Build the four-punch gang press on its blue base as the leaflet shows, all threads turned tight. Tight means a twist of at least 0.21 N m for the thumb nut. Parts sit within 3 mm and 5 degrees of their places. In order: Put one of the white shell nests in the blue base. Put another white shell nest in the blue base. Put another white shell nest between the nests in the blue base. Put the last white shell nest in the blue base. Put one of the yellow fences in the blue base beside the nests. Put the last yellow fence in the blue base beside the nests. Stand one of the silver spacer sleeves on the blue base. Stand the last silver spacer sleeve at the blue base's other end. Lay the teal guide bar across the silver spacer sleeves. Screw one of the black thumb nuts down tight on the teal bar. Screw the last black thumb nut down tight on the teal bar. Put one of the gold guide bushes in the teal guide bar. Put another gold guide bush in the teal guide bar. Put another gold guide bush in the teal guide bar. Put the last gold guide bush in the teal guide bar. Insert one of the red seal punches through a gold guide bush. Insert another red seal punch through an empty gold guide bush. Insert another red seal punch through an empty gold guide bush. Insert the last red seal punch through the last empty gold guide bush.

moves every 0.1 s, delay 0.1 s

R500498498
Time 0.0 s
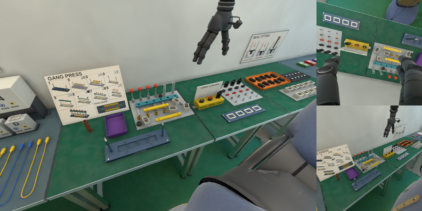C543 R567563408500600500412500452152t500408677i515590678m485590678e632457320

B497496494
B491488480
R502499498 B484479465
B479472455
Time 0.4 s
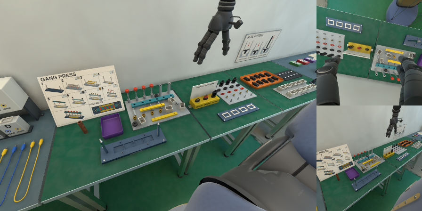C543 R568563408501600499412501452152t500408677i515590678m485590678e631457321

B478471453
B482476460
B490486477
hold
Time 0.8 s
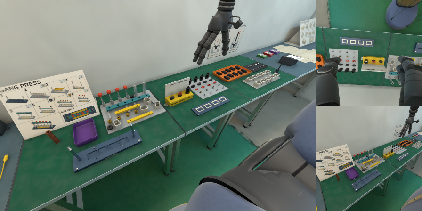C543 R566564408499600500412499452152t500408677i515590678m485590678e628458321

hold
hold
hold
hold
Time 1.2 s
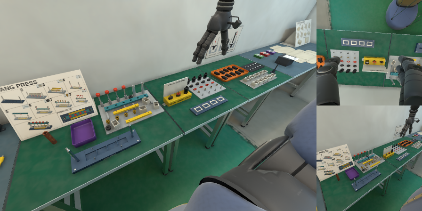C543 R567563408500600499412500452152t500408677i515590678m485590678e632457320

hold
hold
hold
hold
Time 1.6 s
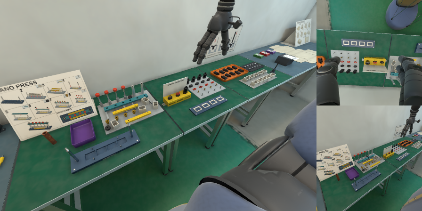C543 R567563408500600500412500452152t500408677i515590678m485590678e631457320

R501499498
R502499498
R502499498500500501500
R502499499
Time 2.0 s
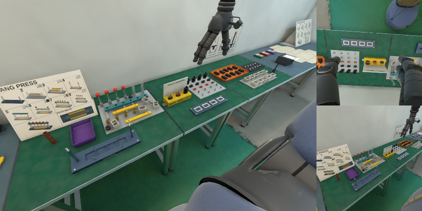C543 R567564408500600499412499452152t500408677i515590678m485590678e632458319

R503500499501501501500
R503500498501501501500
R504500498500500501500
R504500498500500502500
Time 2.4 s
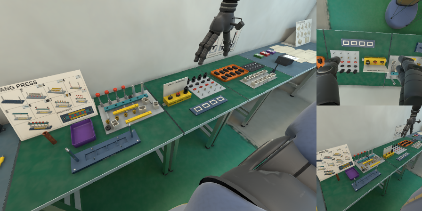C543 R569564408498600500412498453152t500408677i515590678m485590678e635460319

R505501498
R506502498501501502500
R506502498501501502500
R506503498500501503500
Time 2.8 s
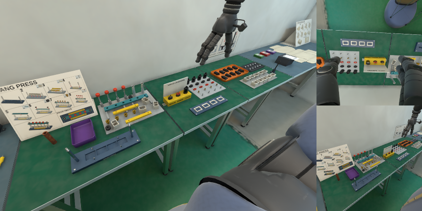C543 R571565408495600501412496454152t500408677i515590678m485590678e638462317

R506503498500500503500
R507504498501500503500
R507504498501501503500
R506505498500501503500
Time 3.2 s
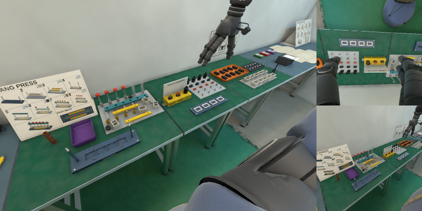C543 R574568408490599501411491454152t500408677i515590678m485590678e645469315

R506506498500500503500
R506506498501500504500
R506507498501500504500
R505508498500500504500
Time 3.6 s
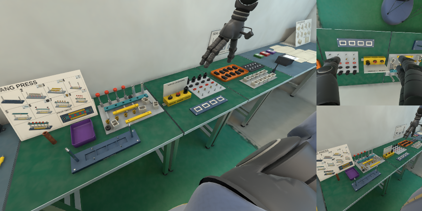C543 R577571407485599502412487455152t500408677i515590678m485590678e650473314

R504509498500500504500
R503510498501500505500
R502510498501500505500
R502511498500500505500
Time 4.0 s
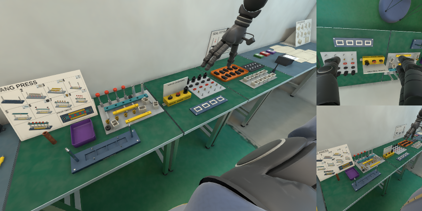C543 R578576407477597502413481454152t500408677i515590678m485590678e658484312

R500512498500500505500e515527501
R498512499501499505500e516530502
R497512499501499505500e515530502
R495513499500499505500e514530503
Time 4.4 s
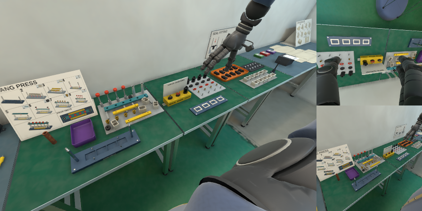C543 R578582407470595502415474453152t500408677i515590678m485590678e664495312

R493514498500498506500e513531503
R492514499501498506500e511531504
R490514499501498506500e510531505
R487513499501498506500e507530507
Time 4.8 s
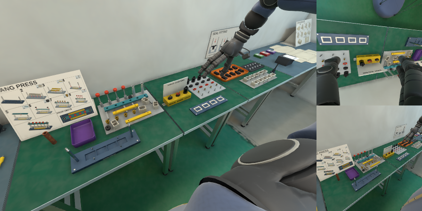C543 R575588407462593502419468451152t500408677i515590678m485590678e668505313

R485513500501497506500e507532508
R483514500501497505500e506532509
R481514500501497506500e503532511
R479513500501496506500e503532511
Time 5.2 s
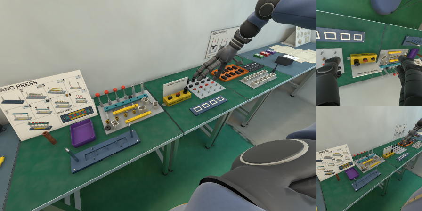C543 R568595408455589501424462448152t500408677i515590678m485590678e671518316

R477512500501496506500e500531513
R475512499500496506500e499531514
R472512499500495506500e497530516
R470512499501494506500e496529516
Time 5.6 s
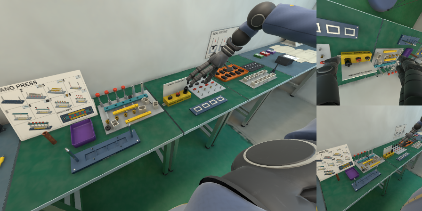C543 R558601408447585498431455443152t500408677i515590678m485590678e672532322

R468512497501494506500e493529517
R467510496501494505500e492527518
R466509496501493505500
R464510495500493505500
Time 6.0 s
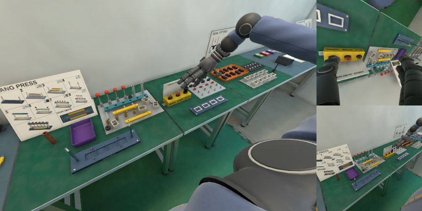C543 R542607407440579493442451435152t500408677i515590678m485590678e668548332

R462509494500492505500
R460507493501491505500e485522522
R460506493501491505500e484518523
R459504492501491504500e481516524
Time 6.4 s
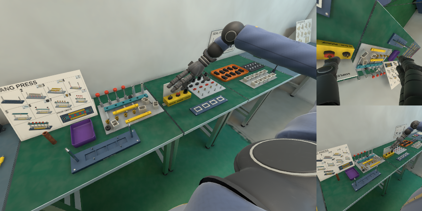C543 R525611405436575486454447428152t500408677i515590678m485590678e661558343

R458504490501491504500e480515525
R458502489502491504500e480512524
R458501488502491503500e478509524
R458499487502490503500e476507525
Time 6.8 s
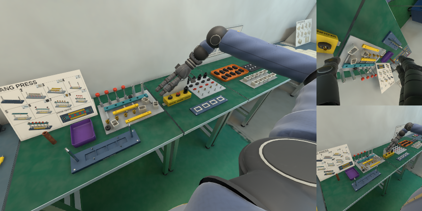C543 R508612401435572478467447422152t500408677i515590678m485590678e651563355

R458498486502490503500e474508526
R460498486502490502500e473506525
R460497485503490502500e472501526
R461496485504490502500e472498525
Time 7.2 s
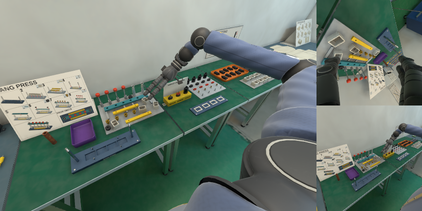C543 R490612395436571470482449416152t500408677i515590678m485590678e639565366

R461496483504490501500e470496525
R462495482504490501500e470493524
R464495482504490501500e470492523
R466494482504490500500e469488522
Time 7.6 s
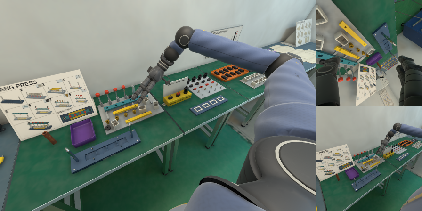C543 R474611388440572465496453412152t500408677i515590678m485590678e626562377

R468494482504490500500e470486520
R469494482505490500500e470486519
R471495482505490499500e469484518
R472494482505490499500e468483515
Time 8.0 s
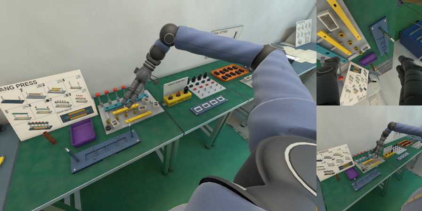C543 R461609381447575461509459409152t500408677i515590678m485590678e612555386

R475494483505491498500e470481515
R477495483506491498500e470477512
R478496484506491498500e471476511
R480496485506491498500e471476509
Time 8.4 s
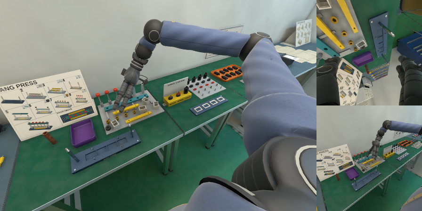C543 R451608375454580460521466408152t500408677i515590678m485590678e598546391

R482496485506492497500e471476508
R483496486506492497500e473475507
R485496487506492497500e473474505
R486496488506492497500e473472503
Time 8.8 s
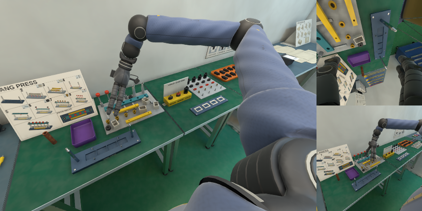C543 R445607370461584462530472409152t500408677i515590678m485590678e589538394

R488497489506493497500e474472501
R489497491507493497500e474472500
R491497492507494496500e476474500
R492497492506494496500e477473498
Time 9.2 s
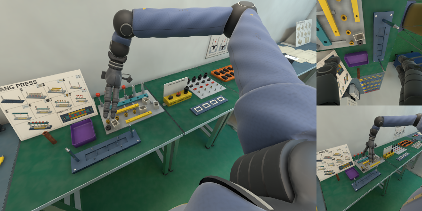C543 R440606366470590467540480410152t500408677i515590678m485590678e574522395

R493497493506494496500e478473497
R495497495507494496500e480474496
R495497496507495496500e480474495
R496497496506495497500e482475494
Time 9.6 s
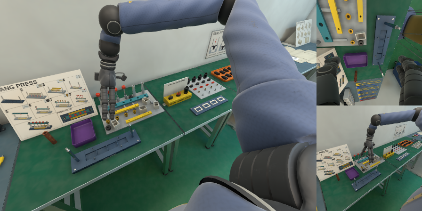C543 R438606365478594473546485413152t500408677i515590678m485590678e565510393

R497497497506495497500e482475493
R498497499506496496500e483476493
R498497499506496496500e483477492
R498496500506496497500e484479492
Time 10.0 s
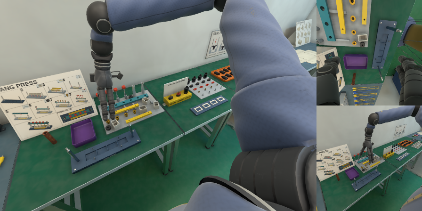C543 R437605365484597479551490415152t500408677i515590678m485590678e557499390

R499497500505497497500e484479491
R500496501505497496500
R501497501505497497500e487481491
R501497501505497497500
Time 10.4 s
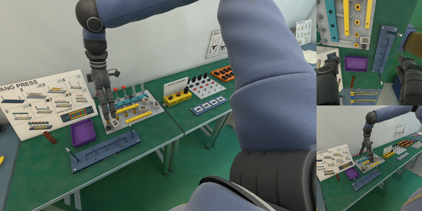C543 R437604366490598486555494417152t500408677i515590678m485590678e552490386

R501496501505498497500e489483491
R501496502504498497500e489484491
R500495502504498497500e490485492
R501496502504498498500e491488493
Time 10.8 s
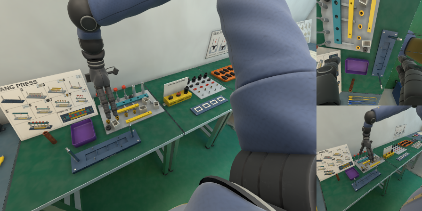C543 R438603367494599491558496418152t500408677i515590678m485590678e548484383

R501496502504498498500e493489493
R501496502503499498500e493490493
R501497501503499498500e493491494
R501497501503499498500
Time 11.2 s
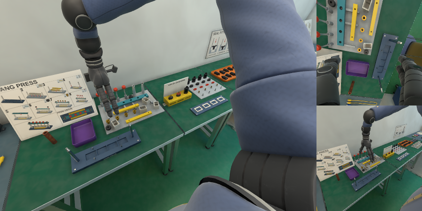C543 R439602369497600496559498420152t500408677i515590678m485590678e544478379

R501497501503499498500
R501497501e496494496
R501497500502499499500
R500497500
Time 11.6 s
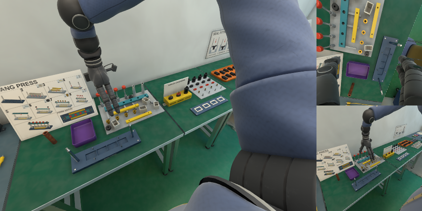C543 R439602370499600499560499420152t500408677i515590678m485590678e542475377

hold
R500498500
hold
hold
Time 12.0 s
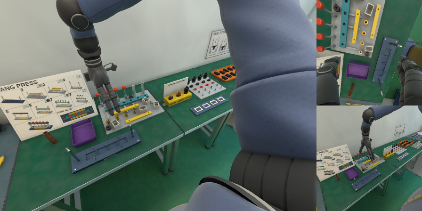C543 R440601371500600499561500421152t500408677i515590678m485590678e542474377

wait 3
R500498498
R500498497
hold
hold
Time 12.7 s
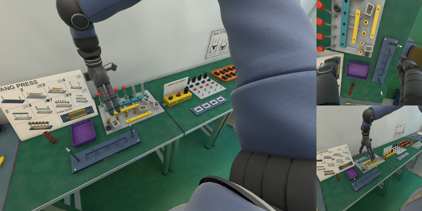C543 R440601370500600500561500421152t500408677i515590678m485590678e542474377

Rt500501500i500499500m500499500
R500503499t500509500i500491500m500491500
R500507499t500512500i500488500m500488500
R500511499t500511500i500489500m500489500
R499513498t500509499i500490499m500490499e494506503
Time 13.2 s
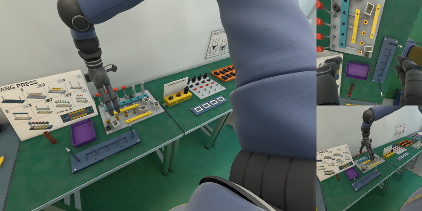C543 R440603370500600500561500421139t500418677i515580679m485580679e541476378

R499514498t500507500i500489500m500489500e494507503
R500513498t500506500i500489500m500489500
R500514499501500500500t500506500i500488500m500488500
R500514499t500507500i500489500m500489500
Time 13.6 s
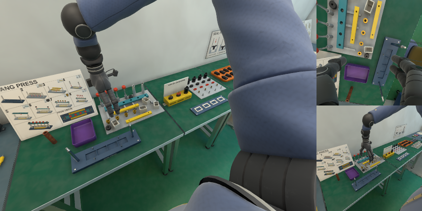C543 R440609370500600500561500421118t500427677i515567678m485567678e539478379

R500514498t500507500i500489500m500489500
R500513498t500508500i500488500m500488500
R500513498t500508500i500488500m500488500
R500514499t500509500i500488500m500488500
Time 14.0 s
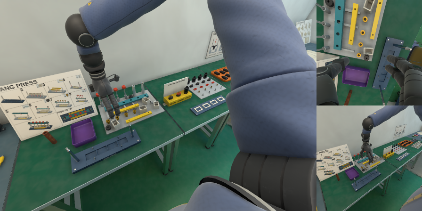C543 R440615370500600500561500421099t500434677i515555678m485555678e538481381

R499514499t500509500i500488500m500488500
R500514498t500510500i500495500m500495500
R500513498t500509500i500495500m500495500e495508504
R500513499t500511500
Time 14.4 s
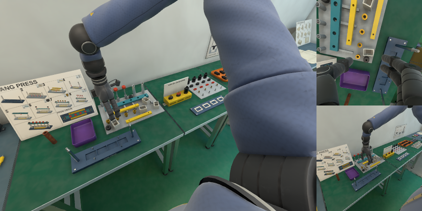C543 R440622370500600500561500421073t500447677i515542678m485542678e535486383

R500514499t500502500i500499500m500499500
R499514499t500506499i500493499m500493499
R499513499i500499500m500499500
R500513498t500505500
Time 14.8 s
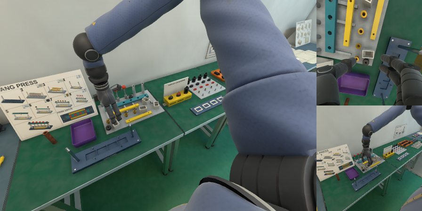C543 R440629370500600500561500421062t500454677i515538678m485538678e533490385

R500512498t500503500i500499500m500499500
R500509499t500503500i500501500m500501500
R500504499
Rt500501500
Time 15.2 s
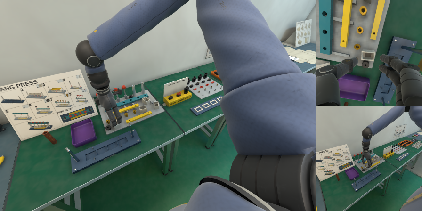C543 R440634370500600500561500421058t500458676i515538678m485538678e532493386

hold
hold
R500502499
R500507500e496504501
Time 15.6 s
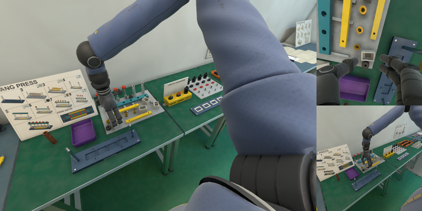C543 R440634370500600500561500421058t500459676i515539678m485539678e532493386

R500513502
R500516502
R500515501500500500500
R500512500
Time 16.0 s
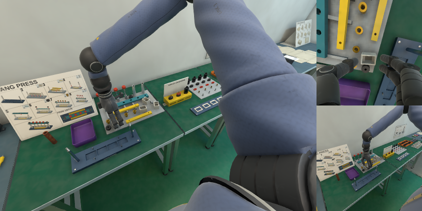C543 R440641371500600500561500421058t500459676i515539678m485539678e530497388

R499509499
R499507498t500504500i500496500m500496500
R500504499t500505500i500495500m500495500
R500501499i500495500m500495500
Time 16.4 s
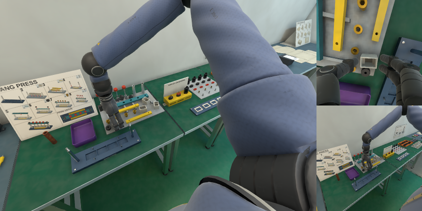C543 R440645371500600500561500421054t500461676i515538678m485538678e529499389

Rt500505500i500495500m500495500
Rt500505500i500495500m500495500
Rt500505500i500495500m500495500
Rt500499500i500499500m500499500
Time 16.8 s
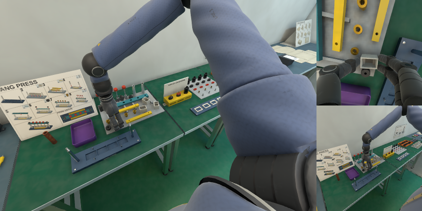C543 R440645371500600500561500421044t500465677i515532678m485532678e529500389

Rt500504499i500497499m500497499
Rt500509497i500494498m500494498
R500498499t500513497i500491498m500491498
R500494499t500512497
R500488498t500512497i500491498m500491498
R500479498
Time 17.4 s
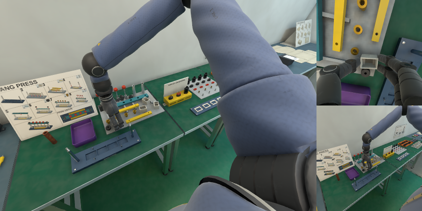C543 R440644371500600500561500421041t500467676i515531678m485531678e530498388

R499470497500497500500e506481492
R500469488500486499500
R502472478500474499500
R503481472500467500500
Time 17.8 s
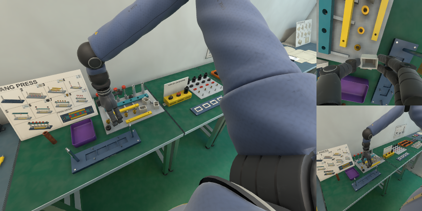C543 R440632368501600500571500430041t500467676i515531678m485531678e532489384

R503489472500465500500e496485491
R504495471500465500500e494487492
R504498471499465499500e492491494
R503500472499465499500e492494495
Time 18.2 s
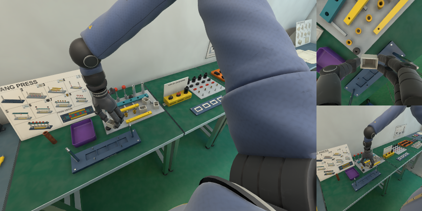C543 R442628358500600501595500469041t500467676i515531678m485531678e530483381

R503504472500465500500e490496496
R504508472500466500500e488499497
R503510473499468500500e487502499
R502515479499475500500e487507501
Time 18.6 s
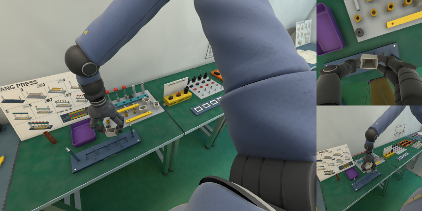C543 R443631345500600501596499526041t500467676i515531678m485531678e523481378

R502517484499482500500
R501515491500490500500
R500510496
R500505498
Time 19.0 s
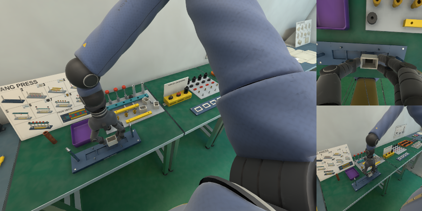C543 R444638340501600500588499548041t500467676i515531678m485531678e518484379

hold
R500499499
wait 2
R499500499
R498501498
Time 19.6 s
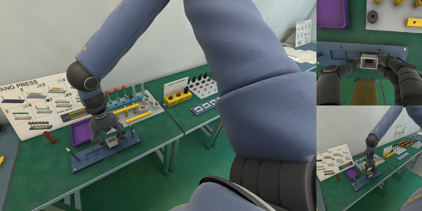C543 R444639340500600500588500548041t500467676i515531678m485531678e518485379

R497502498
R497502498500500499500
R497502498
R497502498
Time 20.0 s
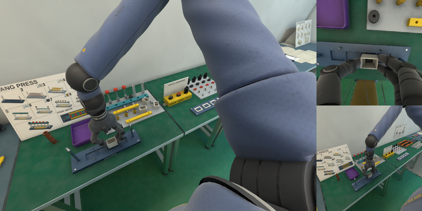C543 R443640339501600500588499548041t500467676i515531678m485531678e516486379

R498503498
R500503498
R500503498
R500503499
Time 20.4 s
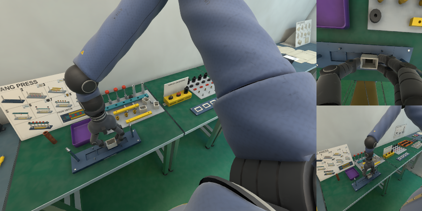C543 R443642339501600500588499548041t500467676i515531678m485531678e515487380

R500502499
R500502499
hold
R500501498
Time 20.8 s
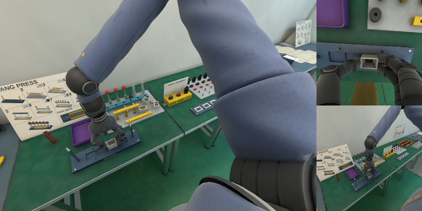C543 R443643339501600500588499548041t500467676i515531678m485531678e514488380

R499502498
R499503499
hold
R500500499
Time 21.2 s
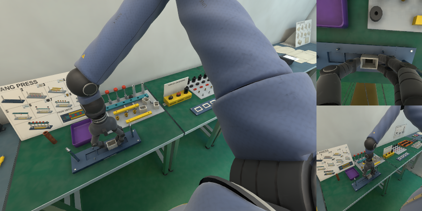C543 R443645339501600500588499548041t500467676i515531678m485531678e514489381

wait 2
R500499499t500505499i500495499m500495499
Rt500501500i500499500m500499500
Rt500499500i500502500m500502500
Rt500498500i500503500m500503500
Rt500496500i500504500m500504500
Rt500493500i500507500m500507500
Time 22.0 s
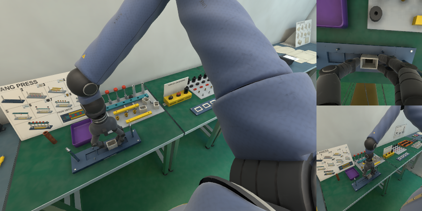C543 R443645339501600500588499548047t500465676i515534678m485534678e514489381

Rt500495500
Ri500504500m500504500
R500498499t500499500
R500494499
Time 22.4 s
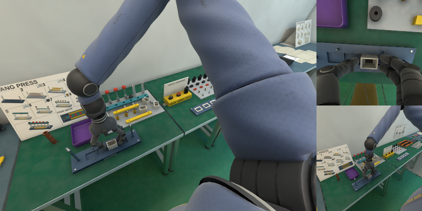C543 R443645339501600500588499548057t500460676i515539678m485539678e514489381

R500489498t500504500i500496500m500496500
R499481498i500495500m500495500e507487495
R500473499t500505500i500495500m500495500e511481492
R502462503500503499500t500501500i500499500m500499500e521476491
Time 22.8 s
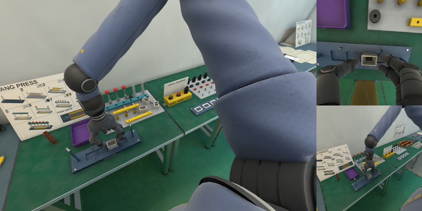C543 R443637339501600500588499548049t500463676i515535678m485535678e517483378

R505455509499508499500t500505499i500496499m500496499e532475492
R510456521498517499500t500501500i500498500m500498500e542480496
R516461532498525499500t500506499i500495499m500495499e548488500
R521473540498532498500t500501500i500499500m500499500e549498505
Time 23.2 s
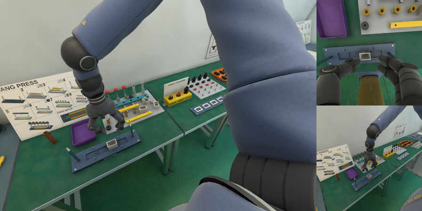C543 R447619348502600498597499526043t500466676i515532678m485532678e534474376

R523484544497535497500t500500501e544506507
R523492546498536496500t500498501m500501501e538511509
R523497546498536496500e535517511
R523503545499536496500e535532519
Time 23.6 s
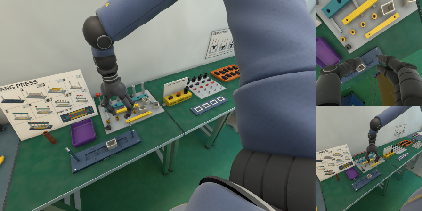C543 R456615365503600493598495480043t500467677i515532678m485532678e548476378

R524507544499536495500e532535519
R525512545499536495500e525529514
R523515545499536494500e518523510
R523518544499535494500e514523510
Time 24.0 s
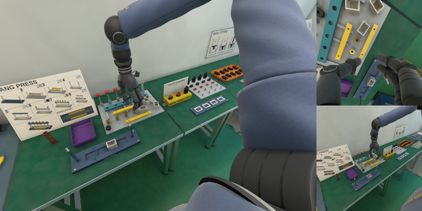C543 R468620387505599487568487428043t500466677i515532678m485532678e564491385

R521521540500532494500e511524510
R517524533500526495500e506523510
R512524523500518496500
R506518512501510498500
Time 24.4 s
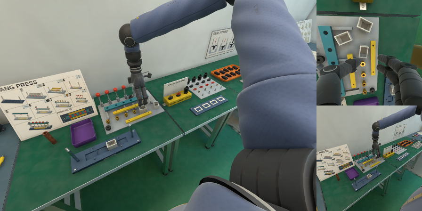C543 R476629400506598483536482409043t500466677i515532678m485532678e567498388

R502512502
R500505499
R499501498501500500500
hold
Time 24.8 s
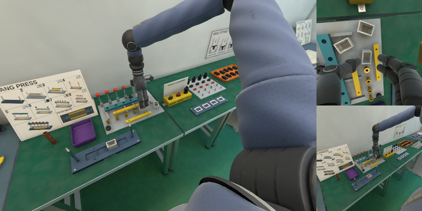C543 R477634402506598483531482406043t500466677i515532678m485532678e567502390

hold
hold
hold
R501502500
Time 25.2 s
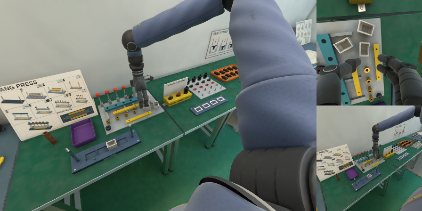C543 R477635402506598484531483406043t500466677i515532678m485532678e567502390

R503506501e504516505
R506512504e509524507
R508515506e508522506
R507516504
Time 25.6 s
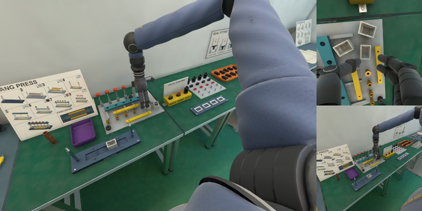C543 R479639404506598483531482406043t500466677i515532678m485532678e570509392

R502514500
R499511498
R499507498t500504500i500497501m500495500
R500503499t500505500i500496501m500494500
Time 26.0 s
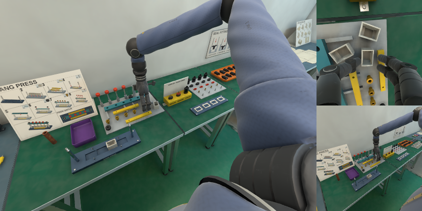C543 R480645405506598483531482406042t500467677i515531678m485532678e570512393

R500501499t500505500i500496500m500494500
Rt500505500i500494500m500494500
Rt500505500i500494500m500494500
Rt500505500m500494500
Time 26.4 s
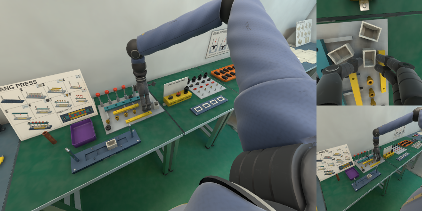C543 R480645405506598484531483406029t500473677i515525678m485524679e570513393

Rt500501500i500494500m500498500
Rt500504499i500497499m500496499
Rt500509496i500494497m500493497
R500498499t500513495i500492496m500491496
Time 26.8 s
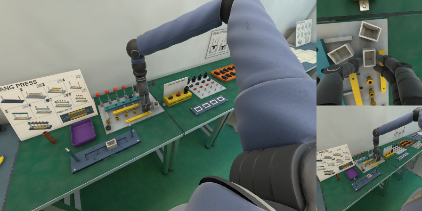C543 R480645405506598484531483406027t500473677i515524679m485523679e570513393

R500494499m500492497
R499488498i500489497m500496499
R494479492i500488497m500498500
R489474484
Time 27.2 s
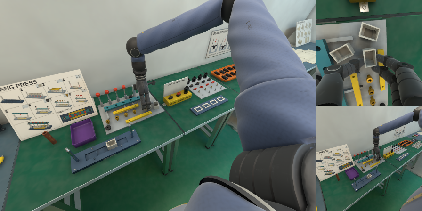C543 R479641404506598484531483406021t500477675i515525678m485517676e570510392

R480476473500498500500e487487498
R473482463500497500500e478488499
R469486459500497500500t500508498i500489497m500499500e474492500
R468489457500497500500t500507498i500490497m500501500e473496501
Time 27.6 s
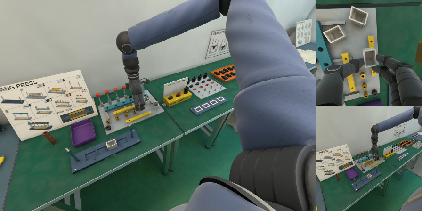C543 R469633390506599484534483407022t500477675i515525678m485517677e563505392

R469492457499497500500e471497501
R469494457499497500500t500506498e469498501
R468494457499497500500t500508498e467498500
R468495456499497500500t500506498
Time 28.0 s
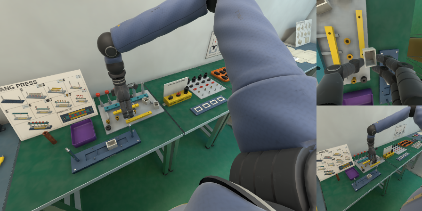C543 R455631372507599485538483409022t500477676i515525678m485518677e549502391

R468497456500497500500t500507498
R469498457500497500500
R469499457499497500500t500506498m500501501e462502497
R468500457499497501500e461501495
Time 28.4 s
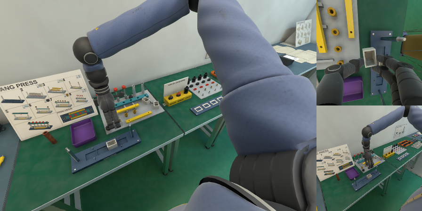C543 R443630357508599485541483411022t500477676i515525678m485518677e536502391

R468502456e459503494
R468503456500498500500t500508498i500489497m500499500
R469506458500497500500t500507498m500500499
R470509459499497501500i500490497m500501500
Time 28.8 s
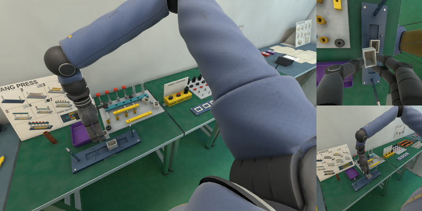C543 R428632337509599486545483412022t500477676i515525678m485518677e512504387

R477513467499498501500m500501500
R484516477500498501500
R491515488t500508497i500489496m500499500e485510498
R497511496t500506498i500490497m500501501
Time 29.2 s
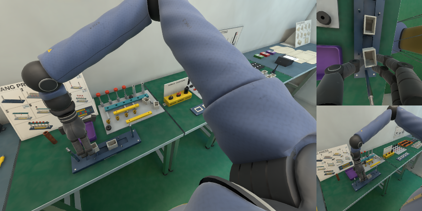C543 R421638327509599486548483414022t500477676i515525678m485518677e502508385

R500505499t500508497i500489496
Rt500506498i500490497
hold
hold
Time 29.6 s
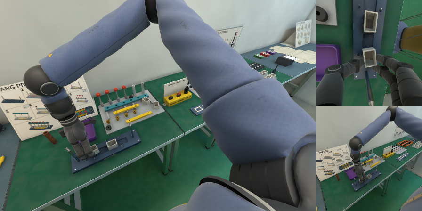C543 R420640327509599485548483414022t500477676i515525678m485518677e500510385

R499500499500501500500
R499500499500503500500
R499500499500505500500
R499500500500505501500
R499501500499505501500
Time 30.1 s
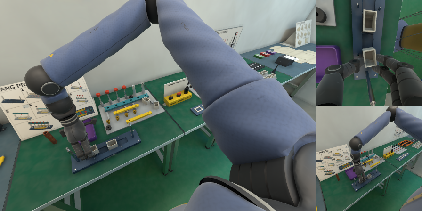C543 R420641327508599485543483412022t500477676i515525678m485518677e501511386

R499501500499506500500
R499500499500506500500
R499500499500505501500
R499500499500505501500
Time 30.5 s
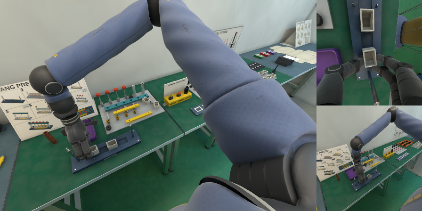C543 R420642327506598484537483409022t500477676i515525678m485518677e503513387

R499501500499505500500
R499501499500504500500
R499503499
R499503499
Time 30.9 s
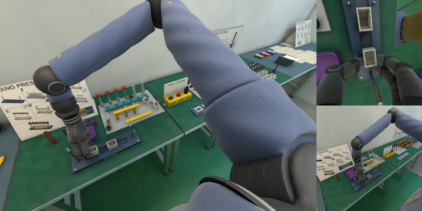C543 R419642327504598483530482406022t500477676i515525678m485518677e504515388

R500503499
R500502499
R500502499
R500502499
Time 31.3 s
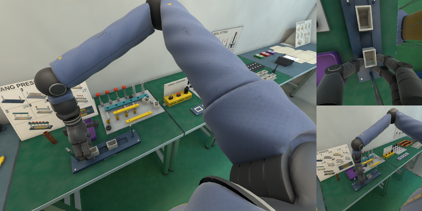C543 R419644327504598483530483406022t500477676i515525678m485518678e504516389

R500502499t500507498i500488497
R500503499t500508497i500487496m500499499
R500504499t500510497m500498499
R500504499
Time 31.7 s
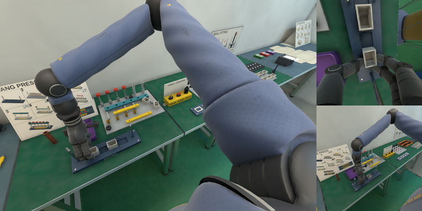C543 R419645327504598483530483406022t500477676i515525678m485519678e504517389

R500499499t500509497
R501498499i500486496
hold
hold
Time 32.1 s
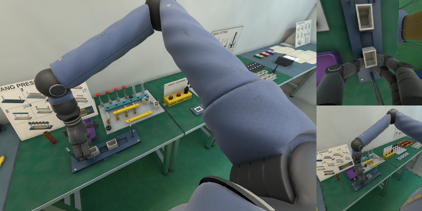C543 R419645327504598483530483406021t500478676i515525678m485518677e504517389

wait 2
R501499499t500507497i500488496
Rt500503499i500495499m500499500
Rt500499500i500501500m500501500
R501499499t500498500i500502500m500502500
Rt500497500i500503500m500504500
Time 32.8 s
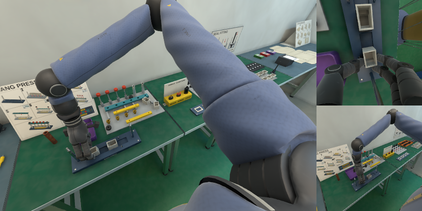C543 R419645327504598483531483406024t500477676i515527678m485519677e504517389

Rt500495500i500503500m500505500
Rt500489501i500508500m500513501
Rt500487501i500506500m500513500
Rt500486502i500503500m500509501
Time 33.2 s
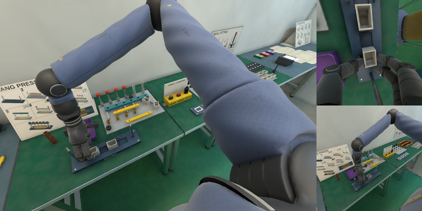C543 R419645327504598483531483406033t500474675i515532678m485527678e504517389

Rt500488502m500503500
Rt500492501i500499500
Rt500497501
hold
Rt500501500
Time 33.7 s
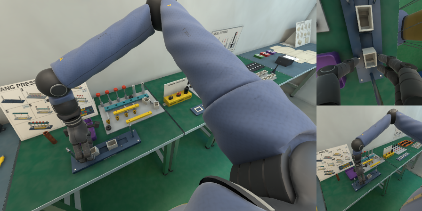C543 R420645327504598483530483406050t500460677i515533678m485533678e504517389

R499498499t500502500
R499495499t500503500
R500489499t500504500
R501479500t500504500
R503471504500502500500
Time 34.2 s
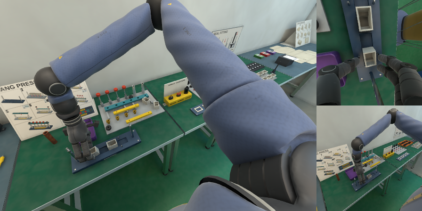C543 R420642327504598483530483406047t500464677i515533678m485533678e506514388

R512472518501506499500
R522477532502510498500e536484505
R526483541502513498500e541487506
R527487543503514498500
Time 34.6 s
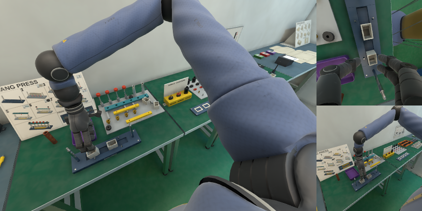C543 R426631338503599484520484403045t500466677i515533678m485533678e520507390

R528490544503513498500
R528492543503513498500
R528493544503514498500e539497503
R528494544504514498500e537496502
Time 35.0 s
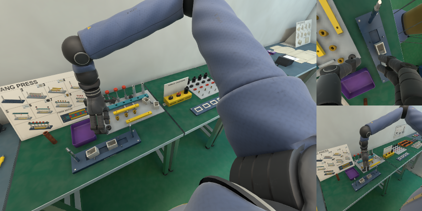C543 R438627357502599487499487401045t500466677i515533678m485533678e538505392

R529495545504514498500e537499502
R529496545504514499500e536501501
R529497545503515499500e535502500
R528497544503514499500
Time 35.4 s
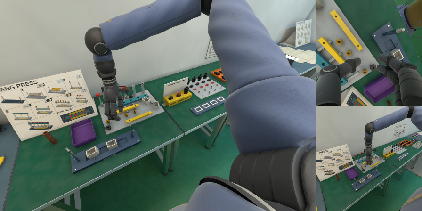C543 R451626377501600491478492403045t500466677i515533678m485533678e554505392

R528498544504514499500
R529499545504514499500
R529500545503514499500e527506499
R528502544503514499500e524506499
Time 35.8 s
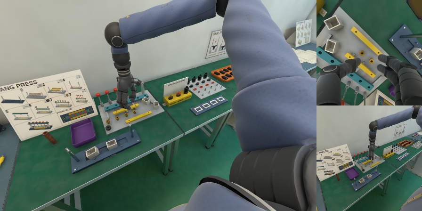C543 R464625397501600494458495410045t500466677i515533678m485533678e567507392

R527504544504514499500e522508499
R527506544504514500500e522510499
R525510538503513500500
R520512530503510500500
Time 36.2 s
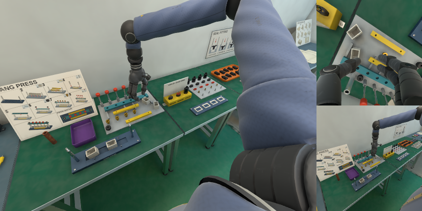C543 R476628416500600498440498420045t500466677i515533678m485533678e577511391

R512513517502506500500
R504511506
R500505500
hold
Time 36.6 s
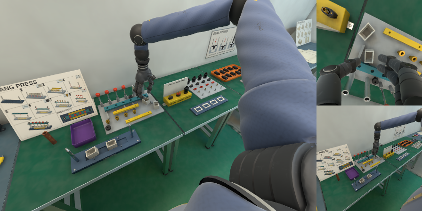C543 R480633422500600499434499425045t500466677i515533678m485533678e578514392

R499499498
hold
hold
hold
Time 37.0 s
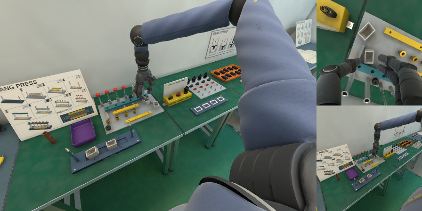C543 R480634422500600500434500425045t500466677i515533678m485533678e578514392

R499498499
R498498499
hold
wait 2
R500502498
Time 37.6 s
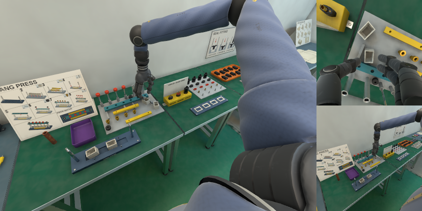C543 R480634423500600500434500425045t500466677i515533678m485533678e578514392

R500506498
R500512498
R500517498e495507503
R500517498e495507503
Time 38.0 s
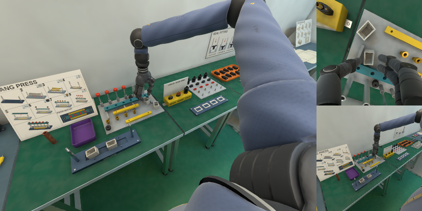C543 R480639422500600500434500425045t500466677i515533678m485533678e577516393

R499512499e497509503
R500509499
R500507499t500505500i500496500m500496500
R500503499t500506500i500495500m500495500
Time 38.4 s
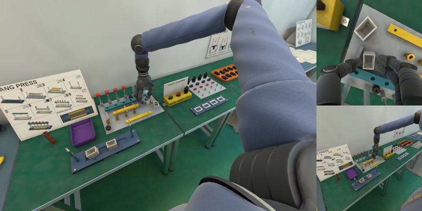C543 R480645422500600500434500425043t500467677i515532678m485532678e577519394

R500500498t500506500i500495500m500495500
R500499498t500506500i500495500m500495500
Rt500506500i500495500m500495500
Rt500506500i500495500m500495500
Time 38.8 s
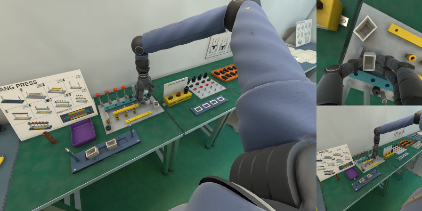C543 R480645422500600500434500425031t500473677i515527678m485527678e577519394

Rt500502499i500499500m500499500
Rt500506498i500496499m500497499
Rt500510496i500493498m500493498
R499497499t500513495i500490497m500491497
R499493499m500491497
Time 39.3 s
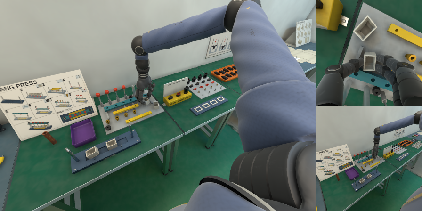C543 R480645422500600500434500425028t500475677i515526679m485526678e577519394

R500487498t500512496i500489497m500490497
R499476496
R496468492500498499500
R488469479500492499500e495481496
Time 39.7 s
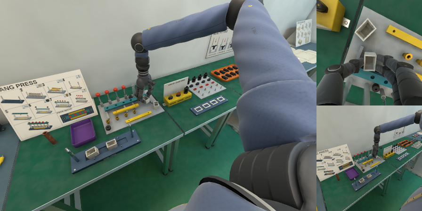C543 R480638421500600500434500425027t500476676i515525678m485525678e578515392

R481475464500486500500
R477482455500483500500
R475486453500482499500
R475490453500482499500e477490501
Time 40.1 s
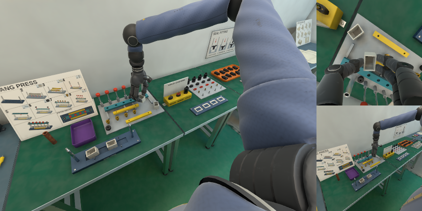C543 R472629407500600500451501413027t500476676i515525678m485525678e572509392

R475492452499482500500e477490500
R475493452499482500500e476492500
R475494452499482500500e473493500
R475495453499482500500e472494500
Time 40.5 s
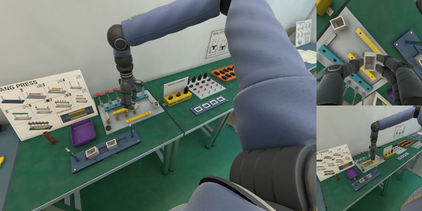C543 R462626389501600501473501404027t500476676i515525678m485525678e563504391

R475496453499482500500e470495500
R475498452499482500500e468497500
R475499452499482500500e465495498
R475500452499482500500e464496497
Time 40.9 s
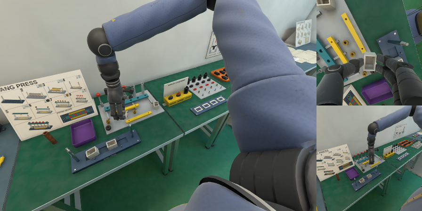C543 R451625369501600501500501400027t500476676i515525678m485525678e549501391

R475500453499483501500e463498496
R475502452499482501500
R475504453500482500500
R477510454500483500500
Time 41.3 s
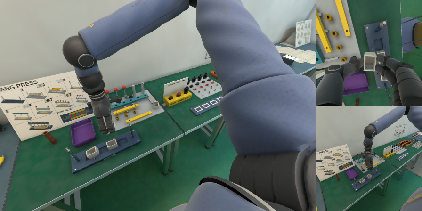C543 R439626347500600500530500405027t500476676i515525678m485525678e526499388

R478515458499484500500e459508494
R486522472499490500500
R494526487499496501500
R499522497
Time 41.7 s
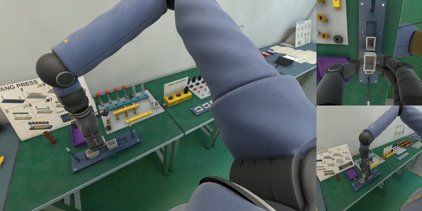C543 R432634333501600500548500412027t500476676i515525678m485525678e512504387

R501514500500500501500
R500507499
hold
hold
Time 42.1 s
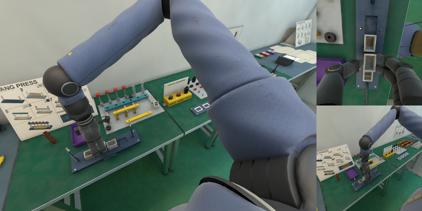C543 R432640332500600500548500412027t500476676i515525678m485525678e511507388

hold
hold
hold
R500499499
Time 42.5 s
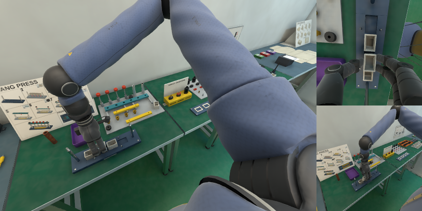C543 R432640333500600500548500412027t500476676i515525678m485525678e511507388

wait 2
R500499499501500499500
R500500499501500497500
R499500499502500496500
R498501498502500496500
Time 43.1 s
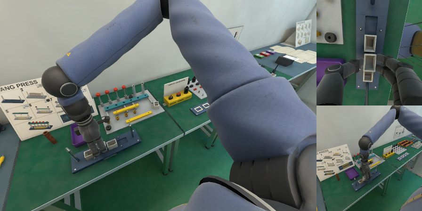C543 R432640333502600500548499412027t500476676i515525678m485525678e509507387

R498501498502500496500
R499500498503500495500
R499500499503500495500
R498500498502500496500
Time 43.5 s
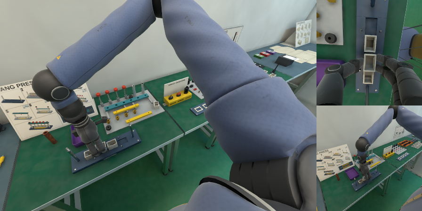C543 R432641333508600504548499412027t500476676i515525678m485525678e502505384

R499501498502500496500t500511497i500489496m500490497
R499501499503500496500
R498501499503500495500e482493490
R498500498502500496500e483488487
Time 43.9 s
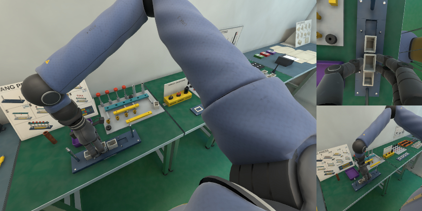C543 R431642333515599507548499412027t500476677i515525678m485525678e494503380

R499501498501500497500e487487488
R499502499e492490491
R500503500e495496495
R500503499
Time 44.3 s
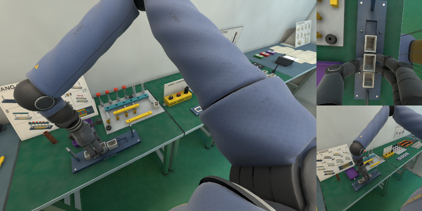C543 R431643333519598509548498412027t500475677i515525678m485525678e490499377

R500502499
R500502499
R500501499
R500502499
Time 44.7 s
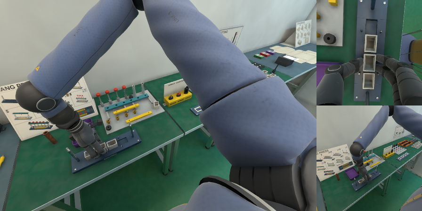C543 R431644333519598508548498412027t500475677i515525678m485525678e489499376

R500503499
R500503499
R500502499
hold
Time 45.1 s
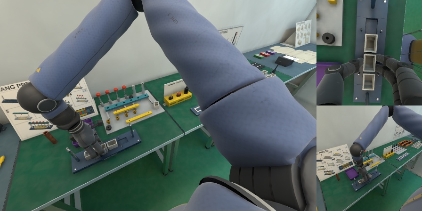C543 R431645333519598508548498412027t500476677i515525678m485525678e489500376

R500499499
hold
hold
hold
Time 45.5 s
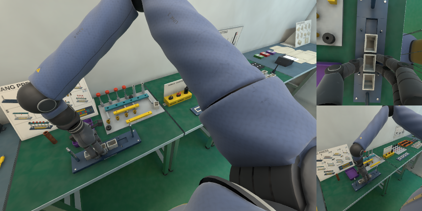C543 R431645333519598508548499412027t500476677i515525678m485525678e489500376

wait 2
R500499499t500510497i500491498m500492498
Rt500504499i500496499m500497499
Rt500499500i500501500m500501500
R500499499t500498500i500502500m500502500
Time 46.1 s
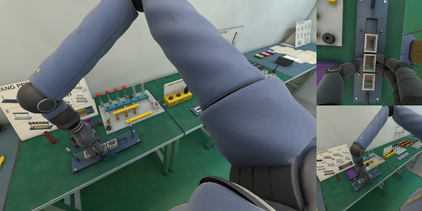C543 R431645333519598508548499412028t500475677i515526678m485526678e489500376

Rt500497500i500503500m500503500
Rt500496500i500504500m500504500
Rt500492500i500507500m500506500
Ri500504500m500504500
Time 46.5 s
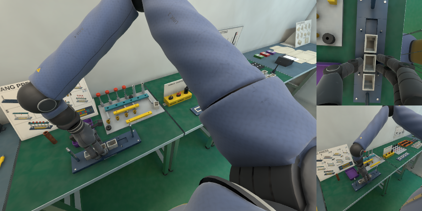C543 R431645333519598508548498412035t500471677i515529678m485529678e489500376

hold
R500498498t500499500
R500494499
R500488499
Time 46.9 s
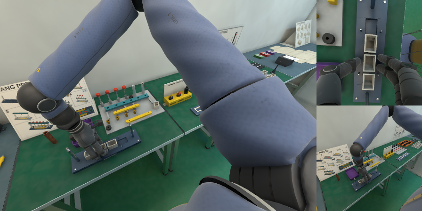C543 R431644333519598508548498412044t500466677i515532678m485532678e490500376

R500479499
R501469500
R507461508500496500500
R515459517498492500500e537470500
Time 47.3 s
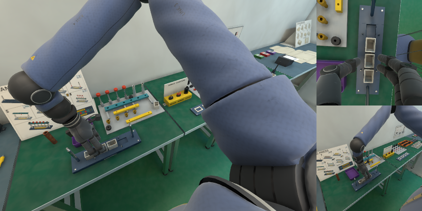C543 R433632335518598509550499413044t500466677i515532678m485532678e496491375

R524465527497488500500
R530472534497486500500
R533481537496485500500
R533485540496484500500e556492509
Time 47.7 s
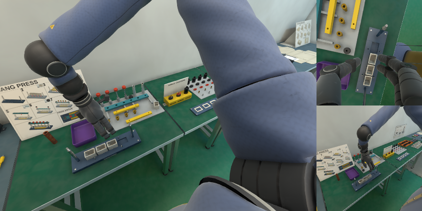C543 R445620348515599507566495425044t500466677i515532678m485532678e519483379

R534489540497483500500e556494508
R534491540497482501500e555497506
R535494540497482501500e555501506
R535496540497483501500e553504505
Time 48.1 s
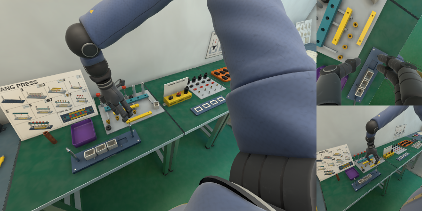C543 R458617364512599505581493442044t500466677i515532678m485532678e537481380

R535498540498483501500e550506503
R535500540498483501500e548508502
R535501541498483501500e546510501
R535504541498483501500e544511500
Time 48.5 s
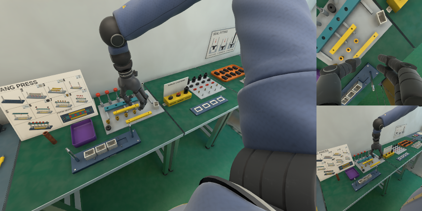C543 R475617384509600503595492469044t500466677i515532678m485532678e565484381

R534506540499483501500e544522504
R534508539499483501500e545531507
R534513538499483501500e539528505
R532518536499484501500e531522502
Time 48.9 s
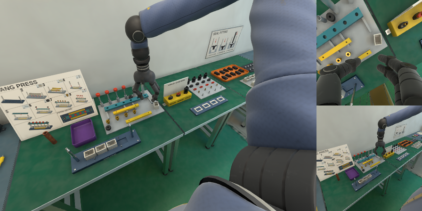C543 R490622401506600501600494494044t500466677i515532678m485532678e583494383

R525521530499487501500e525524504
R518523522500491501500e521533508
R510520511501495500500e512529508
R504515503501498500500e504516505
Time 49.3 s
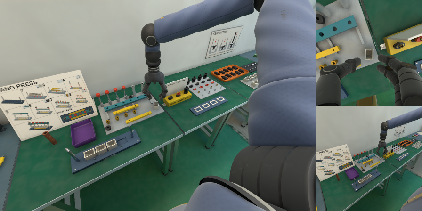C543 R498631411504600500600496508044t500466677i515532678m485532678e591502384

R499506499
hold
hold
hold
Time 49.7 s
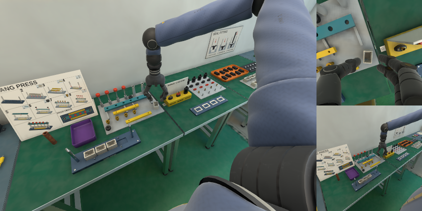C543 R499634411504600501599496509044t500466677i515532678m485532678e592506385

R500502498
R499506498
R499513499
R499517499
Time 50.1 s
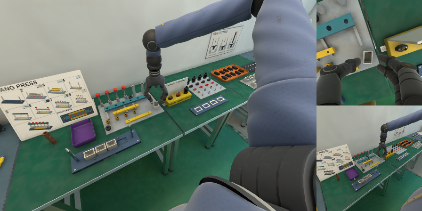C543 R499637411504600500599496509044t500466677i515532678m485532678e591507386

R500517498
R499513498e503518505
R499509499e506521505
R500507499t500505500i500495500m500496500e505518504
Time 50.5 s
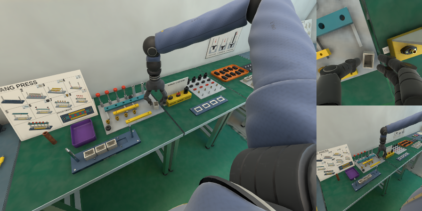C543 R499643411504600500599496509044t500466677i515532678m485532678e591511388

R500503499t500506500m500495500
R500501499t500506500i500495500m500495500
Rt500506500i500495500m500495500
Rt500506500i500495500m500495500
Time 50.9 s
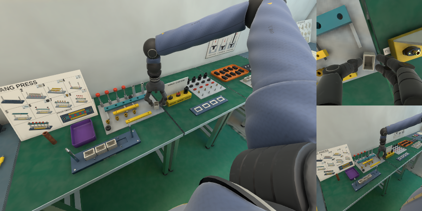C543 R499645411504600501599496509032t500472677i515527678m485527678e592516388

Rt500506500i500495500m500495500
Rt500502499i500499500m500499500
Rt500506497i500496498m500496498
Rt500511496i500492497m500493497
R499498499t500513495i500490497m500491497
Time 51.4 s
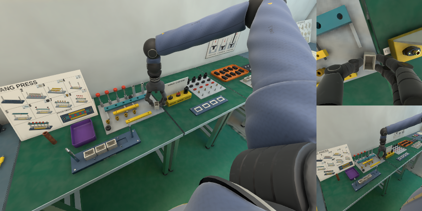C543 R499645411504600501599496509028t500475677i515525678m485525678e592516388

R499493498
R499486497
R496475493500503501500
R491467486500507500500i500490497
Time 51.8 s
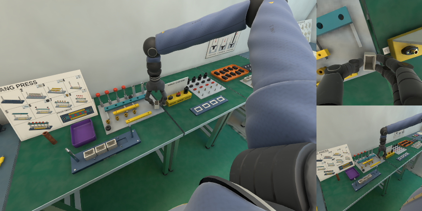C543 R498642411504600501600496509027t500476676i515525678m485525678e593514387

R485463476500511500500e494483496
R479464467500515500500e489482497
R476467462499518500500e486482498
R475469460499519500500e483486500
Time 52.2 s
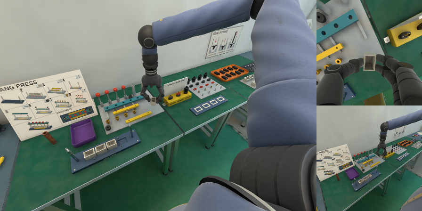C543 R491627400503600501599497490027t500476676i515525678m485525678e589505386

R474472460499519500500e478477497
R474475460499519500500e475470494
R473477459499520500500e475475495
R474480460499520500500e477485498
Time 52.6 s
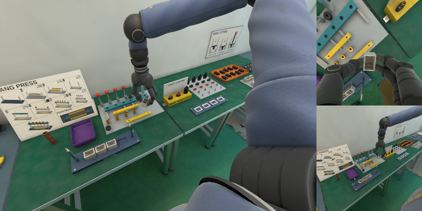C543 R482617386503600500594497466027t500476676i515525678m485525678e581496384

R475483460499519500500
R475485460499519500500
R474488459499519500500
R473492460499519500500e471494501
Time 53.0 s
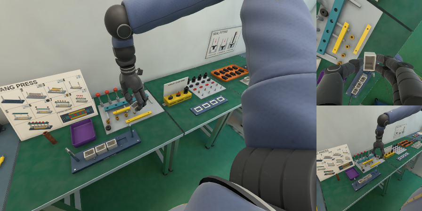C543 R469609367503600499578497437027t500476676i515525678m485525678e567489384

R474498460499519500500e469497502
R475506461499519500500e468503505
R477520464499517500500e465512509
R481534471499514500500e466522512
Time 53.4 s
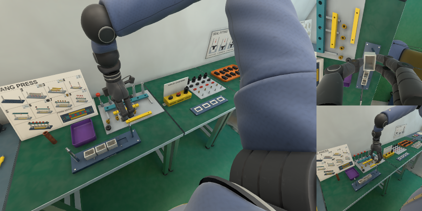C543 R458610351503600498557497418027t500476676i515525678m485525678e551489386

R489545482499508501500e474531514
R495549492499503501500e483535515
R499545497e489533513
R500537498
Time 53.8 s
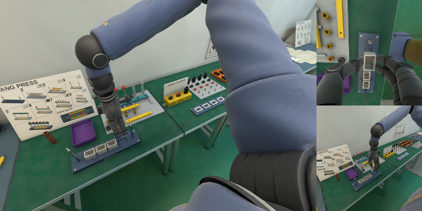C543 R455627345503600497548496412027t500476676i515525678m485525678e542498390

R501525498
R500515499
R500506499
hold
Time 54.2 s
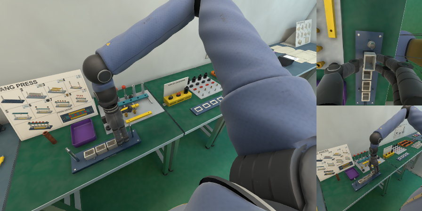C543 R455639345502600497548496413027t500476676i515525678m485525678e538507393

R500499499
hold
hold
R499500499
R498502500500500499500
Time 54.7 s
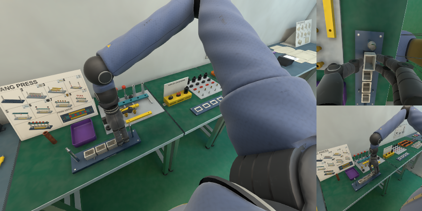C543 R454640345502600497548496413027t500476676i515525678m485525678e538507393

R498503500
R498503500499500499500
R499503500
R499503499
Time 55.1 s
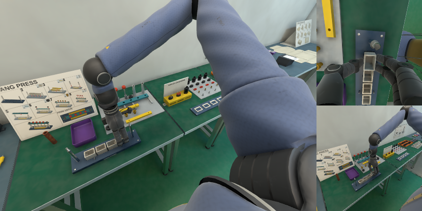C543 R454641345504600496548494413027t500476676i515525678m485525678e537508393

R499503499
R500503499
R500502499
R500501498
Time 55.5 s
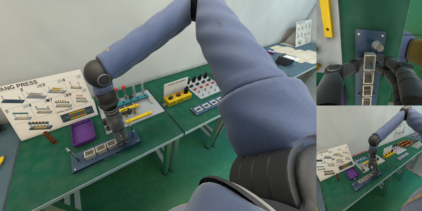C543 R454643345504600496548494413027t500476676i515525678m485525678e537510394

R499501498
R499502499
R500502499
R500502499
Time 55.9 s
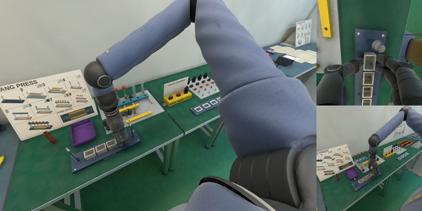C543 R454644345504600496548494413027t500476676i515525678m485525678e536511394

R500501499
Rt500511497m500491497
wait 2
Rt500505499i500495499m500495499
R500500499t500500499i500500501m500500501
Rt500499500i500502500m500502500
Rt500497500i500503500m500503500
Rt500496500i500504500m500504500
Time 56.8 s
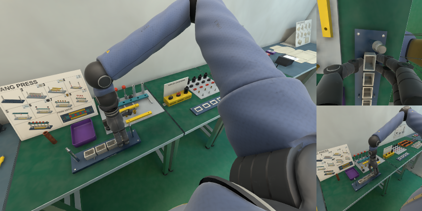C543 R454645345504600496548494413030t500474676i515527678m485526678e536511394

Rt500492500i500506500m500507500
R500499498i500504500m500509501
Rm500510501
Ri500501500m500506501
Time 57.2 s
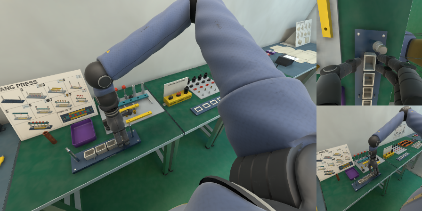C543 R454645345504600496548494413041t500467676i515532678m485528677e536511394

Rt500491502i500510501m500514503
Rt500463503i500536502m500532503
Rt500437494i500560495m500565497
Rt500431482i500563488m500583487
Rt500449478i500548484m500566482
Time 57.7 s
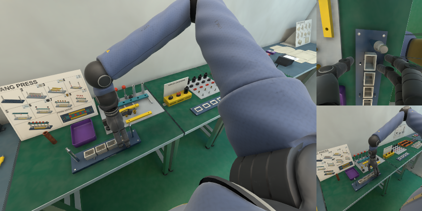C543 R454644345504600495548494413129t500420678i515575679m485568680e536511394

Ri500533483m500535482
Rt500489492
hold
Rt500498497
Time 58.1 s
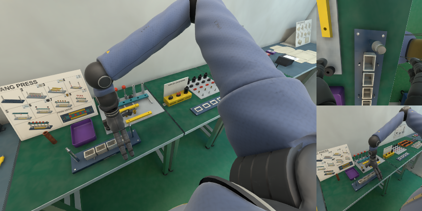C543 R454645345504600496548494413152t500382658i515616661m485617661e536511394

Rt500499499
R499495499
R500491500t500503503i500497502m500497502e504492498
R503484505500494500500t500511510i500488508m500488508
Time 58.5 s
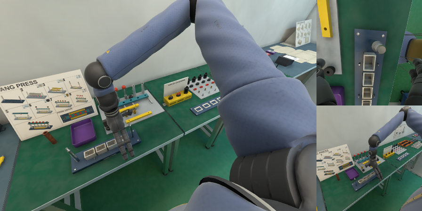C543 R454644345504600496548494413152t500381657i515618660m485617661e536511394

R506479511500486501500t500513511i500487509m500487509
R510478520500477501500t500513510i500489507m500489507
R513480529501469501500t500507505i500492505m500493505
R515485534501465502500t500503502i500496502m500497502e534488496
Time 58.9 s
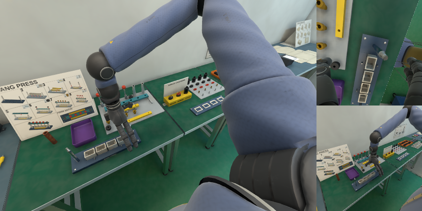C543 R457636352503600496569495428152t500395668i515605669m485604669e547503392

R516489534500463502500t500501501e534491496
R516492534501462501500t500503502i500498501m500498501e531494497
R516494534501462501500t500501501i500501500m500499501e528497497
R516498534501463501500t500503501i500499500m500497501e526498497
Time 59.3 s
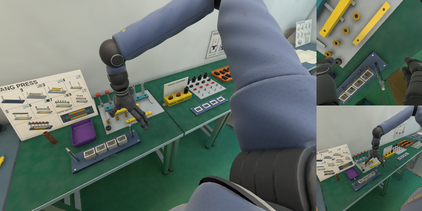C543 R464632367502600498597498476152t500397670i515602671m485602671e560500390

R517502535502462501500t500499500i500499501m500500501
R515508532502465501500i500499501m500501500
R513514528502470501500m500501500
R508516518501480500500
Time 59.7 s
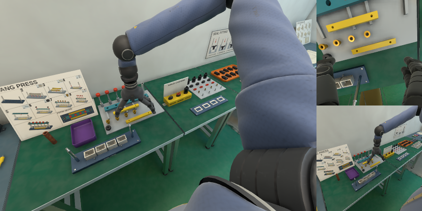C543 R471634382500600499596500529152t500397670i515602671m485602672e569502390

R503514507501491500500t500501500e501508503
R501509500e499505502
R500503498
hold
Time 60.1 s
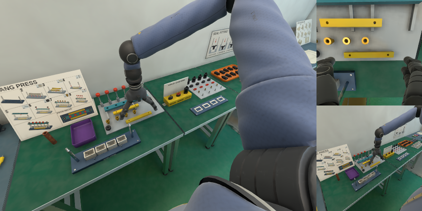C543 R473640386501600500591500541152t500397670i515602671m485601672e568504390

hold
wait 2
R499498498
hold
hold
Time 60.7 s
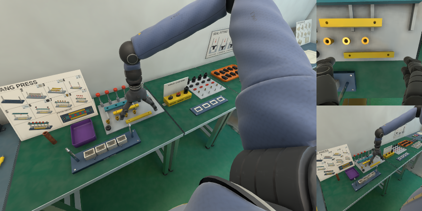C543 R473640385500600500591500541152t500398670i515602671m485601672e568504390

R499499499
R499504499
R500509499
R500515499e502521507
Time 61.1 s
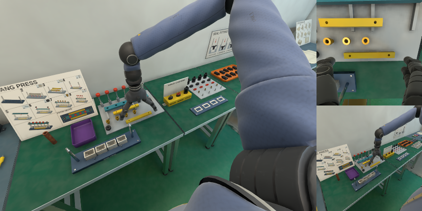C543 R473641386500600500591500541152t500398670i515602671m485601672e568504391

R500518499e506531510
R500516500
R500511500t500505503i500496503m500494504
R499505498i500495503m500493504
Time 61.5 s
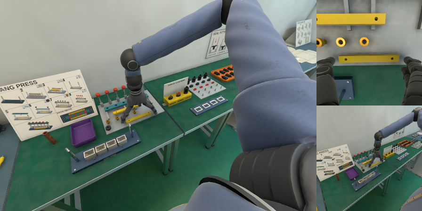C543 R473649386500600500591500541152t500398670i515601672m485601672e568513393

R500501498t500505503i500494503m500493504
R500499499t500504502i500494503m500494503
Rt500503502
Rt500503502i500497502
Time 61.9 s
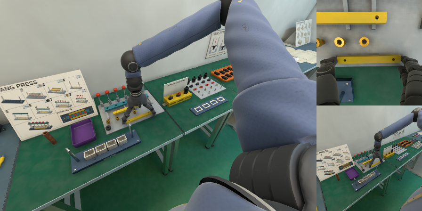C543 R473650386500600500591500541152t500403674i515594676m485593677e568514394

Rt500498499i500501500m500499500
Rt500503501i500498501m500496502
Rt500508503i500494502m500492503
R500498499t500514506i500489504m500487505
R500493499
R499487498i500489505m500492503
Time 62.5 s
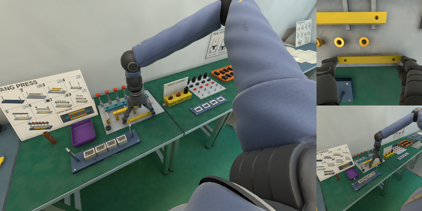C543 R473650386501600500591499541152t500406675i515594676m485589678e568514394

R497475495t500508503i500489505m500496501
R495464490t500505502i500490505m500500499
R490458481t500502501i500491504m500502499e498476492
R485458472t500501500i500492503m500505498e490474492
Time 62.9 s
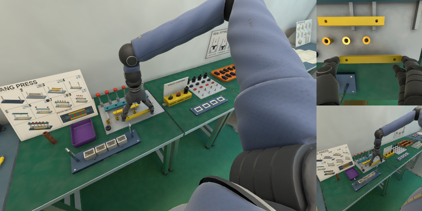C543 R471638383500600500591500541152t500407676i515596676m485580681e569506391

R481460465t500501500i500494502e484475493
R480464461t500501500m500504499e480478493
R479469458t500501501i500496502m500503499e477480493
R477473457i500497501m500503499e473482494
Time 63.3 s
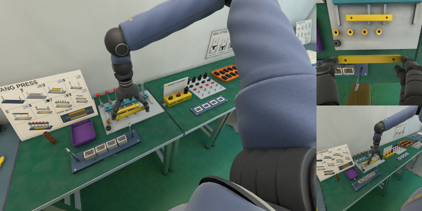C543 R463622369500600501591499541152t500405675i515594676m485586679e560495388

R476477455t500501501e469484494
R475482453i500498501e465486494
R474490450e461490494
R474498451m500501500
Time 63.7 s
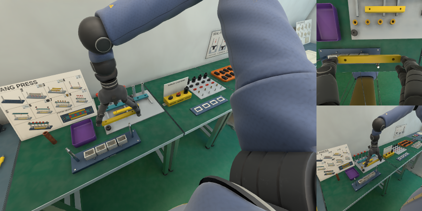C543 R455614352501600501591499541152t500404675i515594676m485587679e549489385

R476512453
R479524459
R483537468499500500500e456524505
R489544478e464530507
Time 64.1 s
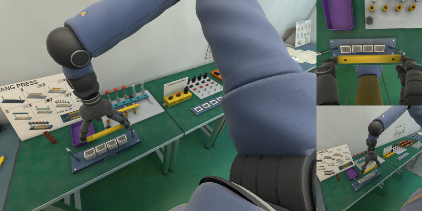C543 R444620332501600501591499541152t500404675i515594677m485588679e523492385

R494543487e475532509
R498537494e485529509
R500525498
R500515499
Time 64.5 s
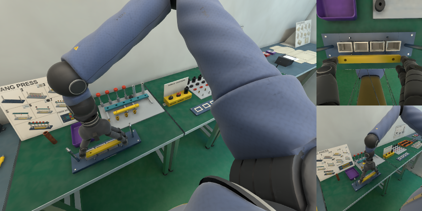C543 R442638327501600500591499541152t500404675i515594677m485588679e514503387

R500506498
hold
R499499499
Ri500498500
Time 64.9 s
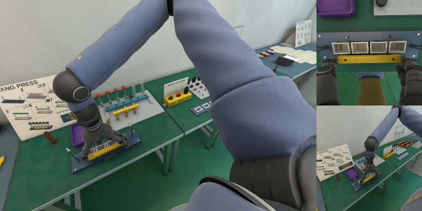C543 R442641327501600500591499541152t500404675i515594677m485588679e514505388

hold
R500499499
hold
R501499499t500502501i500498502
Rt500503501i500497502m500499500
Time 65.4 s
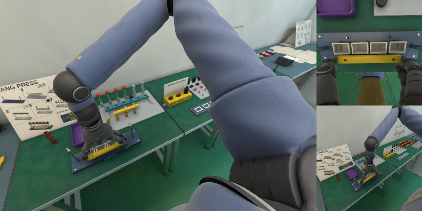C543 R442641327501600500591499541152t500404675i515594676m485588679e514505388

Ri500496502
Rt500503501i500495502m500498500
hold
R499500499i500496502
R499502499499500500500
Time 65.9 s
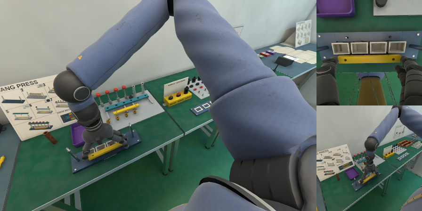C543 R442641327501600500591499541152t500405675i515594676m485586679e514505388

R499503499t500502501
R500503499499500500500i500496501m500501499
R499503499499500500500
R499503499i500497501
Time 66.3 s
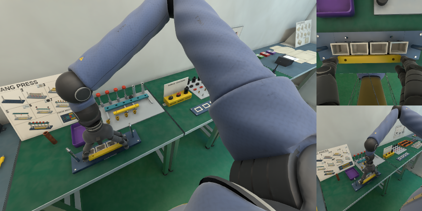C543 R442643327501600499591500541152t500404675i515594677m485586678e514506389

R500503499
R500503499
R500502499
R500501498
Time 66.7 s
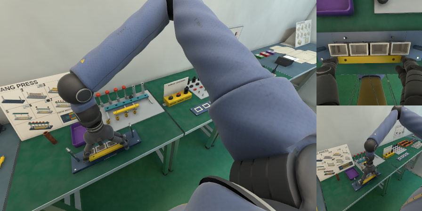C543 R441645328501600498591500541152t500404675i515594676m485587678e514508389

R500501498
R499501499
R499502499
R500503499
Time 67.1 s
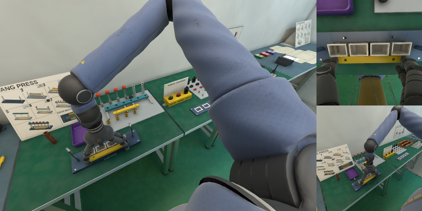C543 R441645328501600498591500541152t500404675i515594676m485587678e514509389

R500504498
R500504498
hold
R499500499
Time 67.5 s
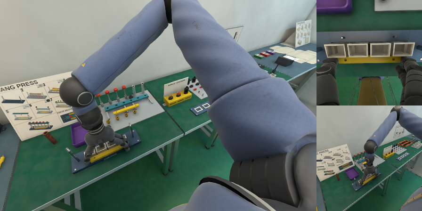C543 R442648327501600498591500541152t500404675i515594676m485587678e513511390

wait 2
Rt500502501i500497501
R500499499t500501500i500499500
Rt500499500i500501500m500501500
Rt500498499i500502499m500503500
Rt500496498i500504498m500504500
Rt500496497i500504497m500504499
Rt500493495i500508495m500512494
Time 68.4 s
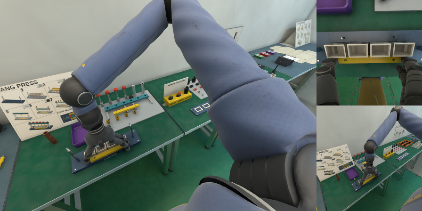C543 R441648328501600498591500541152t500402673i515597675m485591678e513511390

Rt500495497i500504497m500510494
Rt500497498m500508495
hold
Rt500501500
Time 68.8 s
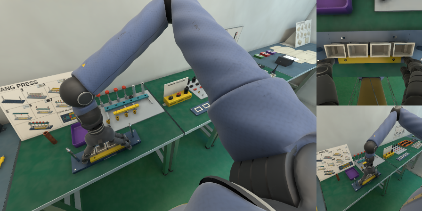C543 R441648328501600498591500541152t500396670i515602671m485601672e513511390

R500498498
R500494498
R499489499
R499480499
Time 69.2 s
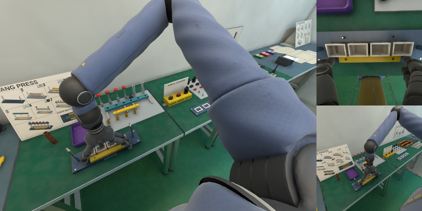C543 R442646327501600498591500541152t500397670i515602671m485601672e514510390

R500470499e511478494
R500458500e517469492
R500450501e522466491
R501448508500499499500e527467491
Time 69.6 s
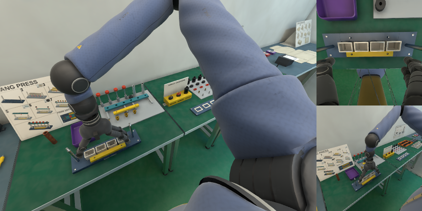C543 R442629328500600499591500541152t500397670i515602671m485601672e520497386

R501451518e532471493
R502462532500498499500e535481497
R503473544500497500500e536490500
R504487551500497500500e532499503
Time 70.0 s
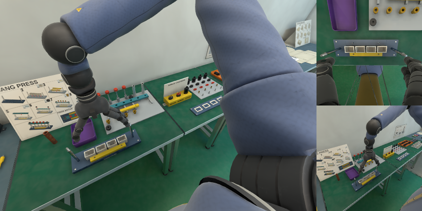C543 R442613338501600498590500543152t500397670i515602671m485601672e530488384

R504496553501497500500
R504503552
R504508553501498500500
R505512552501497500500e514512506
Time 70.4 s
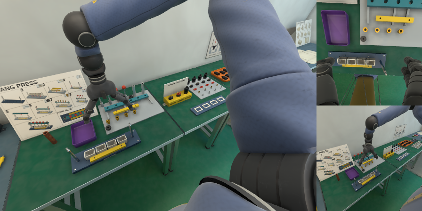C543 R445613364500600498588501547152t500397670i515602671m485601672e545490386

R505515551502497500500e510510505
R504518551502497500500
R504521549502497500500
R504525548502498500500
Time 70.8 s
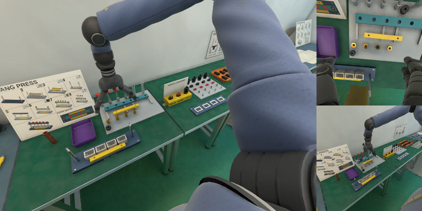C543 R447621386500600498586501551152t500397670i515602671m485601672e548496389

R504527546502498500500
R503528539502498500500
R502528529e497517507
R501523516502499501500
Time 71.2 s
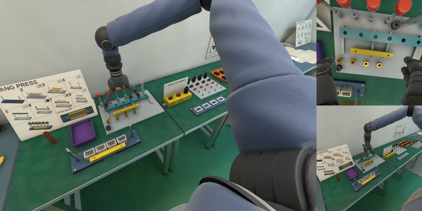C543 R449631402501600499585500553152t500397670i515602671m485601672e548502391

R500515506
R500508500
hold
hold
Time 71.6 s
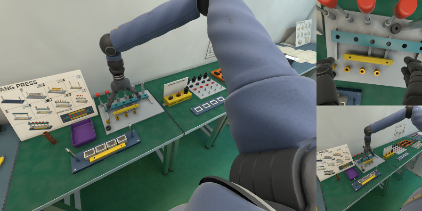C543 R449638405500600500584500554152t500397670i515602671m485601672e547506393

hold
hold
hold
R499498499
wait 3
R500504498
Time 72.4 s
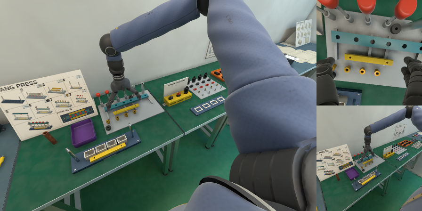C543 R449637405500600500584500554152t500397670i515602671m485601672e547506393

R500510498
R500516499
R500518499
R500516499
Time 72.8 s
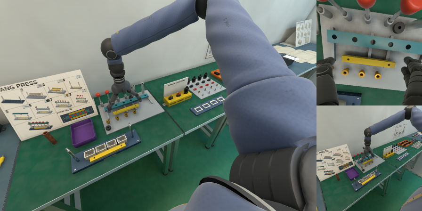C543 R449644405500600500584500554152t500397670i515602671m485601672e546510394

R500510499500500500500t500504503i500496503m500496503
R500505498t500510506i500490506m500495503
Rt500507504i500495503m500495503
Ri500494503m500494503
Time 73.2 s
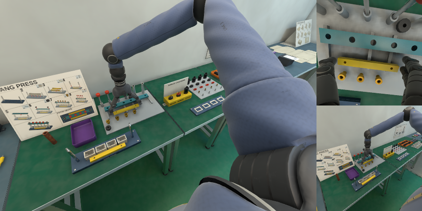C543 R449647405500600500584500554152t500404674i515595675m485597674e546512395

R500499499t500502501i500496502m500495503
Rt500501501
Rt500499499i500500499m500499500
R499498499t500504501i500498501m500496501
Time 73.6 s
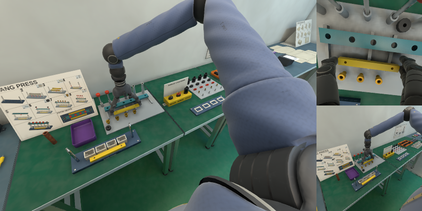C543 R449647405500600500584500554152t500404674i515592677m485595676e546512395

R499494499t500509503i500494502m500493502
R499487498t500510504m500493503
R499476493t500514506i500489504m500486506
R497468485t500509505i500494503m500488506e501482494
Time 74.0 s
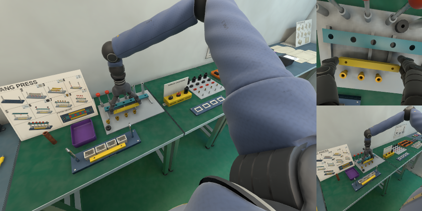C543 R449642404500600500584500554152t500408676i515586679m485596675e547509394

R492469471t500505503i500498501m500489505e496481493
R488476457t500502501i500502499m500490504
R487483450t500502501i500504499m500491504
R487487448i500504499m500493503
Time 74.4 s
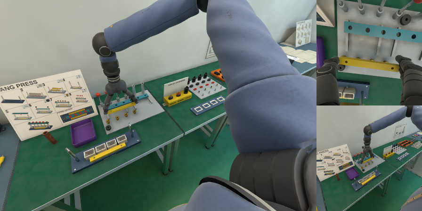C543 R444632388500600501584500554152t500406676i515584680m485595676e544502391

R487491447t500503501i500503499
R486494447499499500500m500495502e478495496
R486497446t500503501i500501499
R486499446
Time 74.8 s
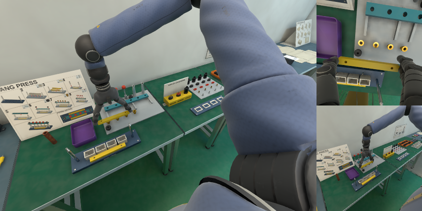C543 R439630369500600501584500554152t500405675i515587679m485594676e537499390

R487504448i500501499
R487509451499499500500
R490517462i500501500e472511499
R494521475t500502501
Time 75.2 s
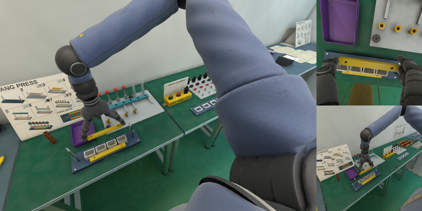C543 R433634347500600501583500555152t500405675i515588678m485594676e521501388

R498518488
R500513495m500496502
R500506499
R499501499
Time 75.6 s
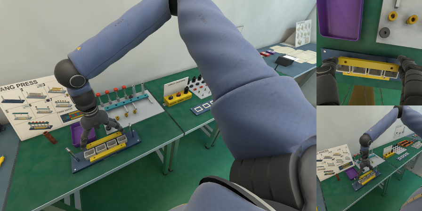C543 R433640344500600500583500555152t500405675i515588678m485594677e518505389

hold
hold
R500499499
R500500499
R500501499
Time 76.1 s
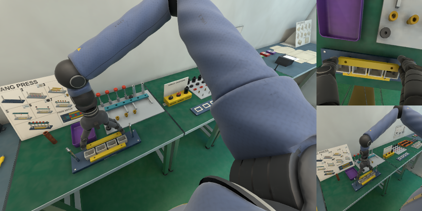C543 R433640344500600500583500555152t500405675i515588678m485594677e518505389

R499502499499500499500
R499503499
R499503499499500499500
R499502499
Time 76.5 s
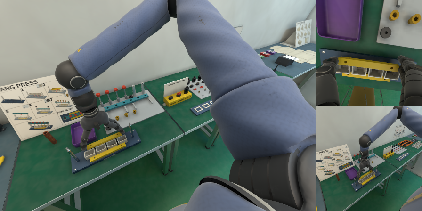C543 R433642344501600499583500555152t500405675i515588678m485594677e517506389

R499502498
R500503498
R500503499
R500502499
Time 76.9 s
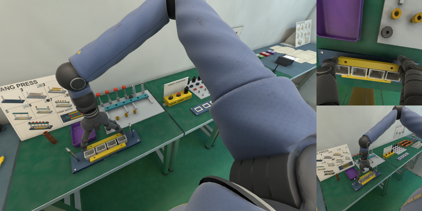C543 R433644344501600498583500555152t500405675i515588678m485594677e516508390

R499502499
R499501499
R500501499
R500501499
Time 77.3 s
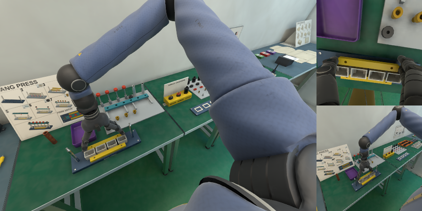C543 R432645344501600498583500555152t500405675i515588678m485594677e516509390

R500502499
R499503499
R499504498
R500504498
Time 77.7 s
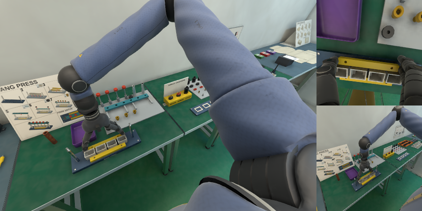C543 R432646344501600498583500555152t500405675i515588678m485594677e515510390

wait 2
R500499499m500497501
Rt500501500m500499500
Rt500499500i500501500m500501500
Rt500498499i500503500m500502499
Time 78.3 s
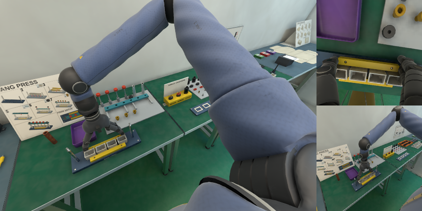C543 R433647344501600498583500555152t500404675i515589678m485595676e515511390

Rt500496498i500504498m500503498
Rt500496497i500504498m500504497
Rt500493495i500510494m500507495
Rt500495496i500509494m500505496
Rt500497498m500503498
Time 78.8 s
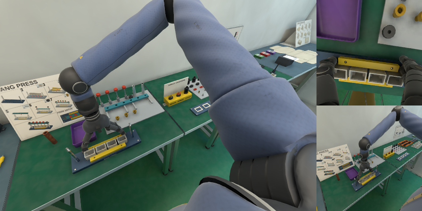C543 R433647344501600498583500555152t500398671i515596675m485600673e515511390

Ri500503498
R499497499
R499493499t500501500m500499500
R500486499t500509506i500494504m500492505
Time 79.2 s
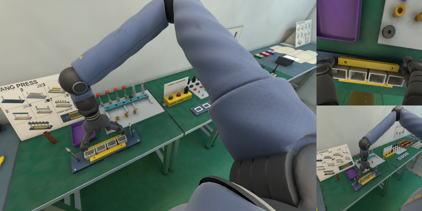C543 R433647344501600498583500555152t500396669i515601672m485602671e515511390

R500477499t500513507i500488507m500487507e508485497
R500469500500501500500i500488506e511479495
R501462504500502500500t500511502i500488503m500488503e516477495
R503462513500503499500t500506501i500489501m500490501e520478496
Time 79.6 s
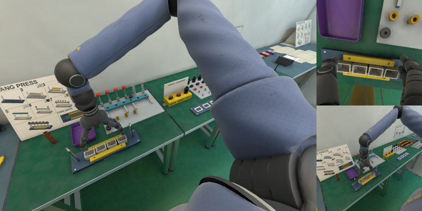C543 R433638344501600498584500555152t500407676i515592677m485592677e518504389

R506469524500505499500i500488500m500488500
R507476533500508500500i500488500m500489500
R509481538500509500500t500505500i500489500m500489500
R510484540500509499500t500511500i500489500m500489500
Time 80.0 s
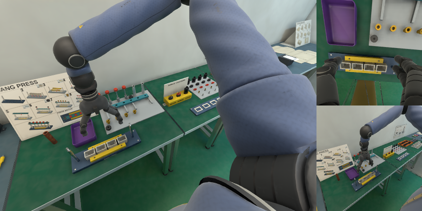C543 R435624356500600498589501546139t500413677i515575678m485576678e532496388

R509487539501509499500t500511500i500488500m500489500
R509489540501509500500t500510500i500488500m500488500e520499501
R510490540501509500500t500509500i500488500m500488500e520499501
R510491541501510500500t500509500i500488500m500488500e517500501
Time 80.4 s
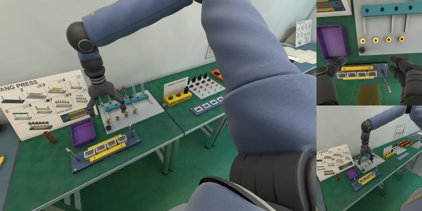C543 R439620371501600498593500536116t500425677i515563678m485564678e539496388

R510493541501510500500t500509500i500488500m500488500
R510494541501509500500t500509500i500488500m500488500
R510495542501509499500t500510500i500488500m500488500
R510495541502510499500t500511500i500488500m500488500
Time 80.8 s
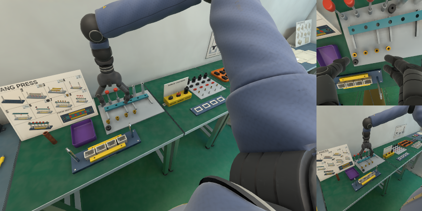C543 R444617392500600498598500521088t500437677i515547678m485548678e548496389

R509496541502510500500t500511500i500488500m500488500
R510497541501510500500t500510500i500488500m500488500
R510498541501510500500t500511500i500488500m500488500e504503501
R510498541501509500500t500512500i500495500m500489500e502504501
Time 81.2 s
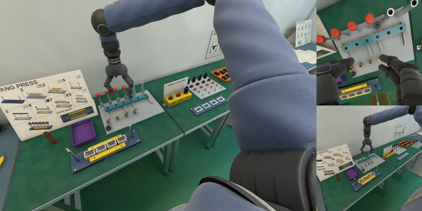C543 R448616408500600498600500508064t500449677i515535678m485536678e551498390

R509499540502509500500t500512500i500495500m500495500e501507503
R510502541502510500500t500513500i500496500m500496500
R510503541501510500500t500513500
R510506539501509500500t500503499i500497499m500497499
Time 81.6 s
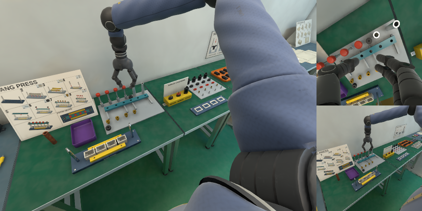C543 R453616426500600499600500493041t500463677i515527678m485527678e552500390

R508510535501508500500t500503500i500499500m500499500
R506513527501506500500t500503499i500498500m500498500
R503512513501503500500t500509498i500495499m500496499
R501509503t500501500i500501500m500501500
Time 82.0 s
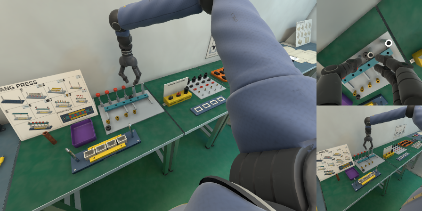C543 R457621441500600499598500481032t500470677i515525678m485524678e550505392

R499503499t500501500i500502500
Rt500499501
hold
R500499498
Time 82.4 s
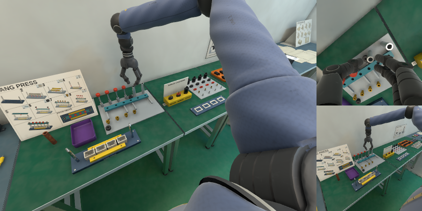C543 R457624443500600499598500481029t500473676i515525678m485525678e550507393

R500500498
R500504498
R500509498
R500516498
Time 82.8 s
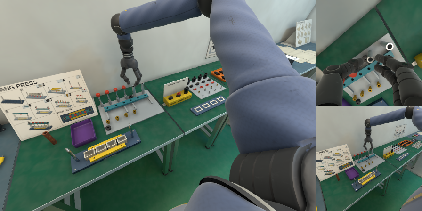C543 R457625442500600500598500481029t500473677i515525678m485525678e550508393

R500521498
R500524498e495513504
R500522498501501500500e495513504
R500518498e496513504
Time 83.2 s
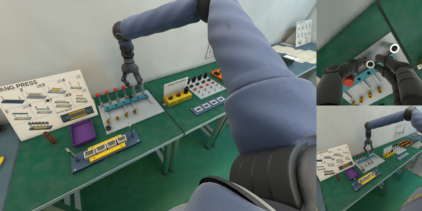C543 R458635442500600499598500481029t500473677i515525678m485525678e549512395

R500515498
R500510499
R500506499t500505500i500496500m500495500
R500503499
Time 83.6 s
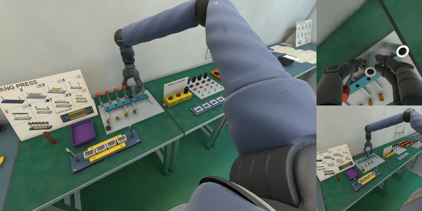C543 R458641442500600500598500480029t500473677i515525678m485525678e549516395

Rt500505500i500496500m500495500
Rt500505500i500496500m500495500
Rt500505500i500496500m500495500
Rt500505500i500496500m500495500
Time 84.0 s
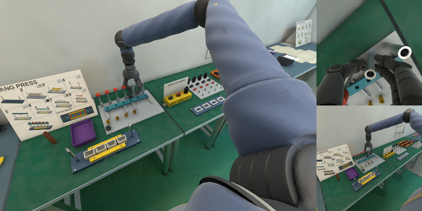C543 R458642442500600500598500480019t500479677i515521678m485520678e549516396

Rt500505500i500496500m500495500
Rt500500499i500496500m500499500
Rt500501499i500500501
Rt500506498i500498499m500496498
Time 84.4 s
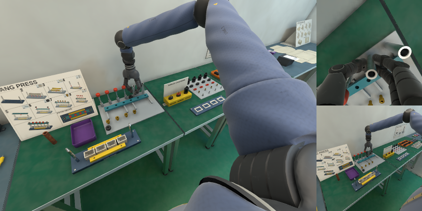C543 R458642442500600500598500480013t500481677i515517678m485517679e549516396

Rt500511496i500495497m500493497
Rt500512496i500493497m500491497
Rt500510496
Rm500491497
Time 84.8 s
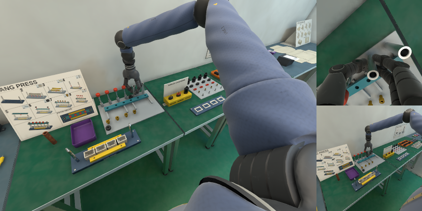C543 R458642442500600500598500480009t500484676i515517678m485516678e549516396

R499496498
R499491499
R500485499
R500479499
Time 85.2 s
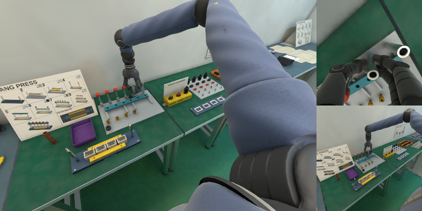C543 R457640442500600500598500480009t500484676i515517678m485516678e549515395

R500472498
R500461498
R497456492500501500500t500510496i500492497
R491457479500504500500m500490496
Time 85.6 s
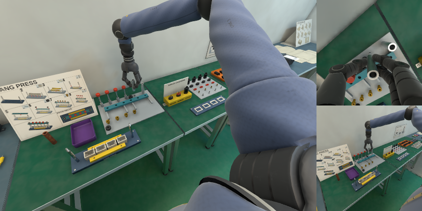C543 R458627442500600500598500480009t500484676i515517678m485516678e551510394

R486463464499507499500e496481493
R483471456499508499500e494484494
R480478452500509499500e491483493
R480483450500510499500e488479491
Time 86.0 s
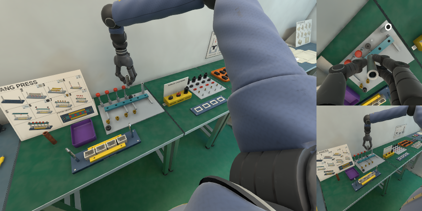C543 R450612424500600501595500468009t500484676i515516677m485515678e550498390

R479485449499510500500e487482492
R479486448499510500500
R479488448499510500500
R479489447499510500500e484491495
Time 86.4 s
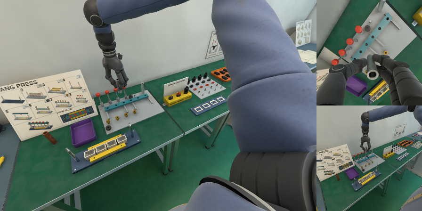C543 R441607403500600501589500454009t500484676i515516677m485515678e545492387

R479491448499510500500e480481489
R479491447499510500500e479484490
R479491447499511500500e480492494
R479493448499511500500
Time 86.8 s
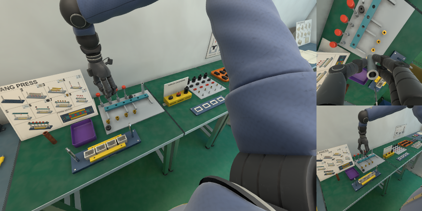C543 R432603381500600501581500441009t500484676i515516677m485515678e537485383

R479494448499510500500
R479495448499510500500
R479495447499510500500e473499495
R480496447499510500500e472498493
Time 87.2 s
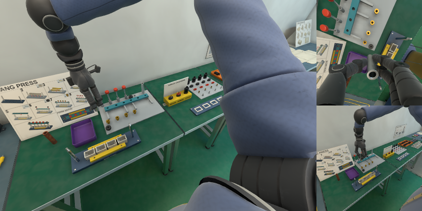C543 R423601359500600501570500429009t500484676i515516677m485515678e525484380

R479497447499510500500e470500493
R479499447499511500500e467503493
R479500448500511500500e466503492
R479502448500510500500e464504490
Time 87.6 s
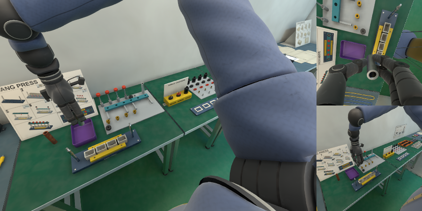C543 R416601340501600501560500420009t500484676i515516677m485515678e514483377

R481505452499509500500e466506491
R484510460499508501500
R490513473499505501500
R495514487499502500500
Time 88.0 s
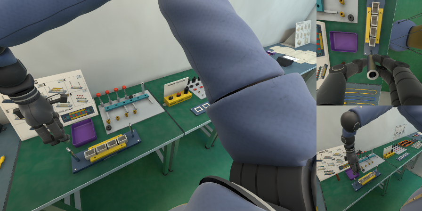C543 R408605321500600501549500413009t500484676i515516677m485515678e497486373

R498510496
R500505498500500500500
hold
hold
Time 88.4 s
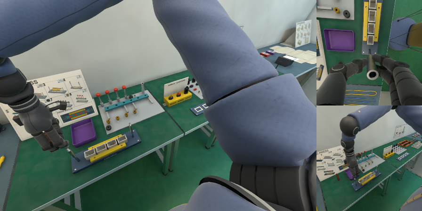C543 R408608320500600500548500412009t500484676i515516677m485515678e495488373

hold
hold
R499500500499500500500
R499500501498500500500
R499500501497500499500
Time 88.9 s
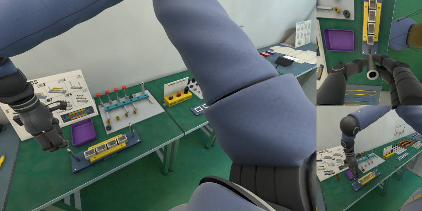C543 R407609321500600499548499412009t500484676i515516677m485515678e496489374

R499501500
R499502499499500500500
R500503499
R500503499
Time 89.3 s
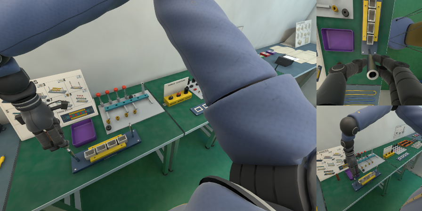C543 R407610321501600496548496412009t500484676i515516677m485515678e497490375

R500502498
R499502498
hold
R500501499
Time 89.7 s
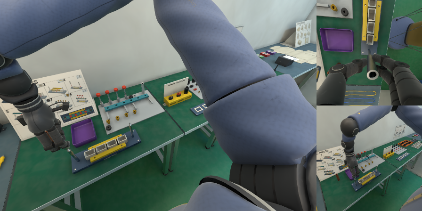C543 R407611321501600497548497412009t500484676i515516677m485515678e496491375

R500501499
R500502499
R499503498
R500503498
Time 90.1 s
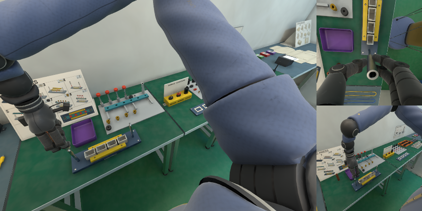C543 R407612321501600496548497412009t500484676i515516677m485515678e496492376

R500502498
R500501499
hold
hold
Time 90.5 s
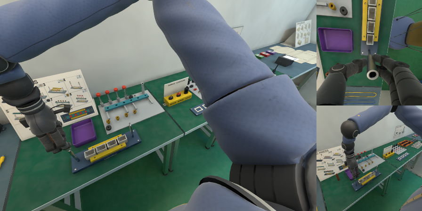C543 R407613321501600496548496412009t500484676i515516677m485515678e495493376

hold
R499502498
R499507498
R499514499
R500520499e494512503
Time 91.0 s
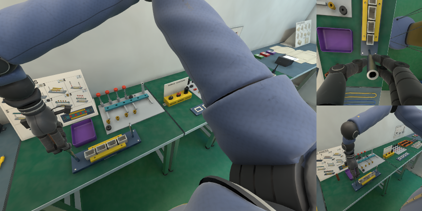C543 R407616321501600497548497412009t500484676i515516677m485515678e494495377

R500525499
R500528499
R500528499
R500528499
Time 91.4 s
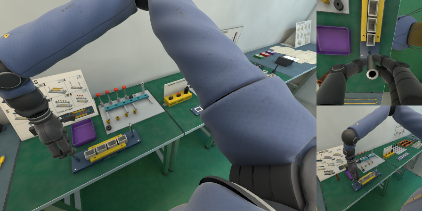C543 R407626321501600496548496412009t500484676i515516677m485515678e492500378

R500525499
R500522499e495514503
R500515499
R501509499t500507498i500493498m500493498
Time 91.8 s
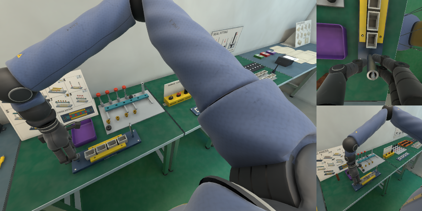C543 R407637321501600496548496412009t500485676i515516677m485515678e488508379

R500504499t500502499i500498499m500498499
R500502499t500499500i500501500m500501500
Rt500498500i500502500m500502500
Rt500497500i500503500m500503500
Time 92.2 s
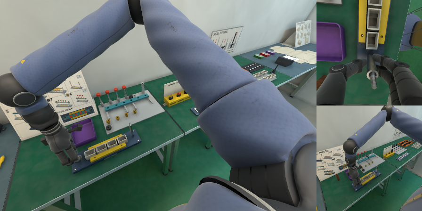C543 R407640321501600497548497412011t500483676i515517678m485517678e488510379

Rt500496500i500505500m500504500
Rt500492500i500509500m500508500
Ri500506500m500508500
Rt500495500i500503500m500505500
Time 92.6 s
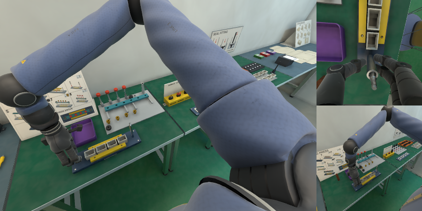C543 R407640321501600497548497412024t500477677i515524678m485523678e488509379

R500498499m500501500
R500494499
R500488499
R500478498
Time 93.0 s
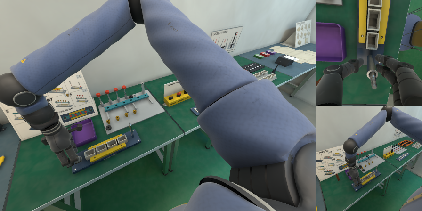C543 R407638321501600497548497412029t500474677i515525678m485525678e489508379

R500469498
R500457499e511473494
R500450501e515468493
R505454512e523472497
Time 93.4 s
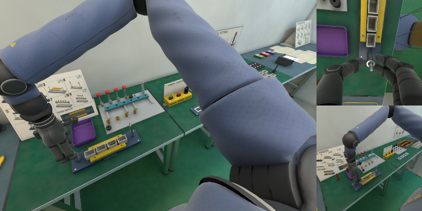C543 R407624321501600497548497412029t500474677i515525678m485525678e494497377

R512463524
R519476537
R522487544
R524494549501500499500
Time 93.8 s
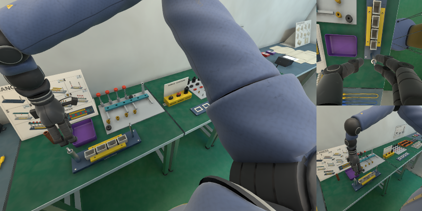C543 R414610333500600496548497412029t500474677i515525678m485525678e510491381

R523496548e537498510
R523496548e537498508
R524497547e536500508
R525499548e535503508
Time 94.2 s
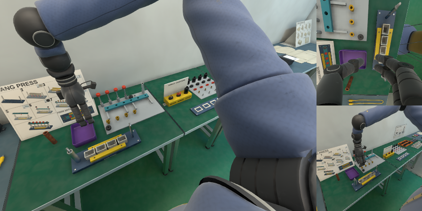C543 R424608354501600497548497412029t500474677i515525678m485525678e526490384

R524500548501500500500e533504507
R524500548502500500500e531504506
R523499548e529504505
R524500548e527505505
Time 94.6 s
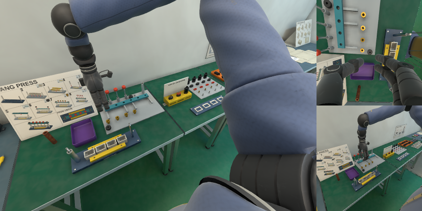C543 R435609376501600497548497413029t500474677i515525678m485525678e540491386

R524502547e525506504
R524502547e523506504
R524503547e521506503
R524503549502500500500
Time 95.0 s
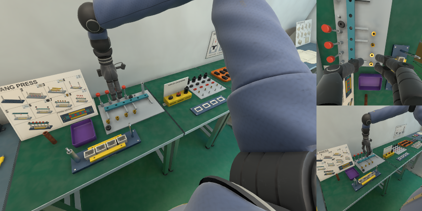C543 R444610394500600497548497413029t500474677i515525678m485525678e548493387

R523503548
R524504548
R524505547
R523506547e508507503
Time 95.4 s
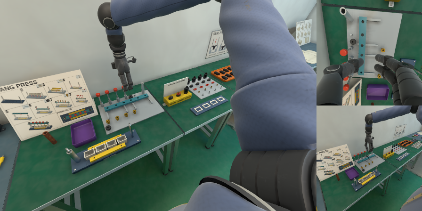C543 R455612416500600498548498413029t500474677i515525678m485525678e556496388

R523506548e506506502
R523507547502500500500
R524510546
R520513540
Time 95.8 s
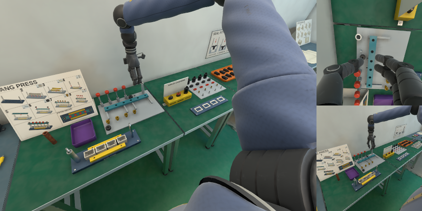C543 R466615436500600498549498413029t500474677i515525678m485525678e559499389

R516515532
R509513519
R503511507
R500506500
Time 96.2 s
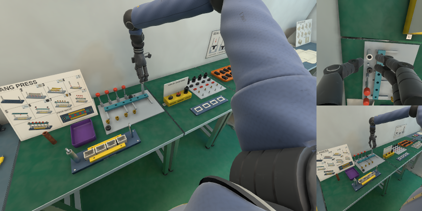C543 R473622451500600498548499413029t500474677i515525678m485525678e559504391

hold
hold
hold
R500503499
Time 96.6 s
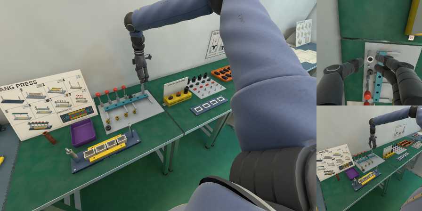C543 R473624451500600499549499413029t500474677i515525678m485525678e559505392

R500508498
R500515498e496508503
R499519498
R499522498
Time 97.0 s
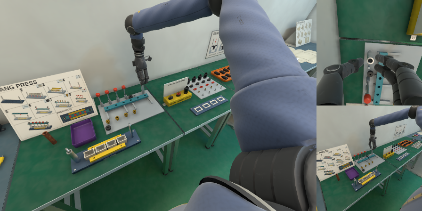C543 R473629451500600499548499413029t500474677i515525678m485525678e558507393

R499523498
R500520499e501522507
R500515499e503524507
R500511498e503519505
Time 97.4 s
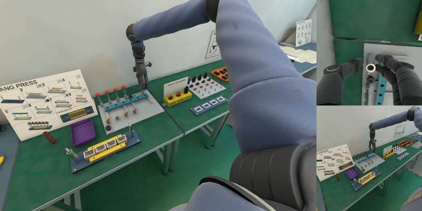C543 R473639451500600499549499413029t500474677i515525678m485525678e559515395

R500507498t500504500i500497500m500496500e500512503
R499503499t500505500i500496500m500495500
R499501499t500505500m500495500
Rt500505500i500496500m500495500
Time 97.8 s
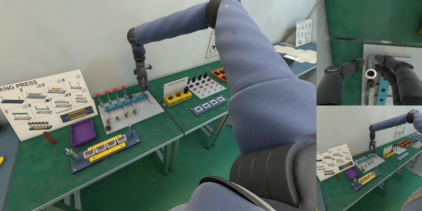C543 R473642451500600499549499413024t500477677i515523678m485523678e559517395

Rt500505500i500496500m500495500
Rt500505500i500496500m500495500
Rt500505500i500496500m500495500
Rt500499500i500496501m500499500
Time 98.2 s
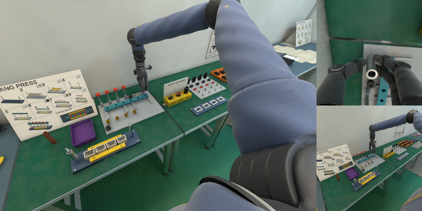C543 R473642451500600499549499413013t500482677i515519678m485517678e559518396

Rt500501499i500501500m500498499
R500498498t500506498i500498499m500495498
R500493498t500511496i500495497m500493497
R500487499t500513495i500492497m500491497
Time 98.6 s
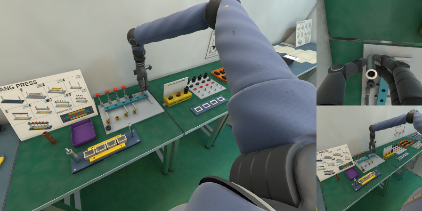C543 R473642451500600499549499413011t500483677i515518678m485516678e560517395

R499481499i500491497
R499477497m500490497
R499471488
R499468477
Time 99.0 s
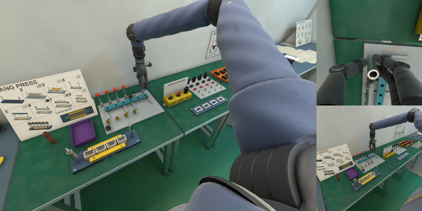C543 R473634450500600500548500413009t500485676i515517678m485515678e561513394

R497468465
R497472455e513484493
R497476451
R497478450
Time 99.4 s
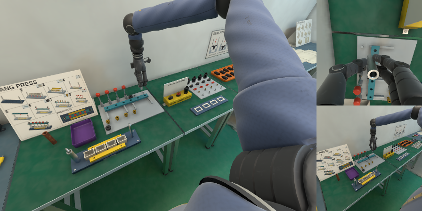C543 R472622435500600500548500413009t500485676i515517678m485515678e568505391

R497480450
R496481449e508487494
R496482447e503475489
R496482447e501475489
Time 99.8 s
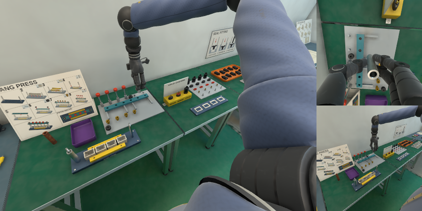C543 R471615416500600500548500412009t500485676i515517678m485515678e572501388

R496483447e502484492
R496485447499500500500e503491495
R497487447e501492496
R496487447e499492497
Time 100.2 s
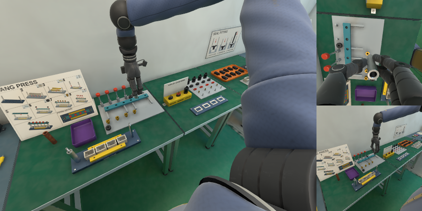C543 R469608395500600501548501412009t500485676i515517678m485515678e573492385

R496488447e496492497
R496490446e494493497
R496493446e492494498
R496496447e489495499
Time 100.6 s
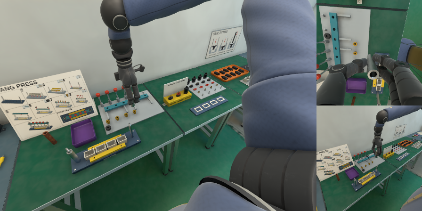C543 R467603370500600501548501412009t500485676i515517678m485515678e569486382

R496503457e488498501
R497510467
R498512482
R499511493
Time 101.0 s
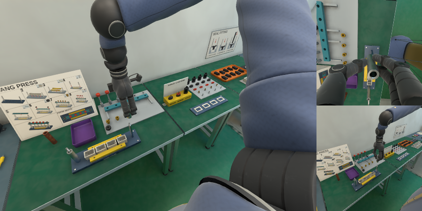C543 R466605355500600501548501412009t500485676i515517678m485515678e565485383

R500506498
hold
hold
hold
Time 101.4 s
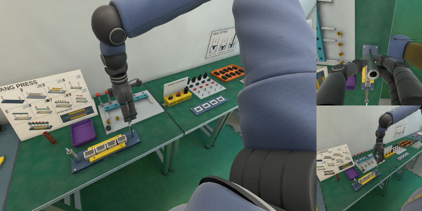C543 R466608353500600500548500412009t500485676i515517678m485515678e563487384

R499499499
hold
R499499499
R499499499
hold
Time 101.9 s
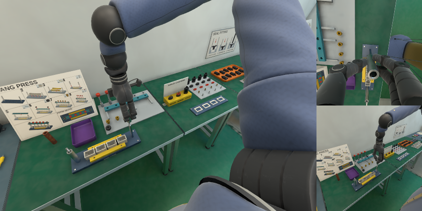C543 R466608353500600500548500412009t500485676i515517678m485515678e563487384

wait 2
R499499498499500500500
R499500498498500499500t500510496i500491496m500491496
R499501499498500498500
R498501499498500498500
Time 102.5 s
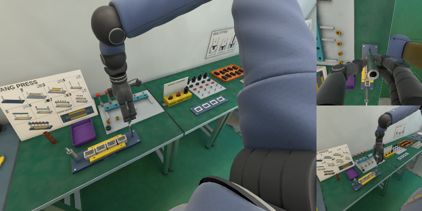C543 R465609353501600497548497413009t500485676i515517677m485515678e562488384

R498502498
R500503498
R500503498
R500502498
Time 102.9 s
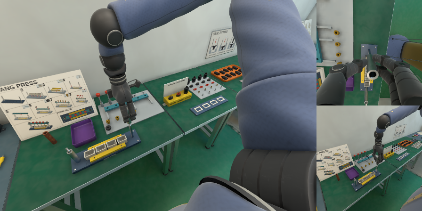C543 R465611353502600496548496413009t500485676i515517677m485515678e562489385

R499501498
R499501499
R500501499
R500501499
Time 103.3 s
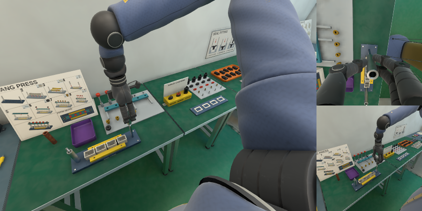C543 R465612353502600496548496413009t500485676i515517677m485515678e561490385

R500501498
R499502498
R499503499
R500503499
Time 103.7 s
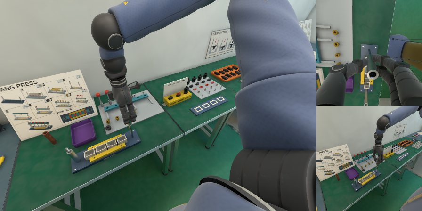C543 R465613353502600496548496413009t500485676i515517677m485515678e561491386

hold
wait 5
R500499498
hold
hold
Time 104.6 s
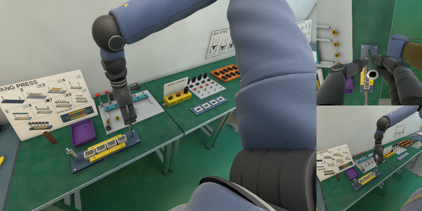C543 R466614353502600496548496413009t500485676i515517677m485515678e561491386

hold
R499502498
R499507498e500505503
R500514499e498508504
R500519499e497512506
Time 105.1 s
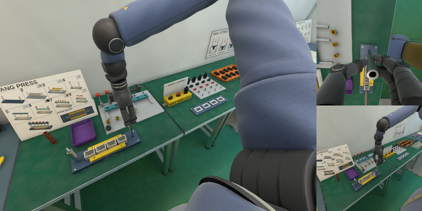C543 R465616353502600496548496413009t500485676i515517677m485515678e560492387

R499524499e496518509
R499527499e496521510
R500529498e495521510
R500528498e495520509
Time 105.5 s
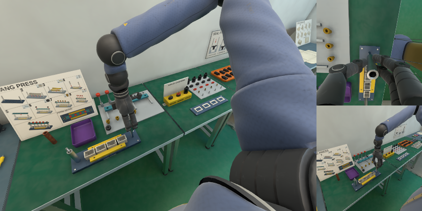C543 R465627353502600496548495413009t500485676i515517677m485515678e557498390

R499525499e496518508
R499521499e498516507
R500514498e500512505
R500509498t500507498i500493498m500493498e501510504
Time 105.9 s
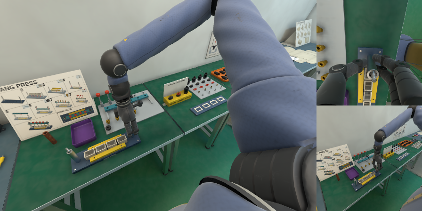C543 R466639352502600496548495413009t500485676i515517677m485515678e553506393

Rt500502499i500498499m500498499e502505502
R499500499t500499500i500501500m500501500
Rt500498500i500502500m500502500
Rt500497500i500503500m500503500
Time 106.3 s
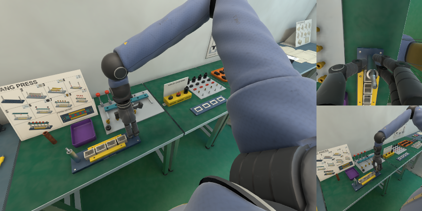C543 R465640352502600496548496413013t500483677i515519678m485516678e553507393

R500499499t500496500i500504500m500504500
Rt500492500i500509500m500509500
Ri500507500m500507500
Ri500502500
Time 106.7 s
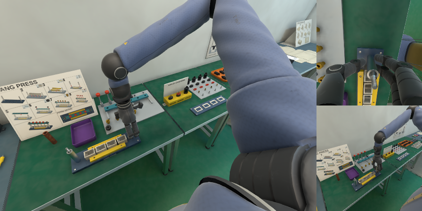C543 R466640353502600496548496413027t500476677i515526678m485523678e553507393

hold
R499495499t500499500
R499489499
R500479499
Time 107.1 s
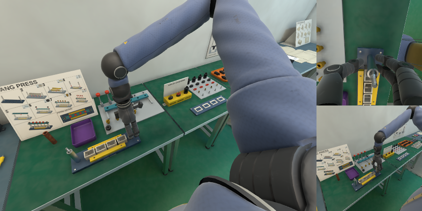C543 R465638353502600496548496413029t500474677i515525677m485525678e553506393

R500470498t500496500i500504501m500504500e513482494
R500460498t500494500i500506501m500506500e515475490
R500453500e516471487
R499454508e519476488
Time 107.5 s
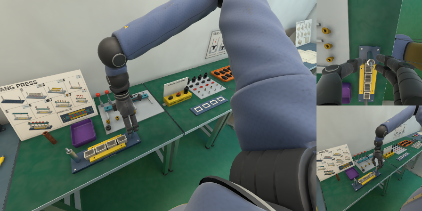C543 R465625353502600497548496413037t500469677i515529678m485529678e557499390

R499460519e520482490
R499476534e518493495
R498492546500500500500e513503500
R498503551501500500500e509509503
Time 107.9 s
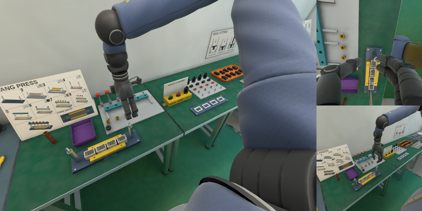C543 R465612367502600496548496413041t500468677i515531678m485531678e565491386

R498507551e505510504
R498510550502500500500e503511505
R498512550e501512506
R498513550502501501500e499513506
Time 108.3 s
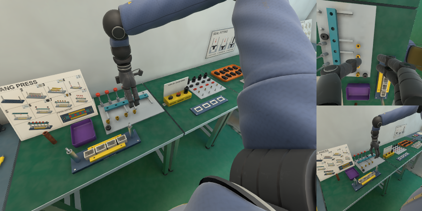C543 R465615386502600496549496413041t500468677i515531678m485531678e567494387

R498515550503501501500e497513506
R498517549e494514507
R498519548e492515508
R498521548
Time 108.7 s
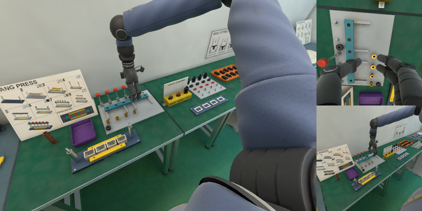C543 R464623411501600497548497412041t500468677i515531678m485531678e564501390

R499523544502500500500
R499525537503500501500
R499524527
R499520516
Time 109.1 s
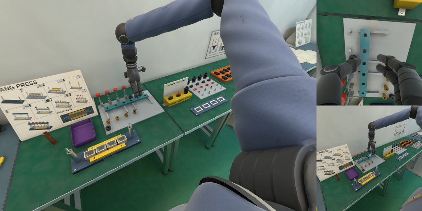C543 R464633426500600499548499412041t500468677i515531678m485531678e561506392

R499514505
R499507499
R500501498
hold
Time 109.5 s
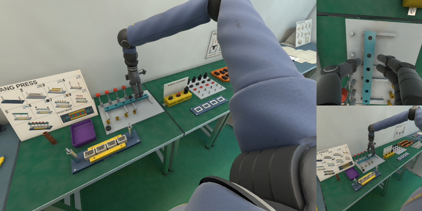C543 R464638428500600500548500412041t500468677i515531678m485531678e559510394

hold
R499504499
R499510499e495506502
R500516498
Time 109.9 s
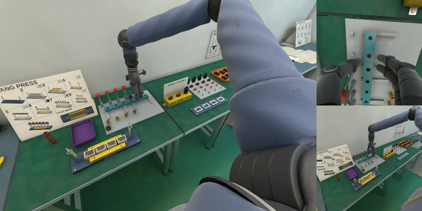C543 R464640429500600500548500412041t500468677i515531678m485531678e558511394

R500517498
R500515498
R500509499t500504500i500495500m500495500
R500505499t500505500i500494500
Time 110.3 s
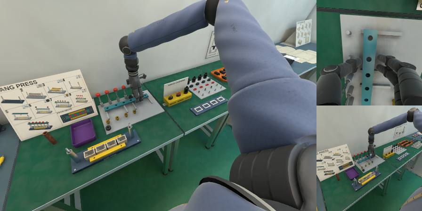C543 R464647428500600500548500412039t500468677i515530678m485530678e558515395

Rt500505500m500495500e501511503
Rt500502500i500494500m500495500
Rt500499500i500498500m500495500
Rt500501500m500499500
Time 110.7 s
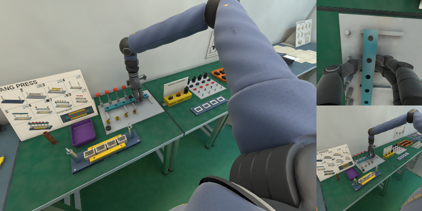C543 R464648428500600500548500412032t500470677i515525679m485525679e558517396

Rt500511497i500492497m500494498
Rt500521493i500486495m500488495
Rt500526490i500481493m500482493
hold
R500498498i500480493m500482494
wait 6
R500497499
hold
hold
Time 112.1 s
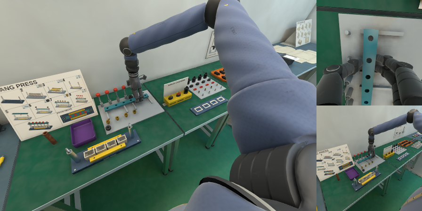C543 R464648428500600500548500412028t500474676i515524678m485524678e558517395

hold
R503498500
R507498501
R513498502
R518497504
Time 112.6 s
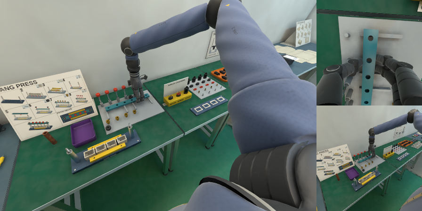C543 R468648429500600500548500412028t500474676i515524678m485524678e561517395

R520497505
R519498505
R515498503
R510498502t500519493i500485495m500486495
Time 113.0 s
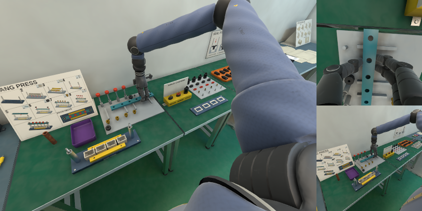C543 R475648431500600500548500412028t500474676i515524678m485524678e568517394

R505497500t500506498i500495499m500495499
R501497499t500499500i500501500m500501500
Rt500498500i500502500m500502500
Rt500497500i500503500m500503500
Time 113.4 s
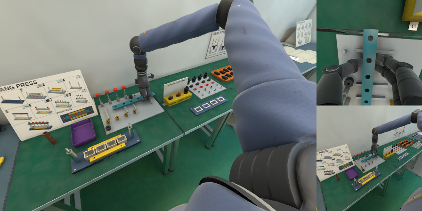C543 R477647432500600500548500412031t500472677i515525679m485525678e569517394

Rt500497500i500504500m500504500
Rt500497500
Rt500499500i500503500m500503500
R500498499t500499500i500502500m500502500
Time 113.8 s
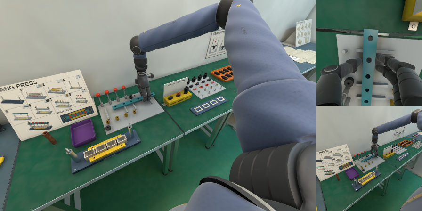C543 R477647432500600500548500412039t500468677i515529679m485529678e569517394

R500494499
R500489499
R499481498
R497474497e499486496
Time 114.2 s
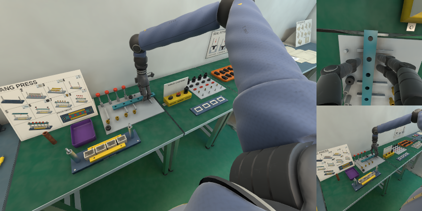C543 R477643432500600500548500412040t500468677i515531679m485531678e570515394

R486469491e490485497
R475471484e482486498
R471487482
R473502484
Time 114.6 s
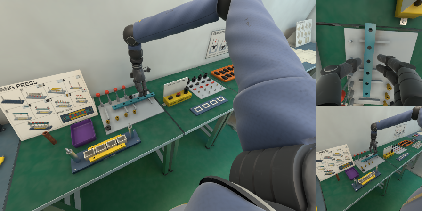C543 R468633427500600500548500412040t500468677i515531679m485531678e564509393

R484510490
R494509496
R500505498
hold
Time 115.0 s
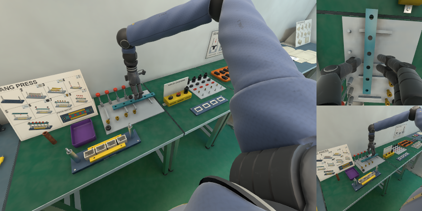C543 R464637425500600500548500412040t500468677i515531679m485531678e561511394

hold
hold
R499504499
R499510499
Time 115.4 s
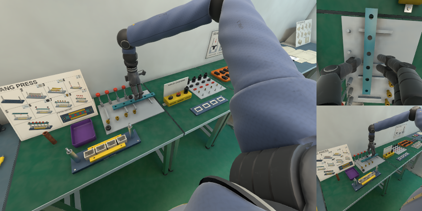C543 R464638425500600500548500412040t500468677i515531679m485531678e560512394

R500516499
R500518499
R499516499
R499510499t500505500i500495500m500495500
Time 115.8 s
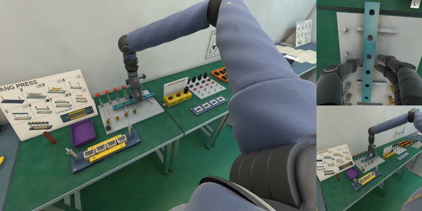C543 R464646425500600500548500412040t500468677i515531679m485531678e559516395

R500504499i500494500
R500501498t500505500i500494500m500494500
Rt500502500i500494500m500494500
Rt500500499i500498500m500494500
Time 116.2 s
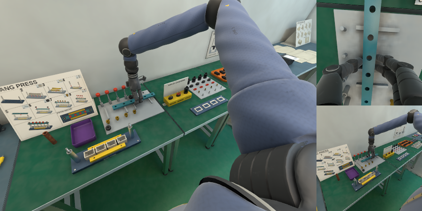C543 R464647425500600500548500412031t500471677i515525679m485525679e559517396

R500499499t500506498i500496498m500497498
Rt500515495i500489496m500491496
Rt500524492i500483494m500484494
Rt500525490i500481493m500482494
R500495498
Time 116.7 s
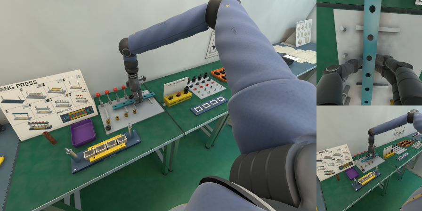C543 R464648425500600500548500412028t500473676i515524678m485524678e559517396

R500491498
R499482496e499489497
R497473492t500523491m500481493e499485496
R494467481
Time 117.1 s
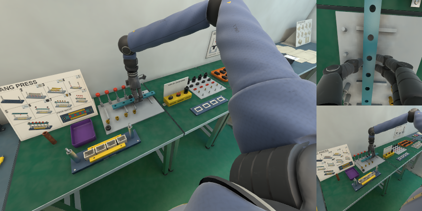C543 R464643424500600500548500412028t500474676i515524678m485524678e559515395

R492468468
R489470459
R488474455
R487476453e493488496
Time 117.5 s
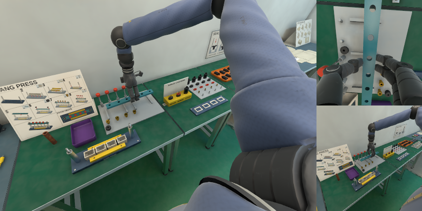C543 R459630408500600501548501412028t500474676i515524678m485524678e560506392

R488478453e492488496
R487479451e489486495
R487481451
R486482451
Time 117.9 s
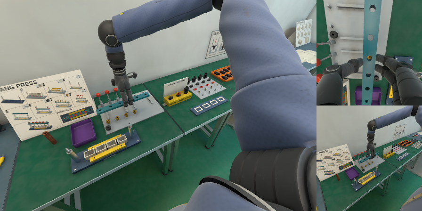C543 R454621388500600501548501412028t500474676i515524678m485524678e556500390

R486482451
R486483450
R487485450e481490496
R487486450e479489495
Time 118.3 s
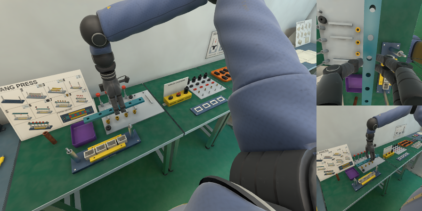C543 R449616370500600501548501412028t500474676i515524678m485524678e551496389

R486487449e477491495
R487490449e475493495
R487493450e473494495
R488498455e474498496
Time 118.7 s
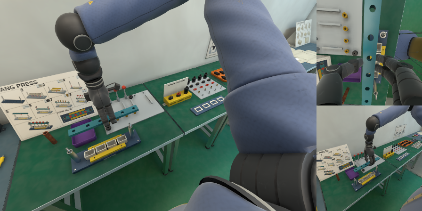C543 R442611347500600501548501412028t500474676i515524678m485524678e536490386

R490506465e477504499
R494510478
R498511490
R499508497
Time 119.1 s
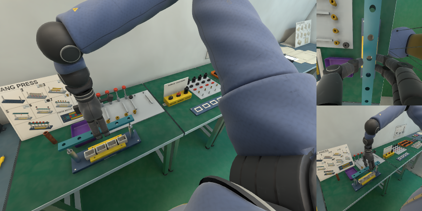C543 R440615337500600501548500412028t500474676i515524678m485524678e529491385

hold
hold
R500498498
hold
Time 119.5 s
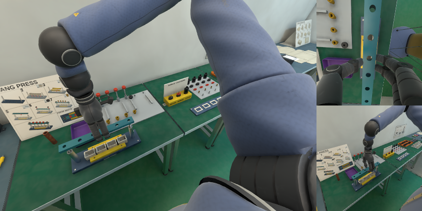C543 R440617336500600500548500412028t500474676i515524678m485524678e528493386

hold
hold
R499499499
hold
hold
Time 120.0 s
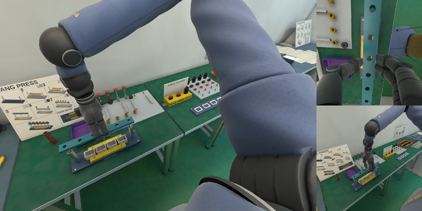C543 R440617337500600500548500412028t500474676i515524678m485524678e528493386

hold
R500498499
R500499500498500501500
R501501501
R501503500
R499502498
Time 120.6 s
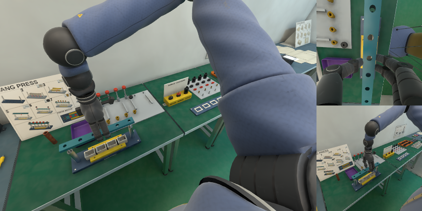C543 R440618337499600498548499412028t500474676i515524678m485524678e529495387

R499501498
R499501499
R500501499
R500500499
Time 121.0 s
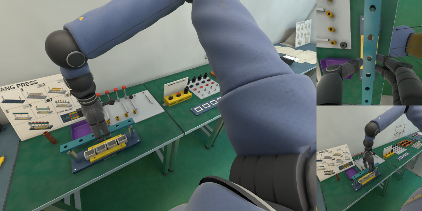C543 R440619337499600498548499412028t500474676i515524678m485524678e529496387

R500501498
R499502498
R499503499
R500503499
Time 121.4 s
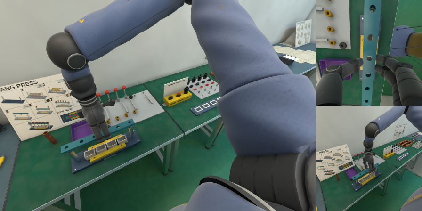C543 R440621337499600498548499412028t500474676i515524678m485524678e528497388

R500503498
R500503498
R500504499
R500504499
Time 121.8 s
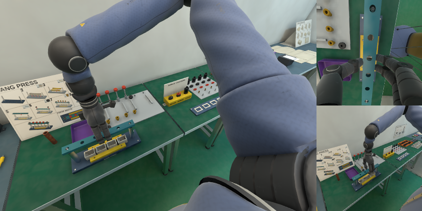C543 R440623337499600498548499412028t500474676i515524678m485524678e528499388

R500504499
R500505499
R500503499e501503501
R500501499e502501501
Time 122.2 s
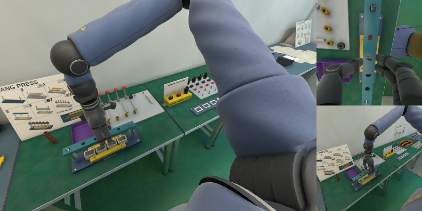C543 R440625337499600498548499412028t500474676i515524678m485524678e527500389

Re502502501
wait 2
R500500499t500512496i500490497m500490497
Rt500499500i500499500m500499500
Rt500498500i500501500m500501500
Rt500497500i500503500m500503500
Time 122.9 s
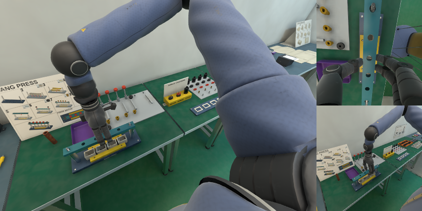C543 R440626337499600498548499412030t500472676i515525678m485525678e527500389

Rt500497500i500504500m500504500
R500499499t500497500i500504500m500504500
Rt500499500i500504500
R500497498t500499500m500502500
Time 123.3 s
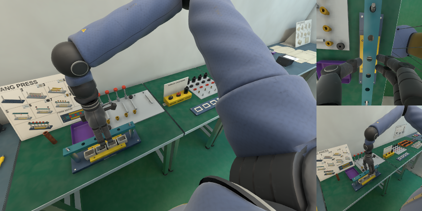C543 R440626337499600498548499412038t500469676i515529678m485529678e527500389

R499494498
R499489499i500499500m500499500
R500479499t500503499i500496499m500497499
R499471501500497500500t500501500i500498500m500499500e512482494
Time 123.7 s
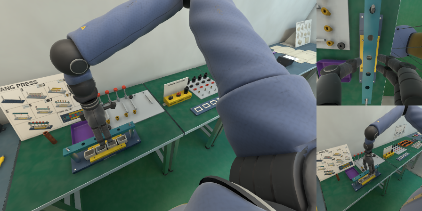C543 R440623337499600498548499412039t500468676i515530678m485530678e529497388

R496472508500485500500t500503499i500497499m500497499e511481493
R493480516500472500500t500500501i500501500m500501500e508487495
R491492522501464500500e505494498
R490501524501462500500t500499501e501498499
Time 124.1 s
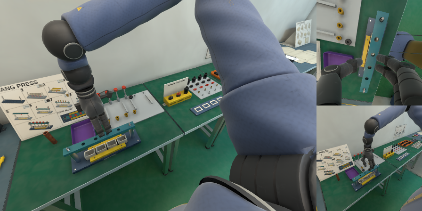C543 R438613343499600498571499429035t500470676i515528678m485528678e532491386

R490507524501462500500e498501500
R491510523501461501500e497502500
R491514522502461501500
R491518523502461501500
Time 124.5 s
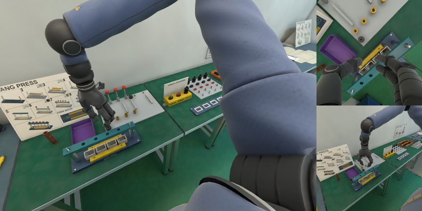C543 R434617353500600498598500480037t500470677i515529678m485529678e530491385

R490523523501461500500
R491529522501462500500e488512504
R493533517501470500500e488515505
R495534512501479501500e489518506
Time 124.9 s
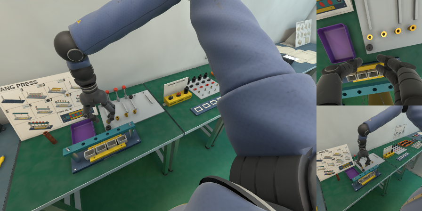C543 R431626362501600499596500529037t500470677i515529678m485529678e526494386

R497527505501489501500
R499516501501496501500
hold
R501501498
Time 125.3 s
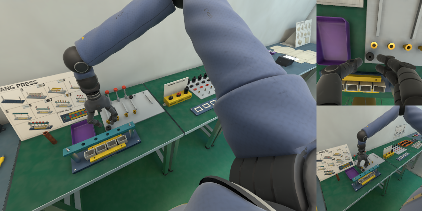C543 R430638366501600499588500548037t500470677i515529678m485529678e522500388

hold
hold
R499504499
R499510500
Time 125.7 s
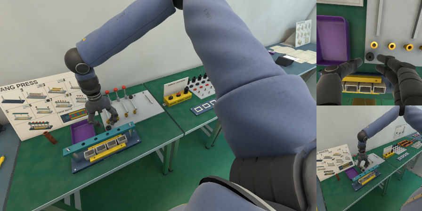C543 R430639366500600500588500548037t500470677i515529678m485529678e522501388

R500516500
R500518500
R500516499
R500511499t500504500i500497500m500497500
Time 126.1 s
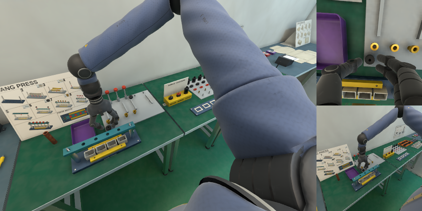C543 R430646366501600499588500548037t500470677i515529678m485529678e520506390

R500505498t500505500i500496500m500496500
R499501498t500505500i500496500
Rt500505500i500496500m500496500
Rt500505500i500496500m500496500
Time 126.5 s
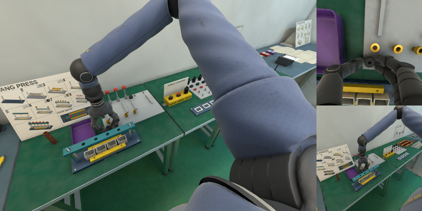C543 R430649366500600500588500548029t500475677i515526678m485526678e520507390

Rt500505500i500496500m500496500
R500499499t500505500i500496500m500496500
Rt500500499i500495500m500501500
Rt500503498i500498499m500498499
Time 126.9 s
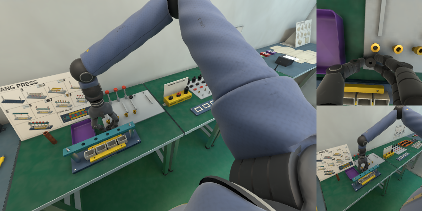C543 R430649366500600500588500548023t500478677i515523678m485523678e520507390

R500498499t500507497i500496498m500496498
R499494499t500510497i500494498m500493498
R499487498t500506498i500496499m500496499
R499474497501498500500e505483495
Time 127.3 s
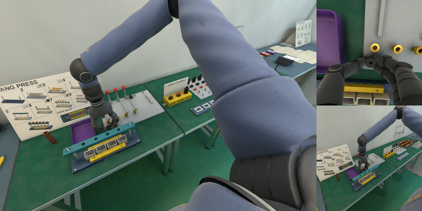C543 R430647366500600500588500548021t500480676i515523678m485523677e521506390

R498464494501495500500e505475491
R492458481500484500500t500506498i500495498m500495499e497470486
R487458468500471499500i500494498
R483461462500464499500t500507498m500494498
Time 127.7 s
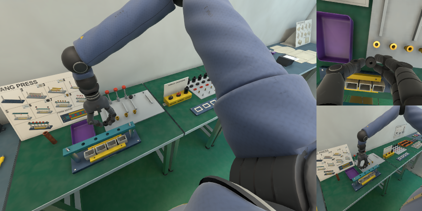C543 R428634363500600500582500558021t500479676i515523678m485523678e521496386

R481466459500462499500i500494498
R481471459500461499500e478473478
R482474458499461499500t500508497e478474477
R482477458499461500500e478477478
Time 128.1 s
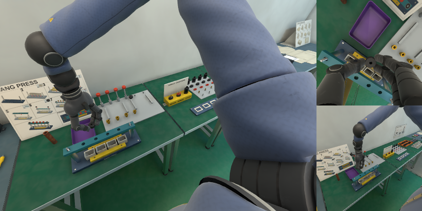C543 R420618345500600501532499595021t500479676i515523678m485522677e510480374

R482479458499461500500
R483484459500462499500
R482489461500464500500
R485499467499470500500
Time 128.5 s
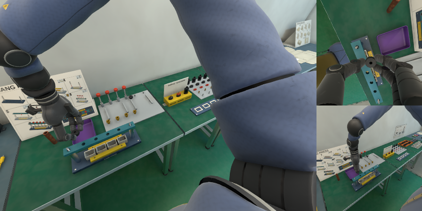C543 R412611327501600501475499597020t500480676i515523678m485522677e498472363

R490507477499478500500
R495512487499488500500
R498511495
R500507498
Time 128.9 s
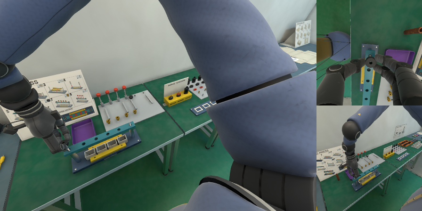C543 R408614319501600500449500586020t500480676i515523678m485522677e493473362

Re499501500
hold
hold
R499499499
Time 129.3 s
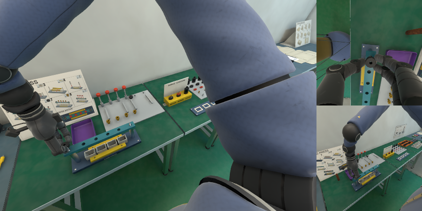C543 R408615319501600500450500586020t500480676i515523678m485522677e492473361

hold
R499500499
hold
R499501498
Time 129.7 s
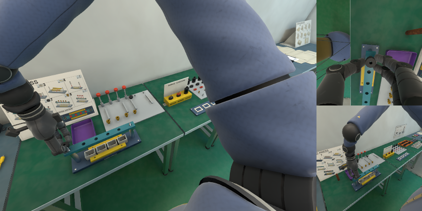C543 R408616319501600500450500587020t500480676i515523678m485522677e492473361

R499502498
R500503499
R500502499
R500502499
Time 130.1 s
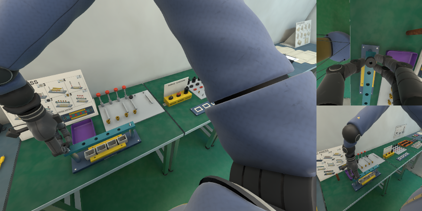C543 R408617319501600500450500587020t500480676i515523678m485522677e492474362

R499502498
R499502498
R500502498
R500503499
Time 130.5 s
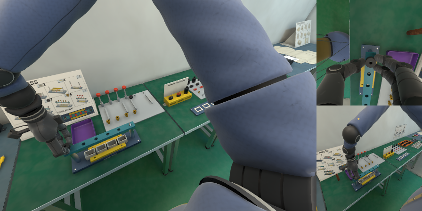C543 R408618319501600500450500587020t500480676i515523678m485522677e491475362

R500504499
R500504499
R500504499
R500504499
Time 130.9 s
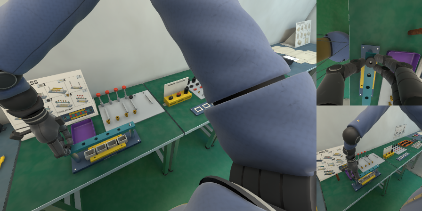C543 R408620319501600500450500587020t500479676i515522677m485522677e490476362

R500499499
hold
hold
hold
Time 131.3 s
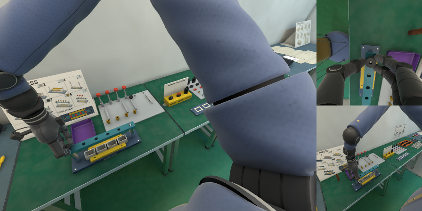C543 R408620319501600500450500587020t500480676i515523677m485522677e490476363

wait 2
R499499500500508500500
R498498502500517500500i500493498m500494499
R498498502500530500500
R499499501500541500500m500496499
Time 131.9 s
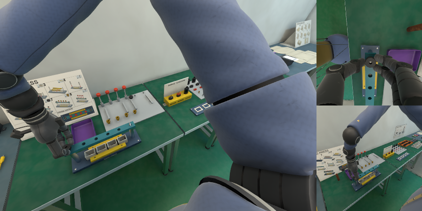C543 R408620320500600500465500594020t500478676i515521677m485521677e491478365

R499498501501547500500t500510497i500495499e502513510
R499498501501550500500
R499498501500551500500e501513509
R499498501500550500500
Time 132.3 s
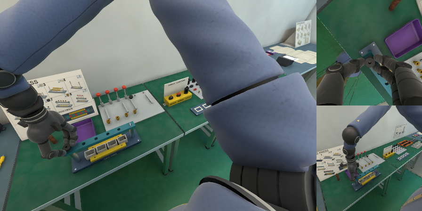C543 R408620320500600500533500594021t500477677i515520677m485520677e492484369

R499498501501549500500
R500498501501549500500
R500498501500550500500i500497498e501514508
R500498501500550499500
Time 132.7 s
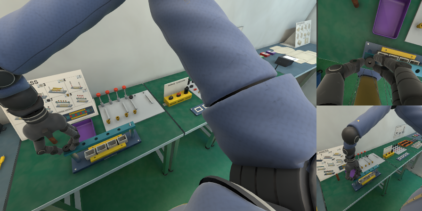C543 R407620320500600500588501548021t500477677i515520677m485520677e492490373

R500498501500550499500i500497499
R501498501500550500500e501513507
R501498501501550500500
R501498501501550499500
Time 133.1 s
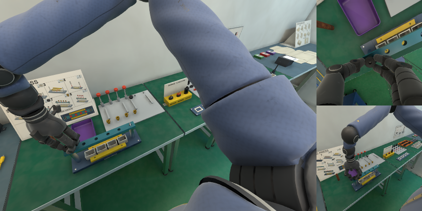C543 R407620320500600499597500477021t500478677i515521677m485521677e492495376

R502498501500550499500
R502498501500550500500e503512507
R502498500500549500500
R502498500500550499500
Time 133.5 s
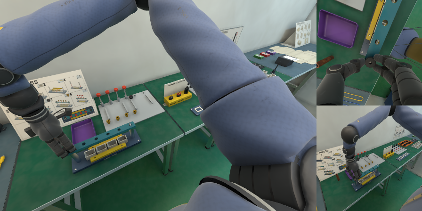C543 R407620320499600500557500418021t500479677i515522678m485522678e493501378

R502498500500549499500e500512505
R501498499500550499500
R501498498500549500500i500494498m500494498
R501498498500550500500e500511504
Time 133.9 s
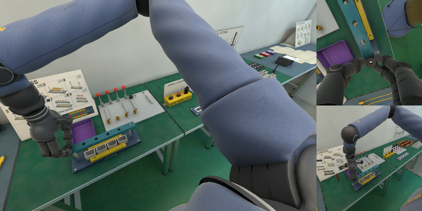C543 R408620321500600500487500401020t500479677i515522678m485522678e493506381

R501498498500549500500
R500498498500547499500e500500500
R500498498500545499500e500489496
R499498498500546500500e500494498
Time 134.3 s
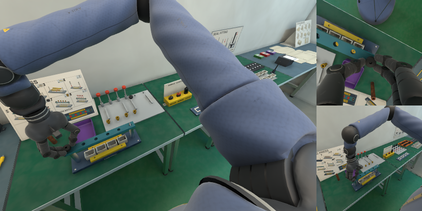C543 R408620320500600500425500434020t500479677i515522678m485522677e492505380

R499498499500548500500
R499498499500549500500
R499499499500549500500e500511504
R499498499500548500500t500506498i500496499m500497499e501502501
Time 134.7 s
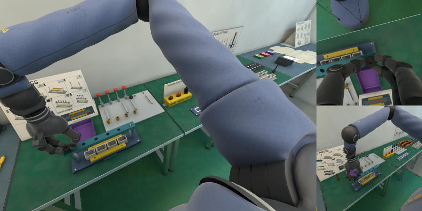C543 R408620320500600500401500489020t500479677i515522677m485521677e492508381

R499498499500542500500t500502499i500499500m500499500e502481493
R499498499500532500500t500499500i500502500m500502500e502468487
R499498500500517500500t500498500i500503500m500503500
Rt500498500i500505500m500505500
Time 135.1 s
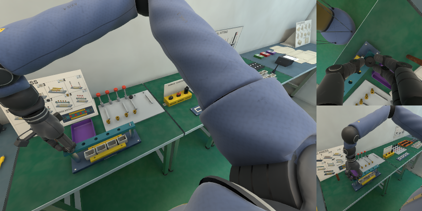C543 R408620320500600500414500551023t500476677i515523678m485521677e492500378

Rt500495499i500506500m500506500
Rt500494499i500504500m500504500
Rm500502500
R500499498501496500500t500498500m500501501
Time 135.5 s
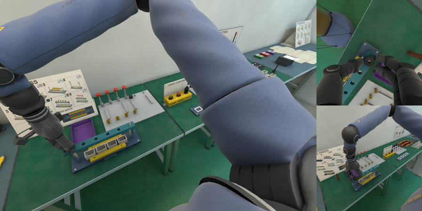C543 R408620320500600500415500552034t500471676i515528678m485527677e493500378

R500499498501484500500t500501500e499494497
R500499498500470500500t500501500
R500499499500460500500e501491496
R500500500500454500500
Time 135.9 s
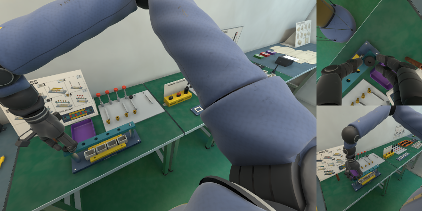C543 R408620320500600500403500524035t500470676i515528678m485528678e492497377

R500499500500452500500e501489495
R499499499500452500500
R499499499501452500500e500488494
R499499499500452500500
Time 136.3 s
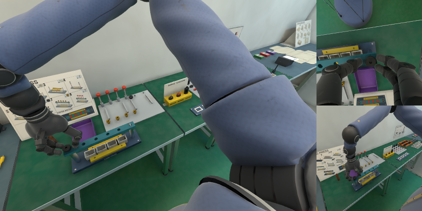C543 R408620320500600500411500454035t500470676i515528678m485528678e492492374

R500499499500452500500e500488493
R499499499500453500500
R499498499501453500500
R499499499500452500500e499489493
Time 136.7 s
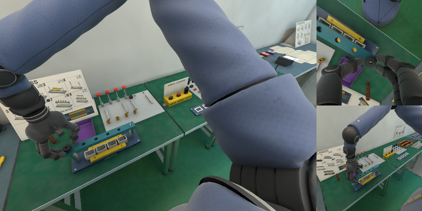C543 R408620321500600500454500411035t500470676i515528678m485528678e492488371

R499499499500452500500
R499499499500452501500e500487491
R500499498500451500500
R500499498500450500500
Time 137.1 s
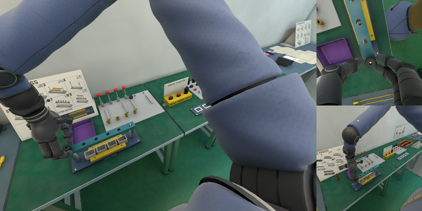C543 R408620321500600500525500403035t500470676i515528678m485528678e491482367

R499499498500450500500e498488490
R499499499500450501500
R499499498500450501500e498487489
R500499498500450500500
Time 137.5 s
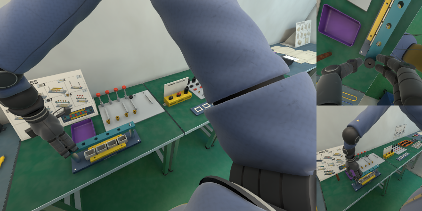C543 R407620320500600500589500454035t500470676i515528678m485528678e490474361

R500499498501450500500
R500499498500450500500e497488488
R499499498500450500500
R499499498500450501500e498488487
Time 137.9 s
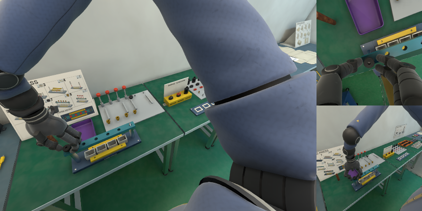C543 R408620320501600500598499518035t500470676i515528678m485528678e489470357

R500499499500450501500
R501498498500451500500e497488487
R501499498500450500500
R500499498500450500500e496488485
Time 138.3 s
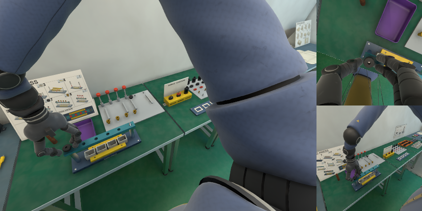C543 R408620320500600500560500580035t500470676i515528678m485528678e488464351

R500500499500449500500
R500499498500450500500
R501499499500452500500e496489485
R501499499500456500500t500505500i500496500m500495500
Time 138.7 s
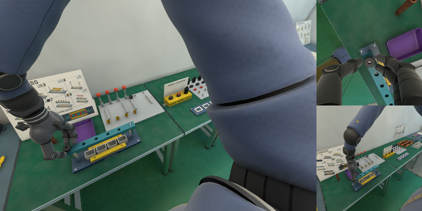C543 R408620320500600500489500599035t500470676i515528678m485528678e486459344

R500499499500467500500t500512500i500489500m500489500
R500499499500480500500
R500499499500498500500t500505500i500496500m500495500
R500499499500515500500e501504505
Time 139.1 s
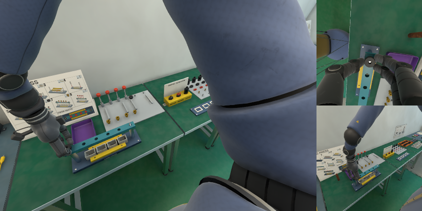C543 R408620320500600500442500582021t500477677i515522678m485520679e485455339

R499500499500531500500t500506497i500497498m500496498
R499500499500541500500t500510496i500494498m500494497
R499499500500547500500t500511496i500493498e503513517
R499499500500549500500
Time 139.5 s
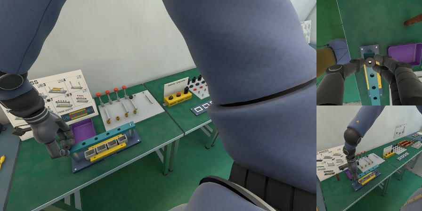C543 R408620320500600500486500599020t500477677i515521678m485519678e487459345

R499499500501550500500
R499499500501550500500e502514516
R499499500500550500500i500495498
R499499501500550499500e503514515
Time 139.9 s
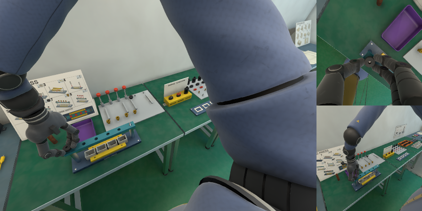C543 R408620320500600500557500582020t500477677i515520678m485518677e488465352

R499498501500550499500
R499498501501550499500
R500499501501549500500e502513514
R500498502501550500500
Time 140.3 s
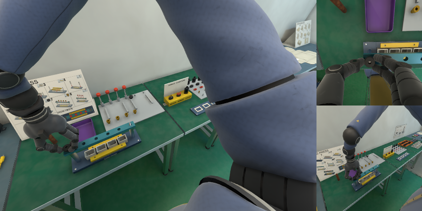C543 R407620320500600499595500532020t500477677i515520677m485519677e489469357

R500498501500550500500e502514513
R501499502500550499500
R501498501500549499500
R501498501501550499500e502514511
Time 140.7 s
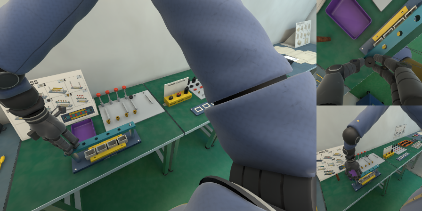C543 R407620320500600499592500460020t500477677i515521677m485519677e490475362

R502498501501549500500
R502498500500550500500e502513510
R502498500500550499500
R502498500500549499500
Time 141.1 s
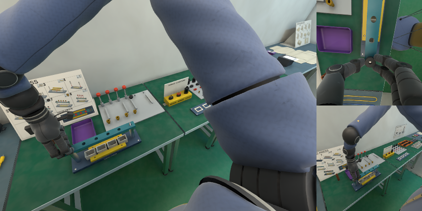C543 R407620320500600500532500405020t500478677i515521678m485520678e492483368

R502498499500549499500e502514510
R502498499500550500500
R502498499500549500500e502514509
R501498498500549499500
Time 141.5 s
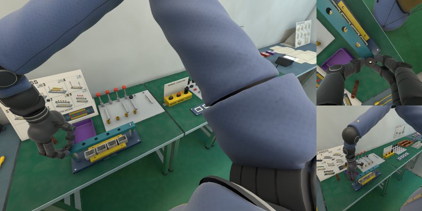C543 R408620321500600500468500405020t500479677i515522678m485520678e492487371

R501498498500550499500i500492497m500493498e500514508
R500498498500550500500
R500498498500549500500e500513507
R500498498500549500500
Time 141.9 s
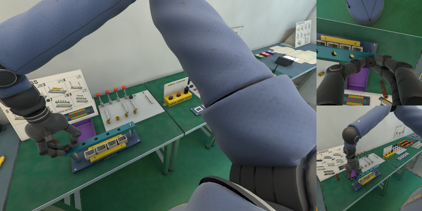C543 R408621320500600500409500459020t500479677i515522677m485520678e493494375

R499498498500549500500e500512506
R499498498500546500500t500505498i500496499m500497499
R499498499500539500500t500501500i500501500m500501500
R499498499500527500500t500499500i500502500m500502500
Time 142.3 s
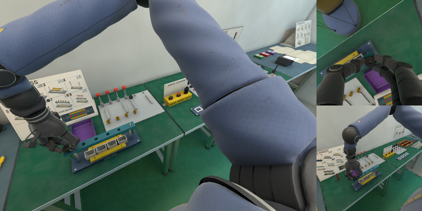C543 R408621320500600500404500527020t500478677i515522677m485520678e492499378

R499498499500513500500t500498500i500504500m500504500
Rt500497499i500504500m500505500
Rt500494499i500506500m500506500
Rt500494499i500503500m500505500
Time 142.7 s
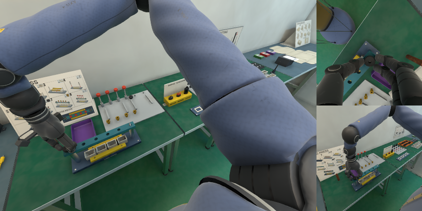C543 R408620320500600500410500543027t500475677i515525678m485523678e492500378

Rt500496500i500501500
R500499499500498500500t500499500
R500499499500487500500e500495497
R500499499500473500500t500501500
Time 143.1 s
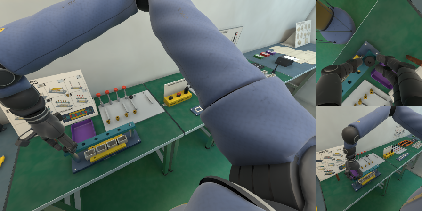C543 R408620320500600500408500540036t500470676i515528678m485528678e493499378

R500499498500461500500
R500500499501454500500e500490495
R499499499501452500500
R499498499500451500500e500488494
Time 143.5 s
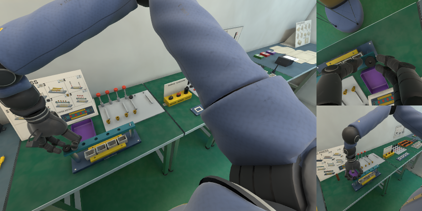C543 R408620320500600500402500482035t500470676i515528678m485528678e492494375

R500499500500451500500
R500499500500451500500e500488493
R500500499500451500500
R498499498500451500500e499488492
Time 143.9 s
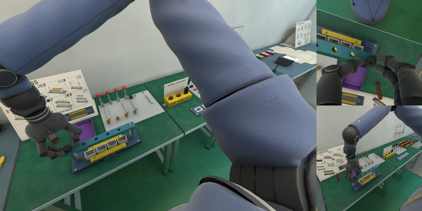C543 R408621321500600500432500426035t500471676i515528678m485528678e492490373

R499499499501451500500
R499499499501451500500
R499499498500451500500e499488492
R499499499500451500500
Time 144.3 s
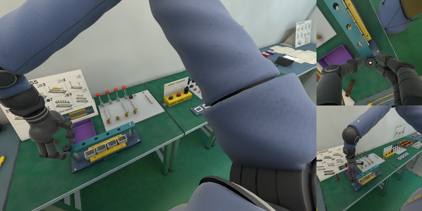C543 R408620321500600500509500400035t500471676i515528678m485528678e491483368

R499498498500451500500e499487491
R500499498500451500500
R499499498500450500500e498487490
R499499499500450501500
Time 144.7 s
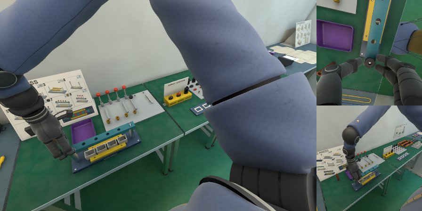C543 R408620320501600500566500425035t500471676i515528678m485528678e491479365

R499499498500451501500e499487490
R500499498500452500500
R500499498500451500500
R500499498500450500500e498488488
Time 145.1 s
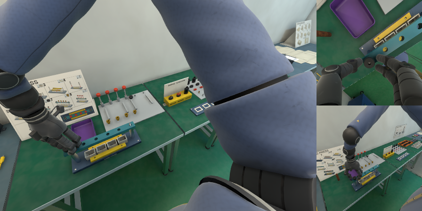C543 R407620320500600500600500498035t500471676i515528678m485528678e489472359

R500499498500451500500
R500499498500452500500e497487487
R500499499500451501500
R500499498500451501500e497488486
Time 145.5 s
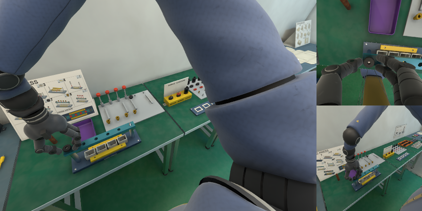C543 R408620320500600500575500566035t500471676i515528678m485528678e488466352

R500499498500451500500
R500499498500451500500
R500499499500451500500e497489486
R501499499500451500500
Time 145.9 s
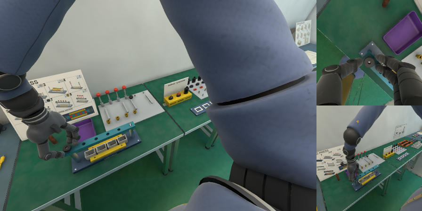C543 R408620320500600500512500599035t500471676i515528678m485528678e487460346

R501499499500452500500
R500499499500458500500t500507500i500494500m500493500e496491487
R500499499500470500500t500511500i500489500m500489500
R500499498500486500500t500507500i500493500m500493500
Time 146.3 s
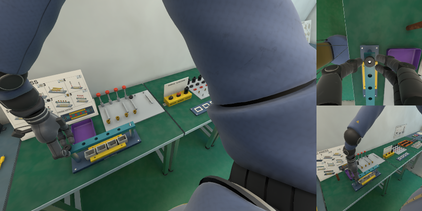C543 R408620320500600500453500588033t500472676i515527678m485527678e485456341

R500499499500503500500t500501499i500500499m500500499
R500499500500520500500t500503497i500499498m500500498
R499500499500535500500t500507497i500496498m500497498e502510513
R499499498500544500500t500508497
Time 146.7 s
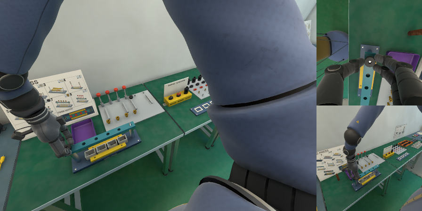C543 R408620320500600500460500592023t500476676i515523677m485521677e486458342

R498498499500548500500i500495499m500496499
R498499500500550500500t500508498e503513517
R498499500501550500500
R498498500501550499500
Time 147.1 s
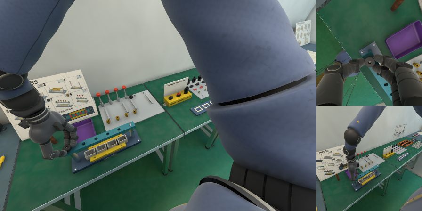C543 R408620320500600499529501596021t500476676i515521677m485518676e487463349

R498499500500549500500t500509497m500498500
R499499501500549500500e503514516
R499498501501550500500t500509497i500495499m500496499
R499499501501550499500m500497499
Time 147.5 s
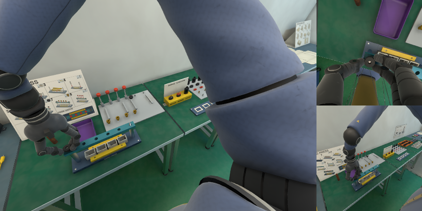C543 R408621320500600499580501559021t500476676i515521677m485519677e489467354

R499499502500550500500i500496499e503515514
R500499502500550500500
R501498502501549500500m500496499
R501499502501550499500e502515512
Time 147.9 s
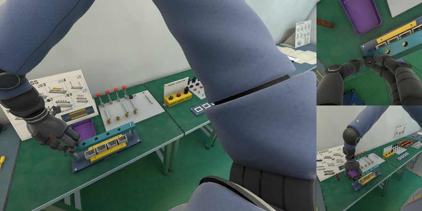C543 R407621320500600499599500490021t500477676i515521677m485519677e490473360

R501499501500550499500
R501498501500550500500e503514512
R502499501500550500500
R502499501500549499500e501513510
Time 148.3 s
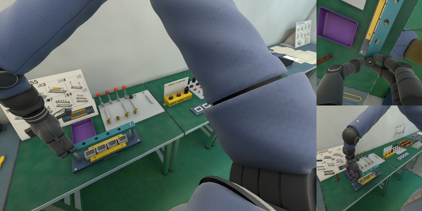C543 R407620320500600499567500425020t500477676i515521677m485519677e491479365

R502499500500549499500
R502499500501550499500i500495499m500493498
R502499500501549499500e501514509
R502499499500550500500
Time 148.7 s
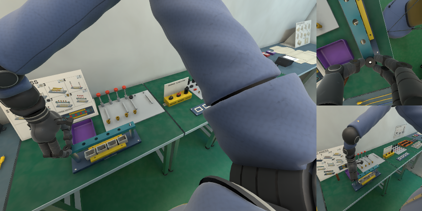C543 R408621321500600500490500400020t500478676i515522678m485520677e492487370

R502499499500550500500e502514509
R502499499500550499500
R501499498500550499500e499513507
R500499498500549499500
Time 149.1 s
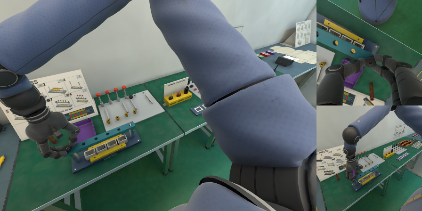C543 R408621321500600500426500433020t500479676i515522678m485521678e493492374

R500499498500549500500e500513507
R500499498500549500500
R500499498500549500500t500505498m500494497
R499499499500544499500t500503499i500498499m500498499e499511505
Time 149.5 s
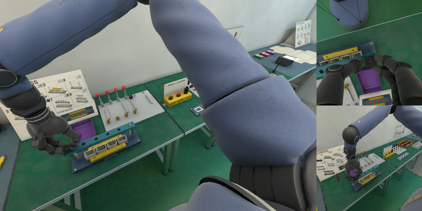C543 R408621320500600500400500491020t500478676i515522678m485520677e493496376

R499498499500536499500t500500499i500501500m500501500
R500498499500523500500t500499500i500503500m500503501
Rt500498499i500504500m500504500
Rt500497500i500505500m500505500
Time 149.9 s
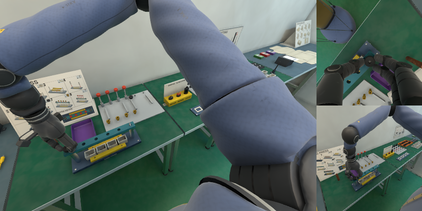C543 R408621320500600500409500542023t500476676i515523678m485520677e493500378

R499499498t500496500i500505500m500506500
Ri500503500m500505501
Rt500497501
R500499498501495499500
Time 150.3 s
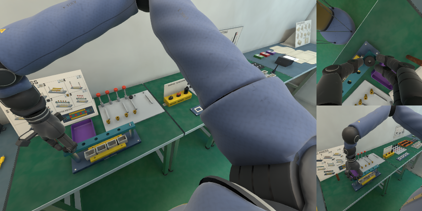C543 R408621320500600500410500543033t500472676i515528678m485527678e493500378

R500499499501483500500
R500499499500470500500e501493497
R500499499500459500500
R500499499500453500500e500489494
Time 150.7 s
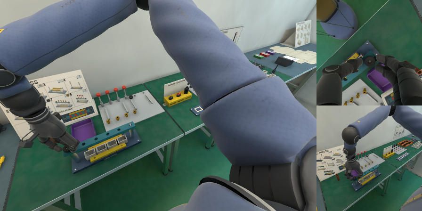C543 R408621320500600500401500513035t500470677i515528678m485527678e492497377

R499498499500451500500
R499498499500451500500
R499499499500451500500e500488494
R499499499501451500500
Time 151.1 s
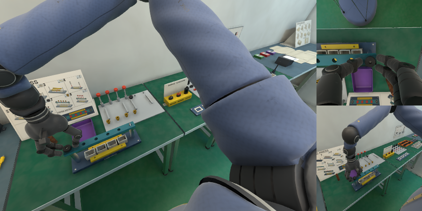C543 R408621320500600500418500443035t500470677i515528678m485528678e492492374

R500499499501451500500
R500499499500451500500e501489493
R499499500500450500500
R499499499500451500500e499488492
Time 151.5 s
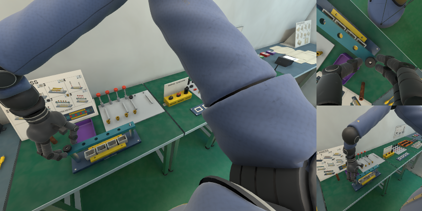C543 R408620321500600500477500403035t500470677i515528678m485528678e492486370

R499498498500451500500
R499499498500451500500e499487491
R499499498500451500500
R499499499500451500500e499487491
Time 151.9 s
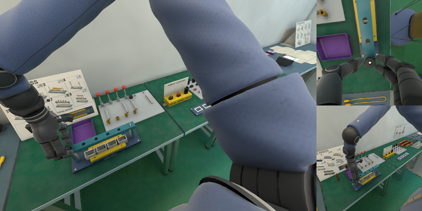C543 R408620320500600500541500409035t500470677i515528678m485528678e491481367

R499499498500451501500
R499499498500451501500e499487490
R500499498500451500500
R500499499500451500500
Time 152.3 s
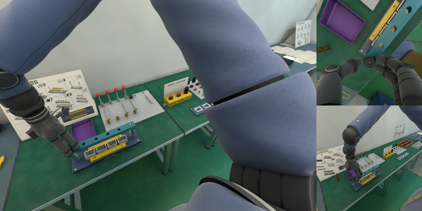C543 R407620320500600500595500468035t500470677i515528678m485528678e490474361

R500499498500451500500e498488489
R500499498500450500500
R500499498500451500500e497487487
R500499498500452501500
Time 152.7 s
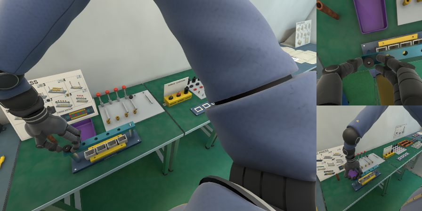C543 R408620320501600500595499532035t500470677i515528678m485528678e489470356

R500499498500451501500e498488487
R500499498500451500500
R500499499500451500500
R500499499500451500500e496488486
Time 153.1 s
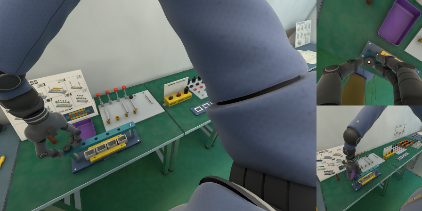C543 R407620320500600500542500591035t500470677i515528678m485528678e487463349

R501499499500450500500
R501499498500452500500
R501499499500454500500t500502500i500499500m500498500e497490485
R500499499500461500500t500511500i500490500m500490500
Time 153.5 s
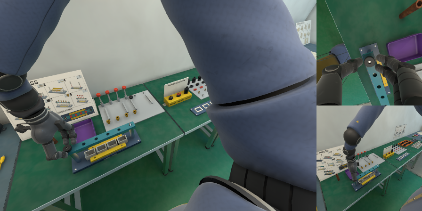C543 R408621320500600500479500598035t500470677i515528678m485528678e486459344

R500499499500473500500t500502500i500499500m500499500
R499499499500491500500t500501500i500499500m500499500
R499499499500508500500t500500499i500495500m500495500
R500499499500525500500i500495500m500495500
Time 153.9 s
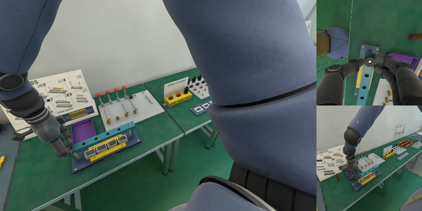C543 R408620320500600500443500582027t500474677i515525678m485524678e485456340

R500499498500539500500t500501500m500495500e503510514
R499499498500546500500t500502500i500499500m500499500
R499499499500549500500t500506499i500497499m500497499
R499499499500549500500t500509497i500494498m500495498e503513517
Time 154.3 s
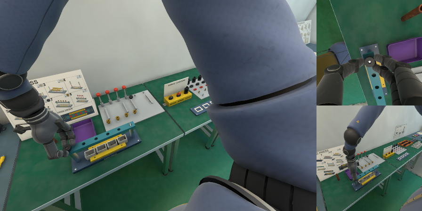C543 R408620320500600500498500600023t500475677i515521678m485520678e487461347

R499500499500549500500t500510496i500493497m500493497
R499499499501549500500t500511496i500493498m500493498
R499499500501550499500m500493498e502514515
R499499500500550499500
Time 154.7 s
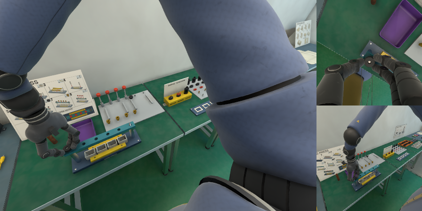C543 R408621320500600500566500575020t500476676i515520678m485518678e488467353

R499499500500549500500e502514514
R499499501501549500500
R499499501501549500500
R499499501500550500500e503515514
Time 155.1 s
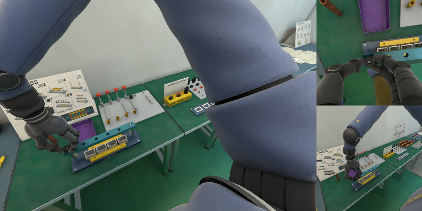C543 R407621320500600500599500512020t500476676i515519678m485518678e489473360

R500499501500550500500
R500499501500549499500
R500499502500549499500e502514511
R501499501501549500500
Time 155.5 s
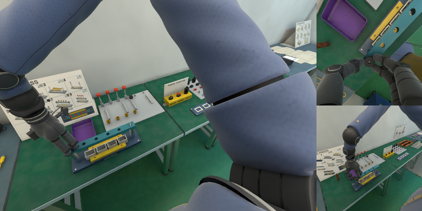C543 R407621320500600499581499442020t500476676i515520678m485518678e491479365

R501498501501550500500
R501499501500550499500e502514511
R502499501500549499500
R502498500501550499500
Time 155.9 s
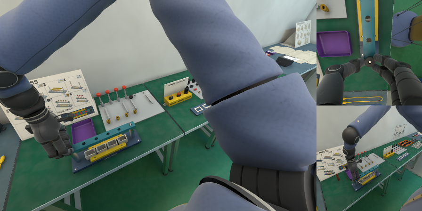C543 R407621320500600499521499402020t500477676i515520678m485519678e492484369

R502499500501550500500e501514509
R502499500500549500500
R502498499500548500500e501513508
R501499499500550499500
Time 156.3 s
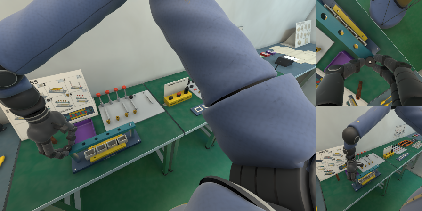C543 R408621321500600499450499413020t500478676i515521678m485520678e493490373

R501499498500550499500e499512506
R501499498500549499500
R501498498501549499500
R500498498500549500500e500513506
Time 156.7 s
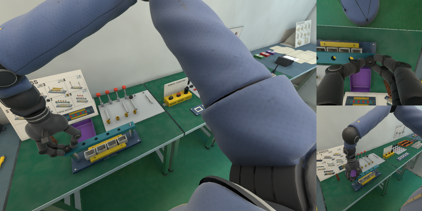C543 R408621320500600500405500470020t500478676i515521678m485519678e492496376

R500499498500548500500t500506498i500494498m500494498
R500498499500541500500t500502500i500498500m500498500
R499498499500533499500t500499500i500501500m500501500
R499499499500518499500t500498500i500503500m500503500e499503501
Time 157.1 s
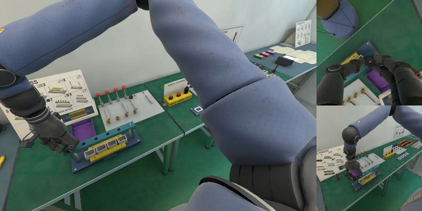C543 R408621320500600500404500528021t500477677i515521678m485519678e493500378

Rt500497499i500504500m500504500
Rt500497499i500505500m500506500
R500499498500500500500t500495500i500505500m500507500
Rt500497501
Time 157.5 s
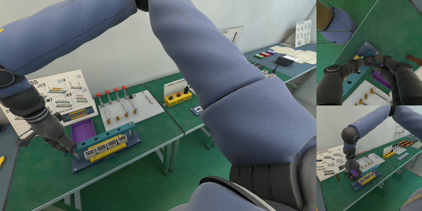C543 R408621320500600500410501543029t500473676i515526679m485524678e492500378

hold
R500499498501497500500
R500499498501485500500
R500499499500472500500
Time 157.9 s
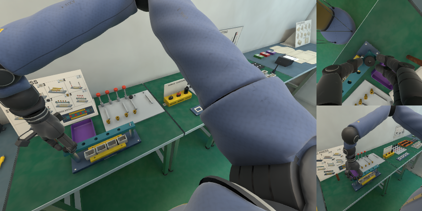C543 R408621320500600500408500540035t500471677i515528679m485528678e492499377

R500499499500461500500e502492498
R500499500500453500500
R499499499500451500500e501488494
R499499499500450500500
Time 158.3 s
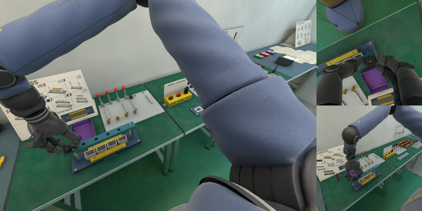C543 R408621320500600500401500490035t500471677i515528679m485528678e492497376

R500499499500451500500
R499499499500450500500e500488494
R499499499501450500500
R499499498500451500500e499487493
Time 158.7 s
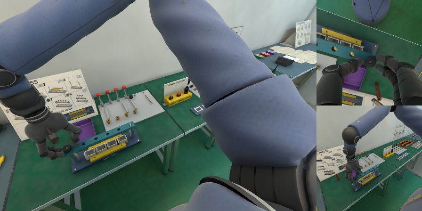C543 R408621320500600500442500419035t500471677i515528679m485528678e492489372

R499499499500452500500
R499499500500451501500e501488493
R499499499500450501500
R500499499500450500500
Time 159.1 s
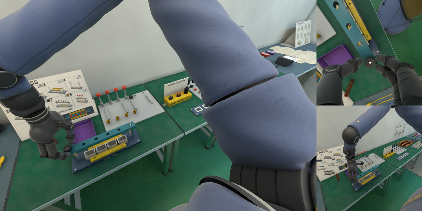C543 R408621321500600500511500401035t500471677i515528679m485528678e492484369

R499499498500451500500e497488490
R499499498501452500500
R499498497501451500500
R500499498500451500500e499488490
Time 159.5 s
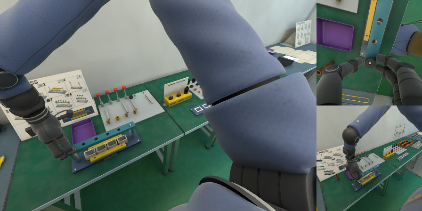C543 R407621320500600500568500427035t500471677i515528679m485528678e490479365

R500499499500450500500
R499499498500451500500e498487489
R499499498500451500500
R500499498500450500500e498488489
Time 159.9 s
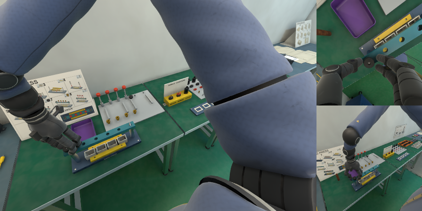C543 R407621320500600500600500501035t500471677i515528679m485528678e489472358

R500499498500450500500
R500499498500451500500e498487488
R500499499500451500500
R500499498499450500500e498488487
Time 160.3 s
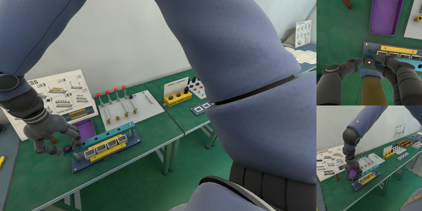C543 R408621320500600501573499568035t500471677i515528679m485528678e488466352

R500499498499450500500
R500499499500451501500
R501499499500452501500e497489486
R501499499500453500500t500503500i500497500m500498500
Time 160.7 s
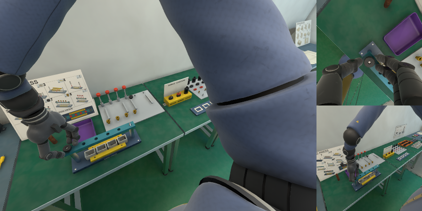C543 R408621320500600500508500600035t500471677i515528679m485528678e487460346

R501499498500462500500t500506500i500494500m500494500
R500499498500473500500t500506500
R500499499500485500500t500506500i500494500m500494500
Rt500501500i500494500m500494500
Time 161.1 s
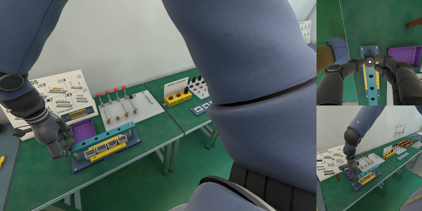C543 R408621320500600500458500591025t500476677i515524679m485523678e486458342

Rt500501499i500498499m500494499
Rm500494500
R500500499t500505498i500496498m500498499
R500499499500505500500t500516495i500487497m500491497
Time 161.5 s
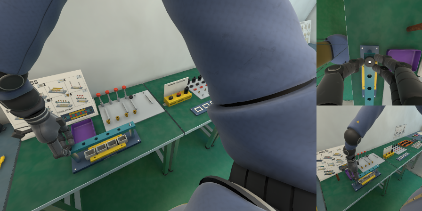C543 R408621320500600500457500590022t500475677i515522678m485518679e486458342

R500499498500513500500t500523491i500482494m500486494e499503503
R499499499500526500500
R499499499500538500500t500522491i500482493m500485494
R499499500500546500500t500524490i500480493m500484494e502513515
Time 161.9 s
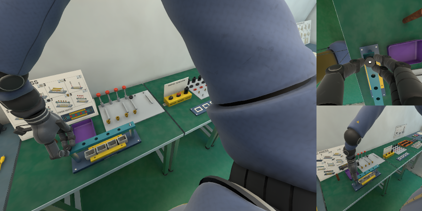C543 R408621320500600500492500600019t500478677i515520678m485517678e487460346

R499499500500548499500t500526488i500479492m500482493
R499499500500549499500t500528487i500478491m500482492
R498498500501549500500
R499498501501550500500e503514514
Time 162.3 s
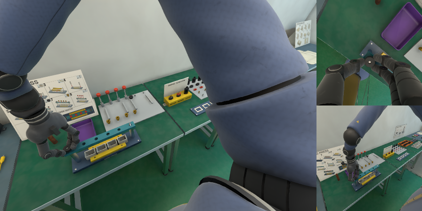C543 R408621320500600499552500585018t500477677i515520678m485516677e488464351

R499498501500549500500
R499498501500549500500e502514514
R499498502500549500500
R500498502501548499500
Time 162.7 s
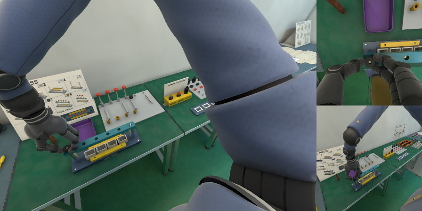C543 R407621320500600499598500519018t500477677i515519678m485516677e489472359

R500498502501548499500e502514512
R500498502500545500500
R501498502500538500500e503510510
R501498502500533500500
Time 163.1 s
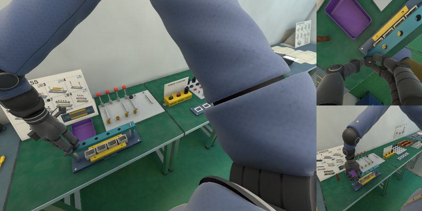C543 R407621320500600499590500456018t500477677i515519678m485517677e490477363

R501498501501530500500
R502498501501528500500
R502498502500528499500e502507506
R502498501500528499500
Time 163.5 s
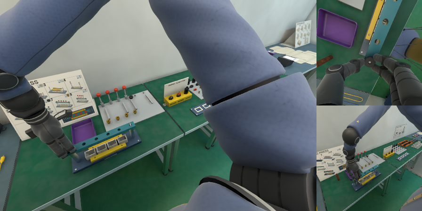C543 R407621320500600500564500423018t500478676i515520678m485517678e491480366

R502498501500528500500
R502498501500528500500
R502498501500528500500e502507505
R502498501501528499500
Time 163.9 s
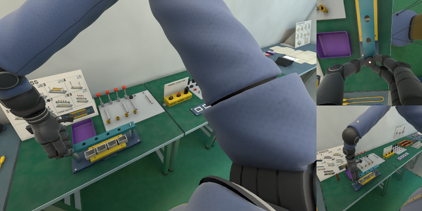C543 R407621320500600499527499404018t500478676i515520678m485517678e491484368

R502498500501528499500
R502498500500528500500
R502497500500528500500
R502497500501528500500e501506504
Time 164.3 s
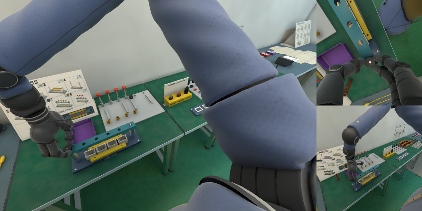C543 R408621320500600499485499401018t500479676i515520678m485518678e492487371

R502498499501528500500i500477491m500479492
R502498499500528500500
R501498499500528499500e501508505
R501498499500528499500
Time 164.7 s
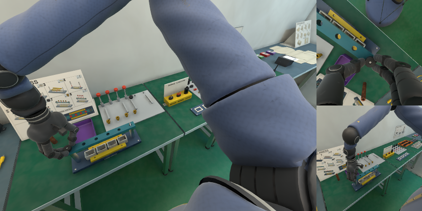C543 R408621321500600500451499413018t500479676i515520678m485519678e492490373

R501497499501528500500m500478490
R500498499501523500500
R500498500500516500500e500503502
R500498500500512500500
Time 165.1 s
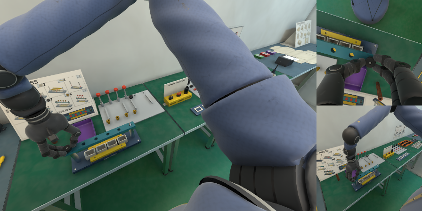C543 R408621320500600500422500437018t500479676i515520678m485520678e492493374

R500498500500510500500
R499497500500509499500
R499498500501510499500
R499498500501510500500m500476489
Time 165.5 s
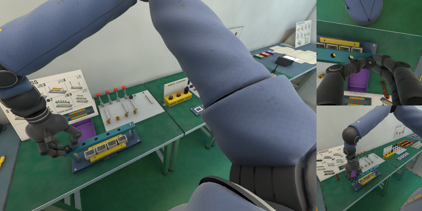C543 R408621320500600500414500449018t500479676i515520678m485520678e492494375

R500498500500510500500
R500499499500498500500
hold
hold
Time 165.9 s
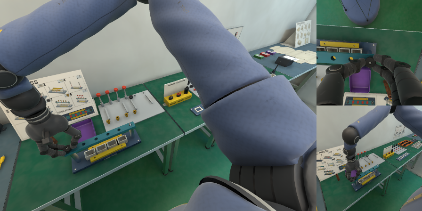C543 R408621320500600500413500450018t500479676i515520678m485520678e492495375

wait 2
Rt500517493i500486495m500484494
R499498499t500504499i500496499m500496499
Rt500499500i500501500m500501500
Rt500498500i500502500m500502500
Rt500497500i500503500m500503500
Rt500495500i500506500m500505500
Rt500492500i500508499m500508500
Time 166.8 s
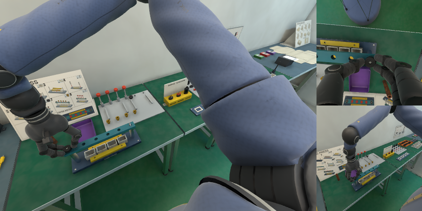C543 R408621320500600500413500450025t500475677i515523679m485523678e492494375

Rt500495500m500506500
Ri500503500
hold
Ri500499500
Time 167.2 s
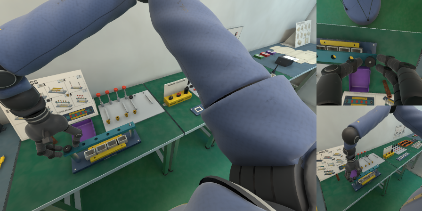C543 R408621320500600500413500450037t500470677i515529678m485529678e492494375

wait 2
R500495498
R500489499
R500480500
R502473503500499500500e511483496
R507474518500494499500
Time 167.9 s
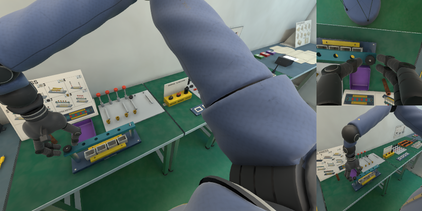C543 R408617320500600500413500450037t500470677i515529678m485529678e494492374

R513480535500489499500
R517487546499487500500
R518491549499486500500e538496511
R517494549500485500500e534496508
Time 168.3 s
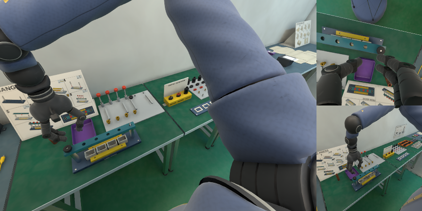C543 R414608336500600498423499437037t500470677i515529678m485529678e511486378

R516496546500486500500e531497507
R517497547500486500500
R517498548500486500500
R518499549500485500500
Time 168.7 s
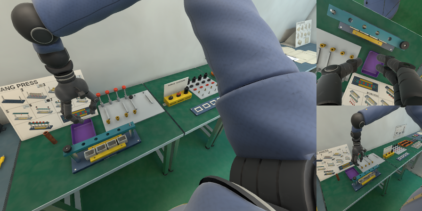C543 R421607354500600497436498423037t500470677i515529678m485529678e521485380

R518499549500485500500e523500504
R517500548500486500500e520499503
R517501548500486500500e517501503
R517502548500486500500
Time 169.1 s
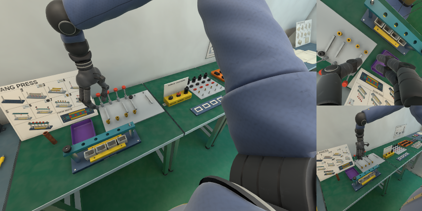C543 R430607378501600496457496410037t500470677i515529678m485529678e534485382

R518502548501486500500
R518502548501486500500
R517503548500486500500e508502502
R517504547500486501500e505502502
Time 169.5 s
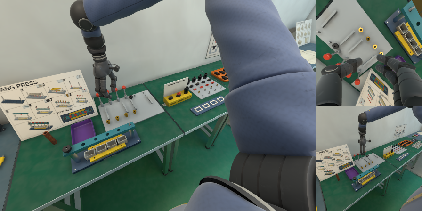C543 R438608400501600495477495403037t500470677i515529678m485529678e539486383

R517505547501486501500e504507504
R517506547501486501500e505519510
R517508548500486500500e502521511
R517513546500486500500e497516508
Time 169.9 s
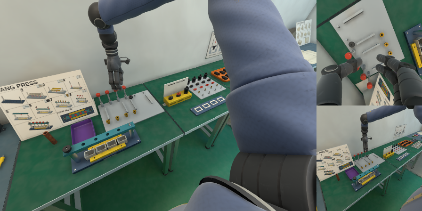C543 R445611418501600494496494400037t500470677i515529678m485529678e542489385

R515517542500487501500e497521510
R510529528501491500500e499533514
R506540514501496500500
R502543504
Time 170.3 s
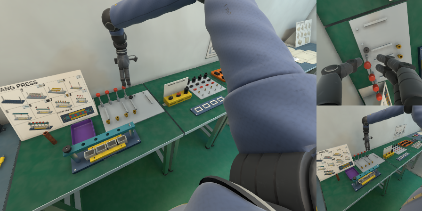C543 R452622436502600493515492401037t500470677i515529678m485529678e541502391

R500537500e498530511
R499526498e501528510
R499515498e502524508
R500506498
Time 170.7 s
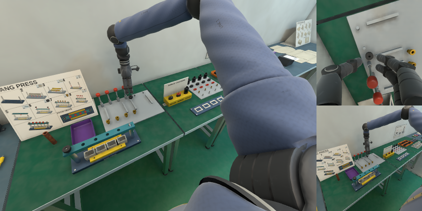C543 R452637437502600493515493401037t500470677i515529678m485529678e542512394

R500501498
hold
hold
hold
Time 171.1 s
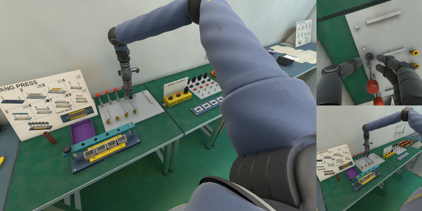C543 R452638437502600493515493401037t500470677i515529678m485529678e542513395

hold
R500504498
R500510498
R500516498
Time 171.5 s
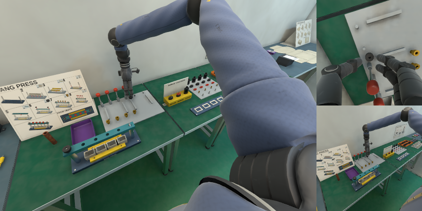C543 R452640437501600493515493401037t500470677i515529678m485529678e542514395

R500518498
R500516498
R500511498t500504500i500496500m500495500
R500505498t500505500i500495500m500494500
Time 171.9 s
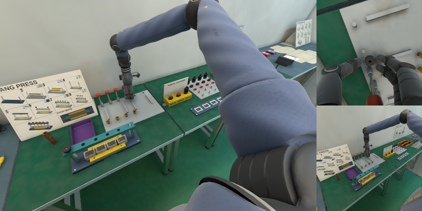C543 R452647437502600493515493401036t500470677i515528678m485529678e541518396

Rt500505500i500495500
R499499499t500505500i500495500m500494500
Rt500505500i500495500m500494500
Rt500505500i500495500m500494500
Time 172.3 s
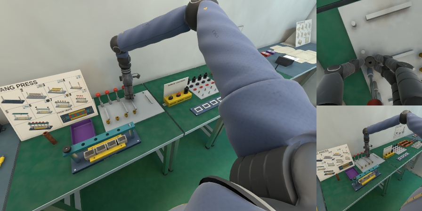C543 R452648437502600493515493401023t500476677i515523678m485522679e541519396

Rt500501500i500499500m500498500
Rt500503499i500498499m500496499
Rt500507497i500495498m500494497
R500498499t500509497i500493498m500492497
R500493499t500509497
R500486498t500509497i500493498
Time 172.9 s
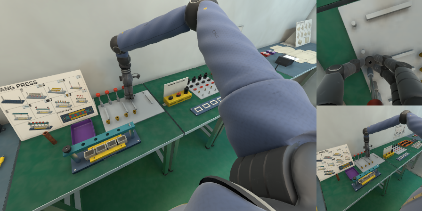C543 R452648437502600493515493401021t500478677i515521678m485520678e541519396

R500473498
R500462498e499479494
R499450499
R499444498500499499500
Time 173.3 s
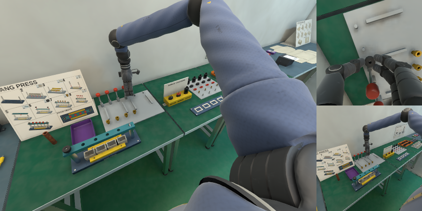C543 R452638436501600493515493401020t500478677i515521678m485520678e543513394

R501444493500493500500
R502450486500486501500
R505464475500476501500e509473489
R505477466501466501500e511475489
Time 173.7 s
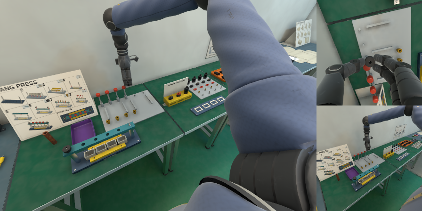C543 R453614433501600494529494404020t500478677i515521678m485520678e547496389

R506485462501461501500e513479490
R506489462501461502500e514482491
R507491463501461502500
R507492462501461501500
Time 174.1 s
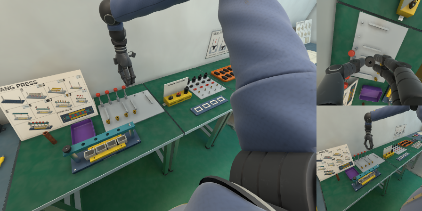C543 R455608418501600497576498435020t500478677i515521678m485520678e554487384

R506493461501461501500
R506494462501462501500e509486491
R506495462501462500500e510492495
R506495463501462500500e513503501
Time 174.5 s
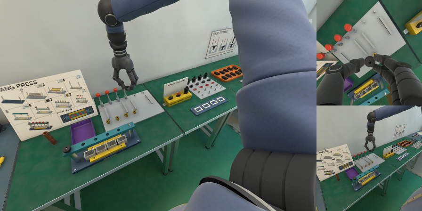C543 R458606402500600500599500487020t500478677i515521678m485520678e559481380

R507497463500461500500
R507497463501462499500
R506497462501462499500
R506498462501461499500
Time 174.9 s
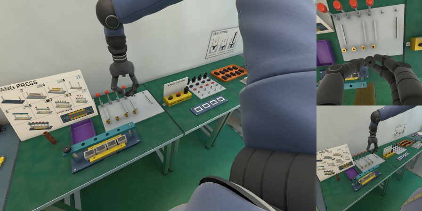C543 R460605386500600502590499544020t500478677i515521678m485520678e562479378

R507500463501462499500e504491494
R506500463501462499500e502489493
R506501462501462499500e500491494
R506502462501462498500e498493495
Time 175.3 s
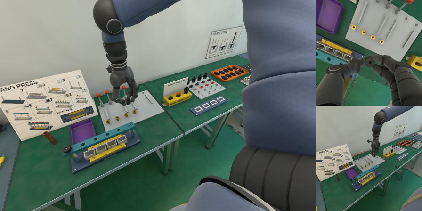C543 R463605371499600505551496586020t500478677i515521678m485520678e562474375

R507505463501462498500e496495496
R506508465501464498500e495497498
R505511471501470498500e493500502
R503514478501478499500e491504504
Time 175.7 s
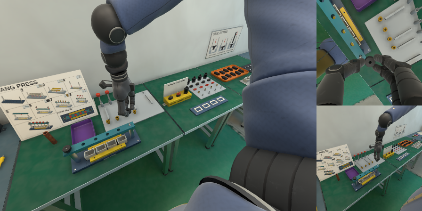C543 R466608356499600507499493600020t500478677i515521678m485520678e558471374

R501514487500488499500
R501512494
R500506498
R500501499500500501500
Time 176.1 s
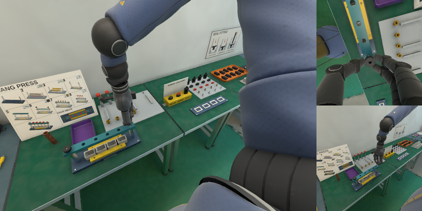C543 R467614352500600507483493598020t500478677i515521678m485520678e555472375

hold
R499498498500500500500
hold
R499499499
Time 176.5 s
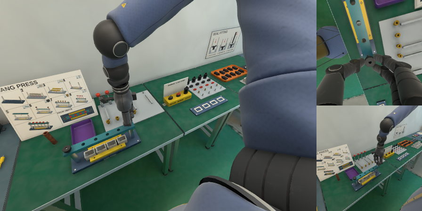C543 R467615351499600507483493598020t500478677i515521678m485520678e555473376

R500500499
R500500498
R499500497
R499500497
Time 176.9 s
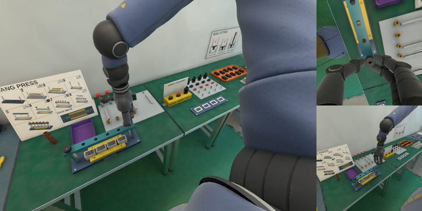C543 R467615351499600507483493598020t500478677i515521678m485520678e555473376

R499502497
R499503498
R499503499
R500502499
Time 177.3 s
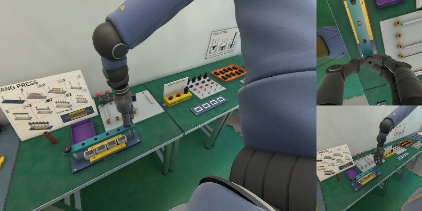C543 R466616351499600507483493598020t500478677i515521678m485520678e554474377

R500502498
R500501498
R500502499
R500503499
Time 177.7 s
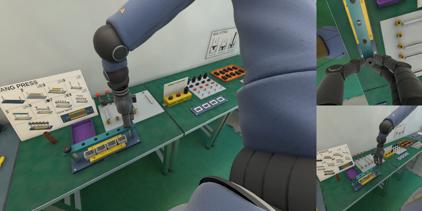C543 R466618351499600507483493598020t500478677i515521678m485520678e554475377

R499504499
R499504498
R500504498
R500504498
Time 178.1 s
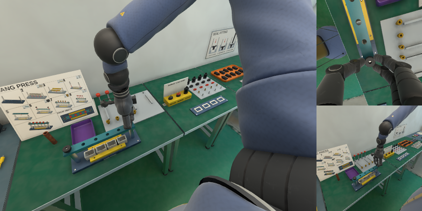C543 R466620351499600507483493598020t500478676i515521678m485521678e553476378

R500498499
hold
hold
hold
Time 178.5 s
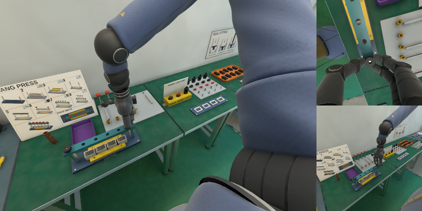C543 R466619351499600507483493598020t500478676i515521678m485520678e553476378

R499499498
hold
R500499499500504500500
R500499500499511501500t500510497i500492498m500492498
R500499501498523501500
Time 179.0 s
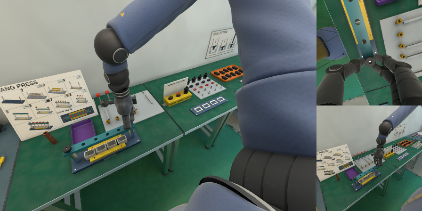C543 R467619351499600506490494599020t500478676i515521678m485520678e554477379

R499499501497536501500e506507504
R499500500497545501500i500494498
R499500500498549501500e506508505
R499500500498550501500
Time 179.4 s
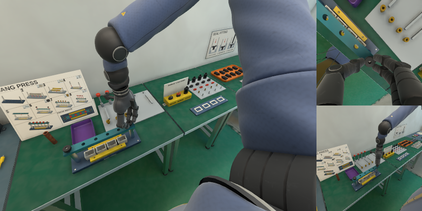C543 R466619352500600502550498587020t500477677i515520678m485519678e555479380

R500500500498550501500e506508505
R500500500498550500500
R500500500499549500500e505508504
R500500500500549500500
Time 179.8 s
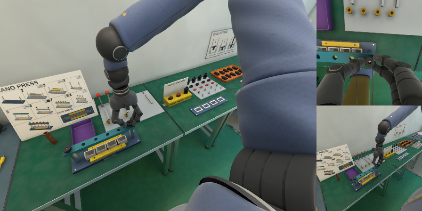C543 R466620352500600500595500531020t500477677i515519678m485519678e557482382

R500499500500549500500e504506503
R500500500500549500500
R500500500500548500500e504506504
R501500500500548500500
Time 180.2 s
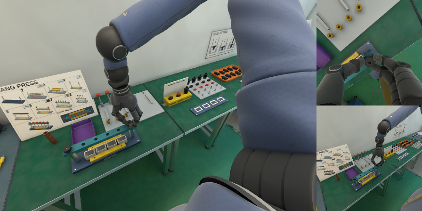C543 R466620352500600500592500461020t500477677i515520678m485519678e557484383

R501500500500549500500e504506503
R501500500500549500500
R501500500501548500500
R501500500501548500500e503506503
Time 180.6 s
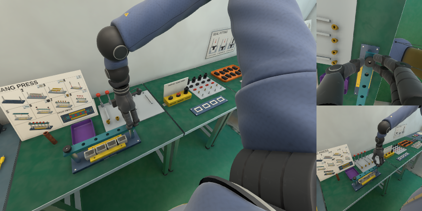C543 R466620352500600500543500410020t500477677i515520678m485520678e558487384

R501500499500548500500
R501500499500548499500e503505503
R502500499500548499500
R501500499500548500500e503505502
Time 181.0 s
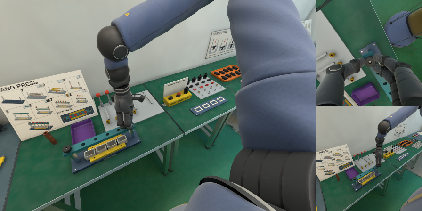C543 R466620352500600500474500404020t500478677i515520678m485520678e559488385

R501500498500548500500
R501500498500548500500
R501500498500548500500e502506502
R501500498500548500500
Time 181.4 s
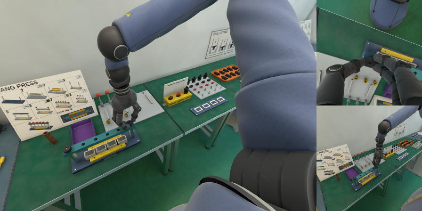C543 R467620352500600500422500437020t500478677i515520678m485520678e560490386

R500500498500549499500e502505503
R500500498500549499500
R500500498500548500500e502505502
R500500498500548500500
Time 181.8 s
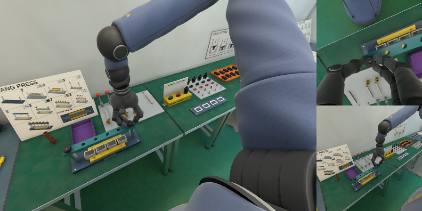C543 R467620352500600500400500504020t500478677i515520678m485520678e559491386

R500500498500546500500t500508497i500496499m500495498
R499500499500541500500t500502499i500499499m500498499e502505502
R499499499500533500500t500499500i500501500m500501500
R500499499500519499500t500498500i500503500m500503500
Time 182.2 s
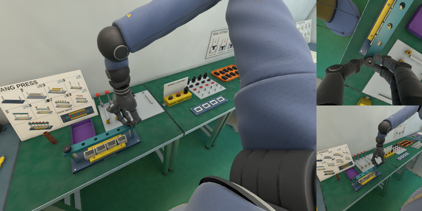C543 R467620352500600500426500567022t500476677i515521678m485520678e560492387

Rt500497500i500504500m500504500
Rt500496500i500505500m500506500
Rt500494499i500506500m500506500
Rt500496499i500504500
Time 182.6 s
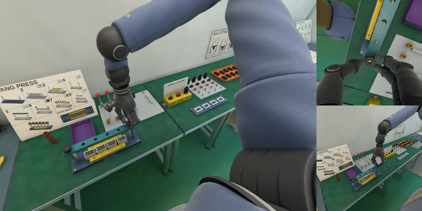C543 R467620352501600500430501571030t500473677i515525678m485525678e560493387

R499499498500498500500t500498500
R499499498500486500500
R500499499500473500500e503499500
R500499499500462500500
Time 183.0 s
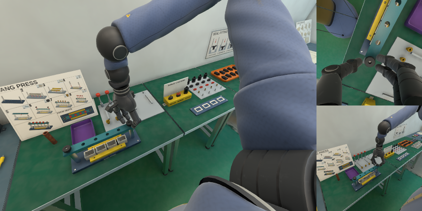C543 R467620352501600500417501555036t500470677i515528678m485528678e559492387

R500499499500455500500e503498499
R500499499500453500500
R499498499500452500500e503498499
R499499499500452500500
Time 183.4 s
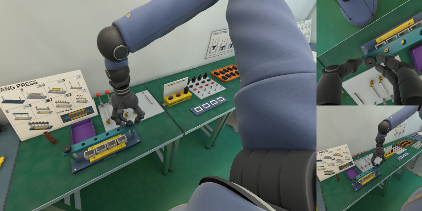C543 R467620352500600499401500489036t500470677i515528678m485528678e559491386

R499499499501452500500e502497499
R500499499501452500500
R500498499500452500500e502497499
R499499499500452500500
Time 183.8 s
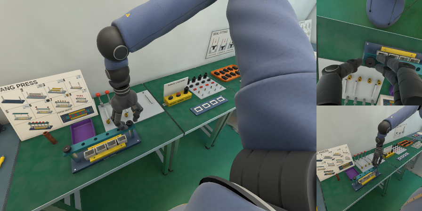C543 R467620352500600500433500426036t500470677i515528678m485528678e559489385

R499499499500453500500e501497498
R499499499500452500500
R499498499501452500500e501497498
R499499499501452500500
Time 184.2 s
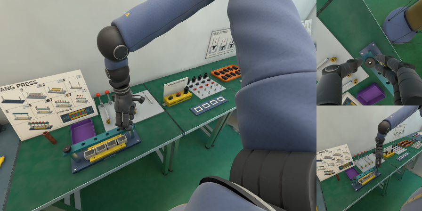C543 R467620352500600500498500400036t500470677i515528678m485528678e559487384

R499499498500453500500e500498499
R499499498500452500500
R499498498500452500500e501497498
R499499498500451500500
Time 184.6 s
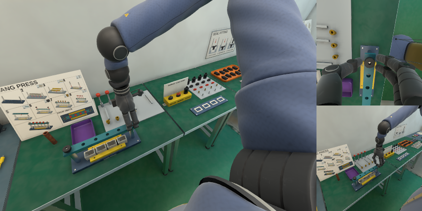C543 R466620352500600500564499423036t500470677i515528678m485528678e558486383

R499498499501452500500e501497499
R499499499501452500500e500496499
R499499498500452500500
R500499498500452500500e502498499
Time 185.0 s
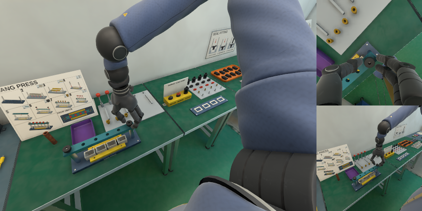C543 R466620352500600500599500484036t500470677i515528678m485528678e557484383

R500499498500452500500
R500499498500452500500e501497498
R500499498500452500500
R500498498500452500500e502497498
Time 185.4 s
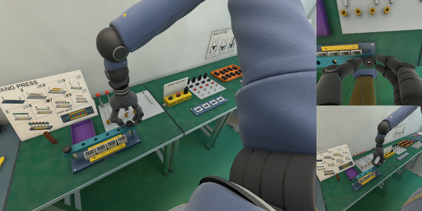C543 R466620352500600500585500553036t500470677i515528678m485528678e556482381

R500498498500452500500
R500499498500452500500e501497498
R500499498500452500500
R500499499500453500500e502497498
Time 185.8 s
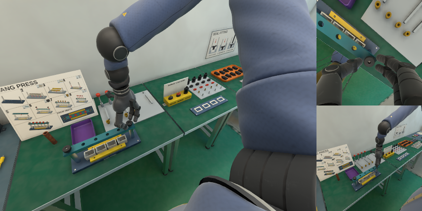C543 R466620352500600500537500593036t500470677i515528678m485528678e556480380

R500499499500453500500
R500499499501457500500t500507500i500495501m500494500
R500498499500467500500t500512500i500489501m500488500e502498499
R500498499500481500500t500508500i500493500m500493500
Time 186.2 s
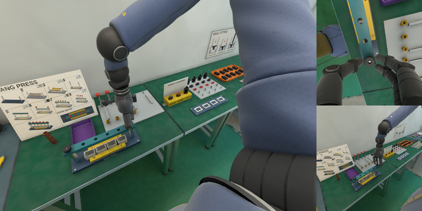C543 R467620352500600500468500595026t500475677i515525679m485524678e556478379

R499499498500500500500t500503499i500497499m500497499
R499499499500517500500t500506497i500498498m500498498
R499499499500532500500t500509495i500494497m500495497e504505504
R499499499500542500500t500509496i500495498
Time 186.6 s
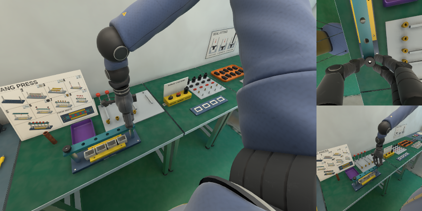C543 R467620351500600499487501599021t500477677i515521678m485520677e556479380

R499498499501547500500t500511496i500494498m500494498e503505503
R499498500501549500500t500510497m500495499
R499498500500548500500e503505503
R499498500500549500500
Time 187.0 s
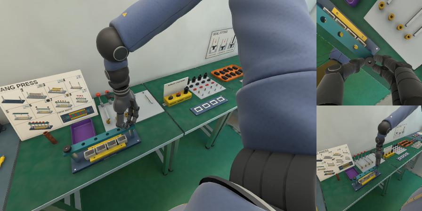C543 R466620351500600500553500585020t500477676i515521677m485519677e556481381

R499498500500550500500e503505503
R499499500500550500500
R499498501501551500500e504506503
R500498501501551500500
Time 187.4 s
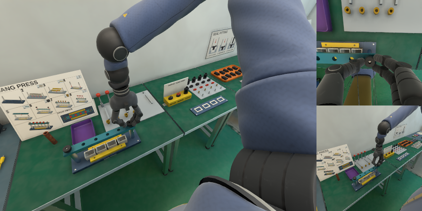C543 R466620352500600500597500526020t500477677i515520677m485519677e557483382

R500498501500549500500e504505502
R500499501500550500500
R501499501500550500500e504505503
R501498501500550500500
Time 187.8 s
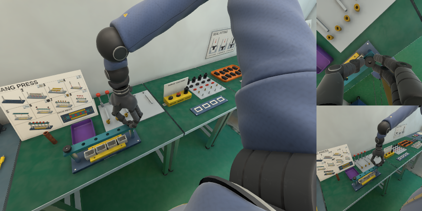C543 R466620352500600499589500455020t500477676i515521677m485519677e557485383

R502498500500550500500
R502499500500550499500e505506503
R502499500500550499500
R502498499501550499500e502504502
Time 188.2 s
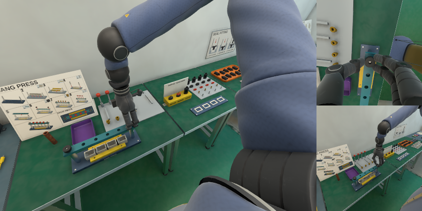C543 R466620352500600499536499407020t500478676i515521677m485520677e559487384

R502498499500549500500e503504501
R502499499500549500500
R502499498500548499500e502505503
R502499498500548499500
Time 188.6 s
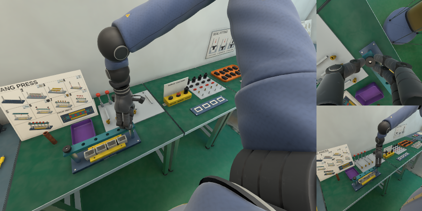C543 R466620352500600500466500406020t500478676i515521677m485520677e559488385

R502498498500547500500e504505502
R502498497500547500500
R501499497500547500500e502505502
R501499497500548500500
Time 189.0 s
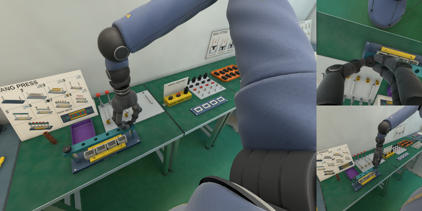C543 R467620352500600500413500450020t500478676i515522678m485520677e559490385

R500498497500548500500e502505502
R500499498499548500500
R500499498499547500500e503506502
R499498498500546500500t500507498i500495499m500496499
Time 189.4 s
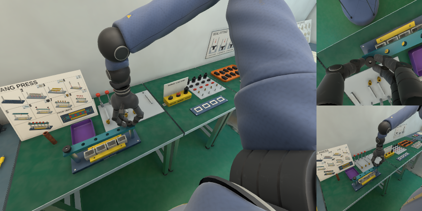C543 R467620352500600500402500519020t500478676i515522678m485520677e560492386

R499498498500541500500t500502500i500498500m500499500
R499499498500534500500t500499500i500501500m500501500e503505502
R499499498500520500500t500498500i500502500m500502500
Rt500497500i500504500m500504500
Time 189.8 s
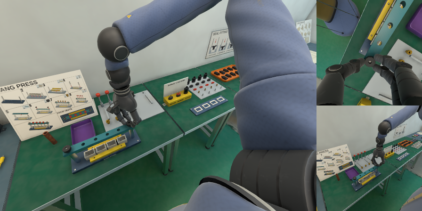C543 R467620352500600500421500562022t500477677i515522678m485520678e560493387

Rt500496500i500505500m500505500
Rt500495499m500506500
hold
R500498499500498500500
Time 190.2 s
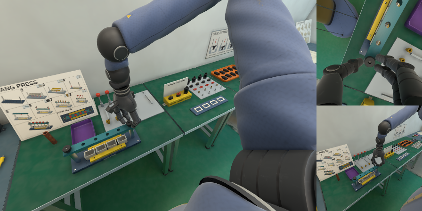C543 R467620352500600500422500563032t500472677i515527678m485526678e560493387

R500498499500486500500t500499500i500501500
R500499499500473500500e503500500
R500499499500462500500
R500499499500456500500e500498498
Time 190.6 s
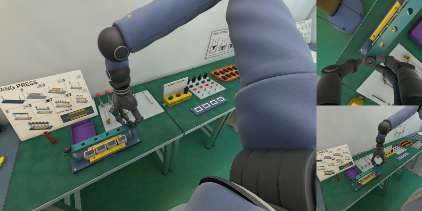C543 R467620352500600500405500532035t500470676i515528678m485528678e560492387

R500499499501454500500
R499498499501454500500
R499498499500453500500e500498498
R499499499500453499500
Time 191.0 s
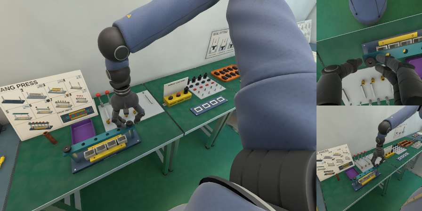C543 R467620352500600500407500464035t500470676i515528678m485528678e560491386

R500499499501453500500e502498499
R500499499501453500500
R500498499500453500500e501497498
R499498499500452500500
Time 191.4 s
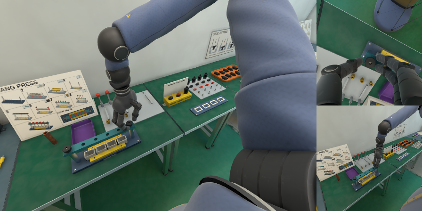C543 R467620352500600500445500416035t500470676i515528678m485528678e559489385

R498498499500453500500e501498499
R499499499500454500500
R499499499501453500500e500497498
R499500498501452500500
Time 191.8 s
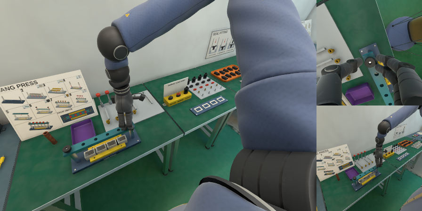C543 R466620352500600499512499401035t500470676i515528678m485528678e559488385

R499499498501452500500e500497498
R499498498500451500500
R499498498500451500500e501497499
R499499498500451500500
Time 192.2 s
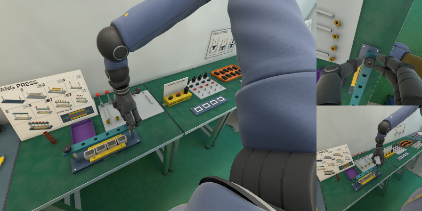C543 R466620352500600500581500441035t500470676i515528678m485528678e558485383

R499499498501451500500e500496498
R500499498500452500500
R500498498500452500500e502497498
R500499499500451500500
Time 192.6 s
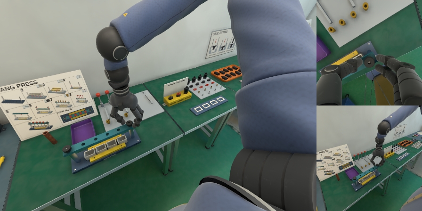C543 R466620352500600500600500500035t500470676i515528678m485528678e557484382

R500499498500450500500e500497498
R500499498500451500500
R500498498501452500500e501497498
R500499499501452500500e500496498
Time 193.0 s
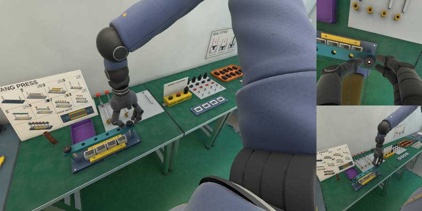C543 R466620352500600500567500574035t500470676i515528678m485528678e556481381

R500499499500451500500
R500499498500452500500e502498499
R500499498500453500500
R500498498500454500500t500501500i500499500m500499500e502497498
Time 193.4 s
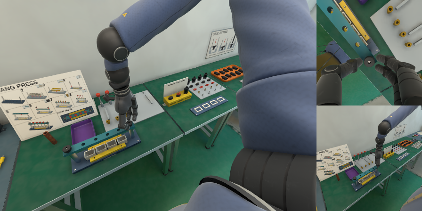C543 R467620352500600500510500599035t500470676i515528678m485528678e556480380

R500499499500462500500t500509500i500490500m500491500
R500499499500473500500t500511500i500488500m500489500
R500499499500491500500t500501500i500499500m500500501
R499498499500508500500t500502499i500499499m500499500
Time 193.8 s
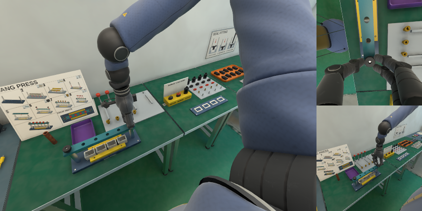C543 R467620352500600500464500593022t500476677i515522679m485521678e556479380

R499499499500525500500t500506497i500496497m500498498e501502501
R499499499500538500500t500509497i500493498m500494498
R499499499500545500500m500495498
R499499499500548500500t500509497m500496499e503506504
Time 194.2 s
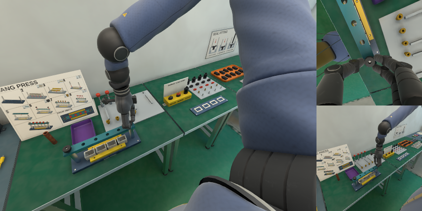C543 R467620352500600500504500600021t500476676i515521677m485519677e556479380

R499498499500548500500i500494498
R499498500500548500500e503505502
R499499500500549500500
R499499500500549500500
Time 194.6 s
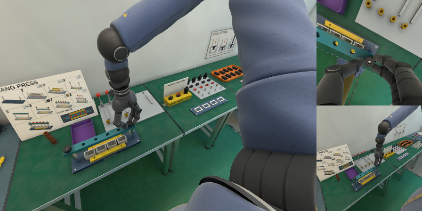C543 R466620352500600500575500567021t500476676i515520677m485519677e557482381

R499499500500550500500t500510497e502506503
R500498501500550500500
R500498501500549499500i500495499e503505503
R500499501500549499500
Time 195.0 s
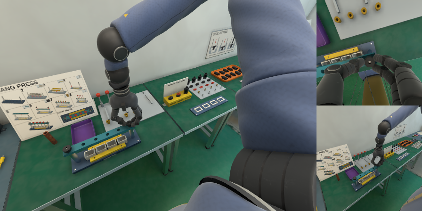C543 R466620352500600499600500499021t500476676i515520677m485519677e557484383

R500499500501549500500e503506503
R501499500501550500500
R502499500500549500500e504505502
R502499500500550500500
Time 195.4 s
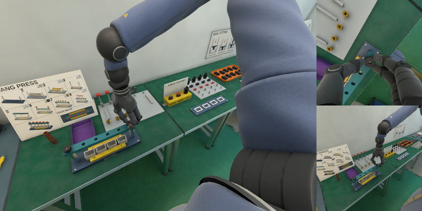C543 R466620352500600500574500432020t500477676i515521678m485519677e558486383

R502499500500550500500e504506503
R502499500500550500500
R502499499500548499500e504506503
R502499499500548499500t500508497i500494498m500494498
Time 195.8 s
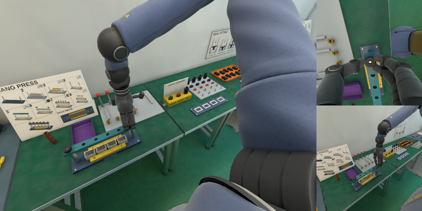C543 R466620352500600500509500400020t500478676i515521678m485520677e558488384

R502499498500547500500e504505502
R502499498500547500500
R502499498500547500500e503505503
R501499498500548500500
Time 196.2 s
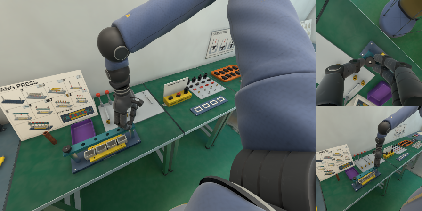C543 R467621352500600500443500418020t500478676i515521678m485520677e559489385

R501499498500548500500e503506502
R501499498499548500500
R500499498499547500500e503505502
R500499498500546499500
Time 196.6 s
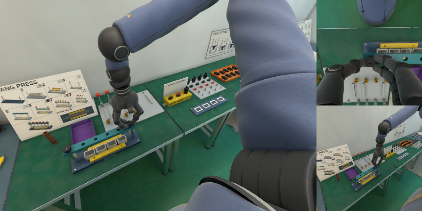C543 R467621352500600499403499475020t500478676i515521678m485520677e560491386

R500499498500547499500
R500499498500547500500e504506502
R500498498500544500500t500504499i500496499m500497499
R499498498500538500500t500501500i500499500m500501500
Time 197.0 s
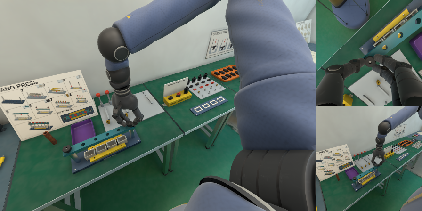C543 R467621352500600500409500542020t500478676i515522678m485520677e560492387

R499499499500527500500t500498500i500501500m500502500e502504502
R499499499500513500500t500498500i500503500m500503500
Rt500497499i500505500m500504500
Rt500497500m500504500
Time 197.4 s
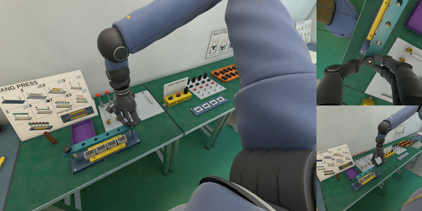C543 R467621352500600500423500563025t500475676i515523678m485522677e560493387

Rt500497500i500503500
Ri500502500m500503500
R500498498501492500500m500503501
R500498498501479500500t500499500i500501500
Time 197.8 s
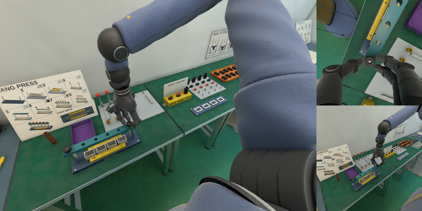C543 R467621352500600500422500562032t500472676i515527678m485526677e560493387

R500499499500467500500t500499500e503499499
R500499500500459500500
R500498499500455500500m500501500e502498498
R500498499500454500500
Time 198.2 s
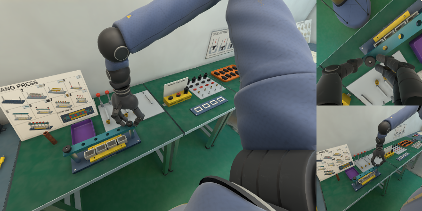C543 R467620352500600500400500506034t500471676i515528678m485527678e560492386

R499499499500453500500e501498499
R499499499501453500500
R499498499501453500500e500497498
R500498499500453500500
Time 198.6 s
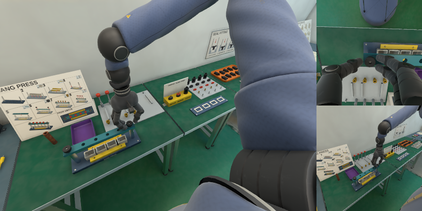C543 R467621352500600500415500448034t500471676i515528678m485528678e559490386

R500499499500453500500e501498498
R499499499501453500500
R498498499501453500500
R499499499500453500500e501498499
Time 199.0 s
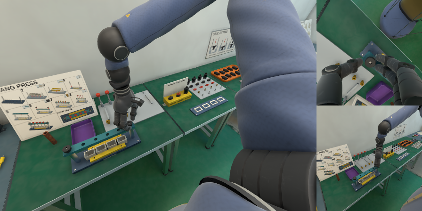C543 R467620352500600500477500403034t500471676i515528678m485528678e559489385

R499499499500452500500
R499499498501452500500e500497498
R499499498501451500500
R499498498500451500500e500497498
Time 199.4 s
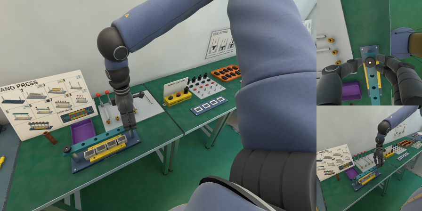C543 R466620352500600500547500412034t500471676i515528678m485528678e558486384

R499498498500451500500
R499499498501451500500e500497499
R500499498501451500500
R500499498500451500500e501497498
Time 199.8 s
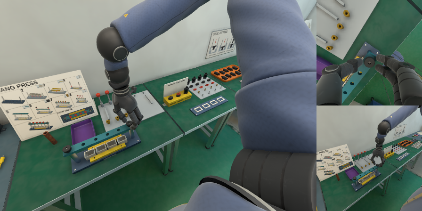C543 R466620352500600500594500466034t500471676i515528678m485528678e557485383

R500499498500451500500
R499499499500451500500e501497498
R499499498500451500500
R500498498500451500500
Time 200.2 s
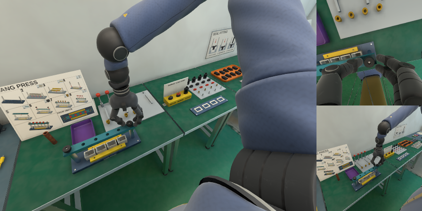C543 R466620352500600500596500530034t500471676i515528678m485528678e557483382

R501498498501451500500e501497498
R500499499501451500500
R500499498500452500500e501496498
R500499498500451500500
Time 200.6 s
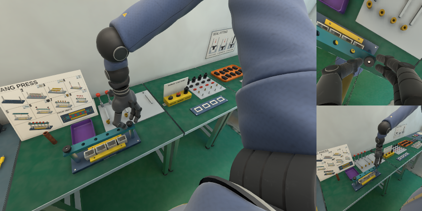C543 R466620352500600500543500590034t500471676i515528678m485528678e556481381

R500498498500451500500e502497498
R500499499500453500500
R500499499500458500500t500507500i500493500m500493500e501498499
R500499499500469500500t500501500i500499500m500499500
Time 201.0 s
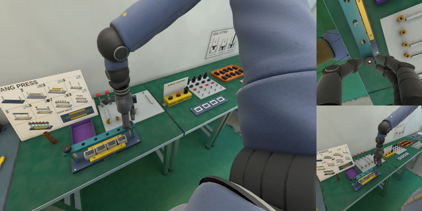C543 R467620352500600500476500597032t500472676i515527678m485527678e556479380

R500498499500485500500t500504499i500497499m500497499
R499499499500503500500t500504500i500495500m500495500
R499499499500520500500t500504500i500495500m500496500
R499499498500535500500t500498501m500496501e502504502
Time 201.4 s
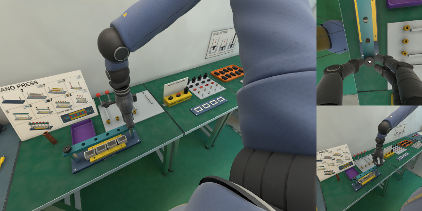C543 R467620352500600499476501597024t500475677i515522678m485522678e556480380

R499499499500544500500i500501500m500495500
R499499499500547500500t500501500i500499500m500499500
R499499499500547500500t500506499i500497499m500498499e502505502
R499499499500548500500t500510497i500494498m500496498
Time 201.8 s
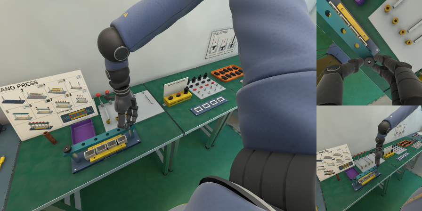C543 R466620352500600499542501591023t500475677i515521678m485520678e556481381

R499499499500549499500t500511496i500493497m500494497
R499499499500549500500m500494498e502506503
R499498500501549500500t500510497i500493498m500494498
R500498500501549500500
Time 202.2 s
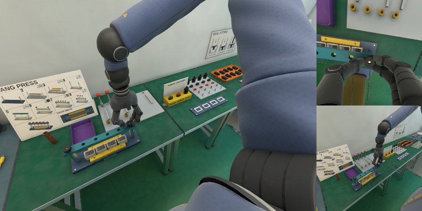C543 R466620352500600500592500539020t500476676i515519677m485519677e556482382

R500498500500549500500e504506503
R500498500500549500500
R500498500500549500500e504506503
R500499501500549500500
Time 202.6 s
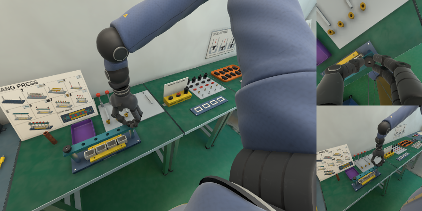C543 R466621352500600500595500468020t500476677i515519677m485519677e557485383

R500499501500549500500e504506503
R501498500500549500500
R501498500500549500500e504505502
R501499500500549500500
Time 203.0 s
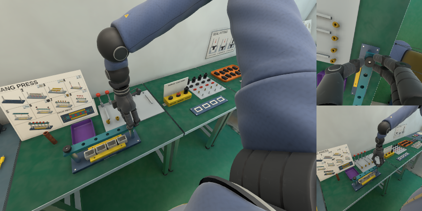C543 R466621352500600500549500413020t500477677i515520678m485520678e558487384

R501498500500549500500e504505502
R501498500500548500500
R502499499500548499500e502504502
R502499499500547499500
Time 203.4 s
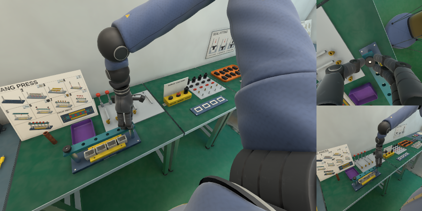C543 R466621352500600500479500402020t500478676i515520678m485520678e559488385

R501498499500547500500
R501499499500547500500e505506503
R501499498500547500500
R501498498500547500500e504505502
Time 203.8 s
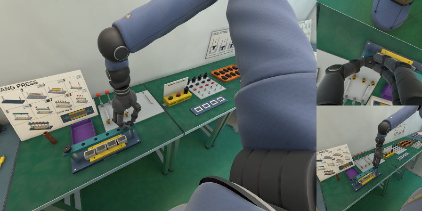C543 R466621352500600500420500440020t500478676i515521678m485520678e559490386

R501499498500547500500
R501499498500547500500e503505502
R500498498500547500500
R500498498500547500500e502504502
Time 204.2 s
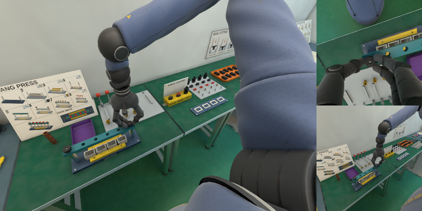C543 R467621352500600500400500505020t500478676i515521678m485520678e560492386

R500499499500546500500t500505498i500494498m500495498
R500498499500540500500t500501500i500499500m500499500e502504501
R500498499500531500500t500499500i500501500m500501500
R500499499500517500500t500498500i500503500m500503500
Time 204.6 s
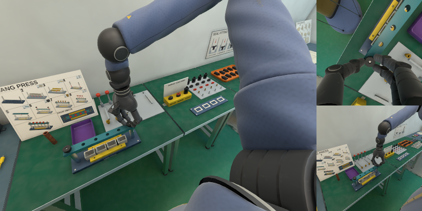C543 R467621352500600500420500560022t500476677i515521678m485521678e560493387

R500499499t500497500i500504500m500504500
Rt500495500i500506500m500506500
Ri500505500
Rm500504500
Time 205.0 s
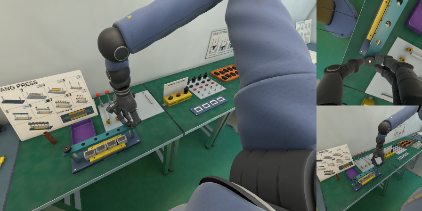C543 R467621352500600500423500563032t500472677i515527678m485526678e560493387

R499499498500496500500
R499499499500484500500
R500498499500471500500e501498498
R500498499500460500500
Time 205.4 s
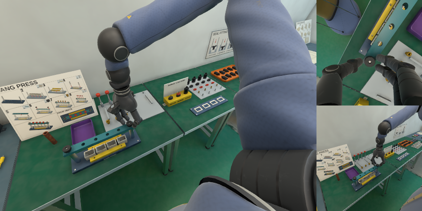C543 R467621352500600500410500544035t500471677i515528678m485528678e560493387

R500499499500453500500e502497498
R499499499500452500500
R499498499501452500500
R500499499501452500500e500498499
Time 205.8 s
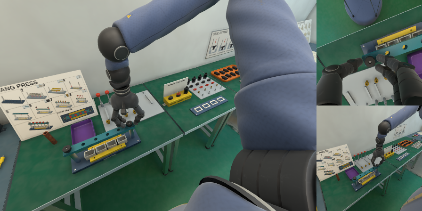C543 R467620352500600500403500475035t500471677i515528678m485528678e560491386

R500499499500452500500
R499499499500452500500e500497498
R499499499501452500500
R499498499501452500500
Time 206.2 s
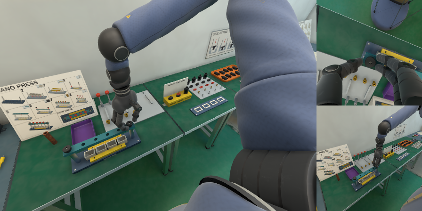C543 R467621352500600500444500417035t500471677i515528678m485528678e559489385

R499498499500452500500e501498498
R499499499500452500500
R499499498501451500500e499497498
R499499498501451500500
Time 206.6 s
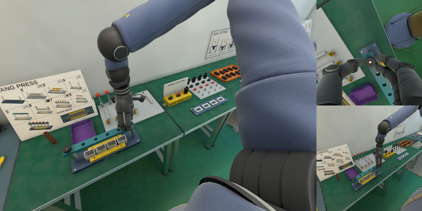C543 R466621352500600500513500401035t500471677i515528678m485528678e558488384

R499499498500452500500e500497498
R499499499500451500500
R499499499501451500500e500497498
R499498498501452500500
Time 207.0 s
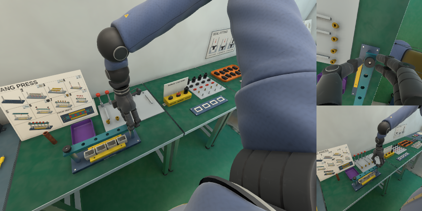C543 R466621352500600500576500435035t500471677i515528678m485528678e557486383

R500498497500452500500e500497498
R500499498500452500500
R500499499500452500500e501498499
R500499498500452500500
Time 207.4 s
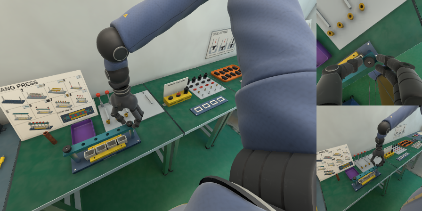C543 R466621352500600500600500501035t500471677i515528678m485528678e557484382

R499499498500451500500e501497498
R499499498500452500500
R500498498501451500500e501497498
R500498498501451500500
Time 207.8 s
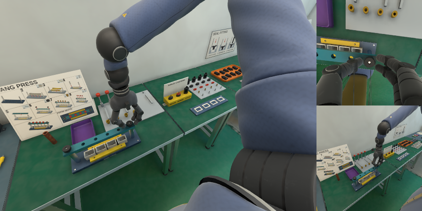C543 R466620352500600500580500561035t500471677i515528678m485528678e556482382

R500499498500452500500e501497499
R500499499500452500500
R500499499500452500500e502497498
R500499498500453500500t500502500i500499500m500499500
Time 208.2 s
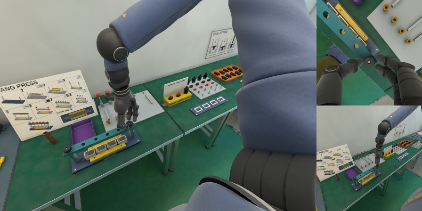C543 R466621352500600500519500598035t500471677i515528678m485528678e556480381

R500499498500461500500t500506500i500495500m500495500
R500498499500472500500e502498499
R500499499500483500500t500506500i500495500m500495500
Rt500501500i500495500m500495500
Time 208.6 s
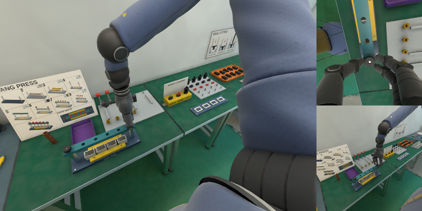C543 R466621352500600500466500594026t500476677i515524678m485523678e555478379

R500499499i500495500m500495500
Ri500495500m500495500
Ri500500499m500495500
R500499498500505500500t500508497i500495498m500496498
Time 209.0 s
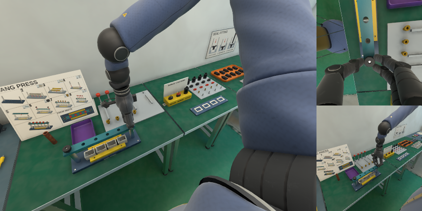C543 R467621352500600500466500594023t500475677i515521679m485519678e556479379

R499499498500512500500t500519493i500487495m500489495
R499499499500525500500t500526489i500481493m500483493
R499498499500538500500t500520492i500484495m500486495e502504502
R499498499500545500500t500522490i500483493m500485494
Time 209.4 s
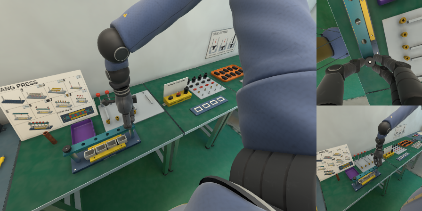C543 R466621351500600499500501600018t500478676i515519678m485518677e556480380

R499498499500547500500t500525489i500481493m500484494
R499498500500548500500t500527487i500479491m500481492e502505502
R499498500500548499500m500482492
R499498500500548499500
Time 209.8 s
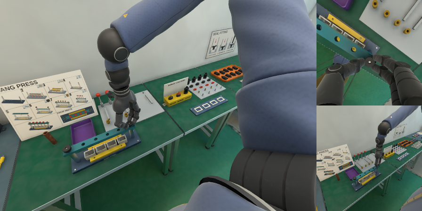C543 R466621351500600499565500576018t500478676i515519678m485517677e556482381

R499498500500548500500i500480492e504506503
R499498501501547500500
R500498501501548500500e503505503
R500498501500548500500
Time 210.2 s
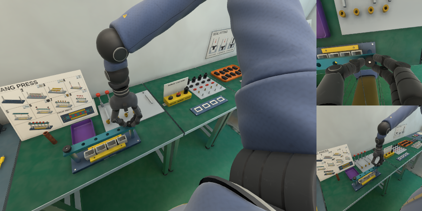C543 R466621352500600500597500524018t500478676i515519678m485517677e556483382

R500498501500548500500e505505503
R501498501500548500500
R501498501500544500500e504504501
R501498501500538500500
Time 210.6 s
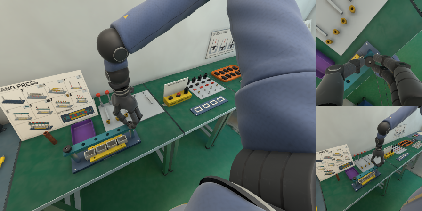C543 R466621352500600500590500455018t500478676i515519678m485517677e557485384

R501498501500533500500
R501498501500530499500
R501498500501528499500e502502502
R501498500501528500500
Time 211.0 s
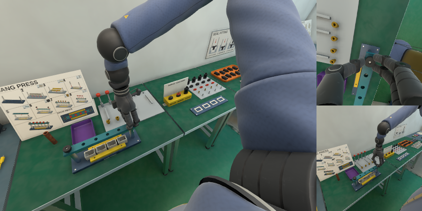C543 R466621352500600500554499416018t500479676i515519678m485518677e557487384

R502498500500528500500e505502501
R502498500500528500500
R502498500500528500500
R502498499500528500500
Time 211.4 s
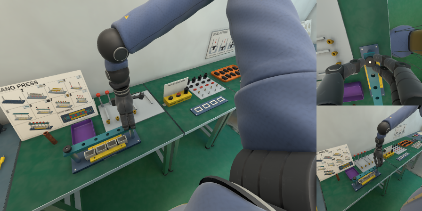C543 R466621352500600499515499401018t500479676i515520678m485518677e559488385

R502498499501528499500e502502501
R502497499501528499500
R502497499500528500500e504503500
R502498499500527500500
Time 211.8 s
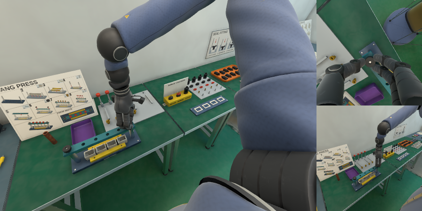C543 R466621352500600500474500404018t500479676i515520678m485518677e559489385

R502497499500528500500t500526488i500478491m500481492
R501497499500528499500e502502501
R501498498500528499500
R501497498501528500500
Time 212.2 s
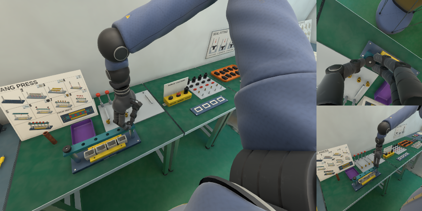C543 R466621352500600499441499419018t500479676i515520678m485518677e559490385

R501497498501528500500e504502501
R501498498500528500500
R501497498500528500500
R501497498500529500500e502502500
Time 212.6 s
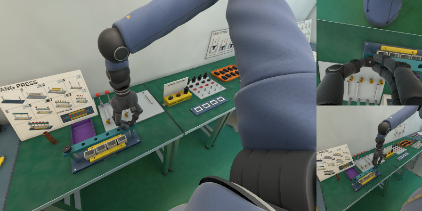C543 R467621352500600500411499454018t500479676i515520678m485518677e560491386

R500498498500529499500
R500497498500528499500
R500497499500524500500
R500499499500500500500
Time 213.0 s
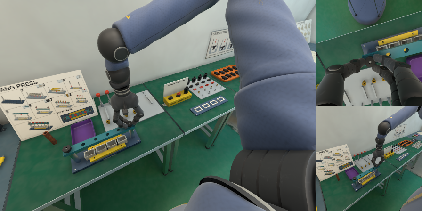C543 R467621352500600500401500488018t500479676i515520678m485518677e559492386

hold
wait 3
Rt500524489
R500498498t500512496i500489497m500491497
R500497498t500499500i500500501m500500501
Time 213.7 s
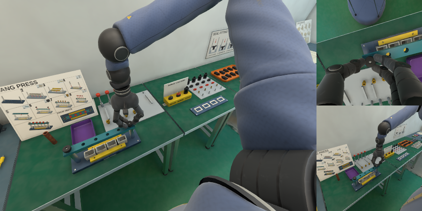C543 R467621352500600499401500484018t500479676i515520678m485518677e560493387

Rt500498500i500502500m500502500
Rt500498499i500503499m500503499
Rt500497499i500503499m500503499
Rt500493500i500507500m500508500
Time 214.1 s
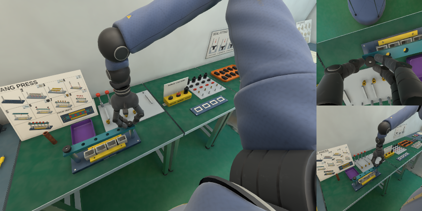C543 R467621352500600499401500484023t500476676i515523678m485521677e560492387

Rt500494501i500507500m500509501
Ri500505500m500508501
R499498499i500501500m500503501
R499495499
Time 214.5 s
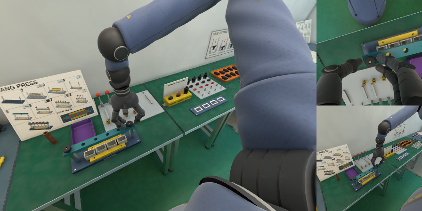C543 R467621352500600499401500484037t500470676i515530678m485530678e560492387

R500489499t500504500i500496500m500495500e505493496
R500479498t500504499i500497499m500496499
R497472500500498500500t500512497i500491498m500490497
R482476509500487500500t500503499i500498499m500497499
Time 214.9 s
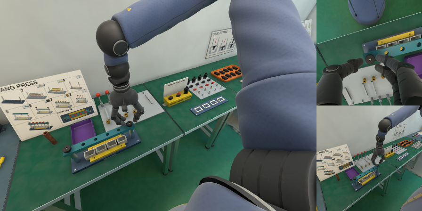C543 R466613352500600500401500483028t500475676i515525677m485525678e562487384

R467488519500476499500t500508498i500493499m500493499e477493498
R456504526501469499500t500495502i500502501m500503501e462498501
R454516527501467500500m500503501e459507505
R456523526501467500500e458512506
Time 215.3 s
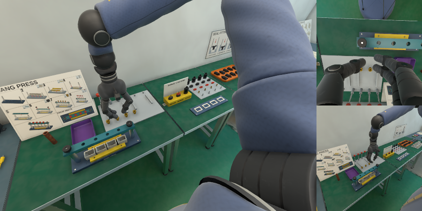C543 R452612361501600499414501449022t500478675i515522677m485522677e552485384

R459527525501468501500e459515505
R460532524501470501500e460518505
R463534522501473501500e461520505
R470534517501478501500e467521505
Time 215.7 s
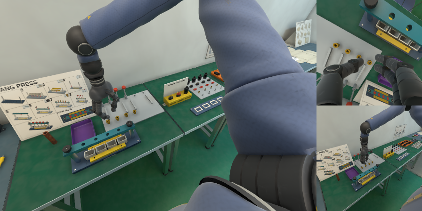C543 R433627374502600499450500414029t500474677i515524678m485525678e529492386

R479531512501484501500
R489524505501491501500
R497516501
R500507499
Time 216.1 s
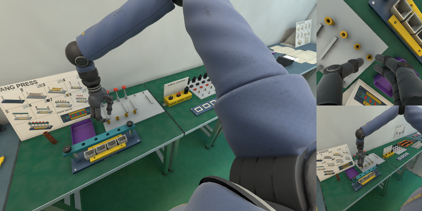C543 R428637377502600499464500407029t500474677i515524678m485525678e522498387

hold
hold
hold
R500504499
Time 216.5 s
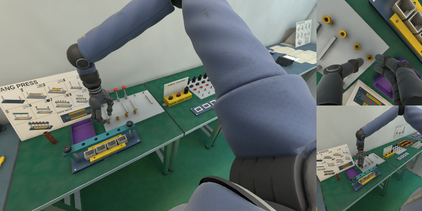C543 R427638377501600500463500407029t500474677i515524678m485525678e522499387

R500509500
R500513501
R500514500501500501500
R499512499e498508503
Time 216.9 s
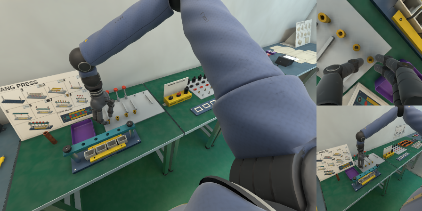C543 R428644378501600500463501407029t500474677i515524678m485525678e521503389

R499509499t500504500i500497500m500497500
R500505499t500505500i500496500m500496500
Rt500505500m500496500
Rt500505500i500496500m500496500
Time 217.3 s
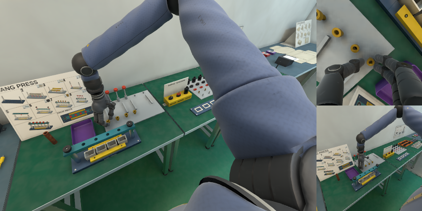C543 R428647378500600501463501407021t500478677i515521678m485522678e520505389

Rt500505500i500496500m500496500
Rt500505500i500496500m500496500
Rt500505500i500496500m500496500
Rt500501500i500496500m500495500
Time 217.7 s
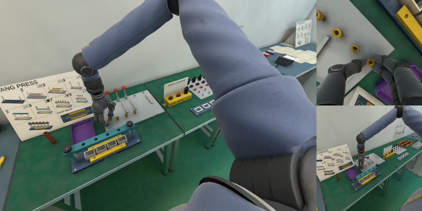C543 R428647378500600501463501407013t500483677i515518678m485518678e520505389

Rt500503498i500498499m500498499
Rt500509496i500494498m500494498
Rt500516493i500490496m500491496
Rt500516493i500488495m500489495
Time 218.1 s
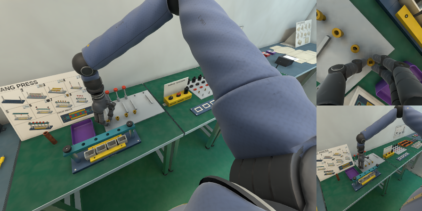C543 R428647378500600501463501407009t500485676i515517678m485516678e520505389

Ri500487495m500488495
Rt500514494
Rm500489496
R499494499
R499488498
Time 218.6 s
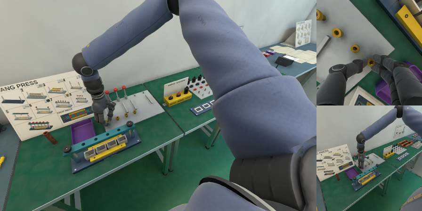C543 R428647378500600501463501407008t500486675i515517678m485516677e520505389

R500479498
R500473496500499500500
R497466486500494500500e502478491
R496462475500488499500e497473487
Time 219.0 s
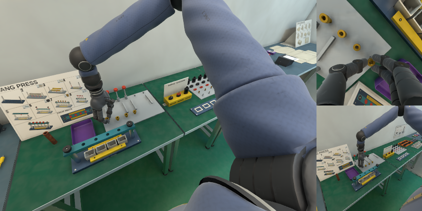C543 R428638377500600501465501406008t500486675i515517678m485516677e522497387

R494464466500484499500e494474486
R494470462500482499500e493478487
R494474461499481500500e492480487
R494477462499482500500
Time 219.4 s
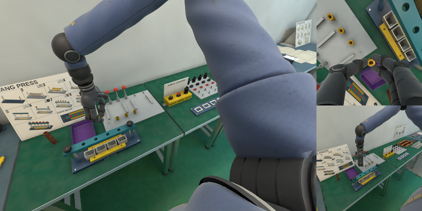C543 R425623363500600501488501401008t500486675i515517678m485516677e520486380

R494479461499482500500
R494481460500481499500
R494483461500481500500
R494486462499482500500e488487488
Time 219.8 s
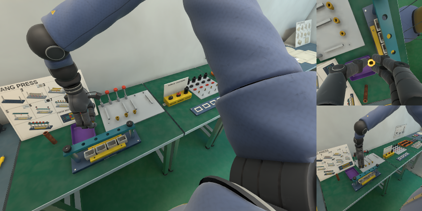C543 R423615347500600501516501401008t500486675i515517678m485516677e515479375

R494490462499482500500
R495494464499483500500
R496502469499485500500
R497510477500489500500
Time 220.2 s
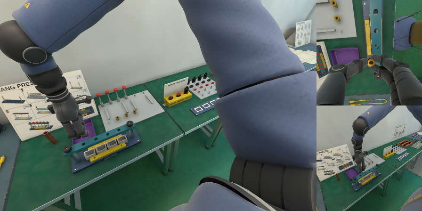C543 R420612332500600500541500409008t500486675i515517678m485516677e508475370

R498513488
R499511495499499500500
R500506498499500500500
hold
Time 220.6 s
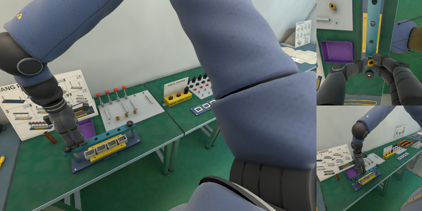C543 R420617327500600500548500412008t500486675i515517678m485516677e505478371

hold
hold
R499500500499500499500
R499500501498500498500e499502501
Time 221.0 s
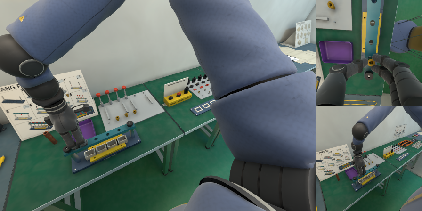C543 R420618327500600499548499412008t500486675i515517678m485516677e505478371

R499500501498500498500t500513495i500487495
R499500500498500499500
R500502499
R500502499
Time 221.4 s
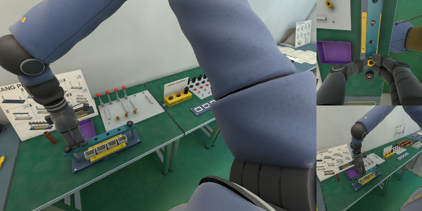C543 R420619328502600496548496412008t500485676i515516677m485516677e505479372

R499502498
R499502498
hold
R500501499
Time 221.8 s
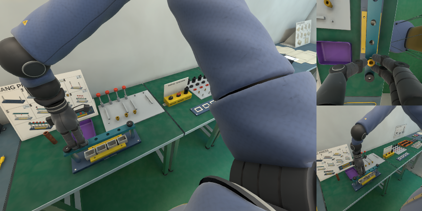C543 R419620328502600496548496412008t500485676i515516677m485516677e504480372

R500501499
R500502499
R500502499
R500503498
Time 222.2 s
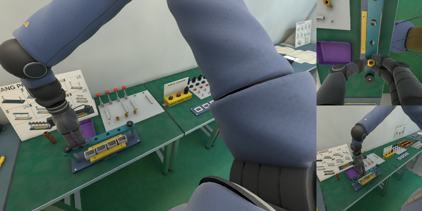C543 R419621328502600496548496412008t500485676i515516677m485516677e504481372

hold
hold
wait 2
Rt500507497i500494497m500495498
R499498499t500499500i500499500m500499500
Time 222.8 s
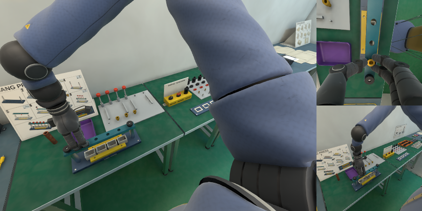C543 R420622328502600496548496412008t500485676i515516677m485516677e503481373

Rt500498500i500501500m500502500
Rt500498500i500503500m500503500
Rt500497500i500504500m500504500
Rt500492500i500508500m500508500
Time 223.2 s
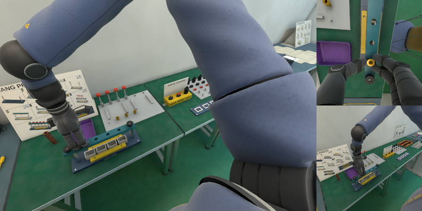C543 R419621328502600496548496412014t500482676i515519678m485518677e503481372

Rt500492500i500507500m500507500
Ri500504500m500505500
hold
R500495499
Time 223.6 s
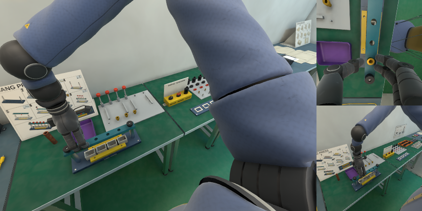C543 R419621328502600496548496412028t500474676i515525678m485525678e503481372

R500491499
R500482500
R501475504e512485494
R507478519
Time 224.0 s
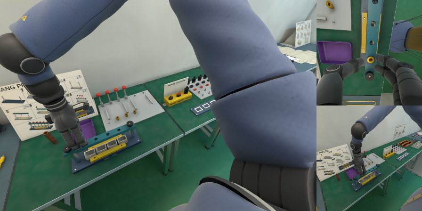C543 R420614329502600496548496412029t500474676i515525678m485525678e507477371

R513489536501500500500
R515500547
R515508548501500500500e524507512
R516513548502500500500e522509511
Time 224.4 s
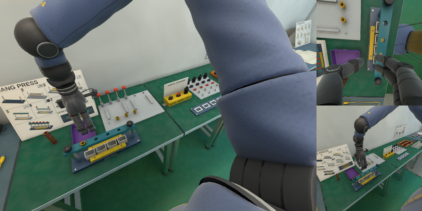C543 R426614347502600497548496412029t500474676i515525678m485525678e519477375

R516515547e520511512
R515518545502500500500e518514513
R515520544e517515513
R515523543502500501500e515517513
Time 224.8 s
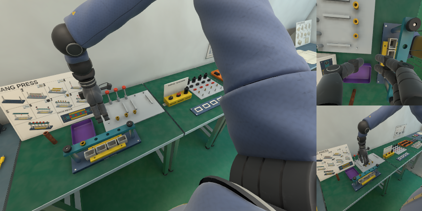C543 R433622367501600498548498412029t500474676i515525678m485525678e527482380

R514525542e513520514
R511527536e513532519
R509528527502500500500e512537520
R506522515
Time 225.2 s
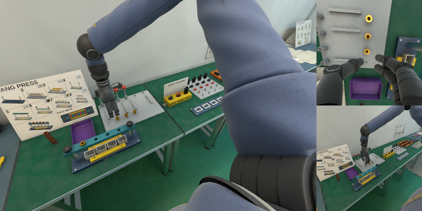C543 R438634383501600499548499412029t500474676i515525678m485525678e533493387

R502515505
R499507499
hold
hold
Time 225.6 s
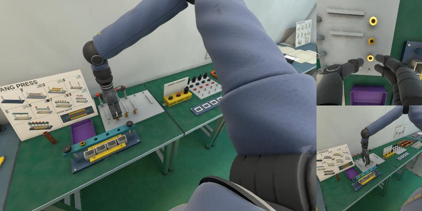C543 R439638385501600500548500412029t500474676i515525678m485525678e533497388

hold
R500503499
R500509498
R500514498
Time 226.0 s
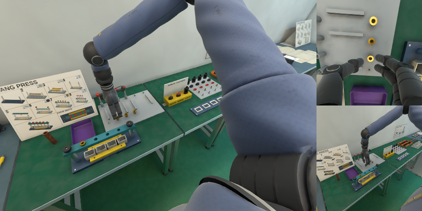C543 R439639385501600500548500412029t500474676i515525678m485525678e532497388

R500515498
R500512498
R500509499t500504500i500497500m500497500
R499505499i500496500m500496500
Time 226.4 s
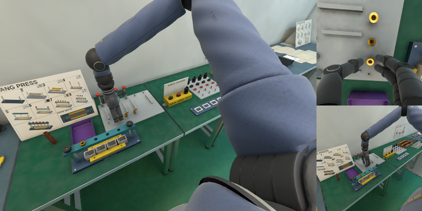C543 R439646384501600500548500412029t500474676i515525678m485525678e531501390

Rt500504500
R500499498t500504500i500496500m500496500
Rt500504500i500496500m500496500
R500499499t500504500i500496500
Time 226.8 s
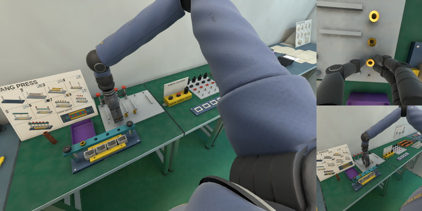C543 R439647384501600500548500412018t500480676i515520678m485520678e531503390

Rt500504500i500496500m500496500
R499499499500501500500t500504500i500496500m500496500
Rt500499500i500496500m500500501
R500499499500500500500t500501500i500501500
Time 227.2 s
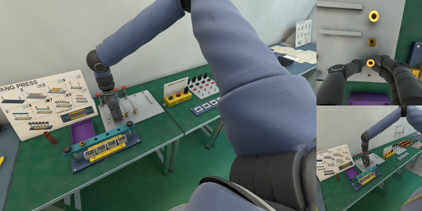C543 R439647385501600500548500412012t500482677i515516678m485518678e531503390

Rt500507497i500497498m500496498
Rt500513495i500493497m500491496
Ri500492497
Rm500491497
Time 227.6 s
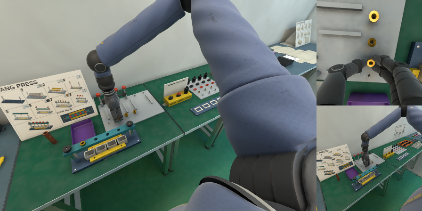C543 R439647385501600500548500412010t500484676i515516677m485517678e531503390

R499498498i500492498
Rm500490497
Rt500511495i500492497
R500498499t500511496m500490496
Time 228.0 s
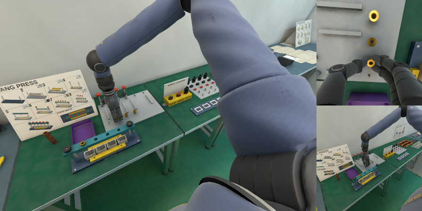C543 R439647385501600500548500412009t500484676i515515678m485517678e531503390

hold
R500498498
hold
hold
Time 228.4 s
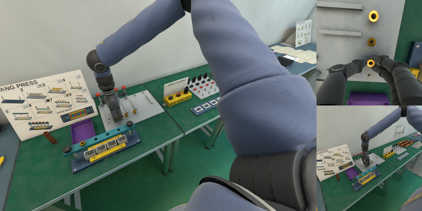C543 R439647384501600500548500412009t500484676i515514677m485517678e531503390

R500494499
R500488499
R500479498e504488496
R499473496e504483494
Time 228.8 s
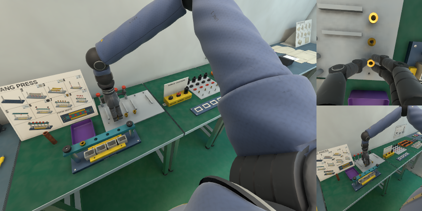C543 R439642384500600500548500412009t500484676i515514677m485517678e532500389

R497466486e504480492
R496462475e503479490
R495463465e499479489
R494467459t500514494i500492497m500488496e495481490
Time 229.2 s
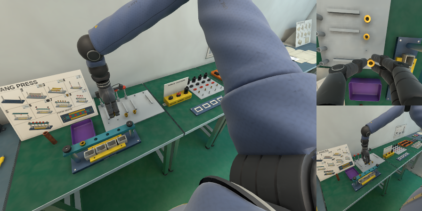C543 R438629377500600500548500412009t500484676i515514677m485517678e533492386

R493471456i500491496m500488495e492483490
R493474454e490484490
R493477452e488486490
R492479451i500491497e487487490
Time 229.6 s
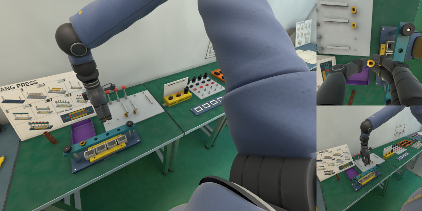C543 R435616356500600501548501412008t500485676i515514677m485517677e529482380

R492483450e484490491
R493489450e481493492
R494500460e482500497
R495510472e484507501
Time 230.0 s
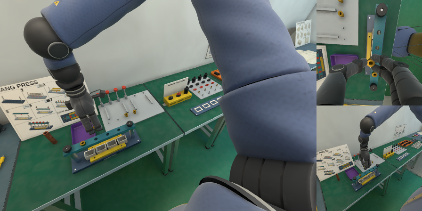C543 R432612339500600501548501412009t500485676i515514677m485517677e523478376

R497513485e490510504
R499511494e495510505
R500506499499500500500e500507505
hold
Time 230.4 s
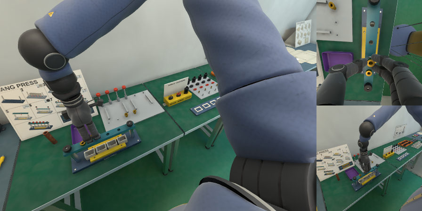C543 R431617333501600500548500412009t500485676i515514677m485517677e517480376

hold
hold
R500499499499500500500
R500500500498500500500
R500500500497500500500
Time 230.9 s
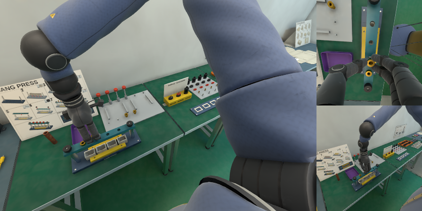C543 R431617333501600499548498412009t500485676i515514677m485517677e518482378

R499500500497500499500
R499501500498500499500
R499503499
R500503498
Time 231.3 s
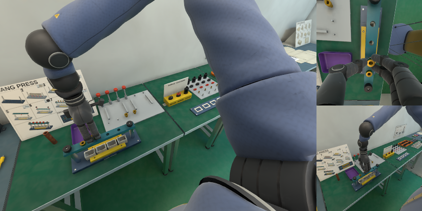C543 R431618334501600495548495412009t500485676i515514677m485517677e519483379

R500502498
R500501498
R500501499
R500501499
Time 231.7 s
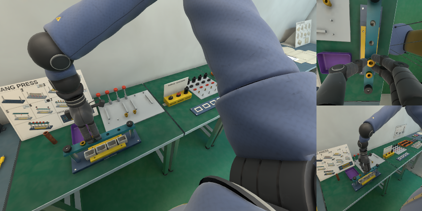C543 R431619334501600495548495412009t500485676i515514677m485517677e518484379

R499501499
R499502498
R500502498
R500502498
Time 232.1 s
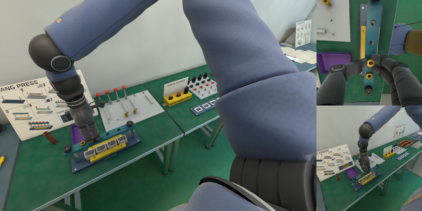C543 R431621334501600495548495412009t500485676i515514677m485517677e518485380

hold
hold
hold
R500498499t500507497i500496498m500493497
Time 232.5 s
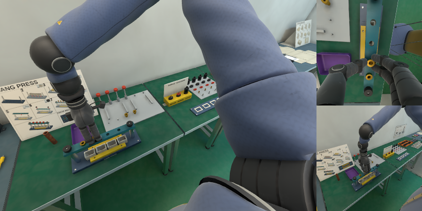C543 R431621334501600495548495412008t500485676i515514677m485517677e517485380

Rt500499500i500499500m500499500
Rt500498500i500501500m500501500
Rt500498500i500503500m500503500
Rt500497500i500504500m500504500
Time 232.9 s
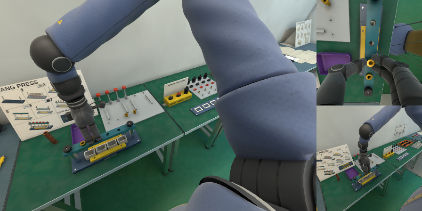C543 R431621334501600495548495412012t500482676i515515677m485518678e518485380

Rt500492500i500508500m500508500
Ri500508500
Rm500504500
R499498498m500501500
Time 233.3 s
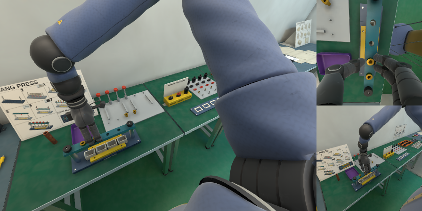C543 R431621334501600495548495412027t500475676i515523677m485525678e518485380

R499495498
R500490499
R501481501e511489497
R502474506e515485495
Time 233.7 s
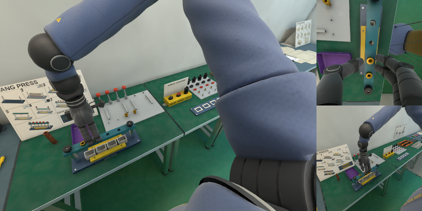C543 R431618334501600495548495412029t500474676i515525677m485525678e520482379

R507480521e523490499
R513491538501500500500
R516501548
R517508549502500500500
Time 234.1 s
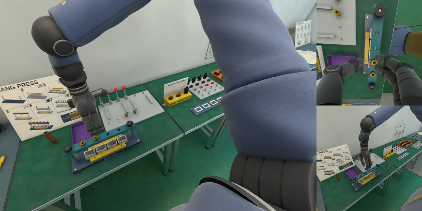C543 R435612346501600496548496412029t500474676i515525677m485525678e531481380

R516513547e522510509
R515515546502500500500e520511508
R515518545503500500500e518513509
R516520544e517516510
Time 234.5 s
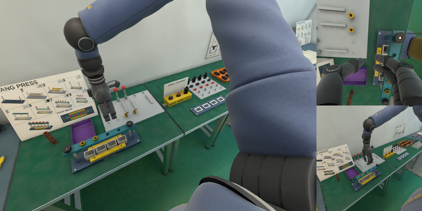C543 R443618367501600497548497412029t500474676i515525677m485525678e541485383

R515523544e515517510
R514526542502500500500
R512528535
R508526525e511534516
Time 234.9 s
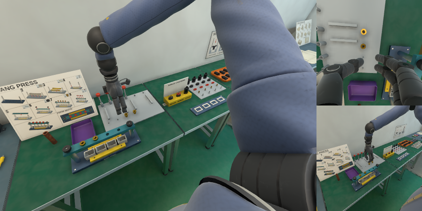C543 R449629386501600498548498412029t500474676i515525677m485525678e545493387

R505521514502500500500e509533515
R502515505
R499506499
hold
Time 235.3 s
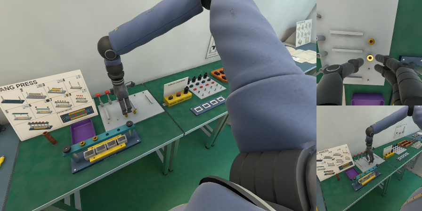C543 R451638391501600499548499412029t500474676i515525677m485525678e547502391

hold
R500499499
hold
hold
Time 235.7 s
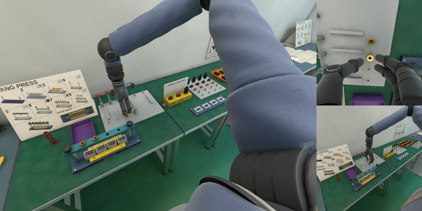C543 R451638391501600500548500412029t500474676i515525677m485525678e547502391

R499503499
R499508498
R500514498
R500516499
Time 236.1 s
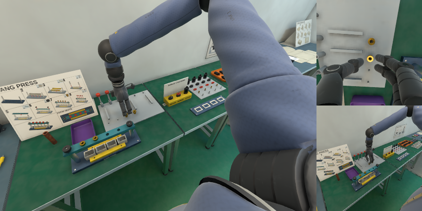C543 R451641391501600500548499412029t500474676i515525677m485525678e546504392

R500514499
R499509499t500504500i500497500m500496500
R499504499
R500501498t500505500i500497500m500496500
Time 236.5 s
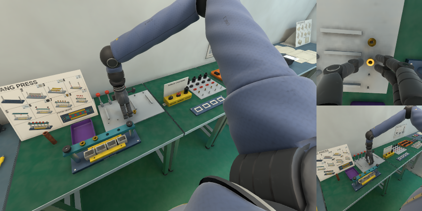C543 R451646391501600500548499412028t500474676i515525677m485525678e545507393

Rt500505500i500497500m500496500
Rt500504500i500497500m500496500
R499499499t500504500i500497500m500496500
Rt500504500i500497500m500496500
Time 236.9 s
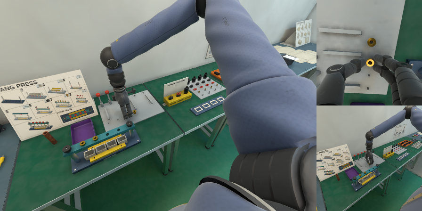C543 R451647391501600500548500412016t500481676i515521677m485519678e545508393

Rt500505500i500497501m500496500
Rt500499500i500497501m500501500
Ri500496501m500501500
Ri500495500
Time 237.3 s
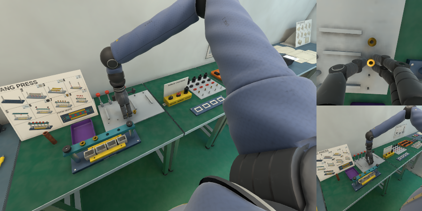C543 R451647391501600500548500412013t500482677i515518678m485518678e545508393

R500496499i500494500
R500491499t500504499i500497499m500497499
R500484498t500508497i500496497m500494498e504491497
R500476498t500509497e505486495
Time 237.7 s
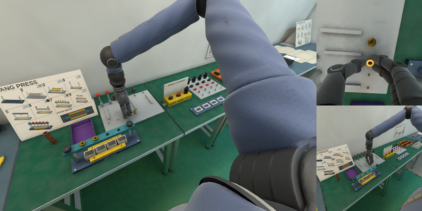C543 R451645391501600500548500412012t500482677i515513678m485518678e546505392

R498468492t500509497i500495498m500493498e505483494
R496463480t500509497i500494498m500491497e504481493
R495463469m500490497e501480492
R494466461t500510496i500493497m500489496e497480491
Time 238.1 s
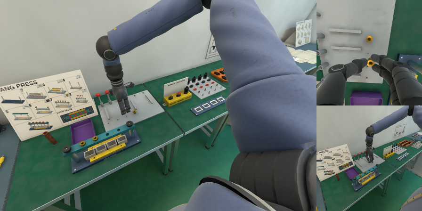C543 R450631386500600500548500412009t500484676i515512677m485518678e548497389

R493469456t500512495i500492497m500488496e493481491
R492472454t500513494m500487495e491483492
R492476452t500514494i500492497e489484492
R491478452t500515494i500491497m500486495e487486492
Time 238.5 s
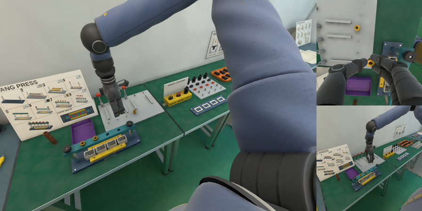C543 R447619368500600501548501412008t500485676i515511677m485518678e544488385

R491481450t500514494e484488493
R492486450e482490494
R492494455i500494497m500484494e481494496
R494505465e482503500
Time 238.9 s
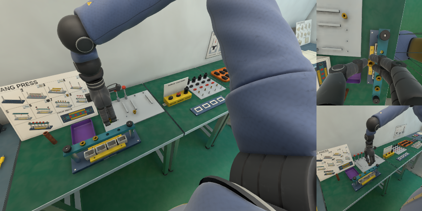C543 R444612347501600501548501412006t500485676i515509676m485518678e535482381

R496512478e487509504
R498513490e494510505
R499509497i500496499e499508505
Re502505504
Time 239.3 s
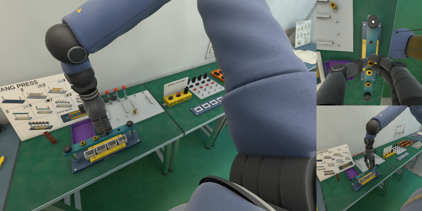C543 R443617340501600500548500412006t500485676i515509676m485518678e530485382

hold
hold
R500500499499500500500
R500501499497500500500
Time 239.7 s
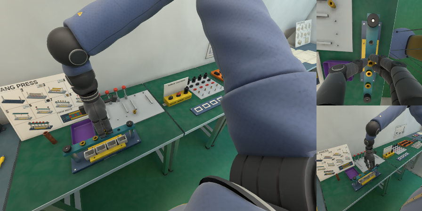C543 R442617340501600500548500412006t500485676i515509676m485518678e530485382

R500502500497500500500
R500502499
R500502498
R499502498
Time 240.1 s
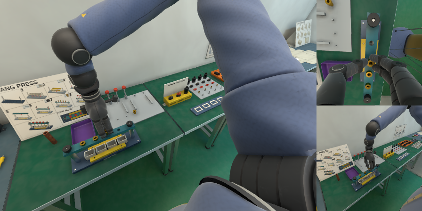C543 R443619340501600497548497412006t500485676i515509676m485518678e531488384

R499502498m500483493
R500501499
R500501499
R500501498
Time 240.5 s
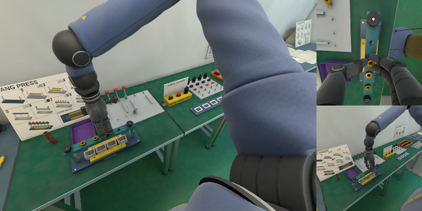C543 R443620340501600497548497412006t500485676i515509676m485518678e531488384

R500502498
R499502499
R499502499
hold
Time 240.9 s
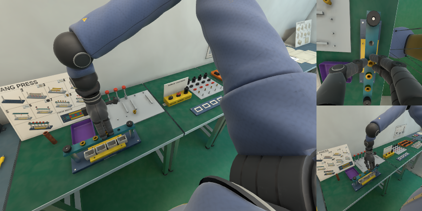C543 R442621340501600497548497412006t500485676i515509676m485518678e531489384

Ri500497499
hold
hold
Rt500507497i500498499m500491496
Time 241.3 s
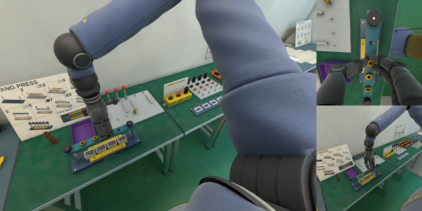C543 R443621340501600497548497412006t500485676i515510677m485518678e531489384

R500498498t500499500i500499500m500499500
Rt500498500i500501500m500501500
Rt500497500i500503500m500503500
Rt500497500i500505500m500504500
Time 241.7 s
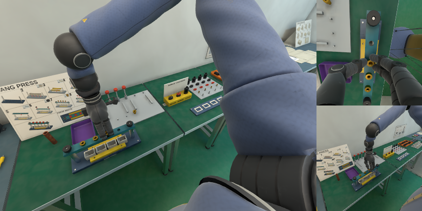C543 R443621340501600497548497412009t500483676i515510677m485519679e531489384

Rt500492500i500513501m500507500
Ri500516501m500507499
R499499499i500512501m500503499
Ri500505501m500499500
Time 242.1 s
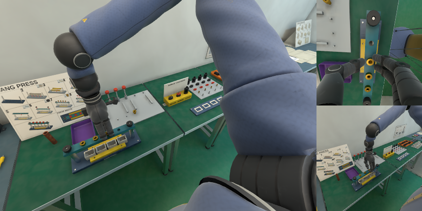C543 R443621340501600497548497412024t500476676i515520677m485526678e531489384

Rm500498500
Rt500499500
Rt500499501
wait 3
R500494499
R500488499
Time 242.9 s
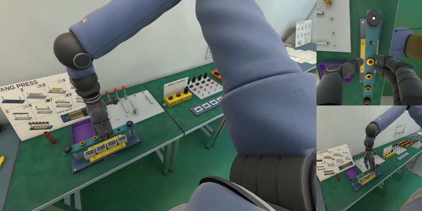C543 R443621340501600497548497412029t500473677i515525678m485525678e531489384

R501479501e510488495
R503475507e516485494
R508480523
R514492540501500500500
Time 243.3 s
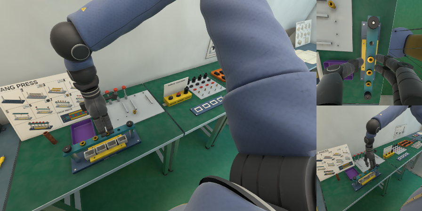C543 R443614341500600497548497412029t500473677i515525678m485525678e535484382

R517503549
R517509549e528510506
R516513548
R516515547502500500500
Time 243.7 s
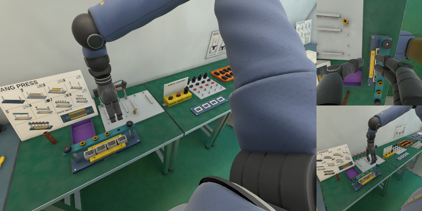C543 R451615363500600497548497412029t500473677i515525678m485525678e551488385

R517518546
R517521546502501500500e516516507
R516524545503501500500
R514525541
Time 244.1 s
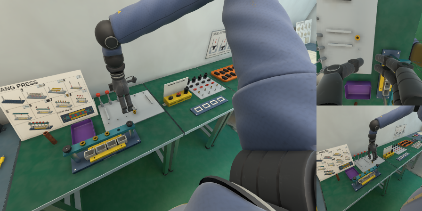C543 R458624384500600498547498412029t500473677i515525678m485525678e558495388

R512527533
R509527525
R504521514
R501514505e501517506
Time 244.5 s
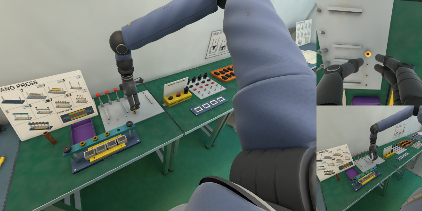C543 R463635397500600499548499412029t500473677i515525678m485525678e561503391

R500506499e501512504
Re501506502
hold
hold
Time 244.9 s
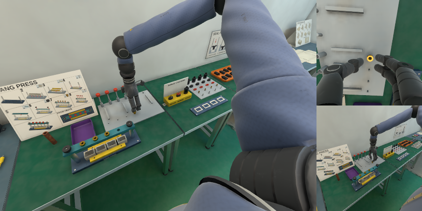C543 R464638398500600500548500412029t500473677i515525678m485525678e561505392

R499503499
R499508499
R500514498
R500516498
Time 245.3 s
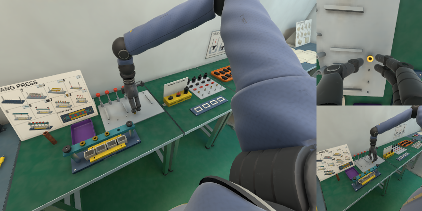C543 R463640398500600500548500412029t500473677i515525678m485525678e560506392

R500513498
R499508499t500505500i500496500m500496500
R499504499t500506500i500495500
R500502498t500506500i500495500m500495500
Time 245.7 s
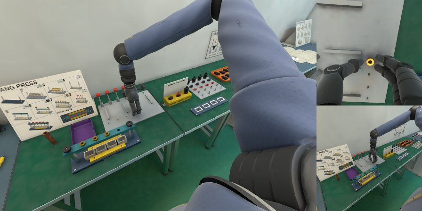C543 R463646398500600500548500412026t500476677i515524678m485524678e559510394

R500500498t500506500i500495500m500495500
Rt500506500i500495500m500495500
Rt500506500i500495500m500495500
Rt500501500i500495500m500495500
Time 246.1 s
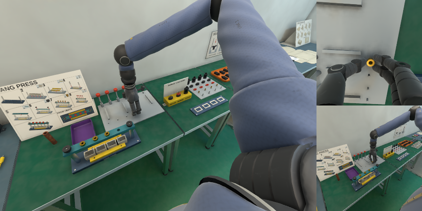C543 R464647398500600500548500412014t500482677i515519678m485519678e559511394

Rt500504498i500498499m500498499
Rt500510495i500494497m500494497
R500498499t500517493i500490496m500490496
R499493499t500517492i500488495m500488495
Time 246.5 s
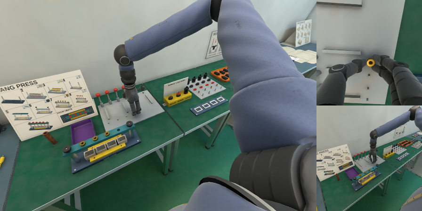C543 R464647398500600500548500412011t500483677i515516678m485517678e559511394

R499487499t500516493
R500480498m500487495
R500472496e504485494
R498465486e503480492
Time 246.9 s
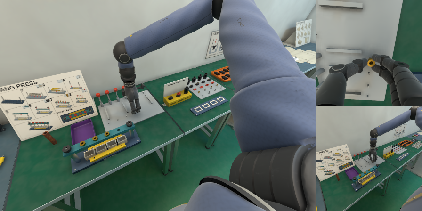C543 R463643397500600500548500412009t500485676i515516678m485517678e561508393

R495462473e501479492
R493464463e498479492
R492467458
R492471455
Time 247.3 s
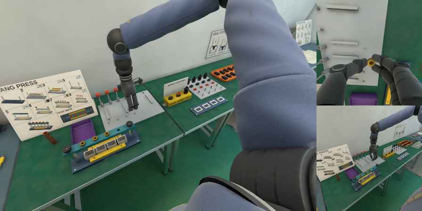C543 R462628388500600500547501412008t500485676i515516678m485517678e561498389

R491474453
R491477452
R491479450e486484493
R491484450e483486494
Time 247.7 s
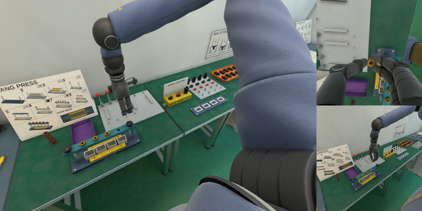C543 R458617369500600501547501412008t500485676i515516678m485517678e557491386

R491489450e481491496
R492499459e482499500
R494509471e484506503
R497513484e490509505
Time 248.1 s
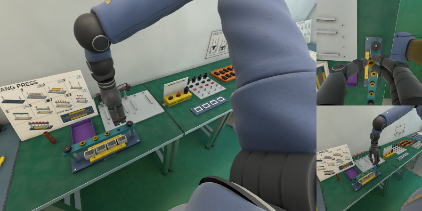C543 R455612350500600501547501412008t500485676i515516678m485517678e548486384

R499511494e497510506
R500506498e501507504
R500502499499500500500e503504502
hold
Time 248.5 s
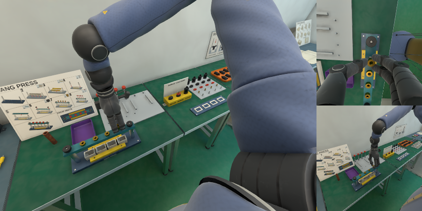C543 R454617346500600500547500412008t500485676i515516678m485517678e545488385

hold
R499499499499500500500
R499500500498500499500
R499500500497500498500
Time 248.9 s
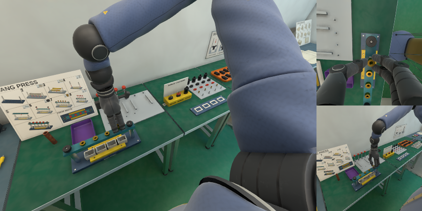C543 R454617346500600499547499412008t500485676i515516678m485517678e545488385

R498500501496499498500
R498501500
R499502499
R500502498t500514494
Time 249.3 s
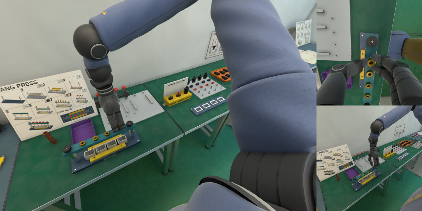C543 R453618346503600494548494413008t500485676i515516678m485517678e545490386

R500502499
R499502499
R499501499
R500501498
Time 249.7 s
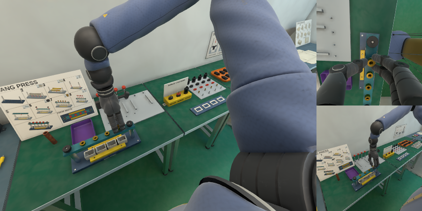C543 R453620346503600494548494413008t500485676i515516678m485517678e544491387

R500501498
R500501499
R499502499
R499502499
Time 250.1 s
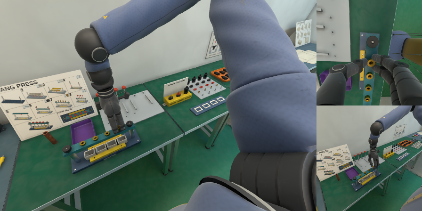C543 R453620346502600494548494413008t500485676i515516678m485517678e544492387

hold
hold
hold
Rt500507497i500494498m500493497
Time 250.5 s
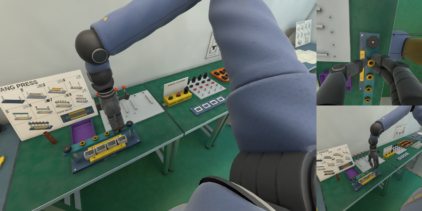C543 R453621346503600494548494413008t500485676i515516678m485517678e544492387

R500498499t500501500i500499500m500499500
Rt500499500i500502500m500502500
R499498498t500498500i500503500m500503500
Rt500497500i500504500m500504500
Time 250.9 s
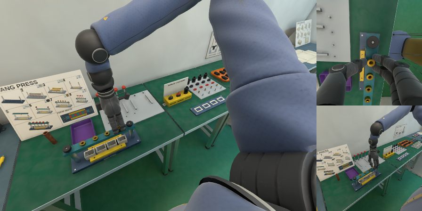C543 R453621346502600494548494413012t500483677i515518678m485519678e544492387

Rt500491500i500507500m500507500
Rt500491500i500507500
R500499499i500504500m500503500
R500498499
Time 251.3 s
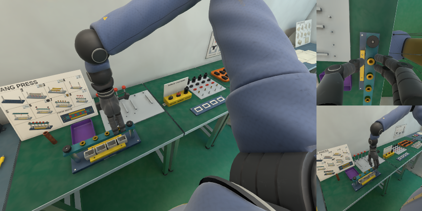C543 R453621346502600494548494413028t500474677i515525678m485525678e544492387

R500495499
R500490499t500498500i500502500m500502500
R499482500
R498476503e508487494
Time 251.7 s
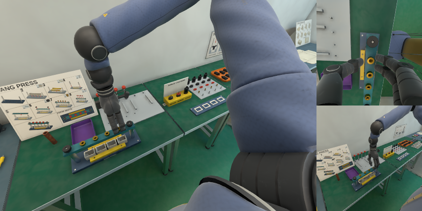C543 R453618346502600494548494413031t500473677i515526678m485526678e545491387

R492475516e506487493
R484478530e502491495
R479485539501500500500e497497498
R477489544e492499499
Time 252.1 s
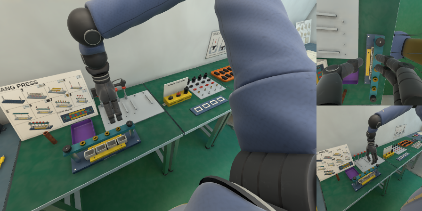C543 R449609356502600494548494413033t500472677i515527678m485527678e547486384

R477493545502501500500e489501500
R478495544e487502501
R478497544502500501500e485503501
R477498545503500501500
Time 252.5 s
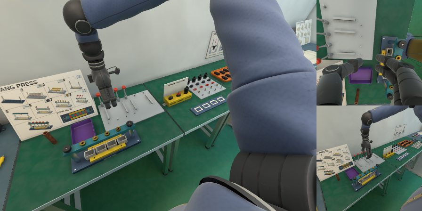C543 R440606376502600495547494412033t500472677i515527678m485527678e542486383

R477500545503500501500
R477502544
R478504544503500501500e476507501
R478506544e474507500
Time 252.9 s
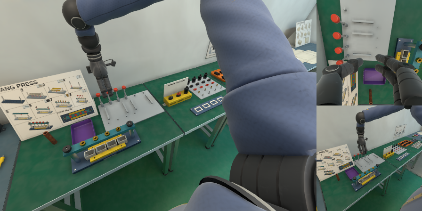C543 R430607396501600496548496412033t500472677i515527678m485527678e534488384

R477507543
R478511543502500501500
R481515537503500501500
R485518528
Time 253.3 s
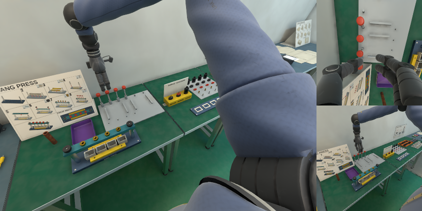C543 R422611415501600498548498412033t500472677i515527678m485527678e523492384

R491516515
R496512505
R499506499
R500501498
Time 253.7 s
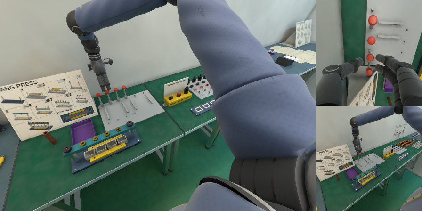C543 R418618421501600500548499412033t500472677i515527678m485527678e517498385

R500499498
hold
hold
R500503499
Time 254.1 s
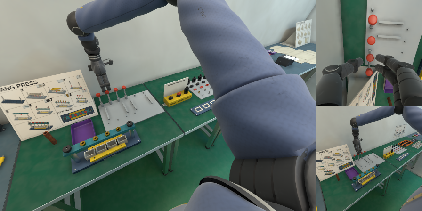C543 R418618421500600500548500412033t500472677i515527678m485527678e517498385

R500508499
R500513499
R500516499e496510503
R500514499
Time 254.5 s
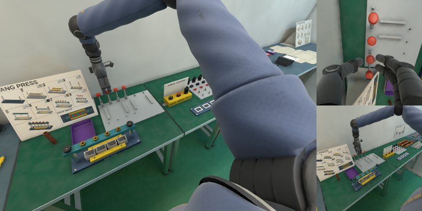C543 R419622422500600500548500412033t500472677i515527678m485527678e517500386

R500509498t500503500i500497500m500497500
R500504498t500505500i500495500m500495500
R500501498
Rt500505500i500495500m500495500
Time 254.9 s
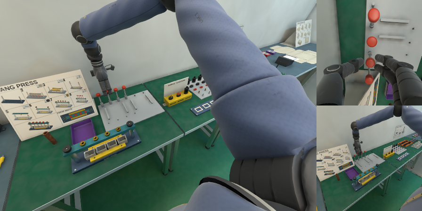C543 R419627422500600500548500412025t500476677i515523678m485523678e516502387

Rt500505500i500495500m500495500
Rt500505500i500495500m500495500
Rt500505500i500495500m500495500
Rt500501500i500499500m500499500
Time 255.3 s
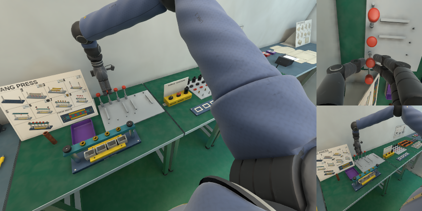C543 R419627422500600500548500412017t500480677i515519679m485519679e516502387

Rt500504498i500497498m500497498
Rt500509496i500493497m500494497
R500495499t500512495i500491497m500491497
R500489499
R500483499i500491497
R500479498
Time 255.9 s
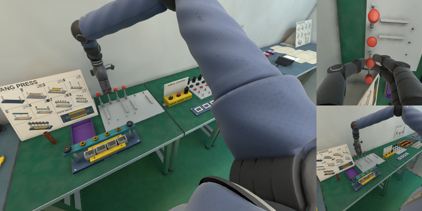C543 R419624422500600500548500412014t500481676i515518678m485518678e517500386

R500476498
R500474497
R500470487
R502468473e507480492
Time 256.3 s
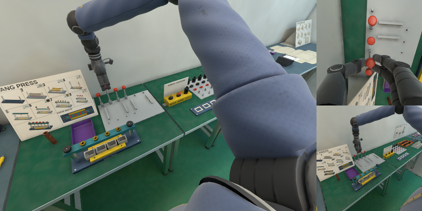C543 R419614421500600500548500412014t500481676i515518678m485518678e519494384

R504470460
R504473453
R504478449
R504481449
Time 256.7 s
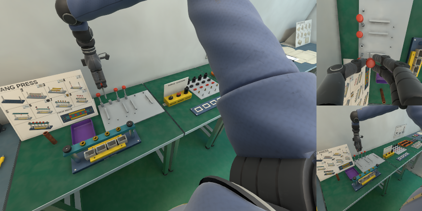C543 R420602404500600501548501412014t500481676i515518678m485518678e525485381

R504483449e507488494
R504484448e505488494
R504485447e503490495
R504486447e502492496
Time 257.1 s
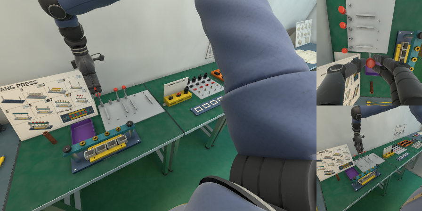C543 R422596385500600501548501412014t500481676i515518678m485518678e528481379

R504488447e501493495
R504489446e499493495
R503490446e497494495
R503492446e495495496
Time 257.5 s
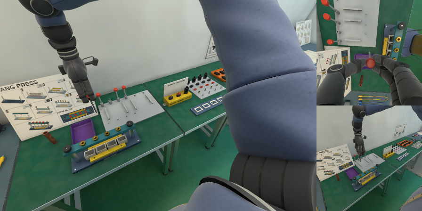C543 R424591363500600501547501412014t500481676i515518678m485518678e528476376

R504495446e493496496
R504497447e491497497
R503502455e490500498
R502507464e489504500
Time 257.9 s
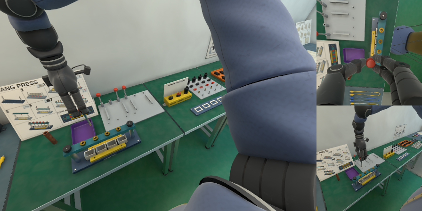C543 R426589338500600501548501412014t500481676i515518678m485518678e524473373

R501510478e492507504
R500511490e496508506
R500507496
R500502498499500500500
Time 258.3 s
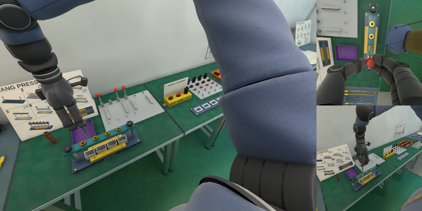C543 R426594331500600501548500412014t500481676i515518678m485518678e521475374

hold
hold
R499499498
R498500498
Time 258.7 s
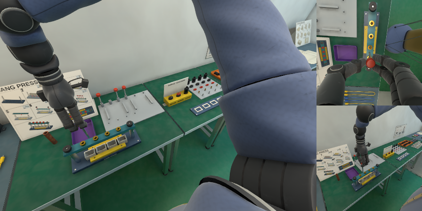C543 R426594331500600500548500412014t500481676i515518678m485518678e521475374

R497500497
R495500496
R495499496499500500500
R495499496
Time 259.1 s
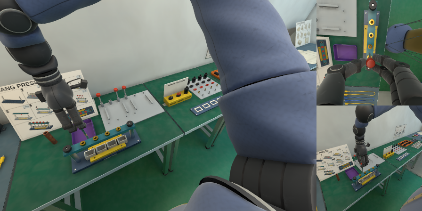C543 R425594330500600500548500412014t500481676i515518678m485518678e519475374

R495499497
R495500497
R495500496499500500500
R495500496
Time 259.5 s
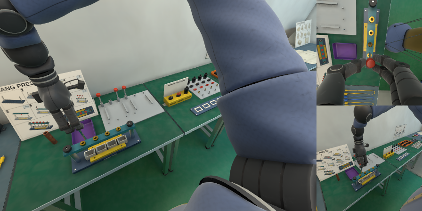C543 R423594329500600499548499412014t500481676i515518678m485518678e518476374

R495500496
R495500496
R495500496
R495500497499500500500
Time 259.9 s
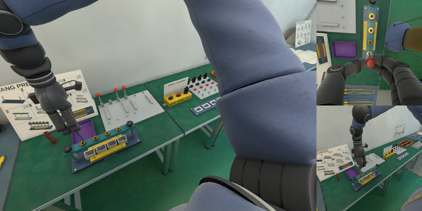C543 R421595328500600498548498412014t500481676i515518678m485518678e515477374

R496500497
R497501498
R498502498
R499503498
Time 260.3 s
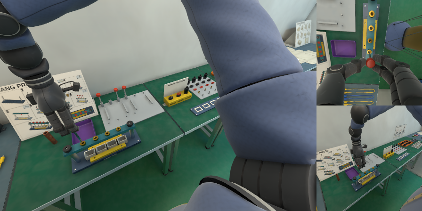C543 R419596327500600497548497412014t500481676i515518678m485518678e514478374

R500503498
R500502499
R500501499
R500501499
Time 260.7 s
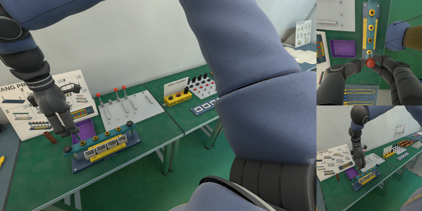C543 R419597328500600497548497412014t500481676i515518678m485518678e514479375

R500501498
R499501498
R499502498
R499503499
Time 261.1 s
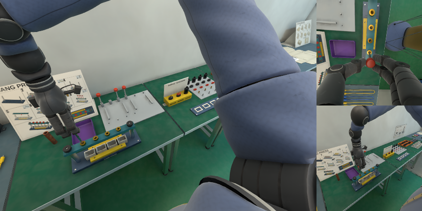C543 R419598327500600497548497412014t500481676i515518678m485518678e513479375

R500503499
hold
R500500498
hold
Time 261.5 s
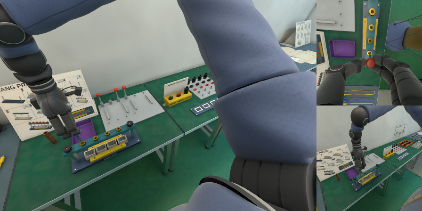C543 R419599327500600497548497412014t500481676i515518678m485518678e513480375

hold
hold
R499503499e498500499
R499508499e496503500
R499515498
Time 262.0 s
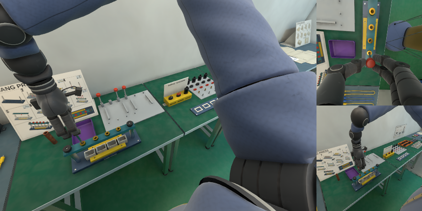C543 R419600327500600497548497412014t500481676i515518678m485518678e513480375

R500521499
R500526499
R500527499
R500526498
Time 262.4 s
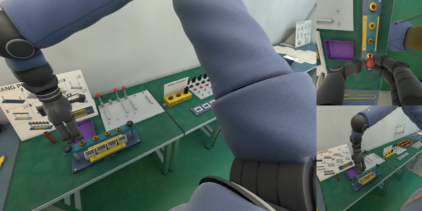C543 R419611328500600496548497412014t500481676i515518678m485518678e509487378

R500522498
R500516498
R500509498t500508498i500494498m500494498e496505501
R500504498t500503499i500498499m500498499
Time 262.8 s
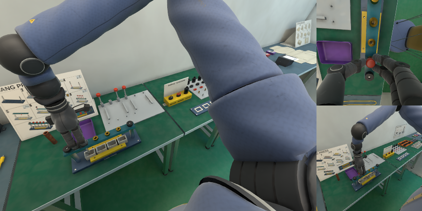C543 R420619327501600497548497412014t500481676i515518678m485518678e506492380

R500501499t500499500i500501500m500501500
Rt500498500i500502500m500502500
Rt500497500i500503500m500503500
Rt500496500i500504500m500504500
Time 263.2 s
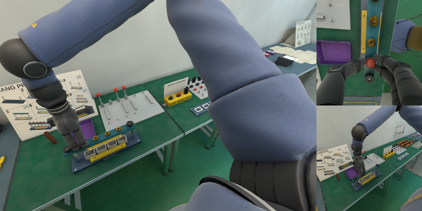C543 R420621328500600497548497412018t500479677i515520678m485520678e506492380

Rt500493500i500508500m500508500
Ri500506500m500506500
hold
R499498498
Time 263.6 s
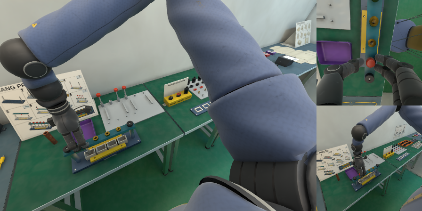C543 R420621328500600497548497412031t500473677i515527678m485527678e506492380

R499494498
R500488499
R500477499
R500470504
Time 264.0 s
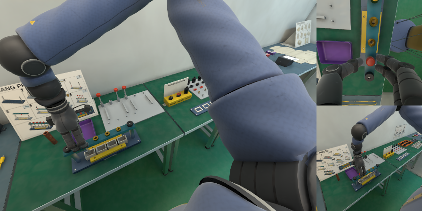C543 R420617327500600497548497412033t500472677i515527678m485527678e508489379

R502471521
R504478539501500499500e526489501
R505485550e526493503
R504491552e524498505
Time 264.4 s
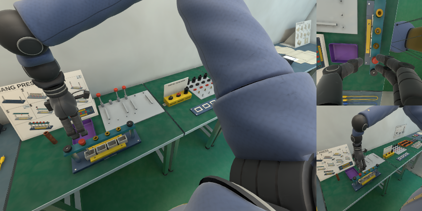C543 R421606340500600497548497412033t500472677i515527678m485527678e518484379

R504495554e521501506
R505497553e518503506
R505498553502500500500e516503505
R505499552e513504505
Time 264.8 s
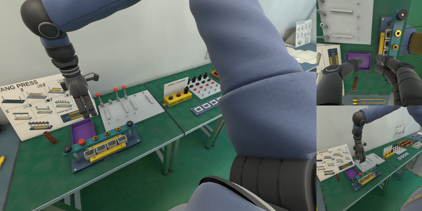C543 R423605363501600497548497412033t500472677i515527678m485527678e526484381

R505500553e510505505
R505502553502500500500e508506505
R505504554e505508505
R505504553e503508505
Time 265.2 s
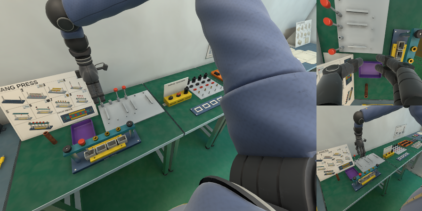C543 R426606387501600498548498412033t500472677i515527678m485527678e530487383

R505505552502500500500e500509505
R505507552e498510505
R504509552e495512505
R504511550e493514506
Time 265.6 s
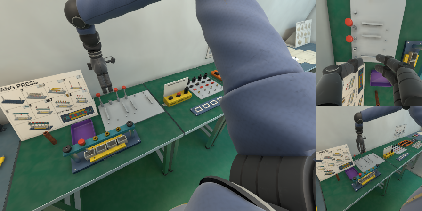C543 R429609410501600498548498412033t500472677i515527678m485527678e530490384

R504515544502500500500e492516506
R503517533e492516506
R501516518
R500512506
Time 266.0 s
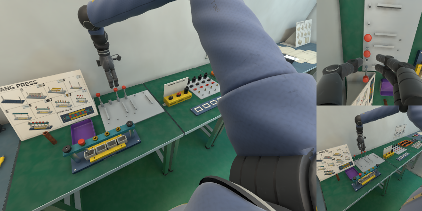C543 R431614426501600499548498412033t500472677i515527678m485527678e527494386

hold
hold
R499499498
hold
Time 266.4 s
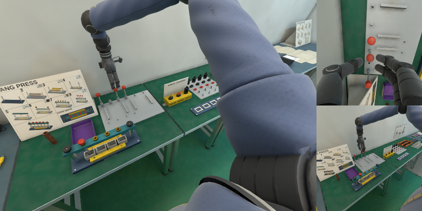C543 R431618428501600500548499412033t500472677i515527678m485527678e527496387

hold
R500499499
R500503499
R500508499
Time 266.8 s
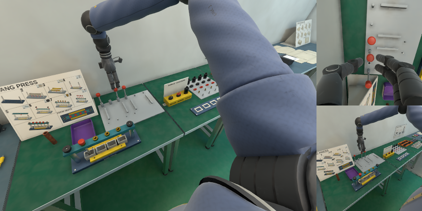C543 R431618428501600500548500412033t500472677i515527678m485527678e527497387

R500513499
R500515499
R500513499
R500509498t500504500i500496500m500496500
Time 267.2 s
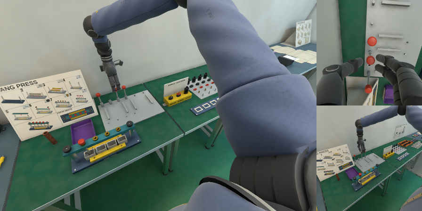C543 R431624428501600500548499412033t500472677i515527678m485527678e526500388

R500504498t500505500i500495500m500495500
R500501498t500505500i500495500m500495500
Rt500505500i500495500m500495500
Rt500505500i500495500m500495500
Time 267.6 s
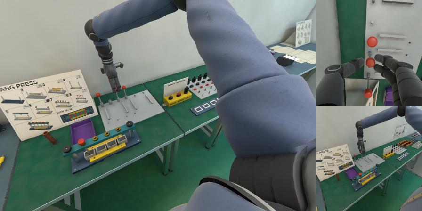C543 R431627428501600500548500412024t500476677i515523678m485523678e526502389

Rt500505500i500495500m500495500
Rt500505500i500495500m500495500
Rt500502499i500498499m500498499
Rt500506497i500495498m500495498
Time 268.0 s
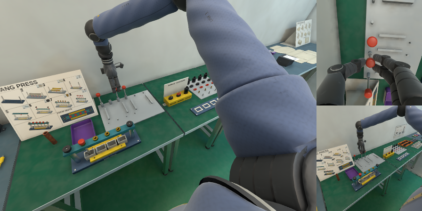C543 R431627428501600500548500412016t500480677i515519679m485519679e526502389

R499498499t500511495i500492496m500492496
R499493499t500512495
R500488499i500491497m500492497
R500483498
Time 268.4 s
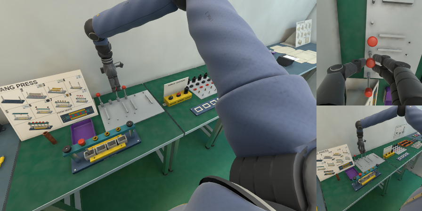C543 R431625428501600500548500412014t500481676i515518677m485518677e526501389

R500480498
R500476499e500488495
R500473497e500486494
R500469484e505484493
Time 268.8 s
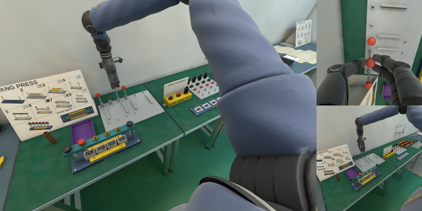C543 R431617428500600500548500412014t500481676i515518678m485518677e527497387

R502468470e510483493
R503470459e513482493
R503474453e513484493
R503479450e512487494
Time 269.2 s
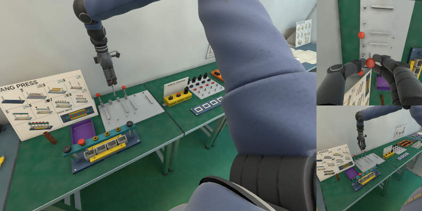C543 R432603413500600501548501412014t500481676i515518678m485518677e534486383

R503481449e511489495
R504483448e509489495
R504484447e508490495
R504485447e506491495
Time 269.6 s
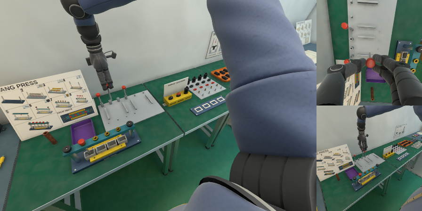C543 R434596391500600501548501412014t500481676i515518678m485518677e539480380

R503486446e504492495
R503488447e502493496
R503489446e501493496
R504490445e499493495
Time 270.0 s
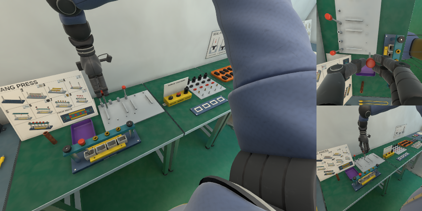C543 R435591369500600501548501412014t500481676i515518678m485518677e540476377

R504492445e497494496
R503495446e494496497
R503498448e492497497
R503503455e491501499
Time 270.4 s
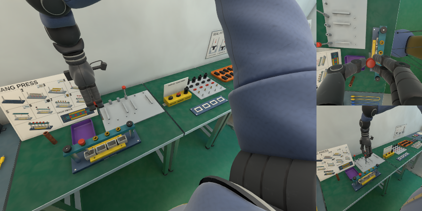C543 R437589347500600501548501412014t500481676i515518678m485518677e537472375

R502507464e491504502
R500510479e493507504
R500511491e496508505
R499507497
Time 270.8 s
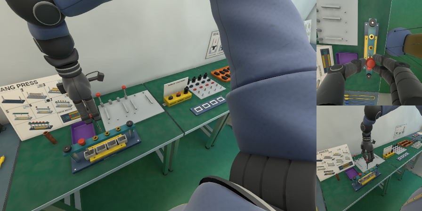C543 R437593338501600500548500412014t500481676i515518678m485518677e534473375

R500502498499500500500
hold
R500498498
hold
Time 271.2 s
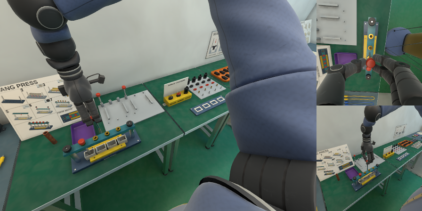C543 R437594337500600499548499412014t500481676i515518678m485518677e534474376

R497499498
R496500497
R495500496
R495499496
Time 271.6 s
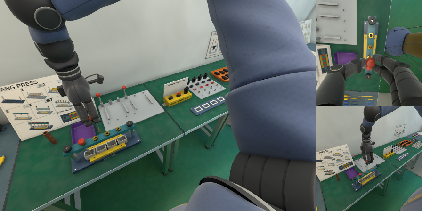C543 R436594337501600499548499412014t500481676i515518678m485518677e532474376

R495499496499500499500
R495499496
R495500496
R495500496
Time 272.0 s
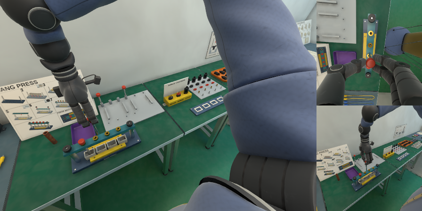C543 R434594336501600498548498412014t500481676i515518678m485518677e530474376

R495500496
R495500496
R495500496499500500500
R495499496
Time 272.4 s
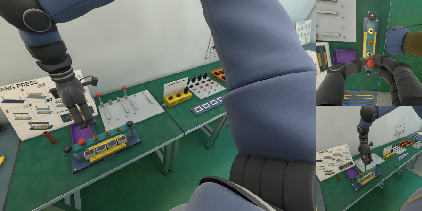C543 R432595334502600498548497412014t500481676i515518678m485518677e527475376

R495499496
R496500496
R498501497
R499502498
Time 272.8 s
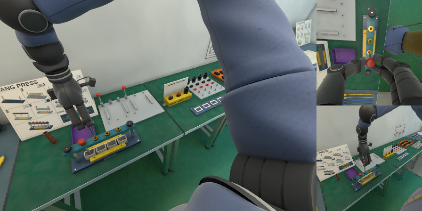C543 R431595334502600497548497412014t500481676i515518678m485518677e526475376

R500503499
R500503499
R499502499
R499501498
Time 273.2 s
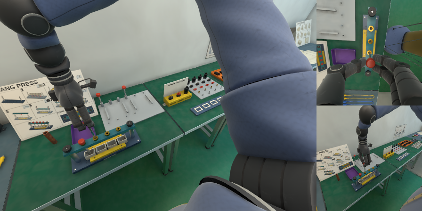C543 R431597334501600497548497412014t500481676i515518678m485518677e525477376

R499501498
R500501498
R500502499
R500502499
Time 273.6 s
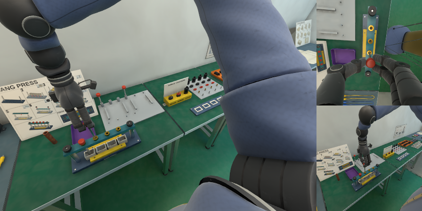C543 R431598334501600497548497412014t500481676i515518678m485518677e525477376

R500503498
R499503498e498500500
Re498500500
hold
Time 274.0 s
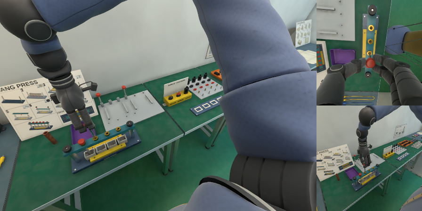C543 R431600334502600497548497412014t500481676i515518678m485518677e524477376

R500499499
hold
hold
hold
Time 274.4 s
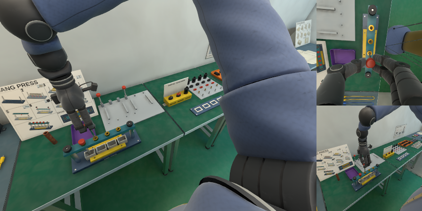C543 R431600334501600497548497412014t500481676i515518678m485518677e524478377

R500503498
R500508498
R500515499
R499521499
R499526498
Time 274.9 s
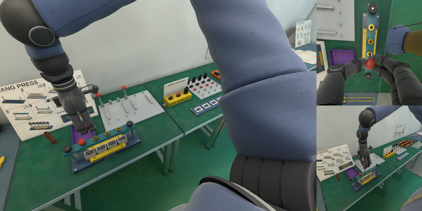C543 R431605334502600497548497412014t500481676i515518678m485518677e522482379

R500527498e490517507
R500525499e492515506
R500522498500500500500e493515506
R500516498
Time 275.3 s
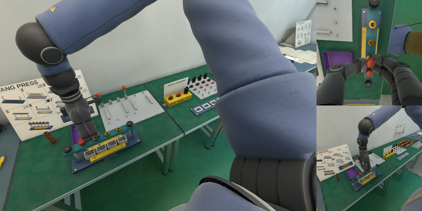C543 R431615334502600497548497412014t500481676i515518678m485518677e519487381

R500509499t500508497i500493497m500494498
R500504499t500503499i500498499m500498499
R500502498t500499500i500501500m500501500
Rt500498500i500502500m500502500
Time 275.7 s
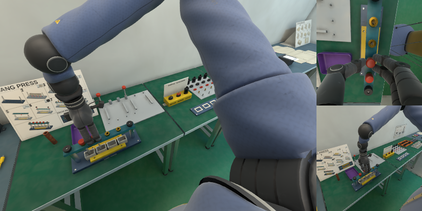C543 R431620334502600497548497412015t500481676i515518678m485518677e517490382

Rt500497500i500503500m500503500
Rt500496500i500504500m500504500
Rt500493500i500507500m500507500
hold
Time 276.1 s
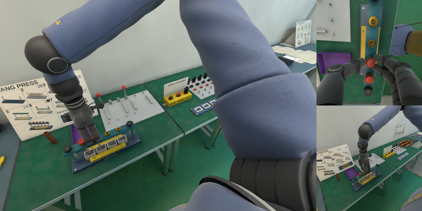C543 R431621334502600497548497412023t500477676i515522678m485522678e517490382

hold
R500494499i500501500
R500488499
R500478499
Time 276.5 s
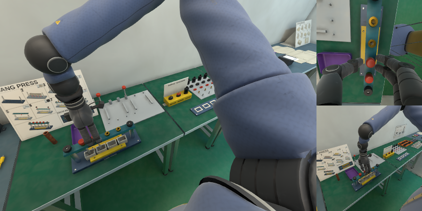C543 R431619334502600497548497412032t500472676i515527678m485527678e518489382

R500470503
R502470520e522484496
R504477538e527489499
R505484550501500500500e528496503
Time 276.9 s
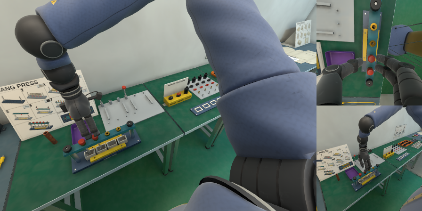C543 R432608340502600497548497412032t500472676i515527678m485527678e526483380

R505491553e524501505
R505494554e521503505
R505496553e518503504
R506498553e516504504
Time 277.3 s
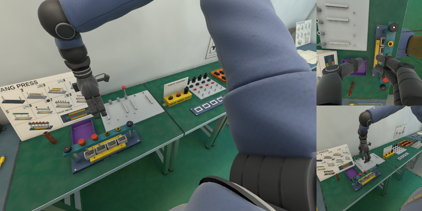C543 R434605363501600497548497412032t500472676i515527678m485527678e536483382

R506499553502500500500e513505504
R505500554e510506504
R505501553e507507504
R505503554502500501500e505508505
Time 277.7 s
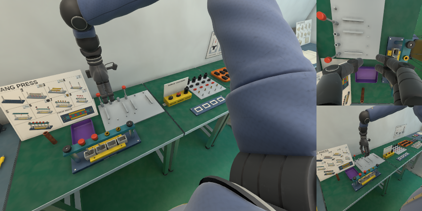C543 R437605387501600498548497412032t500472676i515527678m485527678e540485383

R505504553e502508505
R505505553
R505507553502500500500
R505509552
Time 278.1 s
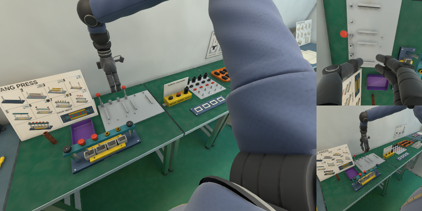C543 R440607410501600498548498412032t500472676i515527678m485527678e541489385

R505511551
R504515545e490514506
R503517535502500501500e490514506
R501515520
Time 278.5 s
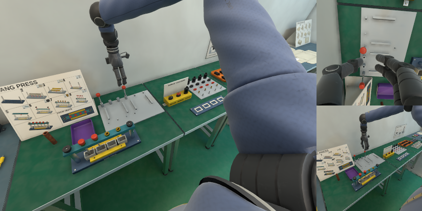C543 R443613431501600498548498412032t500472676i515527678m485527678e537494387

R500512507
R499507500
hold
hold
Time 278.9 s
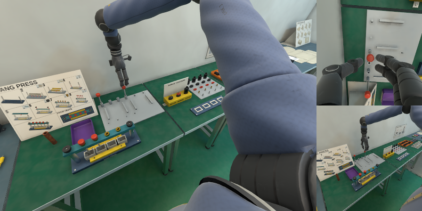C543 R443618435500600500548500412032t500472676i515527678m485527678e537496388

hold
R500503498
R500508498
R500513499
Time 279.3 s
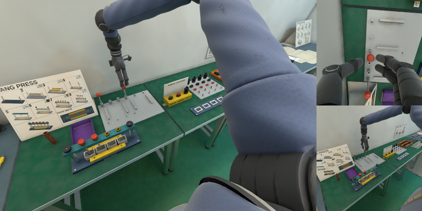C543 R443619435500600500548500412032t500472676i515527678m485527678e537497389

R500515499
R500514498
R500509498t500503500i500496500m500497500e500515506
R500504499t500504500m500496500
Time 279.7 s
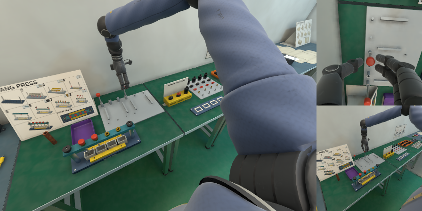C543 R443626435500600500548500412032t500472676i515527678m485527678e537502390

Ri500496500
Rt500504500i500496500m500496500
Rt500504500i500496500m500496500
Rt500504500i500496500m500496500
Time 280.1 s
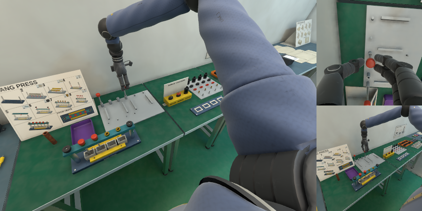C543 R443627435500600500548500412023t500477676i515522678m485523678e537503391

Rt500504500i500496500m500496500
Rt500504500i500496500m500496500
Rt500499500i500501500m500501500
Rt500503499i500497499m500498499
Rt500508497i500494498m500494498
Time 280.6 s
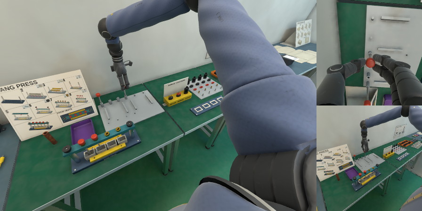C543 R443627435500600500548500412018t500479677i515519678m485520678e537503391

Rt500511496i500491497m500491497
hold
Rt500511496i500491497
hold
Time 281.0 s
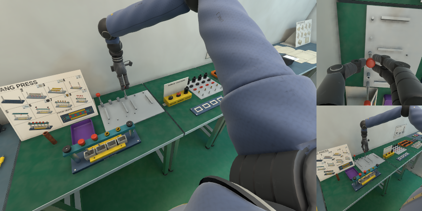C543 R443627435500600500548500412014t500482676i515518678m485519677e537503391

hold
R500494498t500510496m500492497
R500488498
R499482498
R499479499
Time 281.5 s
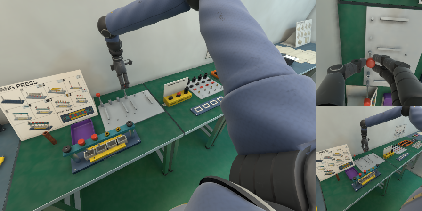C543 R443623435500600500548500412014t500482676i515518678m485518677e538501390

R499475498
R500474495
R501471483
R502469469
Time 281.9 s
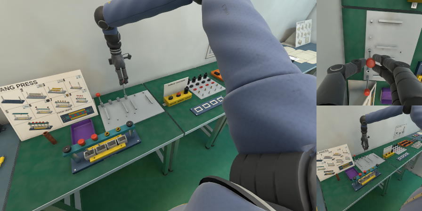C543 R443612432500600500548500412014t500482676i515518678m485518677e540495388

R503471457e513482492
R504476452e512483492
R503479449
R503480448
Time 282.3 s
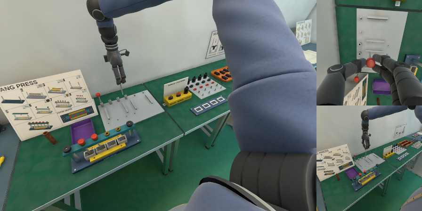C543 R444603416500600501548501412014t500482676i515518678m485518677e545488385

R503483448
R503484448e507490494
R503485447e506489494
R503485447e505491495
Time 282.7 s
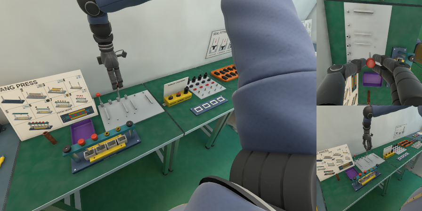C543 R446595391500600501548501412014t500482676i515518678m485518677e552482381

R503487446e504493496
R504489446e502493495
R504490446e500493495
R503492446e498494496
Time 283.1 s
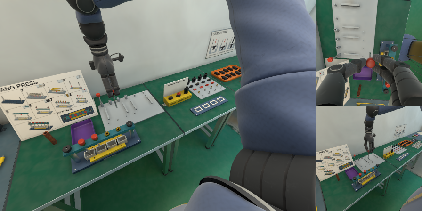C543 R447591372500600501548501412014t500482676i515518678m485518677e553478379

R503494447e496495497
R503497448e493496497
R502502455e492500500
R501508464e492504503
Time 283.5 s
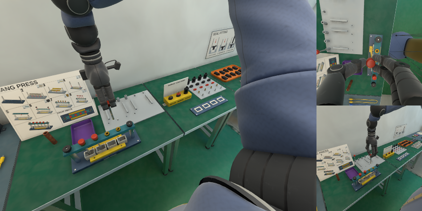C543 R449590349500600501548501412014t500482676i515518678m485518677e549474377

R501511479e494507505
R500510491e497508505
R500506497
hold
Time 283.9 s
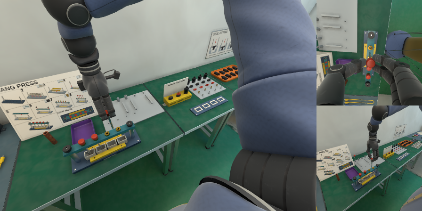C543 R449594343500600500548500412014t500482676i515518678m485518677e547476378

hold
hold
R498499498
R496499497
R495499496
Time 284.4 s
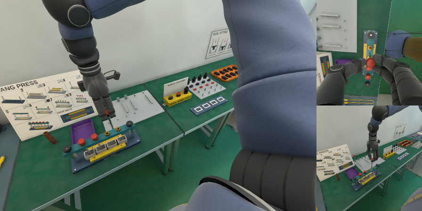C543 R449594343500600500548500412014t500482676i515518678m485518677e546476378

R495500496
R495500496
R495499496499500500500
R495499496
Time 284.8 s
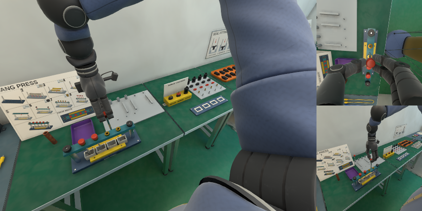C543 R447594342500600500548500412014t500482676i515518678m485518677e544476378

R495500496
R495500495500500499500
R494500495
R494499496
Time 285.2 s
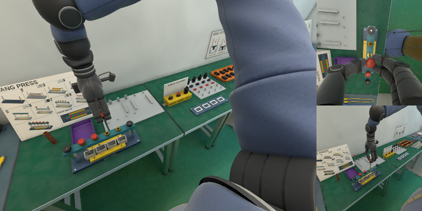C543 R444595341501600499548499412014t500482676i515518678m485518677e541476378

R495499496
R496499496
R496500496
R496501497
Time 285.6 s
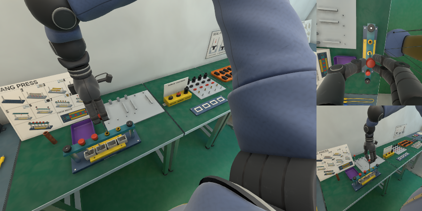C543 R443595340501600499548499412014t500482676i515518678m485518677e539476378

R497502498
R499503498
R500503498
R500502499
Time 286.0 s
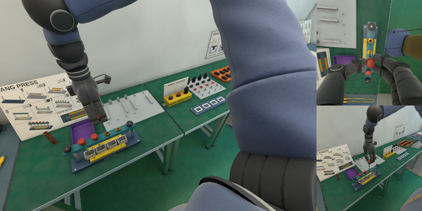C543 R442596339501600499548498412014t500482676i515518678m485518677e538477378

R499501499
R499501498
R500502498
R500502499e501501501
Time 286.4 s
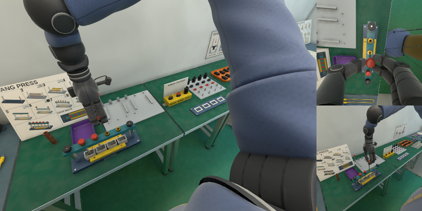C543 R442597339501600499548498412014t500482676i515518678m485518677e537478379

R500502499e501501501
R499502498e500502502
R499503498
hold
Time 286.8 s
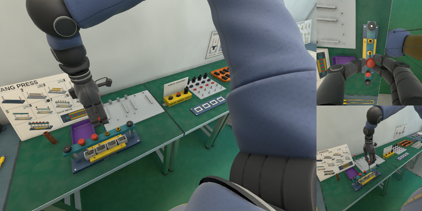C543 R442599339501600499548499412014t500482676i515518678m485518677e536478379

R500500499
hold
hold
hold
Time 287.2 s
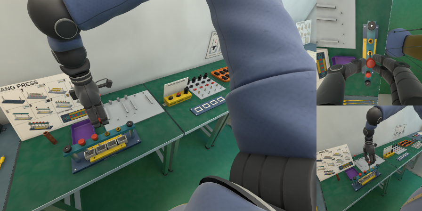C543 R442600339501600499548499412014t500482676i515518678m485518677e536479379

R500503498
R500508498
R499515499
R499520499
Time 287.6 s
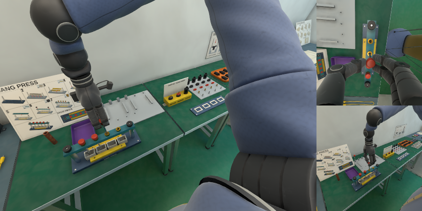C543 R442604339501600499548499412014t500482676i515518678m485518677e535481381

R500526498
R500527499e493518509
R500526498e494516508
R500522498e495515507
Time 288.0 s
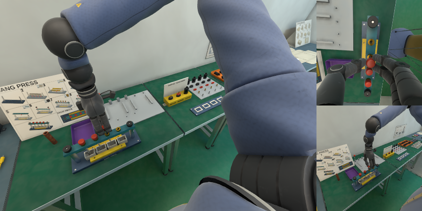C543 R442615339501600499548498412014t500482676i515518678m485518677e531488384

R500515498500500500500e497512506
R500509498t500507497i500493497m500494498e499509504
R499504499t500502499i500498499m500498499e500505503
R499501499t500499500i500501500m500501500
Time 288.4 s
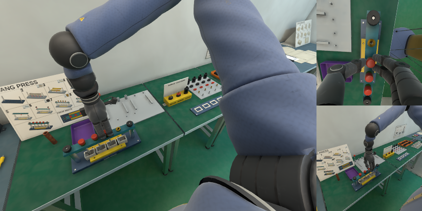C543 R442620339501600499548498412015t500481676i515518678m485518677e529491385

Rt500498500i500502500m500502500
R500500498t500497500i500503500m500503500
Rt500496500i500504500m500505500
Rt500493500i500508500m500507500
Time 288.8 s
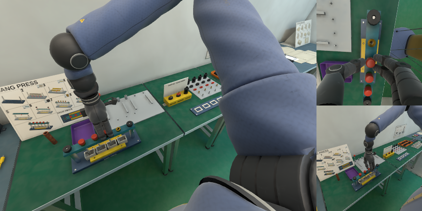C543 R442621339501600499548498412020t500478676i515520678m485521677e529491385

Ri500506500m500505500
hold
hold
R500496499
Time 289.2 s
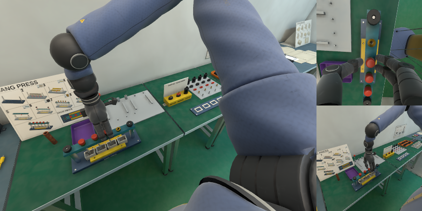C543 R442621339501600499548498412032t500472676i515527678m485526678e529491385

R500492499
R500484498
R499475498
R496468506500501500500
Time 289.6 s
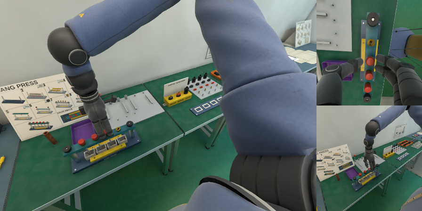C543 R442615339501600499548498412032t500472676i515527678m485527678e532488384

R491466517e512483492
R485468529500502500500e509485492
R480475538500503500500e503492495
R478481543501503500500e498496497
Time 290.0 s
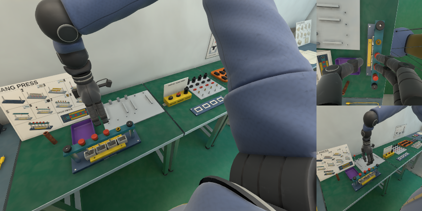C543 R437603349501600498546498411032t500472676i515527678m485527678e535482381

R477485544501503500500e493498498
R477486544501503500500e490499498
R478488544501503500500e488500498
R478490544502503500500
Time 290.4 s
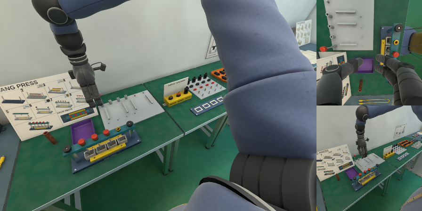C543 R427596371501600498541497409032t500472676i515527678m485527678e532480379

R477491545502503500500
R477493545502503501500
R477495545502503501500e478504498
R477497545502503500500e474505497
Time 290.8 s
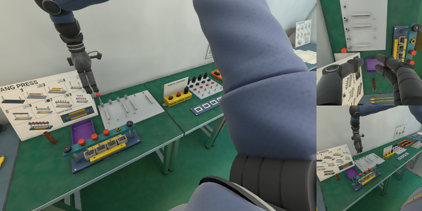C543 R418593391501600498537498407032t500472676i515527678m485527678e523481379

R476498545502503500500e471508498
R477503545502504501500e471512499
R478509544
R484523531502502500500
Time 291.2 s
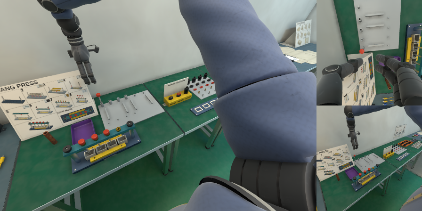C543 R410594409500600499533499406032t500472676i515527678m485527678e514484378

R491538514
R497546502
R500542499501500501500
R500530498
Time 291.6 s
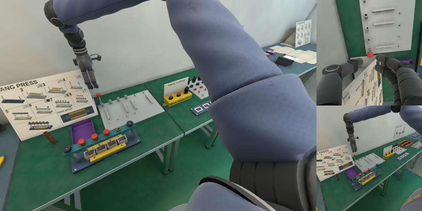C543 R407612415501600500532499405032t500472676i515527678m485527678e507496382

R500519497
R499509497e497506502
hold
hold
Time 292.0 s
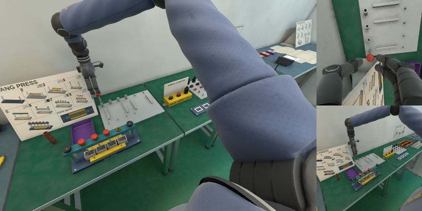C543 R406618415500600500532500405032t500472676i515527678m485527678e507499383

hold
hold
R500499499
R500499499
R500499499
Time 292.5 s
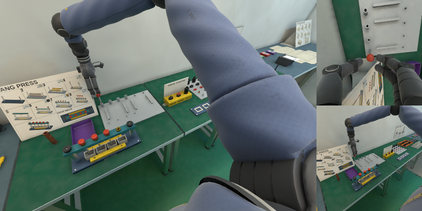C543 R407618415500600500532500405032t500472676i515527678m485527678e507499383

hold
R500499499
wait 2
R500503498
R500508498
R500513498
R500515499
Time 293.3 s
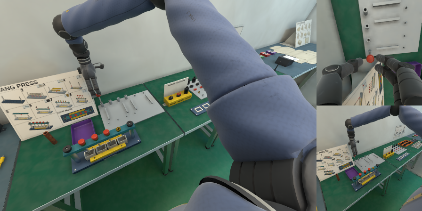C543 R407621415500600500532500405032t500472676i515527678m485527678e507501384

R500513499
R500510498t500503500i500496500m500497500
R500505498t500504500m500496500
Ri500496500
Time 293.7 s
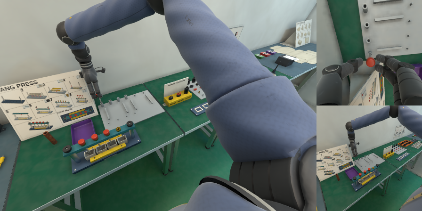C543 R407626415500600500532500405031t500472676i515526678m485526678e507504385

Rt500504500i500496500m500496500
Rt500504500i500496500m500496500
Ri500496500
Rt500504500i500496500m500496500
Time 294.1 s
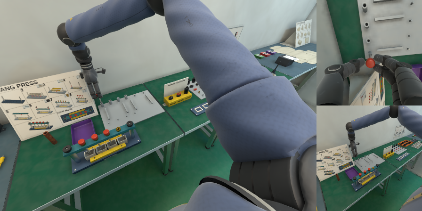C543 R407627415500600500532500405020t500478676i515521678m485521678e507504385

Rt500504500i500496500m500496500
Rt500499500i500499500
Rt500503499i500498499m500498499
Rt500507497i500495498m500496498
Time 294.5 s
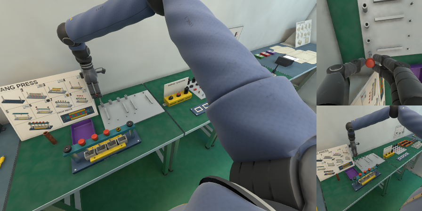C543 R407627415500600500532500405017t500479677i515518678m485518678e507504385

Rt500512495i500492497m500493497
Rt500511496
Ri500492497
Rm500492498
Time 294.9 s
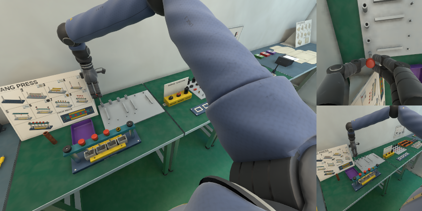C543 R407627415500600500532500405014t500481676i515518677m485518677e507504385

R500494499
R500488499
R500483498
R500480498
R500477498
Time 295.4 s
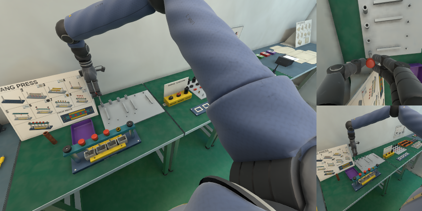C543 R407622415500600500532500405014t500481676i515517677m485518678e508501384

R499473499
R499464499e498482491
R500456498e499477488
R503451494e503475488
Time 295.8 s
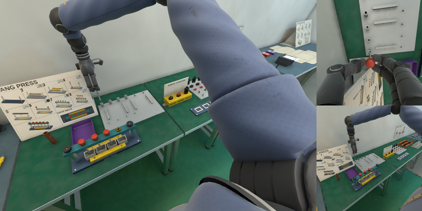C543 R407612415500600500532500405014t500481676i515517677m485518678e508496382

R508453488e508476490
R517463477500498500500e520478494
R527474467500497499500
R532482462500497499500
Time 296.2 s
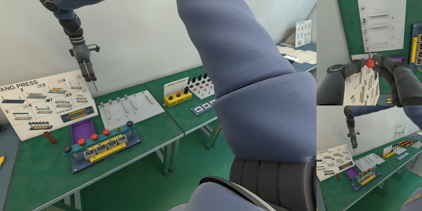C543 R412592408500600501534501406014t500481676i515517677m485518678e519482377

R532486460499497500500
R532490459499497499500e534489500
R532492459499497499500e530478490
R532493457499497499500e530478489
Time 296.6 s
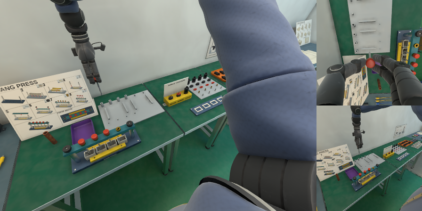C543 R424587394500600501537501407014t500481676i515517677m485518678e531477377

R533494458499497499500e531488495
R533496459499497499500e531495499
R534498459498497499500e531497499
R533500459498497499500e530499499
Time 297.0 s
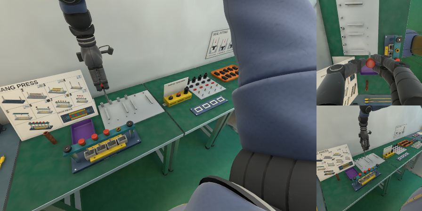C543 R440585374500600501542501409014t500481676i515517677m485518678e548469373

R533501457499497499500e529500500
R532504458499497499500e526501500
R531508461499497499500e523503501
R524513469499497499500e516507504
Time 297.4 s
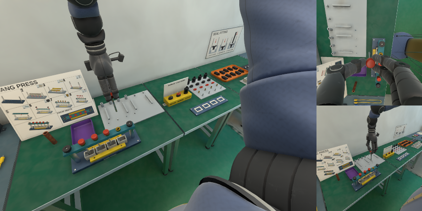C543 R454586357500600501546501411014t500481676i515517677m485518678e558469372

R516516478e509510507
R508516488e503510508
R502513495i500493498m500491497e501508507
hold
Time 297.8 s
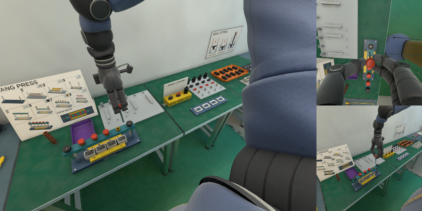C543 R460593350500600501548500412014t500481676i515517677m485518678e559471374

R500501498
hold
hold
R499499498
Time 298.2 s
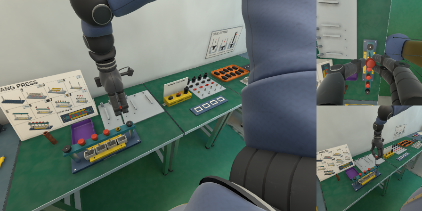C543 R460594349501600500548500412014t500481676i515517678m485518678e559472375

R498499498
R496499497499500500500
R495499496
R495500496
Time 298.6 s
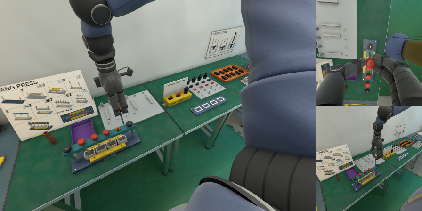C543 R459594349501600499547499412014t500481676i515517678m485518678e558472375

R495500496
R495499496
R495499496499500500500
R495500496
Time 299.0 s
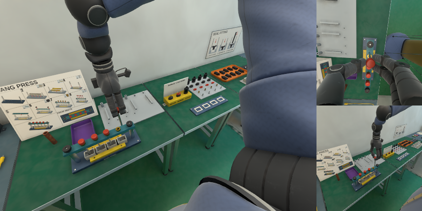C543 R457594348501600499547499412014t500481676i515517678m485518678e556472375

R495500497
R495500496
R495499496499499500500
R496499496
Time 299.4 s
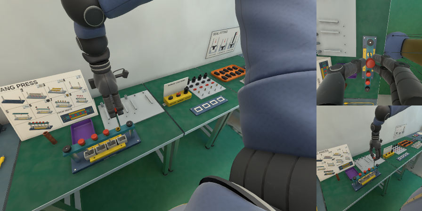C543 R455595347501600498548498412014t500481676i515517678m485518678e554473376

R496500496
R496500496
R497501497
R499502498
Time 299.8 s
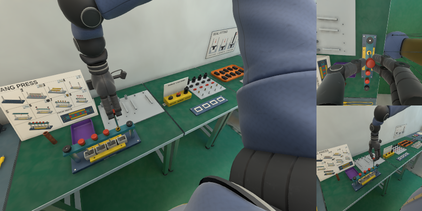C543 R454595346501600497548497412014t500481676i515517678m485518678e552473376

R500503499
R500502499
R499502498
R499502498
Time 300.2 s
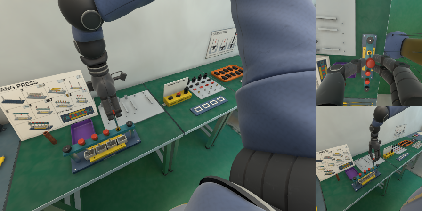C543 R454597346501600497548497412014t500481676i515517678m485518678e552474377

hold
R500501499e502501501
R500502499e501501501
R500502498
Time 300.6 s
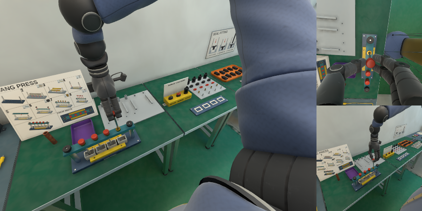C543 R454598346501600497548497412014t500481676i515517678m485518678e552474377

R499502498
R499503499
hold
hold
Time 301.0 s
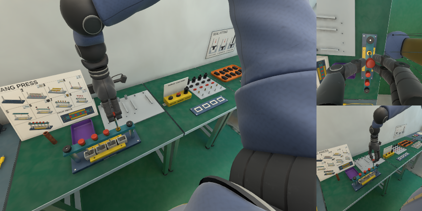C543 R453600346501600497548497412014t500481676i515517678m485518678e551475377

hold
R500503498t500509497m500491496
R500508498
R500515498
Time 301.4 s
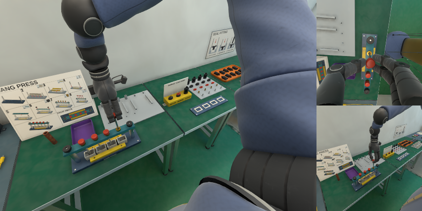C543 R454602346501600497548497412014t500481676i515517678m485518677e550476378

R499520499
R499525499e493516510
R500527499e493517510
R500525498e494517510
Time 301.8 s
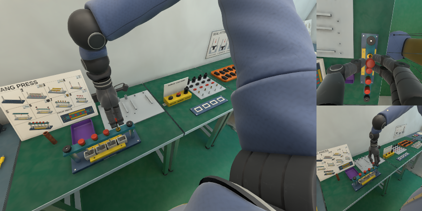C543 R454612346501600497548497412014t500481676i515517678m485518677e546482382

R500522498e494515509
R500516498e496511506
R499509498500501500500t500507498i500495499m500493498
R499504499t500502499i500498499m500498499
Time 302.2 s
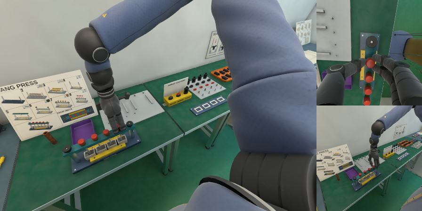C543 R454620346501600497548497412014t500481676i515517678m485518677e544486384

R500501499500500500500t500499500i500501500m500501500
Rt500498500i500502500m500502500
Rt500497500i500504500m500503500
Rt500496500i500505500m500504500
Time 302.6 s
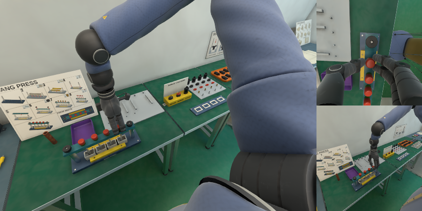C543 R454621346501600497548497412018t500479676i515519678m485520678e543487384

Rt500493500i500508500m500508500
Rt500495500i500506500m500506500
hold
Rt500497500i500503500m500503500
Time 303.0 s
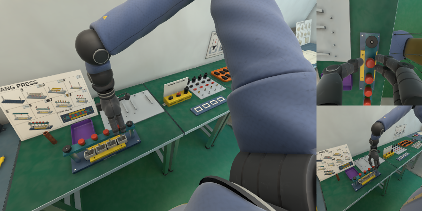C543 R454621346501600497548497412032t500472676i515526678m485527678e543487384

R499496499t500489500i500511500m500510500
R499491499t500481500i500519500m500518500
R500484498t500476500i500525500m500524500
R500476498t500480500i500520500m500521500
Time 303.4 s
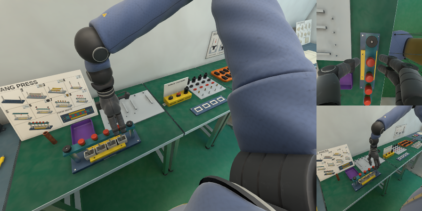C543 R454619346501600497548497412057t500459677i515539678m485538678e544486384

R499467500e513482490
R498459503m500506500e515477487
R495455509e516478486
R493455515501500500500i500501500e514480487
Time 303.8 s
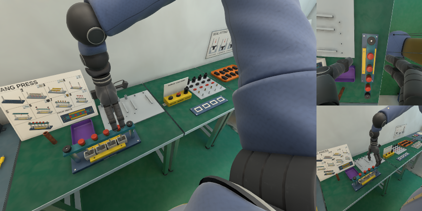C543 R453604347501600497548497412089t500443677i515555678m485555678e549478380

R490459522e509483488
R488464528502500500500e504486490
R487473529e500491493
R488481526502500500500e497494495
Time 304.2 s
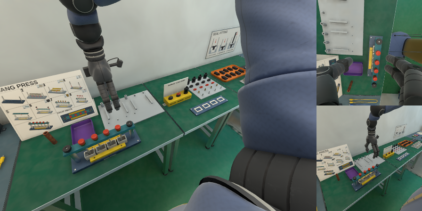C543 R448586360500600498548498412089t500443677i515555678m485555678e553469373

R491487520e497496497
R494492512
R497496505
hold
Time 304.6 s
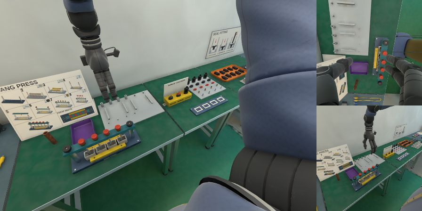C543 R446583366500600499548499412090t500443677i515555678m485555678e552468372

hold
hold
hold
hold
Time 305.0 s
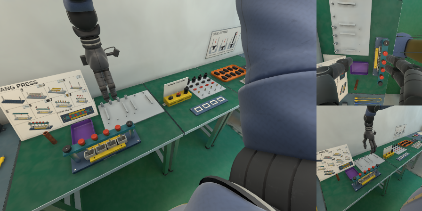C543 R446583366500600500548500412090t500443677i515555678m485555678e552468372

R499499498
hold
hold
hold
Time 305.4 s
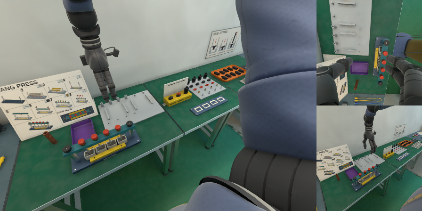C543 R446583366500600500548500412090t500443677i515555678m485555678e551468372

hold
hold
hold
hold
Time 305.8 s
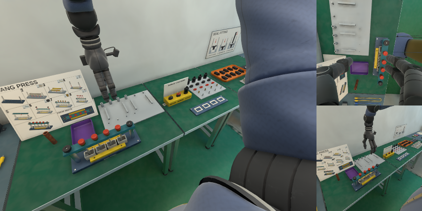C543 R446583366500600500548500412090t500443677i515555678m485555678e551468372

done
